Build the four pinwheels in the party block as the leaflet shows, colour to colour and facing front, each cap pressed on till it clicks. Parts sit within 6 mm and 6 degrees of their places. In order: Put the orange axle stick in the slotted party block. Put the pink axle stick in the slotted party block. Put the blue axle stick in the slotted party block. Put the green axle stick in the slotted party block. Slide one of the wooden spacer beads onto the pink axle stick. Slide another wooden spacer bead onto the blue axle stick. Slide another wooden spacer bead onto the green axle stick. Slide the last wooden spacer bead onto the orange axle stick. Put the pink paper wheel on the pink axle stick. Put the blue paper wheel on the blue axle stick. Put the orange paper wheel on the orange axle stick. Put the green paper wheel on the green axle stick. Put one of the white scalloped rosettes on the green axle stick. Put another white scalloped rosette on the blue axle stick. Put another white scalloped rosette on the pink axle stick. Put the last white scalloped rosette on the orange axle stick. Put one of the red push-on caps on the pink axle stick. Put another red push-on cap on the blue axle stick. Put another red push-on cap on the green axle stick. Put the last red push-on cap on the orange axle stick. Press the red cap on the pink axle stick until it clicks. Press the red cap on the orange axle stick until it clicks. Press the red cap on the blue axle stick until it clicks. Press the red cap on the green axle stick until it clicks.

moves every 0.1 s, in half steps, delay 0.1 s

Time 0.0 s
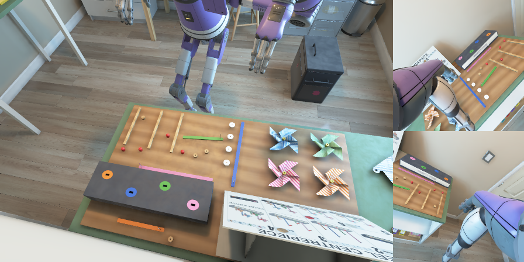C558 R438601439500600500453500412096t515488623i521606624m504606625r487607622e378558483 L536606382500600500547500588096t515512623i521394624m504394625r487393622e585608442

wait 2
L496500501500502500500
L492502502500504500500
L486504503500506500500
L482506504498510502500e494508493
L476506503498512502500e494512491
L470506505498514502500e493514489
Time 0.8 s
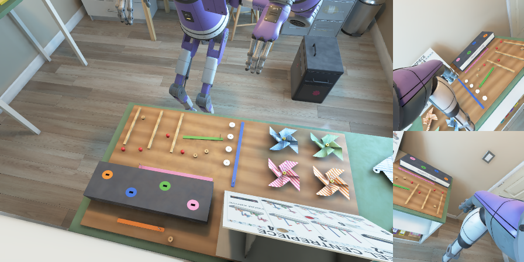C558 R438601439500600500453500412096t515488623i521606624m504606625r487607622e378558483 L533607382499600499552501586096t515512623i521394624m504394625r487393622e585610441

L465506508498518502500e491512486
L457506510497520503500e491512486
L453504511497522503500e488510482
L450506513497524503500e488510482
L446504516497526503500e487510480
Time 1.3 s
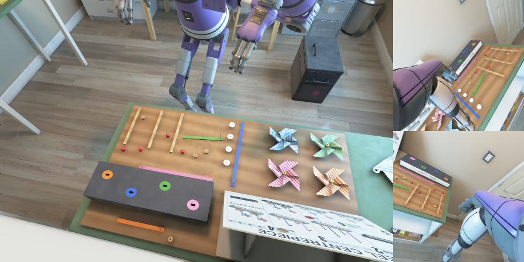C558 R438601439500600500453500412096t515488623i521606624m504606625r487607622e378558483 L524609384498600498564503577096t515512623i521394624m504394625r487393622e582612438

L445502519497528503500e487508480
L443498521495528503500e482508475
L442498523494530501500e482504475
L442500525494530501500e480502474
L445498527494528499500e482498475
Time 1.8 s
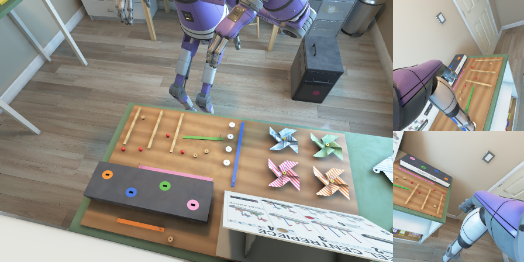C558 R438601439500600500453500412096t515488623i521606624m504606625r487607622e378558483 L509609389495600494581507558096t515512623i521394624m504394625r487393622e578613432

L445496531492530500500e480496474
L449494530491528498500e480494474
L453496529493526497500e483490477
L458496530493526497500e483488479
L463496529493522497500e486486483
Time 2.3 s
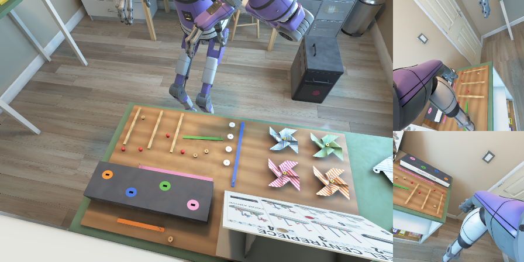C558 R438601439500600500453500412096t515488623i521606624m504606625r487607622e378558483 L495608397495599489593509535096t515512623i521394624m504394625r487393622e573611425

L469498525495520497500e486484485
L474498522495518497500e493488489
L478498519495516497500e492486490
L484498518498512498500e494490493
L489500513498508498500e497490497
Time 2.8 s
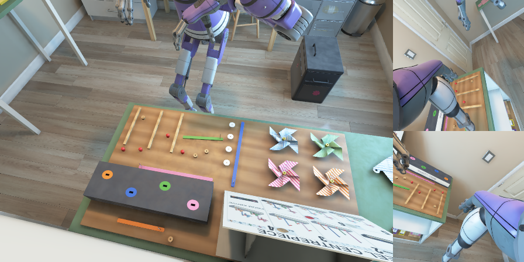C558 R438601439500600500453500412096t515488623i521606624m504606625r487607622e378558483 L487607403496599484598506517096t515512623i521394624m504394625r487393622e570607421

L492502508498506498500e500494498
hold
L498500502
hold
hold
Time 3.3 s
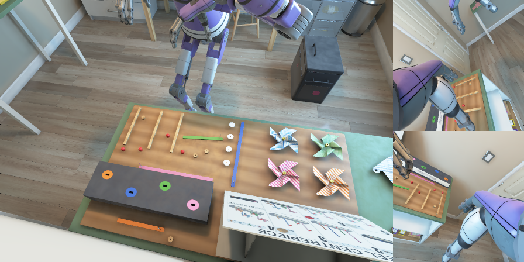C558 R438601439500600500453500412096t515488623i521606624m504606625r487607622e378558483 L485607405496598483599506512096t515512623i521394624m504394625r487393622e570606421

hold
R502502500
R509506502503500493500
R517512504507502484500
R528520506511502475500
R541526509517504465500e490522490
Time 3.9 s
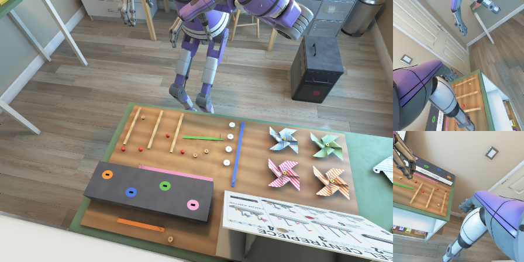C558 R441603440508600503453506412096t515488623i521606624m504606625r487607622e377559483 L486607405496598483599506512096t515512623i521394624m504394625r487393622e570606421

R553526515520506454500
R564524520526510445500
R573520524533514437500e485550481
R582508529541520429500e485556481
R589492529552526421500e480564484
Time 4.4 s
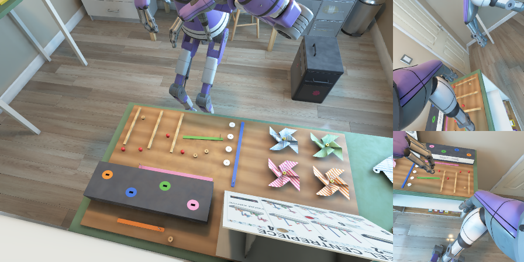C558 R459608445552582522458547423096t515488623i521606624m504606625r487607622e374569478 L485607405496598483599506512096t515512623i521394624m504394625r487393622e570606421

R588472525561532415500e482574484
R580452517570536412500e480584486
R566432503582540410500e482586492
R547414481594544407500
R521406456606546408500
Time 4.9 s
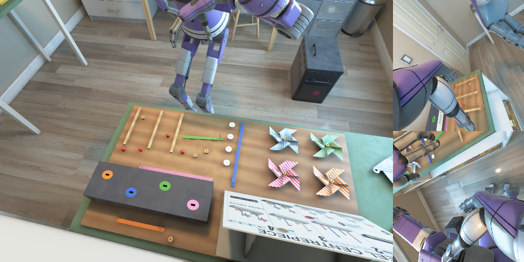C558 R482594450597502523503598480096t515488623i521606624m504606625r487607622e370587474 L486608405496598483599506512096t515512623i521394624m504394625r487393622e570605421

R491408426618546406500
R461424398626546406500
R431450378629542407500
R411480370627540410500
R402508375619536418500
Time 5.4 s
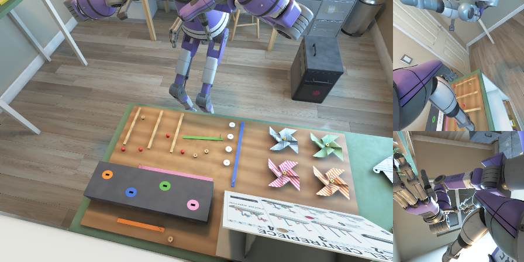C558 R472572423562444445578537550096t515488623i521606624m504606625r487607622e368613477 L485607405496598483599506512096t515512623i521394624m504394625r487393622e570606421

R396530386608536422500
R390546402598538427500
R381558416591542430500
R368564433584544438500
R363566455578544447500e479502542
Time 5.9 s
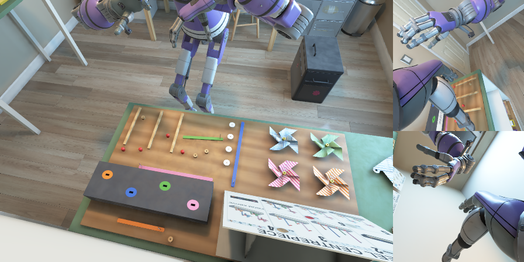C558 R442584394509497401582443510096t515488623i521606624m504606625r487607622e366626485 L486607405496598483599506512096t515512623i521394624m504394625r487393622e570606421

R372564480571540459500e479496542
R394562501563534471500e480492537
R409562516559528479500e480486537
R425562531558522483500e481486535
R438560545556516483500e485488534
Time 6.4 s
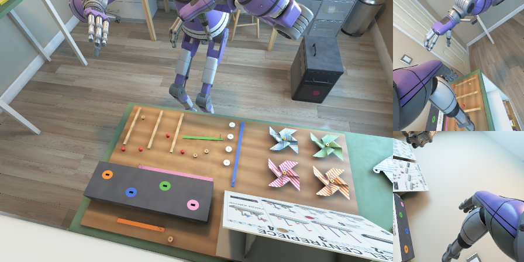C558 R411603393487555417555435448096t515488623i521606624m504606625r487607622e361624496 L486607405496598483599506512096t515512623i521394624m504394625r487393622e570606421

R451558554554512486500e485486534
R462552560553508488500e486484530
R473544563547504491500e490488527
R480536566543502492500e491488525
R485528563539498493500e493488522
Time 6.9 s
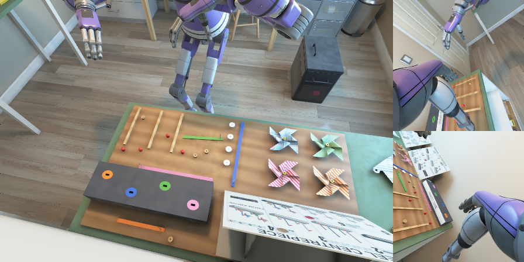C558 R401618409490587452544460419096t515488623i521606624m504606625r487607622e357621505 L485607405496598483599506512096t515512623i521394624m504394625r487393622e570606421

R489524560536496494500e494488518
R493518553530496495500e495490515
R496514546526496496500e495492513
R498508537520496498500e497494507
R498506527514498497500
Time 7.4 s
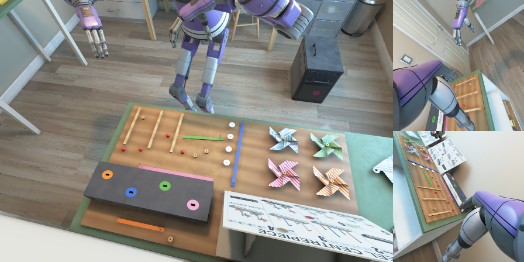C558 R399624425495597478545482413096t515488623i521606624m504606625r487607622e355618510 L486607405496598483599506512096t515512623i521394624m504394625r487393622e570606421

R500504516510498498500
R500502508
hold
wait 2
B501501501
B504505503
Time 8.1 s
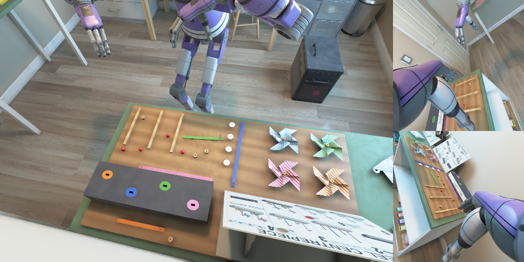C558 R399625428496599483546487412096t515488623i521606624m504606625r487607622e355618511 L486607405496598483599506512096t515512623i521394624m504394625r487393622e570606421

B508510506
B513515510
B518520513
B522525516
B525529519
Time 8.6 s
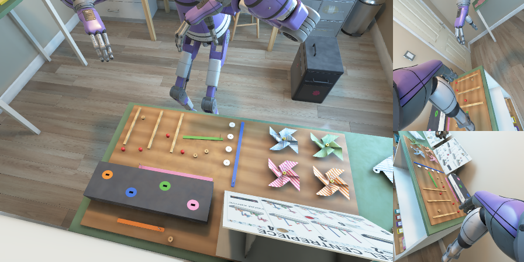C558 R404625419497598483548486414096t515488623i521606624m504606625r487607622e358618501 L491607399497598483599506515096t515512623i521394624m504394625r487393622e575606416

B527531521
B529534522
B531537524
B532538525
B533538525
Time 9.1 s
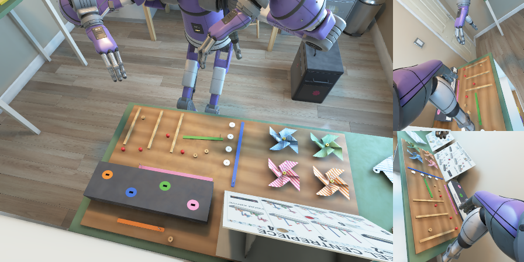C558 R420625392498598483555487418096t515488623i521606624m504606625r487607622e368618470 L509607379498598483597506522096t515512623i521394624m504394625r487393622e591606403

B533539525
B532537524
B531537524
B528534522
B527531521
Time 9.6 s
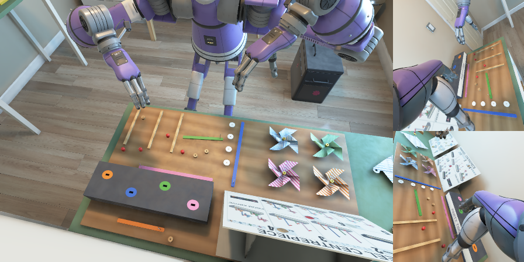C558 R443625363500599483562487423096t515488623i521606624m504606625r487607622e383618436 L532608357500598483595506531096t515512623i521394624m504394625r487393622e611606389

B524527518
B520523515
B516519512
B512514510
B507509506
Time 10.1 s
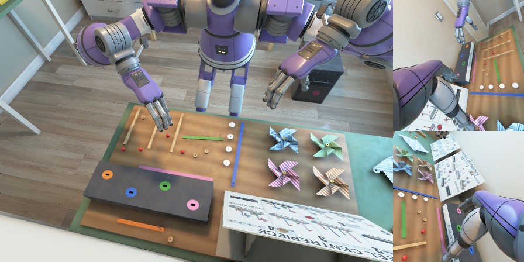C558 R459625344501599483567487427096t515488623i521606624m504606625r487607622e396618413 L549608344501599483593506537096t515512623i521394624m504394625r487393622e626606380

hold
L498498502
hold
hold
hold
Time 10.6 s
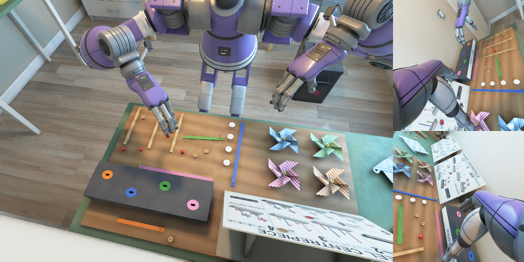C558 R462625341501598483568487428096t515488623i521606624m504606625r487607622e398618410 L552607342501598483592506538096t515512623i521394624m504394625r487393622e629606379

hold
hold
R500502500
R500512500e503518495 L500512500e497516495
R500528500e506542490 L500528498e493538489
R500544500502500500500e506560488 L500544498502500500500e493554487
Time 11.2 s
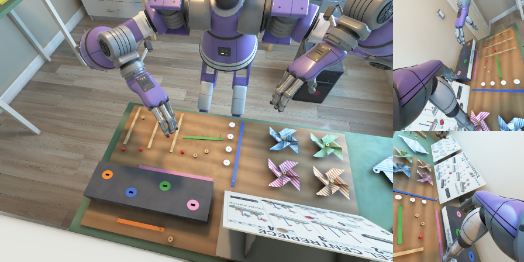C558 R462626341501598483568487428096t515488623i521606624m504606625r487607622e398619409 L552608342501598483592506538096t515512623i521394624m504394625r487393622e629607379

R500552498e506564492 L500552498e496556493
R500552500e503560495 L500552500e500552500
R500546500e503552495 L500546500e502546500
R500540500e501548494 L500540502e500544498
R500536500e502546491 L500536502e498544492
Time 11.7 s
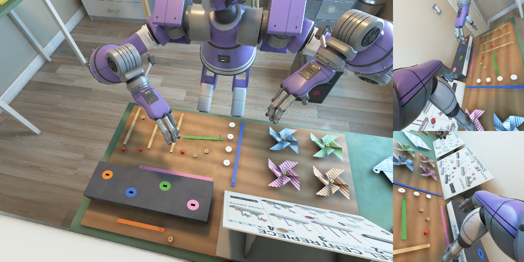C558 R462638341501599483568487428096t515488623i521606624m504606625r487607622e399635408 L552621342501599483592506538096t515512623i521394624m504394625r487393622e628620378

R500522500498500500500e501538487 L500522502498500500500e495538487
R500506502e502520491
hold
hold
hold
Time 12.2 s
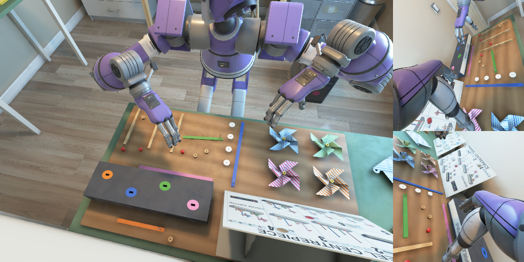C558 R462643341501598482568486428096t515488623i521606624m504606625r487607622e399642406 L552625342501598482592506538096t515512623i521394624m504394625r487393622e627627376

hold
R482504484502504500500t500505501i500495501m500495500r500495500
R464504467504508499500t500510501i500490501m500489500r500489500
R443506449504512499500t500512501i500488501m500488500r500488500
R430508436506514501500t500506500i500495500m500495500r500495500
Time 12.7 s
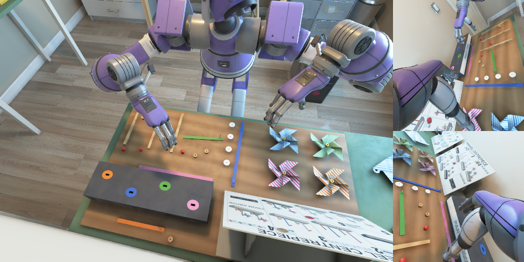C558 R458643338501599484566487426092t515493624i521599625m504601625r488601622e399642406 L552626342501598482592506538096t515512623i521394624m504394625r487393622e628627376

R422510427506516501500t500505500i500496500m500495500r500496500
R417510424506518499500t500507501i500497500m500498500r500497500
R415508425506518499500t500502500i500499500r500498500
R415508425506518501500i500499500m500499500r500499500
R415508425506518501500
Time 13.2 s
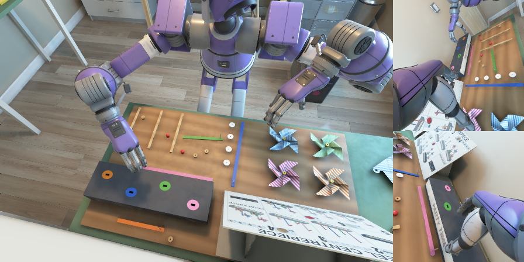C558 R438646320500600490554491416073t515504625i521591626m504593625r488592622e401640401 L552626342501598482592506538096t515512623i521394624m504394625r487393622e628627376

R415510423506520501500
R414510421506520501500
R417508422504518501500
R423508429504516501500
R430506436504516501500
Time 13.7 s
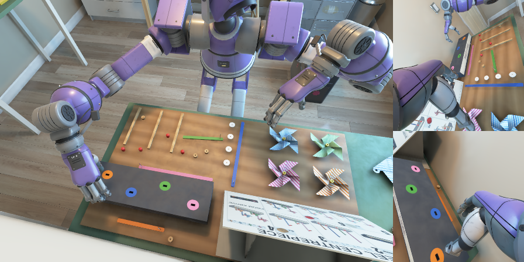C558 R415648300500600497540497408074t515503624i521591626m504592625r488592622e408633388 L552626342501598482592506538096t515512623i521394624m504394625r487393622e628627376

R443504449502514502500
R461502464500508502500
R477502481500504502500
hold
hold
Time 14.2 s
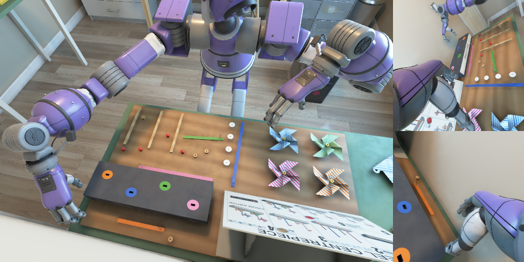C558 R403650289501600501531500405074t515503624i521591626m504592625r488592622e419620376 L552626342501598482592506538096t515512623i521394624m504394625r487393622e628627376

hold
R518502500502508502500t500497500i500503500m500502500r500503500
R541506501507514503500m500503500
R566510503513522501500m500502500
R583512504515526501500i500501500
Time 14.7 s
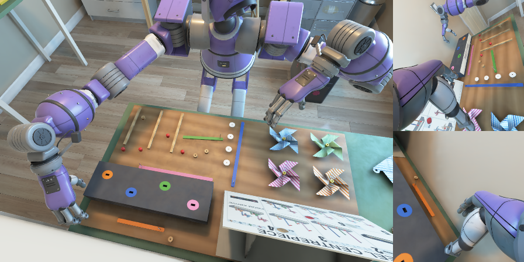C558 R406650289499600503526503403078t515500624i521593626m504593625r488594622e418623377 L552626342501598482592506538096t515512623i521394624m504394625r487393622e628627376

R594514506516530500500
R597516505518532500500e521512485
R597516505518532500500
R595514505516532500500
R590514506516530500500
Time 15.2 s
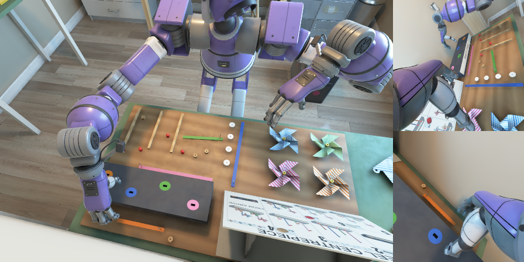C558 R430654291501598517499517402080t515500624i521594626m504594625r488595622e422629375 L552626342501598482592506538096t515512623i521394624m504394625r487393622e628627376

R577514505515526501500
R556520504513518501500
R532530505508510500500
R513538505
R505536505500502500500
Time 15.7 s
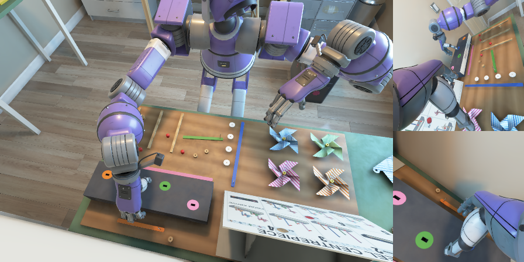C558 R448659292505596528480529406080t515500624i521594626m504594625r488595622e430631369 L552626342501598482592506538096t515512623i521394624m504394625r487393622e628627376

R501522504
hold
hold
hold
R502500510
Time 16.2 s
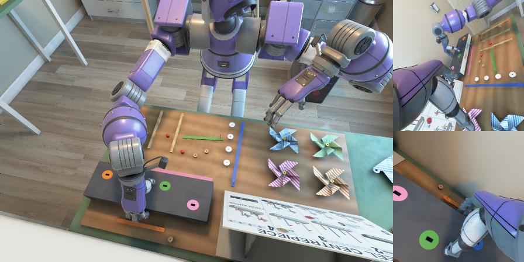C558 R449664293505596528479529407080t515500624i521594626m504594625r488595622e430634370 L552626342501598482592506538096t515512623i521394624m504394625r487393622e628627376

R504500520
R503500524
R503498524
R506500527
R507500531i500493501m500493501r500495501
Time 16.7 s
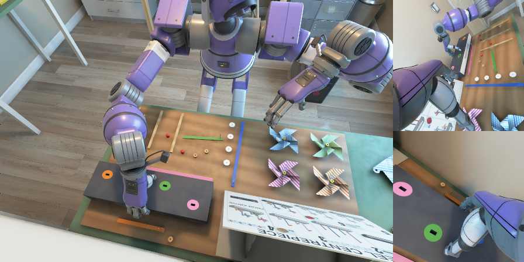C558 R449664297505596527479528406086t515500624i521600624m504601625r488599621e427636373 L552626342501598483592506538096t515512623i521394624m504394625r487393622e628627376

R505500523i500491501m500491501r500493501
Ri500489502m500489501r500492501
Ri500489502m500489500r500492501
Ri500489502m500489500r500492501
Ri500490501m500490500
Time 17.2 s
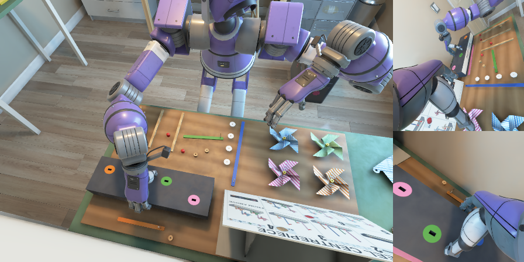C558 R450664300505596527479528406082t515500624i521597625m504597625r487596622e425638374 L552626342501598483592506538096t515512623i521394624m504394625r487393622e628627376

Ri499491501m500491500
Ri499491501r500496500
Rm500492500
R503492505
R503478503m500493499e499482496
R502464500i500493500r500498500
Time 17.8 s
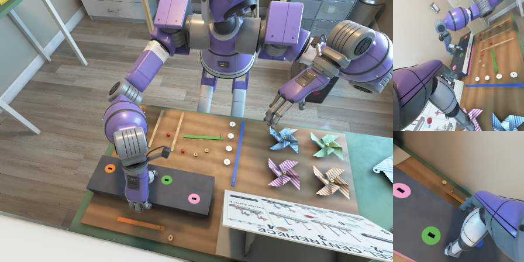C558 R450664300505596528479528406079t515500624i521594626m504594626r487593622e425638374 L552626342501598483592506538096t515512623i521394624m504394625r487393622e628627376

R500460500
R500468500m500495500r500501500
Ri500501500m500502501r500503500
Ri500506500m500506501
Ri500506500m500506500r500502500
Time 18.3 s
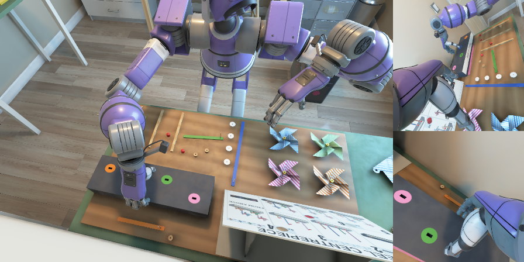C558 R450656300506596528479529407073t515500624i521588626m504588625r487593622e426633373 L552626342501598482592506538096t515512623i521394624m504394625r487393622e628627376

Ri500504500
Ri500502500
Rt500497500i501504500m500502500r500495500
Rt500493500i502508500m501506501r501471493
Rt500491499i502506500m502509500r502450471
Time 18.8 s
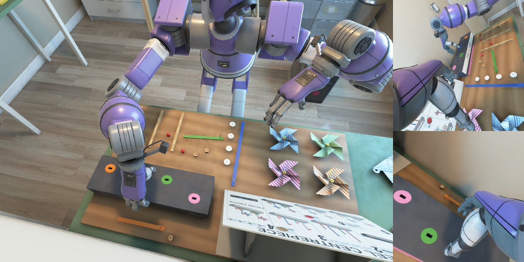C558 R450656300505596528479529407084t515498624i521597626m504595625r487590622e426633372 L552626342501598482592506538096t515512623i521394624m504394625r487393622e628627376

Rt500492499i502507499m502509500r502457453
Rm501506500r502479459
Rm501503500
Rr501499493
Rr500500495
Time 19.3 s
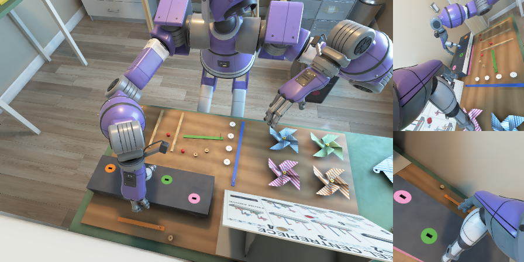C558 R450656300505596528479529407096t515488623i524604625m506606626r490540571e426633372 L552626342501598482592506538096t515512623i521394624m504394625r487393622e628627376

Rr500501496
Rt500507502i500498501m500498500
Rt500512502i500492501m500492500r500500499
Rt500515501i500489501m500489500
Ri500490500m500489500
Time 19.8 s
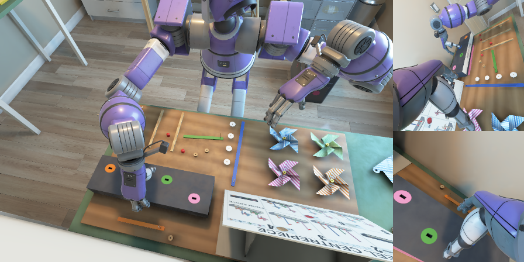C558 R450656300505596528479529407087t515497625i523598626m507601626r490540566e426633372 L552626342501598482592506538096t515512623i521394624m504394625r487393622e628627376

Rt499508499i500491499m500489500
Rt499503500i500493500m500490500
Rt500503500i500497500m500495500
Rt500503500i501500500m500500499
Rt501508500i500498500m500499500r500500499
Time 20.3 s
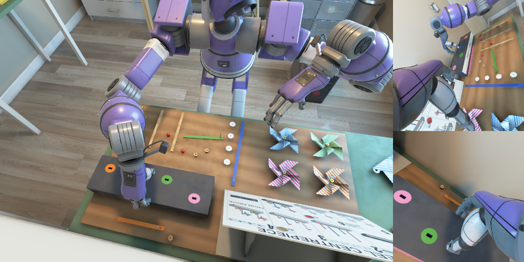C558 R450656300505596528479529407064t515507625i523586626m506586626r490540566e426633372 L552626342501598482592506538096t515512623i521394624m504394625r487393622e628627376

Rt500499500i500501500m500499500r500500499
Rt500506500i500497500m500494500
Rt500501500i500500499m500498500r500500501
Rt500506500i500494500m500494500
Rt500510500i500490500m500490500
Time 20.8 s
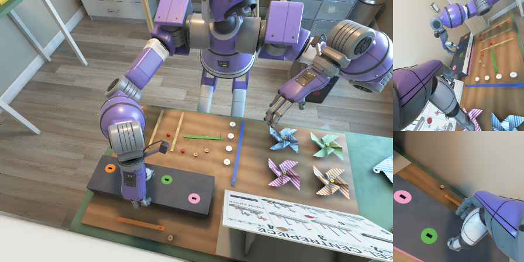C558 R450656300505596528479529407055t515513625i524584625m506583625r490540566e426633372 L552626342501598482592506538096t515512623i521394624m504394625r487393622e628627376

Rt500510500i500488500m500488500
Rt500509500i500488500m500489500
Rt501511498i499494499m500494499r500500499
Rt500500499i500499500m500499500
R502500498t500502499i500498499m500498499
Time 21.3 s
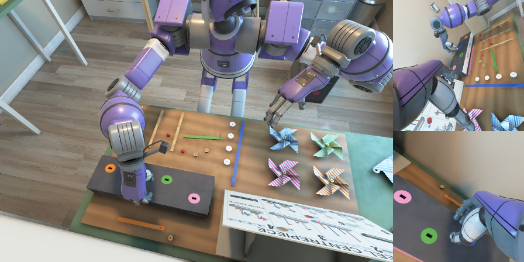C558 R450656300505596528479529407025t516528624i523569625m506568625r490540566e426633372 L552626342501598482592506538096t515512623i521394624m504394625r487393622e628627376

R508500482496502501500t500511497i500492499m500493498r500500498
R516500463490504502500t499498500i500501500m500501500r500500501
R527500439482506504500t500505500i500498500m500497500r500500499
R535500420477510505500t500493502i500502501m500503502r500500501
R541500411473512506500t500496501
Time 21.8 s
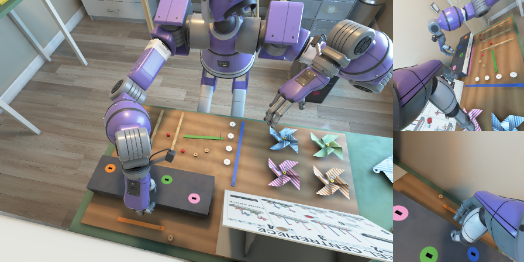C558 R454656290504598520475520405019t515531623i523566625m506565624r490540565e431631369 L552626342501598482592506538096t515512623i521394624m504394625r487393622e628627376

R543502408473512508500
R536520422477508507500m500501500
R528540442482506504500
R514550470488504503500
R504546489
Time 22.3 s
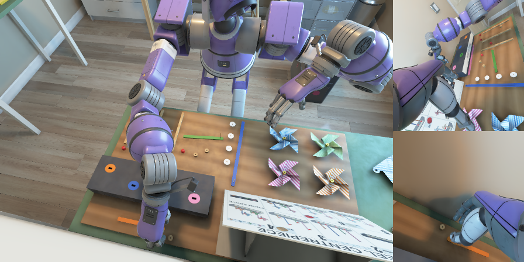C558 R463662270501600502467502406026t515527624i523567625m506567626r490540566e447629363 L552626342501598482592506538096t515512623i521394624m504394625r487393622e628627376

R500530498
hold
R500502500
hold
hold
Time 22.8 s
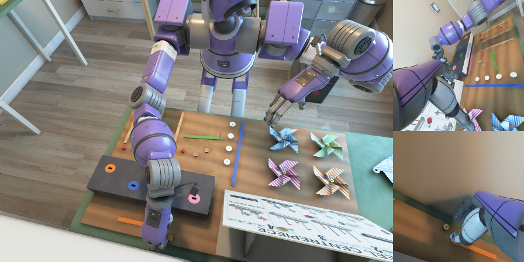C558 R463667269500600500467500406026t515527624i523567625m506567626r490540566e448633363 L552626342501598482592506538096t515512623i521394624m504394625r487393622e628627376

hold
R507512496
R512526491
R512532491
R509530494
R505530495
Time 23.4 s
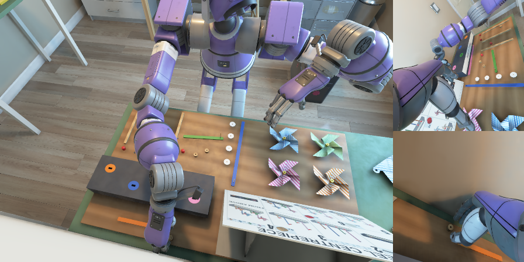C558 R465671268500600500467500406025t515527624i523567625m506566625r490540566e450634363 L552626342501598482592506538096t515512623i521394624m504394625r487393622e628627376

R502528498
R500518498
R498508498502500500500m500503500
Rm500504500
Rt500502500i500497500m500499500
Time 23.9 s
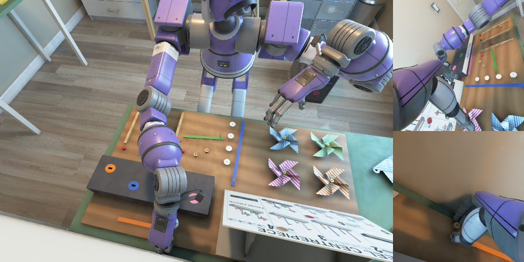C558 R465676268500600499467499406025t515527624i523567625m506565625r490540566e451636363 L552626342501598482592506538096t515512623i521394624m504394625r487393622e628627376

Rt500504501i500495500m500496501
Ri500495500
Rt500505500i500495500m500495500
Rt500507500i500494500m500494500
Rt500507500i500494500m500494500
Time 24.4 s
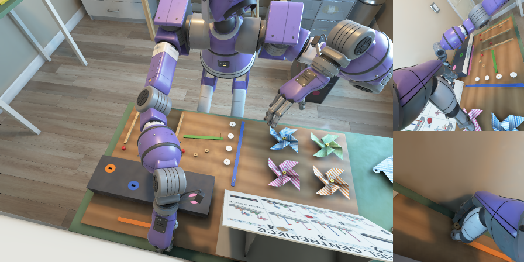C558 R465676267500600500467500406014t515531625i523560626m506560625r490540566e452636363 L552626342501598482592506538096t515512623i521394624m504394625r487393622e628627376

Rt500506500i500494500m500494500
Rt500503499i500498499m500499499
Rt501510497i499496498m500497498r500500499
Rt501516494i498493497m500494496r500500497
Rt502519493i498491497m499492496
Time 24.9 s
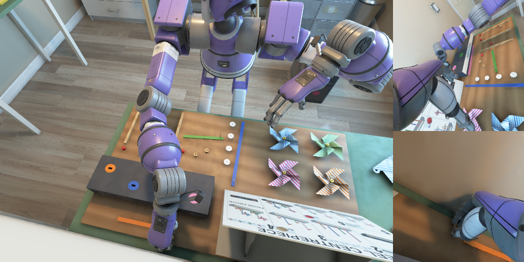C558 R465676268500600500467500406006t515535625i524557626m506556625r490540565e452636363 L552626342501598482592506538096t515512623i521394624m504394625r487393622e628627376

Ri498490496r500500497
Rr500500497
Rt502516494m500492496
Rr500501497
R500496500
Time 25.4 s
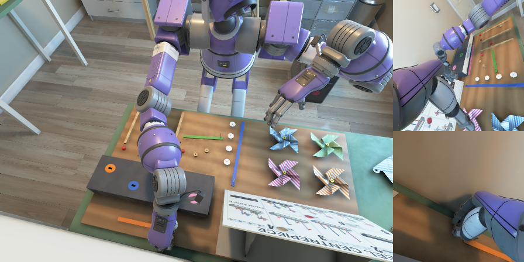C558 R465676268500600500467500406004t514537624i524557625m506555625r490540560e452636363 L552626342501598482592506538096t515512623i521394624m504394625r487393622e628627376

R502480500
R502460500r500501498
R502444500e495468495
R498438502
R496438511500498500500t503516494r500501499
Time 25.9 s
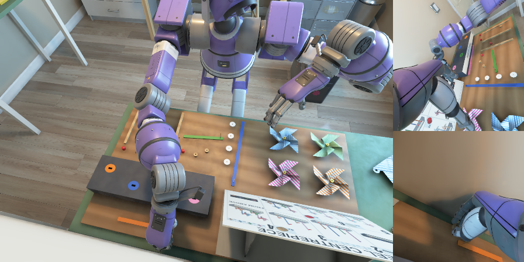C558 R465667268500600500467500406005t514537624i524557625m506555625r490542557e451632362 L552626342501598482592506538096t515512623i521394624m504394625r487393622e628627376

R496446526500492500500
R492466555500482500500
R486486583502472500500
R482498602502466500500e396546556
R483500604502466498500e405538560
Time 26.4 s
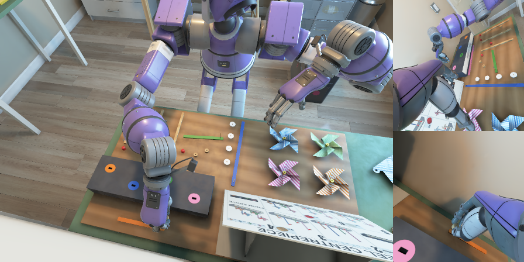C558 R463658281500600499481499402005t515537624i524557625m506555625r490543556e438634367 L552626342501598483592506538096t515512623i521394624m504394625r487393622e628627376

R485500606502466498500e416532562
R485500604502466500500e424526564
R485500604502466500500e433518564
R485500606504464499500e434512570
R485500604504466499500
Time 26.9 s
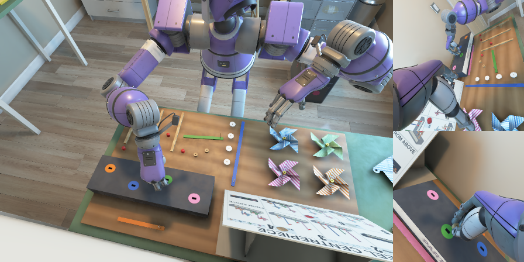C558 R459657309500600499512499401005t515537624i524557625m506555625r490543556e415642384 L552626342501598482592506538096t515512623i521394624m504394625r487393622e628627376

R485500604502466500500
R484506602502466500500
R486514600502466500500
R486534591504470499500
R489550576504474499500
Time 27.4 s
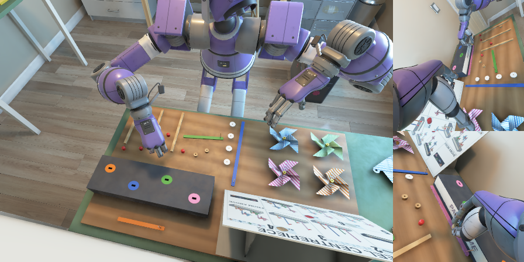C558 R456659335500600499541499409005t515537624i524557625m506555625r490543556e400643405 L552626342501598482592506538096t515512623i521394624m504394625r487393622e628627376

R491554559502480498500
R495548542502486498500
R497542525502492500500
R498534511500496500500
R499532504500498500500
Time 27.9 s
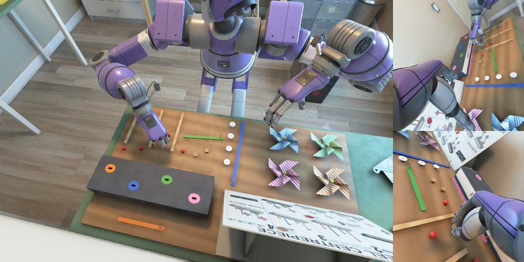C558 R454672347500600500553500415005t515537624i524557625m506555625r490543556e395644422 L552626342501598482592506538096t515512623i521394624m504394625r487393622e628627376

R498528500t502512496i498492497m500495498
R500518500t501504499i499497499m500498499
Rt500499500i500501500m500501500
Rt500499500i500501500m500501500
Rt500499500i500502500m500502500
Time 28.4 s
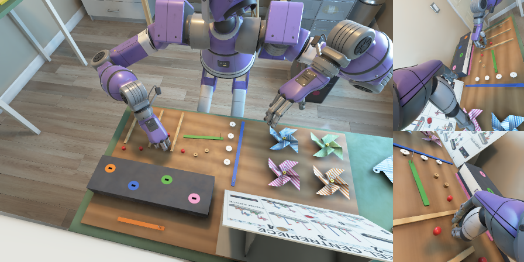C558 R454676348500600500554500416008t515535624i524558626m506556625r490543556e395645424 L552626342501598482592506538096t515512623i521394624m504394625r487393622e628627376

Rt500498500i500502500m500503500
Rt500495500i500506500m500507500r500499501
Rt500490500i500509500m500510500r500499505
Rt500492500i500506500m500507500r500499505
Rt500496500r500499506
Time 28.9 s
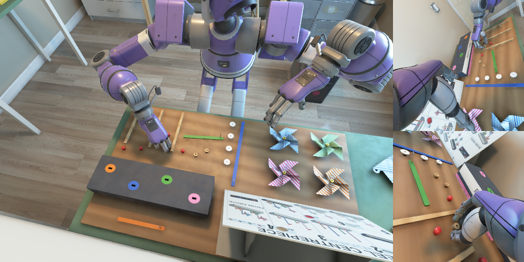C558 R454676348500600500554500416024t515527624i524566626m506566625r490542559e395645424 L552626342501598482592506538096t515512623i521394624m504394625r487393622e628627376

Rr500499505
Rt500501500r500499504
hold
hold
R498486498
R498470498
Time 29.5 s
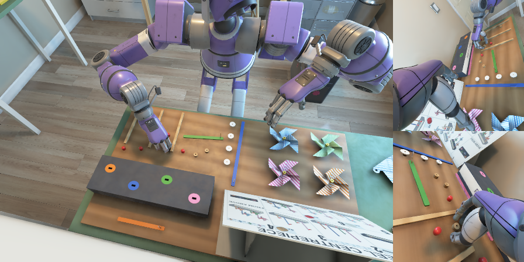C558 R454676348500600500554500416026t515526624i524567626m506567625r490540566e395645424 L552626342501598482592506538096t515512623i521394624m504394625r487393622e628627376

R498456500
R498452500
R498446498
R500444498
R502452500
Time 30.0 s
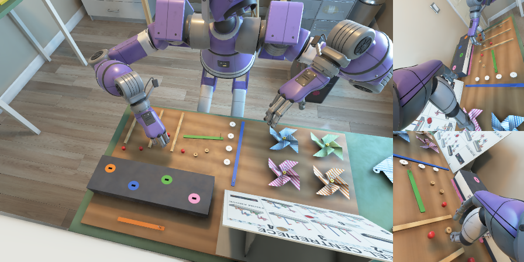C558 R453665348500600500554500416026t515526624i524567626m506567625r490540566e394642421 L552626342501598482592506538096t515512623i521394624m504394625r487393622e628627376

R500464500
R500480500
hold
hold
hold
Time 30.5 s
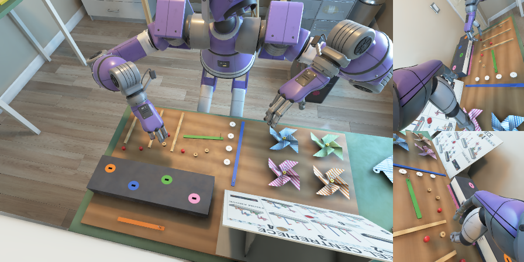C558 R453657348500600500554500416026t515526624i524567626m506567625r490540566e394640418 L552626342501598482592506538096t515512623i521394624m504394625r487393622e628627376

B500500495
B499502481
B498504463
B498505447
B498505442
B498505445
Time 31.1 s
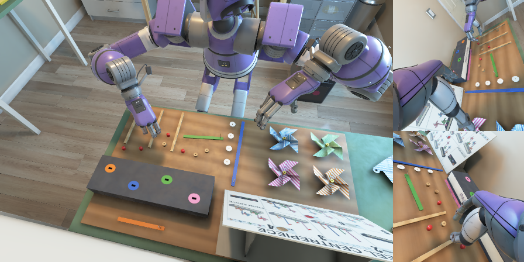C558 R446657355500600500545500411026t515526624i524567626m506567625r490540566e393640430 L543626340499598482595506529096t515512623i521394624m504394625r487393622e622627367

B499504458
B500503478
R500500500
hold
hold
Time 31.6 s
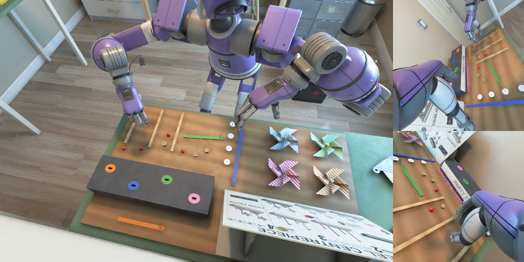C558 R436657364500600500534500406026t515526624i524567626m506567625r490540566e394640446 L531626337497598483598506517096t515512623i521394624m504394625r487393622e612627354

hold
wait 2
Li499500500m500508500r500502501
Li497500500m500530494r500525500
Li495500500m501552474r501555484
Lm502549454r502558458
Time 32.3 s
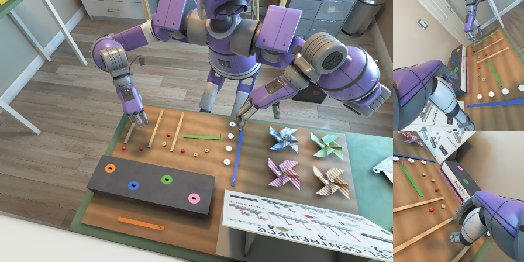C558 R436657364500600500534500406026t515526624i524567626m506567625r490540566e394640446 L531626338497598483598506517096t515512623i520394624m504407624r487402623e613627354

Li497500500m502527459r502535447
Lr501509466
Lr501501486
Lm500501498r501500496
R496498499 L497500497500498500500t500497501i500507502
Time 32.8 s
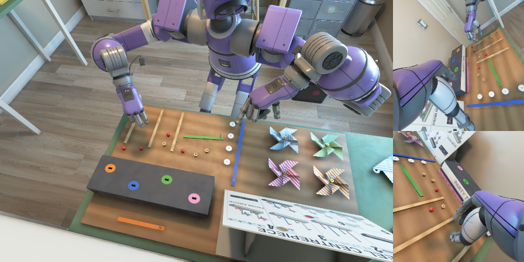C558 R436657364500600500534500406026t515526624i524567626m506567625r490540566e394640446 L531626338497598483598506517072t515512623i515395624m506456575r490459568e613627354

R482492494494502501500 L483500487500492500500t500491501i500513501r500500499
R464484486488506501500 L463502473502486502500t500489501i500515498
R444478478484508500500 L441502458503478503500t500489500i500511494
R432472472480510501500 L429502448503472503500t500491497i500510486
R421466469476512501500 L419502442503468503500t500489490i501511485
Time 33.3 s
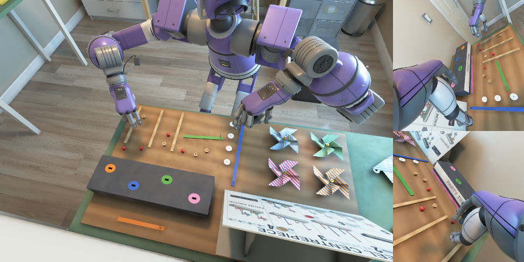C558 R429654361500600493531493405026t515526624i524567626m506567625r490540566e394638449 L524626332498599484596507527051t515500624i515413622m506457575r490460566e604629347

R417464468474512502500 L414502437503466503500t500487483i501510489
R415464468474512502500 L414504437503466503500t500490486i501510496
R414464466474514504500 L414504437501466504500t501490492i502510500
R416464466474514504500 L414502437501466504500t501490497i500505500
R418464465474512502500 L416502437501466504500t501489499i500505500
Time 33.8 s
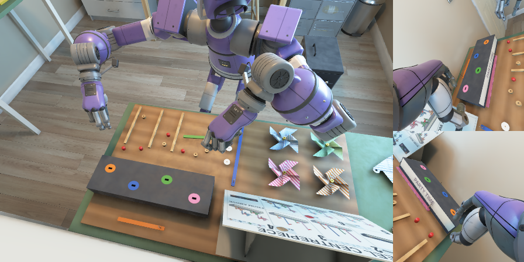C558 R407645352496596471520472406026t515526624i524567626m506567625r490540566e393636455 L502627316500599487584507554024t516482607i517430608m506457575r490460566e580628335

R419466467474512502500 L414504437501464504500t501494500i500501500
R421468469474512502500 L416504437501466504500t500501499i501506498m500500498r500500499
R425470470476512501500 L416504437503466503500t500503500i500502500m500499500r500500499
R437474473480510502500 L416508437503466505500t500499500r499500500
R452480480484508504500 L416516439501466506500m500500501r500500501
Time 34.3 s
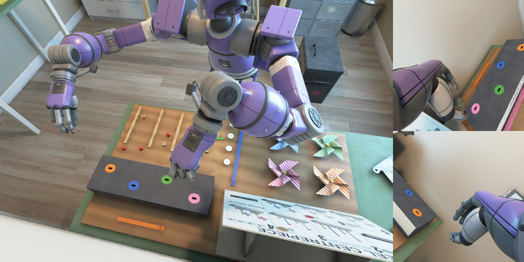C558 R386635343491586451511452413026t515526624i524567626m506567625r490540566e394638453 L480628300501600491563506578013t517475606i518437607m506457573r490460566e556624331

R466484487488506503500 L421528440501468504500t501496500
R484492493 L428546445501470504500t500495498i501506497m500500499r500500499
L433562449501472504500t500498500i500501500m499500500r500500499
L443578456499476504500t500497499i500503499m500500499e442512517
R500500500 L453588464498480502500t500501501i499497501m500500501r500500501
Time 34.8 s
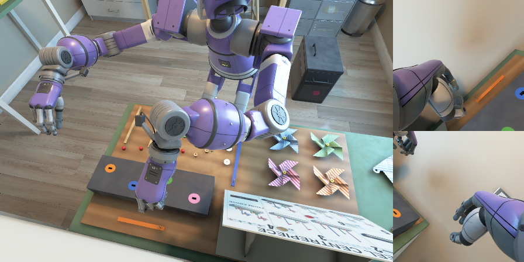C558 R378632339487582444508445417026t515526624i524567626m506567625r490540566e394639450 L460637286500600494538505592007t517469605i518439606m506457574r490460565e534622334

L463596472500484502500
L468598476500488502500
L473590479501490504500
L478582483500490502500
L482564486498492502500
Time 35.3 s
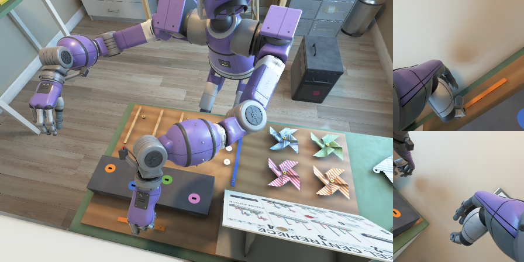C558 R378632339487582444508445417026t515526624i524567626m506567625r490540566e394639450 L450660278500600495525505597009t517470606i518436607m506457574r490460566e522628339

L488544491498496502500
L495524495
hold
hold
L500504500
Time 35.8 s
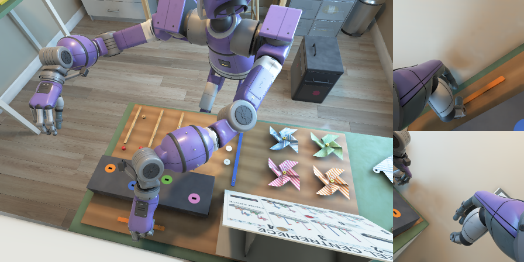C558 R378632339487582444508445417026t515526624i524567626m506567625r490540566e394639450 L447670276499600495521505598009t517470606i518436607m506457574r490460566e517631342

L498518498
L498532498500498500500
L498540500e497508503
L498542500e498506500
L500534500e498506500
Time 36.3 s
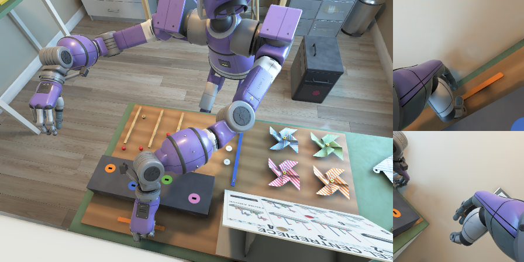C558 R378632339487582444508445417026t515526624i524567626m506567625r490540566e394639450 L447676276499600495520505598009t517470606i518436607m506457574r490460566e516633343

L500528500e500504500
L498516500e498502500
hold
Lt500496501i500505501
hold
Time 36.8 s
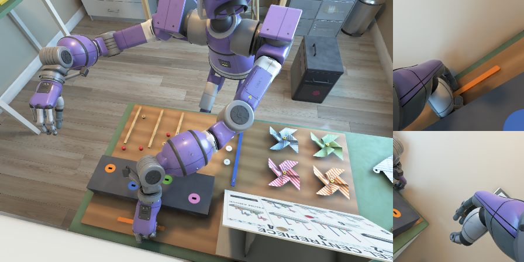C558 R378632339487582444508445417026t515526624i524567626m506567625r490540566e394639450 L446681276499600495520506598008t517470605i518436607m506457574r490460566e516633343

Li501505500
L502506500t501498501i501505500
Li501505500
Lt501502500i500501500
Lt500498498i500503497m500500499r500500499
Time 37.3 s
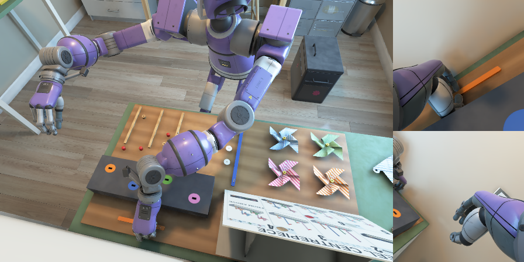C558 R378632339487582444508445417026t515526624i524567626m506567625r490540566e394639450 L446681276498600495520506598001t517466606i519442608m506457574r490460566e516634343

Lt501494497i501507496m500500497r500500497
Lt501491496i502509495
Lm500500497r500500497
Lt501490496i502511495m500500497r500500497
Lm500500497r500500497
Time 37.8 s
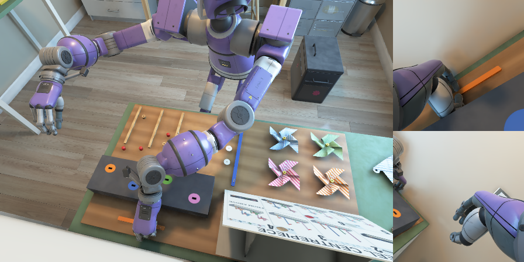C558 R378632339487582444508445417026t515526624i524567626m506567625r490540566e394639450 L447681276499600495520506598001t518466605i520443607m506457571r490460563e517634343

Lm500500497r500500497
hold
Lt500490495m500500497r500499497
L498498500
L498484502502502498500m500500497r500499498
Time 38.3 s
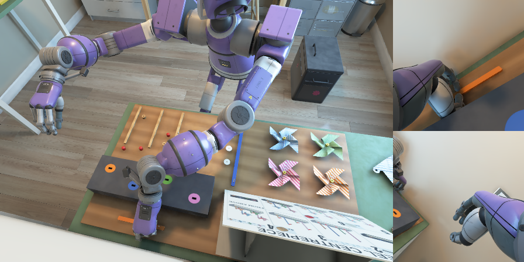C558 R378632339487582444508445417026t515526624i524567626m506567625r490540566e394639450 L447681276499600495520506598001t519466606i521443608m506456567r490459559e517634343

L498468500
L500456500m500499498r500499499
L500454500
L500454500
L500454500
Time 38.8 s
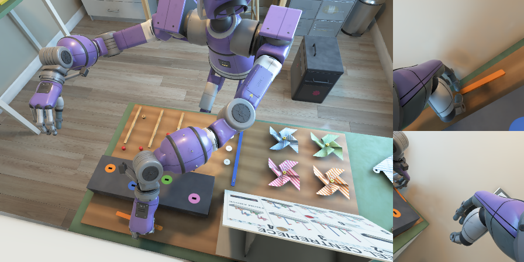C558 R378632339487582444508445417026t515526624i524567626m506567625r490540566e394639450 L446673276499600495521505598001t518465606i521444608m506456563r490458556e516630342

L500456500
L497456505498504498500
L491458512490510494500
L484462518483514489500
L479472525478518484500
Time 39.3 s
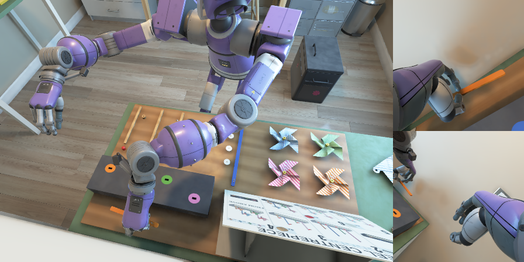C558 R378632339487582444508445417026t515526624i524567626m506567625r490540566e394639450 L445661277501600492524507597001t518465606i521444608m506455563r490458556e517625341

L476482528476522483500
L476484530476524483500
L478484530476522483500e503494497
L476484530474522483500
L475482532474524483500t502490495i499510493r500499499
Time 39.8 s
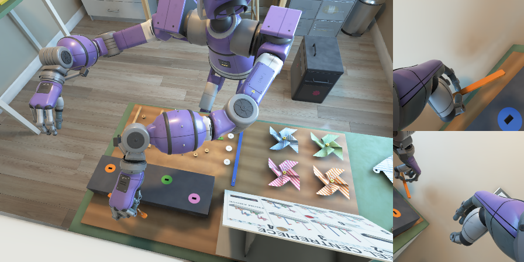C558 R378632339487582444508445417026t515526624i524567626m506567625r490540566e394639450 L440655283512595470544523587001t518465606i521444608m506455563r490458556e518624341

L476482532476524483500
L478484530476522483500
L476484530476524483500
L476484530476524483500
L478484530474522483500
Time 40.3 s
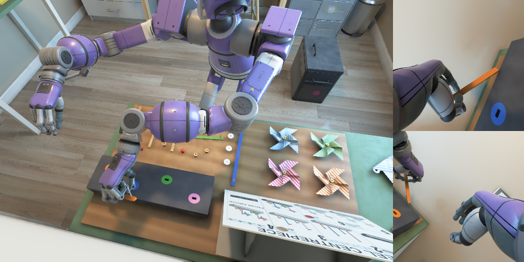C558 R378632339487582444508445417026t515526624i524567626m506567625r490540566e394639450 L434650291516582446565533569002t518466607i518443608m506455563r490457555e518623341

L478486530474522483500
L478484530476522483500
L480484529476522483500e500484500
L479486527474524483500e498484498
L479486527474524483500e502486500
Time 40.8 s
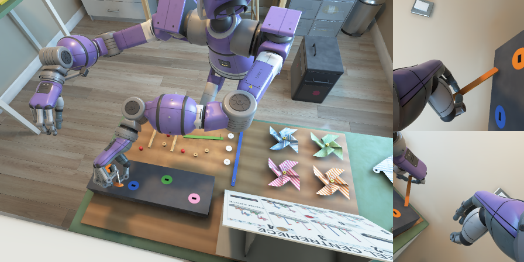C558 R378632339487582444508445417026t515526624i524567626m506567625r490540566e394639450 L428645298514564425582535545002t519466607i518444608m506455563r490457555e517621341

L480486529476524483500e500488500
L480484529476522485500e500486500
L479486527476522483500
L479484527474524483500
L479486527476524483500
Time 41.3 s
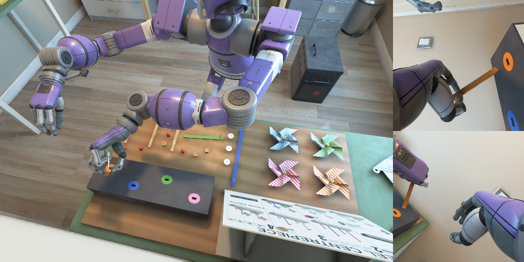C558 R378632339487582444508445417026t515526624i524567626m506567625r490540566e394639450 L422641305505543410594529518002t519466607i518444608m506455563r490457555e517617341

L481486527476522483500
L479486527474522483500
L479484527474524483500
L481484525476524483500e500472502
L483488524476522483500
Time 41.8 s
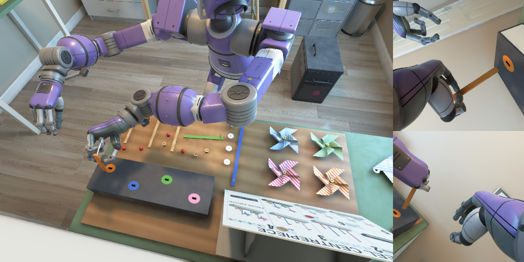C558 R378632339487582444508445417026t515526624i524567626m506567625r490540566e394639450 L416636312489521403599515493002t519466607i518444608m506455563r490457555e517613341

L481492525476522485500
L484508520481518488500
L494522510490510492500
L498526502t500489494i502510494
L500514500
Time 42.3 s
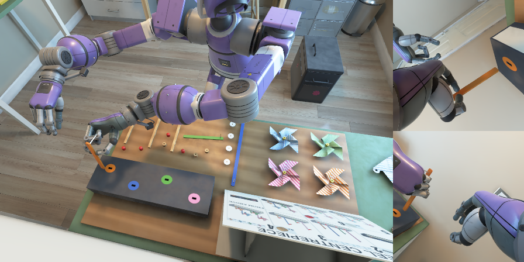C558 R378632339487582444508445417026t515526624i524567626m506567625r490540566e394639451 L412636317475505403597500475002t519466607i519444608m506455563r490457555e517610341

L500506500
hold
hold
L500500500498500500500
L500500500500500500500
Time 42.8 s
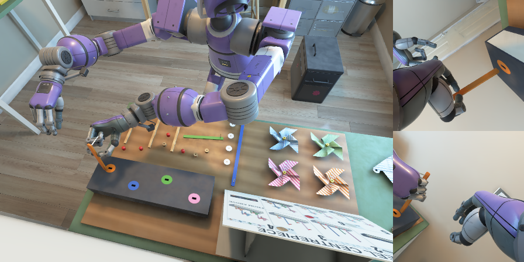C558 R378632339487582444508445417026t515526624i524567626m506567625r490540566e394639451 L412638317475505403597499475002t518466607i518443608m506455563r490457555e517612341

L500502500506500490500
L500502502513502483500
L501502504511502485500
hold
hold
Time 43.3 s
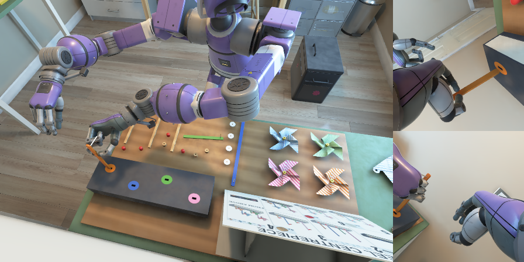C558 R378632339487582444508445417026t515526624i524567626m506567625r490540566e394639451 L412638317475513404596492474002t518466607i518443608m506455563r490457555e518608342

hold
L498502500502500500500
L498504500
L498510500502498500500
L500516500
L500512500
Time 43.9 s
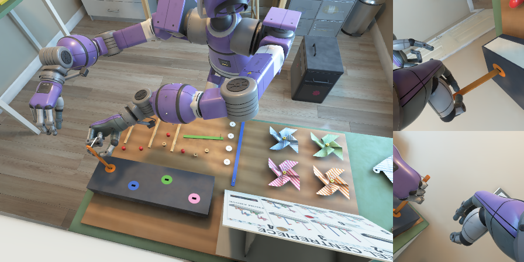C558 R378632339487582444508445417026t515526624i524567626m506567625r490540566e394639451 L412640318476515404596492474002t518466607i518443608m506455563r490457555e517609342

hold
L500500500
hold
L500502500
L500512500e498502500
L500522500e496508501
L500528500e498514500
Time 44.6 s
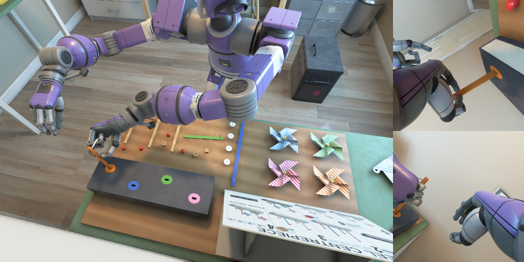C558 R378632339487582444508445417026t515526624i524567626m506567625r490540566e394639450 L412642317476515404596493474001t518466607i518443608m506455563r490457555e517610342

L500528500
L500530500
L500528500
L500514500
hold
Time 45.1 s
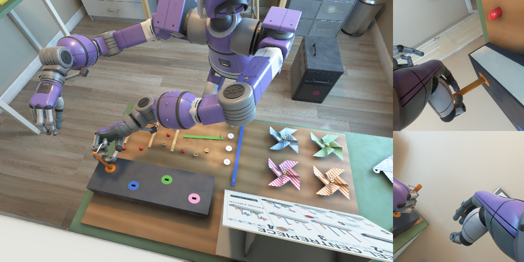C558 R378632339487582444508445417026t515526624i524567626m506567625r490540566e394639451 L412649317476515404596492474001t518466606i518443608m506455563r490457555e516615342

hold
L500504500
L500506500t500492496i502508496
L500506500t500497499i501503499
Lt500501500i500499500
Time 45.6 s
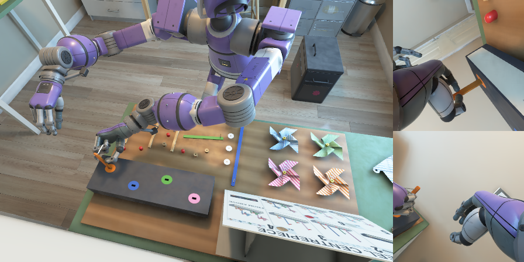C558 R378632339487582444508445417026t515526624i524567626m506567625r490540566e394639451 L412651317476515404596492474001t518466606i519443608m506455563r490457555e516616342

Lt500502500
Lt500503500i499497500
Lt500504500i499494500m500500502r500501502
Lt500505501i499492500m500501506r500501505
Lt499503500m500502507r500501505
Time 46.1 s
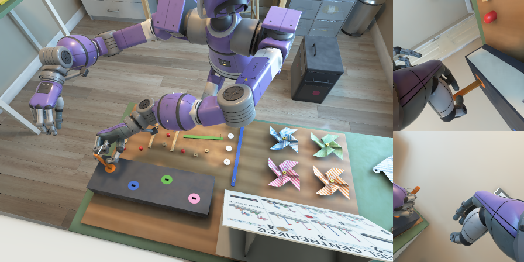C558 R378632339487582444508445417026t515526624i524567626m506567625r490540566e394639451 L412651317476515404596492474008t518470606i518439608m506456564r490457557e516616342

Lm500501507r500501505
Lm500500505r500501505
Lr500501504
Lm500499502r500501503
hold
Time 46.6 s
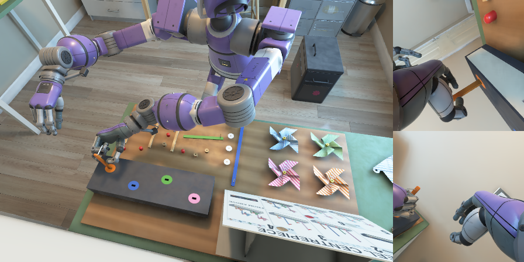C558 R378632339487582444508445417026t515526624i524567626m506567625r490540566e394639451 L412651317476515404596492474012t517472606i518434608m506457574r490459565e516616342

hold
Rt500499500i499502500m500501500
Rt500491501i499511502m500507501r500499505
Rt500478502i499521502m500519503r499502527
Rt500469500i498531499m498530501r498529551
Rt501472497i498526496m498525500r498557547
Rm498519497r499556524
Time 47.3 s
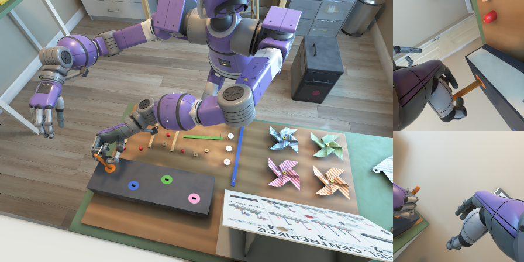C558 R378632339487582444508445417069t515505626i523591628m506587628r489544599e394639451 L412651317476515404596492474012t517472606i518434608m506456574r490460566e516616342

Rr500531505
Rr500515498
Rr500509498
hold
hold
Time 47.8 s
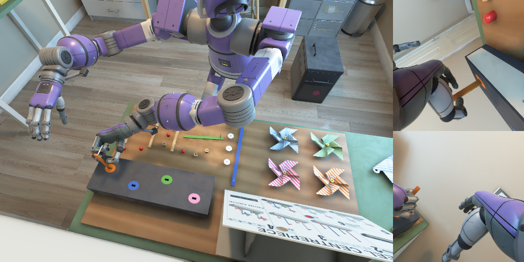C558 R378632339487582444508445417096t515488623i521605624m504606625r488604622e394639451 L412651317476515404596492474012t517472606i518434608m506456574r490460566e516616342

hold
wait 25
L505498521t500501500i500499499
L510496543
L519490555502500502500e498484500
L528484553504498501500e507476496
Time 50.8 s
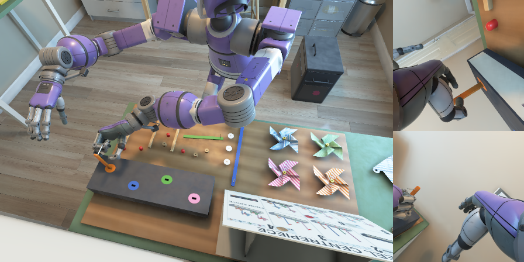C558 R378632339487582444508445417096t515488623i521605624m504606625r488607621e394639451 L413651322475515404596492474013t517473606i518433607m506456574r490460566e516616342

L551466534513496501500
L571446513521492501500
L585438497527490500500
R504500499t500507501i500493501m500496500r500497500e500500500 L592434491529490500500e586448474
R519500494502502498500t500510501i500490501m500491500r500491500e499496496 L596440491531490501500e594452479
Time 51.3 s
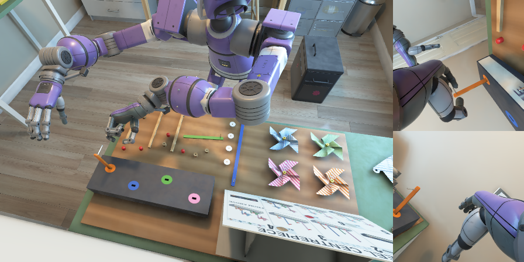C558 R378632339487582444508445417096t515488623i521605624m504606625r488607621e394639450 L428641329479528406597497477013t517473606i518433607m506456574r490460566e526607337

R540500485505504497500i500491501m500494500r500489500 L601450492531490501500e595462485
R562500476507506496500t499505500m500494500r500495500 L604460489533488501500e604474487
R583500467509508494500t499504501i500497501m500498501r500497500 L610466487535488500500e611478493
R596502464510508492500t500501500i500499500m500496500 L610474489535488502500e617482500
R598504463511508493500m500498500 L608478490535488502500
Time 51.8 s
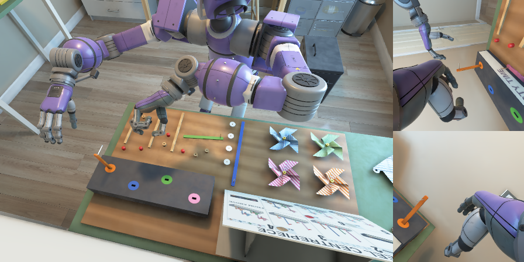C558 R391632335488585449503448414081t515499624i521594625m504597625r488596622e394640445 L455630328486553416599503486013t517473606i518433607m506456574r490460566e553598333

R596512464511510493500 L608478488535488500500
R598518463511510493500 L612478487535488500500
R598528463511508493500 L612478487537488502500
R594534464511508493500 L610478487535488502500
R591542465511508493500 L612478489535488502500e605512548
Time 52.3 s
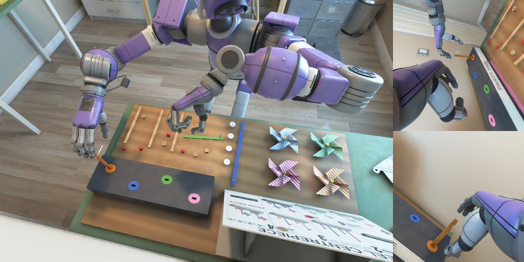C558 R416636325490590458493457410080t515499624i521594625m504595625r488595621e399644426 L483625326493576436600507498013t517473606i518433607m506456574r490460566e583598338

R589546466509508494500 L612480489537488500500
R585550468509508494500 L610480487535490500500
R583556469511508493500 L611480485535490502500
R577552470509506494500 L613480485537488502500
R566544475507506496500e538516461 L608482488535488500500
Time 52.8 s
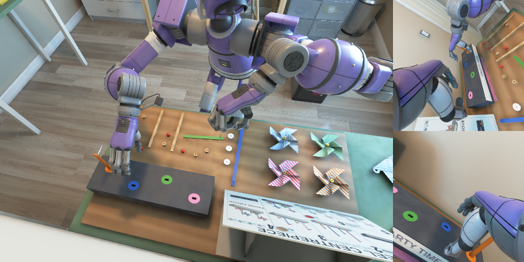C558 R440649317493594467483466407080t515499624i521594625m504595625r488595621e411651409 L513620324496592462599508510013t517473606i518433607m506456574r490460566e607604351

R545542482505504497500 L602482489533490501500
R524540486 L592484489529490502500
R508542492 L574488490525492501500
R503536495500500500500 L552492492516494500500
R499524496 L528496496510498500500
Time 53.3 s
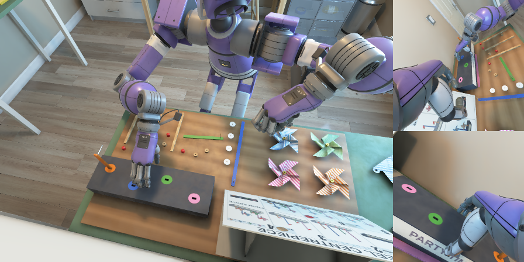C558 R450660312494596471480470407080t515499624i521594625m504595625r488595621e417655403 L537617322497599487598505520013t517473606i518433607m506456574r490460566e617609360

R500508498 L510498498
hold
hold
R498500492
R494500483
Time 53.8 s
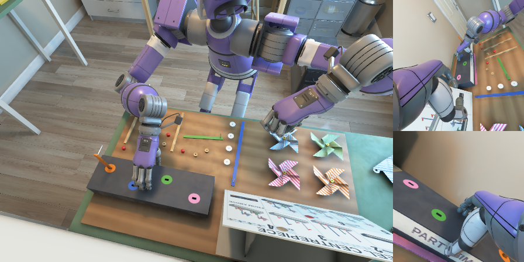C558 R450663312494596471480471407080t515499624i521594625m504595625r488595621e418657404 L541616322497600492598504521013t517473606i518433607m506456574r490460566e618609361

R493500477
R492502475t500504501
R492502473t499508501
R491504471t499513502
R491504467t499517502
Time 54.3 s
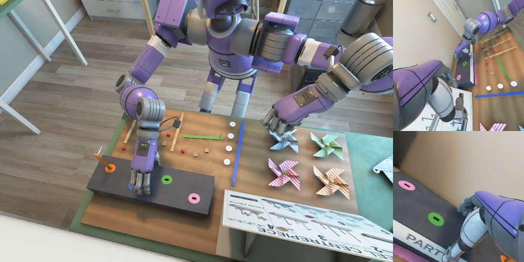C558 R449663308494596472480472406092t516488622i521594625m504595625r488595621e419655402 L541616322497600492598504521013t517473606i518433607m506456574r490460566e618609361

R491504469t499519502
R491504477t499521502
Rt500521502
Rt500520501
Rt499521501
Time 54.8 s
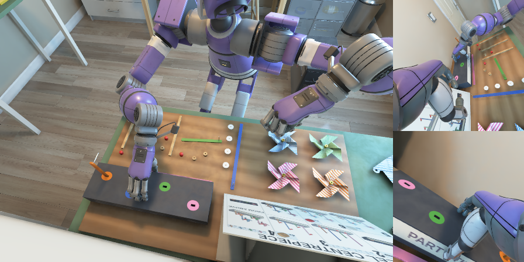C558 R448663304495596473480472406086t515493623i521594625m504595625r488595621e421654399 L541616322497600492598504521013t517473606i518433607m506456574r490460566e618609361

Rt499521501
Rt499521501
Rt500521501
hold
Rt500521501
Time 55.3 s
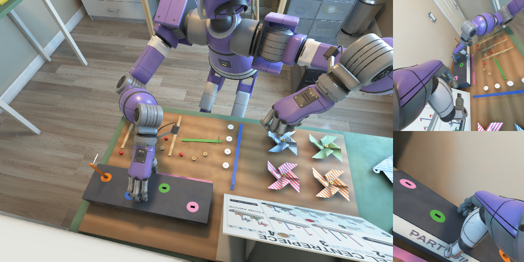C558 R448664304494596472480472406082t515497624i521594625m504595625r488595621e421655400 L541616322497600492598504521013t517473606i518433607m506456574r490460566e618609361

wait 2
R495500485t500521501
R495500477t500522501
R493500471
R491500471t500523501
R491500471t501524501
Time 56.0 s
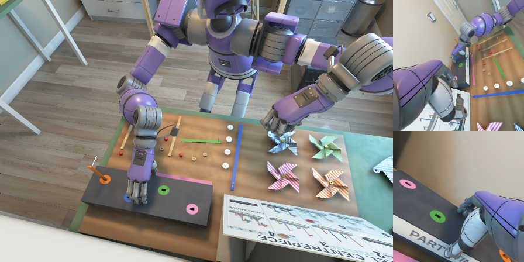C558 R448664301494596472480472406083t514497624i521594625m504595625r488595621e422654398 L541616322497600492598504521013t517473606i518433607m506456574r490460566e618609361

R492500473
R493500479t501525501
Rt501525501
hold
Rt502524500
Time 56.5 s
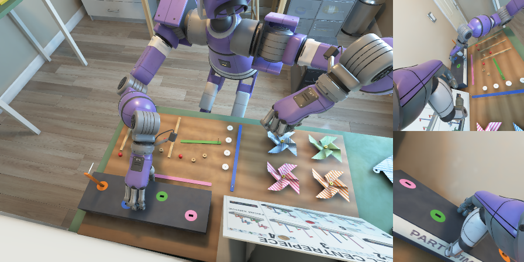C558 R447664297494596472480472406080t514499624i521594625m504595625r488595621e423653396 L541616322497600492598504521013t517473606i518433607m506456574r490460566e618609361

Rt502522500
hold
Rt502519500
Rt502518500
Rt502516500
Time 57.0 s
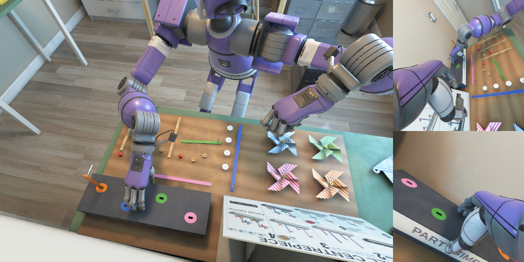C558 R447664297494596472480471406075t515504625i521594625m504595625r488595621e423653396 L541616322497600492598504521013t517473606i518433607m506456574r490460566e618609361

Rt502515500
hold
R499484496t501514500e495488497
R500468500t501509500i500497500m500498500r500498500e492480494
R505464511502500500500t500501500i500491500m500493500r500493500
R512470526506500499500t500498499i500487500m500488500r500488500
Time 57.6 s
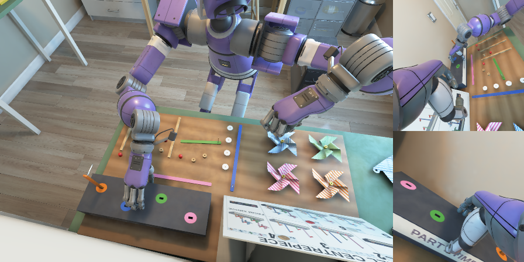C558 R447661297494596472480471406075t515504625i521593625m504594625r488595621e422651396 L541616322497600492598504521013t517473606i518433607m506456574r490460566e618609361

R525490546512500497500t500495499i500487500m500488500r500488500
R535506566518498496500t500496500i500487500m500488500r500488500
R542518577521498495500t500498500i500490500m500488500r500488500
R544520576522498497500i500495500m500495500r499495500
R548526549522498497500i500497500m500495500r500495500
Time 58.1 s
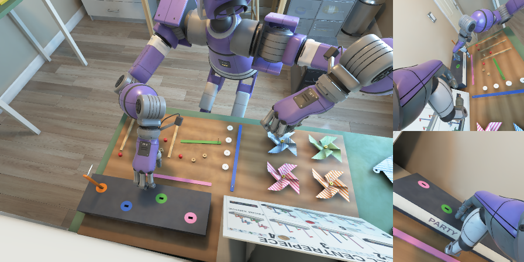C558 R454659311497598482480482404058t515501624i521573625m504575625r488576622e421652397 L541616322497600492598504521013t517473606i518433607m506456574r490460566e618609361

R551532515522498497500t500509501i500497500m500499500r500497500
R545530490518498496500t500502500i499500500r500499500
R533524482512498497500t500506500i500501500m500499500r500499500e525492476
R518514488t500509499i500501500
R507504494t500513500
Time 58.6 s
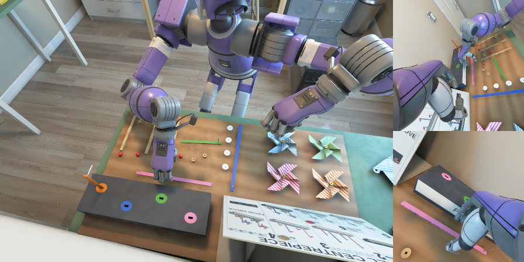C558 R465666315500600498481498402050t515506625i521570625m504572625r488571622e427652393 L541616322497600492598504521013t517473606i518433607m506456574r490460566e618609361

R502500498500500500500t500514500m500499500
Rt500511499i500494499m500496499
Rt500501500i500499500m500499500
Rt500501500
R501514504i500503501m500502501
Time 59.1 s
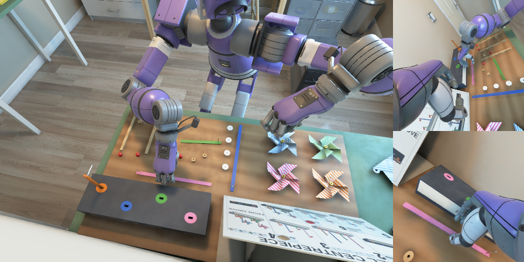C558 R466667315500600499481499402030t515523624i521567625m504569625r488571622e428652392 L541616322497600492598504521013t517473606i518433607m506456574r490460566e618609361

R501530506502500500500m500501500
R501538506
R499536504
R498532502
R498534502m500503501
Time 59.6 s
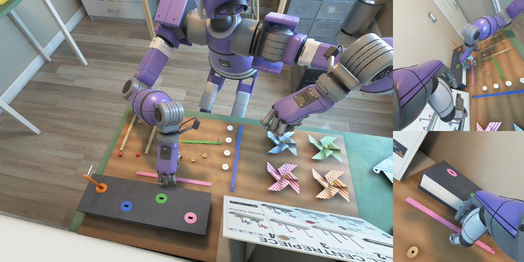C558 R467672316500600498481498402032t515523624i521570626m504568625r488571622e427655394 L541616322497600492598504521013t517473606i518433607m506456574r490460566e618609361

R499516506
R501506512m500504501
R503502514m500501500
R504502516
R504502516m500498499
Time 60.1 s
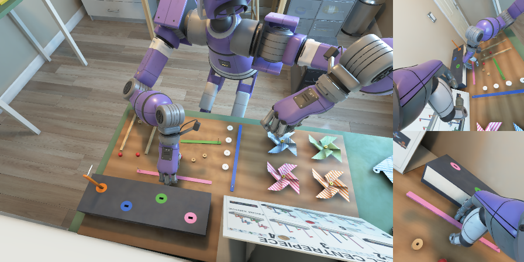C558 R467676318500600499481499402033t515523624i521570626m504572626r488571622e427658396 L541616322497600492598504521013t517473606i518433607m506456574r490460566e618609361

R503502514
R502502510i500499499m500499500
hold
hold
hold
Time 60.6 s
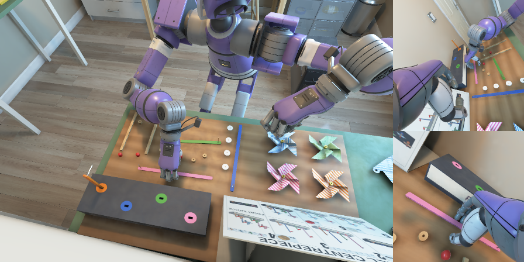C558 R467676321500600500481500402032t515524624i521570625m504570625r488571622e426659398 L541616322497600492598504521013t517473606i518433607m506456574r490460566e618609361

R498488500
R498474498
R500458500i500500501
R503450503
R504462516
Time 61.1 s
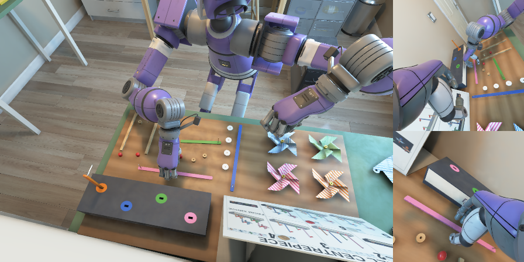C558 R467672321500600500481500402032t515523624i521570625m504570625r488571622e426657396 L541616322497600492598504521013t517473606i518433607m506456574r490460566e618609361

R506482525
R502496520
hold
R500500500
hold
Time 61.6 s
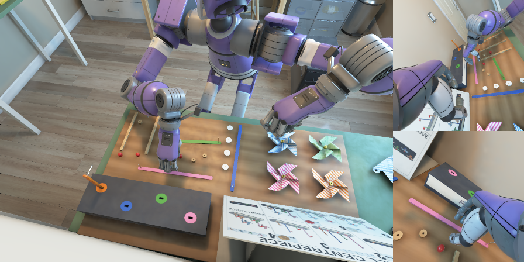C558 R468666325500600500481500402032t515523624i521570626m504570625r488571622e426655396 L541616322497600492598504521013t517473606i518433607m506456574r490460566e618609361

hold
Rt500496501i500505501m500496498r500499500
Rt500486502i498515502m501483486r500487493
Rt500476501i496526500m501477470r501474477
Rt500474499i495525498m502480457r502472456
Rt500482498i496516497m501491470r500484459
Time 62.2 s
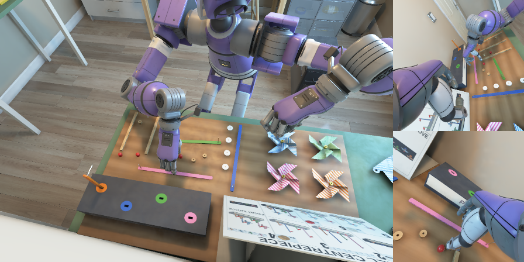C558 R468666325500600500481500402051t515504626i518592627m505548601r490548604e426655396 L541616322497600492598504521013t517473606i518433607m506456574r490460566e618609361

Rt500488497i498509497m501498483r501497476
Rm500500493r501500491
Rr501501495
Rr500501496
hold
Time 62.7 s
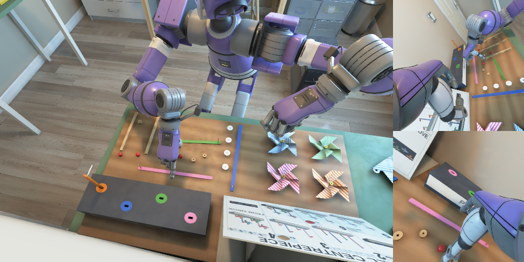C558 R468666325500600500481500402069t515488623i515601625m506543574r490540568e426655395 L541616322497600492598504521013t517473606i518433607m506456574r490460566e618609361

Rr500500499
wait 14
R497482488498500500500t500509501i500497500e496484493 L492516492492498502500
R497470476496498501500t500515501i500491500 L481536480482498502500
R495488470494498501500t500515499i500491500 L469558470474498504500
R496520474494498501500t500512493i500494497 L463572461469498507500
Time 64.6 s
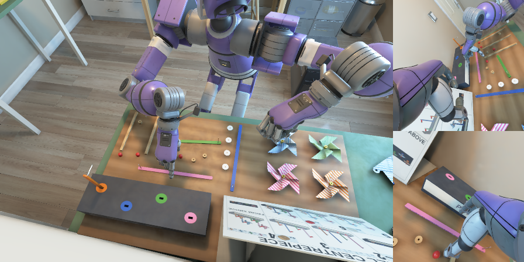C558 R467663322500600498482498402054t515500624i515593627m506543574r490540566e426652394 L538621318497599484597507521013t517473606i518433607m506456574r490460566e619610362

R496538482496498501500t501512485i500492489 L457580456463498508500
R498540492t501510485i501488482 L455584455461498507500
R500526498t501510490i501490486 L458580458462498506500
Rt501511496i501491493 L461572464467498507500
R500500500498500500500t501510499i501490499 L469556472473498506500
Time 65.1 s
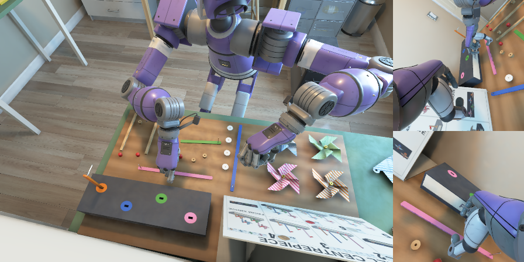C558 R467670318499600496483496402027t517518607i516577608m506543574r490540566e426656396 L527641306492588454596519519013t517473606i518433607m506456574r490460566e620615363

Rt501510500i501489500 L477542479479500505500
Rt499498499i500499499r500500499 L487522489
Rt499494499i500498499r500501500
Rt500499500i500497500r500501500
Rr500500501
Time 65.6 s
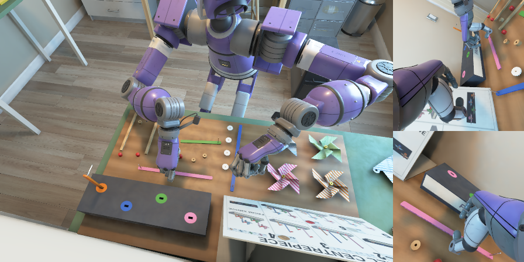C558 R467670318499600495483495402018t516522606i517568607m506543574r490541566e426656396 L523648302490582444596524517013t517473606i518433607m506456574r490460566e619618362

hold
Rt500504500
Rt500504500
R500508500t500501499i500497499r500500499
R500524500t500504498i501494498m500500498r500500497
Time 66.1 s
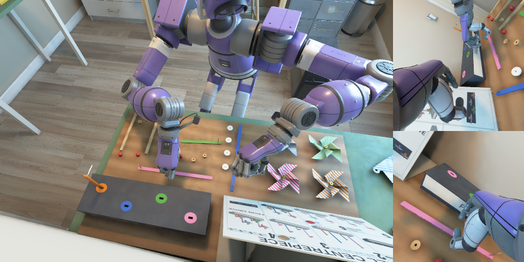C558 R467670318499600495483495402010t517529607i517565608m506543574r490540567e426656396 L523648302490582444596524517013t517473606i518433607m506456574r490460566e619618362

R498538500500500498500t500500499i500499500m500501500r500500499
R498542502t501501501i500502501r500500501
R498538502
R500532500i500501500m500500501
R500522500
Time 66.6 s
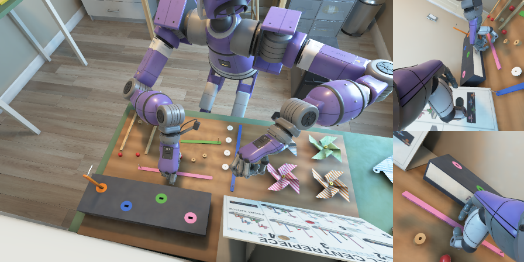C558 R466680319500600495483495402009t518530607i518564608m506544574r490540566e426660399 L523648302490582444596524517013t517473606i518433607m506456574r490460566e619618362

hold
R500506500
Rt500502501i500497500
Rt499504501i500495500
hold
Rt500503500i501495500
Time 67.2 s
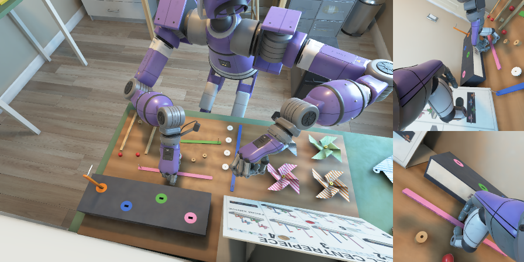C558 R467681319500600495483495402005t518532606i518561608m506544574r490540566e426661400 L523648302490582444596524517013t517473606i518433607m506456574r490460566e619618362

Ri500495500
Ri500499500
Rt501501499i501497498m500500499r500500499
Rt501505497i501494496m500500497r500500497
Rt501508496i502490495
Ri502491495m500500497r500500497
Rt501510496i502489495m500500497r500500497
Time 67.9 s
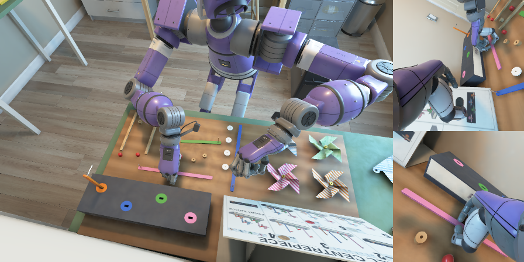C558 R466681318500600495483495402001t518535605i519558607m506544572r490540564e426661400 L523648302490582444596524517013t517473606i518433607m506456574r490460566e619618362

Rm500500497r500500497
Rm500500497r500500497
R502502502
R504490501502498502500t501510495m500500497r500501497
R504474501
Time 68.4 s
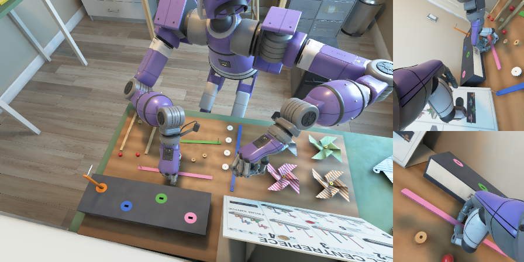C558 R466681319500600495483495402001t518535606i519557608m506544567r490540559e426661400 L523648302490582444596524517013t517473606i518433607m506456574r490460566e619618362

R504460499500498502500m500500497r500501498
R503456495497498503500
R505454485494492510500m500501498r500501499
R506452472489484517500
R509452465484480522500
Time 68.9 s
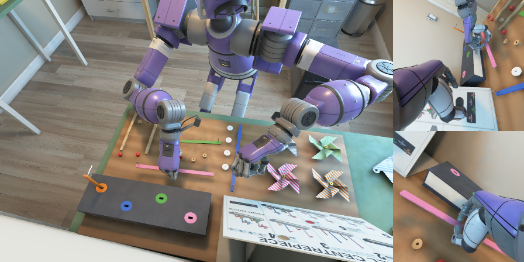C558 R467672317496600493487493401001t518535606i519557608m506544563r490542556e427657396 L523648302490582444596524517013t517473606i518433607m506456574r490460566e619618362

R512452460481478525500e501462477
R511454459481478527500
R509452457481476527500
R509454459481476527500
R509454459481476527500
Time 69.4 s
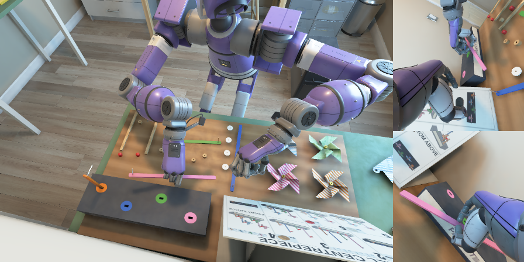C558 R469659306477594476510477403001t518535606i519557608m506545563r490542556e427648390 L523648302490582444596524517013t517473606i518433607m506456574r490460566e619617362

R510456461481476525500
R510458461481476525500
R510460463481476527500
R509462467481476527500
R512464471481476525500
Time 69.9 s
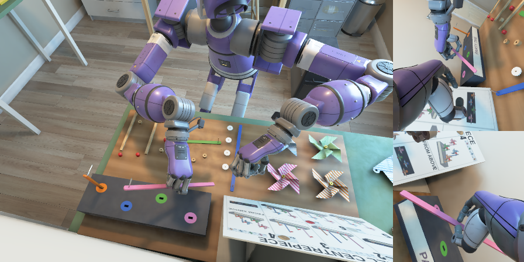C558 R471647295463581454537468413001t518535606i519557608m506545563r490542556e428640386 L523648302490582444596524517013t517473606i518433607m506456574r490460566e619617362

R510468471481476525500
R510470473481476527500
R509472477479476527500e490480500
R510474479481476527500
R510480481481476525500
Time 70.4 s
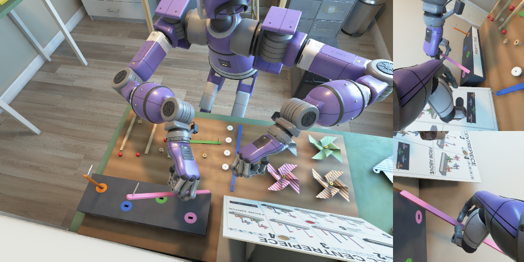C558 R474637287458561433563466430001t518535606i519557608m506545563r490542556e427635386 L523648302490582444596524517013t517473606i518433607m506456574r490460566e619617362

R511480483481476525500
R511482485481476525500
R511484487481476527500
R510486490481476527500
R510486492481476527500
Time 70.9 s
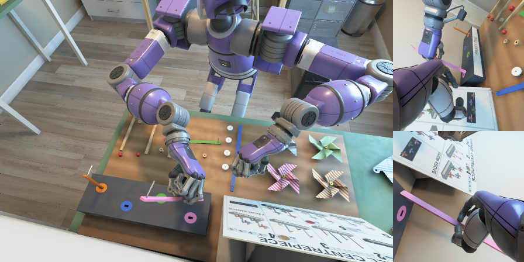C558 R477631282462539416583474451001t518535606i519557608m506545563r490542556e424632387 L523648302490582444596524517013t517473606i518433607m506456574r490460566e619617362

R510486492481476527500
R510486490483476526500
R509488488483476526500
R510490490481476527500
R508498490483478524500
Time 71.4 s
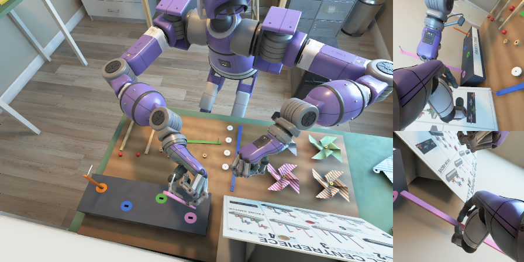C558 R480627278475516404596490473001t518535606i519557608m506545563r490542556e422627387 L523648302490582444596524517013t517473606i518433607m506456574r490460566e619617362

R505514493489484515500
R503528497495494507500
R502526500
hold
hold
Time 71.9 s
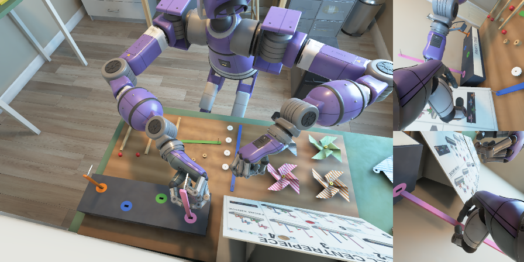C558 R482630277484505401599501484001t518535606i519557608m506545563r490542556e422627388 L523648302490582444596524517013t517473606i518433607m506456574r490460566e619617362

hold
R498500500497494497500
R496500501496490493500
R494500499497494495500
hold
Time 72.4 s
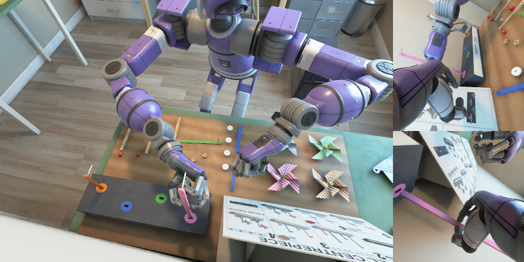C558 R482630277489504401599497488001t518535606i519557608m506545563r490542556e421628388 L523648302490582444596524517013t517473606i518433607m506456574r490460566e619617362

R500500500
hold
hold
R500504500500502500500
R500506500
R500512500500502500500
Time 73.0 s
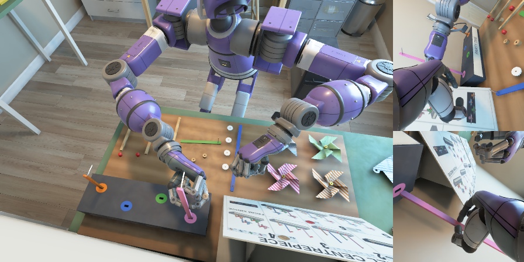C558 R481630277488503401599497488001t518535606i519557608m506545563r490542556e421630388 L523648302490582444596524517013t517473606i518433607m506456574r490460566e619617362

R500516500
R500514500
hold
hold
R500512500
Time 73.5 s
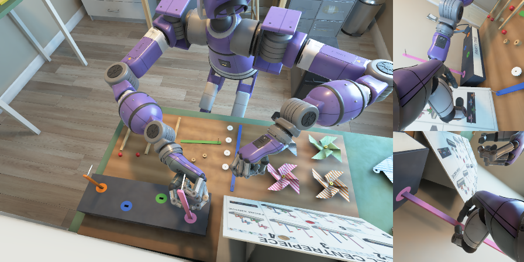C558 R481633277487503401599497487001t518535606i519557608m506545563r490542556e422632389 L523648302490582444596524517013t517473606i518433607m506456574r490460566e619617362

R500524500
R500530500
R500528500
R500528502
R500526502
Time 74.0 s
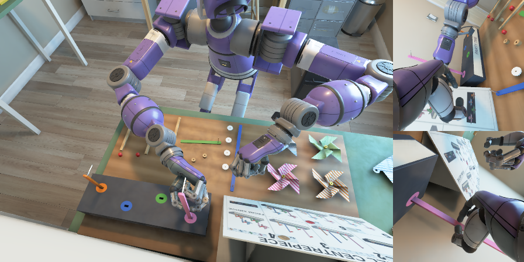C558 R481638277487503401599497487001t518535606i519557608m506545563r490542556e422637389 L523648302490582444596524517013t517473606i518433607m506456574r490460566e619617362

R500516500
hold
hold
hold
R500504500
R500508500t502508496i501492495
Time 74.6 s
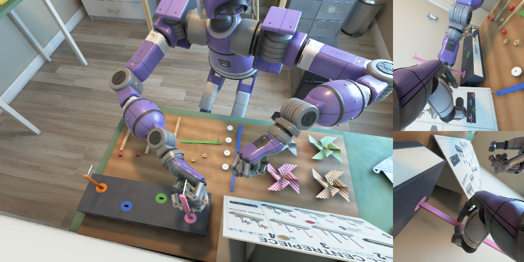C558 R481642277487503401599497487001t518535606i519557608m506545563r490542556e423640390 L523648302490582444596524517013t517473606i518433607m506456574r490460566e619617362

Rt500503499i500497499
Rt500499500i500501500
Rt500498500
Rt500497500i500503500
Rt500494501i499507500m500499504r500499503
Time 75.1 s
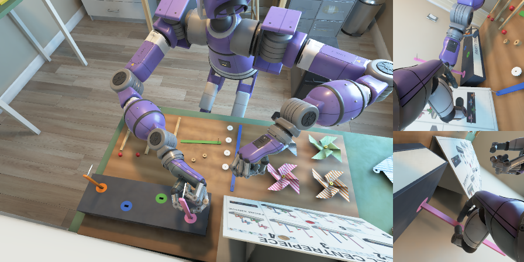C558 R481643277487503401599497487003t518534606i519558608m506545563r490542556e423641390 L523648302490582444596524517013t517473606i518433607m506456574r490460566e619617362

Ri499507500m500498507r500499505
Rt500497500i499505500m500498507r500499505
Rm500500506r500499506
Rm500501504r500499505
Rm500501503
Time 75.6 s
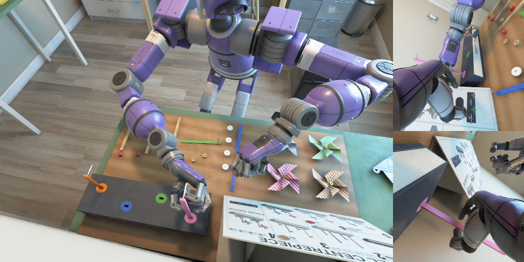C558 R481643277487503401599497487011t518528606i518565608m506543571r490541562e423641390 L523648302490582444596524517013t517473606i518433607m506456574r490460566e619617362

hold
Ri499500499m500500501
hold
hold
R505498521t499499500i500501500 L495500513509508496500t500497500i500502500
R508496545 L489500531521518493500t500498499
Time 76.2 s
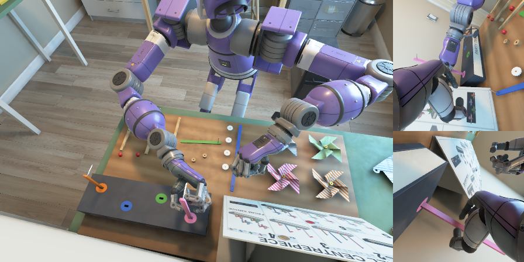C558 R481643277487503401599497487012t518528606i517566607m506543574r490540566e423641390 L523648302490582444596523517013t517473606i518433607m506456574r490460566e619617362

R503496561502502498500 L488508546527524492500t500495498i500505498m500500498r500500498
R492496563505504495500 L492520553528524489500t500501500i500501500m500501500r500500501
R462498558511508485500 L499536560530524489500t500497499i500503499m500500499r500500499
R432500546519510477500 L502546563530524489500t500501501i500499501m500500501r500500501
R417504541522514472500 L502550565528524489500t500499500i500502500
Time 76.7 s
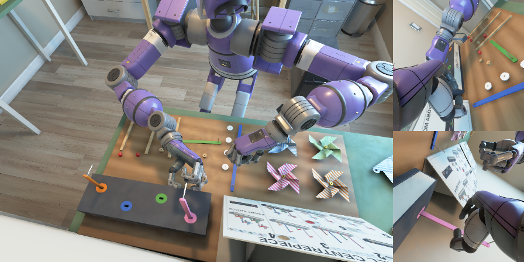C558 R477642293483510402598490483013t517527606i517567608m506543574r490540566e415645399 L521654317488594469599513500007t517469605i518437607m506457573r490460565e618617360

R412504538522514472500 L503552567528524489500t500502501i500499501
R410504537524516470500 L504550565529524491500
R410502537524516470500 L503548561529522491500
R412504536524514472500e457458557 L503540549523518493500
R408502537524514472500 L503530538517514494500
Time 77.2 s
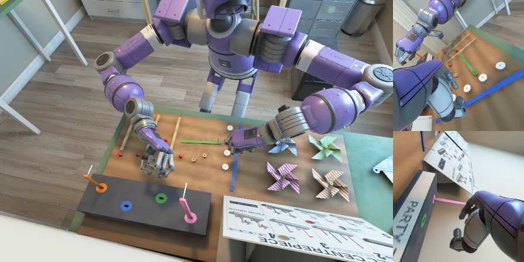C558 R454644303477536410589471466013t517527606i517567608m506543574r490540566e403640414 L522667334493600495598506482009t517470606i518436608m506457574r490460566e617619359

R410502537524516472500 L502516520509508496500
R410504537524516472500 L499504506
R410504537524514472500
R410504537524514472500 L500500500
R409504535524516472500
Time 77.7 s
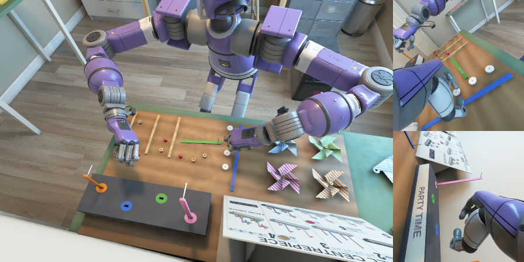C558 R429646314478560423574459447013t517527606i517567608m506543574r490540566e394627430 L522670338495600501597505477009t517470606i518436608m506457574r490460566e616620357

R409504535524516472500
R411504534522514472500
R419504533521512473500
R436504527517510478500
R455502518513508485500
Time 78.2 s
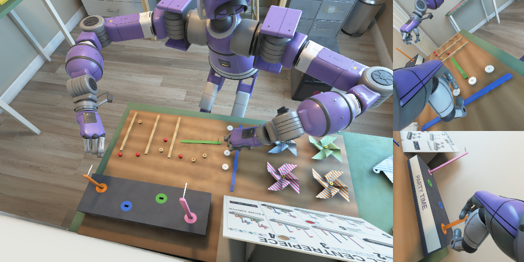C558 R407648324487578439556455430013t517527606i517567608m506543574r490540566e391619441 L522670338495600501597505477009t517470606i518436608m506457574r490460566e616620357

R476500510508504492500e499494506
hold
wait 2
R500500500
hold
L500508500
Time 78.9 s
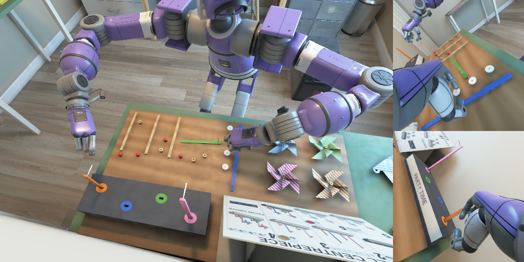C558 R402648326489582444552456426013t517527606i517567608m506543574r490540566e391619443 L522670338495600501597505477009t517470606i518436608m506457574r490460566e616620357

L502524500
L502538500
L502540500
L502538500e500498498
L502532500e498502498
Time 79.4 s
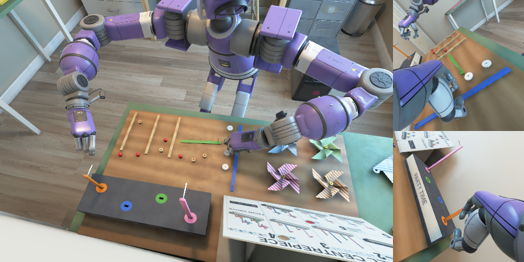C558 R402648326489582444552456426013t517527606i517567608m506543574r490540566e391619443 L523677338495600501597505477009t517470606i518436608m506457574r490460566e616622357

L500522500e498504498
hold
hold
hold
Lt500496501i500505500
hold
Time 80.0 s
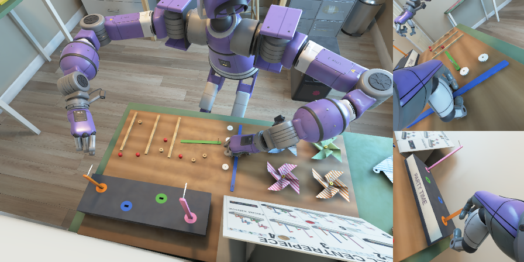C558 R402648326489582444551456426013t517527606i517567608m506543574r490540566e391619443 L523681338495600501597505477009t517470606i518436608m506457574r490460566e615622357

Li500505500
Lt501497500i501505500
Li501505500
Lt500502500i500501500
Lt500498499i500503498m500500499r500500499
Lt501494497i501506496m500500497r500500497
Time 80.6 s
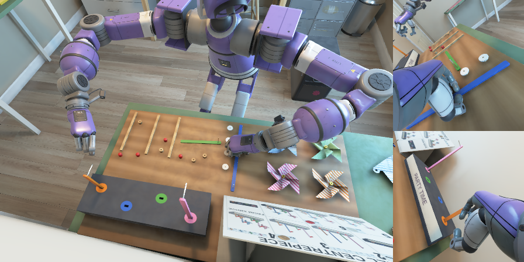C558 R402648326489582444551456426013t517527606i517567608m506543574r490540566e391619443 L523681338495600501597505477002t517467606i519443608m506457574r490460566e615622357

Lt501491496i502509495
Lm500500497r500500497
Lt501490496i502511495m500500497r500500497
Lm500500497
Lm500500497r500500497
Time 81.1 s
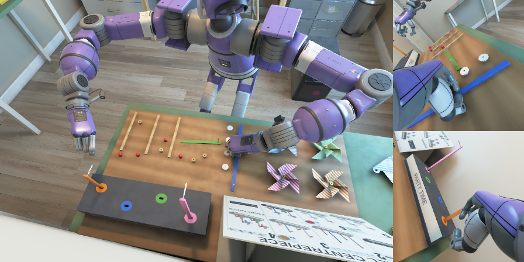C558 R402648326489582444552456426013t517527606i517567608m506543574r490540566e391619443 L523681338495600501597505477001t518466606i520443608m506456569r490460561e615622357

hold
Lt501490495i501510494m500500497r500499497
L502496502
L502482502m500500497r500499498
L500468500
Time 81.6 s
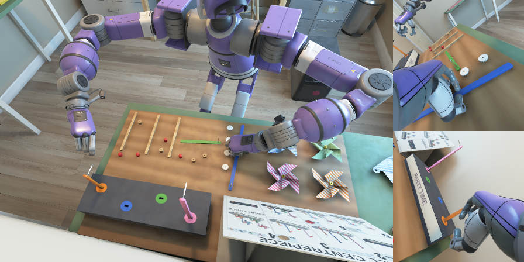C558 R402648326489582444551456426013t517527606i517567608m506543574r490540566e391619443 L523680339495600501597505477001t518466606i521444608m506456565r490459557e616622357

L498462500
L491458496498500500500m500499499r500498499
L481452490492500500500
L465446483484500502500
L449436475474498504500
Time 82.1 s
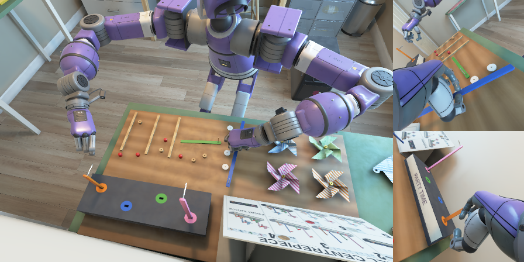C558 R402648326489582444552456426013t517527606i517567608m506543574r490540566e391619443 L520669337495600497597505477001t518466606i521444608m506455563r490456555e615620357

L435432467469498507500
L428434463467500507500e453474457
L424440462465500508500
L423448460463498508500
L423462460463498508500
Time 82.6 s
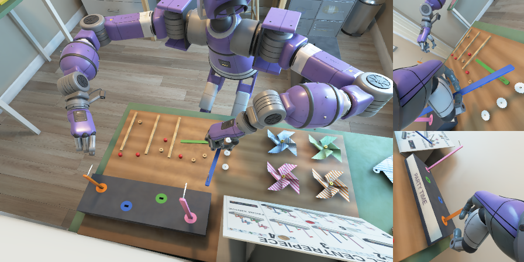C558 R402648326489582444551456426013t517527606i517567608m506543574r490540566e391619443 L502652327489594468597504477001t518466606i521444608m506455563r490456555e604615347

L421470460461498507500
L421474460461498507500
L421476458461500509500
L423478458461500509500e437496473
L421478458461500509500
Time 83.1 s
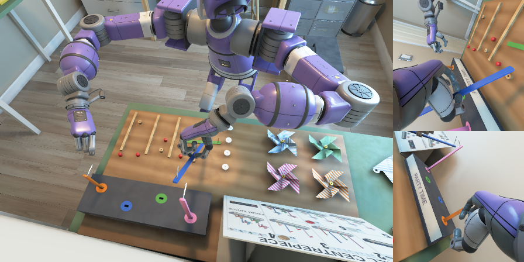C558 R402648326489582444551456426013t517527606i517567608m506543574r490540566e391619443 L481644315484577439597502477001t518466606i521444608m506455563r490456555e588612337

L421478458461498507500
L423480458461498507500
L422482456461498509500
L420482456461500509500
L422482456461500507500t503490495
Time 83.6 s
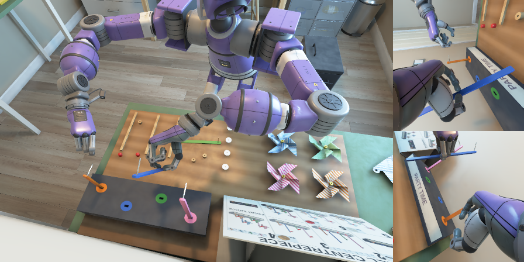C558 R402648326489582444551456426013t517527606i517567608m506543574r490540566e391619443 L460637303480551416598501478001t518466606i521444608m506455563r490456555e568614331

L420482455461498507500e427518496
L420482455461498507500e426520500
L422482456461500507500t502488494i500511494e427524504
L429488459464500506500e432530507
L441496464471500507500e441532509
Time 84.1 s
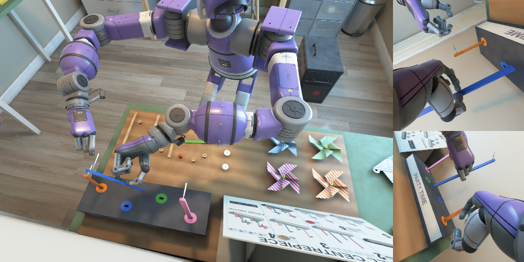C558 R402648326489582444551456426013t517527606i517567608m506543574r490540566e391619443 L439630291479518404598500478001t519465606i522444608m506455563r490456555e549618331

L457510475479500505500e459534509
L480528486488500503500i499512492e481532506
L497534495
L502518498
Li503511493
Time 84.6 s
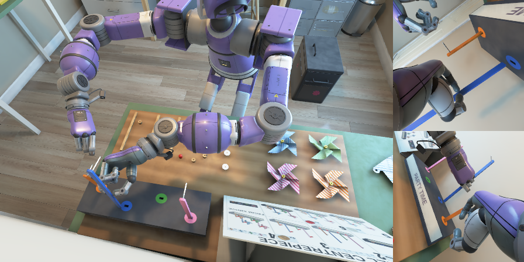C558 R402648326489582444551456426013t517527606i517567608m506543574r490540566e391619443 L431633287479505402598500479001t519466607i518444609m506455563r490456555e539625333

hold
hold
Li496512491
hold
L502502500
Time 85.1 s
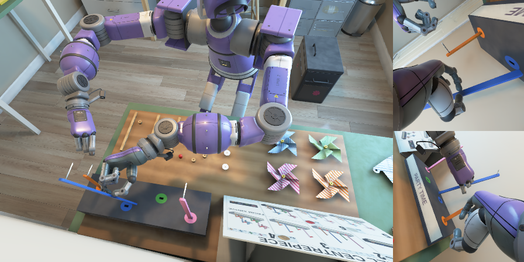C558 R402648326489582444551456426013t517527606i517567608m506543574r490540566e391619443 L431633286479505402598500479001t518466607i521444608m506455563r490456555e540626333

Lt503487493i501510494
hold
hold
L497500503498496490500t502486491i501508497
L495500505496492482500
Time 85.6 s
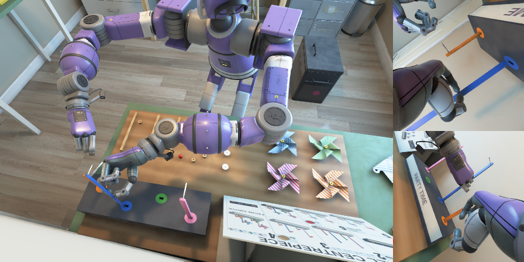C558 R402648326489582444552456426013t517527606i517567608m506543574r490540566e391619443 L432634286479505402598500479002t519467608i519445607m506455563r490456555e540626333

L495498505497494486500
hold
Li502510494
hold
L500500500t502488494i503512492
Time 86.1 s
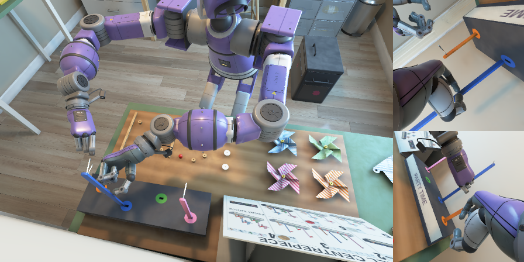C558 R402648326489582444552456426013t517527606i517567608m506543574r490540566e391619443 L431633287483505402598492482001t519465606i518443610m506455563r490456555e537623333

hold
L502502500501498496500
L502504502502498491500
L502504502500500490500
L500502502501500494500
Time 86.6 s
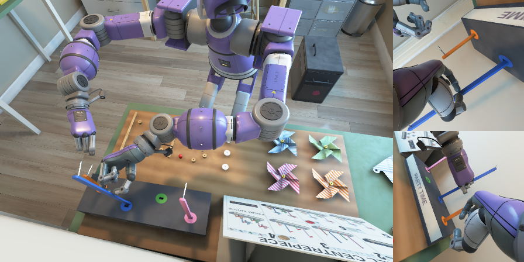C558 R402648326489582444551456426013t517527606i517567608m506543574r490540566e391619443 L431634287484506402598488483001t519465606i520443610m506455563r490456555e537622333

L500500500
hold
hold
hold
Lt501489495i501513491
hold
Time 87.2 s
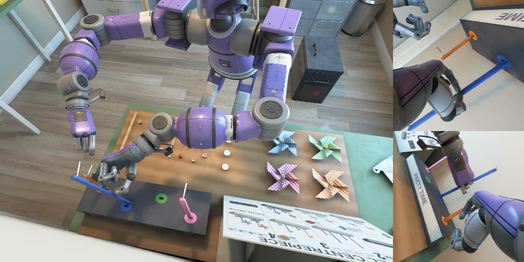C558 R402648326489582444552456426013t517527606i517567608m506543574r490540566e391619443 L431634287484506402598486483001t519465606i520443610m506455563r490456555e537620333

hold
L500498498498502511500
L501498496497506521500
L503500495497506525500i498513490
L503498495497506525500
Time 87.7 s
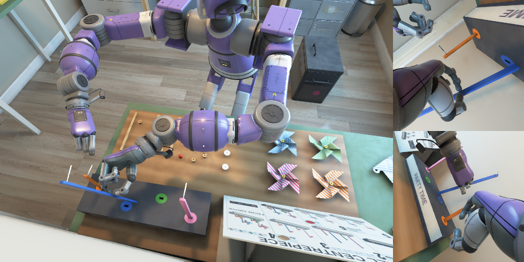C558 R402648326489582444552456426013t517527606i517567608m506543574r490540566e391619443 L432634287481504402598495481001t519465607i523444610m506455563r490456555e538624333

hold
L502500500497502505500t502488493i500511492
hold
Li500509495
L498500500500500502500
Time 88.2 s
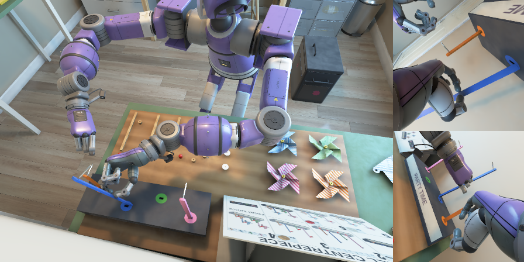C558 R402648326489582444552456426013t517527606i517567608m506543574r490540566e391619443 L432633286478500402598504478001t519467609i522446606m506455563r490456555e540630333

L497502503495500507500
L495506507492502512500t502485490i497505500
L497506507494502510500t500486491i499502503
L500502502
Lt500486491i500502504
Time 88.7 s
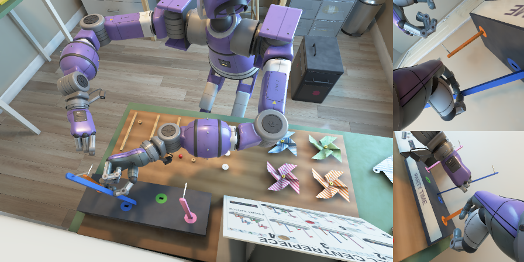C558 R402648326489582444552456426013t517527606i517567608m506543574r490540566e391619443 L431634287478495403597509477000t519466609i521454600m506455563r490456555e540635334

hold
Lt500482490i500504502
Rt501498504i499504506m500500504 Lt501481489i501505501
Rt501488514i498516515m499505523
Rt500475517i501530516m499528544 Lt503481488i501505501
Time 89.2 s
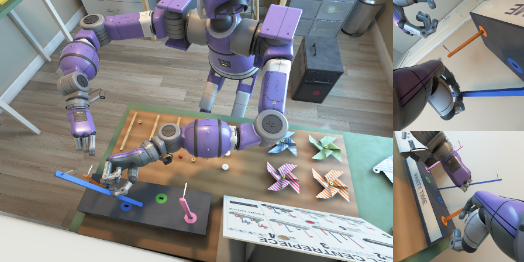C558 R402648326489582444552456426016t518525609i517570612m506543577r490540566e391619443 L431634287478495403597509477000t517464610i521457600m506455563r490456555e540635334

Rt499468511i507529509m500552542
Rt499475503i506517502m500553524
Rt498487500i505508499m502534506
Rt498494499m501515500
hold
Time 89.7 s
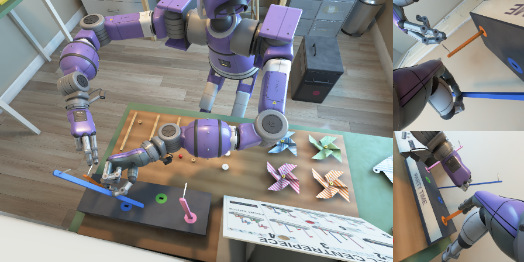C558 R402648326489582444552456426096t516489624i523604625m506603626r490540566e391619443 L431634287478495403597509477000t517464611i521458600m506455563r490456555e540635334

hold
R503480497497508488500t500503501i500494501m500497500
R505458495497514476500t500509501i500489501m500491500
R507444494495518470500t500514501i500486501m500488500
R509442494494518466500t500513500i500488500m500488500
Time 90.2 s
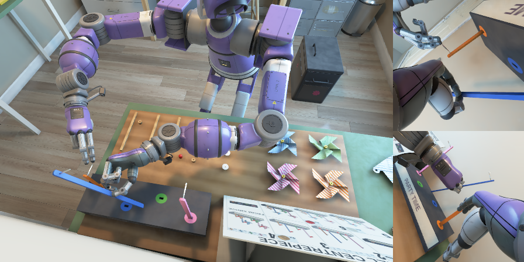C558 R403643325494582443541450424088t515494624i523596626m506599625r490540566e391618443 L431634287478495403597509477000t517464611i521458600m506455563r490456555e540635334

R511444493494520464500t500511500i500489500m500488500
R508448492494520466500t500512500i500489500m500488500
R508454492494520466500t500514500i500489500m500488500
R509462494496520464500t500512500i500488500m500488500
R509468494494520464500t500510500i500495500m500488500
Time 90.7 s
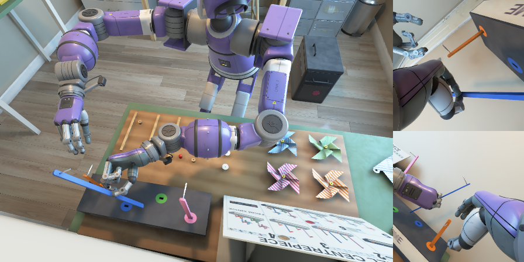C558 R406629323509579439510438422048t515515624i523577626m506580625r490540566e391614444 L431634287478495403597509477000t517464611i521458600m506455563r490456555e540635334

R509474494494520464500t500507500i500494500m500495500
R509478494494520464500t500502500m500496500
R509482494496520466500t500499500i500499500m500499500
R511482493496520464500t500504499i500497499m500495499
R511482493494520464500t500502500i500499500m500499500
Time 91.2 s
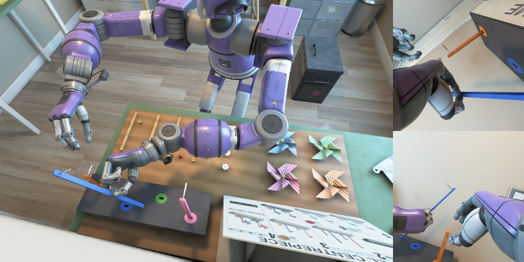C558 R409622321521571433476437426033t515522624i523570626m506570625r490540566e391615444 L431634287478495403597509477000t517464611i521458600m506455563r490456555e540635334

R508482492494522464500t500503500i500498500m500499500e500514492
R511482493494522464500t500500501i500501500m500501500
R511482493494520466500
R511484493494518466500t500499500
R511484493494520464500
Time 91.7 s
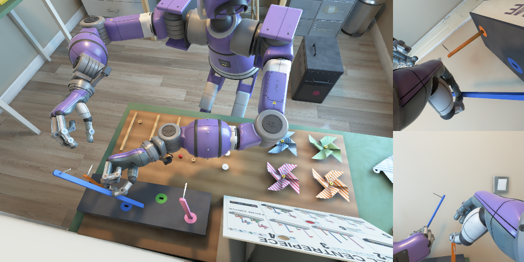C558 R412617319529559425444446437030t515525625i523569625m506569625r490540566e391619442 L431634287478495403597509477000t517464611i521458600m506455563r490456555e540635334

R511484493496520466500
R511484493496520466500
R513484493494520466500
R511486493494520466500
R513484493494520466500e504500474
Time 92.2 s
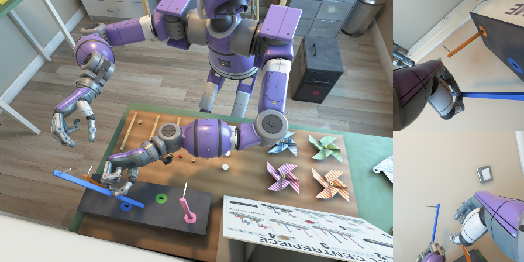C558 R415613317531546417420465451030t515524624i523569625m506569625r490540566e392623436 L431634287478495403597509477000t517464611i521458600m506455563r490456555e540635334

R513484493494520466500
R511482493494520466500
R513484493496520466500
R513482493496518466500
R515482493494520466500
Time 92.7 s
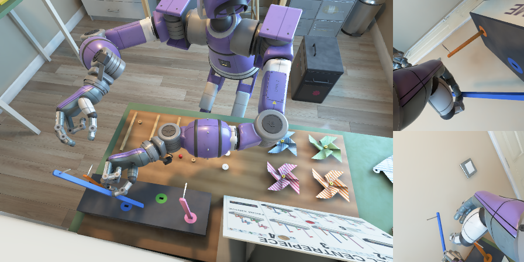C558 R418608315528533410406491468030t515524624i523569625m506569625r490540566e394623428 L431634287478495403597509477000t517464611i521458600m506455563r490456555e540635334

R513484493494520466500
R515486486494520466500e517494455
R515488476497518468500 Le500494498
R515496460497512478500
R515504449497508488500
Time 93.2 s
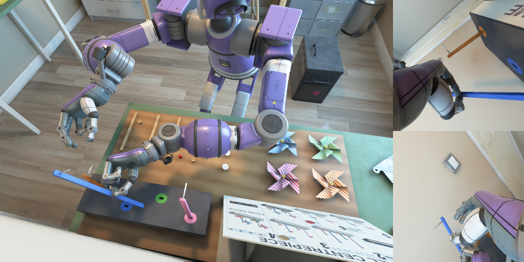C558 R422603311520521404403519484030t515524624i523569625m506569625r490540566e398623416 L431634287478495403597509477000t517464611i521458600m506455563r490456555e540635334

R513510448
R508508455
R504504474
hold
hold
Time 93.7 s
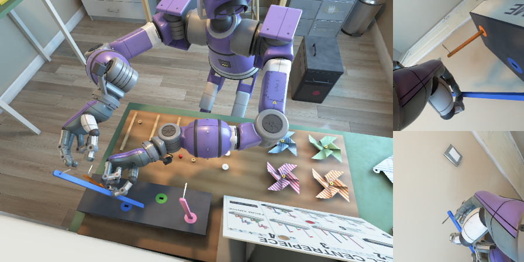C558 R424605300518520404403522486030t515524624i523569625m506569625r490540566e404624406 L431634287478495403597509477000t517464611i521458600m506455563r490456555e540634334

R489510505495504485500t500498500i500502500m500502500
R477520507491508471500
R472526504489510468500e503546505
R477522497489510472500e513554495
R490514482494506481500e522542481
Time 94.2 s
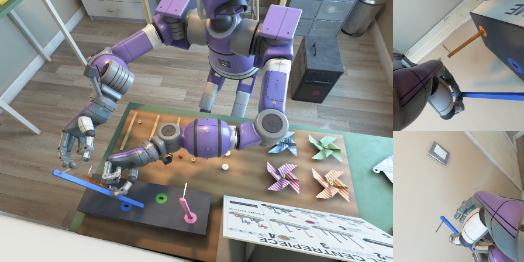C558 R419609301516511402408539490034t515522624i523571625m506571625r490540566e404629407 L431634288478495403597509477000t517464611i521458600m506455563r490456555e540634334

R501506469e528528469
R506504464e531520466
R505504466e526512471
R504500481
hold
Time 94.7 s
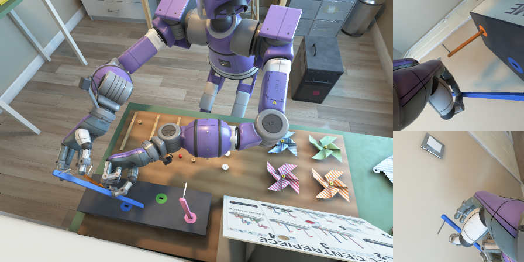C558 R419610293515508401411544490034t515522624i523571625m506571625r490540566e411636400 L431634287478495403597509477000t517464611i521458600m506455563r490456555e540634334

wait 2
Rt500504500i500498500m500498500
Rt500506500i500496500m500496500
Ri500496500m500496500
Rt500505500i500496500m500496500
Rt500504500i500496500m500496500
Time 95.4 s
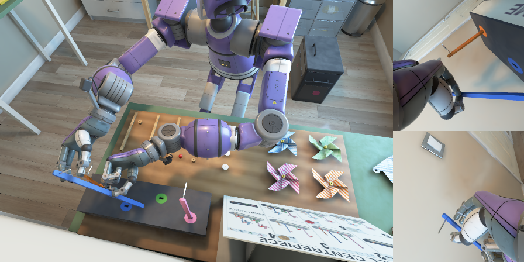C558 R420610293515508401411544490026t515527624i523568625m506568625r490540566e411636400 L431634287478495403597509477000t517464611i521458600m506455563r490456555e540634334

Rt500504500i500496500m500496500
Rt500504500i500495500m500495500
Rt500504500i500495500m500495500
Rt500505500i500495500m500495500
Rt500505500i500495500m500495500
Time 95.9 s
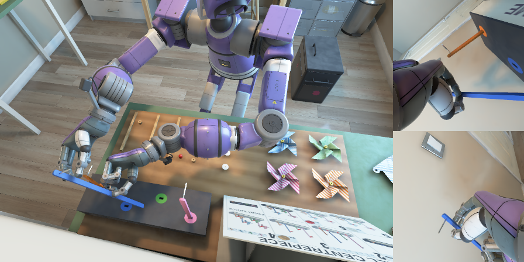C558 R420610293515508401411544490012t515534625i523561625m506561625r490540566e411636400 L431634287478495403597509477000t517464611i521458600m506455563r490456555e540634334

Rt500505500i500495500m500495500
Rt500505500i500495500m500495500
Rt499500500i500495500m500499500
Rt500505498i500498499m500498499
Rt501515494i499495497m500494496r500500498
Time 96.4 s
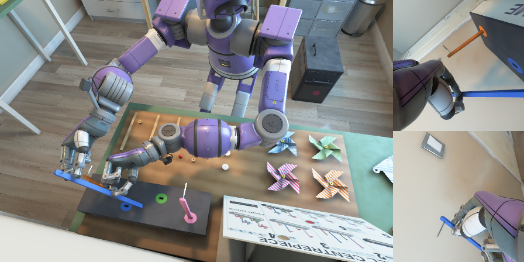C558 R420610293515508401411544490003t515537625i524555626m506555626r490540566e411636400 L431634287478495403597509477000t517464611i521458600m506455563r490456555e540634334

Rt502523491i498492496m499491495r500500497
Rt503523490i497490496m499490495r500500497
Rr500500497
Ri498489496r500500497
Ri498489495r500500497
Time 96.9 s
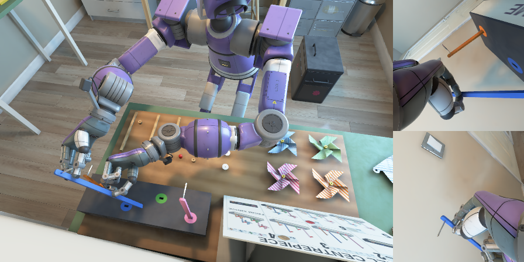C558 R420610293515508401411544490000t515540624i523555625m506555625r490540562e411636400 L431634287478495403597509477000t517464611i521458600m506455563r490456555e540634334

Rr500501497
Rt502516494i498492497m499492497r500500498
Rt501506498i500497499m500497499r500500501
Rt500499500i500501500m500501500
Rt500499500i500501500
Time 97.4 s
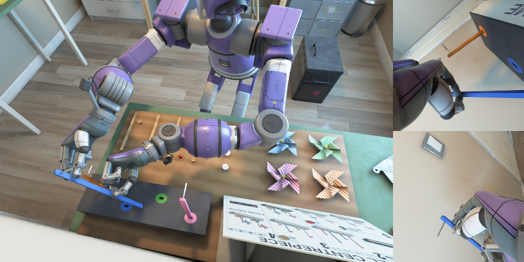C558 R420610293515508401411544490000t515540624i524555625m506555625r490541558e411636400 L431634287478495403597509477000t517464611i521458600m506455563r490456555e540634334

Rt500499500i500502500m500502500
Rt500498500i500502500m500502500
Rt500495500i500505500m500506500r500500501
Rt500492500i500507500m500507500r500499504
Rr500499505
Rr500500504
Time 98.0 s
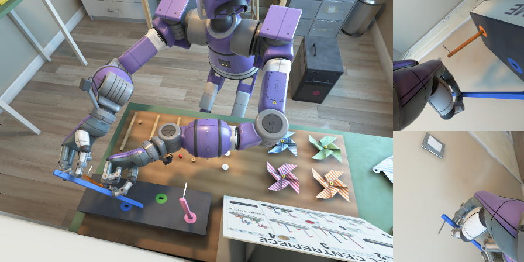C558 R420610293515508401411544490013t515533624i524561625m506562625r490540561e411636400 L431634287478495403597509477000t517464611i521458600m506455563r490456555e540634334

hold
hold
R500500498r500500501
R501500494
R500498490
R500498492
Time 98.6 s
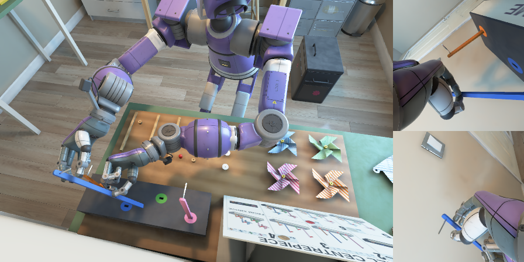C558 R420610293515508401411544490020t515529624i524564625m506564625r490540566e412636399 L431634287478495403597509477000t517464611i521458600m506455563r490456555e540634334

hold
hold
Rt500503500i500497500m500497500
Rt500505500i500495500m500495500
Rt500505500i500495500m500495500
Rt500505500i500495500m500495500
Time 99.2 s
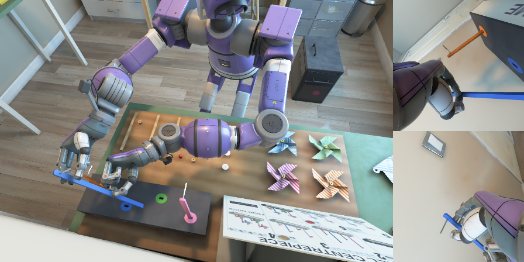C558 R420610292515508401411544490015t515532624i524562625m506562625r490540566e412636399 L431634287478495403597509477000t517464611i521458600m506455563r490456555e540634334

Rt500504500i500495500m500495500
Rt500504500i500494500m500495500
Rt500504500i500494500m500494500
Rt500501499i499498499m500499499
Rt501510496i498496498m499496497r500500499
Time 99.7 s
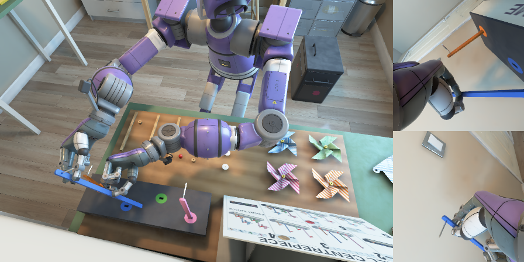C558 R420610292515508401411544490003t515537625i525554626m506555626r490540566e412636399 L431634287478495403597509477000t517464611i521458600m506455563r490456555e540634334

Rt502519492i498493496m499493495r500500497
Rt503523491i498490496m499490495
Rt502521491r500500497
Rr500500497
Rr500500497
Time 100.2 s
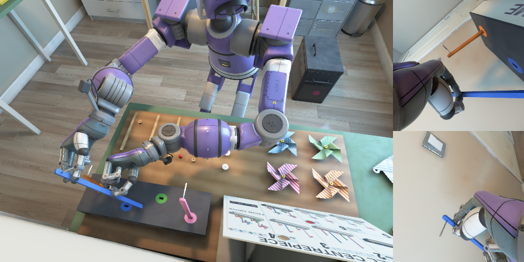C558 R420610292515508401411544490000t515539624i524554625m506554625r490540563e412636399 L431634287478495403597509477000t517464611i521458600m506455563r490456555e540634334

Rt502520492r500500497
Li500503501
Rr500501497 Lt502488492i499497503m500500502r500501503
Lt501499495i497485507m500501507r500501505
Lt501508497i497482507m500501510r500503508
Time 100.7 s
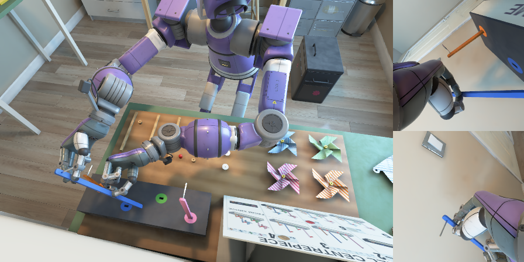C558 R420610292515508401411544490000t515539624i524554625m506554625r490541558e412636399 L431634287478495403597509477000t517463611i521457600m506455563r490457556e540634334

Rr500501499 Lt500510496i496477508r500501506
Lm500500505r500501505
Li499494500r500501503
Ri497490495m500489494r500501499 Lt500501500
L500500502
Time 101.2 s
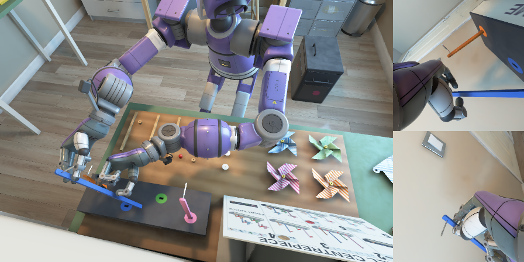C558 R420610292515508401411544490000t515539624i524554625m506554625r490542556e412636399 L431634287478495403597509477013t517473606i517433608m507457574r490459566e540634334

L504500516
L507502529
L509502539
L510502543
L509502547
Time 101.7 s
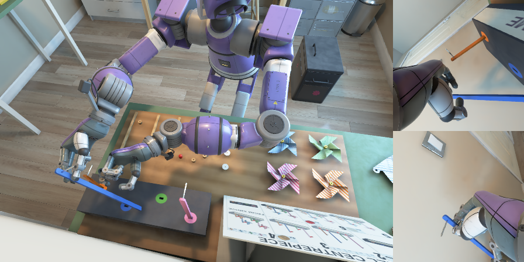C558 R420610292515508401411544490000t515539624i523554625m507554625r490543555e412636399 L432634293478495403597509477013t517473606i517433607m507457574r490460566e541635334

R502498500500498502500 L510502545e506502499
R506494499498488509500 L509502539e504500499
R512486497498476517500 L507502533e502500500
R512484499496470519500 L504502520
R514482499497470521500
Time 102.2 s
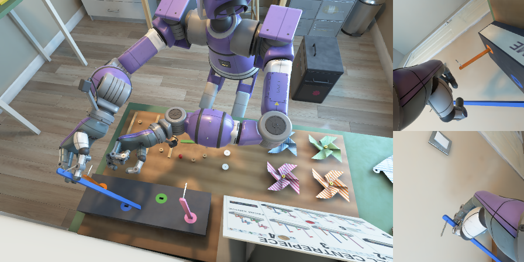C558 R421609291522508403409538482000t515539624i523554625m507554625r490543555e411636400 L435635304478495403597509477013t517473606i517433607m507457574r490460566e543636334

R514484497497470521500
R516482496497470521500
R514484497497468521500e484482518
R516482496497468521500e485478516
R516482496496470519500e487478513
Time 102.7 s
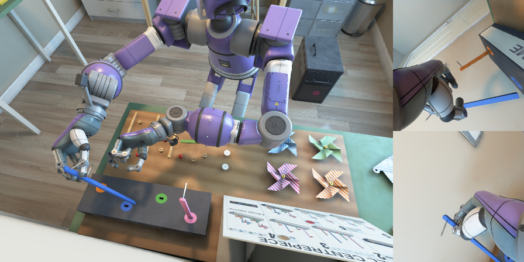C558 R426604291546512412412520456000t515539624i523554625m507554625r490543555e406633405 L435635304478495403597509477013t517473606i517433607m507457574r490460566e543636334

R518484496496470519500
R516482496497470521500
R514480497496470519500
R508488498497482513500
Rt503520492i498491497m498489494
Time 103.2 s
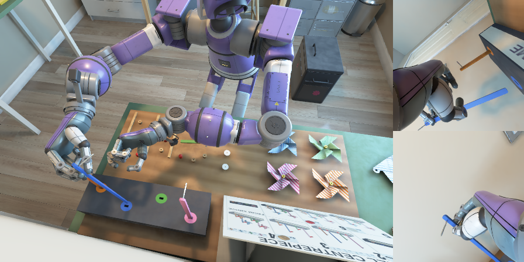C558 R431600290566520427425503433000t515539624i523554625m507554625r490543555e404627406 L435635304478495403597509477013t517473606i517433607m507457574r490460566e543636334

hold
hold
R498500502 B500500501
R495500503 B500499503
R489500507500502500500 B500499506
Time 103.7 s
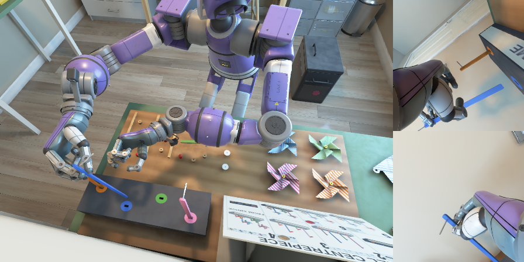C558 R432599290567521429427501432000t516540624i524555626m507554625r490543555e404626406 L435635304478495403597509477013t517473606i517433607m507457574r490460566e543636334

R480500513500504500500 B500498509
R475500516500506500500 B500498513
R471500519500506500500 B500497515
R469500519500506500500 B500497517
R464500522500508500500e482496529 B500497519
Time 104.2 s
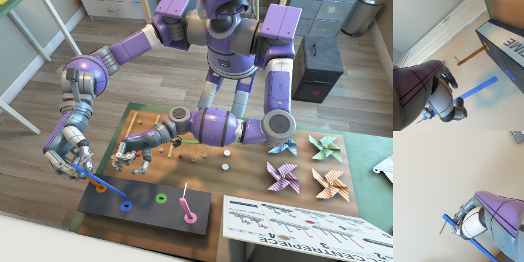C558 R431599291567521429427501431000t516540624i524555626m507554625r490543555e403627406 L440635302481495402598509481013t517473606i517433607m507457574r490460566e546636335

R461500525500508500500 B500496521
R459498528500510500500 B500496523
R457500528500510500500 L498498500 B500496523
R457500528500510500500 B500496524
R459500526500508500500 B500496523
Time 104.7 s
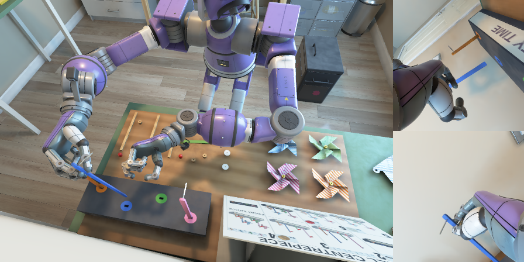C558 R431599291567521429427500432000t516540624i524555626m507554625r490543555e399627405 L450635297489495401599509489013t517473606i517433607m507457574r490460566e553636338

R459500526500508500500 B500496522
R463500525500508500500 B500496521
R466500522500508500500 B500496519
R469500519502506500500 B500497517
R473500518502506500500e487490523 B500497515
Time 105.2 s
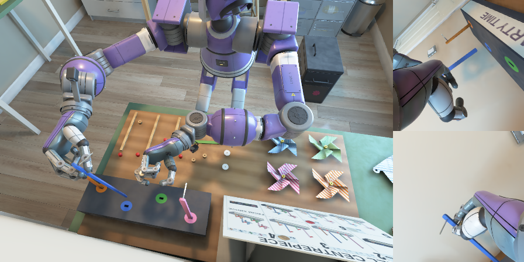C558 R431599291567521429427500432000t516540624i524555626m507554625r490543555e397628404 L460635292497495400600509497013t517473606i517433607m507457574r490460566e560636342

R479500515500504500500t501519492i498489495 B500498513
R482500510500504500500 B500498509
R489500507500502500500 B500499506
R495500503i498491496
hold
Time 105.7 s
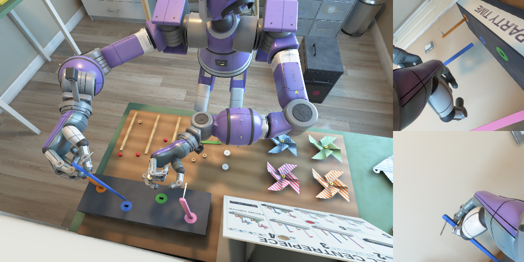C558 R431599291567521429427501431000t515540624i524554625m507554625r490543555e395626404 L465635290501495400600509501013t517473606i517433607m507457574r490460566e563636344

hold
hold
R499504494500484502500
R497508488498468502500
R495508487498462502500
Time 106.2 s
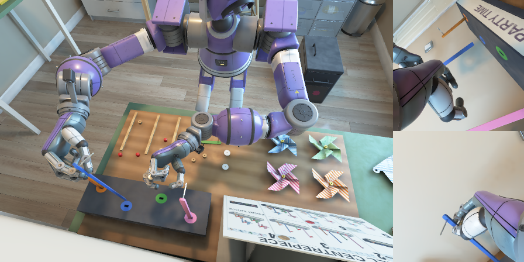C558 R431600290572522434433501426000t515540624i525554625m507554625r490543555e395626404 L466635290501495400600509501013t517473606i517433607m507457574r490460566e564636344

R495508487498460500500
R497508488498462500500
R497514488498462502500
R498516490498460502500
R499518494498462500500
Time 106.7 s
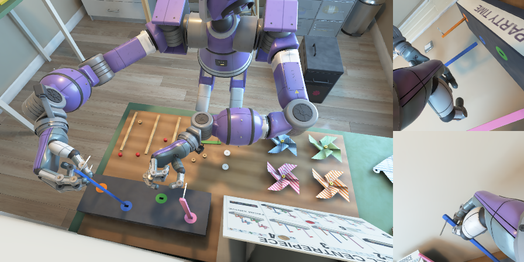C558 R431603288590522463462499407000t515540624i525554625m507554625r490543555e399628397 L466635290501495400600509501013t517473606i517433607m507457574r490460566e564636344

R502510498498478500500
hold
R500500502500498500500
hold
hold
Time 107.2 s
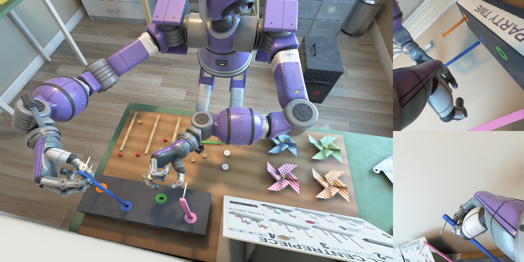C558 R431605288595522476476498403000t515540624i525554625m507554625r490543555e404628390 L466635290501495400600509501013t517473606i517433607m507457574r490460566e564636344

R500508498
R498516498
R498520498
R498516500
R500510500
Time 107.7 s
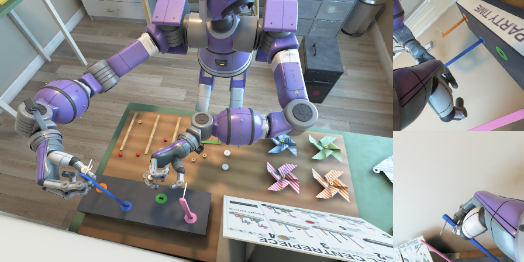C558 R431608288595522476476498403000t515540624i525554625m507554625r490543555e405629390 L466635290501495400600509501013t517473606i517433607m507457574r490460566e564636344

R500504500
hold
hold
R500514500
R500528500
R500536500
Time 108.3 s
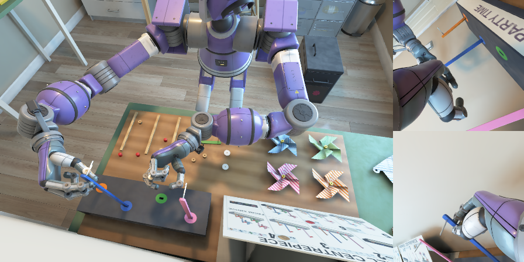C558 R431610288595522476476498403000t515540624i525554625m507554625r490543555e404631390 L466635290501495400600509501013t517473606i517433607m507457574r490460566e564636344

R500536500
R500530500
R500524500
R500512500
hold
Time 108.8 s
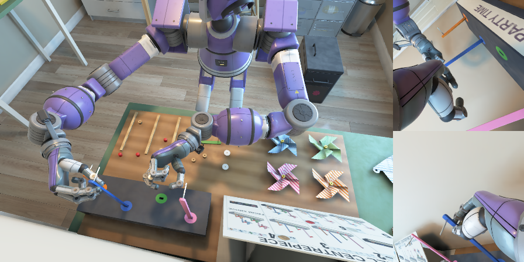C558 R430618288595522476476498403000t515540624i525554625m507554625r490543555e404635392 L466635290501495400600509501013t517473606i517433607m507457574r490460566e564636344

R500502500
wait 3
Rt501510496i498495498m499494497
Rt499500500i500499500m500499500
Rt500499500i500501500m500501500
Rt500499500i500502500m500502500
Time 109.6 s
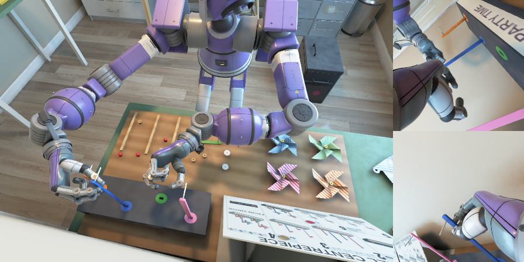C558 R430618288595522476476498403002t516538624i525555625m507555625r490543555e404636392 L466635290501495400600509501013t517473606i517433607m507457574r490460566e564636344

Rt500499500i500502500m500502500
Rt500498500i500503500m500503500
Rt500492500i500508500m500509500r500499504
Rt500490500i500510500m500510500r500499505
Ri499508500r500499506
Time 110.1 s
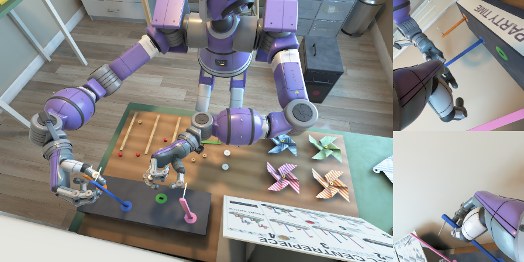C558 R430619288595522476476498403015t516532624i525562625m507562625r490542558e404636392 L466635290501495400600509501013t517473606i517433607m507457574r490460566e564636344

Rr500499505
Rm499501500r500499505
hold
hold
hold
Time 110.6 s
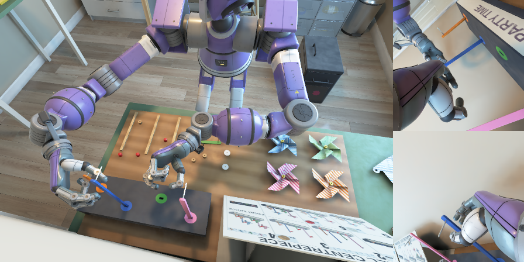C558 R430619288595522476476498403026t516527624i524568625m506567625r490541565e404636392 L466635290501495400600509501013t517473606i517433607m507457574r490460566e564636344

hold
R480494504 L509502514515502501500t500499500
R461490509 L517506529529504502500t500496499i500503499m500500499r500500499
R448486514 L521506538537504502500t500498500i500502500m499500500r500499500
R448488514501500506500 L521508538538504504500t500498499
R459490511504502518500 L521508538538504504500t501495498i501505498m500500498r500500498
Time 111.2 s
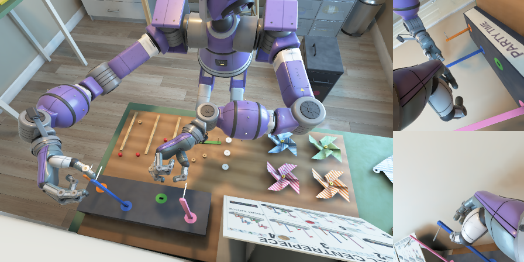C558 R422617290595522476476498403026t516527624i524568625m506567625r490541566e404634392 L469637296499516401599510500010t517470606i518435607m506457574r490460566e567633344

R476492510507504529500 L522508536540504503500t500501500i500501500m500499500r500501500
R491500514510506535500e480466521 L522506536539504501500t500498500i500504499m500500499r500500499e524472499
R497508523510506537500 L521508536537502502500t500502501i500499501m500500502r500500501e525474501
R499516533510506537500 L521508536538502504500i500499501
R503522538510504537500 L521510536538500506500t500502501
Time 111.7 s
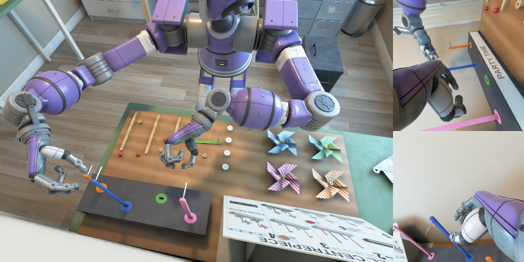C558 R417618294584549475472498404026t516527624i524568625m506567625r490541566e400626396 L475640307495548413599513501007t517469606i518437607m506457574r490460565e574628344

R503526542510504537500 L522514536538496506500
R502526545508504535500 L521514536538494506500
R501524543508504535500 L522516536537490508500
R501526543510504537500 L521518536535486510500
R503526542510504537500 L521520536531480511500
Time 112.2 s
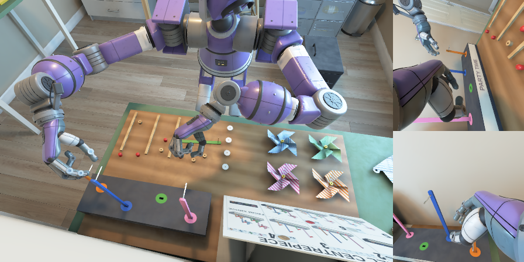C558 R417625306562575477469496405026t516527624i524568625m506567625r490541566e393624407 L480645317494574433598517511009t517470606i518436608m506457574r490460566e579627345

R504528544510504537500 L520522534529476510500
R503526542510504537500 L520522532525474511500e500510502
R503526542510504537500 L517522531523472511500
R505530540510504537500 L514522527519468510500
R506536536510506537500 L512522526516466509500
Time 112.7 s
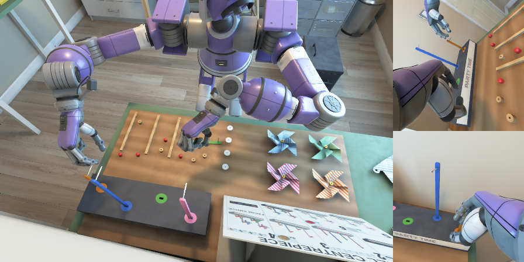C558 R417633317532593483466494406026t516527624i524568625m506567625r490541566e390621414 L486651327499588453590522538009t517470606i518436608m506457574r490460566e580631346

R503546524510506535500 L512520524514466509500
R505552513510504535500 L514522526514466509500
R505552505509502531500e504502489 L514522524514466509500
R504544501507502523500 L514522524514466509500
R502526500505502513500 L514522524514464509500
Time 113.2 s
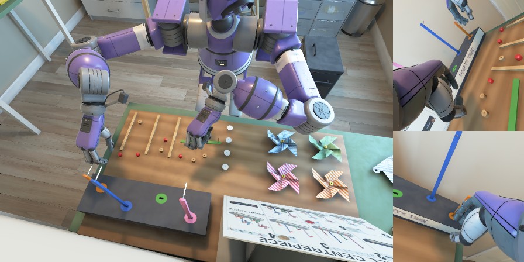C558 R417646322502599490465491407026t516527624i524568625m506567625r490541566e390622415 L489657334504594466571522567009t517470606i518436608m506457574r490460566e576637346

L512522524514466507500
L512522524514466507500e477512499
R500500500 L514522526512466509500e483492496
L515522523512466509500e488478492
Rm501500500 L514522524514466509500e488478492
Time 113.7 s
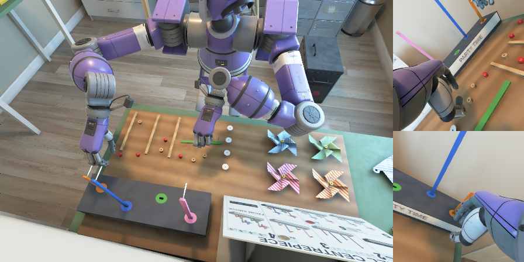C558 R417648322498600491464491407026t516527624i524568625m506567625r490541566e391622413 L493663341504598479545517588009t517470606i518436608m506457574r490460566e570641346

L514522524514464509500e484478493
R500500500 L514522524514466507500e486476493
L515520523514466507500e490476492
L515520521514468509500e494474493
Rm499501500 L509512514510480506500e495484497
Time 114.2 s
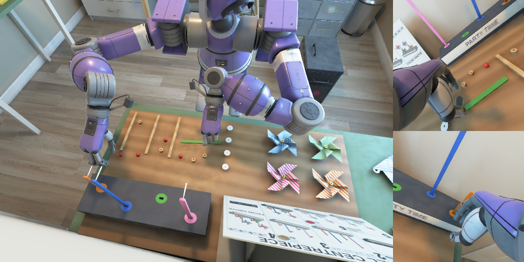C558 R417648322498600491464491407026t516526624i524568625m507567625r490541566e391622413 L497669347501600492514508599009t517470606i518436608m506457574r490460566e567635344

Le498492498
hold
hold
L500518500e500494500
L500534500e502488500
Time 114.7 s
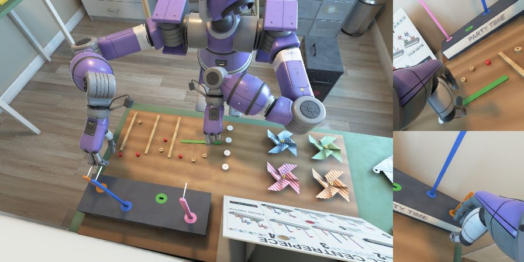C558 R417648322498600491464491407026t516526624i524568625m506568625r490541566e391622413 L497670349499600495508505600009t517470606i518436608m506457574r490460566e567633343

L502540500500500498500e503484497
L502540500e500486498
Rm501500500 L502536502e500490498
L500528500e498498500
L500516500e498498500
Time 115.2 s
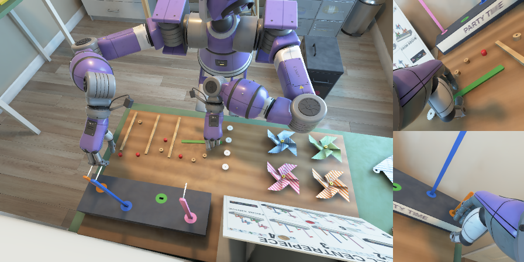C558 R417648322498600491464491407026t516526624i524568625m506568625r490541566e391622413 L498680349500600495508505600009t517470606i518436608m506457574r490460566e567630343

hold
hold
Lt500498501i500503500
Lt500496501i500505500
hold
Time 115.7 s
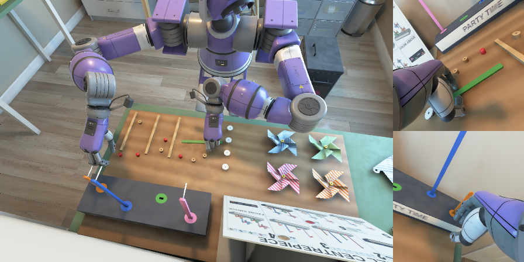C558 R417648322498600491464491407026t516526624i524568625m507568625r490541566e391622413 L498681349500600495508505600007t517469606i518438608m506457574r490460566e567629343

Lt500497501i500505500
Li500505500
Lt500498500
Lt501499499i501503498m500500499
Lt501495497i501506496m500500497r500500497
Lt501491495i502509494m500500497
Rm499500500 Li502509495m500500497r500500497
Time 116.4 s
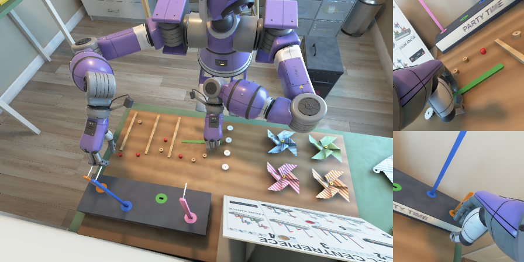C558 R417648322498600491464491407026t516526624i524568625m507568625r490541566e391622413 L498681349500600495508505600001t517466605i519442607m506457573r490460565e567629343

Lt501490496i502511495m500500497r500500497
Lm500500497
Lm500500497r500500497
L500502500
L500490500m500500497r500499497e499478496
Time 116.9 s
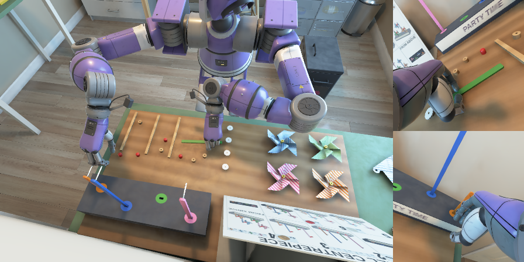C558 R417648322498600491464491407026t516526624i524568625m506568625r490541566e391622413 L498681349500600495508505600001t517466606i518443608m506457568r490460560e567629343

L500474498e497456495
Rm501500500 L497460495498502498500t501489494m500500497r500499498e491440496
L492458490492506494500e485430495
L481460480485516487500e467416501
L475466471480522482500i502510494m500499499r500499499e462424504
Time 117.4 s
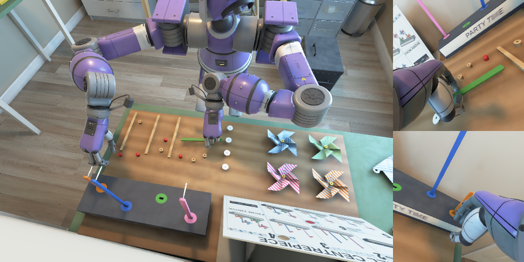C558 R417648322498600491464491407026t516526624i524568625m507567625r490541566e391622413 L497674348502600492510508599001t517466606i518443608m506457564r490458557e565617342

L470468466475524481500e462440504
L472472465475524481500
L472470465475524481500
L472470465475524479500
L472472467475524479500
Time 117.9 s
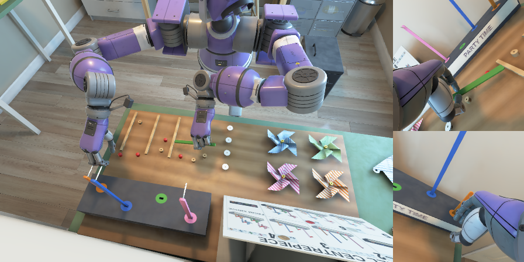C558 R417648322498600491464491407026t516526624i524568625m507567625r490541566e391623413 L490666338514594470533524591001t517466606i518443608m506456563r490457556e556603343

L474472467475526481500e487482505
L474474465475526481500e491484504
L474474465475524481500e487476507
L474474467475524481500e486474509
Rm499500500 L474472467476524483500e490470510
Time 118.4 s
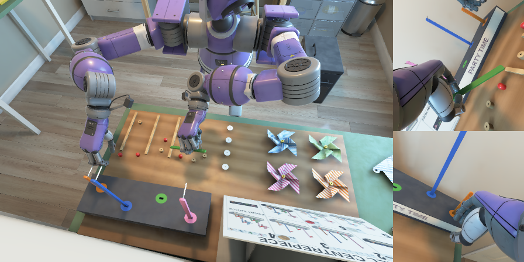C558 R417648322498600491464491407026t516526624i524568625m507567625r490541566e391622413 L483658328521581445558535574001t517466606i518443608m506456563r490457556e551597345

L474474467475526481500e494480508
L474474467475526481500e506502499
L476474465475524481500e516524490
L478474464475524481500e517518492
Rm501500500 L476474465475524481500e512506497
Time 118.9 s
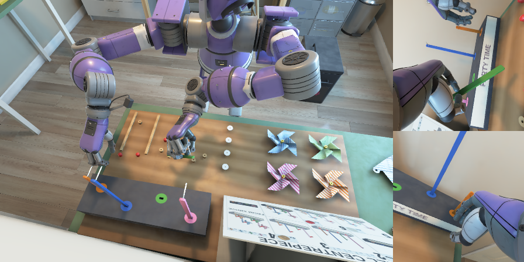C558 R417648322498600491464491407026t516526624i524568625m506567625r490541566e391622413 L476650318519563425578537551001t517466606i518443608m506456563r490457556e551595346

L476474465475526481500e514510497
L476474465475526481500e518510496
L478472464475526481500e516500498
L478474464475524481500e511486504
L477474462475524481500e507484505
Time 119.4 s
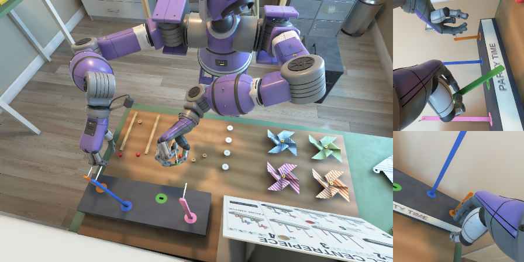C558 R417648322498600491464491407026t516526624i524568625m507567625r490541566e391622413 L470642308510541409593529523001t517466606i518443608m506456563r490457556e555596345

L478476464475526481500e505486505
L479474464475526481500e505484505
L478476464477526481500e505486505
L477474462477524481500e505486505
L479478462475524481500e502496502
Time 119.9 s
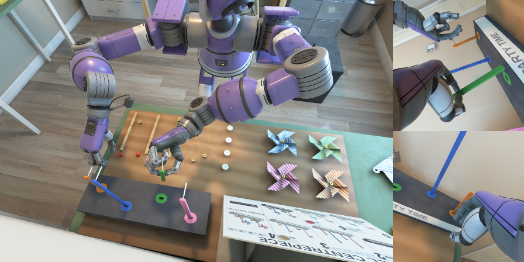C558 R417648322498600491464491407026t516526624i524568625m507567625r490541566e391622413 L463635298494519402599514496001t517466606i518443608m506456563r490457556e556592346

L479484464478524483500e504502499
L486508476485516489500e501512496
L494526491e500524492
L498522498498502498500e499518494
hold
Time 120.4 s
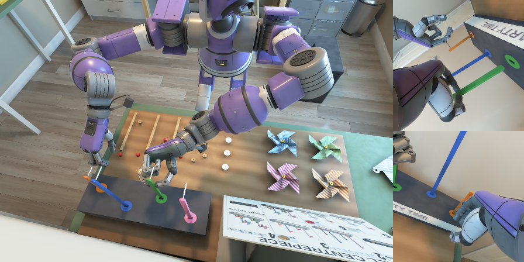C558 R417648322498600491464491407026t516526624i524568625m507567625r490541566e391622413 L458634291480505402598500480001t517466606i518443608m506456563r490457556e556594346

L500500500
Rm499500500
L500502500500502502500
L498502502498508502500
L498502502496512501500
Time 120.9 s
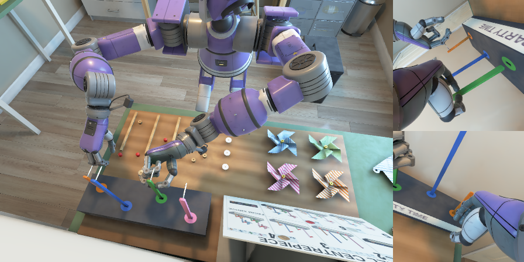C558 R417648322498600491464491407026t516526624i524568625m506567625r490541566e391622413 L458635291478504402598500478001t517466606i518443608m506456563r490457556e556595345

Rm501500500 L500508500
L500514500
hold
hold
L500500500
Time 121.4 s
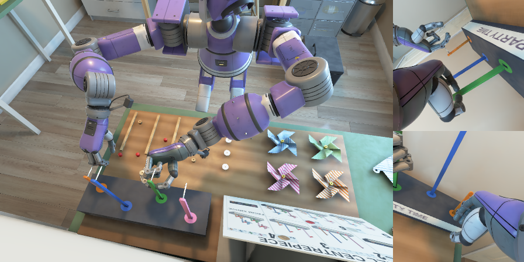C558 R417648322498600491464491407026t516526624i524568625m507567625r490541566e391622413 L458637292474503403597500474001t517466606i518443608m506456563r490457556e558598344

hold
L500502500
L500512500
L500522500
L500530500
L500530500e493520495
L500528500e493512497
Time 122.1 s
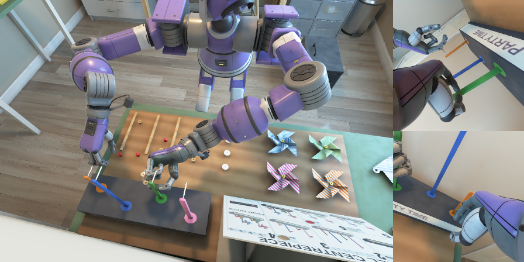C558 R417648322498600491464491407026t516526624i524568625m507567625r490541566e391622413 L458641292474503403597500474001t517466606i518443608m506456563r490457556e558602343

L500524500e495516497
L500516500e502512498
Le502504500
hold
hold
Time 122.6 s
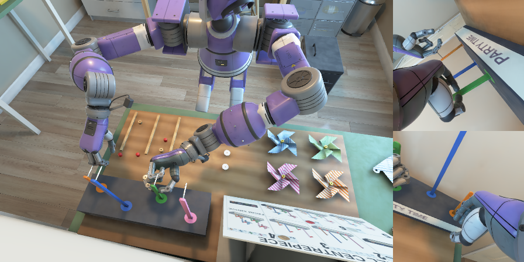C558 R417648322498600491464491407026t516526624i524568625m507567625r490541566e391622413 L458646292474503403597500474001t517466606i518443608m506456563r490457556e557605343

L500504500
L500506500t501492496i501508496
Lt500497499i500503499
L500502500t500501500i500499500
Lt500502500
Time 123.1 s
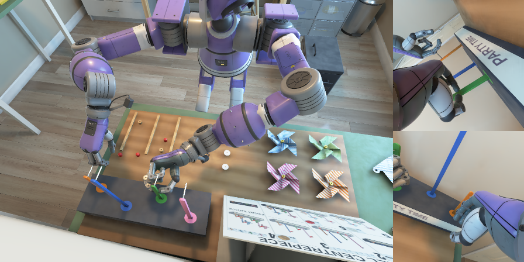C558 R417648322498600491464491407026t516526624i524568625m507567625r490541566e391622413 L458647292474503403597500474001t517466606i518443608m506456563r490457556e557605343

Lt500503500i500497500
Lt500503500i499496500m500500501r500500501
Lt500506501i499492499m500501503r500501502
Lt500503500m500500506r500501505
Lm500501507r500501505
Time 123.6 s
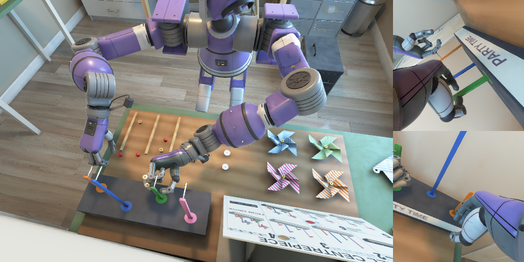C558 R417648322498600491464491407026t516526624i524568625m507567625r490541566e391622413 L458647292474503403597500474009t517470606i518438608m506456564r490458557e557605343

Li500499500m500500506r500501506
Lm500500504r500501505
Lm500500503
Lr500500502
hold
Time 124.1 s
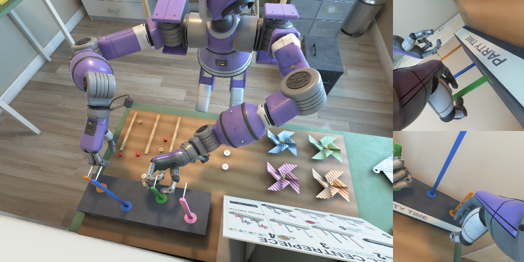C558 R417648322498600491464491407026t516526624i524568625m507567625r490541566e391622413 L458647292474503403597500474011t517472606i518434607m506457573r490460565e557605343

hold
Lt500495500i500505500
hold
Li500505500
Li500505500
Lt500499500i500505500
Lt500498500i500505500
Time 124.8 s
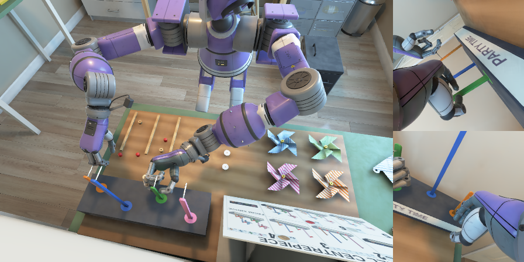C558 R417648322498600491464491407026t516526624i524568625m507567625r490541566e391622413 L458647292474503403597500474003t517467606i518440608m506457574r490460566e557605343

Lt500497500i500505500
Lt500501500i500501500
Lt501497498i501504497m500500499r500500499
Lt501492495i502508494m500500497r500500497
Lt501489494i502510493m500500497
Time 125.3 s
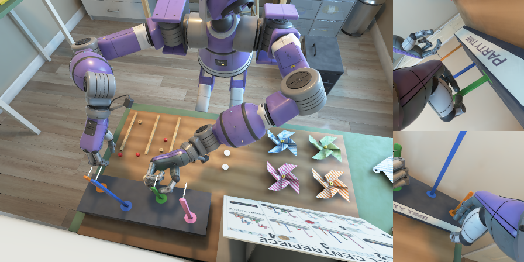C558 R417648322498600491464491407026t516526624i524568625m507567625r490541566e391622413 L458647292474503403597500474001t517466606i519444608m506457573r490460565e557605343

Li502510494m500500497r500500497
Lt501488494i502511494m500500497r500500497
Lm500500497r500500497
Lm500500497r500500497
hold
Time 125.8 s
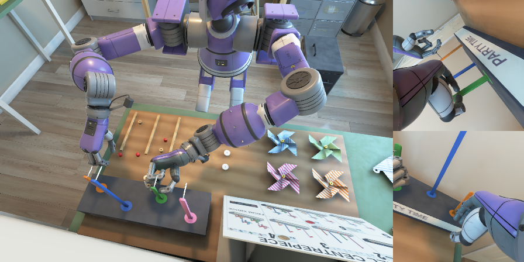C558 R417648322498600491464491407026t516526624i524568625m507567625r490541566e391622413 L458647292474503403597500474001t517466607i518444608m507457568r490459560e557605343

Lm500500497r500499497
L500502500
L500508500
L500514500m500499498r500499499
L500516500
L500512498
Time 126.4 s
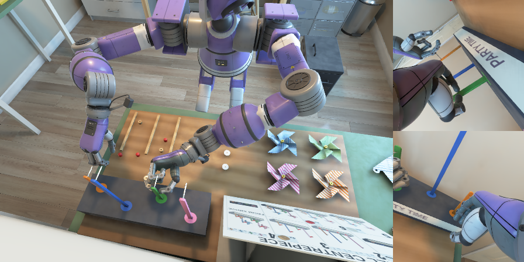C558 R417648322498600491464491407026t516526624i524568625m507567625r490541566e391622413 L458648292474502403597500474001t517466607i518444608m507456564r490458557e557607343

L500508498
hold
hold
Lt502491496i502509495
Lt501497499i501503499
Lt500501500i500499500
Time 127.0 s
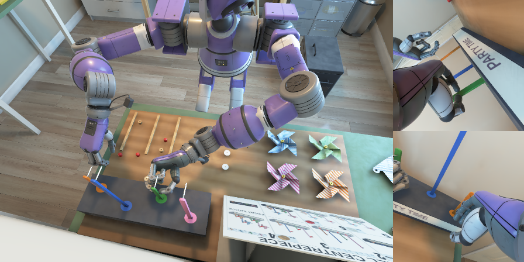C558 R417648323498600491464491407026t516526624i524568625m507567625r490541566e391622413 L457649292474502403597500474001t516466607i519444609m507456563r490458556e557608342

Lt500502500i499498500
Lt500503500i499497500
Lt500504501i499494500m500500502r500501502
Rm499501500 Lt500505500i499492499m500501506r500501505
Lt501503499m500502507r500501505
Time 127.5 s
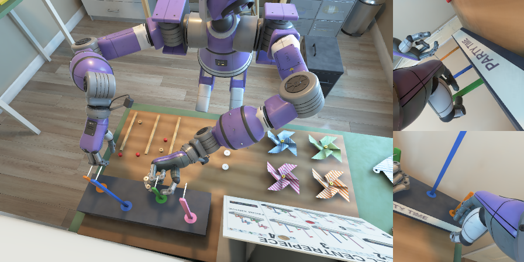C558 R417648322498600491464491407026t516526624i524568625m507567625r490541566e391622413 L458650292474503403597500474008t516470607i518438609m507456564r490458558e557608342

Lt501501500i500497500m500500506r500501506
Lt501500500m500499505r500501505
hold
hold
Rm501500500 L505496521t500501500
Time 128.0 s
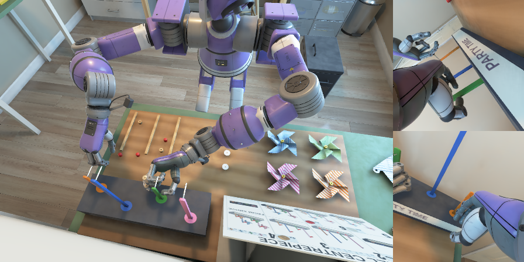C558 R417648322498600491464491407026t516526624i524568625m506568625r490541566e391622413 L458650292474503403597500474012t517472606i518434608m507456573r490460565e557608342

L510492543m500500501e509480502
Re500502500 L513490559502500500500e511474504
R504502501 L520488559506498501500e515476505
R521508501500492500500 L537484555516496500500e535462509
R542512505502484500500 L556480547527494500500e548454514
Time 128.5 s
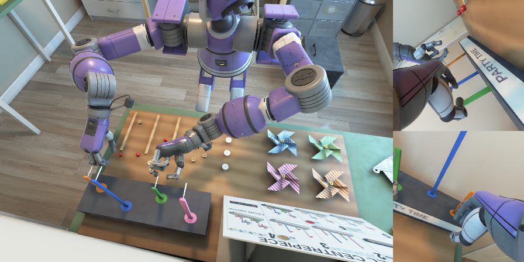C558 R418649323498600491465491407026t516526624i524568625m507567625r490541566e391623413 L461647304475506403597501475013t517473606i518434608m507456574r490460566e560603343

R568518509502478502500 L565480543533490501500e559452517
R587526511504472501500 L570480537537490500500e570464521
R599532512504466501500 L572480537539490499500e579470525
R601532512504464501500 L570478536539490501500e580476529
R602532514504464501500 L569478534539490501500e581484533
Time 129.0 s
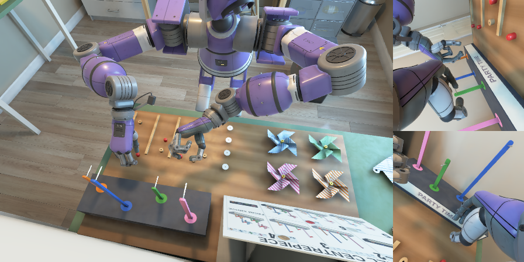C558 R439655325499600494489494401026t516526624i524568625m507567625r490541566e393625409 L480643315482536408598508484013t517473606i518434608m507456574r490460566e577593348

R602532514504466499500 L571480531537490500500e582490537
R604532513504466499500 L569480525537490500500e581496539
R601530512504466501500 L566480520539490499500e575500541
R597530511504466501500 L566480512539490501500e571504543
R584526510504470499500 L565480506539490501500e565508543
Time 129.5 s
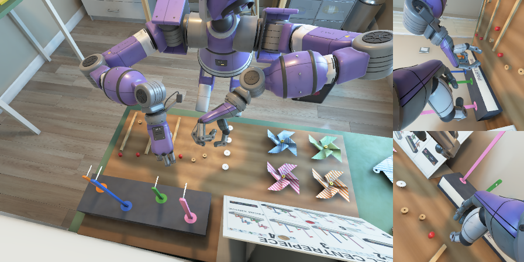C558 R466663329499600498521498402026t516526624i524568625m507567625r490541566e399629398 L498639323490565425599511496013t517473606i518434608m507456574r490460566e598591357

R566520510504476499500 L564480500539488499500e558512538
R547514508502484500500 L563480496539490499500e548522532
R525508503502492500500 L561482490539490499500e541526526
L562482486539490501500e533534519
R500500500500500500500 L562484484539490499500e525532513
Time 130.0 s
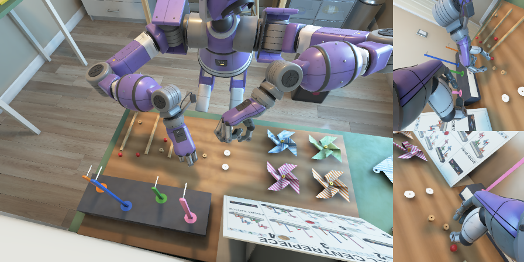C558 R479667330500600500536500407026t516526624i524568625m507567625r490541566e405633390 L515635323495587450599511509013t517473606i518434608m507456574r490460566e612595367

L562484484539490499500e516524509
R498500500 L562484482539490499500
L559484480537490500500
L554486484533490501500
L542490488527492500500
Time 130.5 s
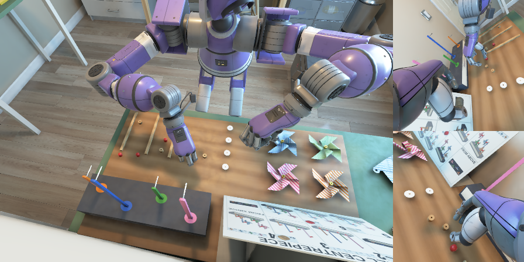C558 R479667331500600500536500407026t516526624i524568625m507567625r490541566e405632390 L531631319498598482598506521013t517473606i518434608m507456574r490460566e617601370

L525494492516496498500
hold
hold
hold
R508512500
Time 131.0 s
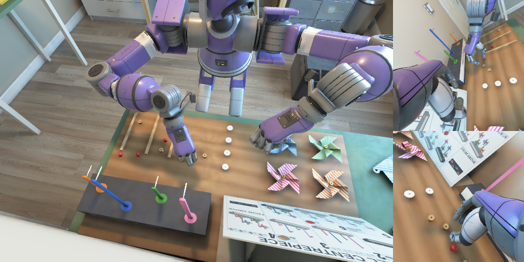C558 R479667331500600500536500407026t516526624i524568625m507567625r490541566e405632390 L536630318499600492597503524013t517473606i518434608m507456574r490460566e617601369

R516524500
R516530500
R512530499
R506528501
R502526502
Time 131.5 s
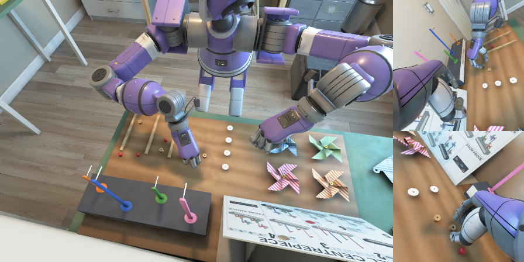C558 R482673331500600500536500407026t516526624i524568625m507567625r490541566e407636389 L536630318499600492597503524013t517473606i518434608m507456574r490460566e617601369

R500516500
hold
hold
Rt499502500i500498500m500497500
Rt499504500i500496500m500495500
Ri500496500m500495500
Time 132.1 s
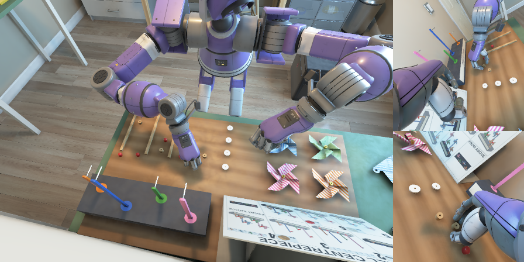C558 R482676331500600500536500407024t515527624i524566625m507566625r490541566e407638389 L536630318499600492597503524013t517473606i518434608m507456574r490460566e617601369

Rt500504500i500495500m500495500
Rt500503500i500495500m500495500
Rt500503500i500495500m500495500
Rt500504500i500495500m500495500
Rt500504500i500495500m500495500
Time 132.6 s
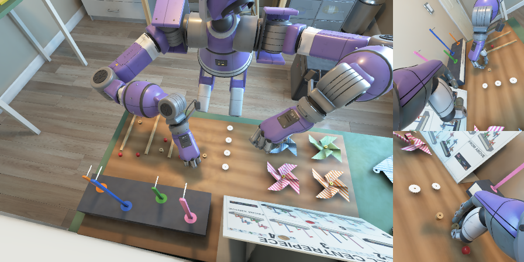C558 R482676331500600500536500407011t515533624i524559625m507558625r490541566e407638389 L536630318499600492597503524013t517473606i518434608m507456574r490460566e617601369

Rt500499500i500499500m500494500
Rt501506498i499497498m499498498
Rt502513496i498494498m499497497r500500497
Ri499494498
Ri499493498r500500497
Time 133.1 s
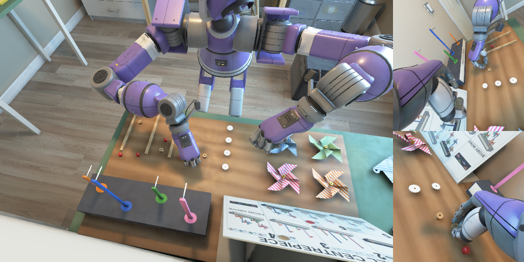C558 R482676331500600500536500407005t515536624i524559626m506553624r490541564e407638389 L536630318499600492597503524013t517473606i518434608m507456574r490460566e617601369

Ri498490496r500500497
Rt502510497i498489496m500499500
Rr500500497
hold
R500498500t503512496i497489496m500498499r500501497
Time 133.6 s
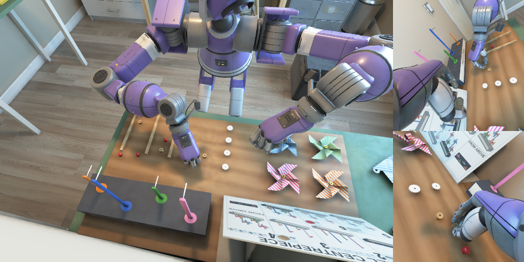C558 R482676331500600500536500407003t514537623i525558626m506552624r490541559e407638389 L536630318499600492597503524013t517473606i518434608m507456574r490460566e617601369

R500486500
R502470498496498501500m500498500r500501498
R502458491485494507500t504513496r500501499
R503452487474490514500i497488496e502472489
R505450485471488519500m500498499r500501499
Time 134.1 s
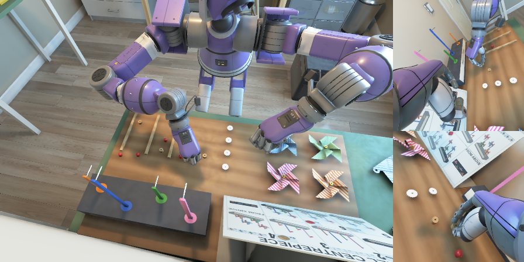C558 R482669329497600493539495408003t514537623i525558626m506552624r490542556e407635389 L536630318499600492597503524013t517473606i518434608m507456574r490460566e617601369

R504450483469488519500
R504452483469488517500t504514495i497487495
R504452483467486518500
R504452483469486519500
R504454483469488519500t505515495i497486495
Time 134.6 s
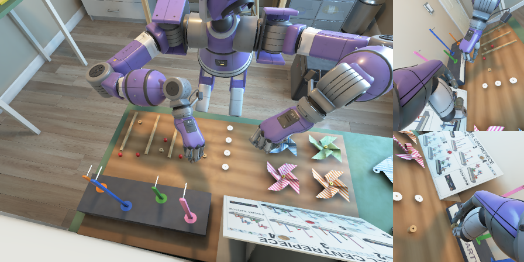C558 R482656324482592464551477417003t514537624i524558626m506552624r490543555e408630386 L536630318499600492597503524013t517473606i518434608m507456574r490460566e617601369

R502456481469488517500
R502456481469488517500
R502456483469488517500
R502454483468488520500e496482501
R502454481468488520500
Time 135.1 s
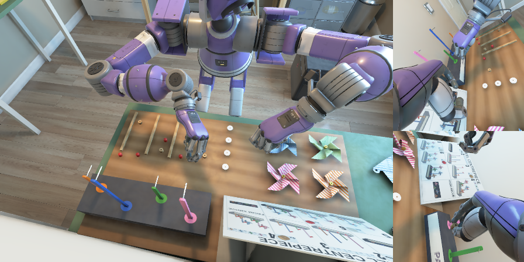C558 R483643318474574438565466432002t514537624i525558626m506551624r490543555e408627385 L536630318499600492597503524013t517473606i518434608m507456574r490460566e617601369

R502454481469488517500t505514495i496485494
R502456481469486517500
R502456481469486519500
R502456481469488519500
R501456479469488517500
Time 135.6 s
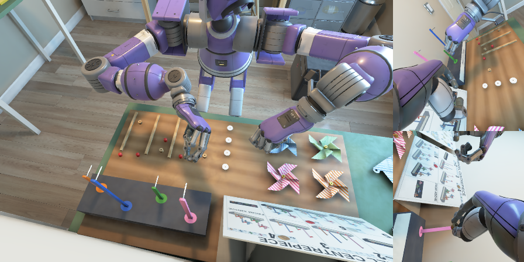C558 R483630312472549417578461451002t514537624i525558626m506551624r490543555e407624386 L536630318499600492597503524013t517473606i518434608m507456574r490460566e617601369

R499456480467488518500i496485493m500499500
R499458480469488517500e490494510
R499456480469486517500e492492510
R501456477467486518500e494496508
R499460476469488517500e497502505
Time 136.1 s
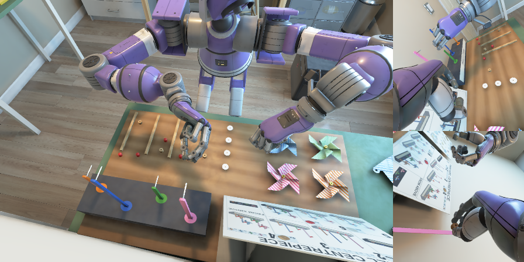C558 R484617306476519405589464471002t514537624i525557626m506551624r490543555e405622388 L536630318499600492597503524013t517473606i518434608m507456574r490460566e617601369

R498460472473490516500
R494474466482494510500
R494490462493496504500
R496500474498498500500
hold
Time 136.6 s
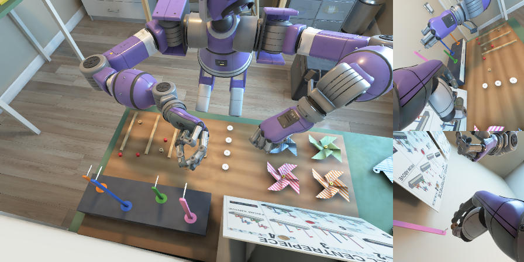C558 R483610298482500402593469483002t514537624i525557625m506551624r490543555e405623388 L536630318499600492597503524013t517473606i518434608m507456574r490460566e617601369

Rt506515495m501500500
hold
R500500498
R501500485
R504500472
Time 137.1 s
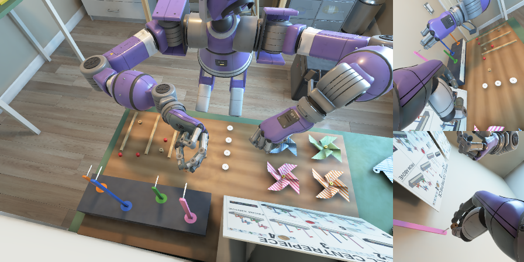C558 R483610297482500402593469483003t515537624i525557626m507552625r490543555e405623388 L536630318499600492597503524013t517473606i518434608m507456574r490460566e617601369

R504500472
R499500480
R497500486
R497500488
R497500488
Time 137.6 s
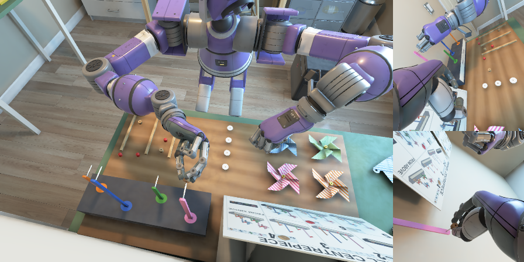C558 R483610291482500402593469483003t515537624i525557626m507552625r490543555e408624385 L536630318499600492597503524013t517473606i518434608m507456574r490460566e617601369

R497500488
Rt506515494m499501500
hold
R500500500
hold
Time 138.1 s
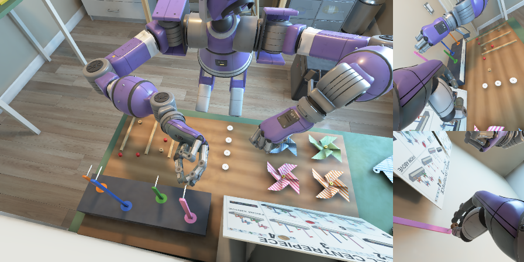C558 R483610289482500402593469483003t515537623i525558626m506553625r490543555e408624385 L536630318499600492597503524013t517473606i518434608m507456574r490460566e617601369

R500500498t506513496i496487495
R496500484t506511497i496488496
R495500470t505510497i497489496
R494502464t503505499i498492497m500498499
R494502466t501503499i499495498m500499499
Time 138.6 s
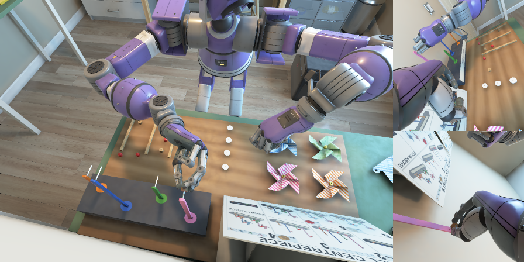C558 R482610285482500402593469483005t516536624i524559626m506553624r490543555e409624384 L536630318499600492597503524013t517473606i518434608m507456574r490460566e617601369

R495500479t500501500i499498500m500501500
Rt500501500i500501501
R500500500t500500499i500502500m500502501
Rt500499499i500502499m500503500
Rt500498499i500502499m500503500
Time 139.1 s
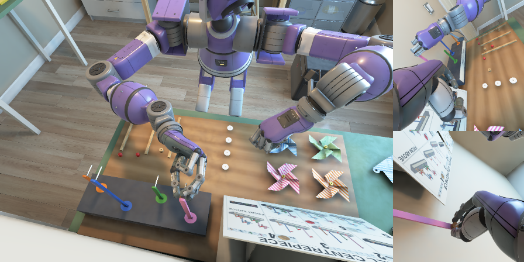C558 R481610282482500402593469483008t516534624i524561626m506553624r490543555e411625382 L536630318499600492597503524013t517473606i518434608m507456574r490460566e617601369

Rt500495500i500505500m500508500r500499502
Rt500492501i500507500m500511501r500499505
Rt499494501i500505500m500510501r500497506
Rr500498506
Rr500499505
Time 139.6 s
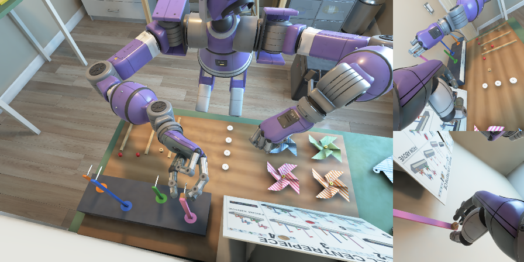C558 R481610282482500402593469483025t515527624i524568626m506566625r490541561e411625382 L536630318499600492597503524013t517473606i518434608m507456574r490460566e617601369

hold
Rr500500502
hold
Rr500500501
hold
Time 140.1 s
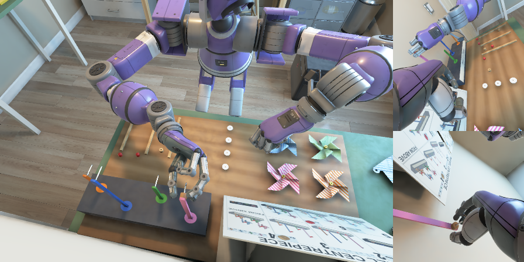C558 R481610282482500402593469483027t515526625i524568626m506567625r490540566e411625382 L536630318499600492597503524013t517473606i518434608m507456574r490460566e617601369

hold
hold
hold
hold
hold
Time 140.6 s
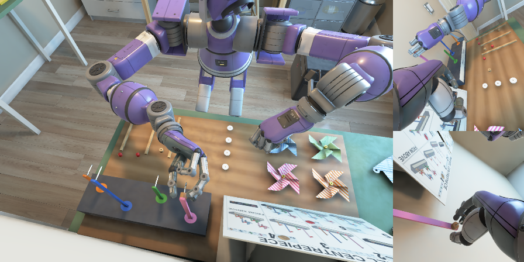C558 R481610282482500402593469483027t515526625i524568626m506567625r490540566e411625382 L536630318499600492597503524013t517473606i518434608m507456574r490460566e617601369

Li500499500
Lt500504506i499494508m499500507
Lt501516515i500481516m498495525
Lt501528517i503469515m499471544
Lt499530510i503471506m502448540
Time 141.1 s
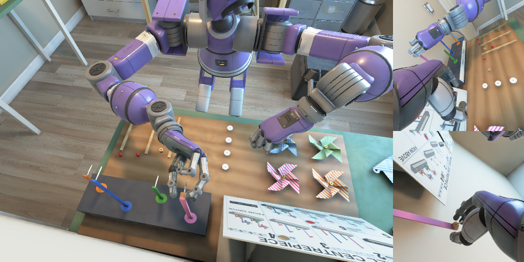C558 R481610282482500402593469483027t515526625i524568626m506567625r490540566e411625382 L536630318499600492597503524032t518484618i518417622m504456593r490460566e617601369

Lt498522502i502486500m503448524
Lt497511498i503495499m500466505
Lm500484500
Lt499502499i502499500m499493499
R501500506 L496504501500502500500t500496501i501504501m499504499
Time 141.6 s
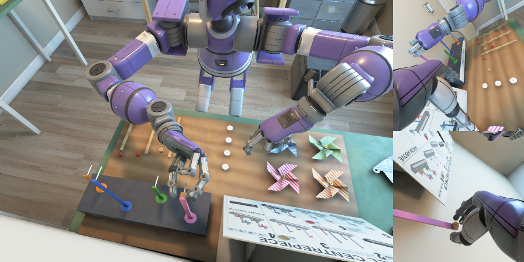C558 R481610282482500402593469483027t515526625i524568626m506567625r490540566e411625382 L536630318499600492597503524096t515511623i523395624m507395626r490460566e617601369

R504500526e488492511 L482514504500506500500t500490501i500510501m500511499
R506500546e480490519 L467528509502512500500t500485501i500511500m500512500
R503496561502500500500 L450542515504518499500t500487500i500508499m500512500
R488492564508500498500 L438552516504522499500t500489500i500508499m500512500
R454480560518502496500 L432558517502526500500t500488500i500512500m500512500e461508462
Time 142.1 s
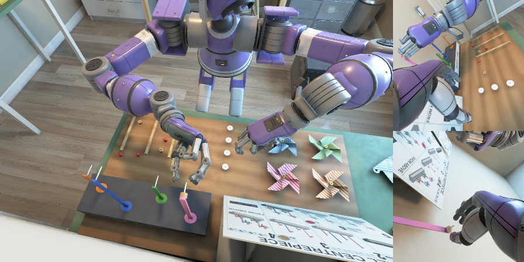C558 R482610292482501402593468483027t515526625i524568626m506567625r490540566e408623385 L528637321498600494599502514071t515495624i523409625m506410625r490460566e614602366

R427472558525502492500 L427562521504528499500t500487500i500512500m500512500e454506459
R412468557529502491500 L427562521504526499500t500489500i500512500m500512500
R406464556531502491500 L425564521504528499500t500491500i500512500m500512500
R408466556531502491500 L427562521504528499500t500492500i500510500m500505500
R408464556533502491500 L428562518504526499500t500498500i500505500m500504500
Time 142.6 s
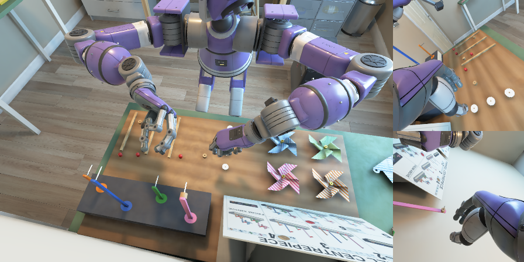C558 R462603307481525405591468473027t515526625i524568626m506567625r490540566e394609406 L509653326499600498599501489034t515478625i523428625m506430625r490460566e601606355

R410466555533504491500 L436554517502522500500t500497500i500503500
R410466555530504489500 L446546516502520500500t500497499m500503499e445516474
R412468555530502489500e488512556 L459534511502516500500t500498500m500501500
R410466555532502489500e490526537 L469526507500512500500t500496499i500502499m500502499
R412470555533500491500e494520526 L484514504t500491498i500505499m500505499r500500497
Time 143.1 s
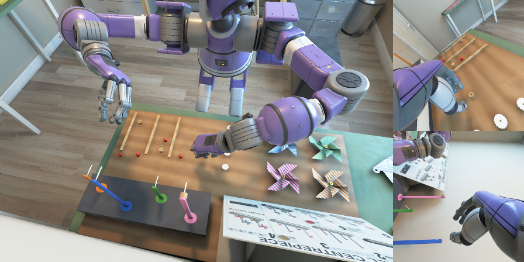C558 R437595323482551416587468462027t515526625i524568626m506567625r490540566e389603429 L494665330500600500596501470026t515474624i523433625m506433625r490460566e586612347

R408470556533500491500e496514517 L496504501t500501500i500499500m500500501r500500501
R410478555533502491500 Lm500498501r500500501
R410492553533502491500
R415512550531502491500 Lt500502501
R429532541525502492500
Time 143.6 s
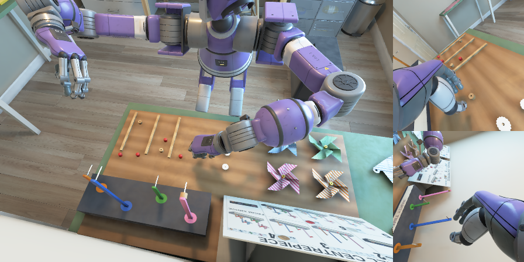C558 R414590338487573433584472453027t515526625i524568626m506567625r490540566e387607434 L493667331499600500595501469026t515474624i523433625m506433625r490460566e584613346

R445536531520502496500
R462528521516502496500
R482514510
hold
R500502500
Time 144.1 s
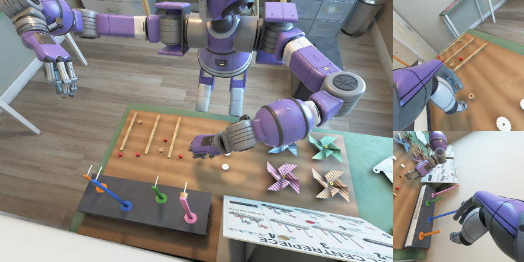C558 R404597345489582443582475449027t515526625i524568626m506567625r490540566e387609438 L493667331499600500595501469026t515474625i523433625m506433625r490460566e584613346

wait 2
L500502502
L500514508
L499526515
L499530515502500498500
L501530512
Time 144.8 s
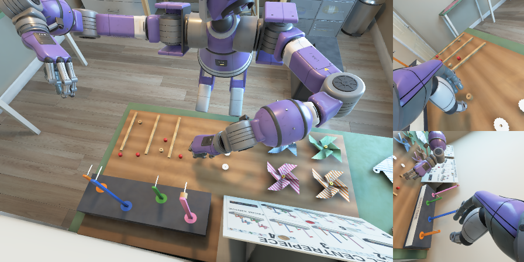C558 R403597345489582444582476449027t515526625i524568626m506567625r490540566e387609438 L493669332499600500595500469026t515474625i523433625m506433625r490460566e584614346

L501530506
L500528502
L500518500
hold
hold
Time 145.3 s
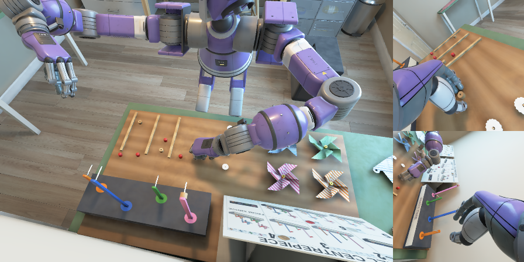C558 R404597344489582444582476449027t515526625i524568626m506567625r490540566e387609438 L493676334500600500595500469026t515474625i523433625m506433625r490460566e584617346

Lt500496500i500502500m500503500
Lt500493500i500504500m500505500
Lm500505500
Lt500493499i500504500m500505500
Lt500494499i500504500m500505500
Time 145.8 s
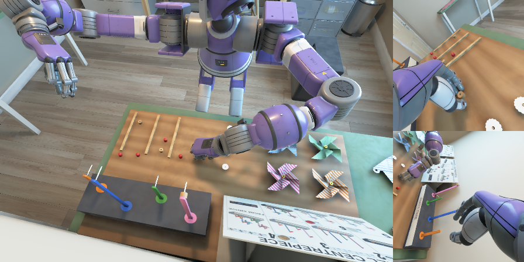C558 R404597345489582444582476449027t515526625i524568626m506567625r490540566e387609438 L493676334501600500595500469018t515470625i523436625m506437625r490460566e584617346

Lt500495500i500504500m500505500
Lt500496500i500504500m500505500
Lt500501500i500505500m500505500
Lt500496499i500501500m500502499
Lt501489496i499503498m500504497r500500498
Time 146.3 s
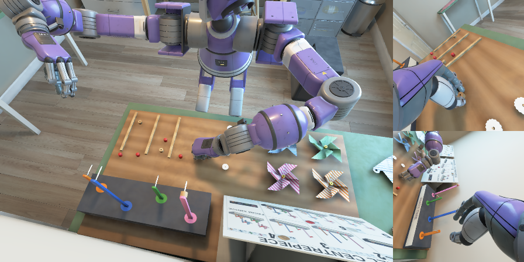C558 R404597345489582444582476449027t515526625i524568626m506567625r490540566e387609438 L493676334500600500595500469008t515465625i524441626m506443626r490460566e584617346

Lt502481494i499505498m499505497r500500497
Lt501482493i499507497m499507496r500500497
Lt501484494r500500497
Li498509497m500508496r500500497
Lr500500497
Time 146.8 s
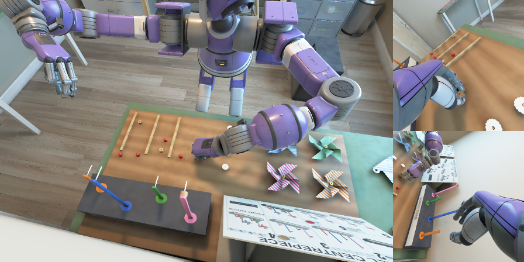C558 R403597345489582444582476449027t515526625i524568626m506567625r490540566e387609438 L493676334500600500595500469004t516461624i524440625m506444625r490460562e584617346

Lt500486495r500500497
hold
Lm500507497r500499498
hold
L498488498498500500500
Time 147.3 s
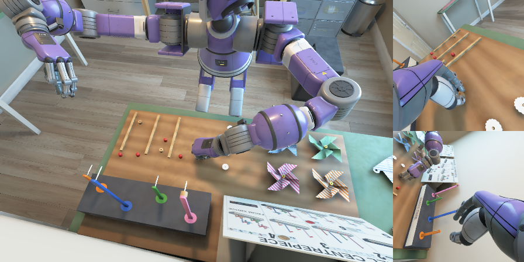C558 R403597345489582444582476449027t515526625i524568626m506567625r490540566e387609438 L493676334500600500595500469005t516462624i524441625m506444625r490459558e584617346

L495472497496500501500r500499499e502478502
L485456495487498505500
L470450493475498508500
L459446489465496510500r499499499
L454448488463496510500
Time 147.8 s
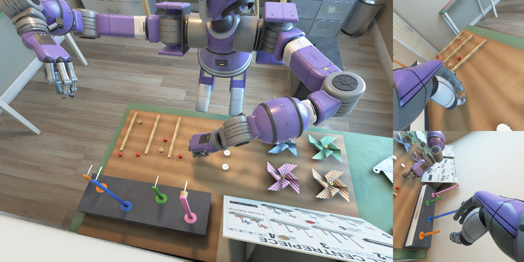C558 R404597345489582444582476449027t515526625i524568626m506567625r490540566e387609438 L490668332497600491595500470005t516462624i524441625m506444625r490458556e584612346

L454446486461496511500e480448502
L454446486462498513500e476450503
L454446486462498513500
L454450486463496510500
L454450486463496510500
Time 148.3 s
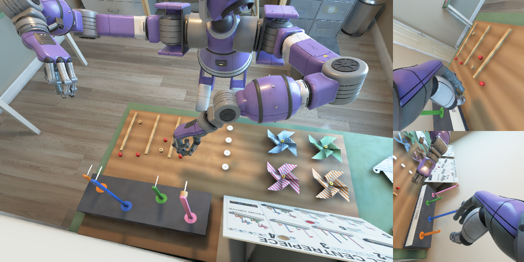C558 R403597345489582444582476449027t515526625i524568626m506567625r490540566e387609438 L477654327488590457596500473005t516462624i524441625m506444625r489457556e578599346

L454448486461496511500
L453448484461496511500
L453448484462496513500
L453450484462496513500
L451450484461496511500
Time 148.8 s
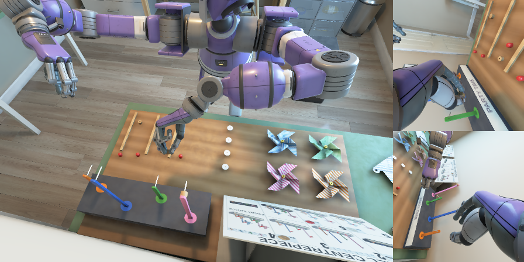C558 R403597345489582444582476449027t515526625i524568626m506567625r490540566e387609438 L465640322483569430597501477005t516462624i524441625m506444625r489457556e570595346

L453450484461496511500
L453452484461496511500
L453452482459496511500e456504498
L453452482461496511500t499486495e455502500
L453450482461496511500e453506500
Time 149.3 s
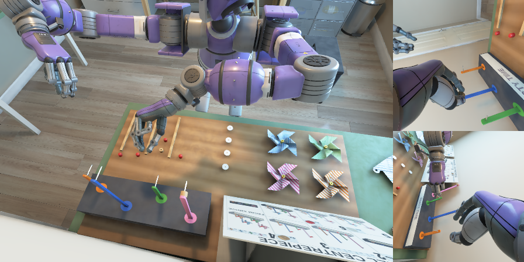C558 R404597345489582444582476449027t515526625i524568626m506567625r490540566e387609438 L452626317480539410598503480005t516462624i524441625m506444625r489457556e558596345

L453452482461496511500e455512500
L452452480461498511500e453516500
L456458477465498510500e453516502
L467470471475498508500e470510503
L479488464
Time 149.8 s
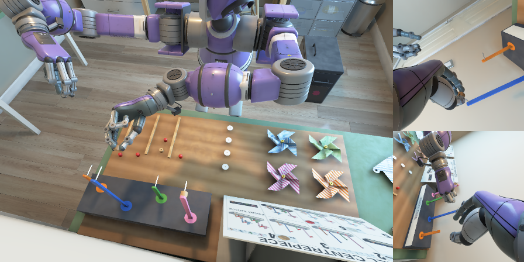C558 R404597344489582443582476449027t515526625i524568626m506567625r490540566e387609438 L440611311481506402598506482005t515462624i524441625m506444625r489457556e546598345

R500498500 L491496469496500501500
hold
hold
hold
L495504487
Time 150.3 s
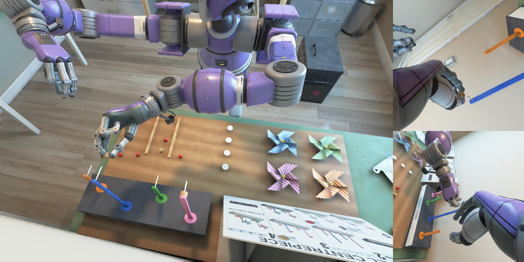C558 R403597345489582444582476449027t515526625i524568626m506567625r490540566e387609438 L437610306482500402598507482005t515462624i524441625m506444625r489457556e543600346

L490508476
L490508476
L494504483
L497500488
L497500488
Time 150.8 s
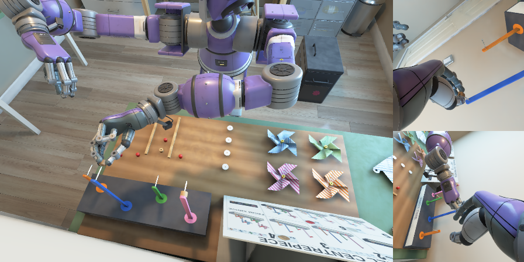C558 R403597344489582444582476449027t515526625i524568626m506567625r490540566e387609438 L435611301482500402598507482005t515462624i524441625m506444625r489457556e542602345

L497500486
L496500484
hold
hold
hold
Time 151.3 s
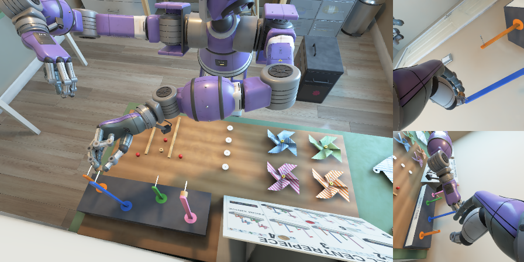C558 R403597344489582444582476449027t515526625i524568626m506567625r490540566e387609438 L434611298482500402598507482005t515462624i524441625m506444625r489457556e541602345

hold
hold
hold
L498500484t500487496m500506498
L495500468t500489497i499508497m500505498e492502502
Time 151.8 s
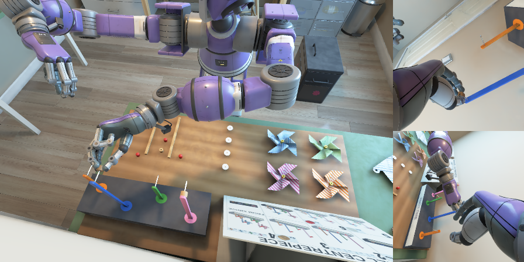C558 R403597345489582444582476449027t515526625i524568626m506567625r490540566e387609438 L434611298482500402598507482005t515462624i524441625m506444625r489457556e541602345

L494500462t500491497i499507498e490502502
L493500467t500493497i499505498m500503498e490504502
L496500482t500497499i499501499m500501499e496504501
L499500494t500499500i500499500m500499500e498500500
Lt500501500i500498500m500499500
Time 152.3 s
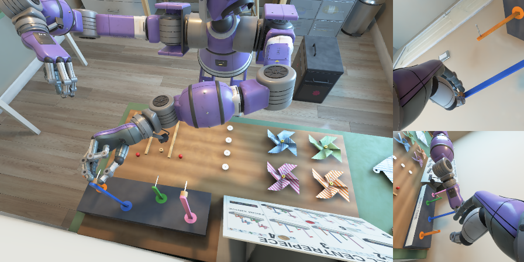C558 R403597345489582444582476449027t515526625i524568626m506567625r490540566e387609438 L433611291482500402598507482006t515464624i524441625m506443625r489457556e539603346

Lt500501500i500498500m500498500
Lt500502500i500498500m500497500
Lt500506500i500494500m500493500r500501502
Lt500508500i500492500m500491500r500501505
Li500495500m500494500r501503506
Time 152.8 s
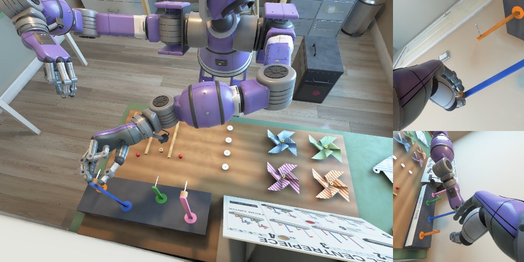C558 R403597345489582444582476449027t515526625i524568626m506567625r490540566e387609438 L433611291482500402598507482014t515467624i524437625m506439625r489457556e539603346

Li500499500r501502506
Lr500501505
Lt500501500
Lr500500502
hold
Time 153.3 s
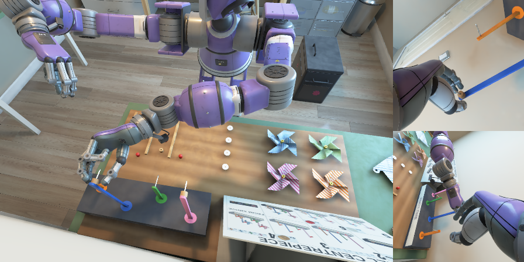C558 R403597345489582444582476449027t515526625i524568626m506567625r490540566e387609438 L433611291482500402598507482026t515473624i524432625m506433625r490460565e539603346

hold
hold
hold
hold
hold
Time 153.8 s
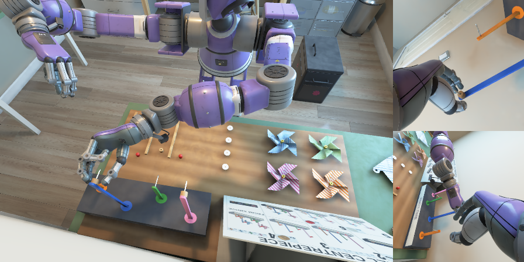C558 R403597345489582444582476449027t515526625i524568626m506567625r490540566e387609438 L433611291482500402598507482026t515473624i524432625m506433625r490460566e539603346

hold
hold
hold
hold
R512516497504498501500 L505500521
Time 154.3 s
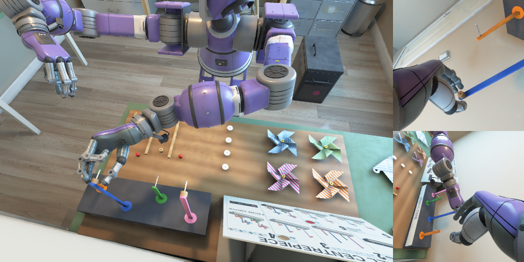C558 R403597345489582444582476449027t515526625i524568626m506567625r490540566e387609438 L433611291482500402598507482026t515473624i524432625m506433625r490460566e539603346

R524536497510496500500 L510502543
R538556494515492501500 L515502556500500502500
R545570492518490500500 L525504556505498503500e526492496
R553580490520490499500 L552514540513498505500e552492492
R557584491522488499500 L581522521523496509500e577500489
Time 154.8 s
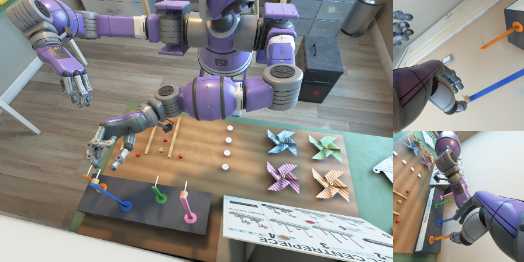C558 R410608344491587451585481451027t515526625i524568626m506567625r490540566e387610437 L436611301482501402598508482026t515474624i524432625m506433625r490460566e543602345

R559586491522488499500 L599526510527494512500e596512489
R557586489522488499500 L605526509530494514500e601518494
R555588490522488499500 L604530507532496513500e605518501
R557584489522488499500 L604528507530496514500e602516508
R557588491522488499500 L606530507532494513500e602522516
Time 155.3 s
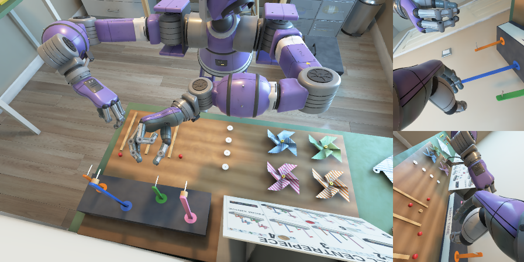C558 R426631342496595469590490457027t515526625i524568626m506567625r490540566e387612431 L461618305484522404597522489026t515474624i524432625m506433625r490460566e567605343

R557584491522490499500 L602528508532494513500e604518524
R557586489522490499500 L596526507529496512500e599516531
R555586490520488499500 L587524505525496511500e586512534
R549578491518490500500e515510447 L566520503519496510500
R545570492518490500500e516508451 L548514504514496507500
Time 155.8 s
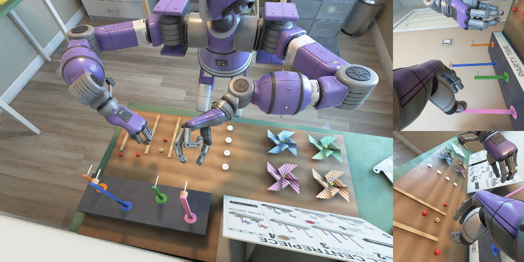C558 R441654340499599489594497465027t515526625i524568626m506567625r490540566e389615418 L486626308484544412594534500026t515474624i524432625m506433625r490460566e592609350

R535550492512494499500 L525506503509498502500
R526538496508496500500 L508504500
R512522499504498499500
R504508499502498500500
R500500500
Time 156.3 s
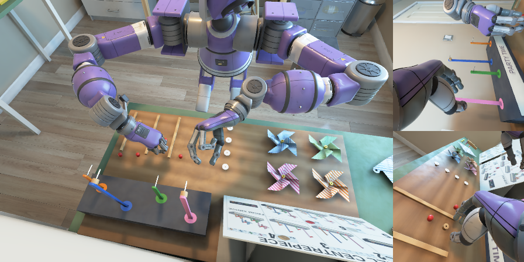C558 R449667339499600500596501470027t515526625i524568626m506567625r490540566e393617408 L493629308483550415593537504026t515474624i524432625m506433625r490460566e599610353

hold
R500500502
R505510505
R508522510
R509530512500500498500
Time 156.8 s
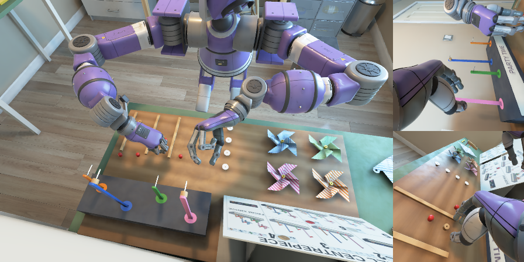C558 R450668339499600500596501471027t515526625i524568626m506567625r490540566e393617408 L493629308484550415593537504026t515474624i524432625m506433625r490460566e599610353

R508530508
R503528503
R502526502
R500516500
hold
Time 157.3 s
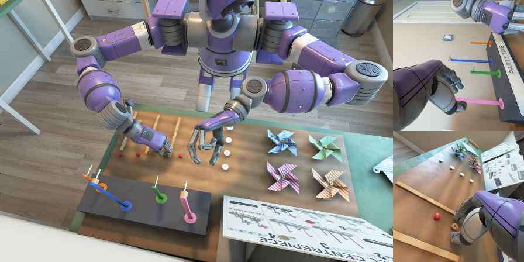C558 R451675341500600500596500471027t515526625i524568626m506567625r490540566e392620409 L493629308484550415593537504026t515474624i524432625m506433625r490460566e599610353

hold
R500500500t500504500i500496500m500497500
Rt500506500i500494500m500495500
Ri500493500m500495500
Rt500505500i500493500m500495500
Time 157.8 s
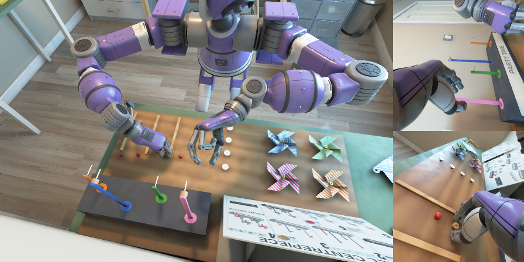C558 R451676341500600500596500471018t515530625i524563626m506564625r490540566e392621409 L493629308484550415593537504026t515474624i524432625m506433625r490460566e599610353

Rt500505500i500493500m500495500
Rt500505500i500493500m500495500
Rt500505500i499493500m500495500
Rt500504499i499497499m500499499
Rt501510496i498495497m500496497r500500498
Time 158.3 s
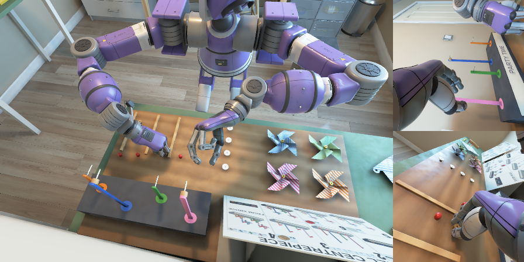C558 R451676341500600500596500471007t515534625i524555627m506558626r490540566e392621409 L493629308484550415593537504026t515474624i524432625m506433625r490460566e599610353

Rt502517494i498492496m500494496r500500497
Rt503518493i498492495m500492496r500500497
Ri498491496r500500497
Rt502516494r500500497
Rr500500497
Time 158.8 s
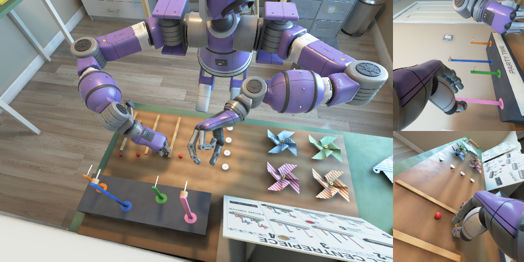C558 R451676341500600500596500471005t515537624i524555626m507558625r490540562e392621409 L493629308484550415593537504026t515474624i524432625m506433625r490460566e599610353

hold
R500498500r500501497
R502484500498500502500
R503470497493500504500
R505464493481498506500r500501498
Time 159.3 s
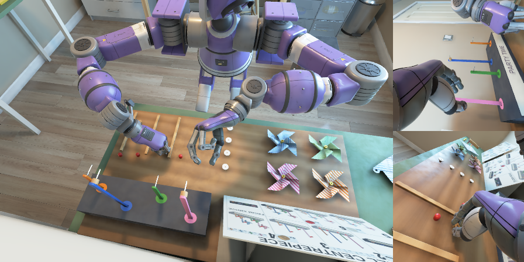C558 R452674341499600499596500471005t515537624i524555626m507558625r490541558e392620409 L493629308484550415593537504026t515474624i524432625m506433625r490460566e599610353

R508466488471496509500e493482516
R511470485466494512500
R513472485464494512500
R511472485464494512500
R511472485464494512500
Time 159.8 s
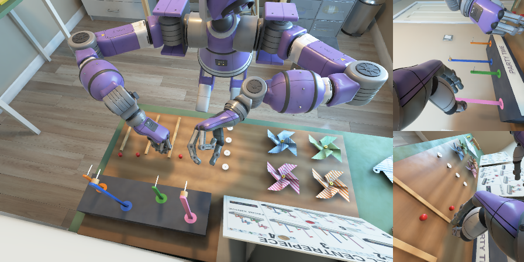C558 R454666336491595472597502474005t515537624i524555626m507558625r490542556e391617413 L493629308484550415593537504026t515474624i524432625m506433625r490460566e599610353

R511472483462494513500
R511474483462494513500
R509474486464494512500
R511474485464494512500
R511474483464494512500
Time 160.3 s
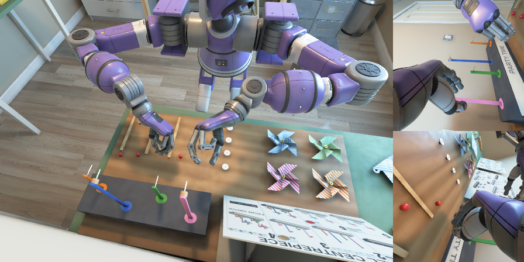C558 R456658331483579441598506479005t515537624i524555626m507558625r490542556e390616416 L493629308484550415593537504026t515474624i524432625m506433625r490460566e599610353

R511476483463494510500e496500509
R509476484463494510500
R509476484462494513500
R509476484464496512500
R510476481464496512500t503516495r500501500
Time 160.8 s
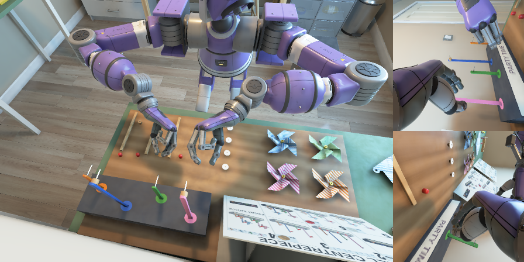C558 R458650326479553418598510481005t515537624i524555626m507558625r490542556e389617417 L493629308484550415593537504026t515474624i524432625m506433625r490460566e599610353

R510476481464494512500
R508476482464494512500
R508478482464494512500
R508478480462494513500
R507476476462494513500
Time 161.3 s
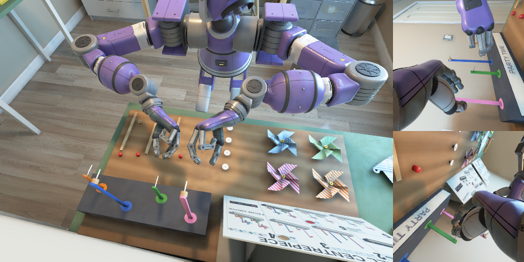C558 R461643320479522405597514482005t515537624i524555626m507558625r490543556e390623416 L493629308484550415593537504026t515474624i524432625m506433625r490460566e599610353

R506478472466496512500
R501486467479498507500
R496494464491498504500
R496498474
R498500490498500500500
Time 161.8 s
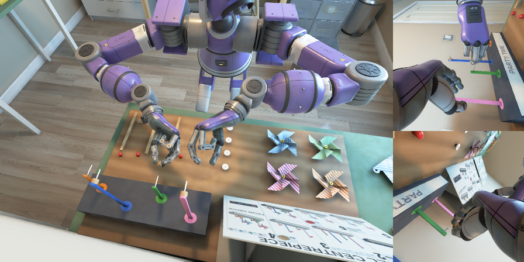C558 R461638312481500402597518482005t515537624i524555626m507558625r490543556e391628413 L493629308484550415593537504026t515474624i524432625m506433625r490460566e599610353

hold
hold
R499508488
R501516477
R501512477
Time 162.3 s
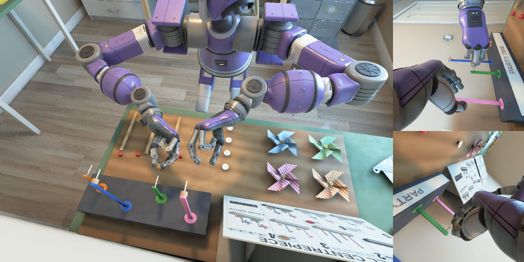C558 R461640309481500402597518482005t515537624i524555626m507558625r490543556e392630411 L493629308484550415593537504026t515474624i524432625m506433625r490460566e599610353

R498506484
R497500488
R497500488
R499500488
R499500488
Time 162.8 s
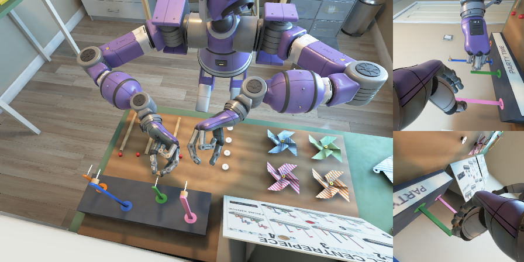C558 R461640306481500402597518482005t515537624i524555626m507558625r490543556e393630409 L493629308484550415593537504026t515474624i524432625m506433625r490460566e599610353

hold
R500500498
hold
hold
hold
R496500484t503514495i498492497m499494498e502490491
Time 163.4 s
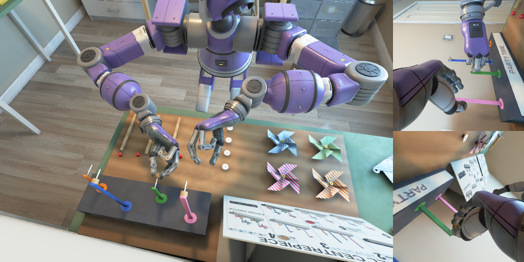C558 R460640304481500402597518482005t515537624i524555626m507558625r490543556e394630408 L493629308484550415593537504026t515474624i524432625m506433625r490460566e599610353

R493500471t503512496i498493497
R494500462t502511496m499495498
R494502466t501508497i498495498m500496498
R496500480t500503499i500498499m500499499
R498500492t499500500i501500500m500501500
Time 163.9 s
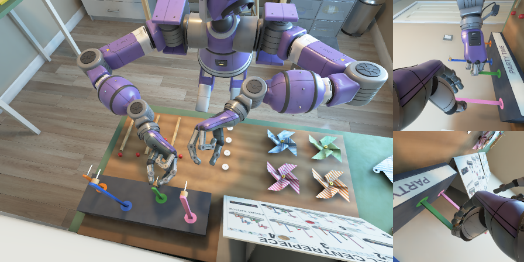C558 R459640298481500402597518482005t516536624i524555626m506558625r490543556e395629404 L493629308484550415593537504026t515474624i524432625m506433625r490460566e599610353

Rt500499500i500501500m500502500
Rt500499500i500502500m500502500
Rt501498500i500503500m500502500
Rt500495500i500508500m500505500r500499502
Rt500492500i501513500m500508500r500499505
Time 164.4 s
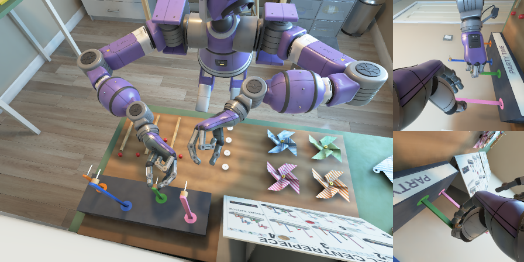C558 R459640297481500402597518482010t515534624i525557625m506561625r490543556e396629403 L493629308484550415593537504026t515474624i524432625m506433625r490460566e599610353

Ri499509500m500505500r500497506
Ri499503500r500498506
Rt500499500r500499505
hold
hold
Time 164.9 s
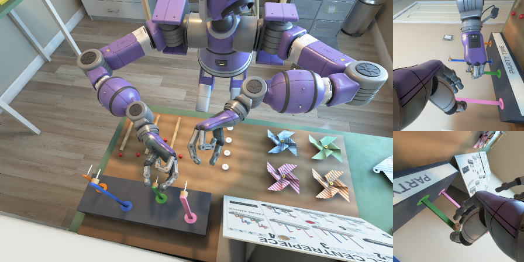C558 R459640297481500402597518482026t515526624i524568625m506567625r490540564e396629403 L493629308484550415593537504026t515474624i524432625m506433625r490460566e599610353

Rr500500501
hold
hold
hold
hold
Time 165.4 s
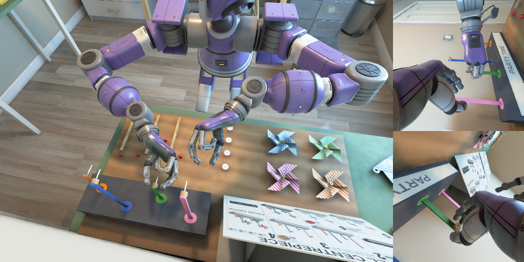C558 R459640297481500402597518482026t515526624i524567625m506567625r490540566e396629403 L493629308484550415593537504026t515474624i524432625m506433625r490460566e599610353

hold
hold
hold
hold
hold
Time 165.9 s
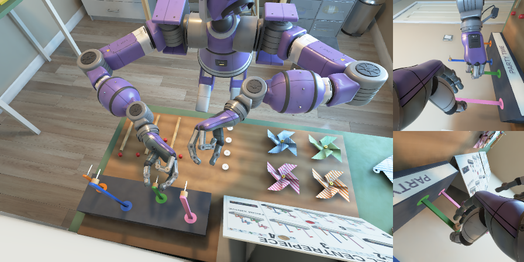C558 R459640297481500402597518482026t515526624i524567625m506567625r490540566e396629403 L493629308484550415593537504026t515474624i524432625m506433625r490460566e599610353

hold
hold
R502500520
R507500541
R510498555504500499500
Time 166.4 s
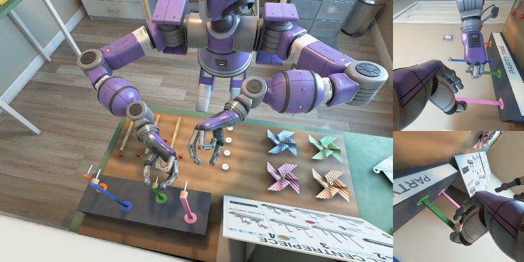C558 R459640298481500402597518482026t515526624i524567625m506567625r490540566e395629404 L493629308484550415593537504026t515474624i524432625m506433625r490460566e599610353

R511496557507500496500
R505492540519502494500
R497486523528504489500
R488468527534504488500
R478452540536504488500
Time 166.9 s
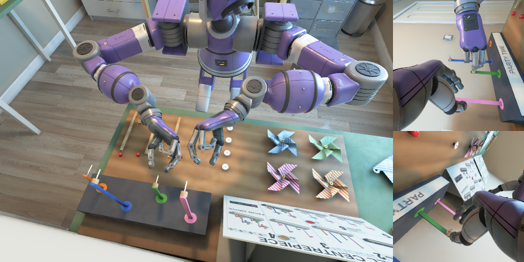C558 R461639310480513403597515482026t515526624i524567625m506567625r490540566e392623410 L493629308484550415593537504026t515474624i524432625m506433625r490460566e599610353

R474442549536504488500
R474442549536504486500
R474444547536504486500
R474442547536502486500 L498502500
R474442549536502486500 L487508513506502499500
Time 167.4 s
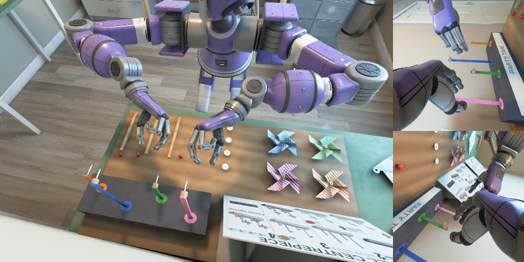C558 R454626322480544413598509483026t515526624i524567625m506567625r490540566e389607420 L493629308484550415593537504026t515474624i524432625m506433625r490460566e599610353

R474442547536504486500 L471516527513504495500
R475448543536504488500 L454524543521506491500
R477456536534502488500e504492491 L441530554526508490500
R486470520534504488500e507492476 L434534560528508489500
R493486506534504488500 L430538563530510489500
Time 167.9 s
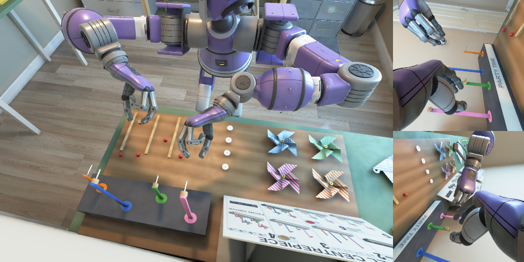C558 R448613335486571431598503483026t515526624i524567625m506567625r490540566e389603424 L484634317483562423595531504026t515474624i524432625m506433625r490460566e590608349

R498494498523502493500 L429540565532510489500e419482479
Re504492491 L427540568532510489500e416484482
Re502496500 L427538566532510489500e415490486
L427540566532510489500e418498490
L428536563530510489500
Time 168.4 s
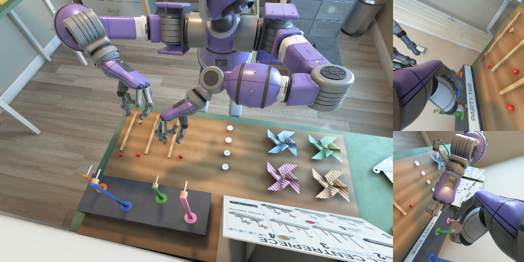C558 R447612336489582444598500481026t515526624i524567625m506567625r490540566e391601420 L465645335485583446598520503026t515474624i524432625m506433625r490460566e569604344

L428538563530510489500
L429538565530510489500
L427540566532510489500
L426540564533510491500e418524510
L428542563531510491500e416524517
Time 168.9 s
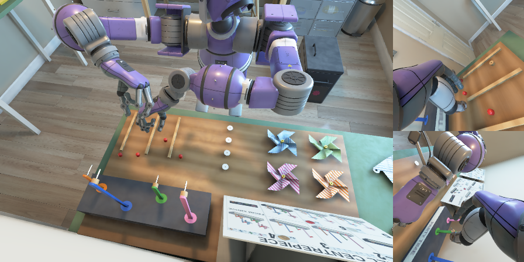C558 R447612336489582444598501481026t515526624i524567625m506567625r490540566e391601420 L446656353492596472600508499026t515474624i524432625m506433625r490460566e546607344

Re498504498 L433538558529508491500e422530518
L440534553525508492500
L454526541519506494500
L468518530513504495500
L483510516508502498500
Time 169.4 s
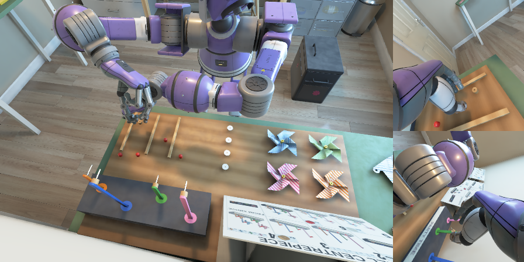C558 R447612336489582444598500481026t515526624i524567625m506567625r490540566e391601419 L430665369499600496600501492026t515474624i524432625m506433625r490460566e527614349

hold
hold
hold
L499514506
L497526513
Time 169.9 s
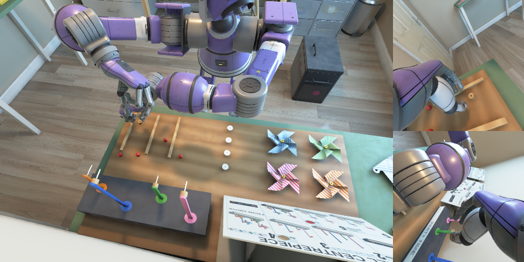C558 R447612336489582444598500481026t515526624i524567625m506567625r490540566e391601419 L428667371500600500600500491026t515474624i524432625m506433625r490460566e525616350

L497532515e495526503
L498530511e497536503
L499530506e498534502
L498526502
L500516500
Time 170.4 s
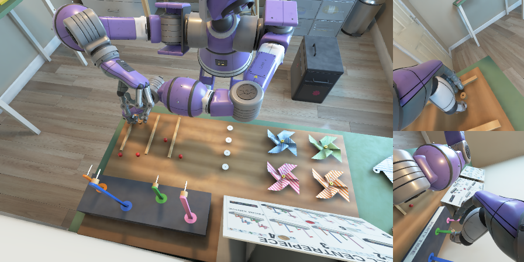C558 R447612336489582444598500481026t515526624i524567625m506567625r490540566e391601420 L428674374500600500600500491026t515474624i524432625m506433625r490460566e524623350

hold
hold
L500500500t500497500i500502500m500503500
Lt500495500i500504500m500505500
Lt500495500m500505500
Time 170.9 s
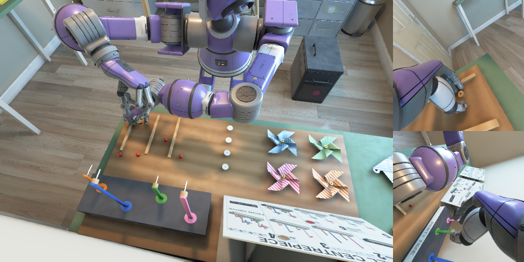C558 R447612336489582444598500481026t515526624i524567625m506567625r490540566e391601420 L428676374500600500600500491025t515473624i524433625m506433625r490460566e524624350

Lt500496500i500504500m500505500
Lt500495500i500504500m500505500
Li500504500m500505500
Lt500495500i500504500m500505500
Lt500495500i500504500m500505500
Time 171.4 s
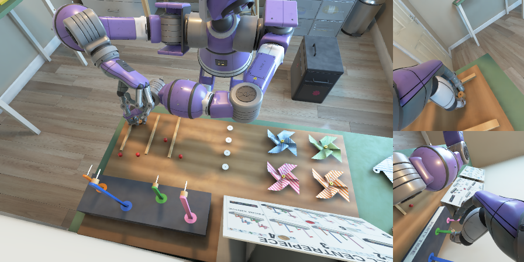C558 R447612336489582444598500481026t515526624i524567625m506567625r490540566e391601420 L428676374500600500600500491010t515466625i524439625m506442625r490460566e524624350

Lt500500499i499500500m500506500
Lt500495498i499502499m500502499
Lt501488496i499505498m499503497r500499498
Lt502486496i499507498r500500497
Li499508498m500502499r500500497
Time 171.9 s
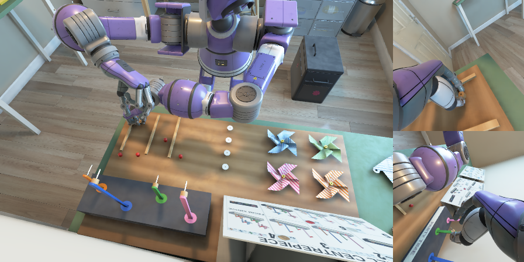C558 R447612336489582444598500481026t515526624i524567625m506567625r490540566e391601420 L428676374500600500600500491005t514463624i524440625m506447625r490460565e524624350

Li498509497r500500497
Li498511497r500500497
Li498511496m500502499r500500497
Lt502489496r500499497
L500498500t503488496r500499497
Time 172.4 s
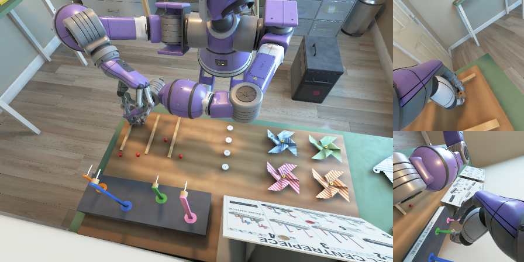C558 R447612336489582444598500481026t515526624i524567625m506567625r490540566e391601420 L428676374500600500600500491002t514461624i525440626m506448624r490460560e524624350

L500484498
L497468495496500499500i497511496r500499498
L492458473486500501500t504487496
L487454452476500503500r500499499
L483448434468500505500i497512496r500499499
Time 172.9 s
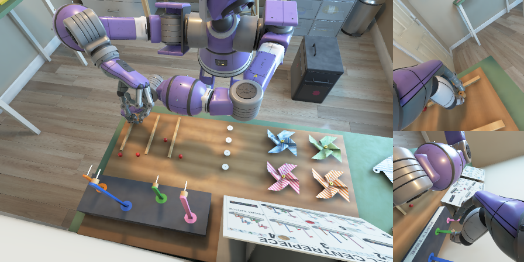C558 R447612336489582444598500481026t515526624i524567625m506567625r490540566e391601420 L427671371500600495600500491002t514461624i524440626m506449624r490458556e523620350

L480446431462502506500e493450506
L483452434461502507500t504486495
L485458442461500507500t504485495i498514495
L487466454462500506500
L489470459461500507500i497514495e497484505
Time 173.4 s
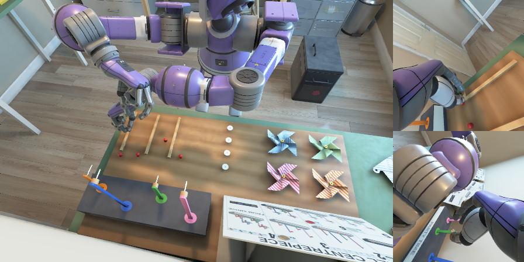C558 R447612336489582444598500481026t515526624i524567625m506567625r490540566e391601420 L422658353494593464599503490001t514461624i524439626m506449624r490457555e522610352

Re500504498 L490474465461502507500e498502498
L491478471461502507500e496506501
L493482471461500507500e498518498
L492480475461500507500e494516501
L495486477461500507500e498530498
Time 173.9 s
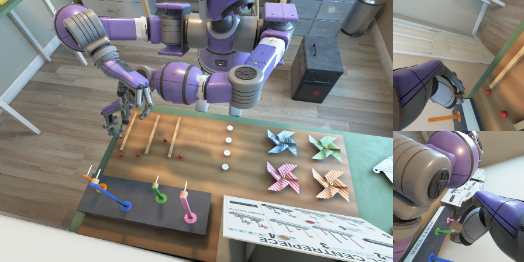C558 R447612336489582444598500481026t515526624i524567625m506567625r490540566e391602419 L419650343488574434599505488001t514460624i524439626m506449623r490457555e521609352

L494484475459500507500t505486494i497515494m500500501e498532498
L494488475461500507500e498540498
L492486475461502507500e496544501
L492486475461500507500e497544503
L494488473461500507500e498542502
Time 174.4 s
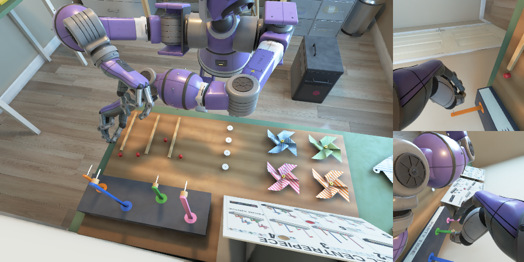C558 R447612336489582444598500481026t515526624i524567625m506567625r490540566e391601419 L417645335484545412599507485001t514461624i524440626m506449624r490457555e520618352

L494488473461500507500e501552504
L494488473461500507500e505550503
L493486469462500506500e501536504
L492488465464502506500e501532504
L491492461476502503500e503532505
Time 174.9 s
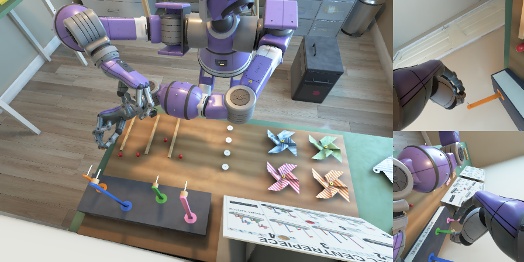C558 R447612336489582444598500481026t515526624i524567625m506567625r490540566e391601419 L416640327482511402598507483001t514461624i524440626m506449624r490457555e520630353

L494498462490500500500
L496500474
L498500490498500500500
hold
hold
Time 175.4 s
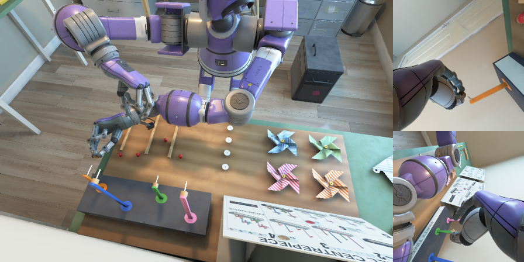C558 R447612336489582444598500481026t515526624i524567625m506567625r490540566e391601419 L414638320482500402598507482001t514461624i524440626m506449624r490457555e520634354

L495504489
L491506477t506486495m500499500
L493504477
L495502485
L497500488
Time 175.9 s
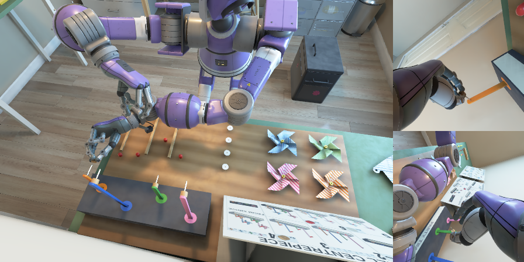C558 R447612336489582444598500481026t515526624i524567625m506567625r490540566e391601419 L413639317482500402598507482001t515461624i524440626m506449624r490457555e520634354

L498500490
L497498488
L497498488
Lm500498501
hold
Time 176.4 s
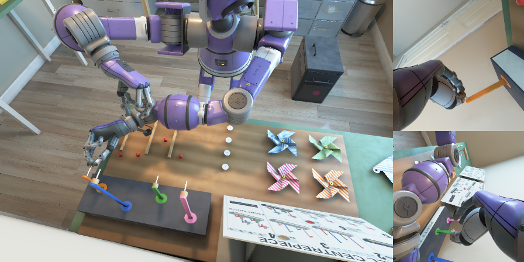C558 R447612336489582444598500481026t515526624i524567625m506567625r490540566e391601419 L412639314482500402598507482001t515461624i524439626m506449624r490457555e519634355

hold
hold
L500500490t505489496i498512496
L497500478t505490497i498511496
L496500474t504491498i498510497
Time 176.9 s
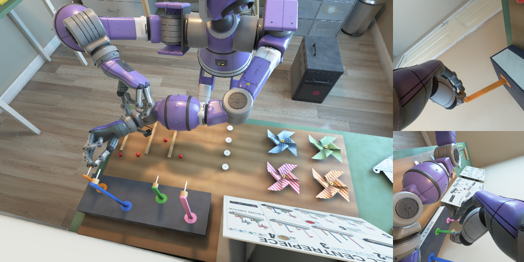C558 R447612336489582444598500481026t515526624i524567625m506567625r490540566e391601419 L412639313482500402598507482002t515461624i524439626m506448624r490457555e519634355

L495502477t504492498m500499501
L495502477i498509497
L497500478t503494498i498507498
L499500486t501498499i499502499
Lt500501500i500499500m500500499
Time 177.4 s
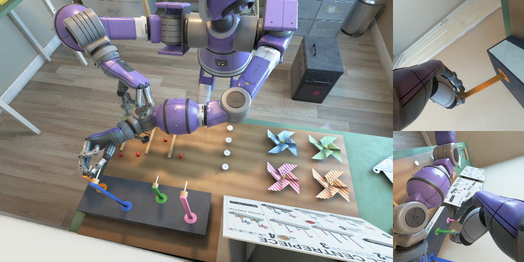C558 R447612336489582444598500481026t515526624i524567625m506567625r490540566e391601419 L411639306482500402598507482004t515462624i524439626m506447625r490457555e518633355

Lm500499499
Lt500501500i500498500m500498500
Lt500502500i500498500m500497500
Lt500506500i500495500m500492501r500501502
Lt500510500i500492500m500488501r500501505
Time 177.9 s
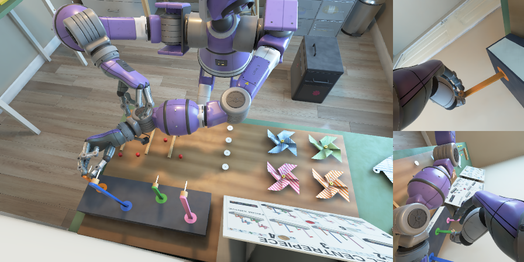C558 R447612336489582444598500481026t515526624i524567625m506567625r490540566e391601419 L411639306482500402598507482008t515464624i524437626m506445625r490457555e517633355

Lt500508500i500496500r500503506
Li500500499m500495500r500502506
Lr500501505
Lr500500504
hold
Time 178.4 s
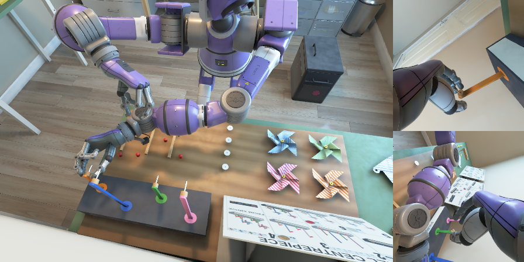C558 R447612336489582444598500481026t515526624i524567625m506567625r490540566e391601419 L411639306482500402598507482026t515474624i524432625m506433626r490460564e517633355

hold
hold
hold
hold
L500500502
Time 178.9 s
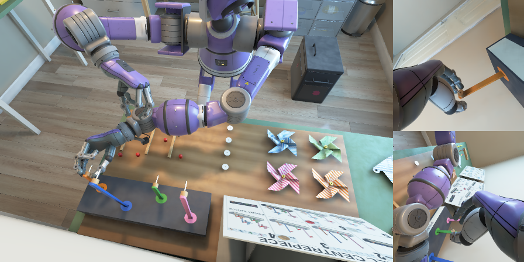C558 R447612336489582444598500481026t515526624i524567625m506567625r490540566e391601419 L411639306482500402598507482026t515474624i524433625m506433626r490460566e517633355

L501500514e503494497
L504500528
L507500539
L508500545
L505500542
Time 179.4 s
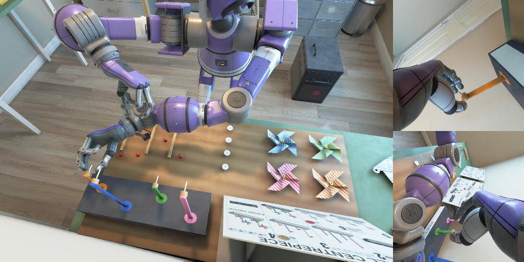C558 R447612336489582444598500481026t515526624i524567625m506567625r490540566e391601419 L412639311482500402598507482026t515474624i524433625m506433626r490460566e519633355

L505500532
L502500518
hold
hold
hold
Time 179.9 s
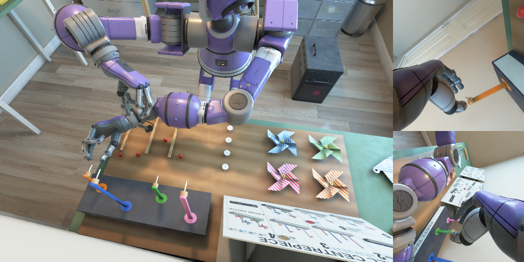C558 R447612336489582444598500481026t515526624i524567625m506567625r490540566e391601419 L413639318482500402598507482026t515474624i524433625m506433626r490460566e519634354

Lt500501500i499498501
Lt500509502i498489503m500508494
Lt500522502i497476502m499521476
Lt500532499i496469498m500522461
Lt500528497i493475496m500512461
Lm501503479
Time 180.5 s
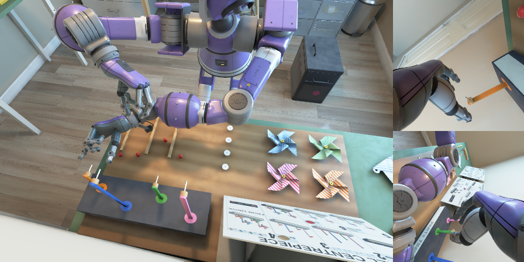C558 R447612336489582444598500481026t515526624i524567625m506567625r490540566e391601419 L413639318482500402598507482056t515501626i520403626m505457591r490460566e519634354

Lm501501492
Lm500499495
Lm500499496
hold
L508502500502500502500t500491502i499509502
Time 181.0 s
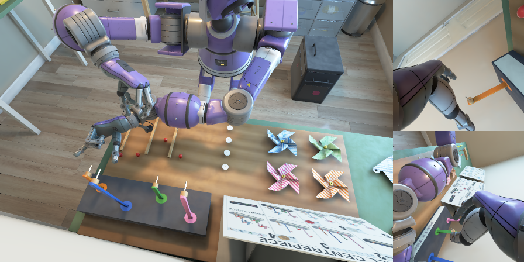C558 R447612336489582444598500481026t515526624i524567625m506567625r490540566e391601419 L413639318482500402598507482071t515512623i515394624m506456574r490460566e519634354

L529504500509498502500t500485502i499515502
L552506496517494502500t501494502i500505502e544498476
L579508495525492503500t500493501i500505501m500500498r500500498e564496467
L595512495529492502500t500500499i500501499m501500500r500500501
L607514492533490503500t500495499i500506499m500500501r500500501
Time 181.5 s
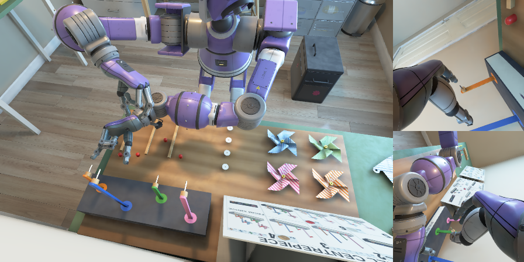C558 R447612336489582444598500481026t515526624i524567625m506567625r490540566e391602419 L426641317485514402599511487052t515499626i515407627m506456573r490460565e528634350

L609514492534488505500t500501499m500500501r500500501
L611514491536488504500t500498499i500500499e592504481
L609514492533490503500t500499500i501500500e593498487
L613512491535488502500t500493500i500506500m500500498r500500498e597498492
L613516491536488504500t500499500i500501500m499500500r500500499e596500499
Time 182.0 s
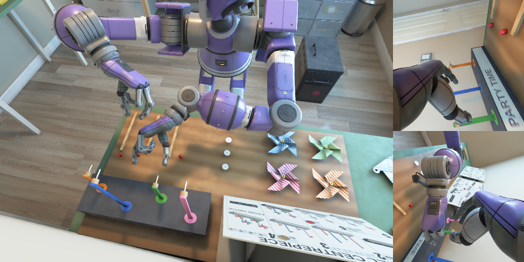C558 R447612336489582444598500481026t515526624i524567625m506567625r490540566e391601419 L454646316493542409599516499048t515497624i515410626m506456574r490460566e552636344

L611516491536488504500t500495500i500504500m500500499
L609514492533490503500t500502500i500497500m500500501r500500501
L609514492533490503500i500498500
L610514489536488504500
L612516489536488504500e604482534
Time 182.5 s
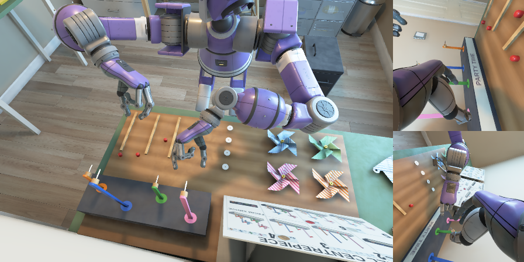C558 R447612336489582444598500481026t515526624i524567625m506567625r490540566e391601419 L484651314498568426597517514046t515495625i515411626m506457574r490460566e578636346

L610516489536490504500
L610514489536490504500
L610516489535488502500
L612516489535488502500
L612516489536490504500
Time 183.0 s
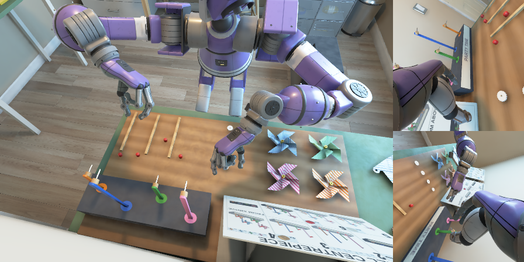C558 R447612336489582444598500481026t515526624i524567625m506567625r490540566e391601419 L513656312502587451595514529047t515496625i515411626m506457574r490460566e604632357

L612516489534490505500
L612518489534490505500
L610518489535490502500
L606516488535490502500e534480540
L598516490531490503500
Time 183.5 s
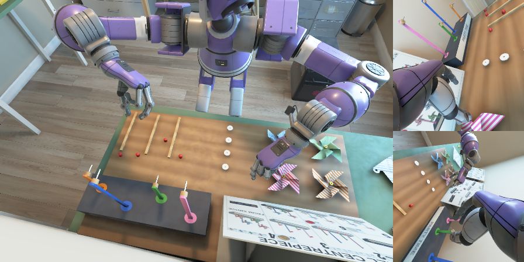C558 R447612336489582444598500481026t515526624i524567625m506567625r490540566e391601419 L543660311502598481591506540047t515496625i515411626m506457574r490460566e621628372

L586514491527492502500
L569512495521494501500
L544506496515496501500
L520504498
L506502499
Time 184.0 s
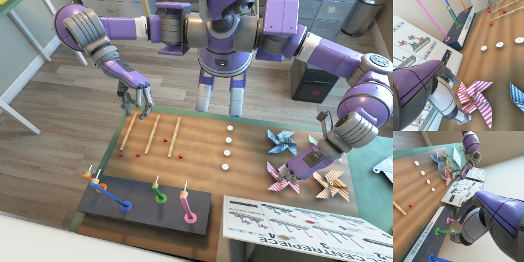C558 R447612336489582444598500481026t515526624i524567625m506567625r490540566e391601419 L560663310500600500589500546047t515496625i515411626m506457574r490460566e625625378

hold
hold
L493512506
L488526511500498500500
L488532511
L492530508
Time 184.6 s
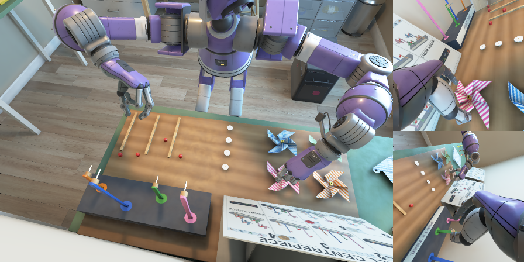C558 R447612336489582444598500481026t515526624i524567625m506567625r490540566e391601419 L559666311500600500589500546047t515496625i515411626m506457574r490460566e625626378

L495530505
L498526502
L500516500
L500506500
hold
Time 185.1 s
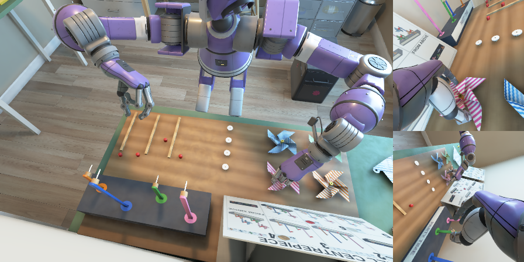C558 R447612336489582444598500481026t515526624i524567625m506567625r490540566e391601419 L558673312500600500588500547047t515496625i515411626m506457574r490460566e626628379

Lt500498500i500502500
Lt500496500i500504500
hold
Lt500496500i500504500
Lt500497500i500504500
Lt500497500i500504500
Lt500497500i500504500
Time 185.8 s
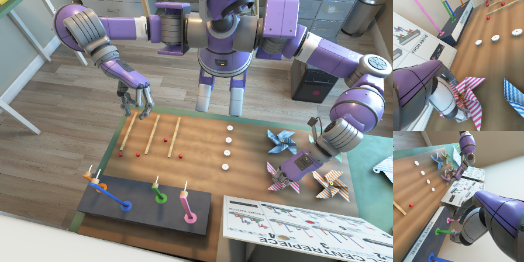C558 R447612336489582444598500481026t515526624i524567625m506567625r490540566e391601419 L558673312500600500588500547038t515490625i515417626m506457574r490460566e626628379

Lt500497500i500504500
Lt500497500i500500499
Lt500501500
Lt500495500i500506500m500500499r500500499
Lt501489499i501513499m500500497r500500497
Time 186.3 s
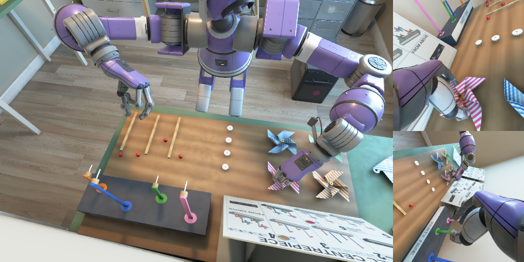C558 R447612336489582444598500481026t515526624i524567625m506567625r490540566e391601419 L558673312500600500588500547036t515488625i515418625m506457574r490460566e626628379

Lt501484498i502517498
Lm500500497r500500497
Lt501484498i502517498m500500497r500500497
Li501517498m500500497
Lm500500497r500500497
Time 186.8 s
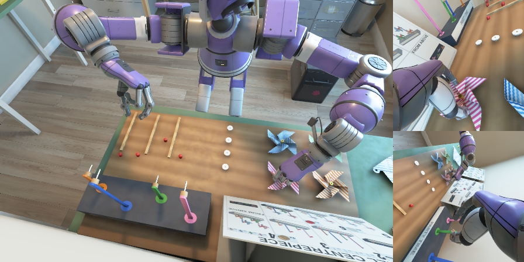C558 R447612336489582444598500481026t515526624i524567625m506567625r490540566e391601419 L558673312500600500588500547033t515486624i516421625m506456569r490460561e626628379

L500498500m500500497
L500486500m500500497r500499497
L500472500
L500466500500502500500m500499497r500499498
L498466500498502500500
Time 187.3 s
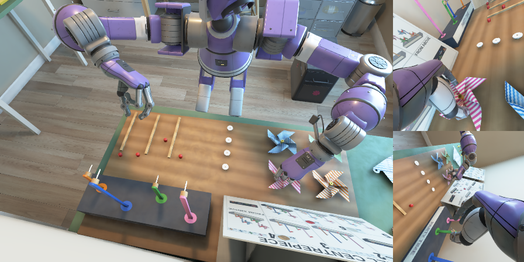C558 R447612336489582444598500481026t515526624i524567625m506567625r490540566e391601419 L558668312500600500589500546033t515486625i515421625m506456564r490459557e625627379

L489466498494502499500
L479464499487504499500r500498499
L461456499477508497500
L446450498467510497500
L440448497462510496500e493488487
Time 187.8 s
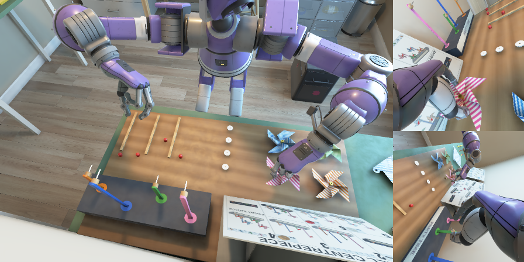C558 R447612336489582444598500481026t515526624i524567625m506567625r490540566e391601419 L552659311501599487591504542033t515486625i515421625m506455563r490457556e625626378

L440450499462512496500
L440448499462512496500
L440450497462510496500
L440450497462510496500
L440450497460512495500
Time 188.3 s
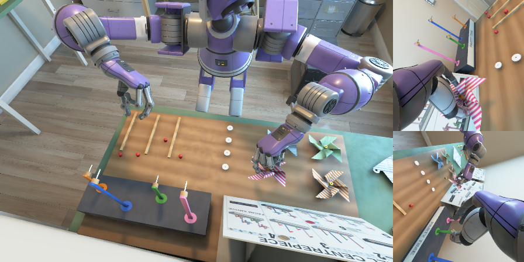C558 R447612336489582444598500481026t515526624i524567625m506567625r490540566e391601419 L536645309502589454594514530033t515486625i515421625m506455563r490457555e622624373

L440450497460512495500
L442450497462512496500
L442452497464512496500
L442452497462510496500
L441452495462510496500e466496467
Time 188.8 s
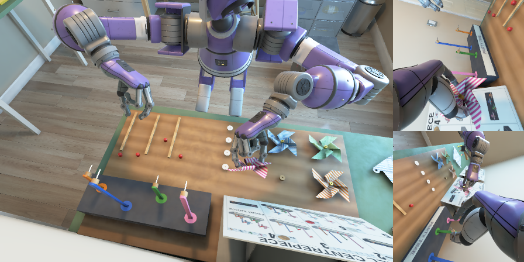C558 R447612336489582444598501481026t515526624i524567625m506567625r490540566e391601419 L521631307499568426598517514033t515486625i515421625m506455563r490457555e614624364

L441454495462512496500
L441452495462512496500
L441452495460512497500
L443454494462510496500
L443454494462512496500
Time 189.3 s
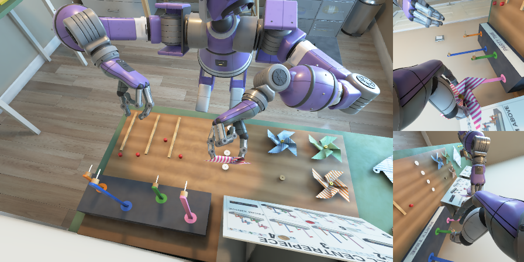C558 R447612336489582444598500481026t515526624i524567625m506567625r490540566e391601419 L505617305492539408599516498033t515486625i515421625m506455563r490457555e604624356

L443452494462512494500
L443454492460512495500
L442456489462510496500
L449460485467510497500
L466474475479506499500
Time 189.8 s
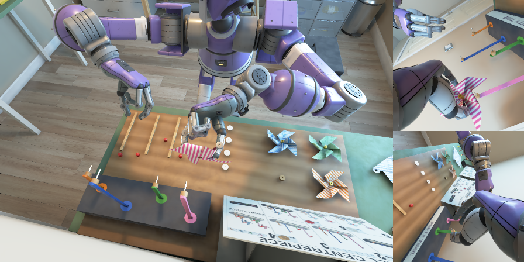C558 R447612336489582444598501481026t515526624i524567625m506567625r490540566e391601419 L489604303484507402598509484033t515486625i515421625m506455563r490457555e592624349

L480488468
L492498475498502500500e498494498
hold
hold
L500502502500500500500
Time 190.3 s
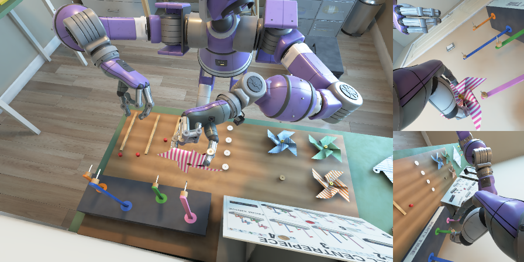C558 R447612336489582444598500481026t515526624i524567625m506567625r490540566e391601419 L486601297481500402598507482033t515486625i515421625m506455563r490457555e588623347

L500500500
L500502498
L497516495
L494532491
L493540487
L493540487
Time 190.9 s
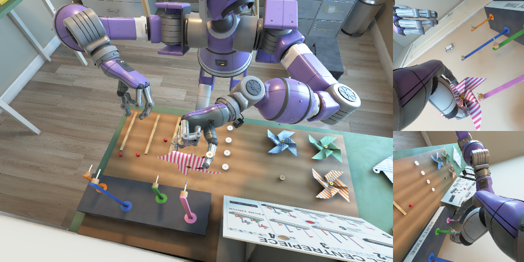C558 R447612336489582444598500481026t515526624i524567625m506567625r490540566e391601419 L485604297481500402598507481033t515486625i515421625m506455563r490457555e588626347

L493532487
L495520489
L498510490
L498502490
L497500488
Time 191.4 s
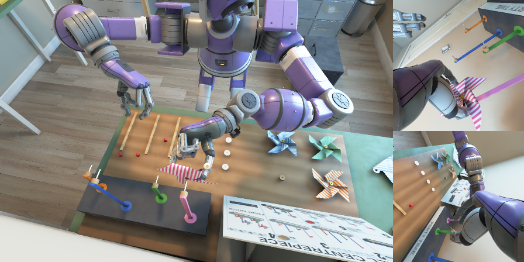C558 R447612336489582444598500481026t515526624i524567625m506567625r490540566e391601419 L484611293482500402598507482033t515486625i515421625m506455563r490457555e587631348

L497500488
L497500488
L498498490
L499498494
hold
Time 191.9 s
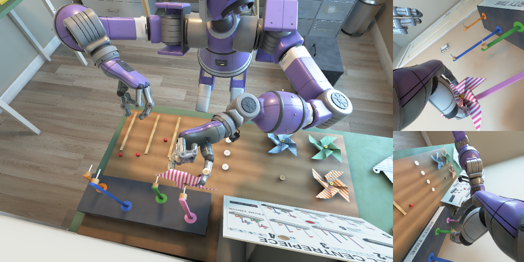C558 R447612336489582444598500481026t515526624i524567625m506567625r490540566e391601419 L483611290482500402598507482033t515486625i515421625m506455563r490457555e585631347

hold
hold
hold
hold
L500500490
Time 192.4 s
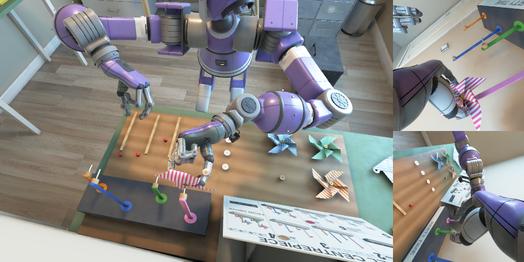C558 R447612336489582444598500481026t515526624i524567625m506567625r490540566e391601419 L483611290481500402598507482033t515486625i515421625m506455563r490457555e585631347

L498500480t502487498i501514498
L497500476t502488499i501513498
L496500480t501491499i501509499
L497502488t499497500i500503500
Lt499500500i500499500
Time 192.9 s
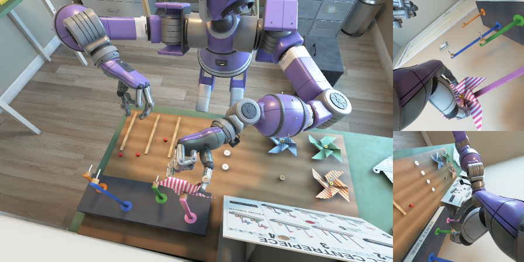C558 R447612336489582444598500481026t515526624i524567625m506567625r490540566e391601419 L482611286482500402598507482034t516487625i515421625m506455563r490457555e584630347

Lt499501500i500499500
Lt500501500i500498500
Lt500502500i500498500
Lt500505500i500494500m500500502r500501502
Lt500509500i500491500m500501506r500501505
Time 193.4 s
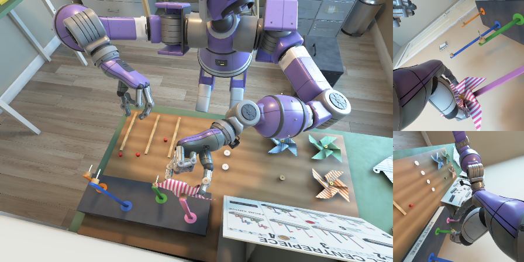C558 R447612336489582444598500481026t515526624i524567625m506567625r490540566e391601419 L482611285482500402598507482037t515489625i515418625m506455563r490457555e584630347

Lm500500506r500501505
Lm500500506r500501505
Lm500500505r500501505
Lm500501504r500501504
Lr500501503
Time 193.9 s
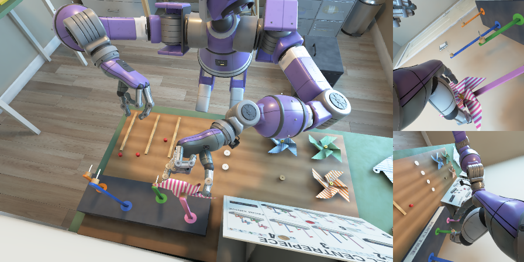C558 R447612336489582444598500481026t515526624i524567625m506567625r490540566e391601419 L482611285482500402598507482050t515498625i515409625m506456571r490459563e584630347

Lm500500501
hold
hold
hold
hold
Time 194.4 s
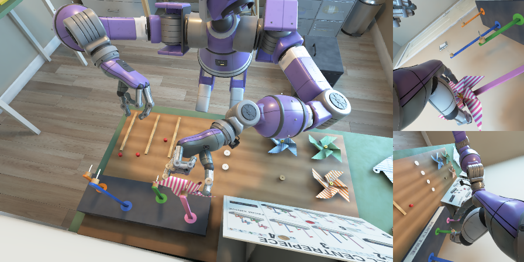C558 R447612336489582444598500481026t515526624i524567625m506567625r490540566e391601419 L482611285482500402598507482050t515498625i515409625m506456574r490460566e584630347

hold
hold
hold
hold
hold
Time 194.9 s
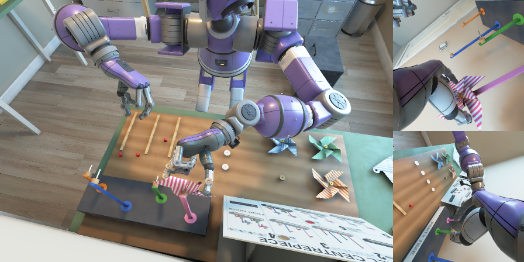C558 R447612336489582444598500481026t515526624i524567625m506567625r490540566e391601419 L482611285482500402598507482050t515498625i515409625m506456574r490460566e584630347

hold
Rt500499500i500501500
Rt500492501i499510502m500492495
Rt499479502i497524502m499479479
Rt500471500i494530499m500478462
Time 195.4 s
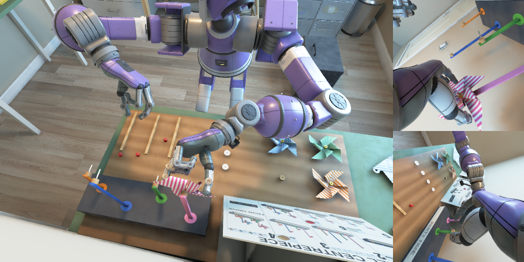C558 R447612336489582444598500481029t515524625i524571626m506565624r490540566e391601419 L482611285482500402598507482050t515498625i515409625m506456574r490460566e584630347

Rt500472498i495525497m499488462
Rt501482497i497515497
Rt500491498i496506498m501500488
hold
hold
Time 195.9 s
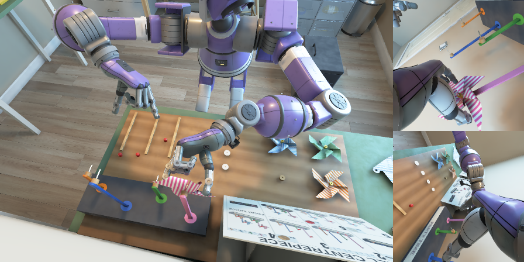C558 R447612336489582444598500481070t515489623i518605624m506543578r490540566e391601419 L482611285482500402598507482050t515498625i515409625m506456574r490460566e584630347

Rm500500499
R508504500502498500500t500509501i500495501 L502498508
R525510501506494501500t500515501i500490501 L504498528
R548520502511490502500t500514501i500488501 L514498542502500500500
R570528503515484503500t500505500i500491499 L528496549506498501500
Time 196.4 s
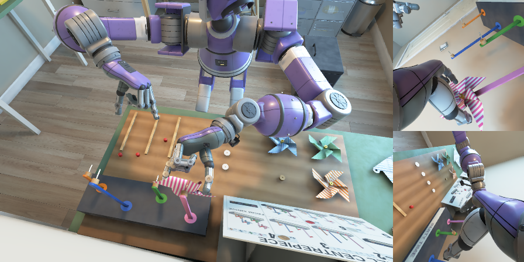C558 R450613336490583445599501483059t515497624i515599626m506543574r490540566e391601418 L482611288481500402598507481050t515498625i515409625m506456574r490460566e585630347

R584534501519480502500t500503500i500497500 L547490545515496503500
R593538502521478501500t500504500i500499500e534482433 L570484536528496504500e561462523
R593540502521478503500t500501500i500499500e540482432 L584478526534494505500e575448532
R597540503521476503500e548488423 L592476524536494506500
R597542503521476501500t500499500e554494422 L594478524536494506500
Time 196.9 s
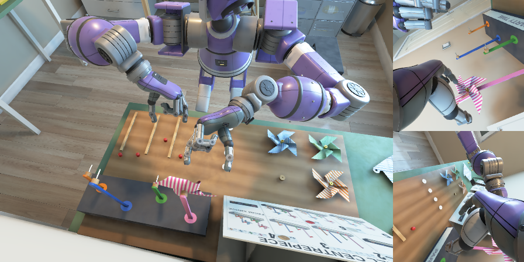C558 R471622337496591459600505501046t515505624i515590625m506543574r490540566e399597402 L497609298484516403598512486050t515498625i515409625m506456574r490460566e598624352

R595542503521478501500e555498428 L591480522536494506500
R593540504519480502500e562502429 L589478523536494506500
R595542503519482502500e568508429 L591478522536494504500
R597542503517482502500e573506434 L593476522538494504500
R597542503515484501500 L593478522538494506500
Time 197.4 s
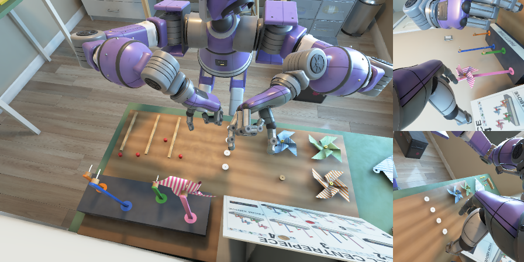C558 R497633338500597476598505521047t515504624i515589625m506543574r490540566e414597382 L521604305488546412598520497050t515498625i515409625m506456574r490460566e616615366

R597540503513486501500 L593478522538494506500
R595540503511488502500 L589482523536494506500
R597542503511488502500e586514456 L587480521536494506500
R597542505508490500500e588516462 L583482520534494505500
R595542505508490500500e589522468 L571484517528496504500
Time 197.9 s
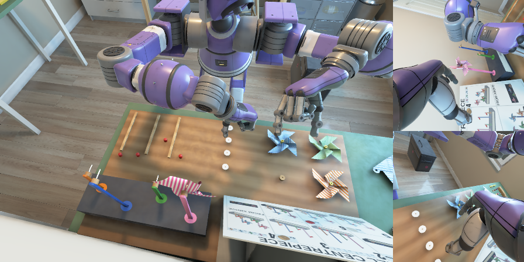C558 R523644340501599489594503534047t515504624i515589625m506543574r490540566e436601368 L545600311489571431596524510050t515498625i515409625m506456574r490460566e625612378

R595542505506492501500e590528471 L556490512521496503500
R595540503506494499500e592524479 L534494507515496501500
R595540503506494499500 L515496503
R593542504506492501500 L502498500502500500500
R585536503504492501500
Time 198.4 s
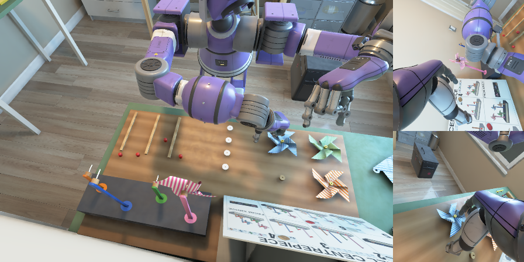C558 R548655341501600496591501541047t515504624i515589625m506543574r490540566e461607361 L558597315489582444596524517050t515498625i515409625m506456574r490460566e627611382

R570530503504494499500
R552522503e561514505
R535514502502498500500
R515506501 L500500500
hold
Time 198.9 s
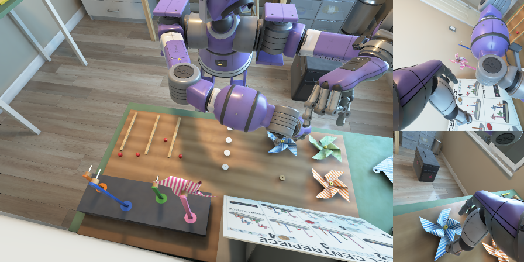C558 R565663342500600500589500546047t515504624i515589625m506543574r490540566e481614362 L558597315489582444596524517050t515498625i515409625m506456574r490460566e627611381

hold
hold
R499514506
R499526513498500500500
R497534515
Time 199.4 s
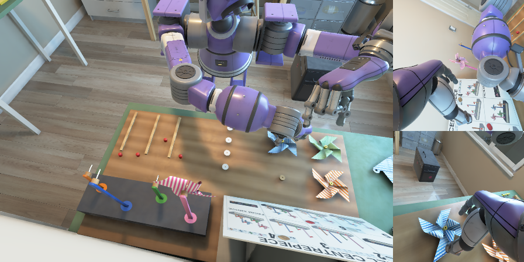C558 R565664342500600500589500546047t515504624i515589625m506543574r490540566e481614362 L558597315489582444596524517050t515498625i515409625m506456574r490460566e627611381

R496532511
R497530507e492526500
R498528502e496528501
R500518502
hold
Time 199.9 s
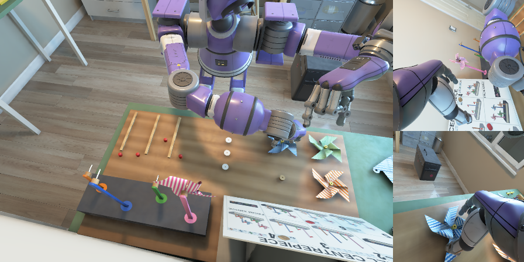C558 R565672345500600500589500546047t515504624i515589625m506543574r490540566e478620362 L558597315489582444596524517050t515498625i515409625m506456574r490460566e627610382

hold
Rt500503500i500497500
Rt500505500i500495500
Ri500495500
Rt500504500i500495500
Rt500504500i500495500
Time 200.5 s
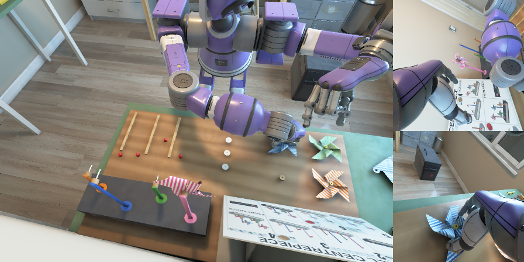C558 R565673345500600500589500546040t515509624i515584625m506543574r490540566e478620362 L558597315489582444596524517050t515498625i515409625m506456574r490460566e627610382

Rt500504500i500495500
Rt500504500i500495500
Rt500501500i500498500
Rt500507499i500492499m500500498r500500498
Rt501513499i501487499m500500497r500500497
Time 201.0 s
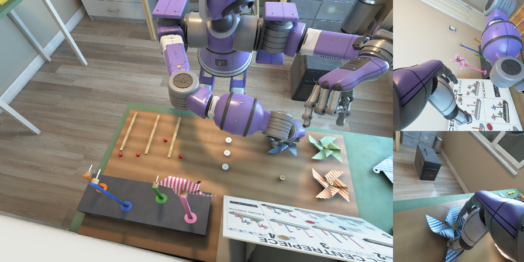C558 R565673345500600500589500546035t515511624i515580625m506543574r490540566e478620362 L558597315489582444596524517050t515498625i515409625m506456574r490460566e627610382

Rt501515498i501485498m500500497r500500497
Rt501517498i502484498m500500497r500500497
Rt501518498i502484497m500500497r500500497
Rm500500497r500500497
Rm500500497r500500497
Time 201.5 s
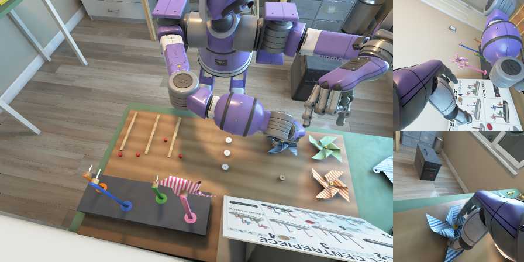C558 R565673345500600500589500546032t515513624i516577625m506543569r490540561e478620362 L558597315489582444596524517050t515498625i515409625m506456574r490460566e627610382

hold
R500498500m501500497r500501498
R500486500
R500472500m500500497r500501498
R500466500
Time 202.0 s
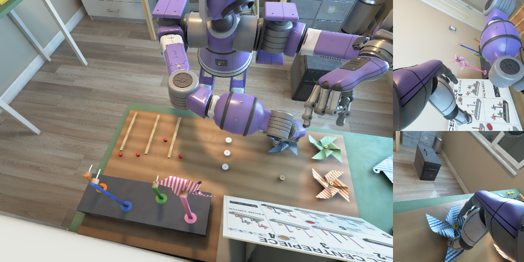C558 R565671345500600500589500546032t515513624i516577625m507543565r490541558e478620362 L558597315489582444596524517050t515498625i515409625m506456574r490460566e627610382

R498468498
R487468497497498503500m500502499r500502499
R472470494491496506500
R446466488484492510500
R425462484476490514500e444446498
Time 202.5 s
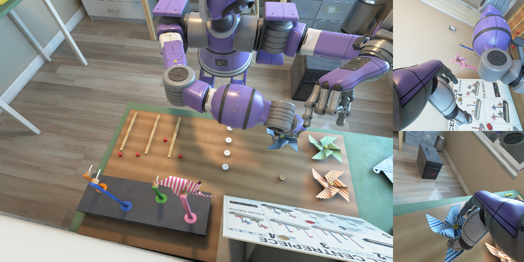C558 R561662344497600495588505548033t515513624i516577625m506545563r490543556e476615361 L558597315489582444596524517050t515498625i515409625m506456574r490460566e627610382

R409456480471488519500e435436504
R405456480471488519500e438440508
R403454477469486519500e435444513
R403458479469486519500e437444518
R403456479469488519500
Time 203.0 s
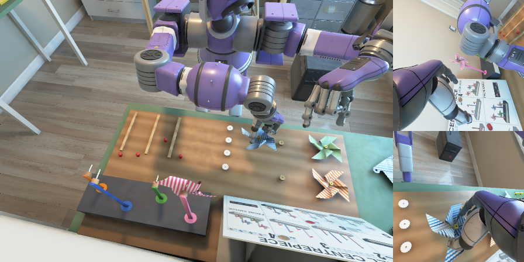C558 R536651338484593468579532553033t515513624i516577625m506545563r490543555e460600363 L558597315489582444596524517050t515498625i515409625m506456574r490460566e627611381

R403458479472488521500
R403458479470488521500
R403458477469488519500e436462533
R401458477469488519500e435460539
R401458477470488521500
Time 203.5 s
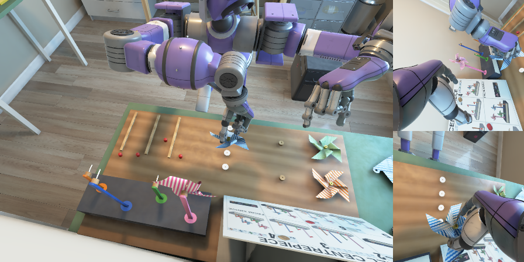C558 R510639331475577441566558548033t515513624i516577625m506545563r490543555e442589370 L558597315489582444596524517050t515498625i515409625m506456574r490460566e627611381

R403458479470488521500
R403460479469488519500
R403460477469488519500e427508541
R398458476469488519500
R401460477471488519500
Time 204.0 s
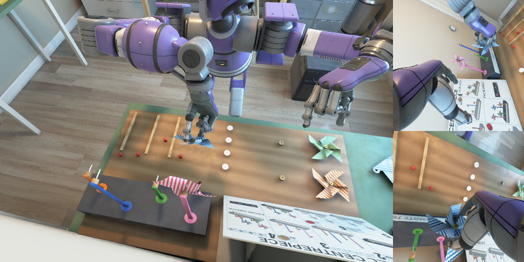C558 R483627324471552419548581535033t515513624i516577625m506545563r490543555e424584381 L558597315489582444596524517050t515498625i515409625m506456574r490460566e627611381

R403460477469488519500e435522548
R403466477469488519500e433536548
R398476476469488519500
R394492475468488522500
R398508476468488520500
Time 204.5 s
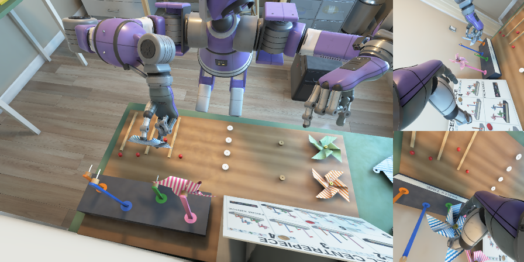C558 R456617317475522406530594514033t515513624i516577625m506545563r490543555e405592395 L558597315489582444596524517050t515498625i515409625m506456574r490460566e627610382

R410518473471488517500
R422520473477490515500
R451512466486494509500
R478504464
R492502475
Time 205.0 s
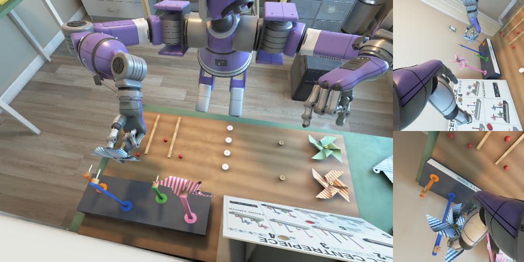C558 R437620309482500402517598497033t515513624i516577625m506545563r490543555e394603408 L558597315489582444596524517050t515498625i515409625m506456574r490460566e627610381

R498502490
hold
hold
R499484494
R495470489e507478496
R493460485e509478494
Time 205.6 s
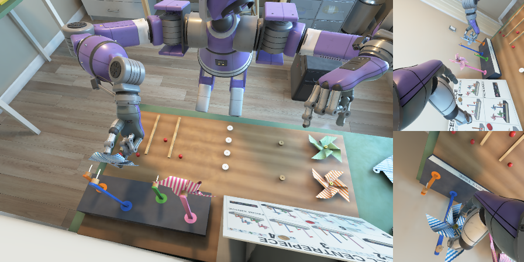C558 R437619307482500402518598497033t515513624i516577625m506545563r490543555e395603406 L558597315489582444596524517050t515498625i515409625m506456574r490460566e627610381

R493462485e508484492
R495472485
R497482486
R497492488
R498498490t503518498i501485498
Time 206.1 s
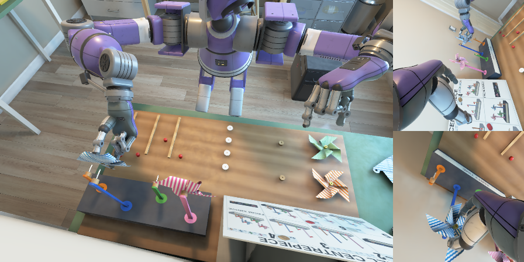C558 R435611303482500402518598497033t515513624i516577625m506545563r490543555e397599405 L558597315489582444596524517050t515498625i515409625m506456574r490460566e627610381

R498500490
R498500490
R498500490t500517497i501484497
R498500490
R498500492
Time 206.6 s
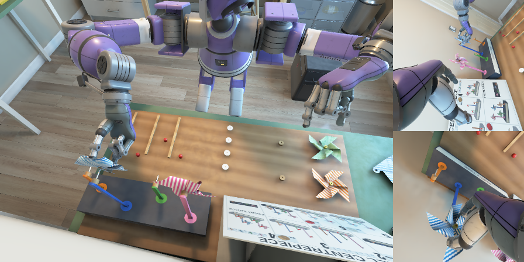C558 R435611300482500402517598497033t517514625i515577625m506545563r490543555e398599403 L558597315489582444596524517050t515498625i515409625m506456574r490460566e627610381

hold
hold
hold
hold
hold
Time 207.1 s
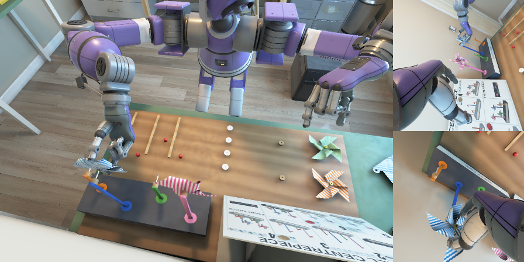C558 R434611299482500402517598497033t516514624i514577625m506545563r490543555e398599402 L558597315489582444596524517050t515498625i515409625m506456574r490460566e627610381

R498500492t499517498
R496502482t499515498i502486498
R497502476t499513499i502488499
R497500478t500510499i501491499
R497500488t500503500i500497500
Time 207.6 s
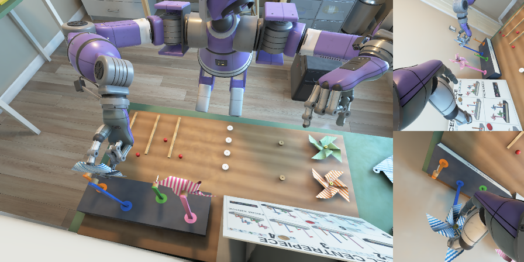C558 R434611296482500402518598497033t515513624i515577625m506545563r490543555e399599401 L558597315489582444596524517050t515498625i515409625m506456574r490460566e627610381

Rt501500500i499500500
Rt501499500i500501500
R500500500t501498500i500501500
Rt500498500i500502500
Rt500495500i500506500m500499502r500499502
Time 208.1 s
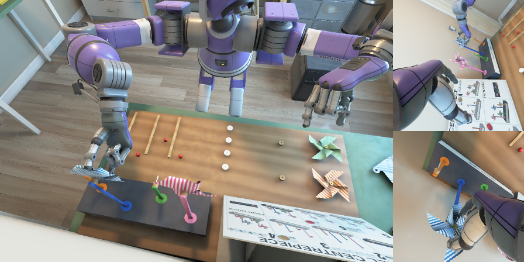C558 R433611295482500402518598497036t516511624i514580625m506545563r490543555e399599400 L558597315489582444596524517050t515498625i515409625m506456574r490460566e627610381

Rt499491500i500512500m500499505r500499505
Rm500500506r500499505
Rt500496500i501505500m500500506r500499505
Rm500500505r500499505
Rm500499505r500499504
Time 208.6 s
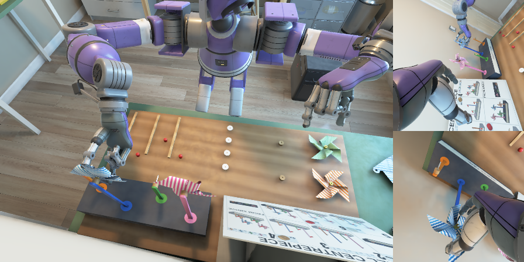C558 R433611295482500402517598497051t515502624i515591626m506545569r490542561e399599400 L558597315489582444596524517050t515498625i515409625m506456574r490460566e627610381

Rr500499503
hold
hold
hold
hold
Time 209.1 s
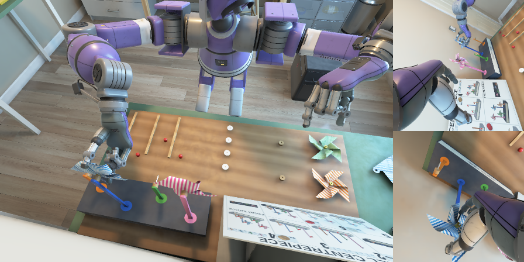C558 R433611295482500402517598497050t515502624i515591626m506544574r490540566e399599400 L558597315489582444596524517050t515498625i515409625m506456574r490460566e627610381

hold
hold
hold
R505498521 L511518495508496500500t500498500i500502500
R505500542 L524540490516494498500t500496500i500504500
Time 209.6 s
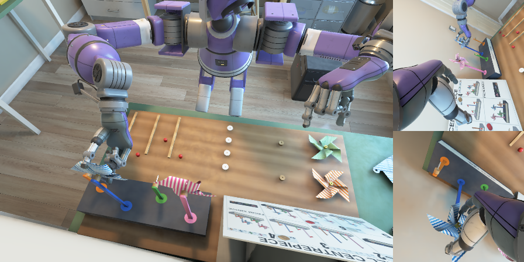C558 R433611295482500402517598497050t515502624i515591626m506544574r490540566e399599400 L558597315489582444596524517050t515498625i515409625m506456574r490460566e627610381

R495502550504504491500 L538562487524490499500t500499500i500501500
R480506546508510480500 L545574484530488497500t500498500i500503500
R466508532510514473500 L550584478534488496500t500500499i500499500
R458512522513516468500e486502530 L554590477534488498500t500500499
R454512514513516466500 L557594479533488499500t500501500
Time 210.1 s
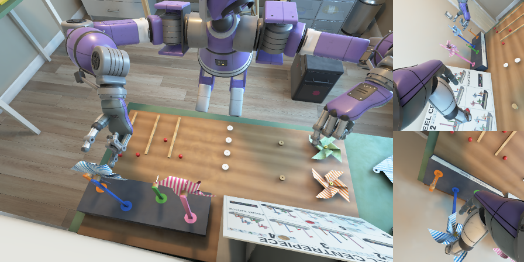C558 R430612306476507403529596500050t515502624i515591626m506544574r490540566e395601408 L568614312495593463594517530046t515495624i515413625m506456574r490460566e629614384

R452510515513516466500 L559594479530488497500
R453510517513516466500 L557594479526490496500
R453512517513516466500 L555592479522492497500
R451512521515516466500 L557596481518492498500
R452512523515516466500 L555592481514494499500e503508503
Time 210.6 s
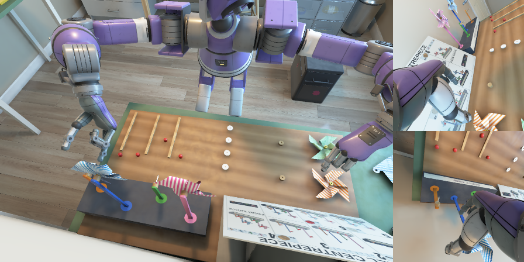C558 R417616310468527409557582504050t515502624i515591626m506544574r490540566e392603414 L583639307499599488591506542047t515496624i515411625m506456574r490460566e629618385

R453512527513516466500 L552586484512494497500
R454512531513516466500 L548576485510496498500
R455512535513516466500 L536562488508496498500
R455512537513516466500 L526544490506498499500
R456510541513516468500 L513522495
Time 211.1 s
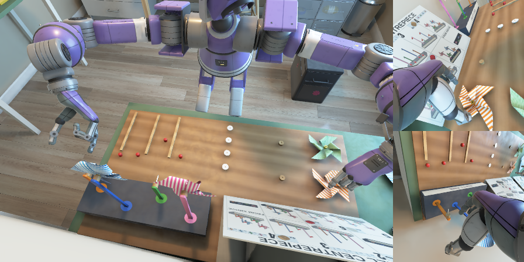C558 R405620318467548419580560503050t515502624i515591626m506544574r490540566e389606421 L596660303500600499589501546047t515496624i515411625m506456574r490460566e629621384

R455512547513516466500
R456512551513516466500
R455512555515516466500
R457512555515516468500
R457512555513516468500
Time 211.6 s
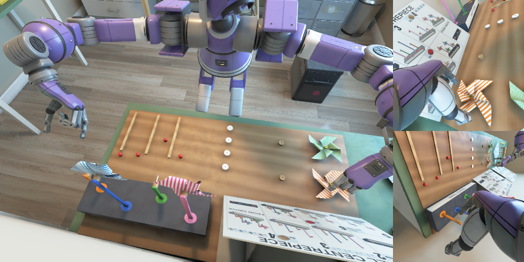C558 R394624332474566430594533495050t515502624i515591626m506544574r490540566e387610430 L598663303500600500589500546047t515496624i515411625m506456574r490460566e628621383

R457514555513516466500
R457514555513516466500
R462512548512514471500
R470508538509512477500
R484504520506506488500
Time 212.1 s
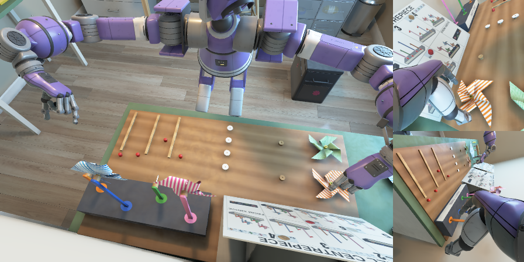C558 R383627346486580441599505484050t515502624i515591626m506544574r490540566e387613439 L598663303500600500589500546047t515496624i515411625m506456574r490460566e628621383

hold
hold
hold
L493512506
L488526511
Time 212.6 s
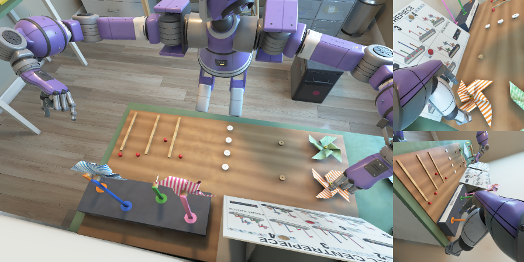C558 R381628349489582443598500481050t515502624i515591626m506544574r490540566e387614440 L598663303500600500589500546047t515496624i515411625m506456574r490460566e628621383

L488532511
L492532508
L495530505
L498528502
L500516500
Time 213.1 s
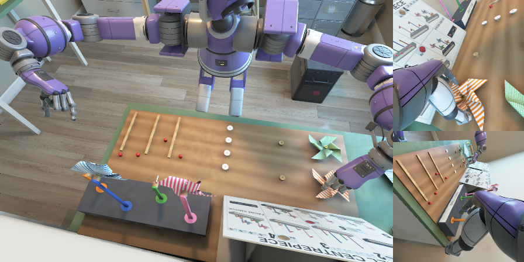C558 R381628349489582443598500481050t515502624i515591626m506544574r490540566e387614440 L595671305500600500589500546047t515496624i515411625m506456574r490460566e629623385

L500506500
hold
Lt500497500i500502500
Lt500495500i500505500
Lt500495500
Lt500495500i500505500
Lt500496500i500505500
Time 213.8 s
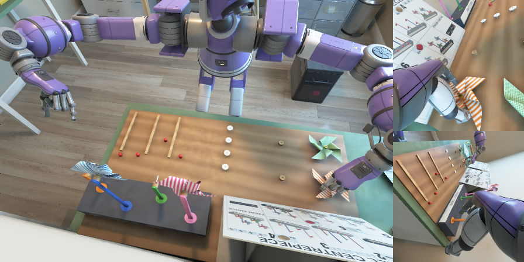C558 R381628349489582443598500481050t515502624i515591626m506544574r490540566e387614440 L595673305500600500589500546041t515492624i515415625m506456574r490460566e629623385

Lt500496500i500505500
Lt500496500i500501500
hold
Li501504500
Lt500492499i501511499m500500498r500500498
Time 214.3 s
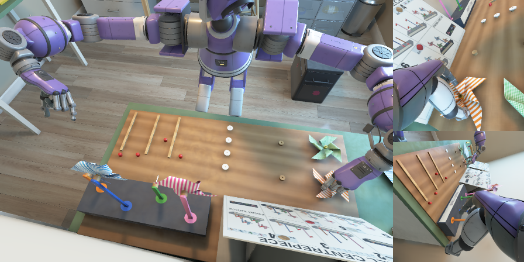C558 R381628349489582443598500481050t515502624i515591626m506544574r490540566e387614440 L595673305500600500589500546035t515487624i515418625m506456574r490460566e629623385

Lt501486499i502517498m500500497r500500497
Lt501486499m500500497r500500497
Lt501484498i501518498m500500497r500500497
Lm500500497r500500497
Lm500500497r500500497
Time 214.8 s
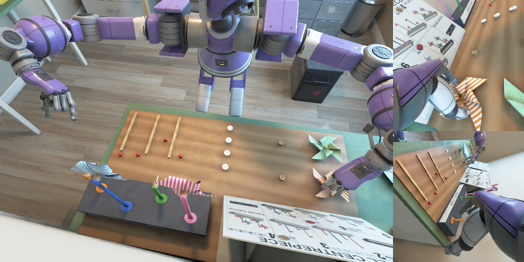C558 R381628349489582443598500481050t515502624i515591626m506544574r490540566e387614440 L595673305500600500589500546033t515486625i516420625m506456570r490460562e629623385

Lm500500497r500499497
hold
L500498500i502517497m500500497r500499497
L500488500
L502476500
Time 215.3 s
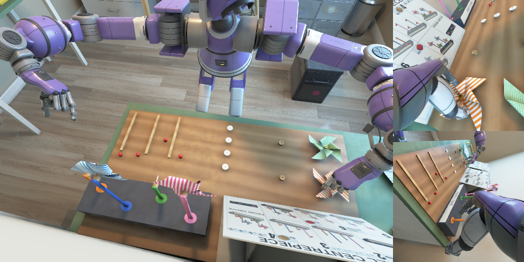C558 R381628349489582443598500481050t515502624i515591626m506544574r490540566e387614440 L595673305500600500589500546033t515486624i515420626m506456566r490459558e629623385

L502468500m500499498r500499499
L498466500
L486466501498500500500
L472468504494502499500
L448464508487504499500
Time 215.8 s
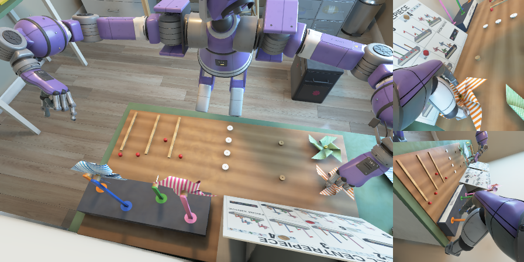C558 R381628349489582443598500481050t515502624i515591626m506544574r490540566e387614440 L594665305500600499589500546033t515486624i515421625m506455563r490457556e630622385

L425458511481506498500
L407454515477506499500
L403454516475506499500
L399456515475508497500
L395460516475508497500e494490483
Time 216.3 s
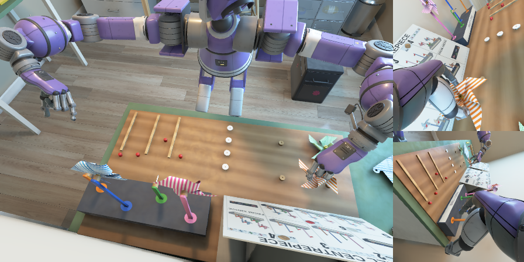C558 R381628349489582444598500481050t515502624i515591626m506544574r490540566e387614440 L575654307502598482591506542033t515486624i515421625m506455563r490457556e631620388

L395466516475508497500e488494476
L395470516473508498500e482500467
R500500500 L395478516473508498500t502483498e476506458
L395482516473508498500e471502453
L391486516473510498500
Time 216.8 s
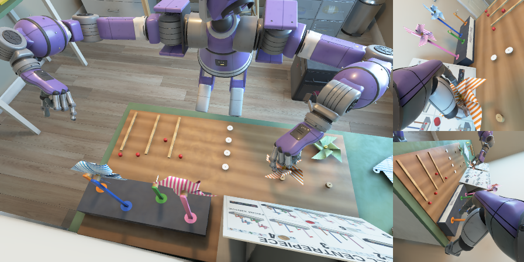C558 R381628349489582443598500481050t515502624i515591626m506544574r490540566e387614440 L547645310503591459594512533033t515486624i515421625m506455563r490457556e626620380

L391488516473510498500
L393492516473508498500
L391490516472508496500
L389490517470508496500e420508428
L389488517470508496500e410510430
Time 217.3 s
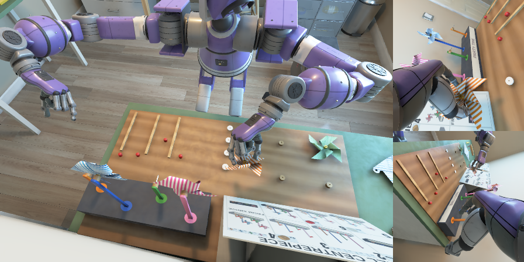C558 R381628349489582444598500481050t515502624i515591626m506544574r490540566e387613440 L519641314501579438596516522033t516487625i515421625m506455563r490457556e613622363

L391488516471508498500e406512437
L394490514473508498500
L391490515472510496500
L393492516472508496500
L393492516471508498500e395506470
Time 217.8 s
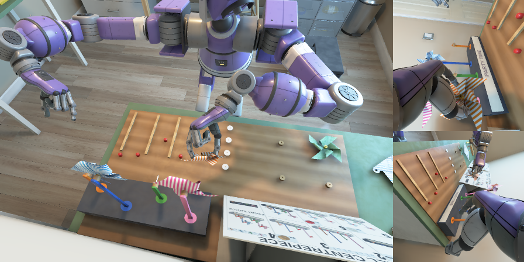C558 R381628349489582444598500481050t515502624i515591626m506544574r490540566e387614440 L489638318498560420598517510033t516487625i515421625m506455563r490457556e587625347

L392492514473508498500
L394490514472508496500
L391492515470510496500
L392492514470510496500e402496502
L392492514472510496500e403492508
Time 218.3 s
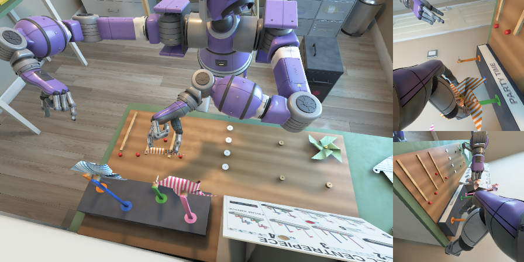C558 R381628349489582444598500481050t515502624i515591626m506544574r490540566e387614440 L461635321493539408599516499033t516487625i515421625m506455563r490457556e559626342

L391490515473508498500e403492514
L392492512473508498500e404498522
L394492512472510496500e414496526
L394492512472510496500e416492529
L405494507475508497500
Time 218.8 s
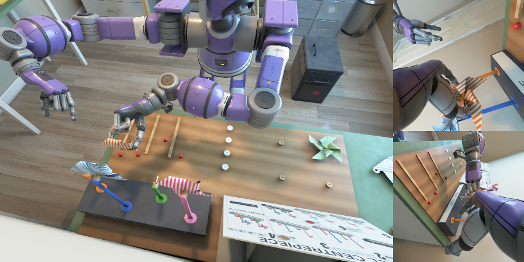C558 R381628349489582443598500481050t515502624i515591626m506544574r490540566e387613440 L431631325487515402599511488033t516487625i515421625m506455563r490457556e533625346

L420496498479508499500
L450496480487506499500
L476498466
L495500470
hold
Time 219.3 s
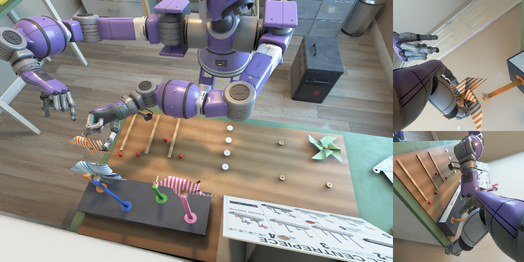C558 R381628349489582443598500481050t515502624i515591626m506544574r490540566e387614440 L414629322482500402598507482033t516487625i515421625m506455563r490457556e519624353

hold
hold
L497518495
L492536490e494538510
L489548488e492546512
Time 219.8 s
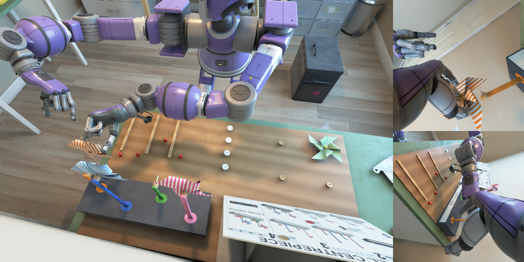C558 R381628349489582443598500481050t515502624i515591626m506544574r490540566e387614440 L414631321482500402598508482033t516487625i515421625m506455563r490457556e520625353

L491546486
L495532487
L497514488
L497504488
L497502486
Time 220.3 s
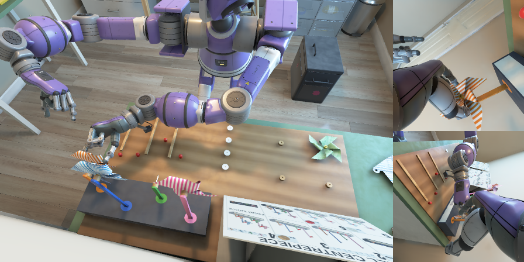C558 R381628349489582444598500481050t515502624i515591626m506544574r490540566e387614440 L411640317482500402598508482033t516487625i515421625m506455563r490457556e518633355

L497500486
L497500488
hold
L500498498
hold
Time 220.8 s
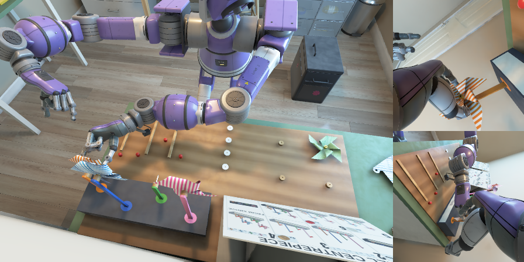C558 R381628349489582443598500481050t515502624i515591626m506544574r490540566e387614440 L411640314482500402598508482033t516487625i515421625m506455563r490457556e518633355

hold
L500500490t501484498i501515498
L498500482t501486498i500513498
L497500478t501488499i500512499
L496500480t501491499i501508499
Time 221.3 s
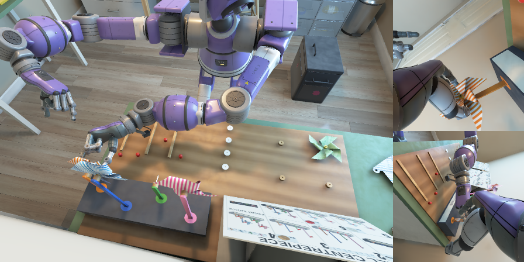C558 R381628349489582443598500481050t515502624i515591626m506544574r490540566e387614440 L411640312482500402598508482033t516487625i515421625m506455563r490457556e518633355

Lt500497500i501503500
L499500496t500501500i501500500
Li500499500
Lt500501500i500499500
Lt500502500i500498500
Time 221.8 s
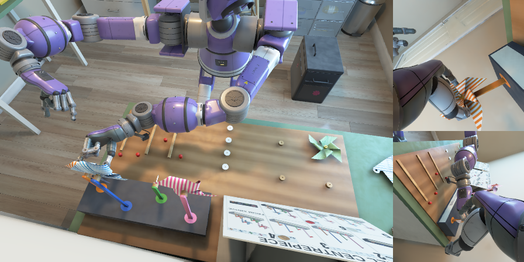C558 R381628349489582443598500481050t515502624i515591626m506544574r490540566e387614440 L410640310482500402598508482036t516489625i515419625m506455563r490457556e517633356

Lt499506500i500494500m500500502r500501502
Lt499509500i500490500m500501506r500501505
Lr500502506
Li500496500m500500506r500501506
Lm500500506r500501505
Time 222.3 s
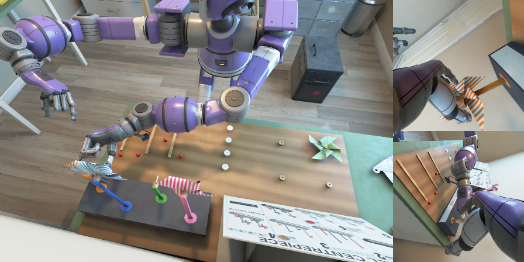C558 R381628349489582443598500481050t515502624i515591626m506544574r490540566e387614440 L410640310482500402598508482049t515497625i515409625m506456568r490459560e517633355

hold
Lr500500502
Lm500500501
hold
hold
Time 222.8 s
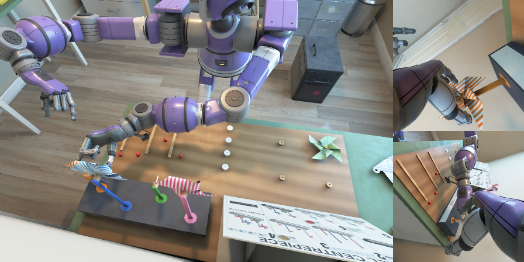C558 R381628349489582443598500481050t515502624i515591626m506544574r490540566e387614440 L410640310482500402598508482051t515498625i515408625m506456574r490460566e517633355

hold
hold
R502500500
R509496494504502499500
R519488485508506498500
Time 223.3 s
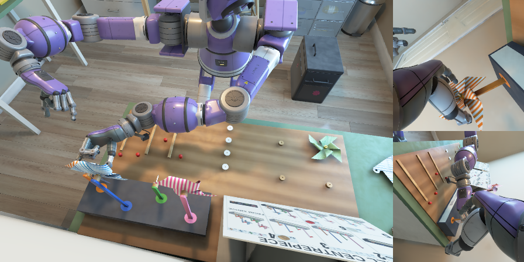C558 R381628349489582443598500481050t515502624i515591626m506544574r490540566e387614440 L410640310482500402598508482051t515498625i515408625m506456574r490460566e517633355

R533480474512508499500
R548474467516512498500
R562470457520516498500
R575466452521522495500e508486437
R583464450521526493500e513492429
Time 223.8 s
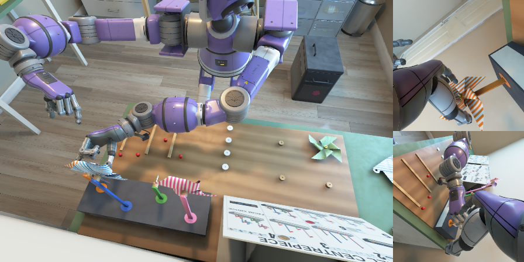C558 R391623342486588455596502472050t515502624i515591626m506544574r490540566e387610431 L410640310482500402598508482051t515498625i515408625m506456574r490460566e517633356

R593464450518530490500e516494427
R596464454516530488500e520500426
R597464458513532485500e524500425
R594466462511532483500e525504431
R584470471508530482500e525508439
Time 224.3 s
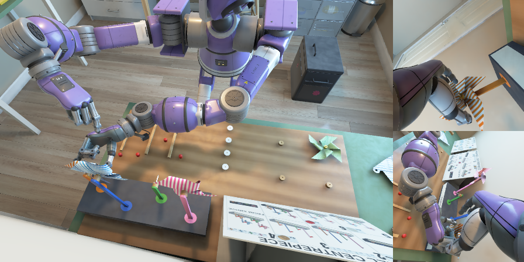C558 R415614330485596475586499448050t515502624i515591626m506544574r490540566e392609411 L410640310482500402598508482051t515498625i515408625m506456574r490460566e517633356

R573474477506526482500e525510449 Le500502500
R558480483504522483500e523510456
R544484486503516485500e516510472
R527492492502510491500e510502481
R512496497501506496500e505500493 Le496492499
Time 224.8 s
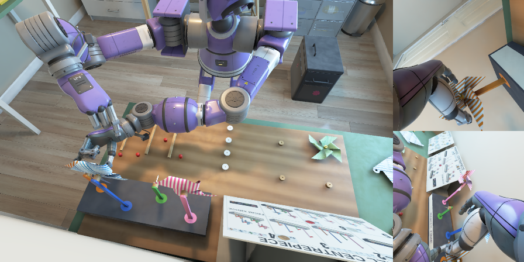C558 R434607324495598483571491430050t515502624i515591626m506544574r490540566e398611398 L410640310482500402598508482051t515498625i515408625m506456574r490460566e517633356

R502500500
hold
hold
L505502521
L511500541t500498500i500502500
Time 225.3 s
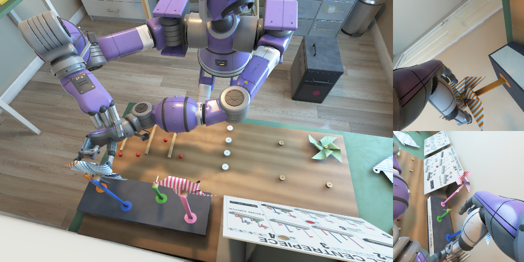C558 R435607324497599483569490429050t515502624i515591626m506544574r490540566e399611397 L410640310482500402598508482051t515498625i515408625m506456574r490460566e517632355

L529500547506498499500i500503500
L551498534512496499500t500493500i500507500m500500498r500500498
L578498517519494502500t500500499i500501500m500500501r500500501
L599496502523492503500t500501500m500500501r500500501e580498463
L610496496526490504500t500502500i500497500e591494465
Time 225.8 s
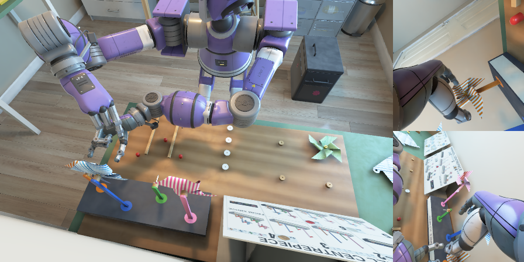C558 R435607324497599483569490429050t515502624i515591626m506544574r490540566e399611397 L421640319484508402598509484044t515494624i515414626m506456573r490460565e526634351

L614496495528490504500e594494471
L609496494527490502500e591498477
L609496494527490502500e593496483
L609496494527490502500e594494489
L611496493528490504500e598492496
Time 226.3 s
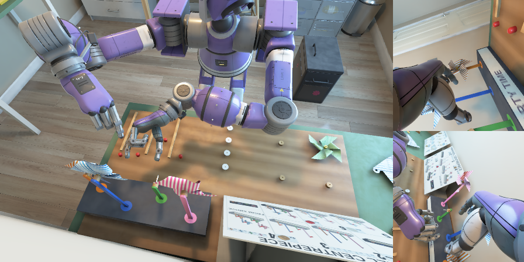C558 R435607324497599483569490429050t515502624i515591626m506544574r490540566e399611397 L450640318490531405599514495047t515496624i515411626m506456574r490460566e550633343

L613496493528490504500
L613496493528490504500
L611498493529492502500
L611498493529492502500e606482523
L614500497527490502500e608480533
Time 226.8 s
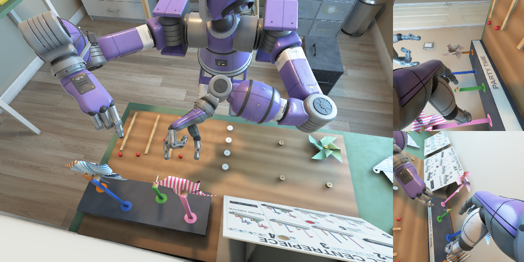C558 R435607324497599483569490429050t515502624i515591626m506544574r490540566e399611397 L482640317496555417598517507047t515496624i515411626m506456574r490460566e583630346

L611504500528490504500e604482542
L609506502528492504500e602482553
L610510506527492502500e600482561
L610512508527492502500
L609514510527492502500
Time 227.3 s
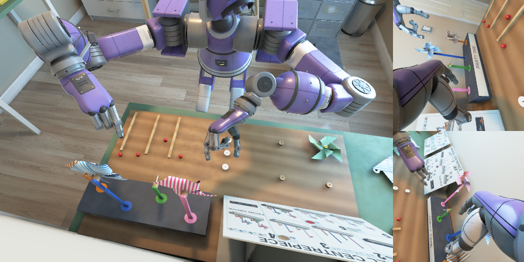C558 R435607324497599483569490429050t515502624i515591626m506544574r490540566e399611397 L511642318500573432597517518047t515496624i515411626m506456574r490460566e610626361

L608516515525492503500
L604520517525492503500
L607522519525492503500
L607522519525492503500
L609522518525492503500
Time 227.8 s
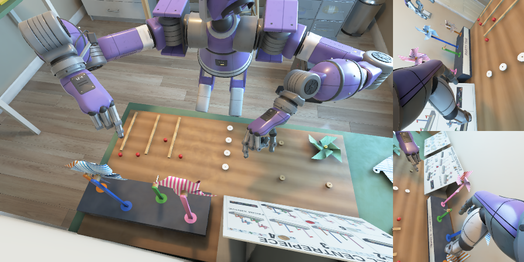C558 R435607324497599483569490429050t515502624i515591626m506544574r490540566e399611397 L537647323502586448595514527047t515496624i515411626m506456574r490460566e627622380

L605524519525492503500
L605524519525492503500
L607524519527492502500
L605524519527492502500e513484565
L605524519525492503500e509492557
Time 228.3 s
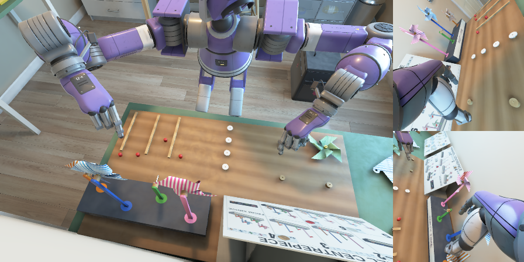C558 R435607324497599483569490429050t515502624i515591626m506544574r490540566e399611397 L565654329503595469593509537047t515496624i515411626m506456574r490460566e636615405

L607524519525492503500e504492546
L607524519525494503500
L599524519523494503500
L587520515521494501500
L567516514516494500500
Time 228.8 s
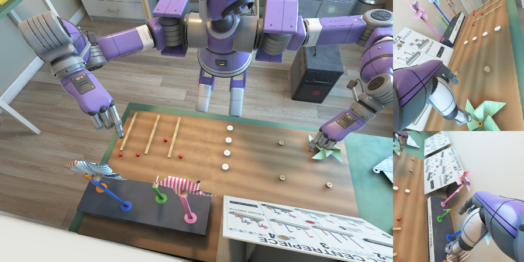C558 R435607324497599483569490429050t515502624i515591626m506544574r490540566e399611397 L593660334500600490590504544047t515496624i515411626m506456574r490460566e637612417

L547512510512496499500
L526506504
L508502500504500499500
hold
hold
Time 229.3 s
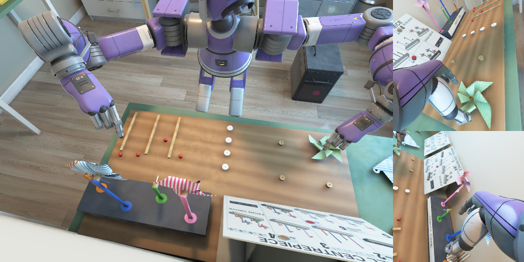C558 R435607324497599483569490429050t515502624i515591626m506544574r490540566e399611397 L603663337500600500589500546047t515496624i515411626m506456574r490460566e637612417

L495514505
L492528508
L490534508
L493534506498500500500
L497530503
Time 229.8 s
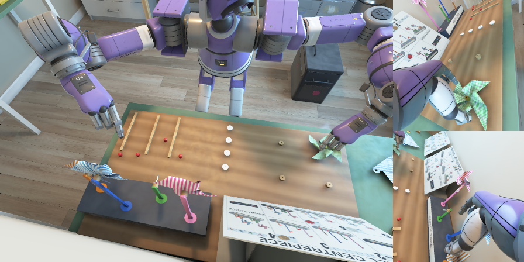C558 R435607324497599483569490429050t515502624i515591626m506544574r490540566e399611397 L602667338500600500589499546047t515496624i515411626m506456574r490460566e637612418

L498528502
L498516500
L500506500
L500500500
Lt500497500i500502500
Lt500495500i500504500
Li500504500
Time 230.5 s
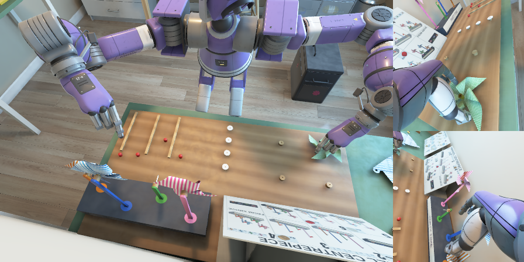C558 R435607324497599483569490429050t515502624i515591626m506544574r490540566e399611397 L601673338500600500589500546045t515494624i515412626m506456574r490460566e637612418

Lt500496500i500504500
Lt500496500i500504500
Lt500496500i500505500
Lt500496500i500505500
Lt500497500i500505500
Li500503500
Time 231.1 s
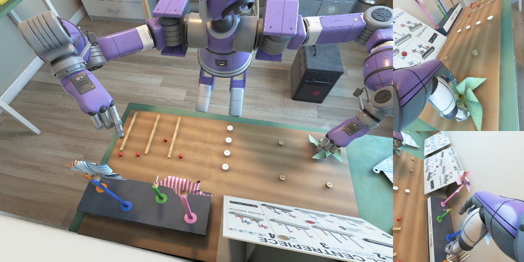C558 R435607324497599483569490429050t515502624i515591626m506544574r490540566e399611397 L601673338500600500589500546035t515488624i515419626m506456574r490460566e637612418

Lt501492499i501509499m500500497r500500498
Lt501485498i502515498r500500497
Lt501485498i502515498m500500497r500500497
Lt501483498i502517497m500500497r500500497
Lm500500497r500500497
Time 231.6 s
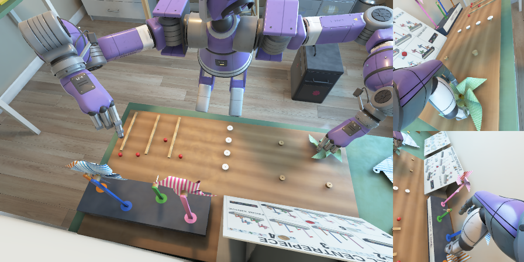C558 R435607324497599483569490429050t515502624i515591626m506544574r490540566e399611397 L602673338500600500589500546033t515486624i516421625m506456571r490460564e637612418

Lm500500497r500500497
Li501517498m500500497r500500497
hold
Lm500500497r500499497
hold
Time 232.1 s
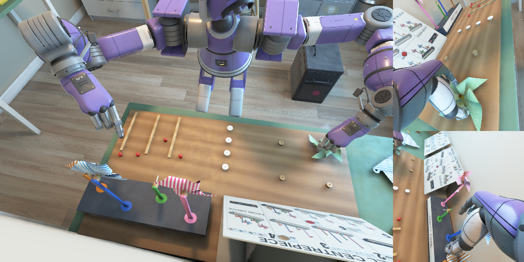C558 R435607324497599483569490429050t515502624i515591626m506544574r490540566e399611397 L601673338500600500589500546033t515486624i515421625m506456567r490460559e637612418

L500494500m500500497
L500482502m500499498r500499499
L500472502502500500500
L500470500
L495470497500502500500
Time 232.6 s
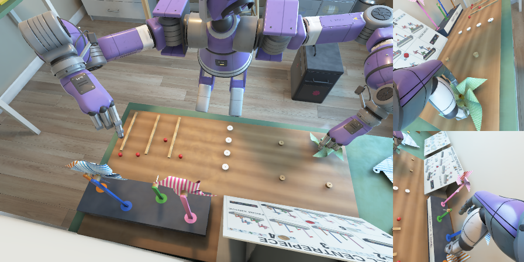C558 R435607324497599483569490429050t515502624i515591626m506544574r490540566e399611397 L602669339500600500589500546033t515486624i515421626m506455563r490458556e637611418

L483472496496504499500
L461476490488508494500
L437480484481512490500
L417482478477516489500e500514473
L404480476475518487500
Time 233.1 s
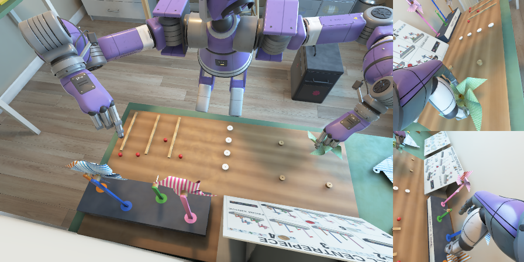C558 R435607324497599483569490429050t515502624i515591626m506544574r490540566e399611397 L594663336504600492591499541033t515486624i515421626m506455563r490458556e637611417

L398478474472520486500
L398480476470520486500
L396480474470520486500
L398480474470520486500
L398480474470520486500
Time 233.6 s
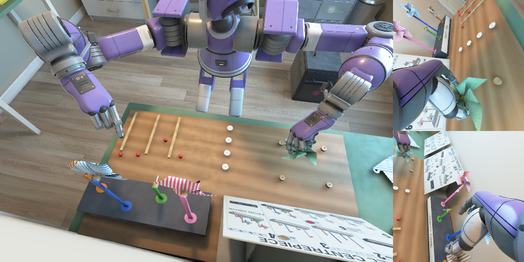C558 R435607324497599483569490429050t515502624i515591626m506544574r490540566e399611397 L568657329513593467597495525033t515486624i515421626m506455563r490458556e635616402

L398480476470520484500
L401480477470520484500e456520405
L401480479470520486500e444514406
L399480482470522486500e434514406
L402482485472522486500e434514415
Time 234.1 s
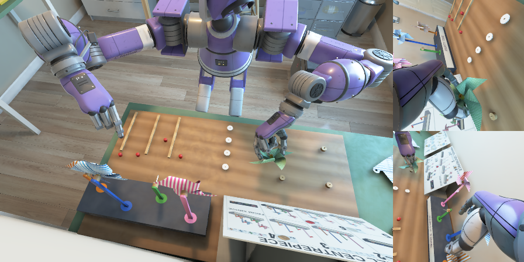C558 R435607324497599483569490429050t515502624i515591626m506544574r490540566e399611397 L541651321517578440599487510033t515486624i515421626m506455563r490458556e624622377

L405482489472520486500
L406482493470520484500
L405482497470520484500
L403482499470520486500
L408482500472520486500
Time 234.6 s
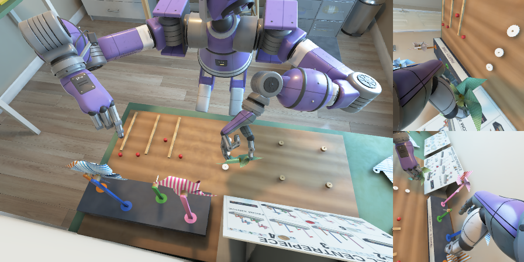C558 R435607324497599483569490429050t515502624i515591626m506544574r490540566e399611397 L515646318513557419596473496033t515486624i515421626m506455563r490458556e604625356

L406482503472522484500e414488456
L407484505470520484500t503483498r500499499e414484462
L407482507470520486500
L409482504472520486500
L409482504472522486500
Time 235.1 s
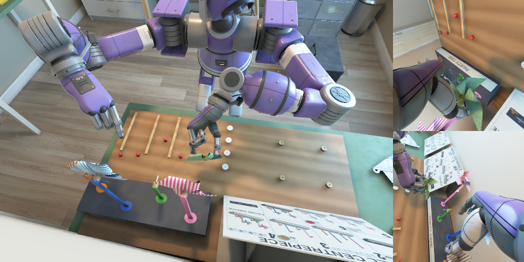C558 R435607324497599483569490429050t515502624i515591626m506544574r490540566e399611397 L490640318503533406590459488033t517487624i515421626m506455563r490457555e580623345

L407482505470522484500
L409484504470522486500t500483498
L412484501472520486500e429480495
L420484498475518487500e436478500
L438488487481514490500
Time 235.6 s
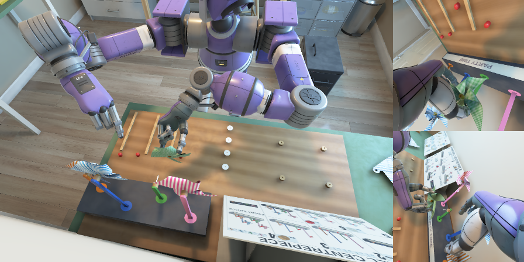C558 R435607324497599483569490429050t515502624i515591626m506544574r490540566e399611397 L466634319488509401581443485033t516486624i515421626m506455563r490457555e560619342

L465494473491508496500
L487500470
L496500482
hold
hold
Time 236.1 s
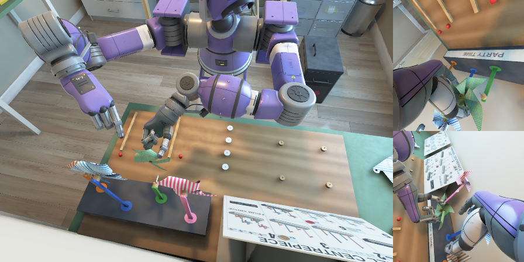C558 R435607324497599483569490429050t515502624i515591626m506544574r490540566e399611397 L456632314482501402578439486033t516486624i515421626m506455563r490457555e553617342

hold
L510514490
L518528481
L524536478
L522532479
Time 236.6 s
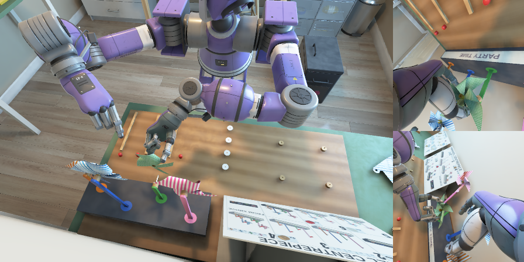C558 R435607324497599483569490429050t515502624i515591626m506544574r490540566e399611397 L459636311482501402578439485033t516486624i515421626m506455563r490457555e556619342

L513522483
L505508485
L499502488
L497500488
L497500486
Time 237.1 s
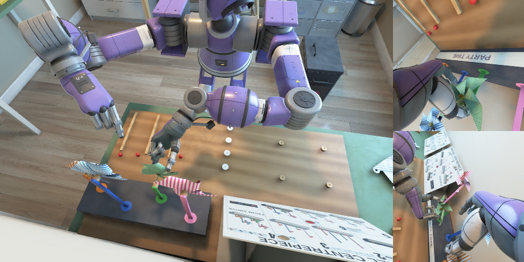C558 R435607324497599483569490429050t515502624i515591626m506544574r490540566e399611397 L461640307482501402578439485033t516486624i515421626m506455563r490457555e560622342

L497498488
L498498492
hold
L500500500t499483498
hold
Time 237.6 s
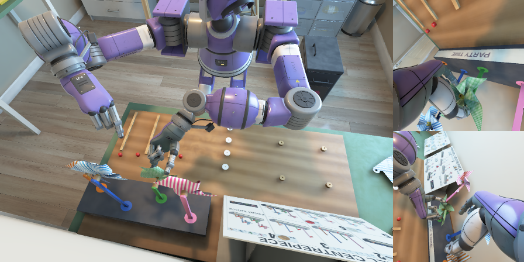C558 R435607324497599483569490429050t515502624i515591626m506544574r490540566e399611397 L460640305482501402578439485033t516486624i515421626m506455563r490457555e559622342

hold
hold
Lt502483498
hold
L499500494t502486498i501515498
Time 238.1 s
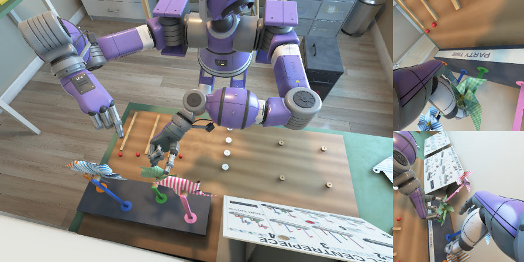C558 R435607324497599483569490429050t515502624i515591626m506544574r490540566e399611397 L460640305482501402578439485033t515486624i515421626m506455563r490457555e559622342

L496500484t502487498i501513498
L496500480t501488499i500512499
L496500480t501489499i501511499
L496500484t500495500i500505500
Lt499500500i501500500
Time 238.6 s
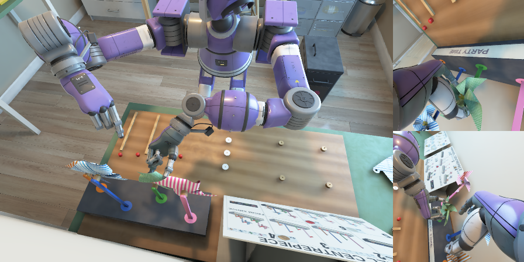C558 R435607324497599483569490429050t515502624i515591626m506544574r490540566e399611397 L460640301482501402578439485034t515487624i515421626m506455563r490457555e559622342

Lt500501500i500499500
Lt500501500i500499500
Lt500502500i500498500
Lt500503500i500497500
Lt500508500i500492500m500501505r500502504
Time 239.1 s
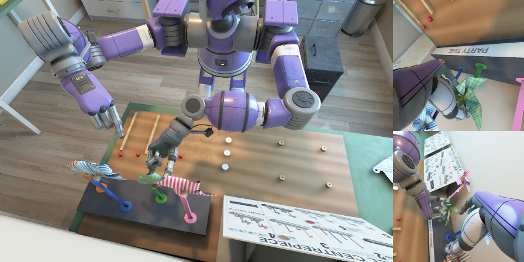C558 R435607324497599483569490429050t515502624i515591626m506544574r490540566e399611397 L459640301482501402578439485038t515489624i515418626m506455563r490457555e559622342

Lt500508500i500491500m500500506r500501505
Lm500500506r500501506
Lm500500506r500501506
Lm500501505r500501505
Lr500501503
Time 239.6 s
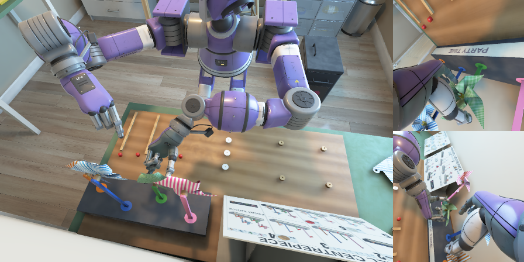C558 R435607324497599483569490429050t515502624i515591626m506544574r490540566e399611397 L459640301482501402578439485051t515498624i515408626m506456572r490459563e559622342

hold
Lr500500501
hold
Rt500499500i500501500
Rt500496500i500505500
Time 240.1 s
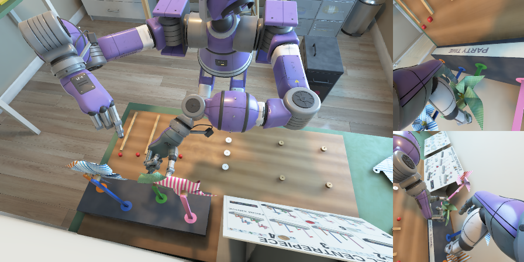C558 R435607324497599483569490429050t515502624i515591626m506544574r490540566e399611397 L459640301482501402578439485050t515498624i515408626m506457574r490459566e559622342

Rt500491500i500510499
Rt500488499i500511498
Rt500491498i500508498
hold
Ri500502500
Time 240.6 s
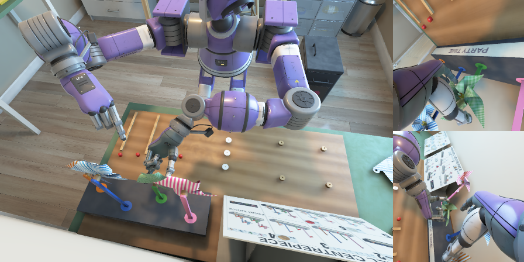C558 R435607324497599483569490429071t515489623i515604624m506544574r490540566e399611397 L459640301482501402578439485050t515498624i515408626m506457574r490459566e559622342

hold
Rt502499500
hold
L503502514
Rt498500500 L506502534e502494500
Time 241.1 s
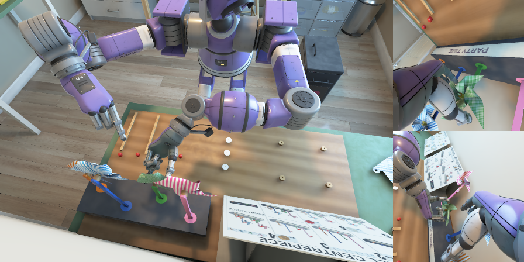C558 R435607324497599483569490429072t517488623i515606624m506544574r490540566e399611397 L460640301482501402578439485050t515498624i515408626m506457574r490459566e559622342

Rt498500500 L520498545504498501500
L539492545512496506500
L561488533521494510500
L577484522529490512500
L585482512534488513500
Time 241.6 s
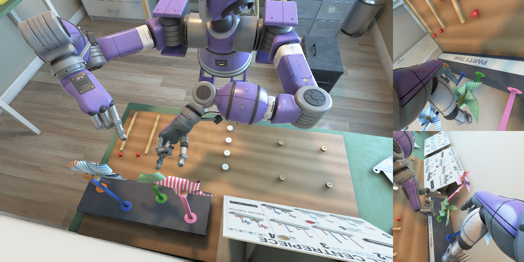C558 R435607324497599483569490429072t515488623i515606624m506544574r490540566e399611397 L469639311484510402581444481050t515498624i515408626m506457574r490459566e565621342

Rt500503501 L588480509536488514500
R511508502500496500500t500511502i500494502 L588480509534490515500
R528522504502490502500t500515501i500489502 L588480509534490515500e587484530
R547538508502482502500t500513498i500488501 L590482508536488514500
R566552510504476499500t500509493i500489496 L590482508537488516500
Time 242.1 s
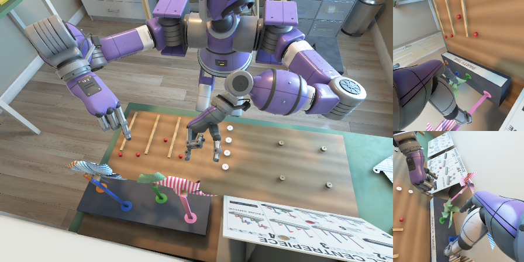C558 R439610325497599484573491432054t515501625i515596626m506544574r490540566e399612397 L493635314490539408589462475050t515498624i515408626m506457574r490459566e587618347

R576560509504472499500t500510487i500490491 L588482507536488514500
R580566511504470501500t501510485i501488483 L588482507536488514500
R583566512506470501500t501511489i501489486 L588482507536490514500
R585568514506470499500t500505494i501490492 L590482506536490514500
R585566512506470499500t500502498i500497498e523532474 L587482505534488515500
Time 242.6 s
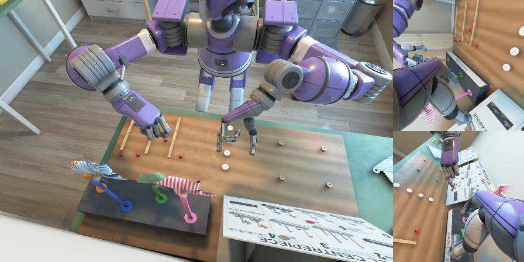C558 R460626328501599488588494453027t516518607i516576608m506544574r490540566e402621392 L516631317492565424595483475050t515498624i515408626m506457574r490459566e609617359

R583568512506470499500t500503500i500499500e526530471 L585484505534488515500
R585568512504470499500t500503500i500498500m500500499r500500499e532532468 L575486504529490512500
R585568512504470499500t500502500m500500501r500500501 L558488503523494509500
R583566512506470501500t500499500i500499500m500500501r500500501 L535492502513496505500
R585568512506468501500t501502499i501497499m500500499r500500499 L516498500507498503500
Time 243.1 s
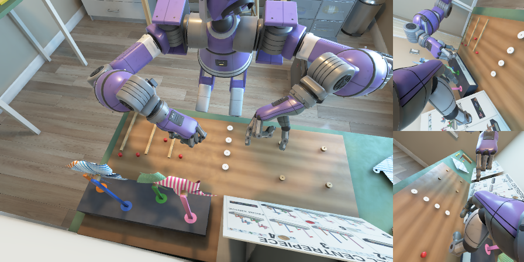C558 R482644331504600493598495478022t516521606i517572607m506543574r490540566e409630384 L535628319489581442598499480050t515498624i515408626m506457574r490459566e621616372

R587568511504468499500t501501500i500499500m500500499r500500499
R585566512504470499500t500502500i500497500
R581566512504472499500i500501501m500500501r500500501
R574560512504474499500
R559546509504478499500
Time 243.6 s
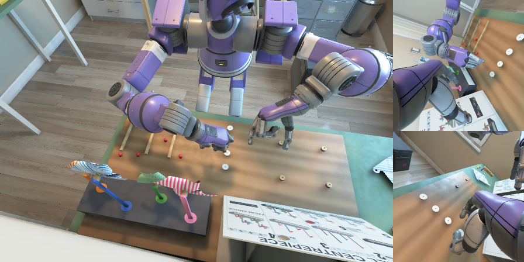C558 R504662334505600499600495506019t516523606i517570608m506544574r490540566e424639375 L536628319489582443598500481050t515498624i515408626m506457574r490459566e622617373

R544534506502484500500e537508483
R526522504500492500500
R511508502500496500500
hold
hold
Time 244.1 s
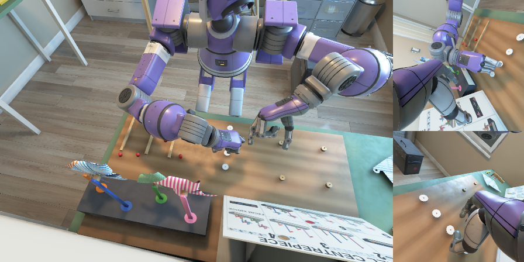C558 R513668336505600501599495517019t516523606i517571608m506544574r490540566e432643372 L536628319489582443598500481050t515498624i515408626m506457574r490459566e622616373

R500502500
R502516500500502500500
R504530499
R503536497
R503536497
R502534500
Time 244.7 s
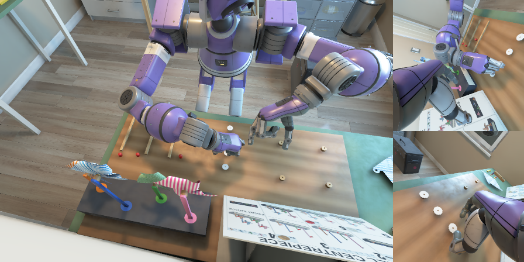C558 R513673335505600501599495516019t516523606i517571608m506544574r490540566e433645372 L536628319489582443598500481050t515498624i515408626m506457574r490459566e622616373

R500528500
R500516500
hold
hold
R500500500t501503500i500497500
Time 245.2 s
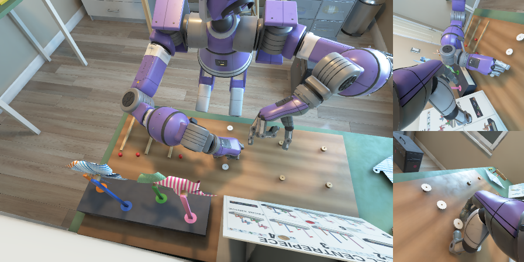C558 R514679335505600501599495516019t516523606i517571608m506544574r490540566e433648373 L536628319489582443598500481050t515498624i515408626m506457574r490459566e622616373

Rt501505500i500495500
Ri500495500
Ri501495500
Ri500495500
Rt500502500i500495500
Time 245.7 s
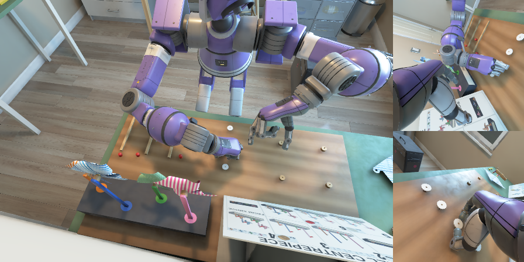C558 R514679335505600501599495516011t517528606i518565608m506544574r490540566e433648373 L536628319489582443598500481050t515498624i515408626m506457574r490459566e622616373

Rt500503500i500495500
Rt500504500i500499500
Rt500500499i500498498
Rt501502498i501495497m500500497r500500498
Rt501504498i501494497r500500497
Rm500500497r500500497
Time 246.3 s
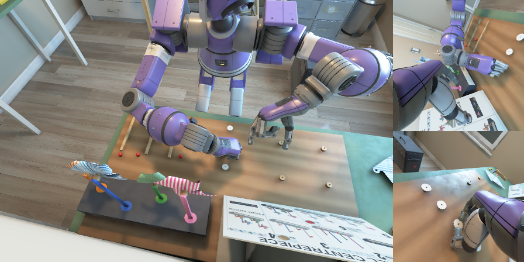C558 R514679335505600501599495516008t517530606i518561608m506544574r490540566e433648373 L536628319489582443598500481050t515498624i515408626m506457574r490459566e622616373

Rt500503499i501496498m500500497r500500497
Rt500502499m500500497r500500497
Rm500500497r500500497
R500500500m500500497r500501498
R500490502500500498500
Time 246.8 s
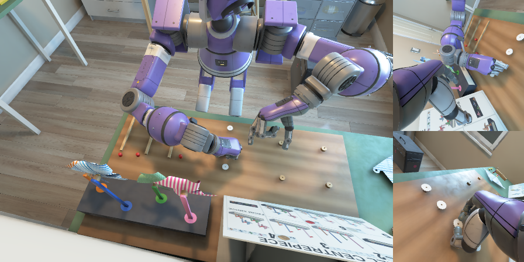C558 R514679335505600501599495516007t518531606i518561608m506544568r490540561e433648373 L536628319489582443598500481050t515498624i515408626m506457574r490459566e622616373

R500476500
R496468499497498503500
R491468496494496508500
R482472492487490513500t500503498i501495499m500501499r500501499
R473474490480484521500t500505497i501494498m500501498r500501498
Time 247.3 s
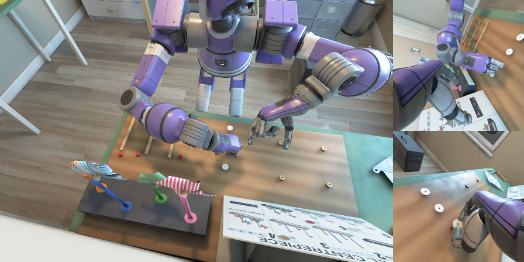C558 R513673335503600498598497517006t518531607i518561607m506544566r490541559e433645372 L536628319489582443598500481050t515498624i515408626m506457574r490459566e622616373

R471476488477480524500
R470476486477480524500m500500498r500501498
R468476487477480524500
R466478487477482526500
R466480487477482526500e493460495
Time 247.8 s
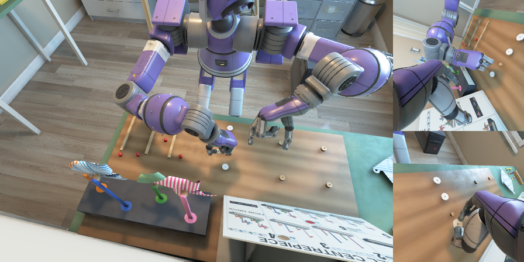C558 R504667331485596477592522531006t518532606i519560608m506545564r490543557e432635370 L536628319489582443598500481050t515498624i515408626m506457574r490459566e622616373

R468478487477480524500
R468478487477480524500
R466478487477482524500
R466478487477482524500
R466478487477480524500
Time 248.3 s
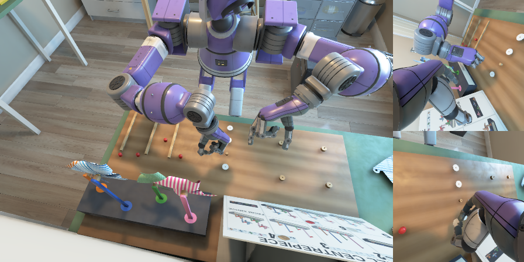C558 R495661326471584454578548539005t518532606i519560608m506545563r490543557e430627369 L536628319489582443598500481050t515498624i515408626m506457574r490459566e622616373

R466480487477480526500
R466480487477482526500
R466480487477482524500t499502498i500496499
R464480488475482524500m500500502r500499501
R464480488477482524500
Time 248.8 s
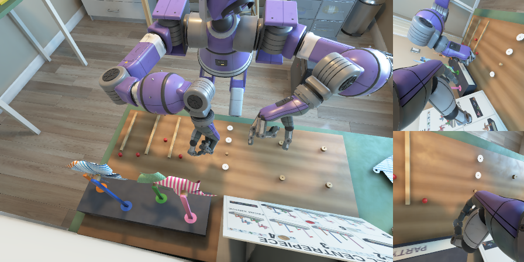C558 R486654322464564432558572538005t518532606i518560608m506545563r490543557e426620371 L536628319489582443598500481050t515498624i515408626m506457574r490459566e622616373

R464480488477480524500
R466480487477480524500
R464482486477482524500t500501499i501495498m500500501r500500501
R464482486477482524500
R464482486477482524500
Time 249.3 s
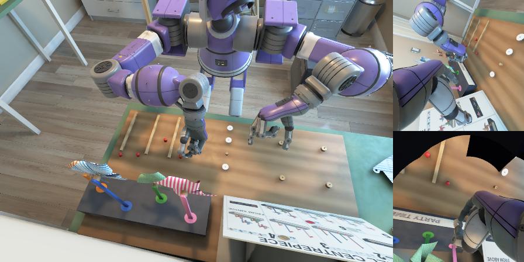C558 R476648318467539414534590528005t517533606i518561609m506544565r490542558e420617375 L536628319489582443598500481050t515498624i515408626m506457574r490459566e622616373

R464480486477482524500
R462480484477480526500
R463482482477480524500e466488530
R464484477478484521500
R475488469485490514500
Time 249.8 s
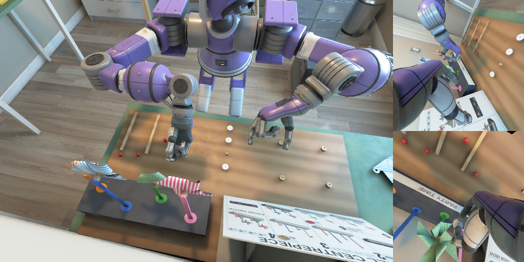C558 R467642313477513404509599511005t517532606i518560609m506544566r490542558e411614381 L536628319489582443598500481050t515498624i515408626m506457574r490459566e622616373

R486494464
R492500475498498502500
hold
hold
hold
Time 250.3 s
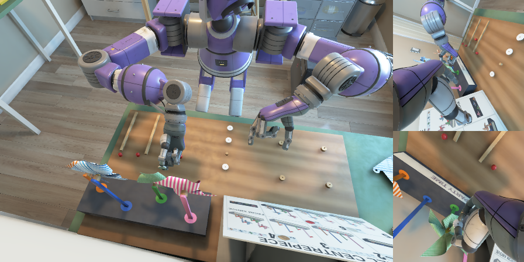C558 R463640307481505402502600505005t517532606i518560609m506544566r490542558e410614383 L536628319489582443598500481050t515498624i515408626m506457574r490459566e622616373

R495500487
R492500475
R493500477
R496500484
R497500488
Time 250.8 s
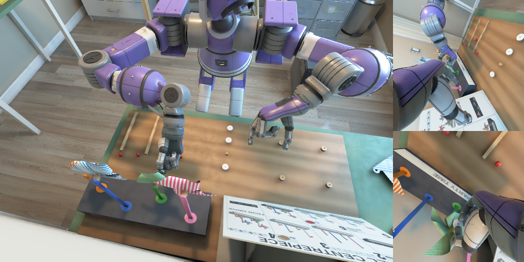C558 R462640303481505402502600505005t517532606i518560609m506544566r490542558e410615383 L536628319489582443598500481050t515498624i515408626m506457574r490459566e622616373

R498500490
R498500490
R497498488
R497498488
R498498490
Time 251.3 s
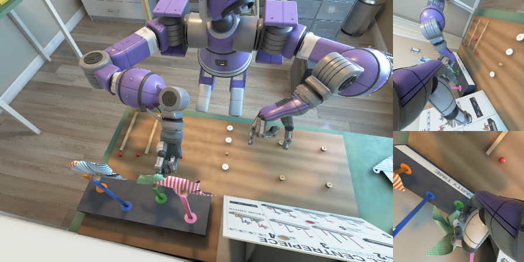C558 R461640300481505402502600505005t517532606i518560609m506544566r490542558e411615382 L536628319489582443598500481050t515498624i515408626m506457574r490459566e622616373

R498498490
R498500492
hold
hold
hold
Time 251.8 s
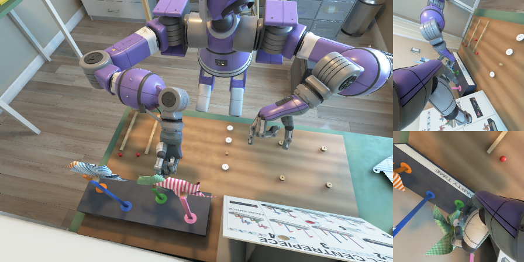C558 R461640300481505402502600505005t517532606i518561608m506545566r490542558e411615382 L536628319489582443598500481050t515498624i515408626m506457574r490459566e622616373

hold
hold
R499500494
hold
hold
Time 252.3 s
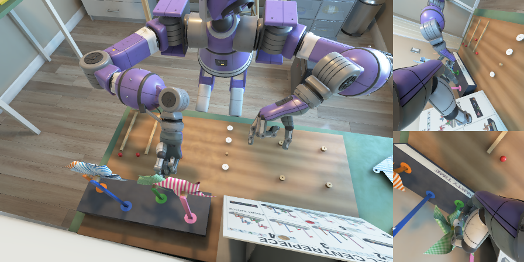C558 R461640300481505402502600505005t518532606i518560608m506545566r490542558e411615382 L536628319489582443598500481050t515498624i515408626m506457574r490459566e622616373

R501500504
R502502518
R506500527
R511500532
R508500525
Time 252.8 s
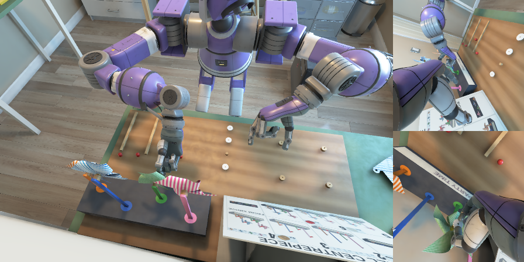C558 R462640303481505402502600505005t518532606i518560608m506545566r490542558e410615383 L536628319489582443598500481050t515498624i515408626m506457574r490459566e622616373

hold
hold
hold
hold
hold
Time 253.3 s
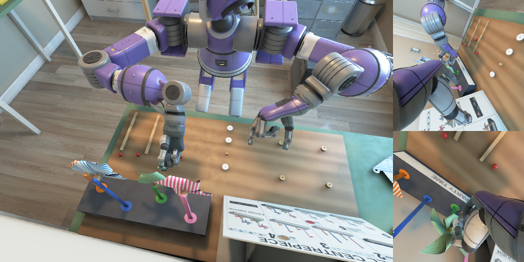C558 R463640306481505402502600505005t518532607i518560608m506545566r490542558e410615383 L536628319489582443598500481050t515498624i515408626m506457574r490459566e622616373

R497500488502510500500
R493500479502520500500
R495498479500518500500
R497500486
R498500490
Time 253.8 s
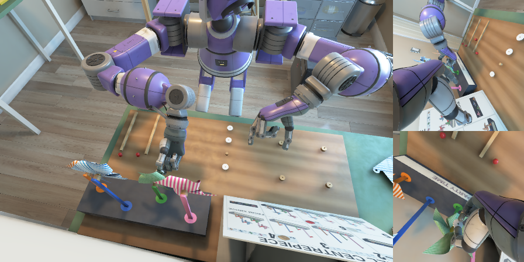C558 R461640303471506404503600505005t518532607i518560608m506545566r490542558e414615379 L536628319489582443598500481050t515498624i515408626m506457574r490459566e622616373

R498500490
R497500488
R498500490
R498500490
R500500490
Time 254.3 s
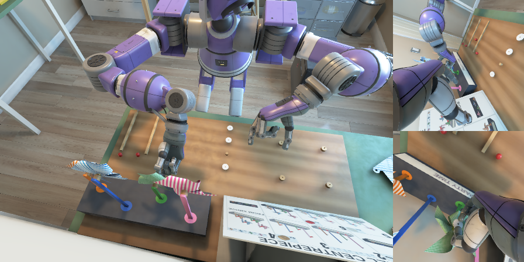C558 R461640300471506404503600505005t518532607i518560608m506545566r490542558e414615379 L536628319489582443598500481050t515498624i515408626m506457574r490459566e622616373

hold
R499500496
hold
hold
hold
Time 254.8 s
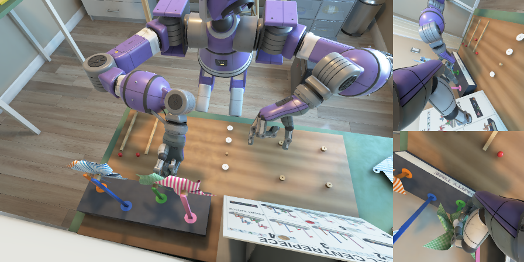C558 R461640299471506404503600505005t518532607i518560608m506545566r490542558e415615379 L536628319489582443598500481050t515498624i515408626m506457574r490459566e622616373

hold
R500502498
R499502496t500502499i500497499
R499502496t500501500i500499500
Rt500499500i500501500
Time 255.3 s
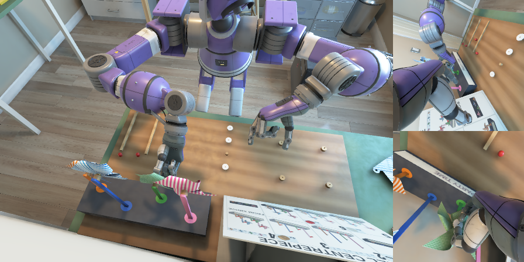C558 R460640298471506404503600505005t518532607i518560608m506545566r490542558e415615379 L536628319489582443598500481050t515498624i515408626m506457574r490459566e622616373

Rt500498500i500502500
Rt500497501i500503500
Rt500497501i500504500
Rt500494500i499509500m500500501r500500501
Rt499493500i498510500m500499504r500499504
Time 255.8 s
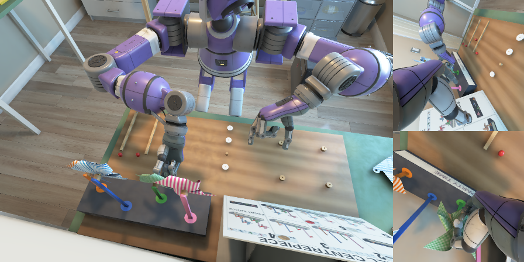C558 R460640298471506404503600505010t518528608i518562608m506544566r490542558e415615379 L536628319489582443598500481050t515498624i515408626m506457574r490459566e622616373

Rt500498499i499505500m500500505r500499505
Rt500501499i500501500m500500505r500499505
Ri500499500m500500504
Rr500499502
Ri500499500
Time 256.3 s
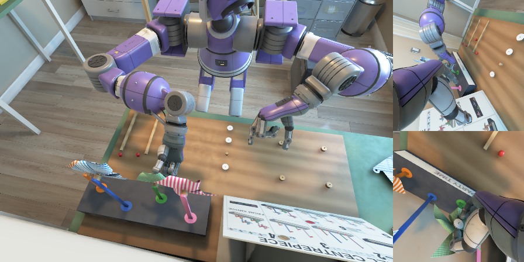C558 R460640298471506404503600505016t517525606i517569608m506544573r490541565e415615379 L536628319489582443598500481050t515498624i515408626m506457574r490459566e622616373

Rm500500501
Rr500500501
hold
hold
hold
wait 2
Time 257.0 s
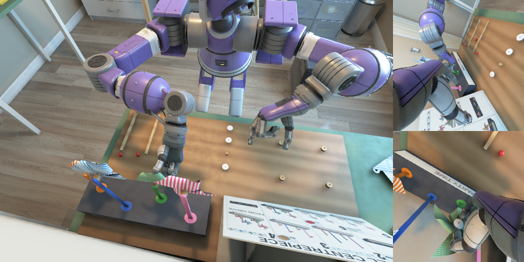C558 R460640298471506404503600505016t517526606i517568608m506544574r490540566e415615379 L536628319489582443598500481050t515498624i515408626m506457574r490459566e622616373

hold
hold
hold
hold
hold
hold
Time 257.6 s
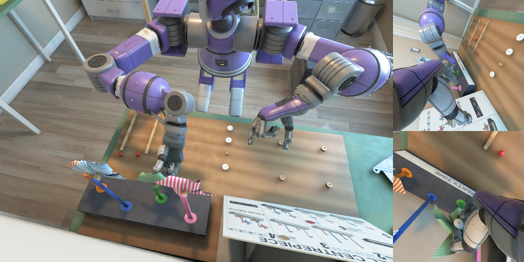C558 R460640298471506404503600505016t517526606i517568608m506544574r490540566e415615379 L536628319489582443598500481050t515498624i515408626m506457574r490459566e622616373

hold
hold
hold
hold
hold
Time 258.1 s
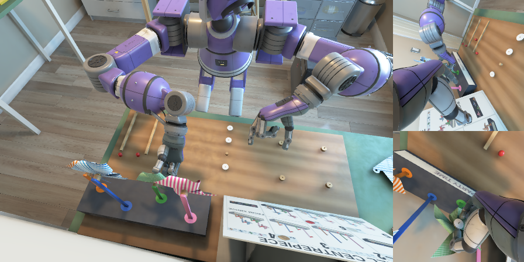C558 R460640298471506404503600505016t517526606i517568608m506544574r490540566e415615379 L536628319489582443598500481050t515498624i515408626m506457574r490459566e622616373

hold
hold
hold
hold
hold
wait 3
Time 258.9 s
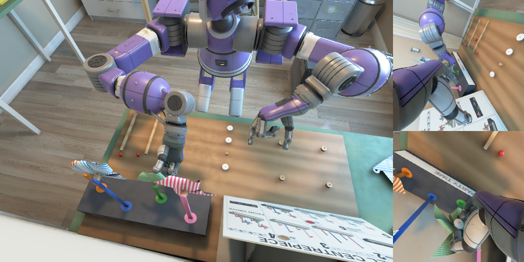C558 R460640298471506404503600505016t517526606i517568608m506544574r490540566e415615379 L536628319489582443598500481050t515498624i515408626m506457574r490459566e622616373

hold
hold
hold
hold
hold
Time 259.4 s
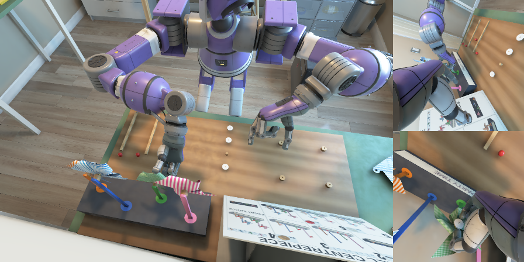C558 R460640298471506404503600505016t517526606i517568608m506544574r490540566e415615379 L536628319489582443598500481050t515498624i515408626m506457574r490459566e622616373

hold
hold
hold
hold
hold
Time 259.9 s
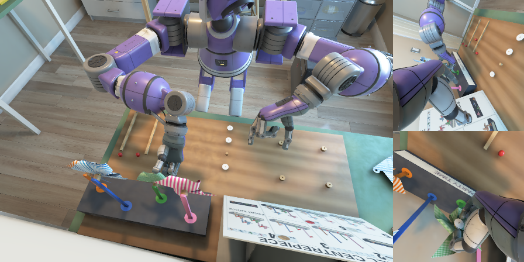C558 R460640298471506404503600505016t517526606i517568608m506544574r490540566e415615379 L536628319489582443598500481050t515498624i515408626m506457574r490459566e622616373

hold
hold
hold
hold
hold
hold
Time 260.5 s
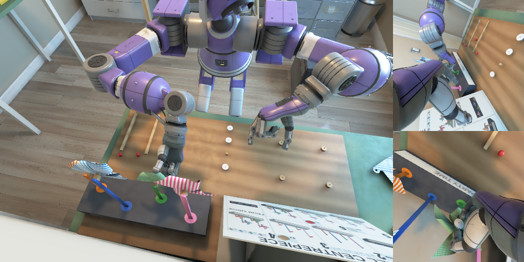C558 R460640298471506404503600505016t517526606i517568608m506544574r490540566e415615379 L536628319489582443598500481050t515498624i515408626m506457574r490459566e622616373

hold
hold
hold
hold
hold
hold
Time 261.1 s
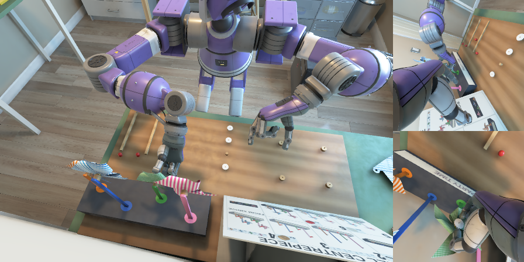C558 R460640298471506404503600505016t517526606i517568608m506544574r490540566e415615379 L536628319489582443598500481050t515498624i515408626m506457574r490459566e622616373

hold
hold
hold
hold
hold
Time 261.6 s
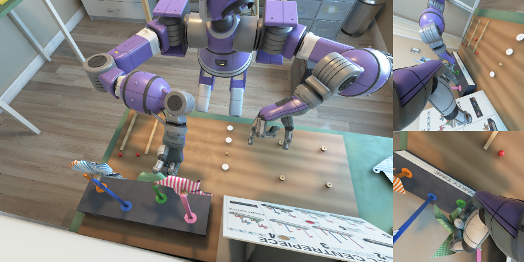C558 R460640298471506404503600505016t517526606i517568608m506544574r490540566e415615379 L536628319489582443598500481050t515498624i515408626m506457574r490459566e622616373

hold
hold
hold
hold
hold
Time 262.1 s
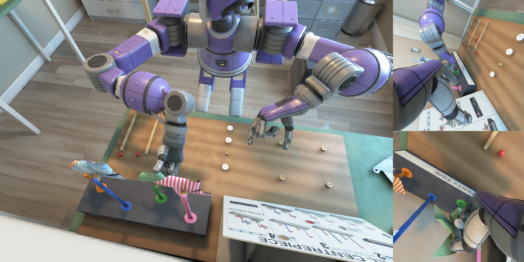C558 R460640298471506404503600505016t517526606i517568608m506544574r490540566e415615379 L536628319489582443598500481050t515498624i515408626m506457574r490459566e622616373

hold
hold
hold
hold
Lt500503500i500496500
Lt500508500i500491499
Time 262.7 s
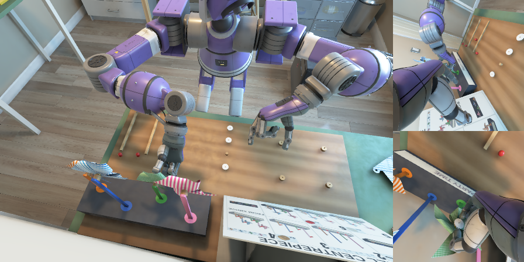C558 R460640298471506404503600505016t517526606i517568608m506544574r490540566e415615379 L536628319489582443598500481050t515498624i515408626m506457574r490459566e622616373

Lt500512499i500488498
Lt500510498i500491498
hold
hold
hold
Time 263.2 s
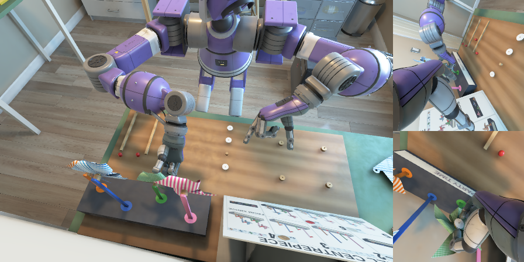C558 R460640298471506404503600505016t517526606i517568608m506544574r490540566e415615379 L536628319489582443598500481070t515511623i515395624m506457574r490459566e622616373

hold
hold
hold
hold
hold
hold
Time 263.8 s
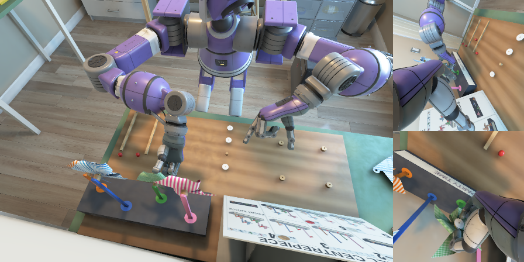C558 R460640298471506404503600505016t517526606i517568608m506544574r490540566e415615379 L536628319489582443598500481071t515512623i515395624m506457574r490459566e622616373

hold
hold
hold
hold
hold
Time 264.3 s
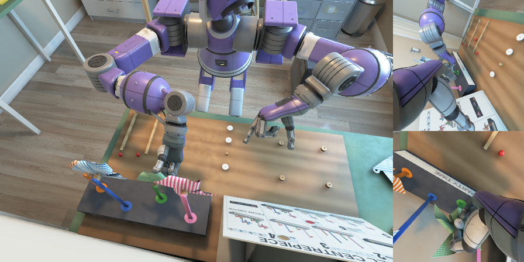C558 R460640298471506404503600505016t517526606i517568608m506544574r490540566e415615379 L536628319489582443598500481071t515512623i515395624m506457574r490459566e622616373

hold
R502498520 L490516500508498498500t500489502i500510502
R507498541502502498500 L478534501516498498500t500485502i500515502
R508492556503504493500 L465554500524496499500t500484497i500515496e480506474
R505486558504506489500 L457566500531496499500t500487490i500511491
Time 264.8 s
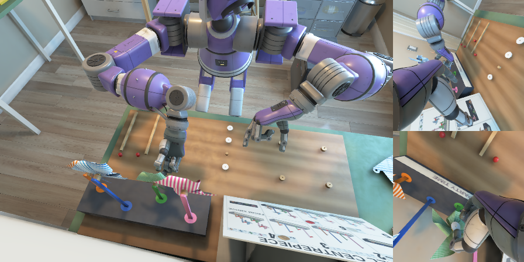C558 R461640304470507405504600506016t517526606i517568608m506544574r490540566e414615379 L533633319490586450598501482053t515500624i515408625m506457574r490459566e620617371

R500476553503510479500 L451576501534494498500t501488484i501511484
R495472540506514472500 L451580503534494498500t501491487i501511487
R493466534509516467500 L451578501534494498500t501490492i501510492
R493464534509516465500 L453576500534496498500t500497497i500503498
R491462535509516465500e481482523 L453576502533496499500t500495499i500504500e458524467
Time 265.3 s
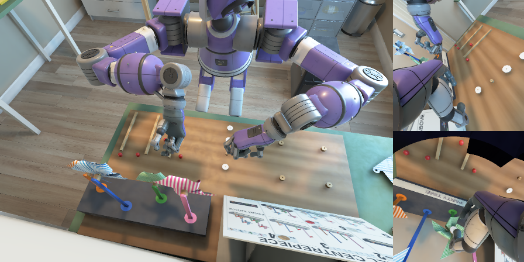C558 R461633316463519409527596509016t517526606i517568608m506544574r490540566e410612383 L520654321494597479599504488025t516481607i516426608m506457574r490459566e611622361

R491464535509516465500 L457568501529496500500t500499499i500502499
R493464534507516466500 L467552501522496499500t500496499i500504499m500500498r500500497
R493464532507516468500 L478538501516496498500t500498500i500501500m500500501r500501500
R491464533509516467500 L487520499508498500500t500501500i500501500m500500501
R490464535509516465500 Lt501500500i500499500r500500502
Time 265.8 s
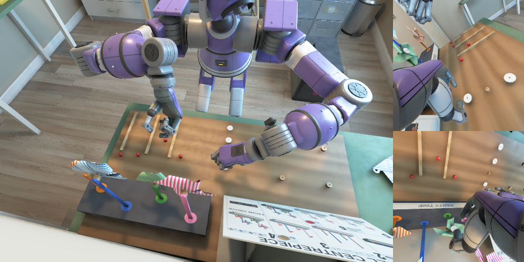C558 R459624326459537416557582509016t517526606i517568608m506544574r490540566e405609389 L512668322495600500600505492019t516477606i517430607m506457574r490460565e601629354

R491464533507514466500 L500500500500500500500i500499500
R491464533507514468500
R489464533509516467500
R490466535509516467500
R490466535509516465500
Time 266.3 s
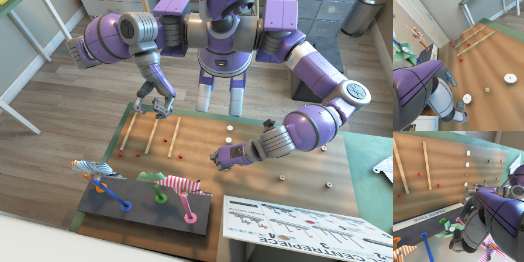C558 R456616335463555425580560504016t517526606i517568608m506544574r490540566e400608396 L511668322495600501600505492020t517477606i517429607m506457574r490460566e600629354

R491466533509516465500
R489466533509516467500
R489466533507516468500e483494535
R489466533507516468500e480496539
R489466533507514468500
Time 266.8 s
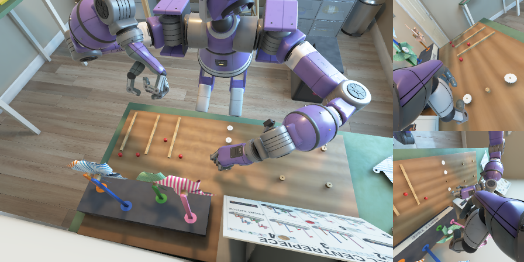C558 R454607345472570435594532495016t517526606i517568608m506544574r490540566e395607404 L511668322495600501600505492020t517477606i517429607m506457574r490460566e600629354

R489466533509514467500
R489466533509516465500
R489468531507516468500
R490474529506512472500
R493484516505506485500
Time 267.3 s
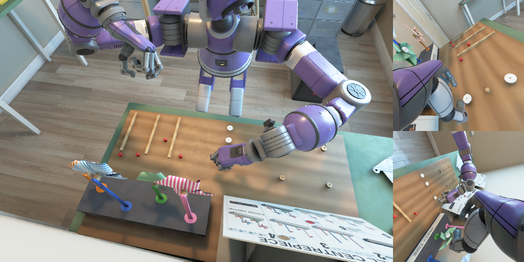C558 R452598354486581442598504483016t517526606i517568608m506544574r490540566e391607414 L511668322495600501600505492020t517477606i517429607m506457574r490460566e600629354

R497494505
hold
R502500500500500500500
L500502500
L498514500
L498530500
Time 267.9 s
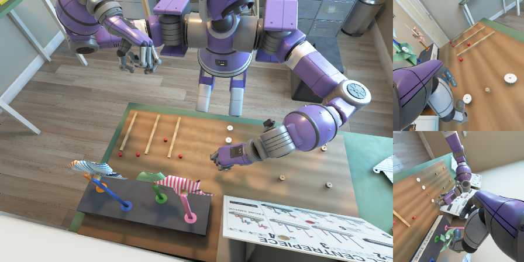C558 R451597356489582444598500481016t517526606i517568608m506544574r490540566e391607416 L511669322495600500600505492020t517477606i517429607m506457574r490460566e600629354

L498536500
L498536500
L498534500
L498530500500500502500
L500516500
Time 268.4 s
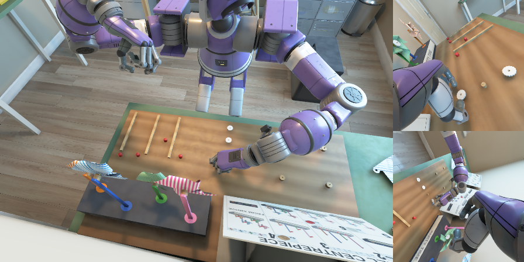C558 R451597356489582444598500481016t517526606i517568608m506544574r490540566e391607416 L511677322495600501600505492020t517477606i517429607m506457574r490460566e600633355

hold
L500500500
Lt500498500i500502500
Lt500495500i500504500
Li500504500
Li500504500
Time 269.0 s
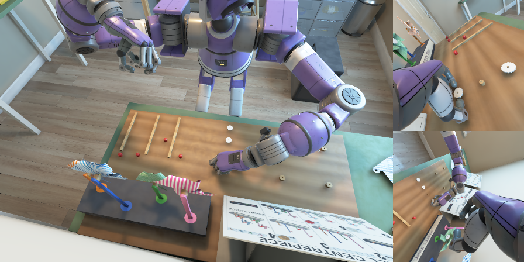C558 R451597356489582444598500481016t517526606i517568608m506544574r490540566e391607416 L511679322494600501600506492017t517475606i517431607m506457574r490460566e600634355

Li500504500
Lt500499500i500504500
Lt500498500i500505500
Lt500497500i500505500
Lt500496500i500499500
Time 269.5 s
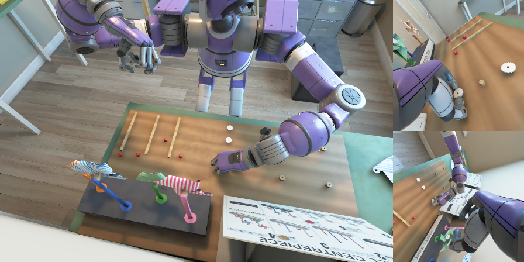C558 R451597356489582444598500481016t517526606i517568608m506544574r490540566e391607416 L511679322494600501599506492010t517471606i518437608m506457574r490460566e600634355

Li500499500
Lt501500499i501503499r500500499
Lt501499499i501506498m500500497r500500497
hold
Lt500497499m500500497r500500497
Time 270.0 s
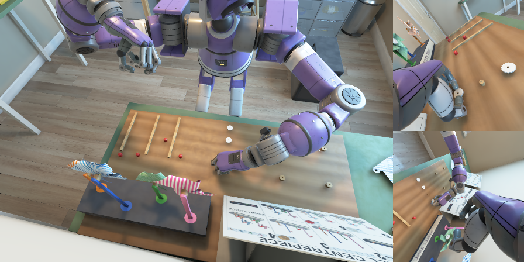C558 R451597356489582444598500481016t517526606i517568608m506544574r490540566e391607416 L510679322494600501599506492007t518470606i518438608m506457572r490460564e600634355

R500500500 Lm500500497r500500497
Lm500500497r500500497
Lm500500497r500499498
L502500500m500499498r500499498
L502490500
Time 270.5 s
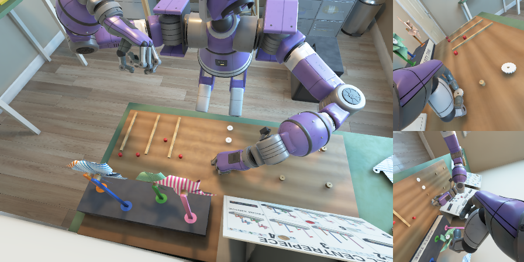C558 R451597356489582444598500481016t517526606i517568608m506544574r490540566e391607416 L511679322494600501600506492007t517469606i518438608m506457568r490459560e600634355

L500478498498502498500
L498468498496500499500
L489464498492500502500t500497499i501507498m500500498r500499499
L470458496483500506500
L452452495473498508500t500496498i501507497m500500497r500499498e487478489
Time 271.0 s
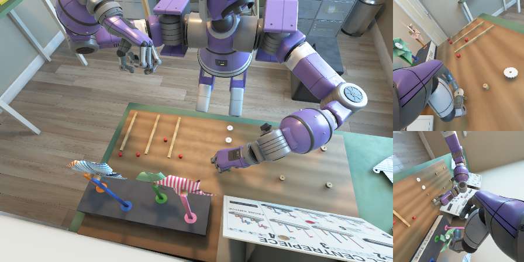C558 R451597356489582444598500481016t517526606i517568608m506544574r490540566e391607416 L510673321495600497599505491007t517469606i518438608m506456566r490458559e600632354

L439448493465498508500e482474486
L437446494463498508500e476478483
L437446494463498510500e474482483
L437446492461498511500m500499499r500499499
L437448492461498511500
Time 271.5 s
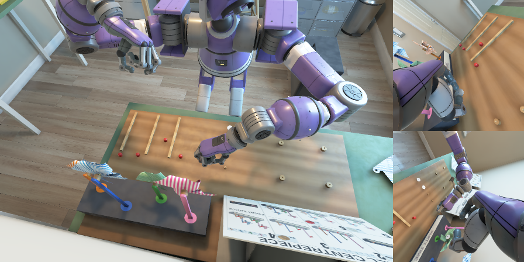C558 R451597356489582444598500481016t517526606i517568608m506544574r490540566e391607416 L495660319488594469599510491007t517469606i518438609m506456563r490457557e594626350

L435446492461498511500
L437446494461498509500
L437448492461498509500
L437450492461498511500
L434448490461498511500
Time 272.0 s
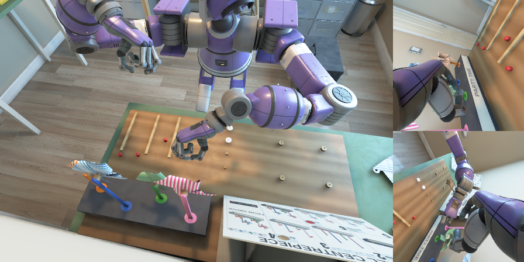C558 R451597356489582444598500481016t517526606i517568608m506544574r490540566e391607416 L478645315481576438598515488007t518468606i518438609m506455563r490456556e583624346

L437450492461498509500
L436450490461498509500e442498489
L436450490461498511500e441500491
L436450490461498511500e437502494
L436450490461498511500
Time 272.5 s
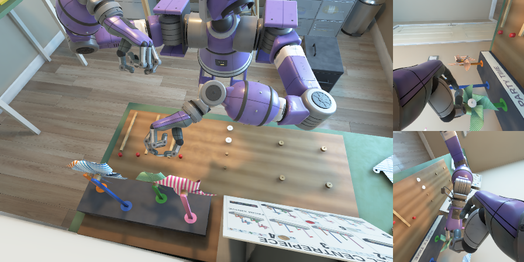C558 R451597356489582444598500481016t517526606i517568608m506544574r490540566e391607416 L460630312477549416597519484007t518468606i518438609m506455563r490456556e568624342

L436450490461498509500
L436450488461498509500
L436450488459498509500
L441456485463498510500
L445462482467498509500
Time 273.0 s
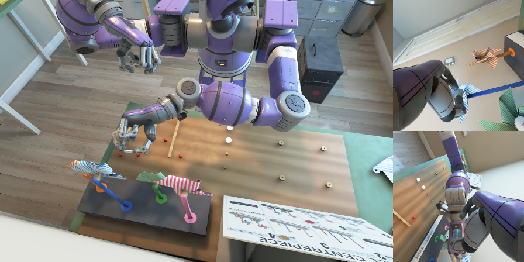C558 R451597356489582444598500481016t517526606i517568608m506544574r490540566e391607416 L442614308476511404595521479007t518468606i518438609m506455563r490456556e548626343

L463476472479498505500e464500506
L482490465e486496503
L496498474t500497499i502508496e496496501
L500500490
hold
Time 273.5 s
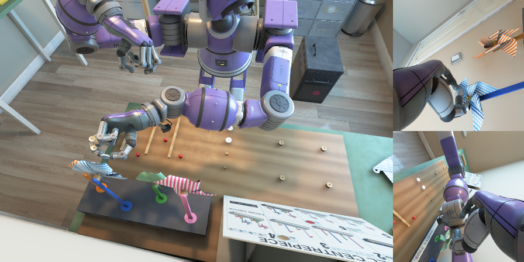C558 R451597356489582444598500481016t517526606i517568608m506544574r490540566e391607416 L435609302477499403595521477007t518469606i518438609m506455563r490456556e543626344

hold
L496504491
L494508481
L494508481
L495504487
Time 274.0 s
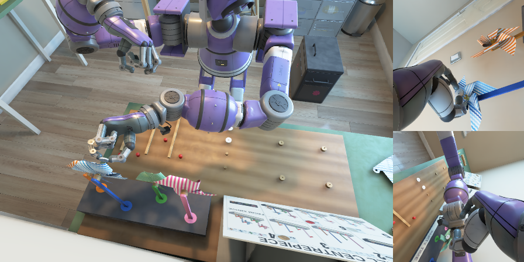C558 R451597356489582444598500481016t517526606i517568608m506544574r490540566e391607416 L434610299477499403595521477007t518469607i519439609m506455563r490456556e542626344

L496500491
L497500488
L497498488
L499498486
L499498486
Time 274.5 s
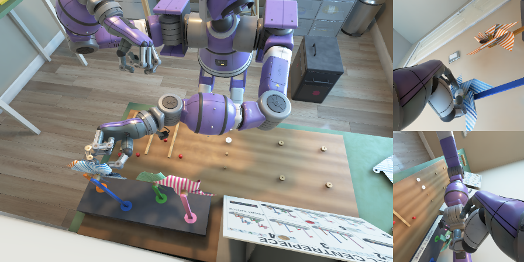C558 R451597356489582444598500481016t517526606i517568608m506544574r490540566e391607416 L433610296477499403595521477007t518469607i519439609m506455563r490456556e541626344

L497500488
L498500492
hold
hold
hold
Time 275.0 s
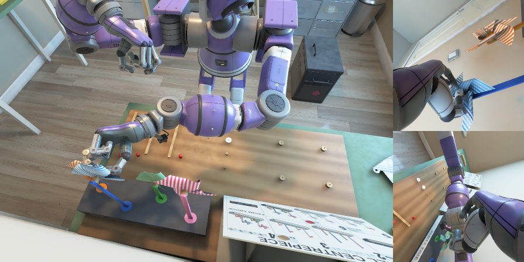C558 R451597356489582444598500481016t517526606i517568608m506544574r490540566e391607416 L433610294477499403595521477007t518469607i519439609m506455563r490456556e540626344

hold
hold
L499500496
hold
L500500500
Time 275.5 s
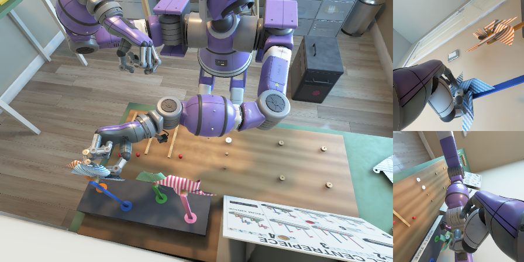C558 R451597356489582444598500481016t517526606i517568608m506544574r490540566e391607416 L433610294477499403595521477007t518469607i519439609m506455563r490456556e540626344

L501500504t500497499i500505497
L501502504t500499500i500502499
Lt500501500i500499500
Lt500502500
Lt500502500i500498500
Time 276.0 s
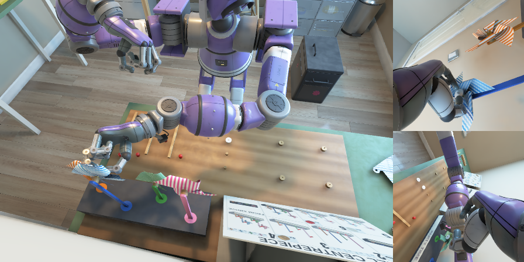C558 R451597356489582444598500481016t517526606i517568608m506544574r490540566e391607416 L433610294477499403595521477008t518469607i518438609m506455563r490456556e540626344

Lt500505500i500494500m500501503r500501502
Li499494499m500501506r500501505
Lt500502500m500500506r500501505
Lm500500506r500501505
Lm500501505r500501504
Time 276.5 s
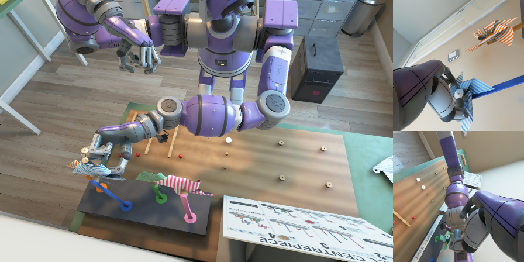C558 R451597356489582444598500481016t517526606i517568608m506544574r490540566e391607416 L433610294477499403595521477016t518475607i518432608m506456568r490458561e540626344

Lm500501504r500502504
hold
Lm500500501
Lm500500501
hold
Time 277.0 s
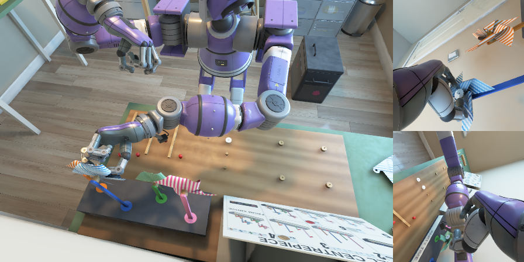C558 R451597356489582444598500481016t517526606i517568608m506544574r490540566e391607416 L433610294477499403595521477015t518474607i517431608m506457574r490460566e540626344

hold
hold
hold
hold
hold
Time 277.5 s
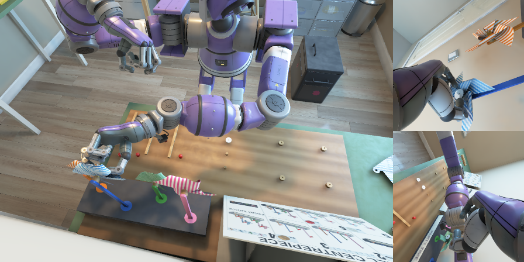C558 R451597356489582444598500481016t517526606i517568608m506544574r490540566e391607416 L433610294477499403595521477015t518474607i517431608m506457574r490460566e540626344

hold
hold
L501500504
L505498521
L511500539
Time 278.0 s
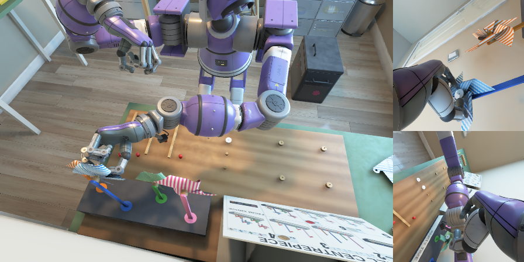C558 R451597356489582444598500481016t517526606i517568608m506544574r490540566e391607416 L433610294477499403595521477015t518474607i517431608m506457574r490460566e540626344

L525502546506500501500e527498494
L542506540514498499500
L565512522524496499500
L581520504534496496500
L587522495538496496500
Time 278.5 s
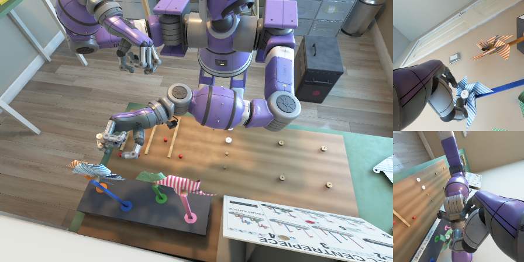C558 R451597356489582444598500481016t517526606i517568608m506544574r490540566e391607416 L442612304478508403595523480015t518474607i517431608m506457574r490460566e549626343

R502502500t500497500i500503500 L589522494538494496500e577478497
R514516499504498499500 L591522494538494497500e576478501
R528532496508496498500 L589522494538494497500e573480506
R545550492512494499500 L588522492540494497500
R557562491516490500500 L588522492540494495500
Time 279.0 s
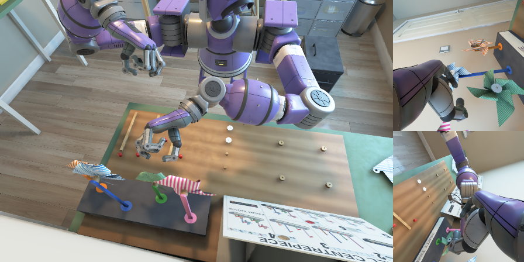C558 R454601355491584446598499483020t517523606i517571608m506544574r490540566e391608414 L465619303483541410597524492015t518474607i517431608m506457574r490460566e570622342

R566572491518488498500 L590522492538496496500
R568576491518490498500e515516460 L588524492538496496500
R570576490520490498500 L588524492538494497500
R572576490520488498500 L588524492540494497500
R570578490518488498500 L588524490540494495500
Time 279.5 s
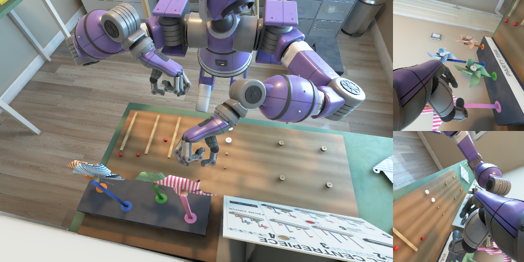C558 R471619353496591460600501491020t517523606i517571608m506544574r490540566e395612403 L489626301488570429598522505015t518474607i517431608m506457574r490460566e589619347

R570578490518488498500 L588524490538494496500
R570576490520488498500 L588524492538496496500e547494526
R570574490518490498500 L588526490538496497500
R572578490518490498500e540534452 L590524490538494497500
R569576488518490496500 L588526490538494496500
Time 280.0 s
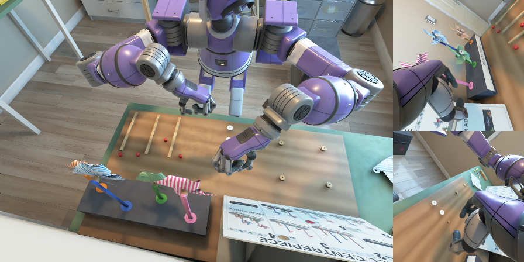C558 R490640351501597477600500502020t517523606i517571608m506544574r490540566e405621388 L513634300493590457598515516015t518474607i517431608m506457574r490460566e602618354

R569578488520488498500 L584526491538496496500
R568576491518488498500 L576524493534496496500
R564572492516490498500 L562518494528496498500
R557562491514492497500 L548514495520496498500
R544546494512494497500 L524508497510498498500
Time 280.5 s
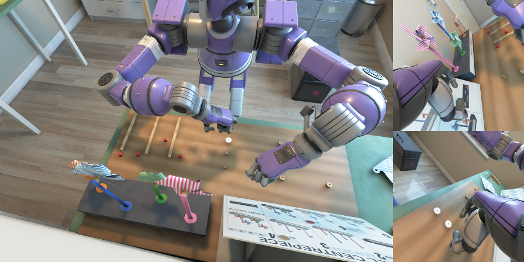C558 R510662349504600495599497513020t517523606i517571608m506544574r490540566e421634375 L535641299497599489597506523015t518474607i517431608m506457574r490460566e607620358

R530534497508494498500
R516518498
hold
hold
hold
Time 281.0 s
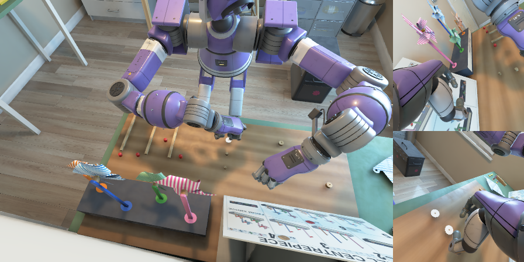C558 R516668349505600500599495516020t517523606i517571608m506544574r490540566e426637373 L537641299498600491597504524015t518474607i517431608m506457574r490460566e607620358

R500516500e497502503
R500532500502500500500
R502536500
R502536502
R502534502
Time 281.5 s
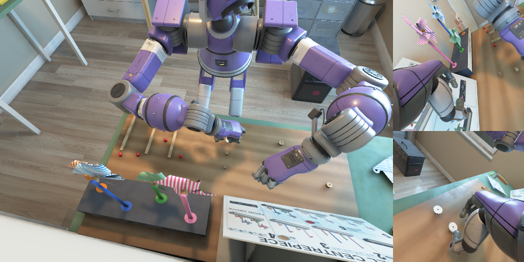C558 R516674349505600501599494516020t517523606i517571608m506544574r490540566e425639374 L537641299498600491597504524015t518474607i517431608m506457574r490460566e607620358

R500528502
R500516500
R500506500
hold
Rt500503500i500497500
Rt500505500i500495500
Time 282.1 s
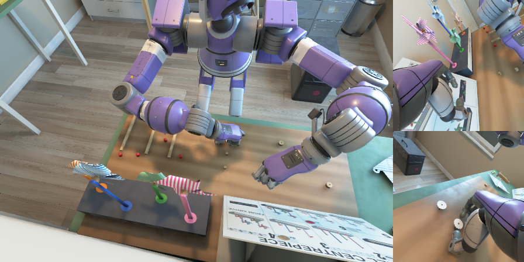C558 R516679349506600501599494516020t517523606i517571608m506544574r490540566e426642375 L537641299498600491597504524015t518474607i517431608m506457574r490460566e607620358

Ri500495500
Ri501495500
Rt500502500i501495500
Ri501495500
Rt500503500i500495500
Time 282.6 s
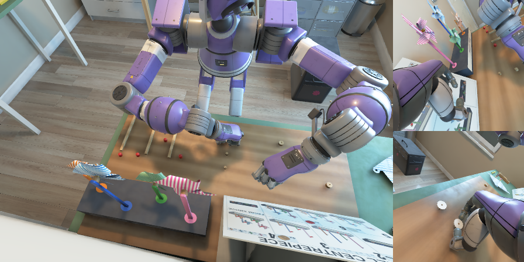C558 R516679349505600501599494516011t517528606i518564608m506544574r490540566e426642375 L537641299498600491597504524015t518474607i517431608m506457574r490460566e607620358

Rt500503500i500499500
Rt500499500i500499499
Rt500501499i500497498m500500499r500500499
Rt501504498i501494497m500500497r500500497
Rt501504498i501495498
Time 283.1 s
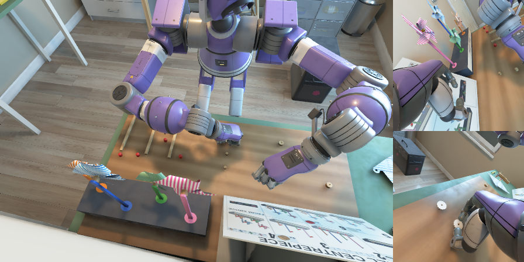C558 R516679349506600501599494516009t517529606i518561608m506544574r490540566e426642375 L537641299498600491597504524015t518474607i517431608m506457574r490460566e607620358

Rt500504499i501494498m500500497r500500497
Rm500500497r500500497
Rm500500497r500500497
Rm500500497r500500497
hold
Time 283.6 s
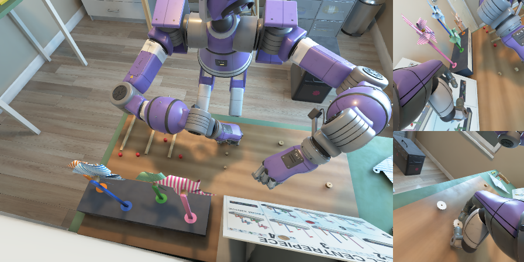C558 R516679349506600501599494516007t518531606i518561608m507544569r490540561e426642375 L537641299498600491597504524015t518474607i517431608m506457574r490460566e607620358

Ri501493497m500500497r500501497
hold
R500496500m500500497
R500484500m500501498r500501499
R500472498498500502500
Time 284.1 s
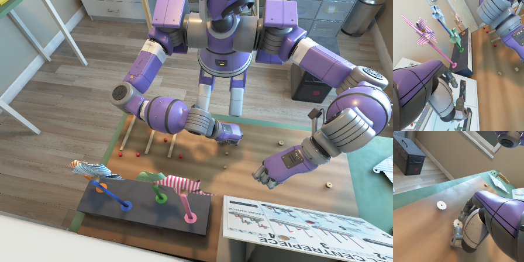C558 R516679349505600501599494516007t518531607i518561609m507544565r490541557e426642375 L537641299498600491597504524015t518474607i517431608m506457574r490460566e607620358

R497466495495500503500
R491460486487498505500
R484452473475496508500
R478448464466494512500e488450494
R477448462464494512500e492444494
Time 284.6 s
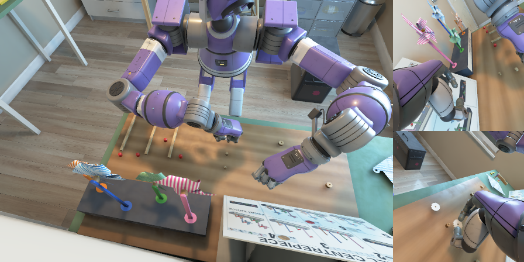C558 R514669345502600491599500517007t518531607i518561609m507545563r490542557e425636373 L537641299498600491597504524015t518474607i517431608m506457574r490460566e607620358

R477448462464494512500
R477448462464494512500t499504497m500500499r499501499
R475448463464494512500
R475446461462494515500
R474446459462494515500
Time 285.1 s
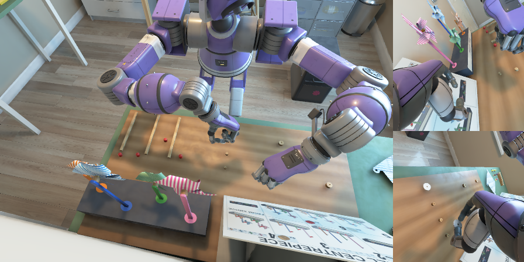C558 R507655334492591459596517520007t518531606i518561609m507545563r489543556e423623373 L537641299498600491597504524015t518474607i517431608m506457574r490460566e607619358

R477448460464494512500
R477448460464494512500
R475450461464494512500
R474450459462494513500
R475452461464494512500
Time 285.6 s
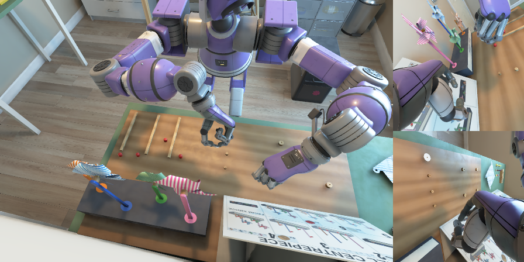C558 R500640322485570431592535516007t518532606i518561609m507545563r489543556e420615374 L537641299498600491597504524015t518474607i517431608m506457574r490460566e607619358

R477450460464494512500
R474450459462496513500e488482511
R474450459462496513500e483482514
R474450459462494513500t499502499i502492495
R474452459464494512500
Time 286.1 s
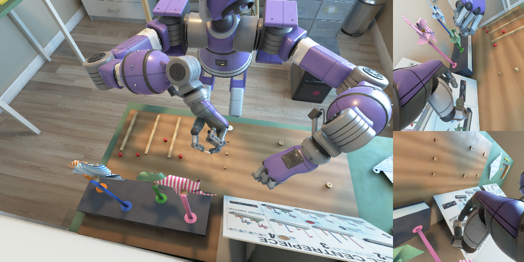C558 R494626311483541411587549506007t518532606i518562609m507545563r489543556e417611377 L537641299498600491597504524015t518474607i517431608m506457574r490460566e607620358

R474452459464494512500
R474454457464494512500
R473456455466494512500
R479468453476496510500
R486486456489498505500
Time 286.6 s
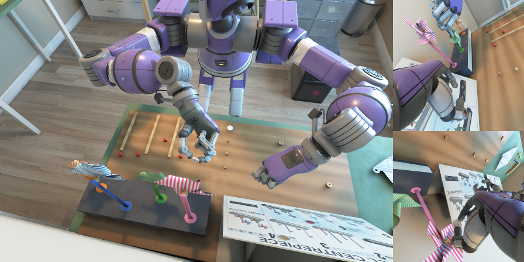C558 R487612299485509402581559493007t518531607i518561609m507545563r489543556e414610380 L537641299498600491597504524015t518474607i517431608m506457574r490460566e607620358

R493496467
R496500484498500500500
hold
hold
R500500500
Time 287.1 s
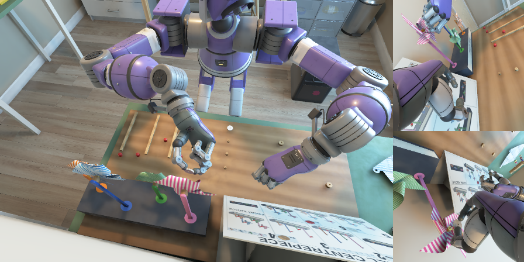C558 R485610292486503401579560490007t518531607i518561609m507545563r489543556e415611379 L537641299498600491597504524015t518474607i517431608m506457574r490460566e607620358

R498502490
R496506482
R496506482
R497502486
R500500490
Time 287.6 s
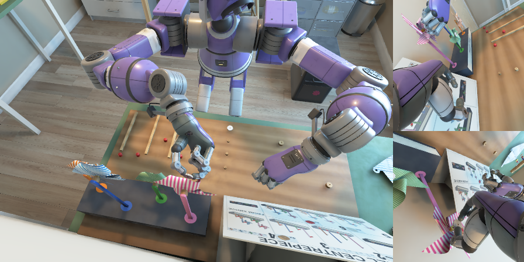C558 R484611289486503401579560490007t518531607i518561609m507545563r489543556e415611378 L537641299498600491597504524015t518474607i517431608m506457574r490460566e607620358

R498500490
R497500488
R497500486
R499500486
R499498486
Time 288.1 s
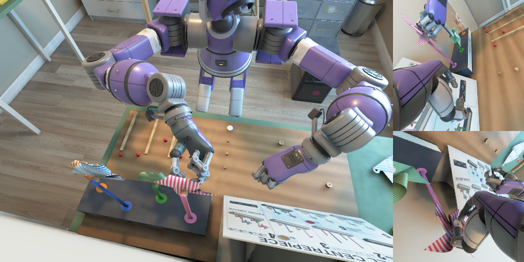C558 R483611286486503401579560490007t518531607i518561609m507545563r489543556e416611377 L537641299498600491597504524015t518474607i517431608m506457574r490460566e607620358

hold
hold
hold
hold
hold
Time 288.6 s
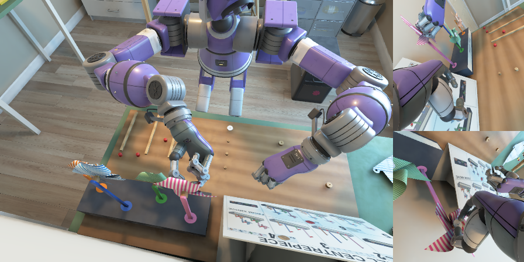C558 R483610284486503401579560490007t518531607i518561609m507545563r489543556e417611377 L537641299498600491597504524015t518474607i517431608m506457574r490460566e607620358

hold
hold
hold
R497500497
R496500493
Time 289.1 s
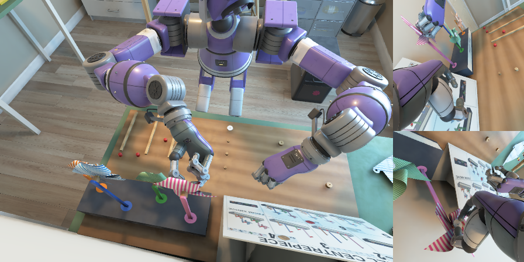C558 R483610284486503401579560490007t518531607i518561609m507545563r489543556e417611377 L537641299498600491597504524015t518474607i517431608m506457574r490460566e607620358

R500502498
R501502504t499502499i501495497
Rt500501500i500498499
R500500502t500499500i500501500
Rt500498500
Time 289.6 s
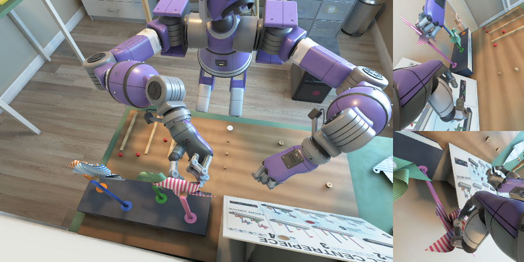C558 R483611284486503401579560490007t517531607i518561609m507545563r489543556e417611377 L537641299498600491597504524015t518474607i517431608m506457574r490460566e607620358

Rt500497500i500502500
Rt500494501i499507500m500499504r500499503
Rt500497499i499506499m500498507r501498506
Rm500498507r501497507
Rt500500499m500500506r500499506
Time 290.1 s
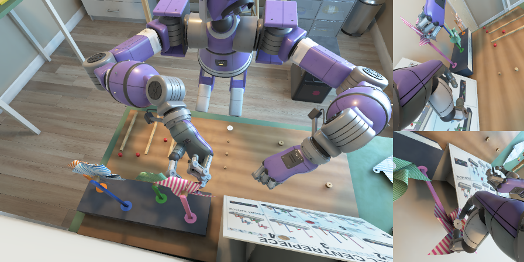C558 R483611284486503401579560490015t518526607i518568608m507543568r490541560e417611377 L537641299498600491597504524015t518474607i517431608m506457574r490460566e607620358

Rm500501505r500500504
hold
hold
Rr500500501
hold
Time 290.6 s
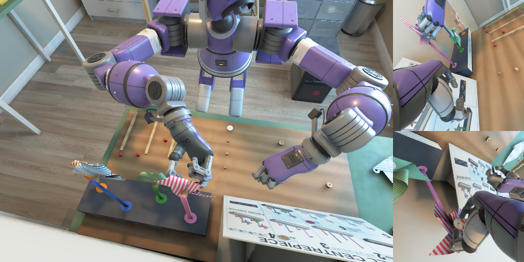C558 R483611284486503401579560490016t518526606i517568608m507544574r490541565e417611377 L537641299498600491597504524015t518474607i517431608m506457574r490460566e607620358

hold
hold
hold
hold
hold
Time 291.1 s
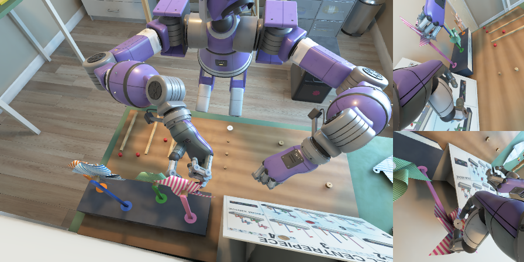C558 R483611284486503401579560490016t518526606i517568608m507544574r490541566e417611377 L537641299498600491597504524015t518474607i517431608m506457574r490460566e607620358

hold
hold
hold
hold
hold
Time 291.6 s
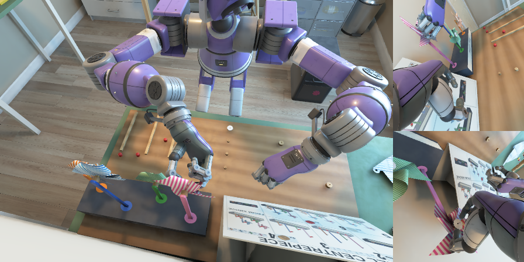C558 R483611284486503401579560490016t518526606i517568608m507544574r490541566e417611377 L537641299498600491597504524015t518474607i517431608m506457574r490460566e607620358

hold
hold
hold
hold
hold
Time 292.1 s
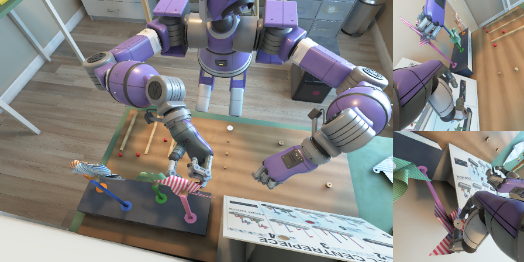C558 R483611284486503401579560490016t518526606i517568608m507544574r490541566e417611377 L537641299498600491597504524015t518474607i517431608m506457574r490460566e607620358

hold
hold
hold
hold
hold
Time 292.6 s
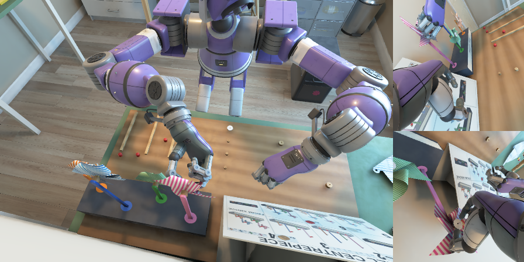C558 R483611284486503401579560490016t518526606i517568608m507544574r490541566e417611377 L537641299498600491597504524015t518474607i517431608m506457574r490460566e607620358

hold
hold
hold
hold
hold
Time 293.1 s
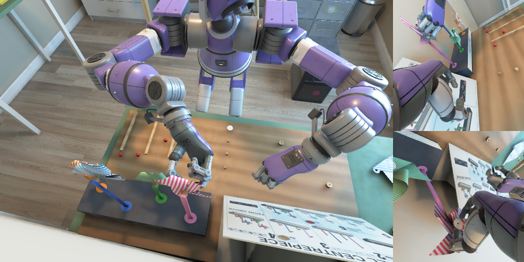C558 R483611284486503401579560490016t518526606i517568608m507544574r490541566e417611377 L537641299498600491597504524015t518474607i517431608m506457574r490460566e607620358

hold
hold
hold
hold
hold
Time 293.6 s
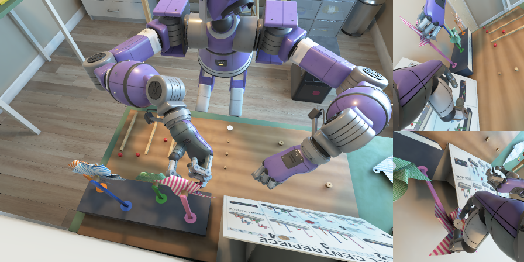C558 R483611284486503401579560490016t518526606i517568608m507544574r490541566e417611377 L537641299498600491597504524015t518474607i517431608m506457574r490460566e607620358

hold
hold
hold
hold
hold
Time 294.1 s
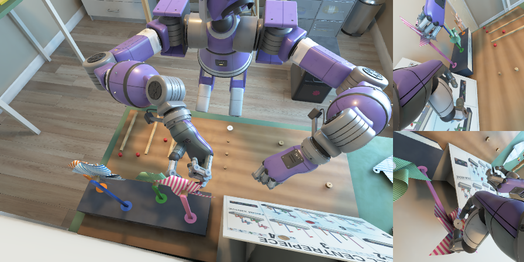C558 R483611284486503401579560490016t518526606i517568608m507544574r490541566e417611377 L537641299498600491597504524015t518474607i517431608m506457574r490460566e607620358

hold
hold
hold
hold
hold
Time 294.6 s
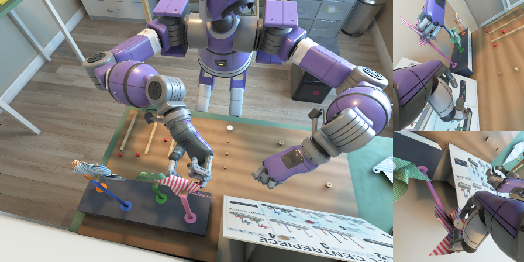C558 R483611284486503401579560490016t518526606i517568608m507544574r490541566e417611377 L537641299498600491597504524015t518474607i517431608m506457574r490460566e607620358

hold
hold
hold
hold
hold
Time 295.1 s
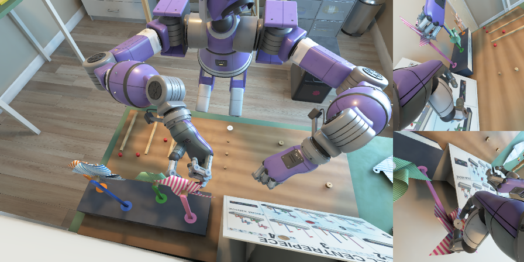C558 R483611284486503401579560490016t518526606i517568608m507544574r490541566e417611377 L537641299498600491597504524015t518474607i517431608m506457574r490460566e607620358

hold
hold
R503500522
R508500545502500500500t499497501i499503500e483496514
R514506560507502496500e485490514
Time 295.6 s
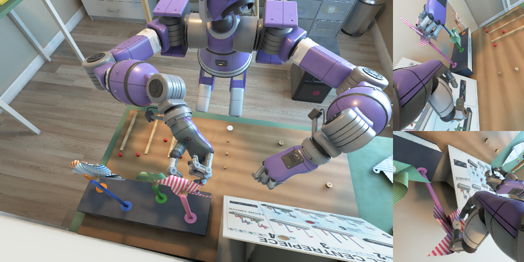C558 R484611287486503401579560491016t518525606i517569608m507544574r490541566e416611377 L537641299498600491597504524015t518474607i517431608m506457574r490460566e607620358

R518516563513502495500
R524528562525504492500
R527538557532506489500
R531542555536506488500
R531546557538506487500
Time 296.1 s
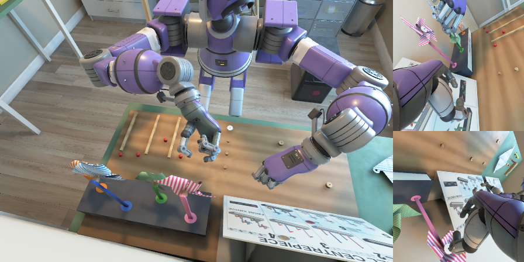C558 R489618303483523404583555499020t517523607i517571608m507544574r490541566e415610379 L537641299498600491597504524015t518474607i517431608m506457574r490460566e607619358

R530546559540506487500
R529546557538506487500
R529544557538506487500
R527544555538506487500e510506492
R527546555538506487500e510510492
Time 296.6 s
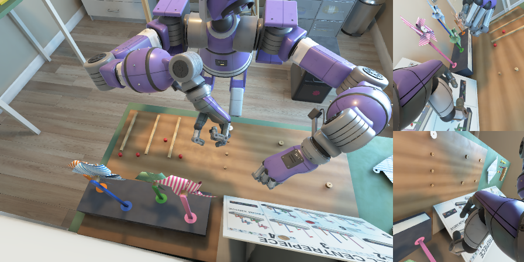C558 R497631319483556419589543511020t517523607i517571608m507544574r490541566e418611376 L537641299498600491597504524015t518474607i517431608m506457574r490460566e607619358

R528546553538506485500e510516492
R529546555538506485500e510522492
R527546555538506487500e510524492
R526546553538506487500e509526494 Le502494502
R528548553538506487500
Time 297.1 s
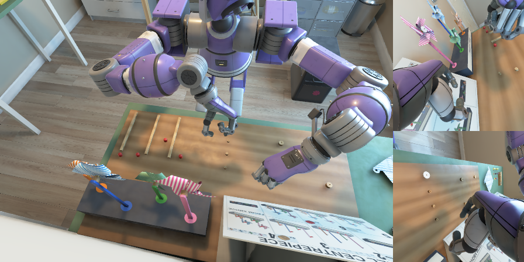C558 R505644335488581443595527518020t517523607i517571608m507544574r490541566e420616374 L537642299498600491597504524015t518474607i517431608m506457574r490460566e607620358

R528548553536506488500
R526550553538504487500
R526546553538504485500
R526546553538506485500
R526548553536506488500
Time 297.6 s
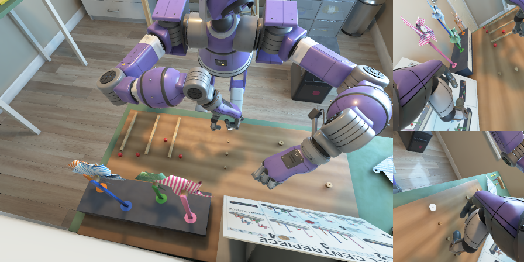C558 R512657350497597475598508520020t517523607i517571608m507544574r490541566e422625373 L537641299498600491597504524015t518474607i517431608m506457574r490460566e608619358

R526548550534506488500
R520540543528504489500
R515530531523504491500e499526506
R508516517513502495500
R503506505
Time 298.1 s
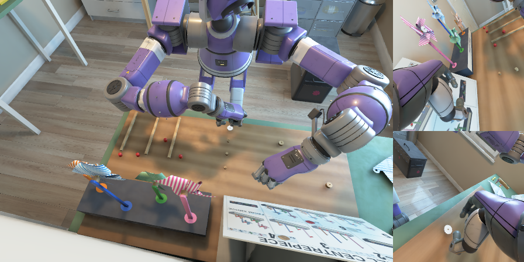C558 R518668362505600500599495515020t517523607i517571608m507544574r490541566e423636375 L537641299498600491597504524015t518474607i517431608m506457574r490460566e608619358

hold
hold
R500516500
R502532500
R502540500
R502536500
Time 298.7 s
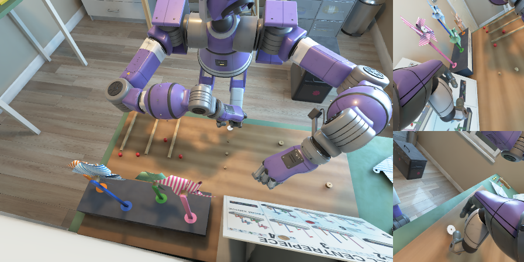C558 R519671362506600501599494516020t517523607i517571608m507544574r490541566e423639375 L537641299498600491597504524015t518474607i517431608m506457574r490460566e608619358

R502534500498500502500
R500528500
R500518500
hold
hold
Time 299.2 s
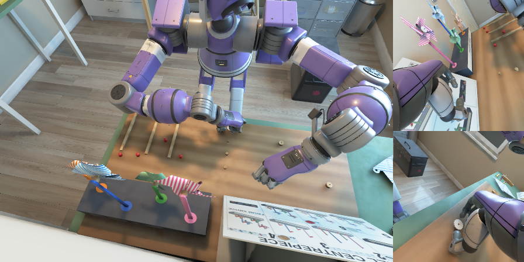C558 R519679362505600501599495516020t517523607i517571608m507544574r490541566e424643377 L537641299498600491597504524015t518474607i517431608m506457574r490460566e608619358

R500500500t500504500i500497500
Rt501506500i501495500
Rt501505499i501495500
Ri501495500
Ri500495500
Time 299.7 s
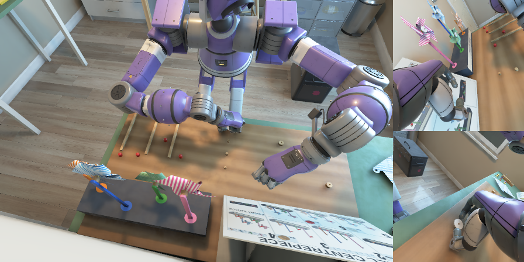C558 R519679362505600501599495516012t517528607i518566608m507544574r490541566e423643377 L537641299498600491597504524015t518474607i517431608m506457574r490460566e608619358

Rt500501500i500495500
Rt500502500i501495500
Rt500503500i500499500
Rt500501499i500498498
Rt500503498i500496497m500500497r500500497
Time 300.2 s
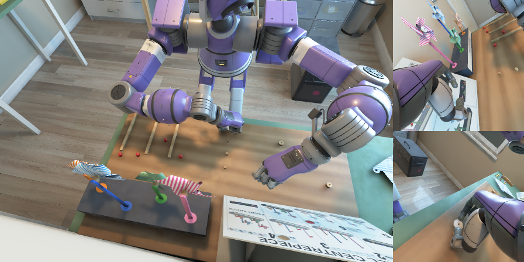C558 R519679362505600501599495516008t517530607i518562608m507544574r490541566e423643377 L537641299498600491597504524015t518474607i517431608m506457574r490460566e608619358

Rt500504498i501494497
Rt500502499i500497499m500500497r500500497
Rt500502499i501495499m500500497r500500497
Rm500500497
Rm500500497r500501497
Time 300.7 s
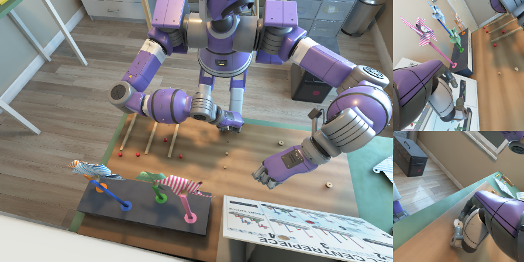C558 R519679362505600501599495516007t518531606i518561608m507544569r490541561e423643377 L537641299498600491597504524015t518474607i517431608m506457574r490460566e608619358

R500500500
R500490500502500498500
R500478498
R493470497498498500500
R482470494493498504500
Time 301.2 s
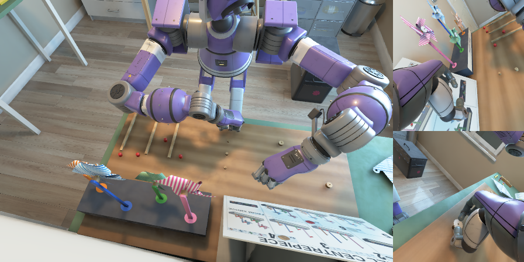C558 R519676362506600501599494516007t518531606i518561608m507544567r490542559e423642377 L537641299498600491597504524015t518474607i517431608m506457574r490460566e608619358

R458470485483498506500
R435472478473496508500
R420474473466494512500
R415472470464494512500e440462542
R411472469464494512500e438462551
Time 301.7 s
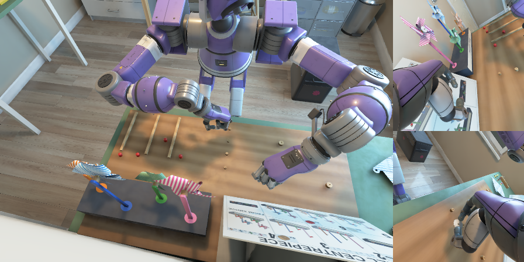C558 R504668356499598479598505519007t518531606i518561608m507544567r490542559e414635381 L537641299498600491597504524015t518474607i517431608m506457574r490460566e608619358

R409470467462494513500
R409472469462494515500
R411474471464496514500
R411474469464496512500
R411474467464494512500
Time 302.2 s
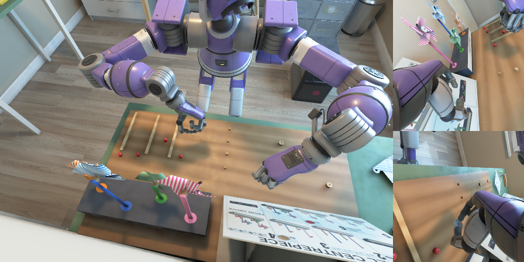C558 R479660347490584447595523519007t518531606i518561609m507544567r490542559e400627396 L537641299498600491597504524015t518474607i517431608m506457574r490460566e608619358

R411474467462494513500
R411474467462496513500
R409474467462496513500
R411476467464494514500
R408474465462494515500
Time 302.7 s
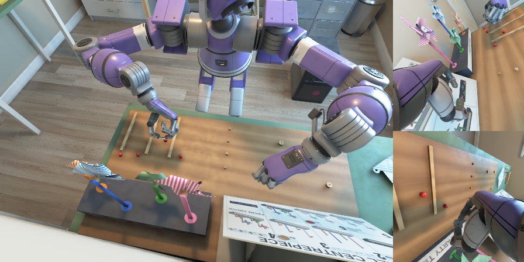C558 R453652336485558420590541512007t518531606i518561609m507544567r490542559e389624421 L537641299498600491597504524015t518474607i517431608m506457574r490460566e608619358

R408476465462494513500
R411476467462494513500
R409476467462496513500
R408476465462496513500
R412476465464494512500t501503499i501494497m500500498r500500499
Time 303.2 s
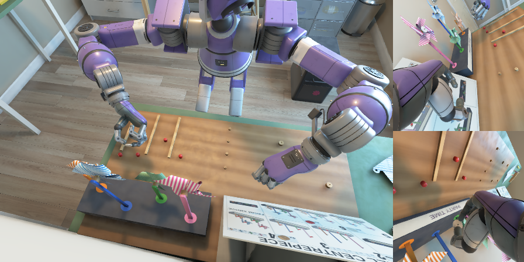C558 R431645328484528405585553501006t518531606i518561608m507544567r490542559e387622435 L537641299498600491597504524015t518474607i517431608m506457574r490460566e608619358

R418478465466494512500
R428482465472496511500t500504498m500501497r500501498
R454490461483498506500
R477496460
R492500473496500501500
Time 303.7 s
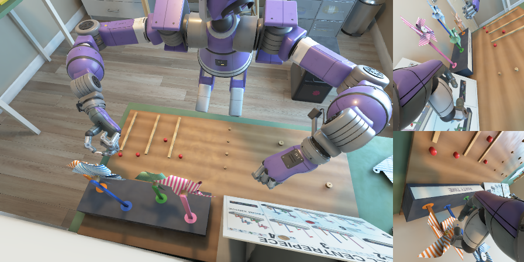C558 R414639318486504401581558491007t518531607i518560608m507545564r490543557e386622439 L537641299498600491597504524015t518474607i517431608m506457574r490460566e608619358

hold
hold
Rt500504497m500500499r500501499
R500502498
R498502490e500496490
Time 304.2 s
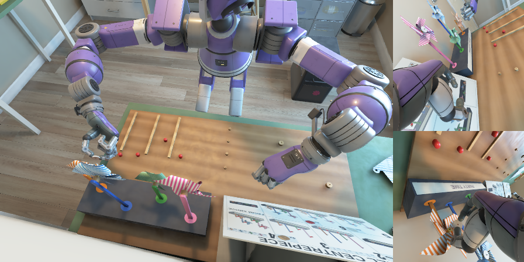C558 R413639315486503401581558491007t518531607i518560608m507545563r490543556e387623436 L537641299498600491597504524015t518474607i517431608m506457574r490460566e608619358

R496504482
R496500480
R497502486
R498500490
R500500490
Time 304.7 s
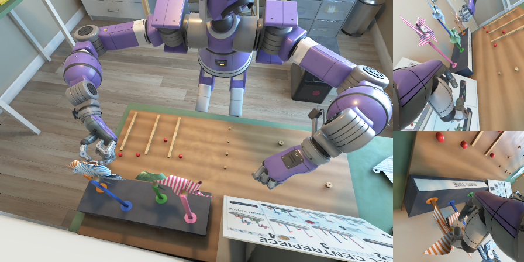C558 R412640312486503401581558491007t518531607i518560608m507545563r490544556e387623433 L537641299498600491597504524015t518474607i517431608m506457574r490460566e608619358

R500500490
R498500490
R498498490
R498498490
R498498490
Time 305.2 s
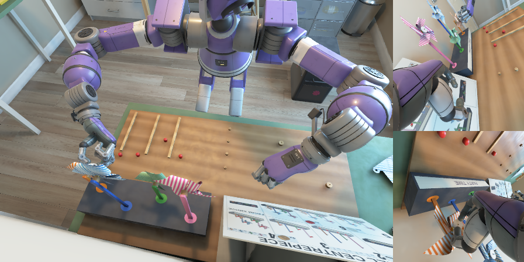C558 R412640310486503401581558491007t518531607i518560607m507545563r490544556e387624431 L537641299498600491597504524015t518474607i517431608m506457574r490460566e608619358

Rt500504497i500496499
hold
hold
hold
hold
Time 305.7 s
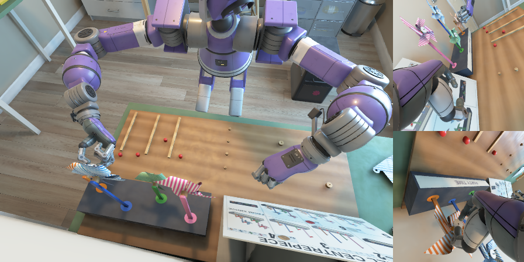C558 R412639309486503401581558491007t518532606i518562608m507545563r490544556e387624430 L537641299498600491597504524015t518474607i517431608m506457574r490460566e608619358

hold
R501500504
R504500516
R506498525
R507496529
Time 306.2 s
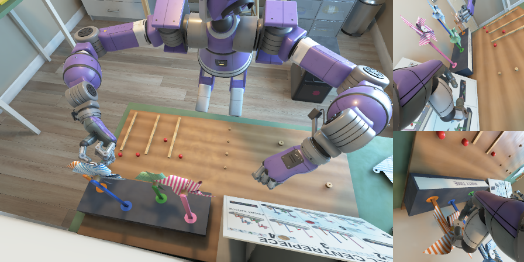C558 R412640311486503401581558491007t518532606i518562608m507545563r490544556e387624432 L537641299498600491597504524015t518474607i517431608m506457574r490460566e608619358

R504498520
hold
hold
hold
R496500491
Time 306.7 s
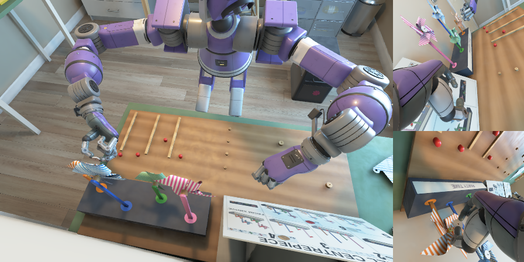C558 R413639314486503401581558491007t518532606i518562608m507545563r490544556e387623436 L537641299498600491597504524015t518474607i517431608m506457574r490460566e608619358

R494500481
R495502479
R496500484
R497500488
R497498488
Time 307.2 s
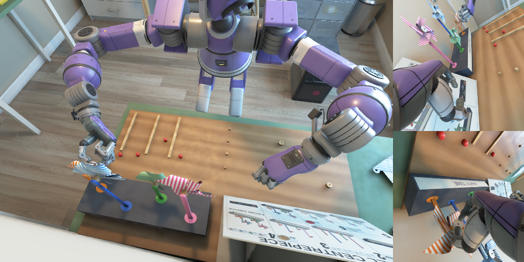C558 R412639311486503401581558491007t518532606i518562608m507545563r490544556e387624432 L537641299498600491597504524015t518474607i517431608m506457574r490460566e608619358

R497500488
R497500488
hold
R498500492
hold
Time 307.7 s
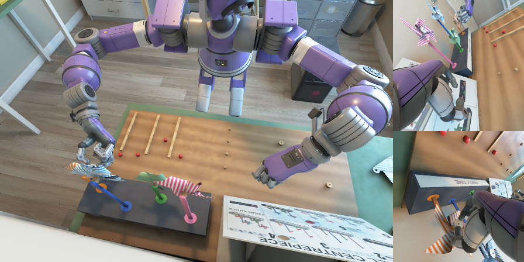C558 R411639309486503401581558491007t517532606i518562608m507545563r490544556e387625430 L537641299498600491597504524015t518474607i517431608m506457574r490460566e608619358

hold
hold
R501502504
R504504516
R506500525
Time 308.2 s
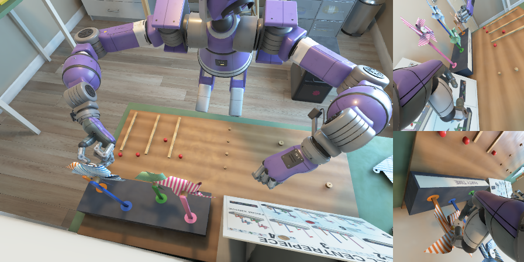C558 R412639310486503401581558491007t518532606i518562608m507545563r490544556e387624431 L537641299498600491597504524015t518474607i517431608m506457574r490460566e608619358

R509500531
R507498521
R502500508
hold
hold
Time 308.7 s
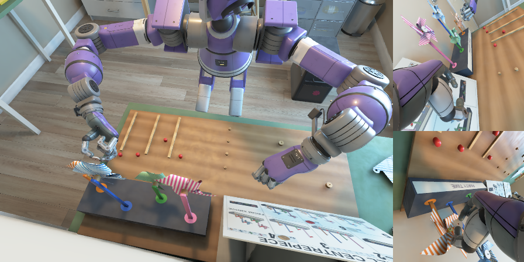C558 R413639314486503401581558491007t518532606i518562608m507545563r490544556e387623436 L537641299498600491597504524015t518474607i517431608m506457574r490460566e608619358

R494500491510506500500
R490500484518514498500
R492500481514512497500
R495500485
R495500489
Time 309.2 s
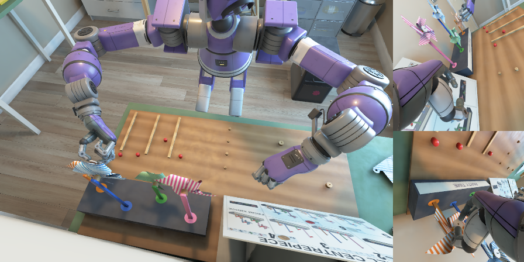C558 R411640312480512403581558490007t518532606i518562608m507545563r490544556e387623431 L537641299498600491597504524015t518474607i517431608m506457574r490460566e608619358

R497500488
R497498488
R497498488
R496496493
hold
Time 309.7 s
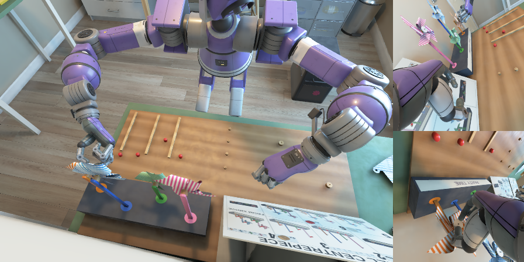C558 R411639309480512403581558491007t518532606i518562608m507545563r490544556e387624429 L537641299498600491597504524015t518474607i517431608m506457574r490460566e608619358

R499498494
R501500496
R501502496500500500500
R499504494
R496502493
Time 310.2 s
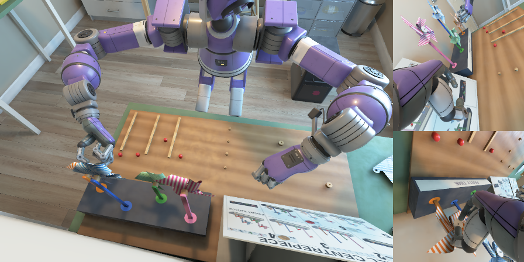C558 R411640309480512403581558491007t518532606i518562608m507545563r490544556e387624429 L537641299498600491597504524015t518474607i517431608m506457574r490460566e608619358

R498500492
R498498492
hold
hold
hold
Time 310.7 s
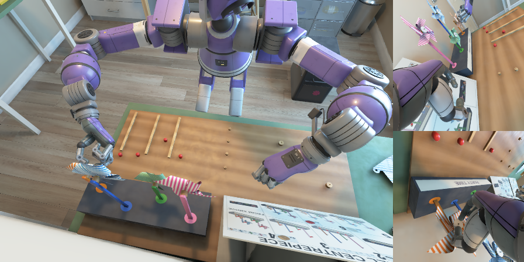C558 R410639309480513403581558491007t518532606i518562608m507545563r490544556e387624428 L537641299498600491597504524015t518474607i517431608m506457574r490460566e608619358

hold
R501502506
R504502518
R510498526
R515496529
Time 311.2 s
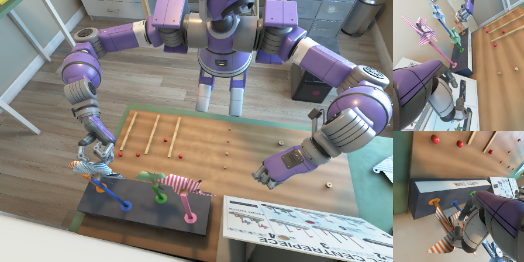C558 R411640311480512403581558490007t518532606i518562608m507545563r490544556e387624430 L537641299498600491597504524015t518474607i517431608m506457574r490460566e608619358

R510498518
hold
hold
R500500500
R500500500
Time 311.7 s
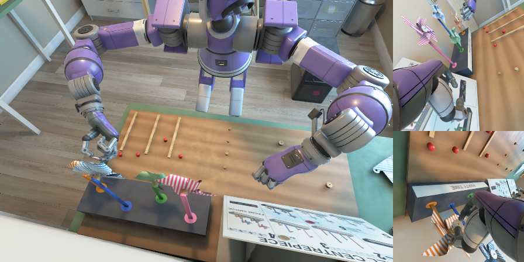C558 R413639315480512403581558490007t518532606i518562608m507545563r490544556e387623433 L537641299498600491597504524015t518474607i517431608m506457574r490460566e608619358

R498502490
R496502482
R496502480e502500481
R496500484e501498487
R497500488e501496487
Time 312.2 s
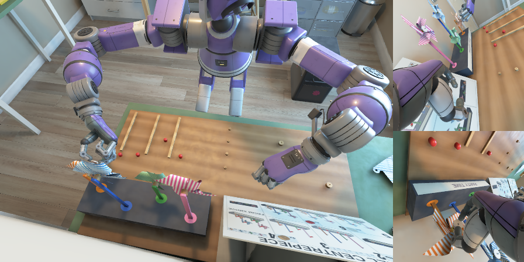C558 R412639311480512403581558491007t518532606i518562608m507545563r490544556e387623431 L537641299498600491597504524015t518474607i517431608m506457574r490460566e608619358

R497500488e501498487
R497498488e502504489
R498498490
R498498492
R498498492
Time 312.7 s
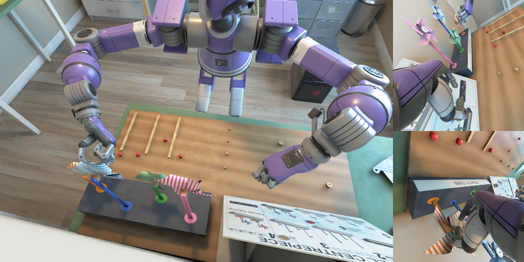C558 R412639309480512403581558491007t518532606i518562608m507545563r490544556e387623428 L537641299498600491597504524015t518474607i517431608m506457574r490460566e608619358

R499498494
R501500496
R501504496
R499504496i501493497
R499502494
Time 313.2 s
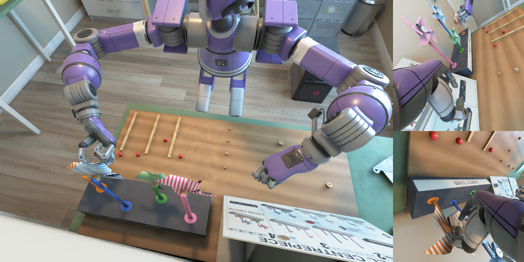C558 R412639309480512403581558490007t518532606i518562608m507545563r490544556e387623428 L537641299498600491597504524015t518474607i517431608m506457574r490460566e608619358

R498500492
hold
hold
hold
hold
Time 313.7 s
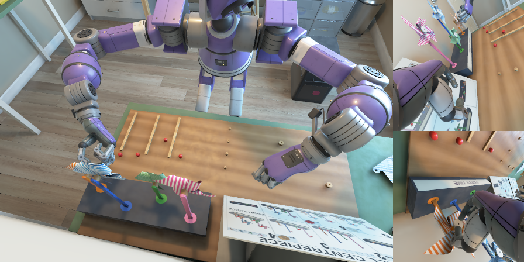C558 R412639309480512403581558491007t518532606i518562608m507545563r490544556e387623428 L537641299498600491597504524015t518474607i517431608m506457574r490460566e608619358

R501502504
R504502516
R506500525
R507496529
R507496521
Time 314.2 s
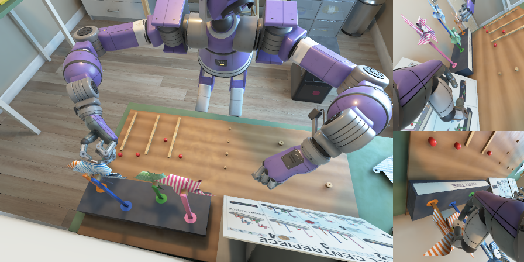C558 R413639313480512403581558490007t518531606i518562608m507545563r490544556e387623431 L537641299498600491597504524015t518474607i517431608m506457574r490460566e608619358

hold
hold
hold
hold
R494500491
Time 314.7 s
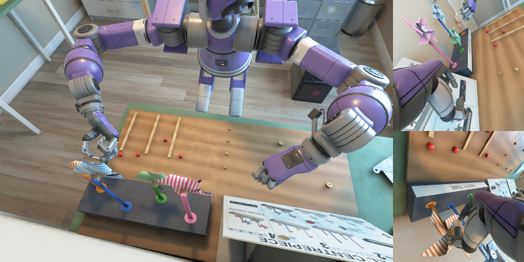C558 R413639315480512403581558491007t518531606i518562608m507545563r490544556e387622433 L537641299498600491597504524015t518474607i517431608m506457574r490460566e608619358

R490502482
R492502481
R495500487
R497498488
R499500488
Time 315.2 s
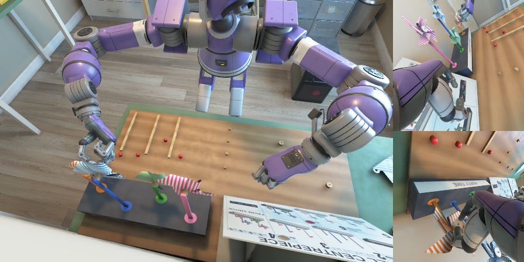C558 R411639311480512403581558491007t518531606i518562608m507545563r490544556e387623430 L537641299498600491597504524015t518474607i517431608m506457574r490460566e608619358

R499500488
R497500488
R496498493
R500496498
hold
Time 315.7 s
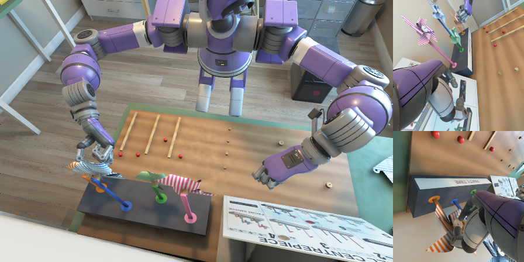C558 R411639308480512403581558491007t518531606i518562608m507545563r490544556e387624428 L537641299498600491597504524015t518474607i517431608m506457574r490460566e608619358

R502500502
R502504502
R500506500
R498502498
hold
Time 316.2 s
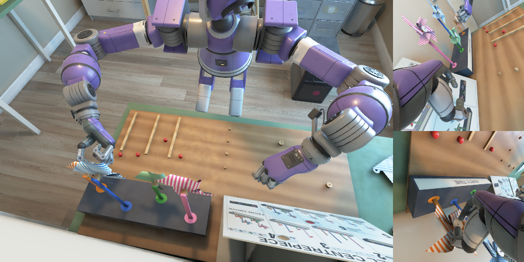C558 R411639308480512403581558490007t518531606i518562608m507545563r490544556e387624428 L537641299498600491597504524015t518474607i517431608m506457574r490460566e608619358

R500498498
hold
hold
hold
hold
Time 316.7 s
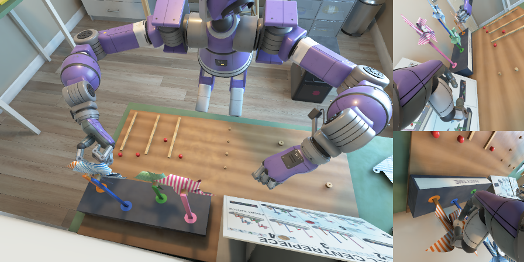C558 R411639308480512403581558491007t518531606i518562608m507545563r490544556e387624427 L537641299498600491597504524015t518474607i517431608m506457574r490460566e608619358

hold
R502500498t500503499i501496499
Rt500501499i500498499
Rt500499500i500501500
Rt500498500i500502500
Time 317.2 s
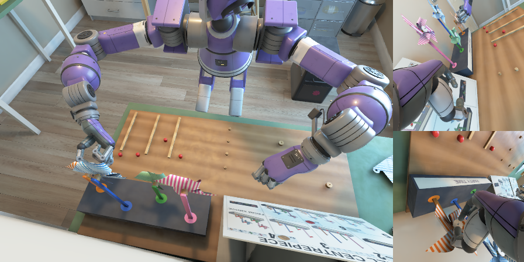C558 R411639308480512403581558491007t518531607i518562608m507545563r490544556e388624427 L537641299498600491597504524015t518474607i517431608m506457574r490460566e608619358

Rt500497500i500502500
Rt500496500i500505500m500499502r500499502
Ri499505500m500499506r500498505
Rt499498500r500497507
Rm500500506r500498506
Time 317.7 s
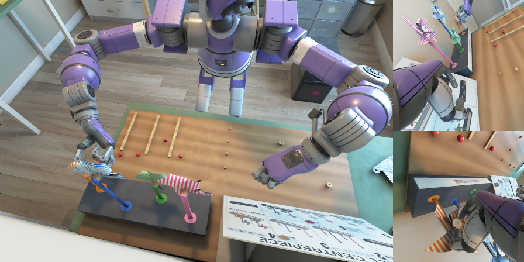C558 R411639308480512403581558491014t518526607i517567608m507544567r490542560e388624427 L537641299498600491597504524015t518474607i517431608m506457574r490460566e608619358

Rm499500506r500499504
Rr500500503
hold
Rm500500501
hold
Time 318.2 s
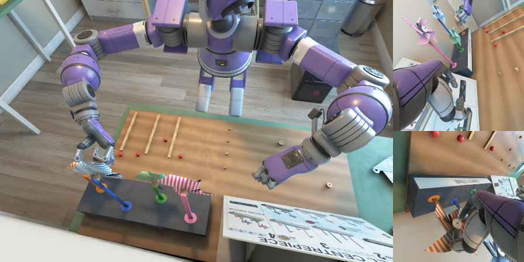C558 R411639308480512403581558491015t517526607i517568608m506544574r490540566e388624427 L537641299498600491597504524015t518474607i517431608m506457574r490460566e608619358

hold
hold
hold
hold
hold
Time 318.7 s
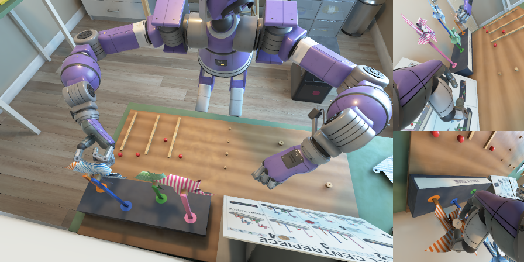C558 R411639308480512403581558491015t517526607i517568608m506543574r490540566e388624427 L537641299498600491597504524015t518474607i517431608m506457574r490460566e608619358

hold
hold
hold
hold
hold
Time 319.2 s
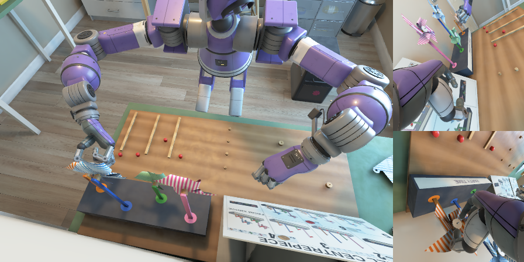C558 R411639308480512403581558491015t517526607i517568608m506543574r490540566e388624427 L537641299498600491597504524015t518474607i517431608m506457574r490460566e608619358

hold
hold
hold
hold
hold
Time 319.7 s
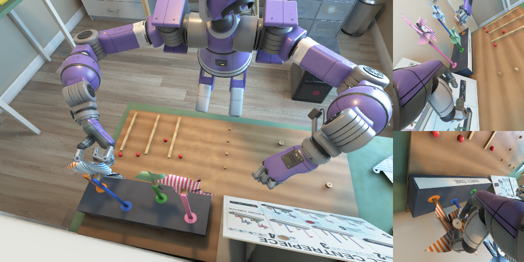C558 R411639308480512403581558491015t517526607i517568608m506543574r490540566e388624427 L537641299498600491597504524015t518474607i517431608m506457574r490460566e608619358

hold
hold
hold
hold
hold
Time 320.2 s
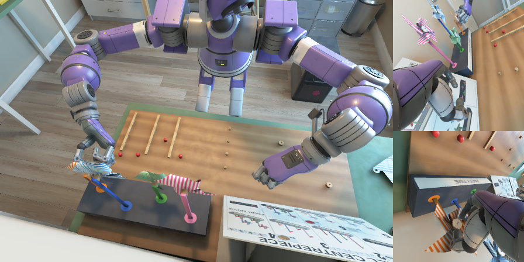C558 R411639308480512403581558491015t517526607i517568608m506543574r490540566e388624427 L537641299498600491597504524015t518474607i517431608m506457574r490460566e608619358

hold
hold
hold
hold
hold
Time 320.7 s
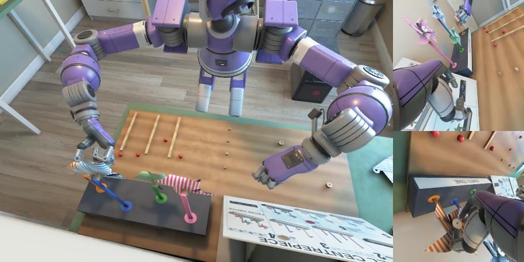C558 R411639308480512403581558491015t517526607i517568608m506543574r490540566e388624427 L537641299498600491597504524015t518474607i517431608m506457574r490460566e608619358

hold
hold
hold
hold
hold
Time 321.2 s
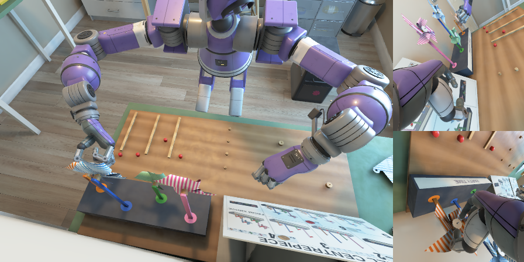C558 R411639308480512403581558491015t517526607i517568608m506543574r490540566e388624427 L537641299498600491597504524015t518474607i517431608m506457574r490460566e608619358

hold
hold
hold
hold
hold
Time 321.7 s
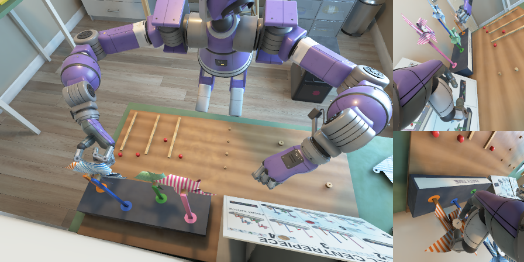C558 R411639308480512403581558491015t517526607i517568608m506543574r490540566e388624427 L537641299498600491597504524015t518474607i517431608m506457574r490460566e608619358

hold
hold
hold
hold
hold
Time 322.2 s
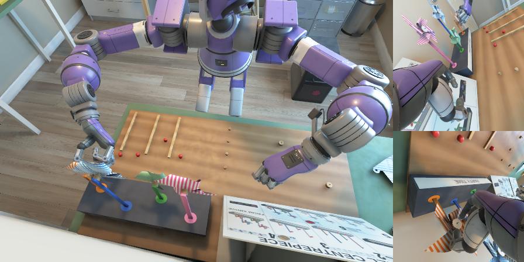C558 R411639308480512403581558491015t517526607i517568608m506543574r490540566e388624427 L537641299498600491597504524015t518474607i517431608m506457574r490460566e608619358

hold
hold
hold
hold
hold
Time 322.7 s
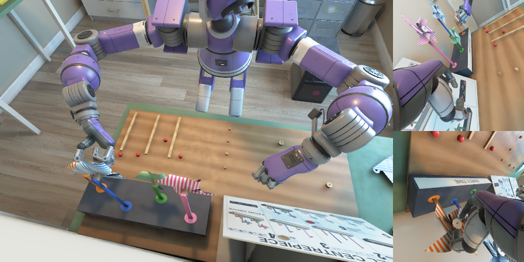C558 R411639308480512403581558491015t517526607i517568608m506543574r490540566e388624427 L537641299498600491597504524015t518474607i517431608m506457574r490460566e608619358

hold
hold
hold
Li500500501
Lt500504506i499494508m500500508
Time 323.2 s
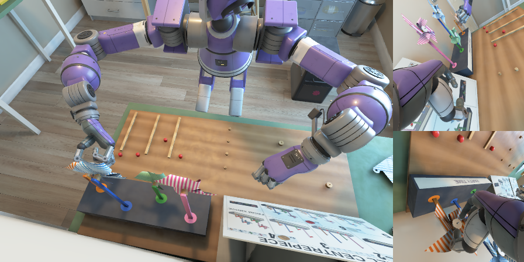C558 R411639308480512403581558491015t517526607i517568608m506543574r490540566e388624427 L537641299498600491597504524015t518474607i517431608m506457574r490460566e608619358

Lt501516515i501481516m499493527
Lt500528516i503470514m499467545
Lt499530509i504472506m501443539
Lt498521501m501447520
Lt498510498i504495499m501473502
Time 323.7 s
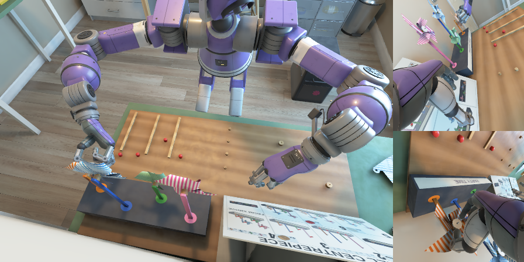C558 R411639308480512403581558491015t517526607i517568608m506543574r490540566e388624427 L537641299498600491597504524086t517506625i520396625m506413625r490460566e608619358

Lt498504499m500489499
hold
hold
hold
hold
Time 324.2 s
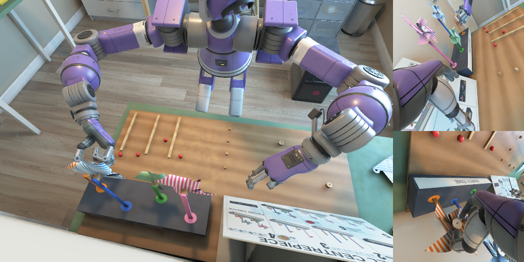C558 R411639308480512403581558491015t517526607i517568608m506543574r490540566e388624427 L537641299498600491597504524096t515512623i524394624m506394625r490460566e608619358

hold
hold
hold
hold
hold
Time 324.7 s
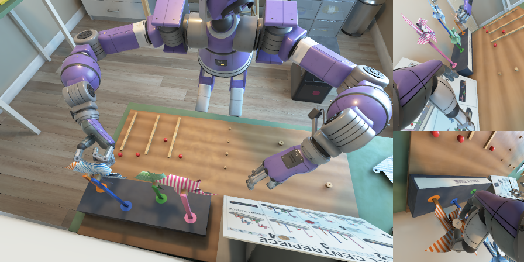C558 R411639308480512403581558491015t517526607i517568608m506543574r490540566e388624427 L537641299498600491597504524096t515512623i524394624m506394625r490460566e608619358

hold
hold
hold
hold
hold
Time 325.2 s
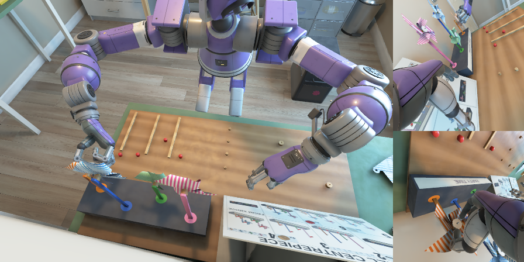C558 R411639308480512403581558491015t517526607i517568608m506543574r490540566e388624427 L537641299498600491597504524096t515512623i524394624m506394625r490460566e608619358

hold
hold
hold
R502498520 L482508510502502500500t500498500i500504501m500502500
R507498541 L461516519t500493501i500511501m500507500
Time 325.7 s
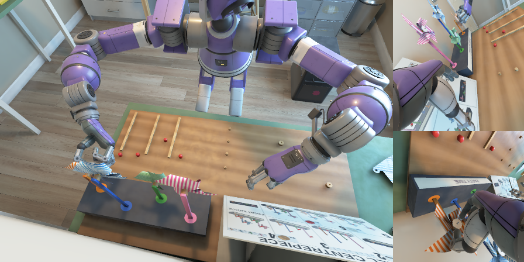C558 R411639308480512403581558491015t517526607i517568608m506543574r490540566e388624427 L537641299498600491597504524096t515512623i524395624m506394625r490460566e608619358

R508498552505502495500 L437524531502502500500t500488501i500515501m500512500
R509498547512506489500 L424530538504504499500t500485501i500513500m500512500
R515494531519508483500 L413536542t500487500i500512500m500512500
R525488519522510479500 L408536545504504499500t500487500i500512500m500512500e464508477
R541486517525512474500 L406536548504504499500t500486500i500512500m500512500e455506473
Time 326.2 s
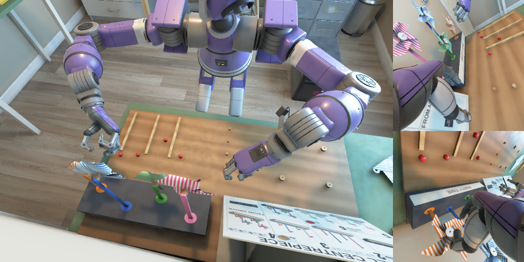C558 R414638319477523406585551492015t517526607i517568608m506543574r490540566e387621436 L518649308499600494598503521065t515494624i523416625m506411625r490460566e602622355

R555482525525512474500 L408536545504504499500t500487500i500512500m500512500e453508474
R560480529525512474500 L408538545504504499500t500490500i500511500m500512500
R562480531525510474500e501488479 L406536546502506500500t500491500i500505500m500512500
R562482529525510474500 L408534545502506502500t500498500i500503500m500505500
R564480531525512474500 L408536547504504501500t500497500m500504500
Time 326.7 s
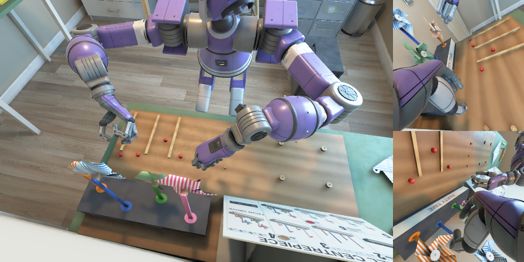C558 R429635326476549416595532492015t517526607i517568608m506543574r490540566e387620431 L494659321500600497599501517030t515476624i523431625m506430625r490460566e589624348

R562482529525512476500 L417532541504502499500t500499500i500502500m500501500
R560482529525510474500 L424530538502504500500t501494499i500504499m500504499r500500498e442508487
R555482526525510474500 L441524530t500499500i500501500m500501500r500500501
R548484522525512474500 L458516522502502500500t500499500i500499500r500500501
R529490512525512476500 L480508511t500501500
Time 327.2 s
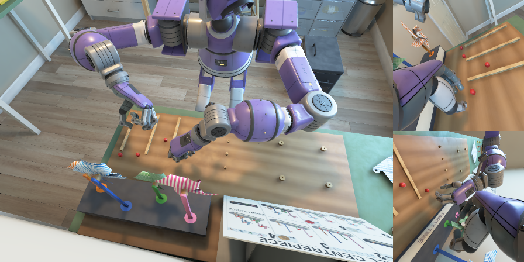C558 R444631335482571432598512486015t517526607i517568608m506543574r490540566e388617424 L474666331500600500599500514024t515473624i523434625m506433625r490460566e572627343

R513494503523510476500 L493504504
R502498500515506484500
L500500500
hold
hold
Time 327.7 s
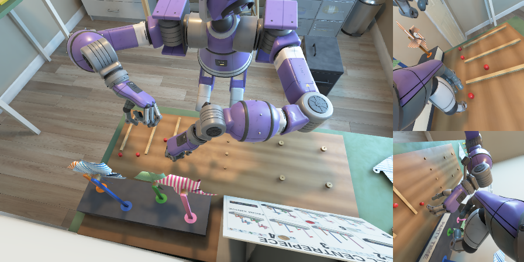C558 R447630336489582444598500481015t517526607i517568608m506543574r490540566e389617420 L473667332501600501599499514026t515474624i523433625m506433625r490460566e570628343

L495512505498500502500
L492524512
L491532514
L492530510
L495528505
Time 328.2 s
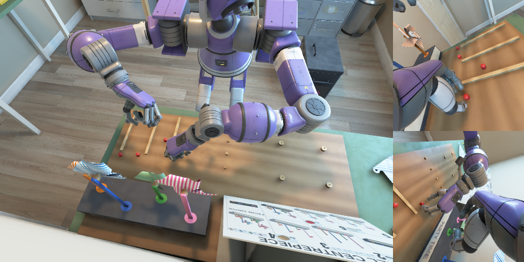C558 R447630336489582444598500481015t517526607i517568608m506543574r490540566e389617420 L471672334500600500599500514026t515474624i523433625m506433625r490460566e569630343

L498526502
L500516500
hold
hold
Lt500498500i500502500m500503500
Lt500496500i500504500m500505500
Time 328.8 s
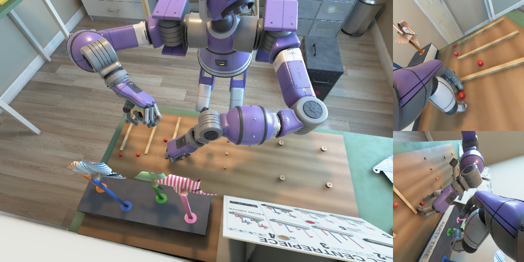C558 R447630336489582444598500481015t517526607i517568608m506543574r490540566e389617420 L471676334499600500599501514026t515474624i523433625m506433625r490460566e569633344

Li500504500m500505500
Lt500497500i500504500m500505500
Lt500497500i500504500m500505500
Li500505500m500505500
Lt499497500i500505500m500505500
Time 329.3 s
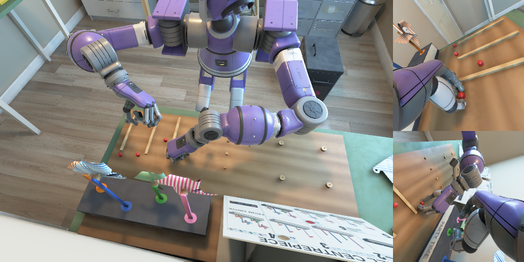C558 R447630336489582444598500481015t517526607i517568608m506543574r490540566e389617420 L471676334500600500599501514014t516469624i524439625m506441625r490460566e569633344

Lt499497500i500505500m500505500
Lt500496500i500505500m500505500
Lt501497499i500502499m500501499
Lt501491497i499504498m500503497r500500498
Lt502484495i498506497m500506496r500500497
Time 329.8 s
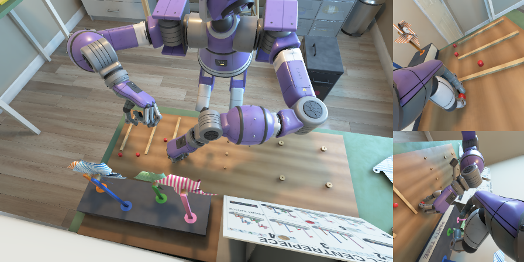C558 R447630336489582444598500481015t517526607i517568608m506543574r490540566e389617420 L471676334499600500599501514007t515467625i524444626m506446626r490460566e569633344

Lt502484495i498508497r500500497
Li498509497m499507497r500500497
Li498510496r500500497
Lr500500497
Lt501485495m500505498r500500497
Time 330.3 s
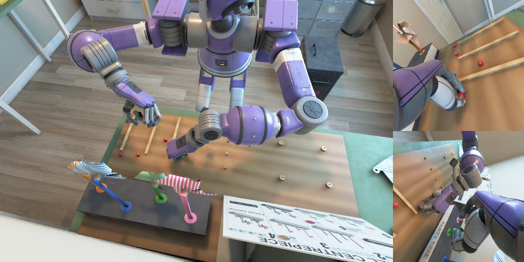C558 R447630336489582444598500481015t517526607i517568608m506543574r490540566e389617420 L471676334500600500599500514004t515464624i524443625m506448624r490460561e569633344

L500498500
L502484500498500500500m500504498r500499497
L504468499494500499500
L508456492482500502500
L511450483472500504500r500499499e520466498
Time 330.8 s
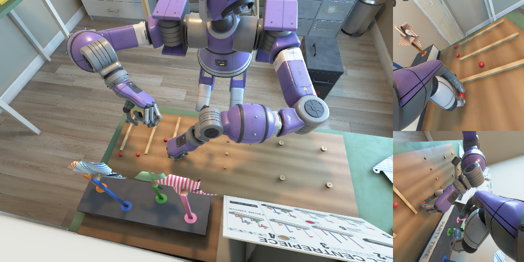C558 R447630336489582444598500481015t517526607i517568608m506543574r490540566e389617420 L471673334500600498599501514004t515464624i524443625m506448624r490459557e569632343

L514446478464500506500
L516446478462500506500
L516448480462500506500i498510496r500499500
L516448480462500506500
L516448478462500506500
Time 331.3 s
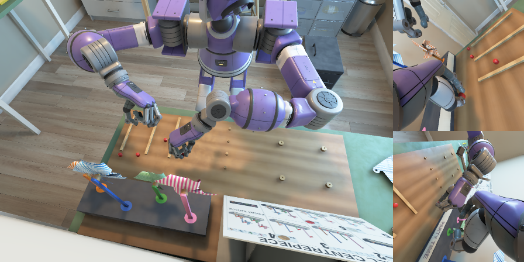C558 R447630336489582444598500481015t517526607i517568608m506543574r490540566e389617420 L475659328494595468599510512004t515464624i524443625m506448624r490458556e575624343

L516450478462500506500
L517450478462500506500
L516450478461500507500
L515450476461500507500
L515452476462502506500e526490508
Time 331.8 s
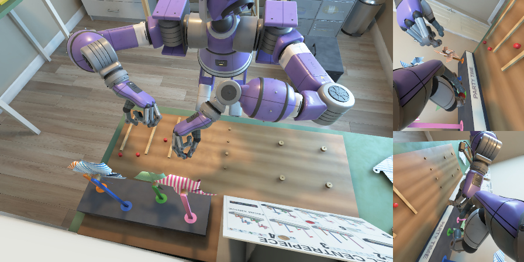C558 R447630336489582444598500481015t517526607i517568608m506543574r490540566e389617420 L479645321489577437598520507004t515464624i524443625m506448624r490457556e582621345

L515452476462500506500
L515450476461500507500
L516454478462500506500
L517452476462500506500
L517452474461500507500
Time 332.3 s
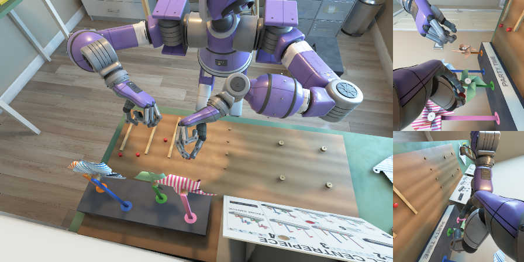C558 R447630336489582444598500481015t517526607i517568608m506543574r490540566e389617420 L482630314484550415596527498004t515464624i524443625m506448624r490457556e587621347

L515452474461500507500i498511496m500503498
L515452474462500506500
L515452474462500506500
L514454470462500506500e514512507
L511460467466500506500e512512506
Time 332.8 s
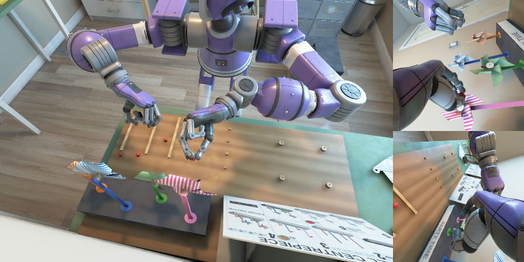C558 R447630336489582444598500481015t517526607i517568608m506543574r490540566e389617420 L486616306482517403594531488004t514464624i525444625m506447624r490457556e592624349

L504474462478500503500t503485495e502510502
L497490462490500502500e498508498
R500500500 L496498474
hold
hold
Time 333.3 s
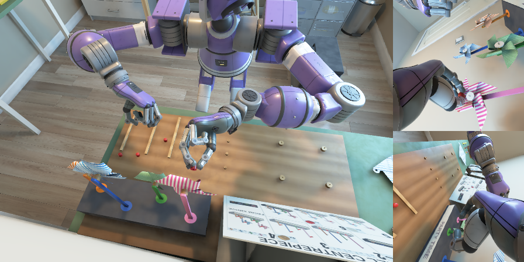C558 R447630336489582444598500481015t517526607i517568608m506543574r490540566e389617420 L487610297482500402594531483003t514464624i525444625m506447624r490457556e592626349

hold
L490504490t504485495i496511496m500504499
L481508480
L481508480
L489504486
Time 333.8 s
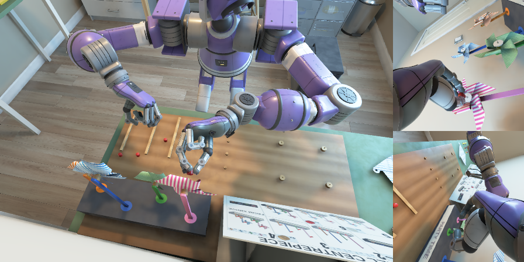C558 R447630336489582444598500481015t517526607i517568608m506543574r490540566e389617420 L485611295482500402594531483004t515464624i523442626m506447625r490457556e590627349

L497500488
L499500488
L497500486
L497500488
L497498488
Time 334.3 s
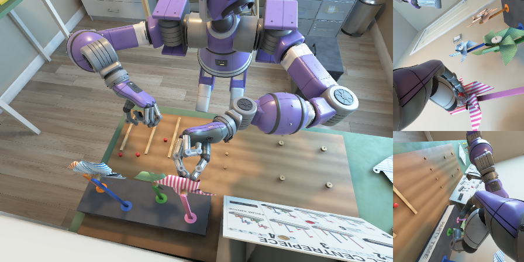C558 R447630336489582444598500481015t517526607i517568608m506543574r490540566e389617420 L483611291482500402594531483004t516464624i523442626m506448625r490457556e588628348

L497498486
hold
Li498513495m500503499
hold
hold
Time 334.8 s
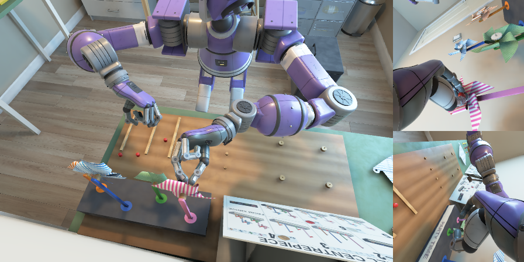C558 R447630336489582444598500481015t517526607i517568608m506543574r490540566e389617420 L483611289482500402594531483004t516464624i523442626m506448625r490457556e587628347

L502500498t502488496i498511496m500502499
L501500496t501492497i499508497m500501499
Lt500497499i499503499m500501500
Lt500501500i500499500m500499500
Li499498500
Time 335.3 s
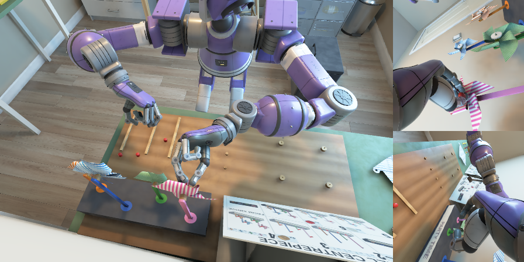C558 R447630336489582444598500481015t517526607i517568608m506543574r490540566e389617420 L483611289482500402594531483005t515465624i524442626m506447625r490457556e587627347

Lt500501500i500498500m500498500
Lt500502500i500498500m500497500
Lt500506500i500495500m500492500r500501501
Lm500488500r500501505
Lt500503500m500492500r500502506
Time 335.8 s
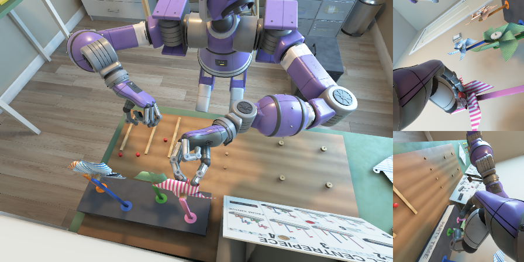C558 R447630336489582444598500481015t517526607i517568608m506543574r490540566e389617420 L483611289482500402594531483016t515469624i524437626m506441625r490458557e587627347

Lm500497500r500502506
Li500500499r500501505
L500500502
L501500506
L502500508t500497500i500502500m500501500
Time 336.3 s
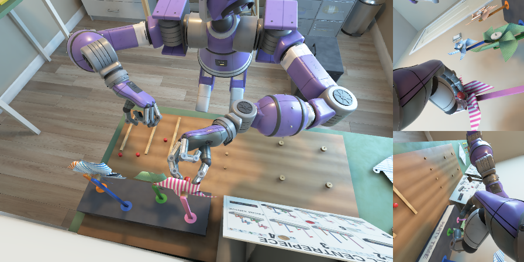C558 R447630336489582444598500481015t517526607i517568608m506543574r490540566e389617420 L483611289482500402594531483021t515471624i524435625m506435625r490460565e587628347

L501500506t500493499i500504500m500503499r500500498
L501500506t500499500i500499500m500501500r500500501
L502500508t500503500i500498500m500499500r500500501
L502500508t500504501
L501500506
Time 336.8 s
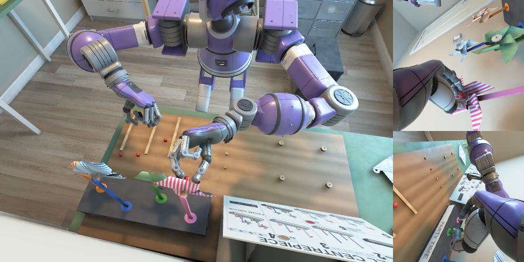C558 R447630336489582444598500481015t517526607i517568608m506543574r490540566e389617420 L484611291482500402594531483019t515470624i524436625m506436625r490460566e588628348

hold
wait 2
Rt500499501i500501502m500500501
Rt501494508i499508510m500501509
Rt501482516i501521516m499514535
Rt500471515i503531512m499537546
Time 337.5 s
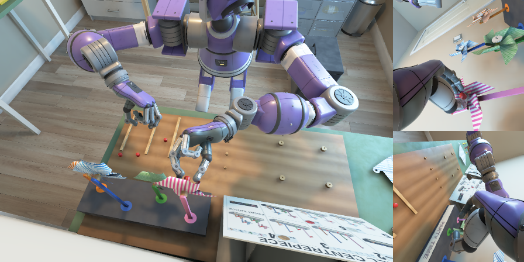C558 R447630336489582444598500481023t518522612i516575616m506543581r490540566e389617420 L484611292482500402594531483021t515471624i524435625m506435625r490460566e588628348

Rt498471507i505526504m501557536
Rt499482501i503513500m501541515
Rt498493499i504504499m501524501
Rt499497499i503501500m501511499
hold
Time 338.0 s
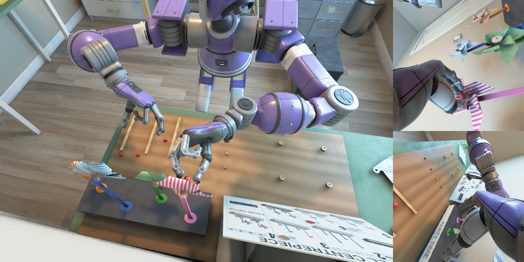C558 R447630336489582444598500481096t516489624i522605624m506601625r490540566e389617420 L484611292482500402594531483021t515471624i524435625m506435625r490460566e588628348

Rm500503500
hold
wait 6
R491516498507506496500t500509501i500496501m500495500 L503500522
R481532498515514493500t500515501i500491501m500490500 L503500540502500500500
R475544497520520489500t500516501i500488501m500487500 L497500542515500501500e504480499
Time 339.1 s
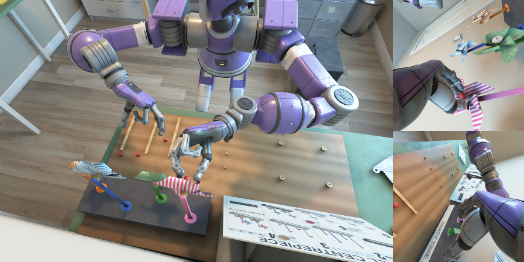C558 R447631336489583445598500479096t515490623i523605625m506605625r490540566e389617420 L484611293482500402594531483021t515471624i524435625m506435625r490460566e589628348

R471552498522522489500t499514500i500488500m500487500 L486500536529500502500e490464492
R469554497524524488500t499514500i500489500m500488500 L470502538535498502500e468462485
R469554497524524488500t500514500i500489500m500488500 L457506545537498502500e455466482
R468552495524524488500t500513500i500489500m500488500 L454508549537498500500
R467554497524524488500t500510500i500489500m500488500 L455506547537498500500
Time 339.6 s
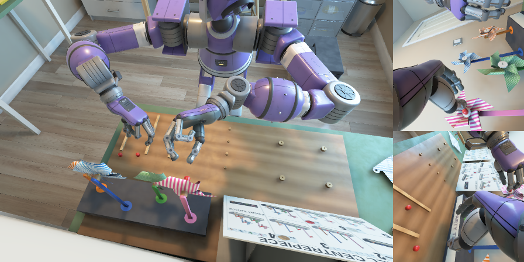C558 R439645336489593466592496460055t515515624i523585626m506584625r490540566e388620422 L479612304483523404593535491021t515471624i524435625m506435625r490460566e584621346

R469554497522522489500t500507500i500488500m500488500 L465504535537498502500
R469554497522522489500t500501500i500490500m500495500 L476500522533500503500
R468554495524522488500t500502500m500495500e500506500 L490498510521500501500
R469554497524522488500i500499500m500499500
R474542496518520490500t501507499i500498499m500496499r500500498
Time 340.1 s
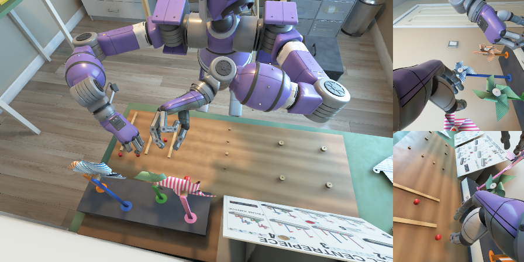C558 R431660336495599489581497441030t515524624i523568626m506570625r490540566e388623422 L471614313483549415593537503021t515471624i524435625m506435625r490460566e574615343

R479536499515516493500t501500500i500499500m501500500r500499500
R487520499507510496500t500503500i500497500m500498500r500500499
Rt500498500i501500500m500500501r500500501
hold
Ri500501500
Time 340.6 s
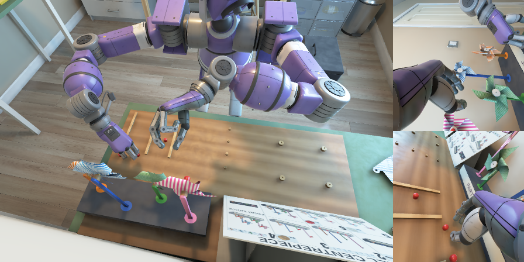C558 R427667336500600500573500432024t515528624i524566625m506567625r490540565e389625421 L471614313483550415593537503021t515471624i524435625m506435625r490460566e574615343

R502500502
R507512505
R513524505500498500500
R514530507
R512530506
R505528503
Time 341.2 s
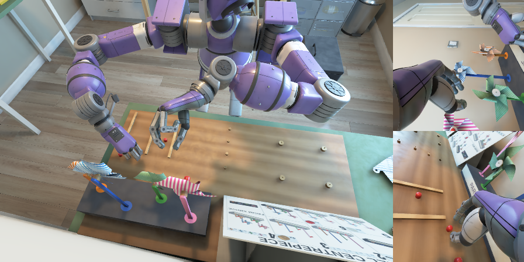C558 R429671337500600500574500432026t515526624i524567625m506567626r490540566e389626422 L471614313483550415593537503021t515471624i524435625m506435625r490460566e574615343

R502526502
R500516500
R500506500
hold
Rt500502500i500498500m500497499
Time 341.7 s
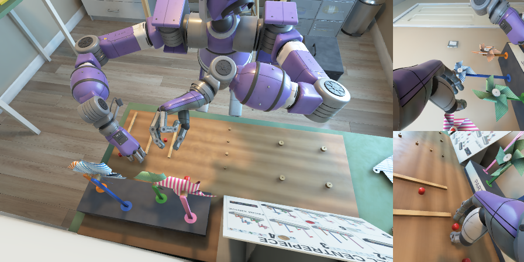C558 R430676337500600500574500432026t515526624i524567625m506567626r490540566e389627422 L471614313483550415593537503021t515471624i524435625m506435625r490460566e574615343

Rt500504500i500495500m500494499
Rm500495500
Rt500503500i500495500m500496500
Rt500503500i500495500m500496500
Ri500495500m500495500
Rt499503500i500495500m500496500
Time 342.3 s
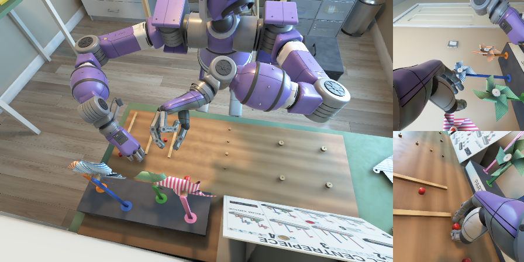C558 R430676337500600500574500432014t516531624i524560625m506560625r490540566e389627422 L471614313483550415593537503021t515471624i524435625m506435625r490460566e574615343

Rt499503500i500495500m500495500
Rt500501500i500494500m500495500
Rt500502499i500498499m500499499
Rt501509497i499497498m500498498r500500498
Rt502517495i498495497m499495497r500500497
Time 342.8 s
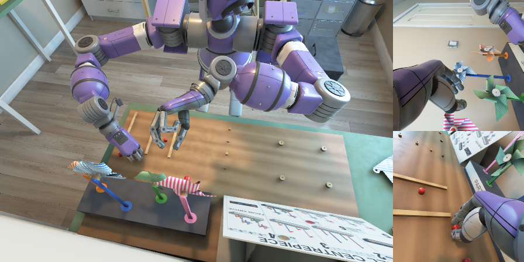C558 R430676337500600500574500432008t515532624i524554626m506555626r490540566e389627422 L471614313483550415593537503021t515471624i524435625m506435625r490460566e574615343

Rt502517495i498493497m499493497r500500497
Ri498491497r500500497
Rm500492496r500500497
Rr500500497
Rr500501497
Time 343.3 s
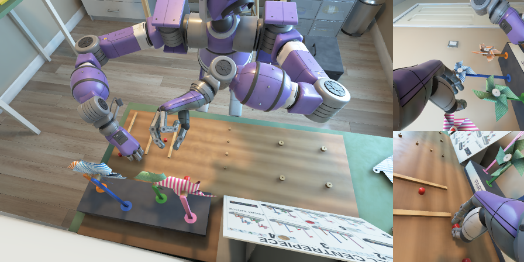C558 R430676337500600500574500432005t515535624i524555626m506555625r490540561e389627422 L471614313483550415593537503021t515471624i524435625m506435625r490460566e574615343

R500498500
R500484500498500502500r500501498
R500468498497498503500
R503456493488494509500r500501498 L500500500
R506452488477490515500
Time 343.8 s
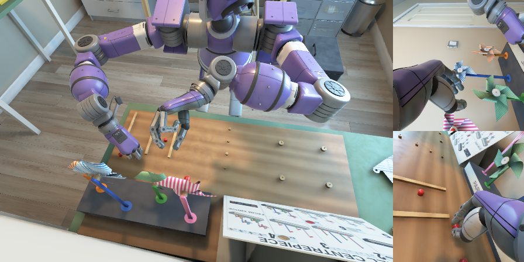C558 R429673337499600499574500433005t515535624i524555626m506555625r490541557e389626422 L471614313483550415593537503021t515471624i524435625m506435625r490460566e574615343

R509450486469488519500
R509450486469488517500
R507450484469486517500
R505452485469486519500
R507452484469486519500e496484511
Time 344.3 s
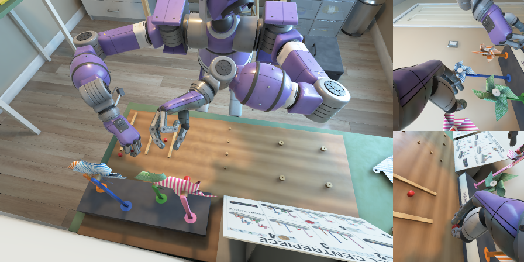C558 R431660333485595473581496441005t515535624i524555626m506555625r490542556e388623424 L471614313483550415593537503021t515471624i524435625m506435625r490460566e574615343

R509452486469488519500
R507452484469488517500
R507454484469486517500
R505454485469486519500
R507454486469486519500
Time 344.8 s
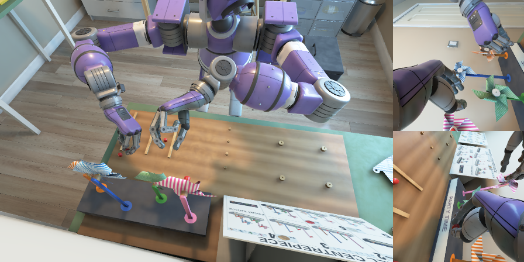C558 R432646327475580446588496453005t515535624i524555626m506555625r490542556e387621427 L471614313483550415593537503021t515471624i524435625m506435625r490460566e574615343

R505454485469486519500
R505456485469488519500
R504456483469488517500
R506454482469486517500
R504454483469486519500
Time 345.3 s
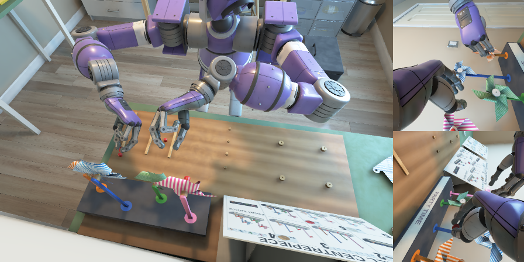C558 R433633322471557423593500464005t515535624i524555626m506555625r490542556e387620428 L471614313483550415593537503021t515471624i524435625m506435625r490460566e574615343

R504456483469486519500
R504456483469488519500
R504456483469488517500
R504454483467486518500
R502456481468486520500
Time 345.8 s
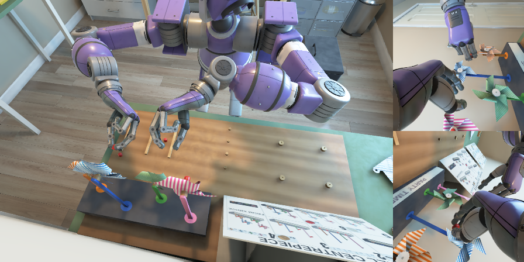C558 R435620317473528408596508475005t515535624i524555626m506555625r490542556e387620428 L471614313483550415593537503021t515471624i524435625m506435625r490460566e574615343

R501458477471488519500
R500460473473488516500
R498474466482492510500e503494479
R496490464e504496474
R497496476
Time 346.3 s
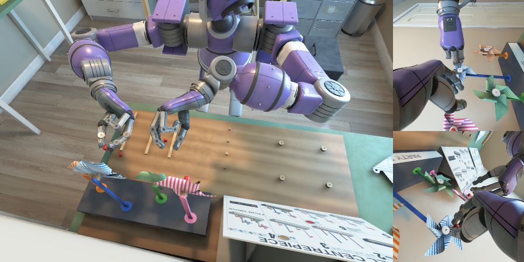C558 R435609310482501402597517482005t515535624i524555626m506555625r490542556e388620425 L471614313483550415593537503021t515471624i524435625m506435625r490460566e574615343

R498502490500500500500
hold
hold
R500508490
R501516479
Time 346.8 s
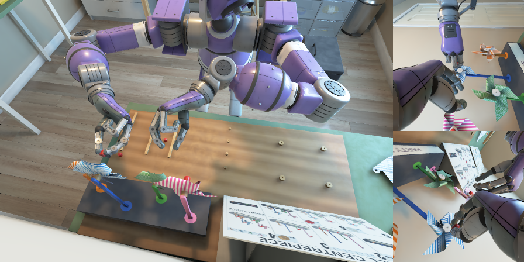C558 R435609307482500402597517482005t515535624i524555626m506555625r490542556e388620422 L471614313483550415593537503021t515471624i524435625m506435625r490460566e574615343

R501516477
R501508485
R497502488
R497500488
R497498486
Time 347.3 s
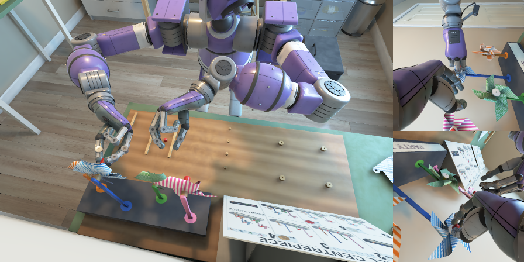C558 R435611302482501402597517482005t515535624i524555626m506555625r490542556e389621418 L471614313483550415593537503021t515471624i524435625m506435625r490460566e574615343

R499498486
R497498486
R497500488
R498500492
hold
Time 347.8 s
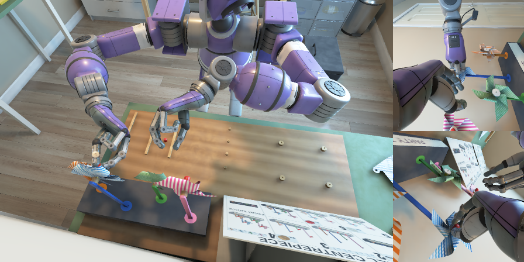C558 R434611299482501402597517482005t515535624i524555626m506555625r490542556e390621415 L471614313483550415593537503021t515471624i524435625m506435625r490460566e574615343

hold
hold
Rt501512496m499494497r500501500
R502500498t500508498i498494498m500496499
Rt500503499i499498499m500499499
Rt501500500i500501500m500501500r500499500
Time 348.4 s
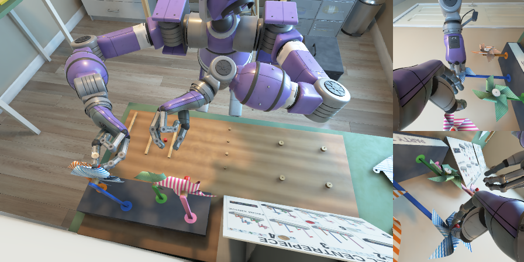C558 R434611298482501402597517482005t515535624i524555626m506555625r490543556e390621415 L471614313483550415593537503021t515471624i524435625m506435625r490460566e574615343

Rt501499500i500501500m500501500
Rt500499500i500502500m500502500
Rt500498500i500502500m500502500
Rt500495500i500507500m500507500r500500502
Ri500507500r500499505
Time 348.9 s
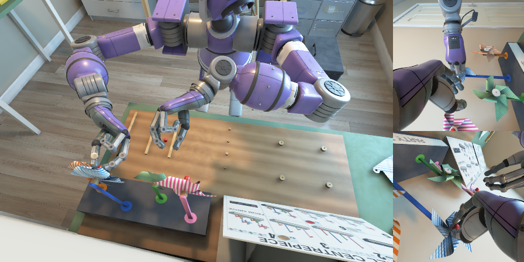C558 R434611298482501402597517482011t515532624i524558626m506558625r490542556e390621415 L471614313483550415593537503021t515471624i524435625m506435625r490460566e574615343

Rt500498500r500499505
Rt500501500r500499506
Rt500501500r500499505
R500500502
R501500506r500500502
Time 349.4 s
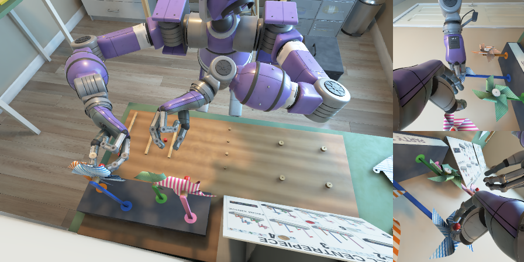C558 R434611298482501402597517482020t515529624i524564626m506564625r490540564e390621415 L471614313483550415593537503021t515471624i524435625m506435625r490460566e574615343

R500500508
R502500508
R501500506
R501500506
R501500506
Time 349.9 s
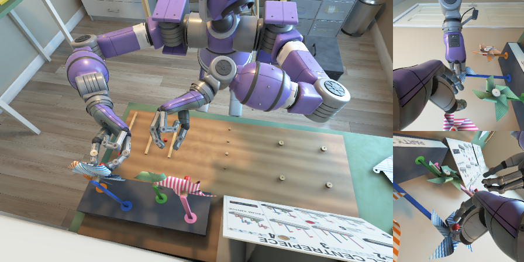C558 R434611300482501402597517482020t515529624i524565626m506564625r490540566e390621416 L471614313483550415593537503021t515471624i524435625m506435625r490460566e574615343

R502500508
hold
hold
hold
R504502520 L494516512510494500500t500503500i500497500m500497500
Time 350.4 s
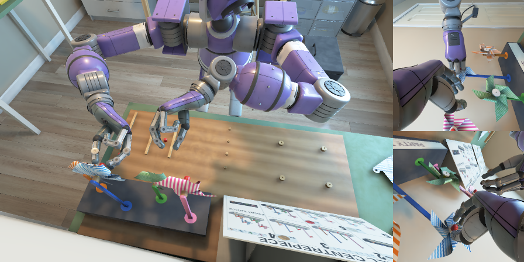C558 R434611301482501402597517482020t515529624i524565626m506564625r490540566e390621417 L471614313483550415593537503021t515471624i524435625m506435625r490460566e574615343

R509502541504500499500 L489534525521490501500
R510500555513502493500 L486546536527486502500
R512500555524504486500 L486552540531484503500e460512495
R512498542531504483500 L485556542536482504500e456512496
R510498526533502482500 L485558540536482504500
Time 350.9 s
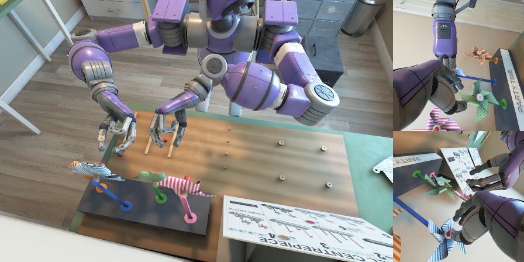C558 R437612311481510402597514482020t515529624i524565626m506564625r490540566e388620424 L469623320490564424591536518026t515474624i524432625m506433625r490460566e567617342

R506496519533502482500 L484558538535482502500
R505498515533504482500 L484556538535482502500
R505496515533504482500 L485556540535484502500
R505496515529502483500 L485556540533484503500
R502498510518502490500 L485558540533482503500
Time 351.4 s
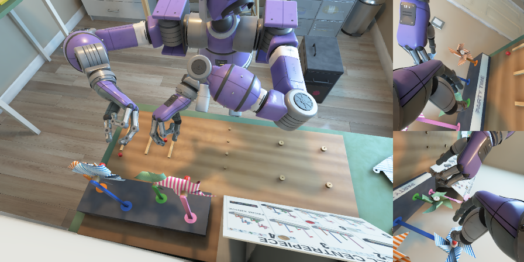C558 R439612317482542411598503482020t515529624i524565626m506564625r490540566e388617421 L465640331498585448585529544026t515474624i524432625m506432625r490460566e556624342

L485558540536482504500e469532507
R500500500502500500500 L486558538536484504500
L486560538535484502500
L486560538533482503500
L486556538533482503500
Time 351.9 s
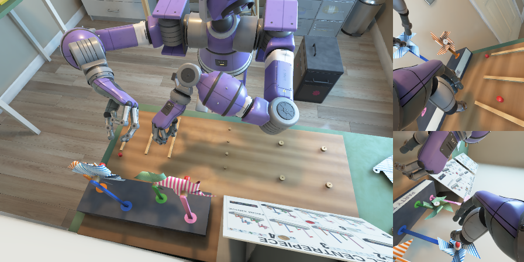C558 R439612319484550415598500481020t515529624i524565626m506564625r490540566e389616420 L461656343501597478576514563026t515474624i524432625m506432625r490460566e548634344

L489550533530486504500
L491536525521490503500
L495522513513494501500
hold
hold
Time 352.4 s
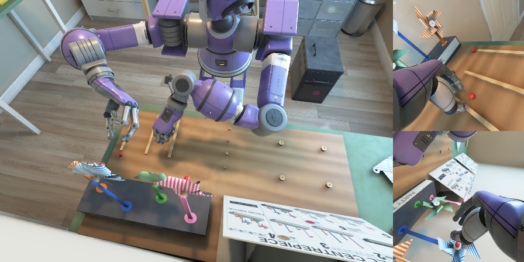C558 R439612319484550415598500481020t515529624i524565626m506564625r490540566e389616420 L459667351500600500568500573026t515474624i524432625m506432625r490460566e544643347

hold
L493512504
L487524505
L485532507
L489530505498500500500
L494528501
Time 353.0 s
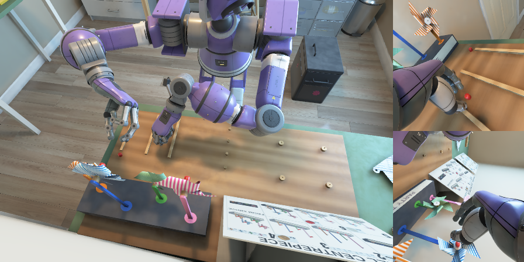C558 R439612319484550415598500481020t515529624i524565626m506564625r490540566e389616420 L457671352501600500568499573026t515474624i524432625m506432625r490460566e542646348

L498526500e507508503
L500518500
hold
hold
Lt500496500i500502500m500502500
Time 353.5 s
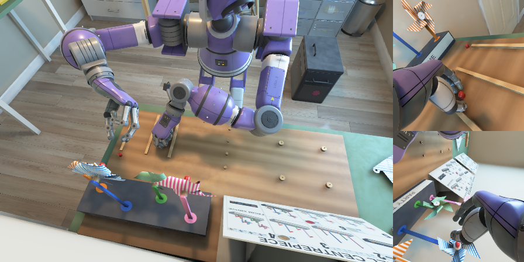C558 R439612319484550415598500481020t515529624i524565626m506564625r490540566e389616420 L456676352500600499568500573026t515474624i524432625m506432625r490460566e543648349

Lt500494500i500504500m500504500
Lt500494500i500504500
Lt500495500i500504500m500504500
Lt500495500i500504500m500504500
Lt500495499i500504500m500504500
Lt500495499i500505500m500504500
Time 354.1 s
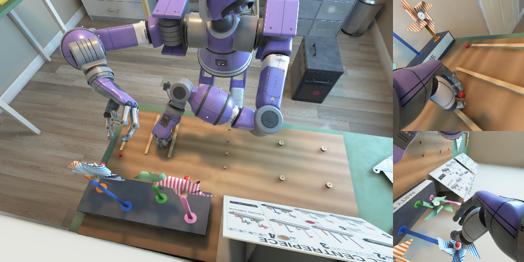C558 R439612319484550415598500481020t515529624i524565626m506564625r490540566e389616420 L456676352500600500568500573014t515467625i524438625m506438625r490460566e543648349

Lt500495500i500505500m500504500
Lt500501500i500499500m500504500
Lm500504501
Lm500504500
Lt500498500i500502500m500500499
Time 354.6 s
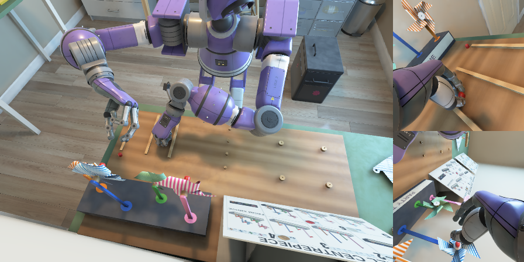C558 R439612319484550415598500481020t515529624i524565626m506564625r490540566e389616420 L456676352500600499568500573009t515465625i524440626m506444626r490460566e543648349

Lt501493498i499504499m500501498r500500499
Lt501491498i499505499m500502499r500500497
Li499505498
Lt501492498i499506498m500503499r500500497
Lt501490497i499507498m500503498r500500497
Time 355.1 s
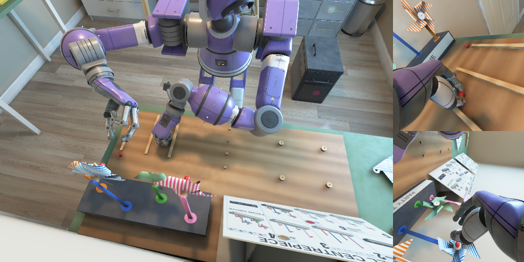C558 R439612319484550415598500481020t515529624i524565626m506564625r490540566e389616420 L456676352500600499568500573005t515463624i524440626m506446625r490460563e543648349

Lt501489496m500503498r500500497
Lt502488496i498508497m500503498r500500497
L500498500500502500500i498509497m500503499r500499497
L500484500498502500500
L500470498494504499500i498510497r500499498
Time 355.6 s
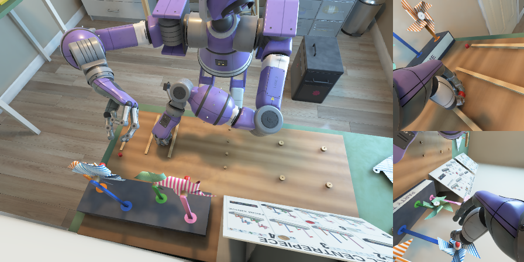C558 R439612319484550415598500481020t515529624i524565626m506564625r490540566e389616420 L456676352500600499568500573003t514462624i524440626m506448623r490459559e543647349

L499468494484510493500t502488496r500499498
L500478490475516487500
L501484487470518486500t503487495i498510496r500499499
L504484489468518487500t503486495i498511496m500503499
L504484489468520487500
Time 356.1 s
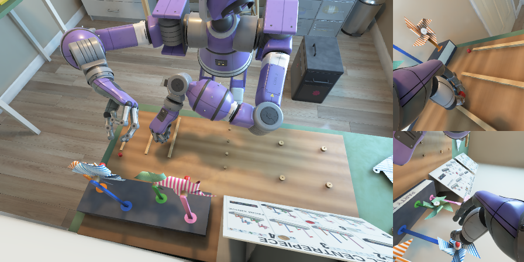C558 R439612319484550415598500481020t515529624i524565626m506564625r490540566e389616420 L456670350506598483576507565002t514462624i524440626m506449623r490458556e541641347

L504484489468520487500
L503486487470518486500t503486495i497512496e496466493
L503486487468518487500e498464492
L503486487468520487500t503485495
L503484487468520487500
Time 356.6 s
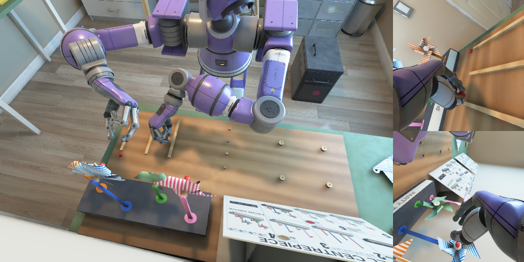C558 R439612319484550415598500481020t515529624i524565626m506564625r490540566e389616420 L457665346512588454587513548001t514461624i524440626m506450623r490457556e540632345

L503486487470518486500
L505486487468518487500
L505486487468518487500
L505486487468520487500
L505486487468520487500
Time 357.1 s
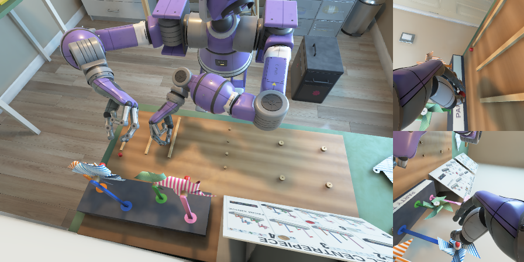C558 R439612319484550415598500481020t515529624i524565626m506564625r490540566e389616420 L458661341512569429595513528001t515461624i524440626m506450623r490457556e541625344

L507486484470518486500e511466495
Re499492504 L506486482470518486500
L505482478468520487500t504485495i497514495
L508478474468518487500
L509474469468518487500
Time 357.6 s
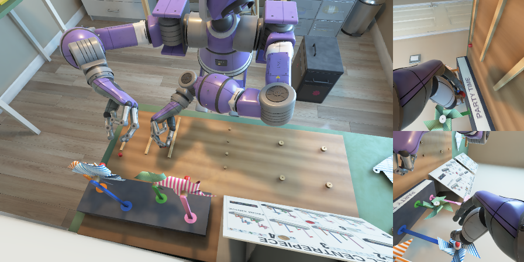C558 R439612319484550415598500481020t515529624i524565626m506564625r490540566e389615421 L459656336504545411600506508001t515461624i524440626m506450623r490457556e544617343

L510468465470520486500
L512464460470520486500
L514458454468518487500
L515456449468518487500e548454504
L515456447471518488500e548460505
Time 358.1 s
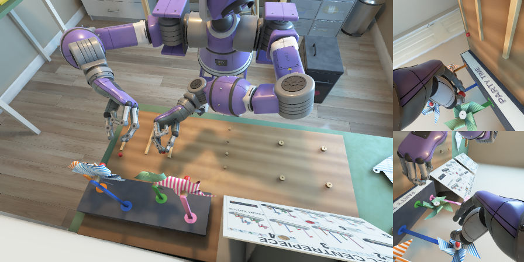C558 R439612319484550415598500481020t515529624i524565626m506564625r490540566e389615421 L462646326492517402599493491001t515461624i524440626m506450623r490457556e554608342

L511462448475516489500e543466507
L503478450484510493500
L497490458
L498498472
L498500490500500500500
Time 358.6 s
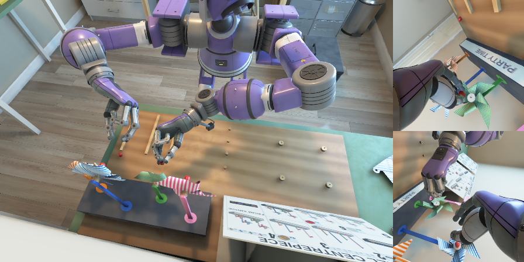C558 R439612319484550415598500481020t515529624i524565626m506564625r490540566e389615420 L463638313481500402597483482001t515461624i524440626m506450623r490457556e562601344

L500500500
hold
L500500498
L495506489
L494510481
L494510481m499501500
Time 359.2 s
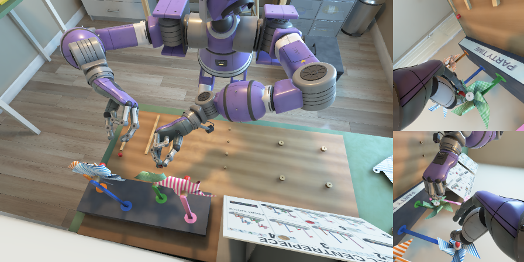C558 R439612319484550415598500481020t515529624i524565626m506564625r490540566e389615420 L463638311482500402597483482001t515461624i524440626m506450623r490457556e562602343

L495506487
L498502490
L498500490
L499500488
L497500488
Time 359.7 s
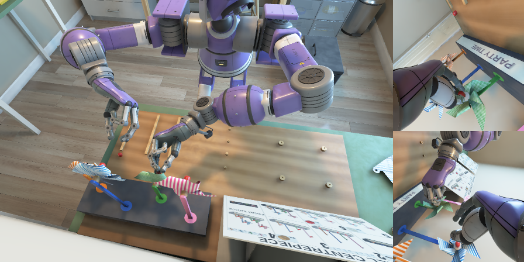C558 R439612319484550415598500481020t515529624i524565626m506564625r490540566e389615420 L462639307482500402597483482001t514461624i524440626m505450624r490457556e562604343

L498498490
L498498492
hold
L500500498
hold
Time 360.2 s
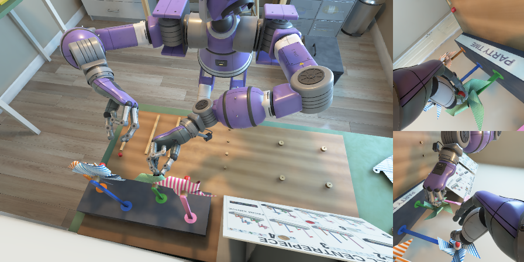C558 R439612319484550415598500481020t515529624i524565626m506564625r490540566e389615420 L461639304481500402597483482001t514461624i524440626m505450624r490457556e562604343

hold
hold
hold
L500500498t504488495i498512495m501499500
L499500496t503492497i498509497
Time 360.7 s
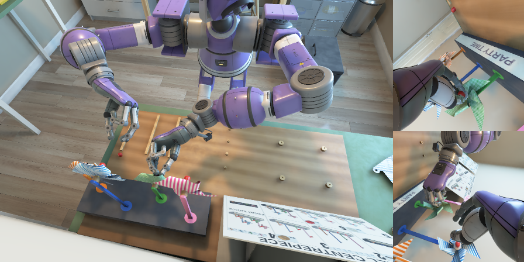C558 R439612319484550415598500481020t515529624i524565626m506564625r490540566e389615420 L461639304481500402597483482001t514461624i524440626m505450624r490457556e562604343

Lt501497499i499503499m499500500e498496500
Lt500500501i500499500m499500500
Lt500501500i500499500m500499500
Lt500501500i500498500m500498500
Lt500502499i499498500m500497500
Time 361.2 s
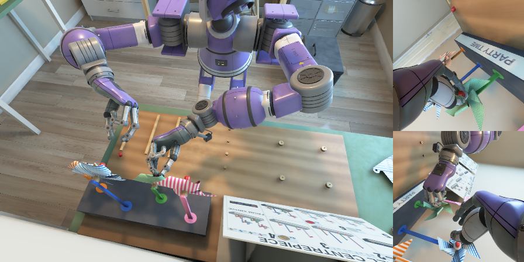C558 R439612319484550415598500481020t515529624i524565626m506564625r490540566e389615420 L461639304481500402597483482004t514462625i525438626m505449624r490457556e562604343

Lt500506500i499495500m500491501r500501502
Lt501507500m501487501r500501505
Li500499499m501490501r500501505
Li500502499m501496501r500501506
Lr500501505
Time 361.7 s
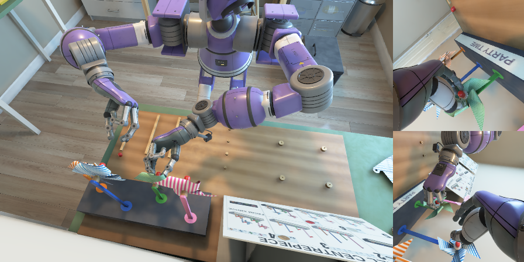C558 R439612319484550415598500481020t515529624i524565626m506564625r490540566e389615420 L461639304481500402597483482020t515469624i524433626m506436624r490458560e562604343

L500500502r500501504
L501500506i500501500
L502500508
L501500506
L501500506
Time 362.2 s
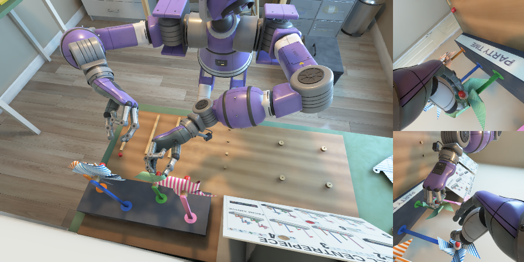C558 R439612319484550415598500481020t515529624i524565626m506564625r490540566e389615420 L461639305482500402597483482019t515470624i524436625m506436625r490460566e562604343

L501500506
hold
hold
hold
R491518504509506496500t500497500i500503500m500503500 L504500520
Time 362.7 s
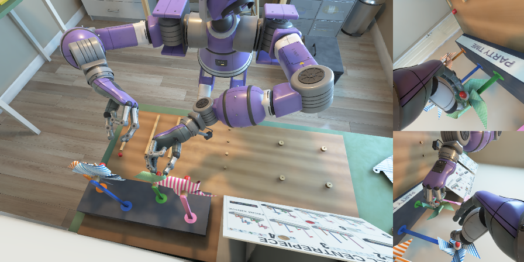C558 R439612319484550415598500481020t515529624i524565626m506564625r490540566e389615420 L461639306481500402597483482019t515470624i524436625m506436625r490460566e562604343

R480536511518510490500 L511498539502500502500e507488503
R473548514526514486500m500503500e497504513 L532488540511498504500
R469552517529516485500 L556478528520494508500
R469554517529516485500 L573468516527490510500
R469560517531516485500 L582468510533490511500
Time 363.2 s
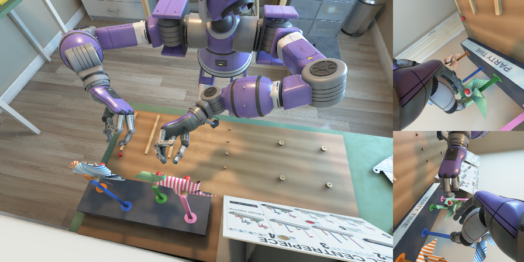C558 R433624322481567428595495470026t515526624i524567626m506567625r490540566e388616423 L470636314484509402598489483019t515470624i524436625m506436625r490460566e568600344

R467560516531516485500 L581462506534490513500
R467558516531516485500 L581464506534490513500e593468540
R465560516533518484500 L585464505534490513500e591470549
R465558516531518485500 L585464505536490512500e594486553
R465560516531518485500 L585464503536490512500e596512552
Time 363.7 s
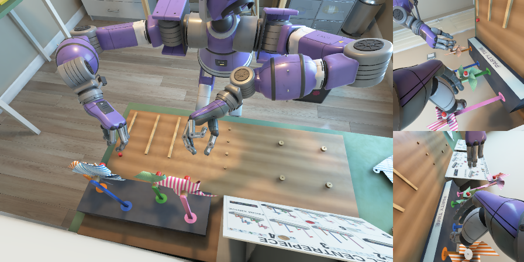C558 R424640328483587454589492454026t515526624i524567626m506568625r490540566e387618426 L493628316490537408599504490019t515470624i524436625m506436625r490460566e592593353

R467560516531516485500 L583464504534490513500e585528550
R465562516531516485500 L587464503534490513500e580530556
R467560516529516485500 L585466503533490511500e568526554
R465562516531518485500 L585464503536490512500e557530551
R466560514531516485500 L585464503536490512500e550526550
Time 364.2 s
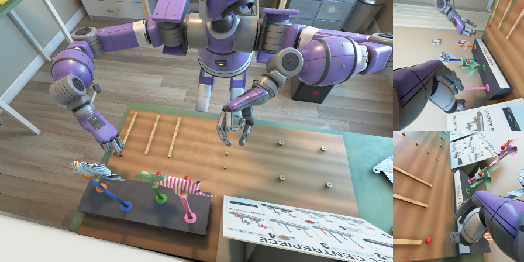C558 R415657333492598481580495440026t515526624i524567626m506568625r490540566e387620426 L515620318491563423599517502019t515470624i524436625m506436625r490460566e614598368

R470552511526514488500 L584468499533490511500
R477540509521510491500 L578470499531490509500
R487522507511506495500 L560476501525492509500e520518524
L546482502520494506500
R500500500 L525492501511498504500
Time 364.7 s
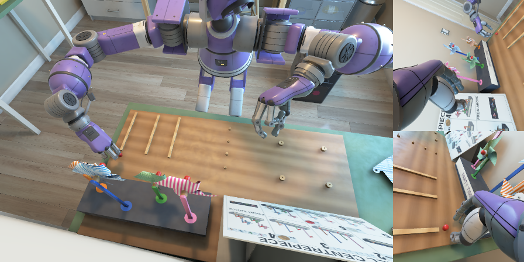C558 R410667337500600500573500432026t515526624i524567626m506568625r490540566e388623424 L534612319489580441596524515019t515470624i524436625m506436625r490460566e624604379

hold
hold
hold
hold
R507512503
R513524505
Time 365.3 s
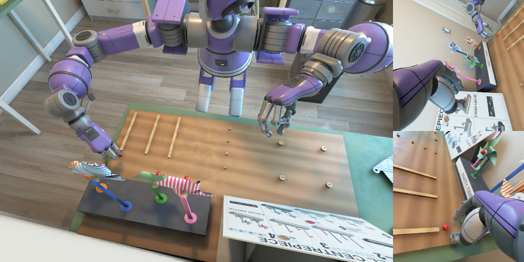C558 R410667336500600500573500432026t515526624i524567626m506568625r490540566e388623424 L536612319489582444596525516019t515470624i524436625m506436625r490460566e625605380

R514532507
R510530506
R505530503
R502526502
R500516500
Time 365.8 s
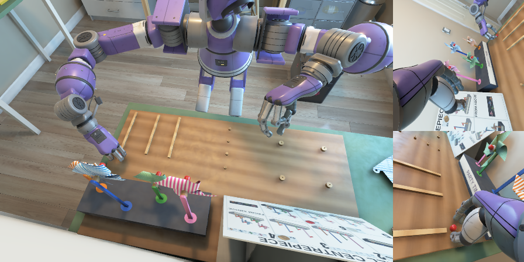C558 R412674338500600500573500432026t515526624i524567626m506568625r490540566e388624425 L536612319489582444596525516019t515470624i524436625m506436625r490460566e625605380

hold
hold
Rt500503500i500496500m500497500
Rt500505500i500494500m500495500
Ri500494500m500495500
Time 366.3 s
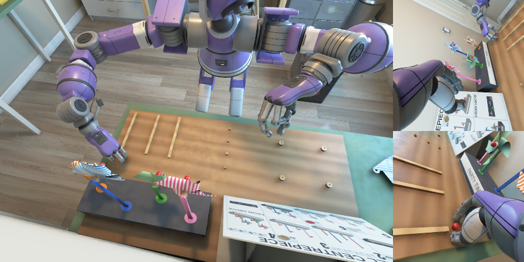C558 R412676338500600500573500432023t515528624i524566626m506566625r490540566e388625425 L536612319489582444596525516019t515470624i524436625m506436625r490460566e625605380

Rt500504500i500493500m500495500
Rt500503500i500493499m500495500
Rt500504500i500493499m500495500
Rt500504500i499494500m500495500
Rt500499500i499500500m500495500
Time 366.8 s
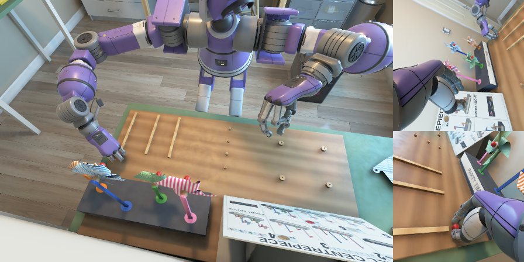C558 R412676338500600500573500432009t515533624i525556626m506558625r490540566e388625425 L536612319489582444596525516019t515470624i524436625m506436625r490460566e625605380

Rm500495500
R500502500t501503499i500497499m500499499
Rt501510498i499493499m500499499r500500499
Rt501516496i499491498m500497498r500500497
Ri498492497m499495497
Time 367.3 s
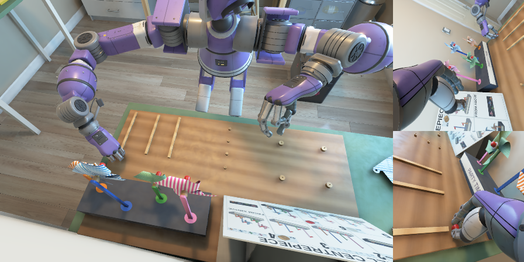C558 R412676338500600500573500432006t515533624i524555626m506555625r490540565e388625425 L536612319489582444596525516019t515470624i524436625m506436625r490460566e625605380

Rt502516495i498491497m499494497r500500497
Ri497491496m499493496r500500497
Rt503517494i497490496m500493497
Rr500500497
R500498500
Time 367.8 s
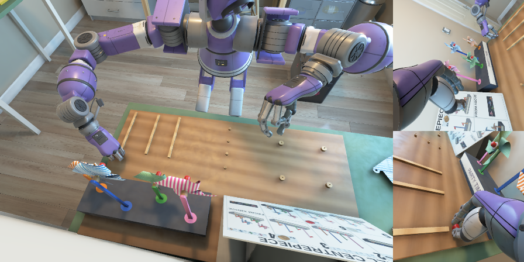C558 R413676338500600500573500432005t514535624i524555626m506554625r490540561e388625425 L536612319489582444596525516019t515470624i524436625m506436625r490460566e625605380

R500486498498498502500i498489496r500501497
R502472498497494505500
R503468497493486514500
R507474496491480523500r500501499
R507478494490476527500
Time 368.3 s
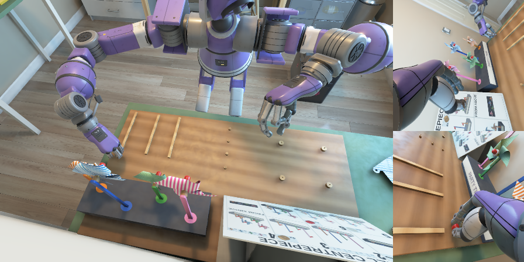C558 R413671337493600496578503437004t514535624i525554626m506554625r490542557e388624425 L536612319489582444596525516019t515470624i524436625m506436625r490460566e625605380

R507480494488476527500
R505480495488476527500
R505480495488474527500
R505482495488474527500
R505482497488476527500t504516494i496488495r500501499
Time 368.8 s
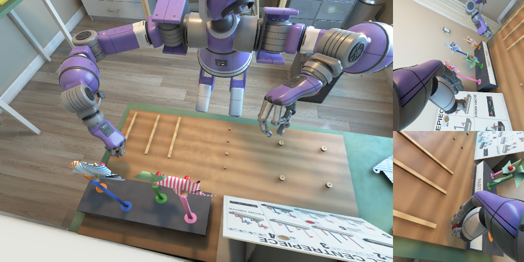C558 R413666335471594481587518455004t514535624i525554626m506554625r490542557e388622423 L536612319489582444596525516019t515470624i524436625m506436625r490460566e625605380

R505482497488476527500e500486498
R505482497490474527500
R503482495490474527500
R503482495488476527500
R505482495488476527500
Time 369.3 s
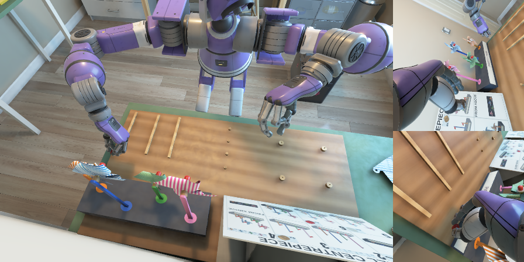C558 R414660333455582464589537472004t515535624i524555626m506554625r490543556e388620423 L536612319489582444596525516019t515470624i524436625m506436625r490460566e625605380

R503482497488476527500
R503484497488476527500
R503484497488474527500
R503482495488474527500
R501482496488476527500
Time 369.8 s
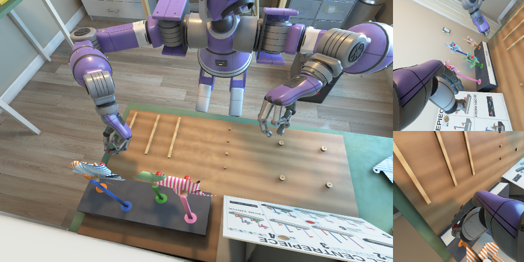C558 R415655332447563444582556487004t515535624i524555626m506554625r490543556e388619423 L536612319489582444596525516019t515470624i524436625m506436625r490460566e625605380

R501484496488476527500
R501484496488476529500m500495498
R501484496488476529500
R501484496488476527500
R501484496490476527500
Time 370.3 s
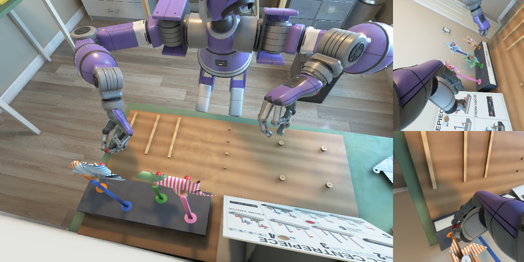C558 R415650330448542426566575496005t515535624i524555626m507554625r490543556e388619425 L536612319489582444596525516019t515470624i524436625m506436625r490460566e625605380

R499484496488474527500
R499482496488474527500
R499484496488474527500
R501484494488476527500
R499484494488476527500
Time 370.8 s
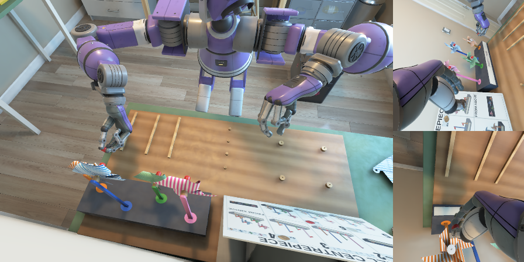C558 R415645328459522411546589500005t515535624i524555626m507554625r490543556e387619429 L536612319489582444596525516019t515470624i524436625m506436625r490460566e625605380

R499484494490476527500
R499484494488474527500
R498484492488476527500t504517495i497487494
R497484486489476525500
R494488475493484516500
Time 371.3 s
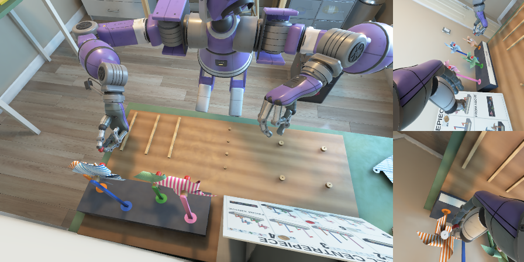C558 R416640326477503403523597498005t515534624i524554626m507554625r490543556e387619433 L536612319489582444596525516019t515470624i524436625m506436625r490460566e625605380

R492494465495494507500
R496500474498498502500
hold
hold
hold
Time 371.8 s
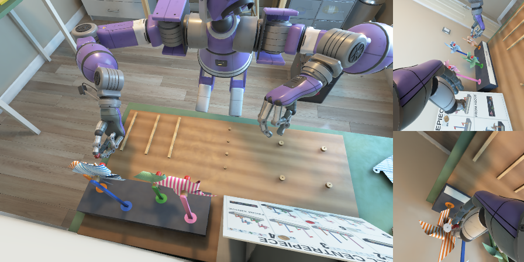C558 R415638320482500402517598497005t515534625i524554626m507554625r490543556e387620431 L536612319489582444596525516019t515470624i524436625m506436625r490460566e625605380

R492506490
R485512481
R488510482
R493506487
R496502491e501494494
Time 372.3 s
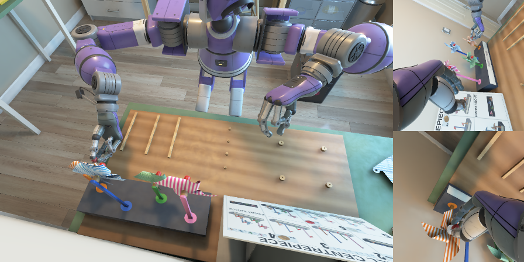C558 R412640317482500402517598497005t515534625i524554626m507554625r490543556e387620429 L536612319489582444596525516019t515470624i524436625m506436625r490460566e625605380

R498500490
R497498488
R497500488
R498498490
R500498492
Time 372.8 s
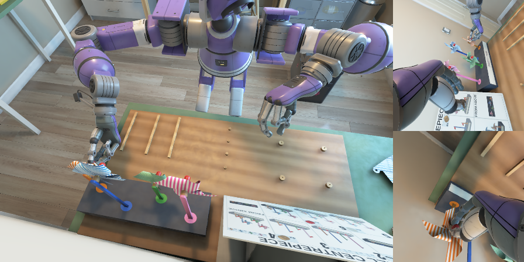C558 R412640314482500402517598497005t515534625i524554626m507554625r490543556e387620427 L536612319489582444596525516019t515470624i524436625m506436625r490460566e625605380

R501498494
hold
R498500500
hold
hold
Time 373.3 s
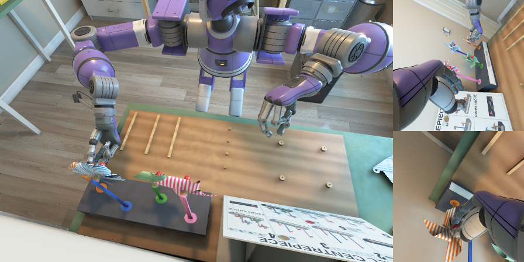C558 R412640313482500402517598497005t515534625i524554626m507554625r490543556e387620426 L536612319489582444596525516019t515470624i524436625m506436625r490460566e625605380

hold
R502500498t504515495i497488495m499497498
Rt503510497i498491497m499498499
Rt501504499i499497499m500499500
R500502498t500499500i499500500m501500500
Rt500499500i499501500m501501500
Rt500499500i500502500m500502500
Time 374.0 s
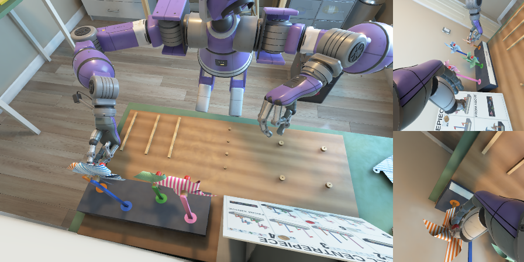C558 R412640313482500402517598497007t515533625i524555626m507554625r490543556e387620426 L536612319489582444596525516019t515470624i524436625m506436625r490460566e625605380

R500500500t500498500i500503500m500503500
Rt500495499i500507499m500508500r500499502
Rt500495499i500508499m500509500r500499505
Rt500498500i500506500m500506500r500497506
Rt500501500i500502500r500498506
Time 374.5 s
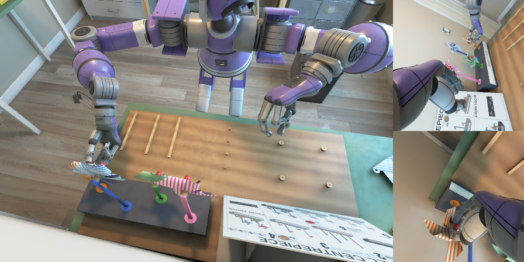C558 R412640313482500402517598497019t515528624i524562625m507562625r490542558e388620426 L536612319489582444596525516019t515470624i524436625m506436625r490460566e625605380

Rr500499505
R500500502
R501500504r500500502
R501500506
R502500508
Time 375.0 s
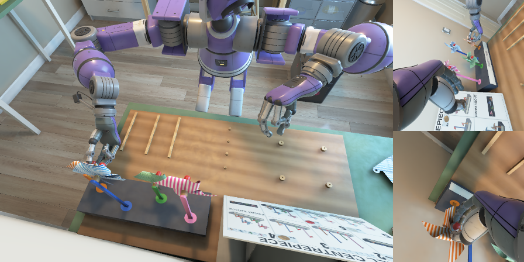C558 R412640313482500402517598497020t515529624i524564625m507564625r490540565e387620426 L536612319489582444596525516019t515470624i524436625m506436625r490460566e625605380

R502500508
R501500506
hold
hold
hold
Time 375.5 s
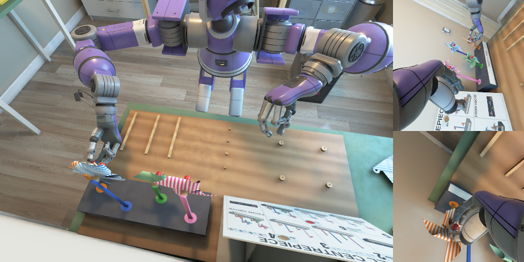C558 R412640315482500402517598497020t515529624i524564625m507564625r490540566e387620427 L536612319489582444596525516019t515470624i524436625m506436625r490460566e625605380

hold
R502498516
R505498530
R506500534
R505500530
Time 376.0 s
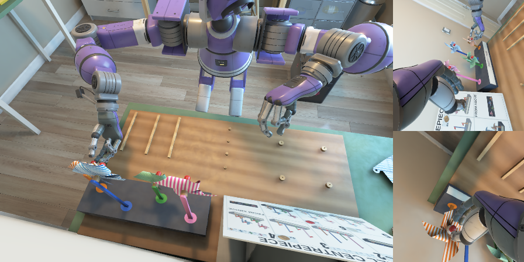C558 R413640319482500402517598497020t515529624i524564625m507564625r490540566e387619430 L536612319489582444596525516019t515470624i524436625m506436625r490460566e625605380

R502500518
hold
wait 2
Lt500502501i500498501m500499500
Lt500510502i500488503m500493502r500501505
Lt500524502i499473502m499480503r499498526
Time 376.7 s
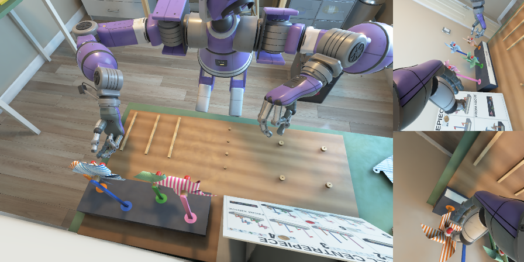C558 R413640322482500402517598497020t515529624i524564625m507564625r490540566e387619434 L536612319489582444596525516020t515471624i524435626m506436625r490460566e625605380

Lt500534499i498469499m498470501r497472551
Lt500531497i497473496m498469498r497444548
Lm498478497r499445525
Lm499489498r500466504
Lr500484498
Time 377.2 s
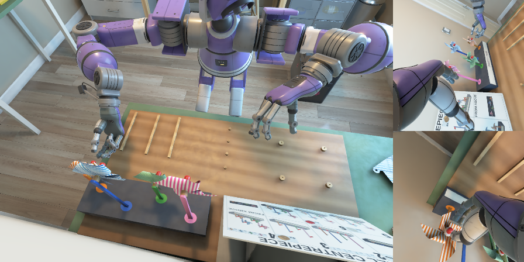C558 R413640322482500402517598497020t515529624i524564625m507564625r490540566e387619434 L536612319489582444596525516096t515510624i521396625m504398626r487411624e625605380

Lr500490498
Rt500499501i500502501
Rt500491502i500512503m499507502r500499505
Rt500476502i499525502m499520503r499502527
Rt500466499i498534498m498531501r498529551
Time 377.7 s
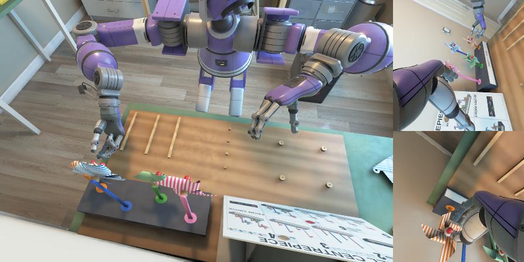C558 R413640322482500402517598497026t514526625i524569627m507566626r490540567e387619434 L536612319489582444596525516096t515512623i521395624m504394625r488393621e625605380

Rt501470497i497525497m498531499r497557547
Ri498515497m498520498r499556524
Ri499506498m499511498r500531505
Rr500515498
Rr500509498
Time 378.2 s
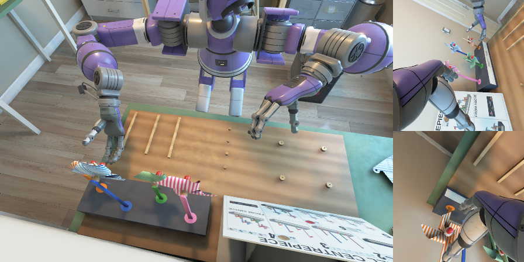C558 R413640322482500402517598497096t515489623i521605624m504604626r488598623e387619434 L536612319489582444596525516096t515512623i521395624m504394625r488393621e625605380

R500496500503506493500t500504501i500496500m500495500r500497499 L499500496507496505500t500490501i500505501m500506500r500506500
R498486498506514482500t500510501i500491500m500489500r500489500 L493498487518492514500t500484501i500511501m500511500r500512500
R495478497510520473500t500515501m500488500r500489500 L489496480525490521500t500485501i500513501m500512500r500513500
R493478495511522469500t499512500i500495498m500489500r500489500 L489494478528488524500t500489500i500511500m500512500r500513500
R495478495511522469500t499509500i500493499m500489500r500496500 L489494480530488524500i500504500m500510500r500506500
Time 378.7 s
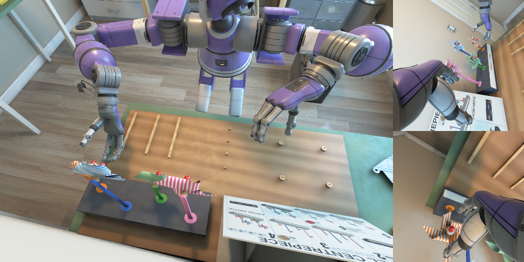C558 R412638322474506404528596499080t516499625i521593626m504596625r488594622e387618431 L534612317484586452592530524077t515498624i521406626m504404625r488405621e624605378

R495478497511522469500t500503500i500498500m500498500r500496500 L489496480530488524500t500494500m500501500r500505500
R495476497511522469500i500498500m500499500 L489496478528488524500t500499500i500501500m500501500
R493476495511522469500i500499500m500499500r500497500 L491496477528488524500i500504500m500502500r500503500
R492478494511522469500t500505500i500496500m500497500 L491496479528488524500
R493476495509522469500t500501500i500498500m500498500 L489498480528488524500t500498500i501500500m500501500
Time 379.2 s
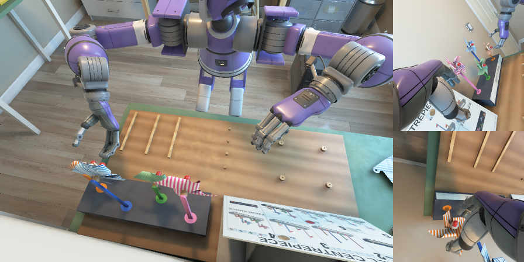C558 R410633321460526412554584500067t515506625i521588625m504588626r488587622e388616425 L531610312468591474581540543064t515491624i520412626m504412625r488413621e621605374

R493478495510522471500t500502500i500498500e506484480 L489498480528488524500t500501500i501501500m500501500e494500493
R491476496511522469500t500499500m500499500 L489498480530486524500t500501500i500501500
R491478496511522469500 L491496479528486524500
R492478494511522469500 L489500480528488524500
R490478494512522471500 L489500480528488524500
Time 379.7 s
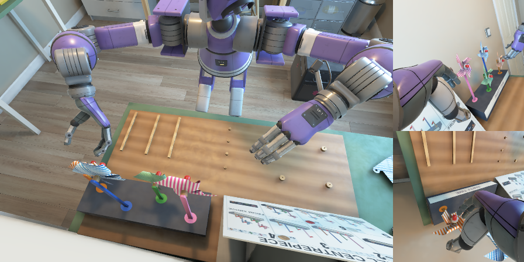C558 R408627321454547425576565494062t515508625i521585625m504586626r488586622e389613419 L528610308450586493565542563062t515492624i521414626m504414625r488414621e619606371

R491476496512522471500 L490498482528488524500
R491478496510522471500 L492498481528488524500
R490476494509522469500 L489500480528488524500
R488478494509522469500 L486500476528488524500
R490478494511522469500 L484500475530488524500
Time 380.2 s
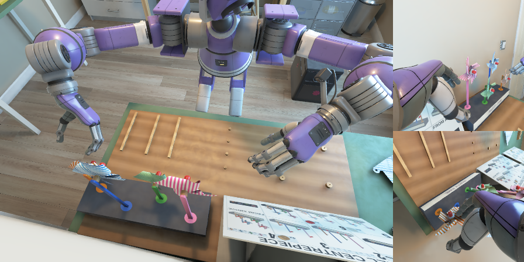C558 R406622320456566439589543483062t515508625i521585625m504586626r488586622e391610413 L524609303432573508548536580062t515492624i521414626m504414625r488414621e618608369

R490478494512522471500 L481498471530488524500e487500487
R491478496512522471500 L478498466528488524500e481496482
R489480496509522469500 L475496461528486524500
R487484495509522469500 L470496458528486524500
R487486495511520469500 L465494455528488524500
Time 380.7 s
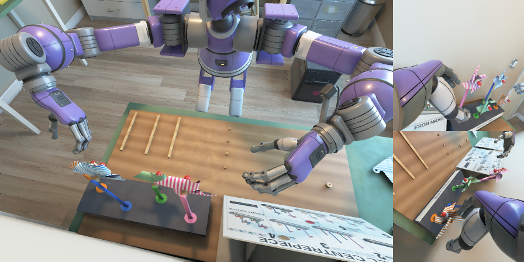C558 R403617319467583455593519468062t515508625i521585625m504586626r488586622e393608408 L518607295417552517532521592062t515492624i521414626m504414625r488414621e613608364

R488486494511520469500 L462496451528488524500
R488488494511520469500 L464496451528488522500
R487492495511520469500 L470496458525488519500
R487496497511520469500e506490488 L479496472516492515500
R487496497513520468500 L489498488
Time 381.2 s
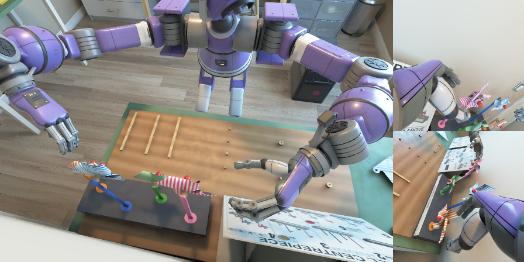C558 R401614319486594469588497452062t515508625i521585625m504586626r488586622e396606403 L509605283406530518520502598062t515492624i521414626m504414625r488414621e604610356

R487500497511520469500
R487502497511520469500
R487504495511518469500
R487508495511516469500
R487512497511518467500
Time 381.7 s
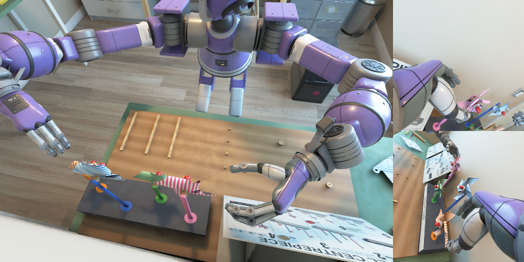C558 R398614318510597480574479436062t515508625i521585625m504586626r488586622e398605400 L507605282405526518518500598062t515492624i521414626m504414625r488414621e602610355

R487512497513518466500
R485514497513518466500
R487518495511516467500
R487520497511516467500
R487522497511516467500
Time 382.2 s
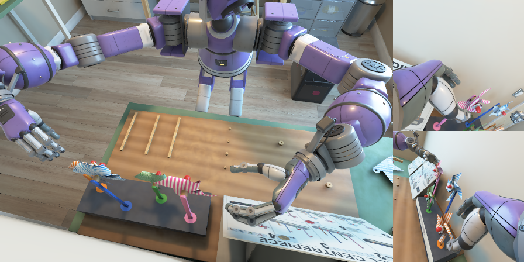C558 R396618317537592487554466423062t515508625i521585625m504586626r488586622e399608397 L507605282405526517518500598062t515492624i521414626m504414625r488414621e602610355

R487522497511516467500
R487522497511516467500
R487522497511516467500
R485522499513518466500
R487524499513516466500
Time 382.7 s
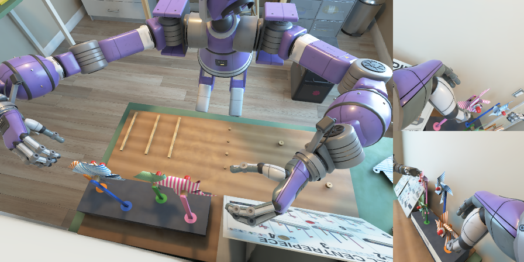C558 R393623317562577488531461413062t515508625i521585625m504586626r488586622e399613396 L507605282405526517518500598062t515492624i521414626m504414625r488414621e602610355

R487524499511516467500
R487524497511516467500
R487524499511516467500
R492520500508514474500
R496510501505506487500
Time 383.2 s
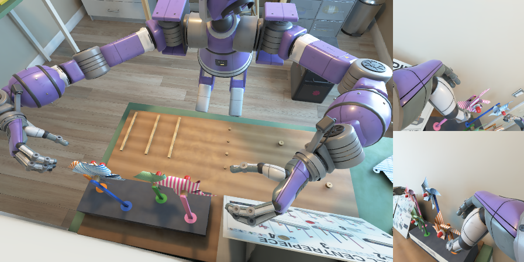C558 R391628316581556484506466406062t515508625i521585625m504586626r488586622e398621398 L507605282405526518518500598062t515492624i521414626m504414625r488414621e602610355

hold
hold
hold
R494510499503506487500
R490520500508514474500
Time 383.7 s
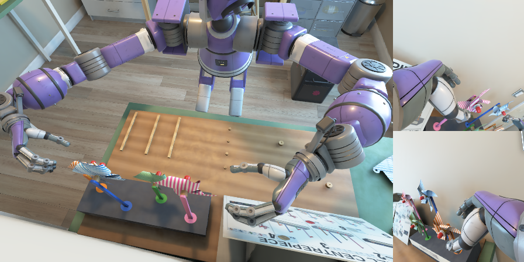C558 R390629316584552483501468405062t515508625i521585625m504586626r488586622e397623400 L507605282405526518518500598062t515492624i521414626m504414625r488414621e602610355

R489526498511516467500
R490524500512516464500
R490524500512516464500e494546530
R490524500511516467500e498550529
R489526498511518467500e500552529
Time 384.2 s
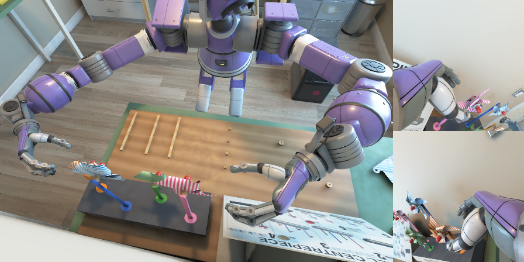C558 R388634316593529475481479404062t515508625i521585625m504586626r488586622e395632406 L507605282405526518518500598062t515492624i521414626m504414625r488414621e602610355

R492524500511516467500e501546531
R492526500512516464500e501542533
R492522500511516467500e503540530
R494514501506510480500e504526518
hold
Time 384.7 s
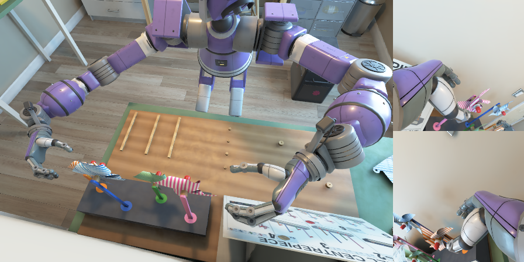C558 R386639315593503463463498407062t515508625i521585625m504586626r488586622e395644414 L507605282405526518518500598062t515492624i521414626m504414625r488414621e602610355

hold
hold
R521500493500494500500 L480504502
R540500487500490500500 L460510505
R555500481500486500500 L444514506
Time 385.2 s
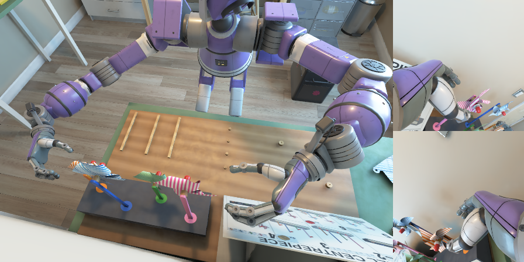C558 R387640315593500463463500407062t515508625i521585625m504586626r488586622e396646414 L506605282405526517518500598062t515492624i521414626m504414625r488414621e602610355

R560502482500484500500 L440516507502500500500e474486485
R560502482500482500500 L443514509e471482488
R556502483500484500500 L446512508
R544500486500488500500 L456512504
R534498488500492500500 L466508502
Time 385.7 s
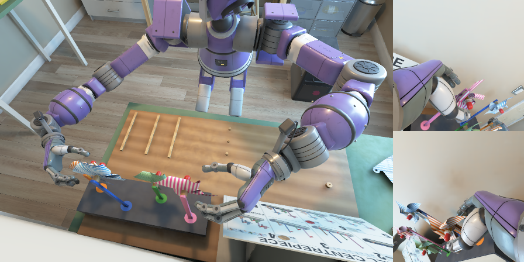C558 R402640311597500476476500403062t515508625i521585625m504586626r488586622e398648409 L491609284405526518518499598062t515492624i521414626m504414625r488414621e595607351

R530500489500494500500 L471510500
R526500490500494500500 L474508502
R517500492 L484504500
hold
hold
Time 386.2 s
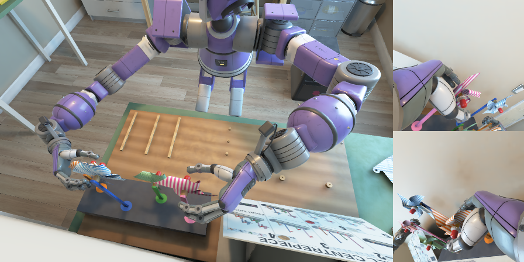C558 R409640308598500482482500402062t515508625i521585625m504586626r488586622e400649406 L484611284405526518518499598062t515492624i521414626m504414625r488414621e590606349

Rt500502500i500497500m500497500r500498500 Lt500497500i500502500m500503500r500503500
Rt500504500i500495500m500495500r500495500 Lt500495500i500504500m500505500r500505500
Ri500495500m500495500 Lt500495500i500504500m500505500r500505500
Rt500504500i500495500m500495500r500495500 Lt500495500i500505500m500505500r500505500
Rt500504500i500495500m500495500r500495500 Lt500496500i500505500m500505500r500505500
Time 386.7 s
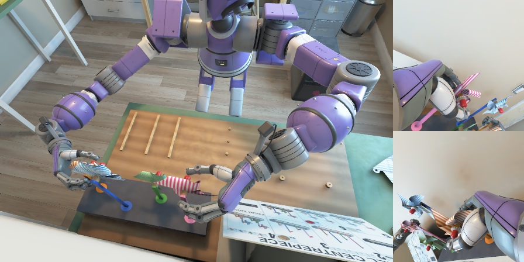C558 R409640308598500482482500402055t515511625i521580625m504581626r488582622e400649406 L484611284405526518518499598054t515488624i521418626m504419625r488419621e590606349

Rt500504500i500495500m500494500r500495500 Lt500496500i500505500m500505500r500505500
Rt500504500i500495500m500494500r500495500 Lt500501500i500505500m500501500r500505500
Ri500498500m500499500r500494500 Li500502500m500499500r500505500
R500500502t501514498i500493499m500497499r500498499 Lt500491499i500504499m500502499
Rt502527494i500487497m500493497r500496499 Lt501477496i500509498m500506498
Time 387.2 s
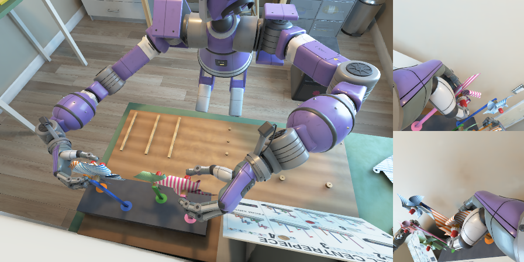C558 R409640308598500482482500402048t515513625i521576626m504576626r488576622e400649406 L484611284405526518518499598049t515487624i521424626m504422625r488427621e590606349

Rt502535491i500482496m500490497r500495499 Lt503467492i500516496m500510498
Rt502533491i499481496m500490497 Lt503466491i500519496m500510498
Rt502534490i499478495m500487497r500494499 Lt503467490i499521495m500512497r500504500
Li499521495m500513497r500505500
Lt502467490r500506499
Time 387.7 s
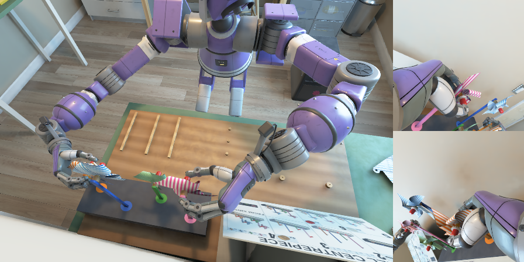C558 R409640308598500482482500402043t516518624i521575625m504576625r487576622e400649406 L484611284405526518518499598043t516482624i521424625m504423625r488427622e590606349

Lm501512497r500507498
Rt501534490
hold
Lr501506499
hold
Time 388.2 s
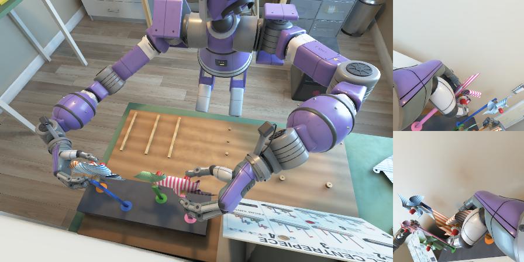C558 R409640308598500482482500402043t516517624i521575625m503576625r487576622e400649406 L484611284405526518518500598043t516482624i521425625m504424625r487428622e590606349

hold
hold
hold
Rr501494499
hold
hold
hold
Rt501534490
hold
hold
hold
Lt501466490
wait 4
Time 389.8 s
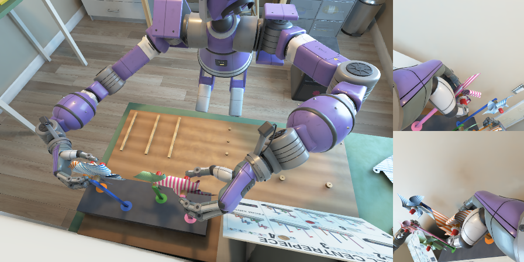C558 R409640308598500482482500402043t516517624i521575625m503575625r488576622e400649406 L484611284405526518518500598043t516482624i521425625m504424625r488428622e590606349

hold
hold
Rt500534490
Li500520496
Rm501487497
hold
Lr500506498
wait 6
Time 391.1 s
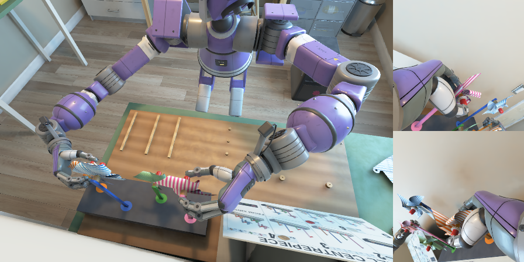C558 R409640308598500481481500402043t515517624i521575625m504575626r488576622e400649406 L484611284405526518518499598043t516482624i522425626m504424625r488428621e590606349

hold
hold
hold
Li499520495
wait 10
Rm501487496
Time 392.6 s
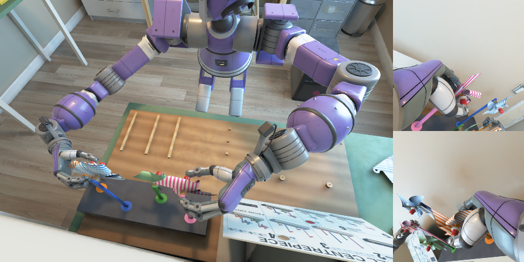C558 R409640308598500481481500402043t515517624i521575625m504575626r488576622e400649406 L484611284405526518518500598043t515482624i521425626m504424625r488428621e590606349

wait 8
Rt501534490
hold
hold
Lr501506499
hold
hold
hold
Rm500487496
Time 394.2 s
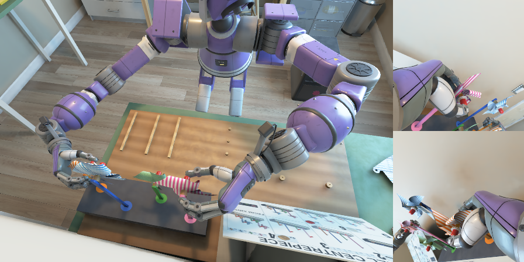C558 R409640308598500481481500402043t515517624i521575625m504575626r488576622e400649406 L484611284405526518518499598043t516482624i521425626m504424625r488428622e590606349

hold
hold
hold
hold
hold
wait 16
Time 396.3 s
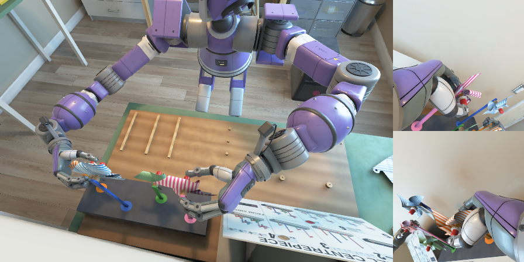C558 R409640308598500481481500402043t515517624i521575625m504575626r488576622e400649406 L484611284405526518518499598043t516482624i521425626m504424625r488428622e590606349

hold
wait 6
Rt500526494i500484497m500490498r500496499 L499500496
R497500503t500509499i500494499m500497499r500499500 L499500494t501474494i499515497m500509498r500505499
R483500508500502500500t500499500i500501500m500501500r500501500 Lt500491499i500505500m500503500r500502500
R466500514500506500500t500499500i500501500m500501500r500501500 L502498500t500501500i500499500m500499500r500499500
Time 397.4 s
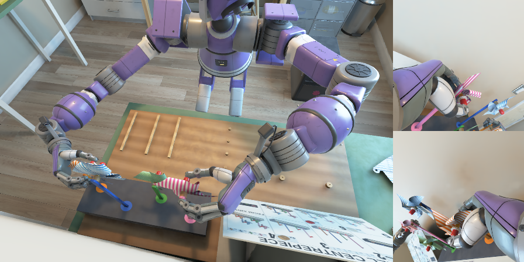C558 R409640308598500481481500402045t515516625i521576626m504576626r488577622e400649406 L484611283405526518518499598043t516483624i521425626m504424625r488428622e589607349

R451500519500510500500t500498500i500501500m500501500r500501500 L518494500i500499500m500499500r500498500
R439500522500514500500t500497500i500501500m500501500r500502500 L537488500t500501500i500498500m500498500r500497500
R430500524500518500500t500494500i500506500m500506500r500506500e482488529 L559482497498500500500t500501500i500498500m500498500r500497500
R429496522500520500500t500493500i500508500m500508500r500509500 L572480494t500506500i500495500m500495500r500492500
R452474507501514504500r500506500 L582478490498502498500t499508500i500492500m500491500r500489500e542508521
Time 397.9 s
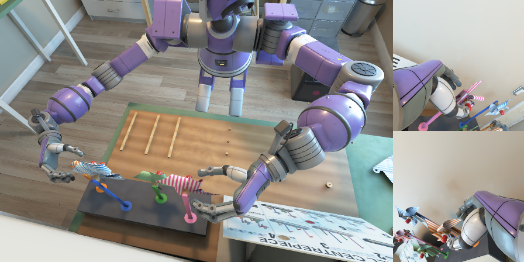C558 R394640313595500470470500405055t515511625i521581626m504581626r488582622e397647411 L493608283405526517518500598049t516486625i521422626m504421626r488425622e594608350

R489450488501504506500t500498500 L579478488497504495500m500494500
R521430475504494507500 L559480491490508484500t500502500
R544426468504488509500 L528492498484512475500
R553422463502486510500 L513496511481514469500
R555420461502486510500 L518502525478514468500
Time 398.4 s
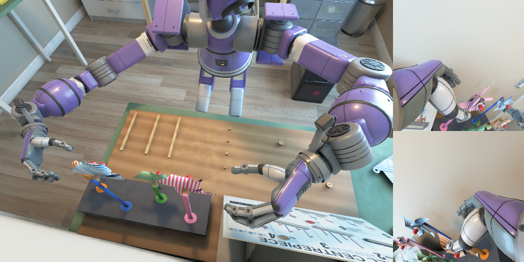C558 R396625308596507472471500404062t515508625i521585626m504586626r488586622e396640408 L508605281411540521525506597063t515492625i521414626m504414626r488415622e600608354

R550430466502488508500 L527506539478514468500
R545436471502490508500 L533510548480516468500
R534450478501492506500 L534510552481516469500
R523464483501494504500 L534510552481516469500e531480528
R512482489 L534512552480514468500
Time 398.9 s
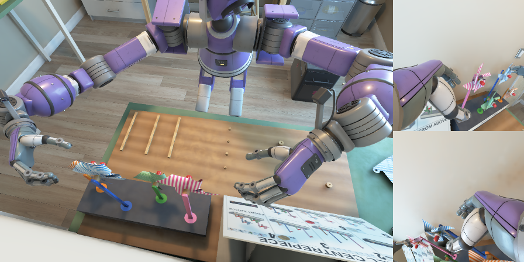C558 R407609301597513481481500402062t515508625i521585626m504586626r488586622e400629396 L516608292429567521540514590063t515492625i521414626m504414626r488415622e605604358

R505494497 L534510552480514468500
L534512552480516468500
R498500500500500500500 L534512552481516469500
L532512552481516469500
L532512552480514468500
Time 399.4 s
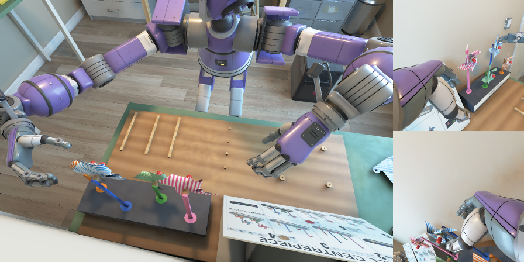C558 R408608300597514482482500402062t515508625i521585626m504586626r488586622e401627394 L526612306453587514556517581063t515492625i521414626m504414626r488415622e613600366

L532512552480516468500
L531512548481516469500
L523510540481514469500
L515506531481514469500
L506502519480516468500e489498488
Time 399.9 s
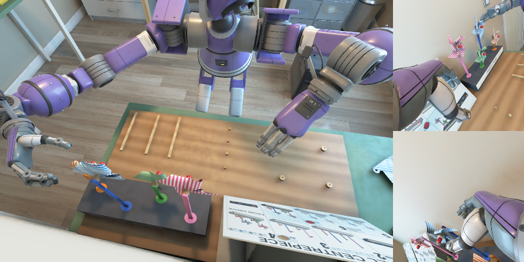C558 R408608300597514482482500402062t515508625i521585626m504586626r488586622e401626393 L535615317481598501570513570063t515492625i521414626m504414626r488415622e618600372

L500500508483514469500e481496480
L496502501490508482500
hold
hold
R520504496
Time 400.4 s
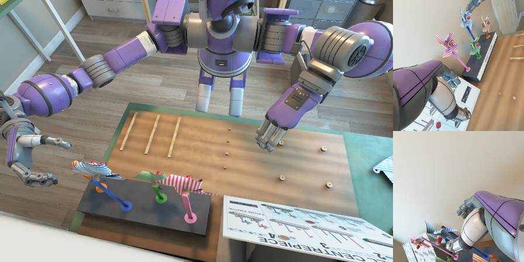C558 R408608300597514482482500402062t515508625i521585626m504586626r488586622e401627393 L536615319498600491577507563063t515492625i521414626m504414626r488415622e616599370

R541506491 L500500500
R555508488e495522513
R561508488e495520513
R559510489
R555508488
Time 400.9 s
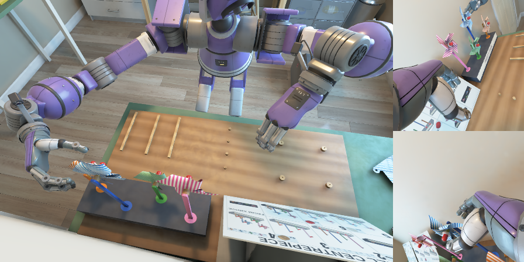C558 R420609298597514482482500402062t515508625i521585626m504586626r488586622e400631396 L536615319498600491577507563063t515492625i521414626m504414626r488415622e616599370

R542506488
R533504491
R528506489
R528504489
R517502494
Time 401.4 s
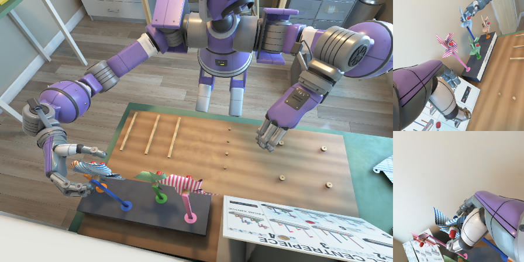C558 R430611295597514482482500402063t515508625i521585626m504586626r488586622e401634395 L536615319498600491577507563063t515492625i521414626m504414626r488415622e616599370

hold
R498500500
Rt500502500i500498500m500497500r500498500
Rt500505500i500496500m500495500r500495500
Ri500496500m500495500
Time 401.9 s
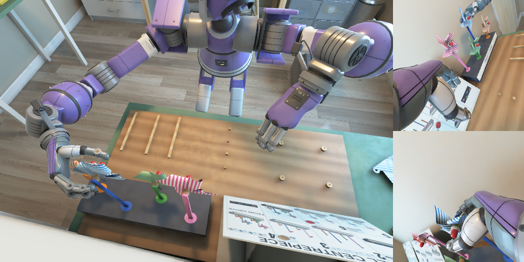C558 R432611294597514482482500402060t515509625i521584626m504584626r488585622e402635395 L536615319498600491577507563063t515492625i521414626m504414626r488415622e616599370

Rt500504500i500495500m500494500r500495500
Rt500504500i500495500m500494500r500495500
Rt500504500i500495500m500494500r500495500
Rt500499500i500494500m500499500r500495500
Ri500494500m500499499r500494500
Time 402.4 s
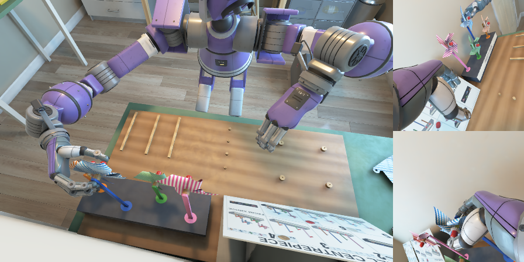C558 R432611294597514482482500402048t515513625i521576626m504577626r488577622e402635395 L536615319498600491577507563063t515492625i521414626m504414626r488415622e616599370

Rt500505499i500498499m500497498r500499499
Rt501518497i500493498m500494498r500498499
Rt502529494i500487497m500491498r500496499
Rt503535491i499482496m500489498
Ri499481496m500489497
Rt502534491i499480496m500487497r500495499
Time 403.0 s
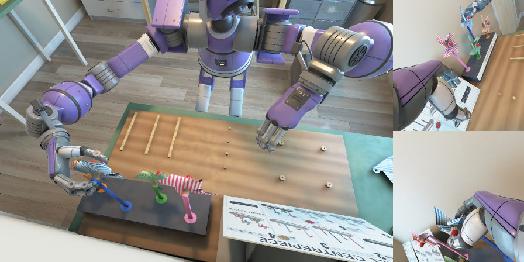C558 R432611294597514482482500402043t516517624i521575625m504575625r487576622e402635395 L536615319498600491577507563063t515492625i521414626m504414626r488415622e616599370

Ri500480495
Rt502534490m501487497
Rr501495499
hold
hold
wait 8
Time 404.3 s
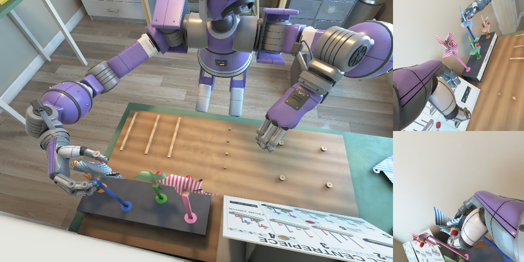C558 R432611294597514482482500402043t515517624i521574625m504575625r488576621e402635395 L536615319498600491577507563063t515492625i521414626m504414626r488415622e616599370

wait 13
Rm500487496
hold
hold
hold
hold
hold
hold
hold
hold
hold
hold
hold
hold
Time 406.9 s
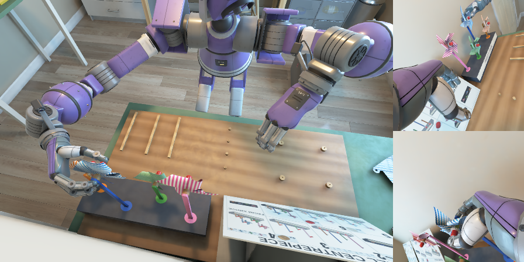C558 R432611294597514482482500402043t515517624i521574625m504575625r488576621e402635395 L536615319498600491577507563063t515492625i521414626m504414626r488415622e616599370

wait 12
Ri499480495
hold
Rt503534490
hold
hold
hold
hold
Rm501487496
Rt502534490
hold
hold
hold
hold
hold
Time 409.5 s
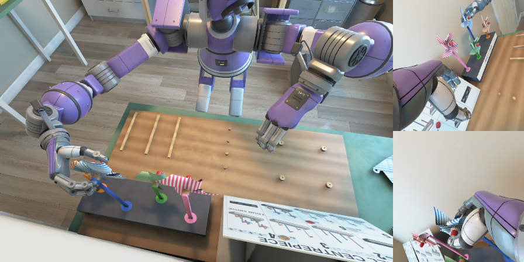C558 R432611294597514482482500402043t516517624i521574625m504575625r488576621e402635395 L536615319498600491577507563063t515492625i521414626m504414626r488415622e616599370

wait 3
R501500496
R500500492t502526494i499485497m500490498r500497500
R501500494t500509499i500495499m500497499r500499500
Rt499500500i500501500m500501500r500501500
Rt499499500i500501500m500501500r500502500
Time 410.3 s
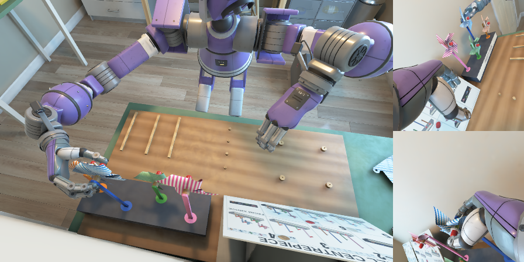C558 R432611293597514482482500402045t516515625i521575625m504575625r488576622e403634394 L536615319498600491577507563063t515492625i521414626m504414626r488415622e616599370

Rt500499500i500502500m500502500r500503500
Rt500499500i500502500m500502500r500503500
Rt500495500i500505500m500505500r500505500
Rt499493500i500509500m500508500r500508500
Rt499495500i500507500r500506500
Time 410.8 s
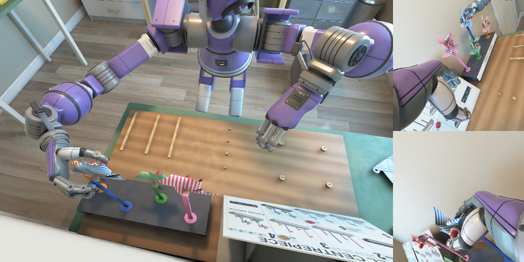C558 R432611293597514482482500402054t516511625i521580626m504580625r488581622e403634394 L536615319498600491577507563063t515492625i521414626m504414626r488415622e616599370

hold
R498500500
R485498505t500501500
R467494509
R452492513500502500500
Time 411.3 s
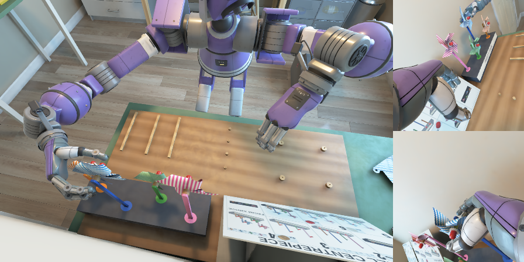C558 R430611294597514482482500402062t515508625i521585625m504585625r488586622e403634394 L536615319498600491577507563063t515492625i521414626m504414626r488415622e616599370

R442492515
R432490517
R429486520
R439474530
R456460541e481472523
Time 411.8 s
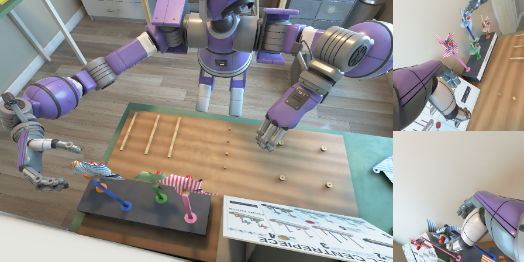C558 R413608298597514481481500402062t515508625i521585625m504585625r488586622e401630394 L536615319498600491577507563063t515492625i521414626m504414626r488415622e616599370

R480450550
R501452549
R509460541
R507470529
R504484516
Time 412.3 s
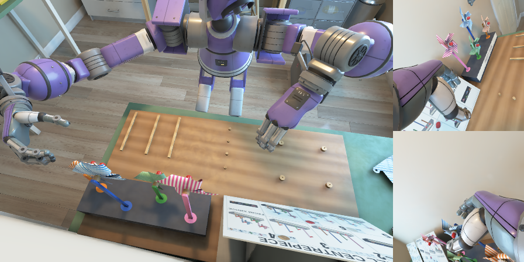C558 R410597310597514481481500402062t515508625i521585625m504585625r488586622e396626403 L536615319498600491577507563063t515492625i521414626m504414626r488415622e616599370

hold
R500500500
hold
B499500500
B490501500
B476503501
B465504501
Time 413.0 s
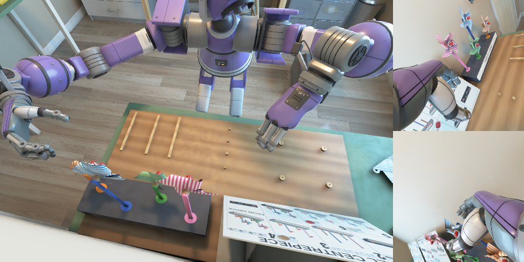C558 R411596312597514481481500402062t515508625i521585625m504585625r488586622e395626405 L536616319498600492577507563063t515492625i521414626m504414626r488415622e617599371

B464504501
B475502501
hold
hold
hold
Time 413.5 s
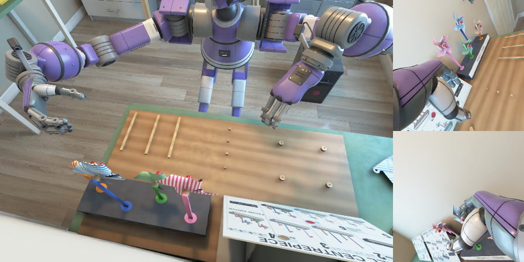C558 R416595326597514482481500402062t515508625i521585625m504585625r488586622e399626418 L541615334498600491577508563063t515492625i521414626m504414626r488415622e621599385

hold
hold
hold
hold
hold
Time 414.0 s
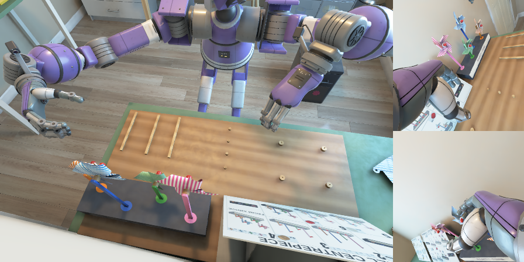C558 R415595325597514482482500402062t515508625i521585625m504585625r488586622e399626418 L540615333498600491577507563063t515492625i521414626m504414626r488415622e621599384

hold
L481508496504498507500
L461518492509494514500
L442526487515490523500
L429530485519488529500
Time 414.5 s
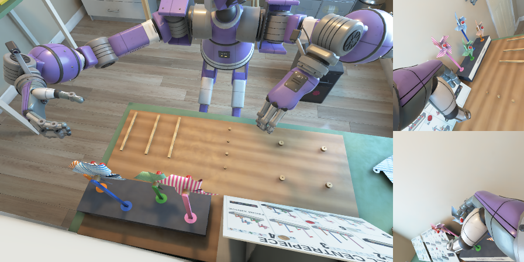C558 R415595325597514482482500402062t515508625i521585625m504585625r488586622e399626418 L536617332493600494575509565063t515492625i521414626m504414626r488415622e620599383

L431532483519488529500
L436530480517488531500
L441526474517488531500e481518478
L448524471519488531500e483518481
L456522469519488531500e486524483
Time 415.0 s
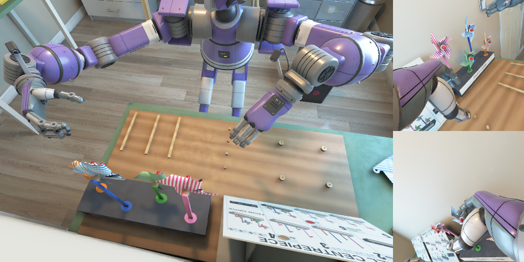C558 R415595325597514482482500402062t515508625i521585625m504585625r488586622e399626418 L518624328467594509565515575063t515492625i521414626m504414626r488415622e614604375

L462520468519488531500e486528483
L465516465520486532500e486526485
L469514462517486531500
L471516461517488531500
L469516462519488531500
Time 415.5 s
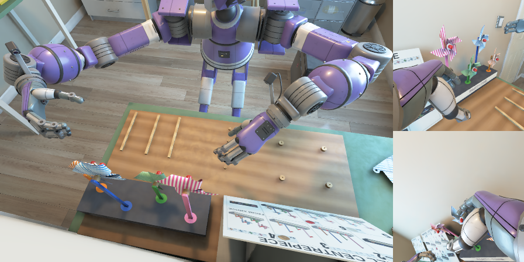C558 R415595325597514482482500402062t515508625i521585625m504585625r488586622e399626418 L507629319441579520551517584063t515492625i521414626m504414626r488415622e609610371

L471516463519488531500
L469514464519488531500
L469516464519486531500
L469518462519486531500
L469516464517486531500
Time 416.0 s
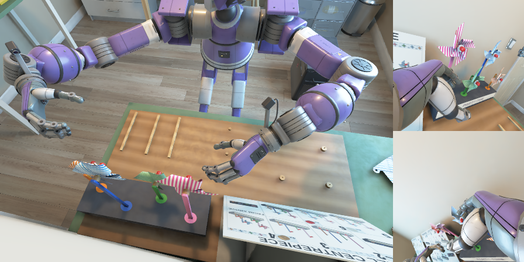C558 R415595325597514482482500402062t515508625i521585625m504585625r488586622e399626418 L498632309420555524537513592063t515492625i521414626m504414626r488415622e603620366

L469518464517488531500
L469516464519488531500
L469516464519488531500
L470514468517488529500
L473514473516488525500
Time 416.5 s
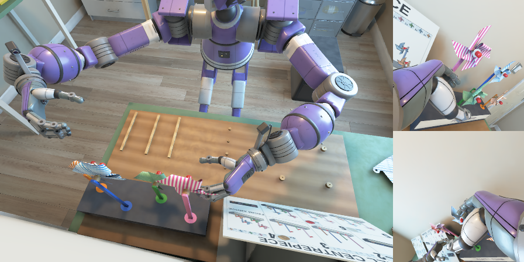C558 R415595325597514482482500402062t515508625i521585625m504585625r488586622e399626418 L489635300406527522524505597063t516492625i521414626m504414626r488415622e594632363

L484508483510492516500
L494504493
hold
hold
L480504502e490486492
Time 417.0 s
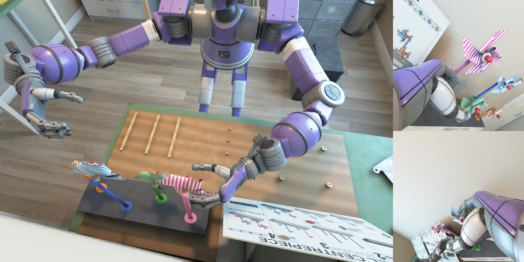C558 R415595325597514482482500402062t515508625i521585625m504585625r488586622e399626418 L485636296403514518518500598063t516492625i521414626m504414626r488415622e590638363

L458506505e479482488
L444508508e466484485
L439510512502500498500e462486486
L441510509e460484486
L446510508e462486488
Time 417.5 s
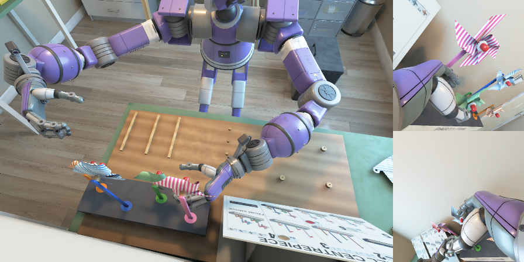C558 R415595325597514482482500402062t515508625i521585625m504585625r488586622e399626418 L475638297403514518518500598063t516492625i521414626m504414626r488415622e583635360

L458506503e467488491
L466506502e472490492
L469504501
L472506502
L484502500
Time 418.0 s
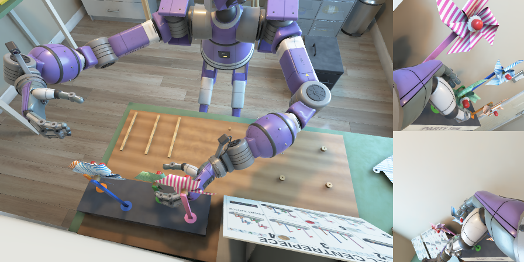C558 R415595325597514482482500402062t515508625i521585625m504585625r488586622e399626418 L464640299403514518518499598063t515492625i521414626m504414626r488415622e575632358

L494500499
hold
Lt500497500m500503500r500503500
Lt499495500i500503500m500505500r500505500
Lm500505500
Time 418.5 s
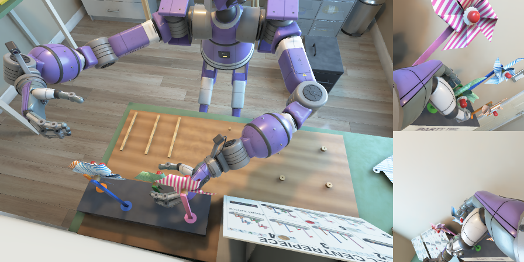C558 R415595325597514482482500402062t515508625i521585625m504585625r488586622e399626418 L461640299403514518518500598062t516491625i521414626m504415626r488415622e573632357

Lt500496500m500505500r500505500
Lt500496500i500503500m500505500r500505500
Lt500496500m500506500r500505500
Lt500501500i500504500m500502500r500505500
Li500505500m500500499r499500500
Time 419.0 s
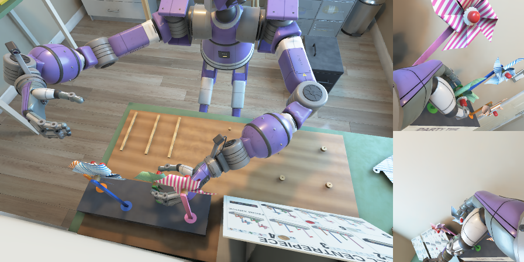C558 R415595325597514482482500402062t515508625i521585625m504585625r488586622e399626418 L461640298403514518518500598050t515486625i521419626m504423626r488423622e573632357

Li500506499r500499500
Li500506500
Lt500497500i500503500m500501500r500501500
Lt501486498i500509498m500504499r500502499
Lt502474495i499515497m500508499r500504499
Lt503466491i499520495m500510498r500505499
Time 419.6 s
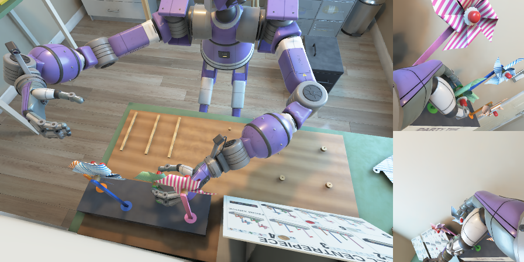C558 R415595325597514482482500402062t515508625i521585625m504585625r488586622e399626418 L461640298403514518518500598046t515484624i521424625m504423625r488423621e573632357

Li499520495
Lt503467490i499523494m500512497r500505499
hold
Li500523494
hold
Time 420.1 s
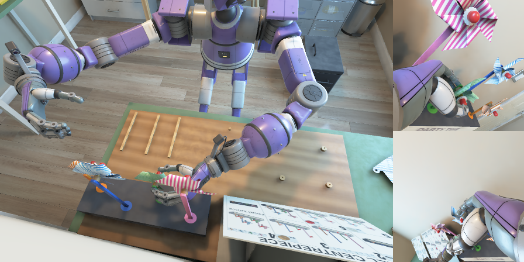C558 R415595325597514482482500402062t515508625i521585625m504585625r488586622e399626418 L461640299403515518518500598043t515482624i520425625m504424625r487424621e573632357

hold
Lt502467490
hold
hold
hold
hold
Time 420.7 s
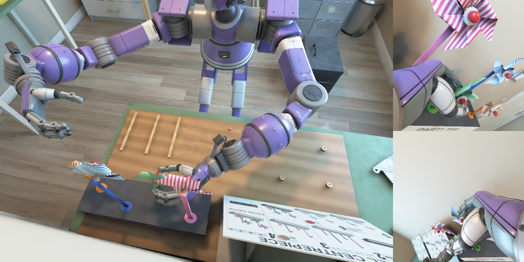C558 R415595325597514482482500402062t515508625i521585625m504585625r488586622e399626418 L461640299403515518518500598043t515482624i521425625m504424625r487424621e573632357

hold
Lm501512497
hold
hold
Lm500512497
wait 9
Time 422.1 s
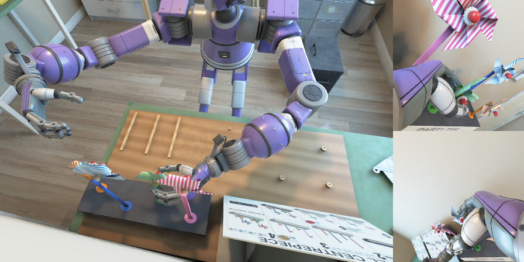C558 R415595325597514482482500402062t515508625i521585625m504585625r488586622e399626418 L461640298403515518518500598043t515482624i522425625m504424625r488424621e573632357

Lr501504500
Lt501467490
hold
Lr500505499
hold
hold
hold
hold
hold
hold
hold
hold
Lm500513496
hold
Lr501504500
Lt502467490
hold
Lr500505499
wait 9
R489508513494500512500t500498500i500502500m500502500r500502500 Lt501470492i499520495m500511497r500504500
R475518524487500523500t500494500i500506500m500506500r500506500 L502500502t500486498i499509499m500505499r500502500
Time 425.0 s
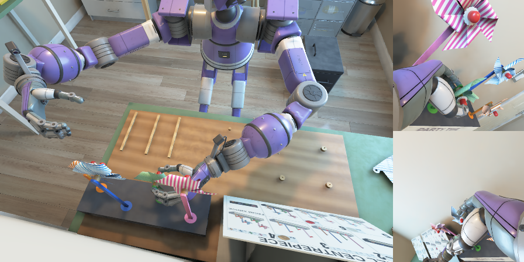C558 R415595325597514482482500402062t515508625i521585625m504585625r488586622e399626418 L461640298403515518518500598043t515483624i522425625m504424625r488424621e573632357

R465524535482500531500 L519498502t500501500i500499500m500499500r500499500
R463526537481500533500 L539494499500500502500
R467524536481498535500 L561490497t500502500i500499500m500499500r500498500
R469522534481498535500 L576488493t500504500i500499500m500498500r500497500
R470522529481500535500 L584488489498500498500t500508500i500493500m500492500r500492500
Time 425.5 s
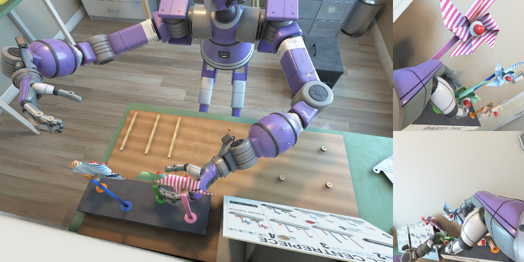C558 R407602333591536478484481403073t515503625i521591625m504591625r488592622e396627424 L468639298403514518518500598046t515484624i521423626m504423625r488423621e579633359

R475520526483500533500 L582488490495502497500t500508500i500492500m500492500r500492500
R486512518488500521500 L554490494t500505500m500495500e531526518
Le505534511
Le488540509
L498502500e484546510
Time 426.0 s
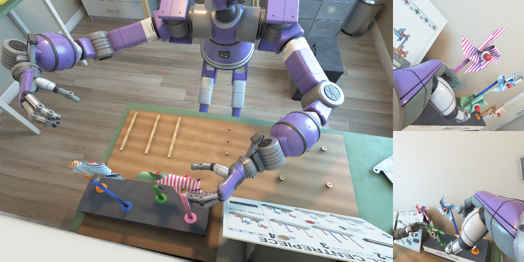C558 R402606338581552473490466406074t515502625i521591625m504591625r488592622e394627430 L484636296403516518519502598062t515492624i521415626m504415625r487414622e589639363

R500500500 Le480546511
Le474550512
Le470548513
Le464550514
Le458546516
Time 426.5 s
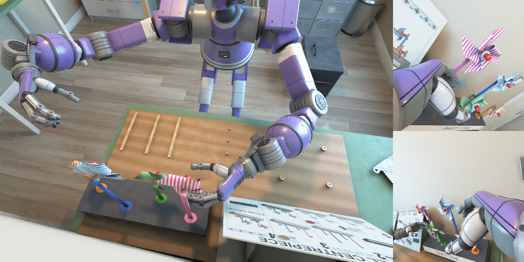C558 R401607338581552473490467406074t515502625i521591625m504591625r488592622e394627430 L484637296403516518519501598062t515492624i521415626m504415625r487414622e583651366

Le455546516
Le448542516
R497502503497500507500 L507500505495500495500t500504500i500495500m500495500r500495500e464532514
R489506513488498519500 L523492511483500487500t500506500i500494500m500494500r500494500e502512510
R486510520482498531500 L535486521473500479500
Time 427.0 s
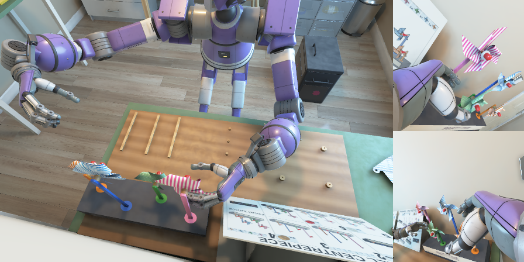C558 R401607338580553473491466406074t515502625i521591625m504591625r488592622e394627430 L485637297403517518519502598065t515493624i521413626m504413625r487413622e572662370

R486510520481500533500 L534486525470500476500
R487510517481500535500 L527488527470500474500
R489510515481500533500 L524490525470502474500
R491510512481500533500 L526488525470502474500
R493508514481500535500e493496534 L526488525470500476500
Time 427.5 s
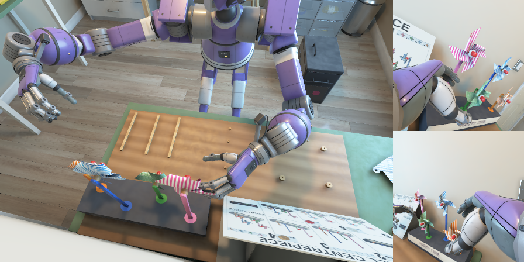C558 R397610342562569463504450414074t515502625i521591625m504591625r488592622e393627437 L493635302409541510522524595074t515498624i521409626m504409625r487408622e582661371

R493508514481500535500e492488537 L525488527470500476500
R491508514481500533500e494492538 L523492528471502474500
R491510514481498533500e496494538 L524490525470502474500
R491510514481498535500 L524490525470502476500
R491510514483500533500 L525492527472500476500
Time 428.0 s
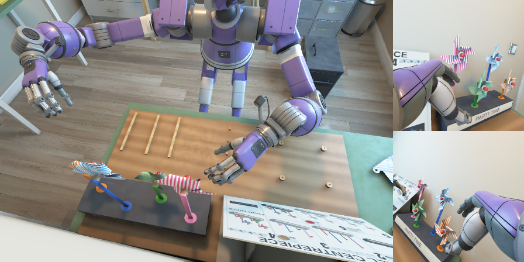C558 R394613345539577450522439424074t515502625i521591625m504591625r488592622e391626447 L500632309421562496530544585074t515498624i521409626m504409625r487408622e591658372

R491512514481500533500 L525490527470500474500
R491512516481500535500 L525490527470502474500
R493510514481498535500e503430561 L523492528470502476500
R495510513481498535500e508428552 L523492528470500476500
R491512514481500533500 L525492527471500474500
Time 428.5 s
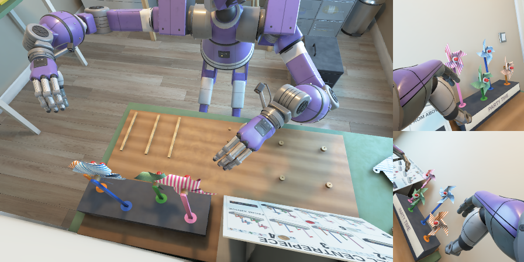C558 R391615349514576436542437435074t515502625i521591625m504591625r488592622e391615461 L507631315437574477542557570074t515498624i521409626m504409625r487408622e600654374

R487512515479500533500 L527490527470500474500
R489514515481500535500e507492531 L529490526470502474500
R491514514481500535500e504508528 L530492524470502474500
R491514514481500535500e504514526 L533490519472500476500
R492512512484500528500 L538488516470500476500
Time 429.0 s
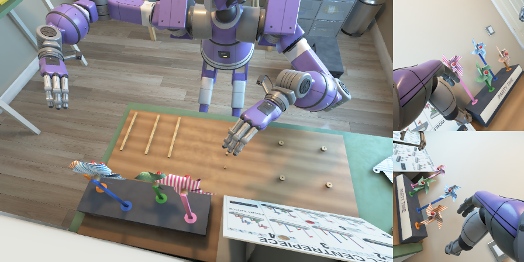C558 R387618352492564424561443445074t515502625i521591625m504591625r488592622e393609471 L515628321455577456556564553074t515498624i521409626m504409625r487408622e608649378

R497508505493500516500 L546488514470500474500
L551484509470500474500
R500502500 L556484504471502474500
L560482503472502476500
L564482502470500474500
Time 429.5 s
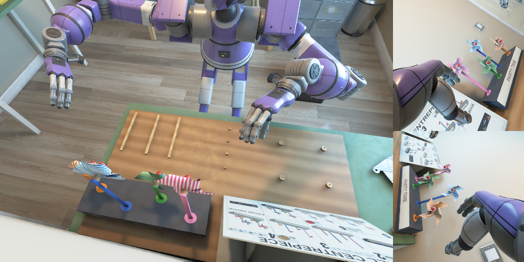C558 R386619353484558420568448449074t515502625i521591625m504591625r488592622e394610473 L528625323472570435571561535074t515498624i521409626m504409625r487408622e620642385

L560482501472500476500
L551486499477500479500
L536490498482500486500
L518496500
hold
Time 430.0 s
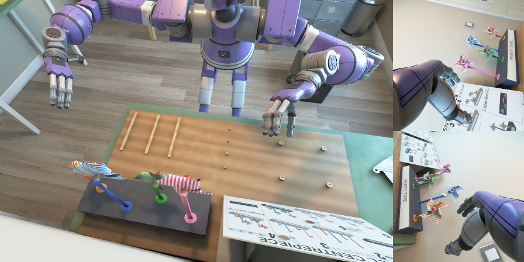C558 R386619353484558420568448449074t515502625i521591625m504591625r488592622e394610473 L543620323484558420582553522074t515498624i521409626m504409625r487408622e632632398

hold
hold
hold
hold
hold
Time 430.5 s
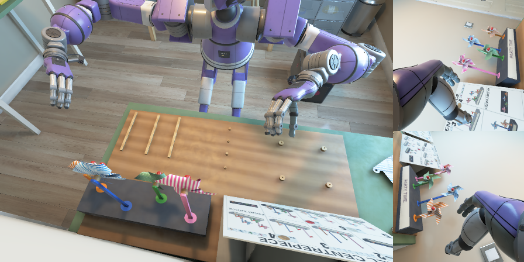C558 R386619353484558420568448449074t515502625i521591625m504591625r488592622e394610473 L543620323484557419582553521074t515498624i521409626m504409625r487408622e632631399

hold
hold
hold
hold
hold
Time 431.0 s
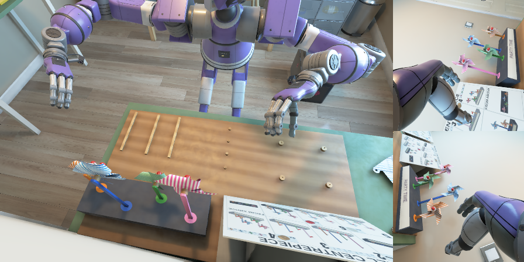C558 R386619353484558420568448449074t515502625i521591625m504591625r488592622e394610473 L543620323484557420582553522074t515498624i521409626m504409625r487408622e632631399

done
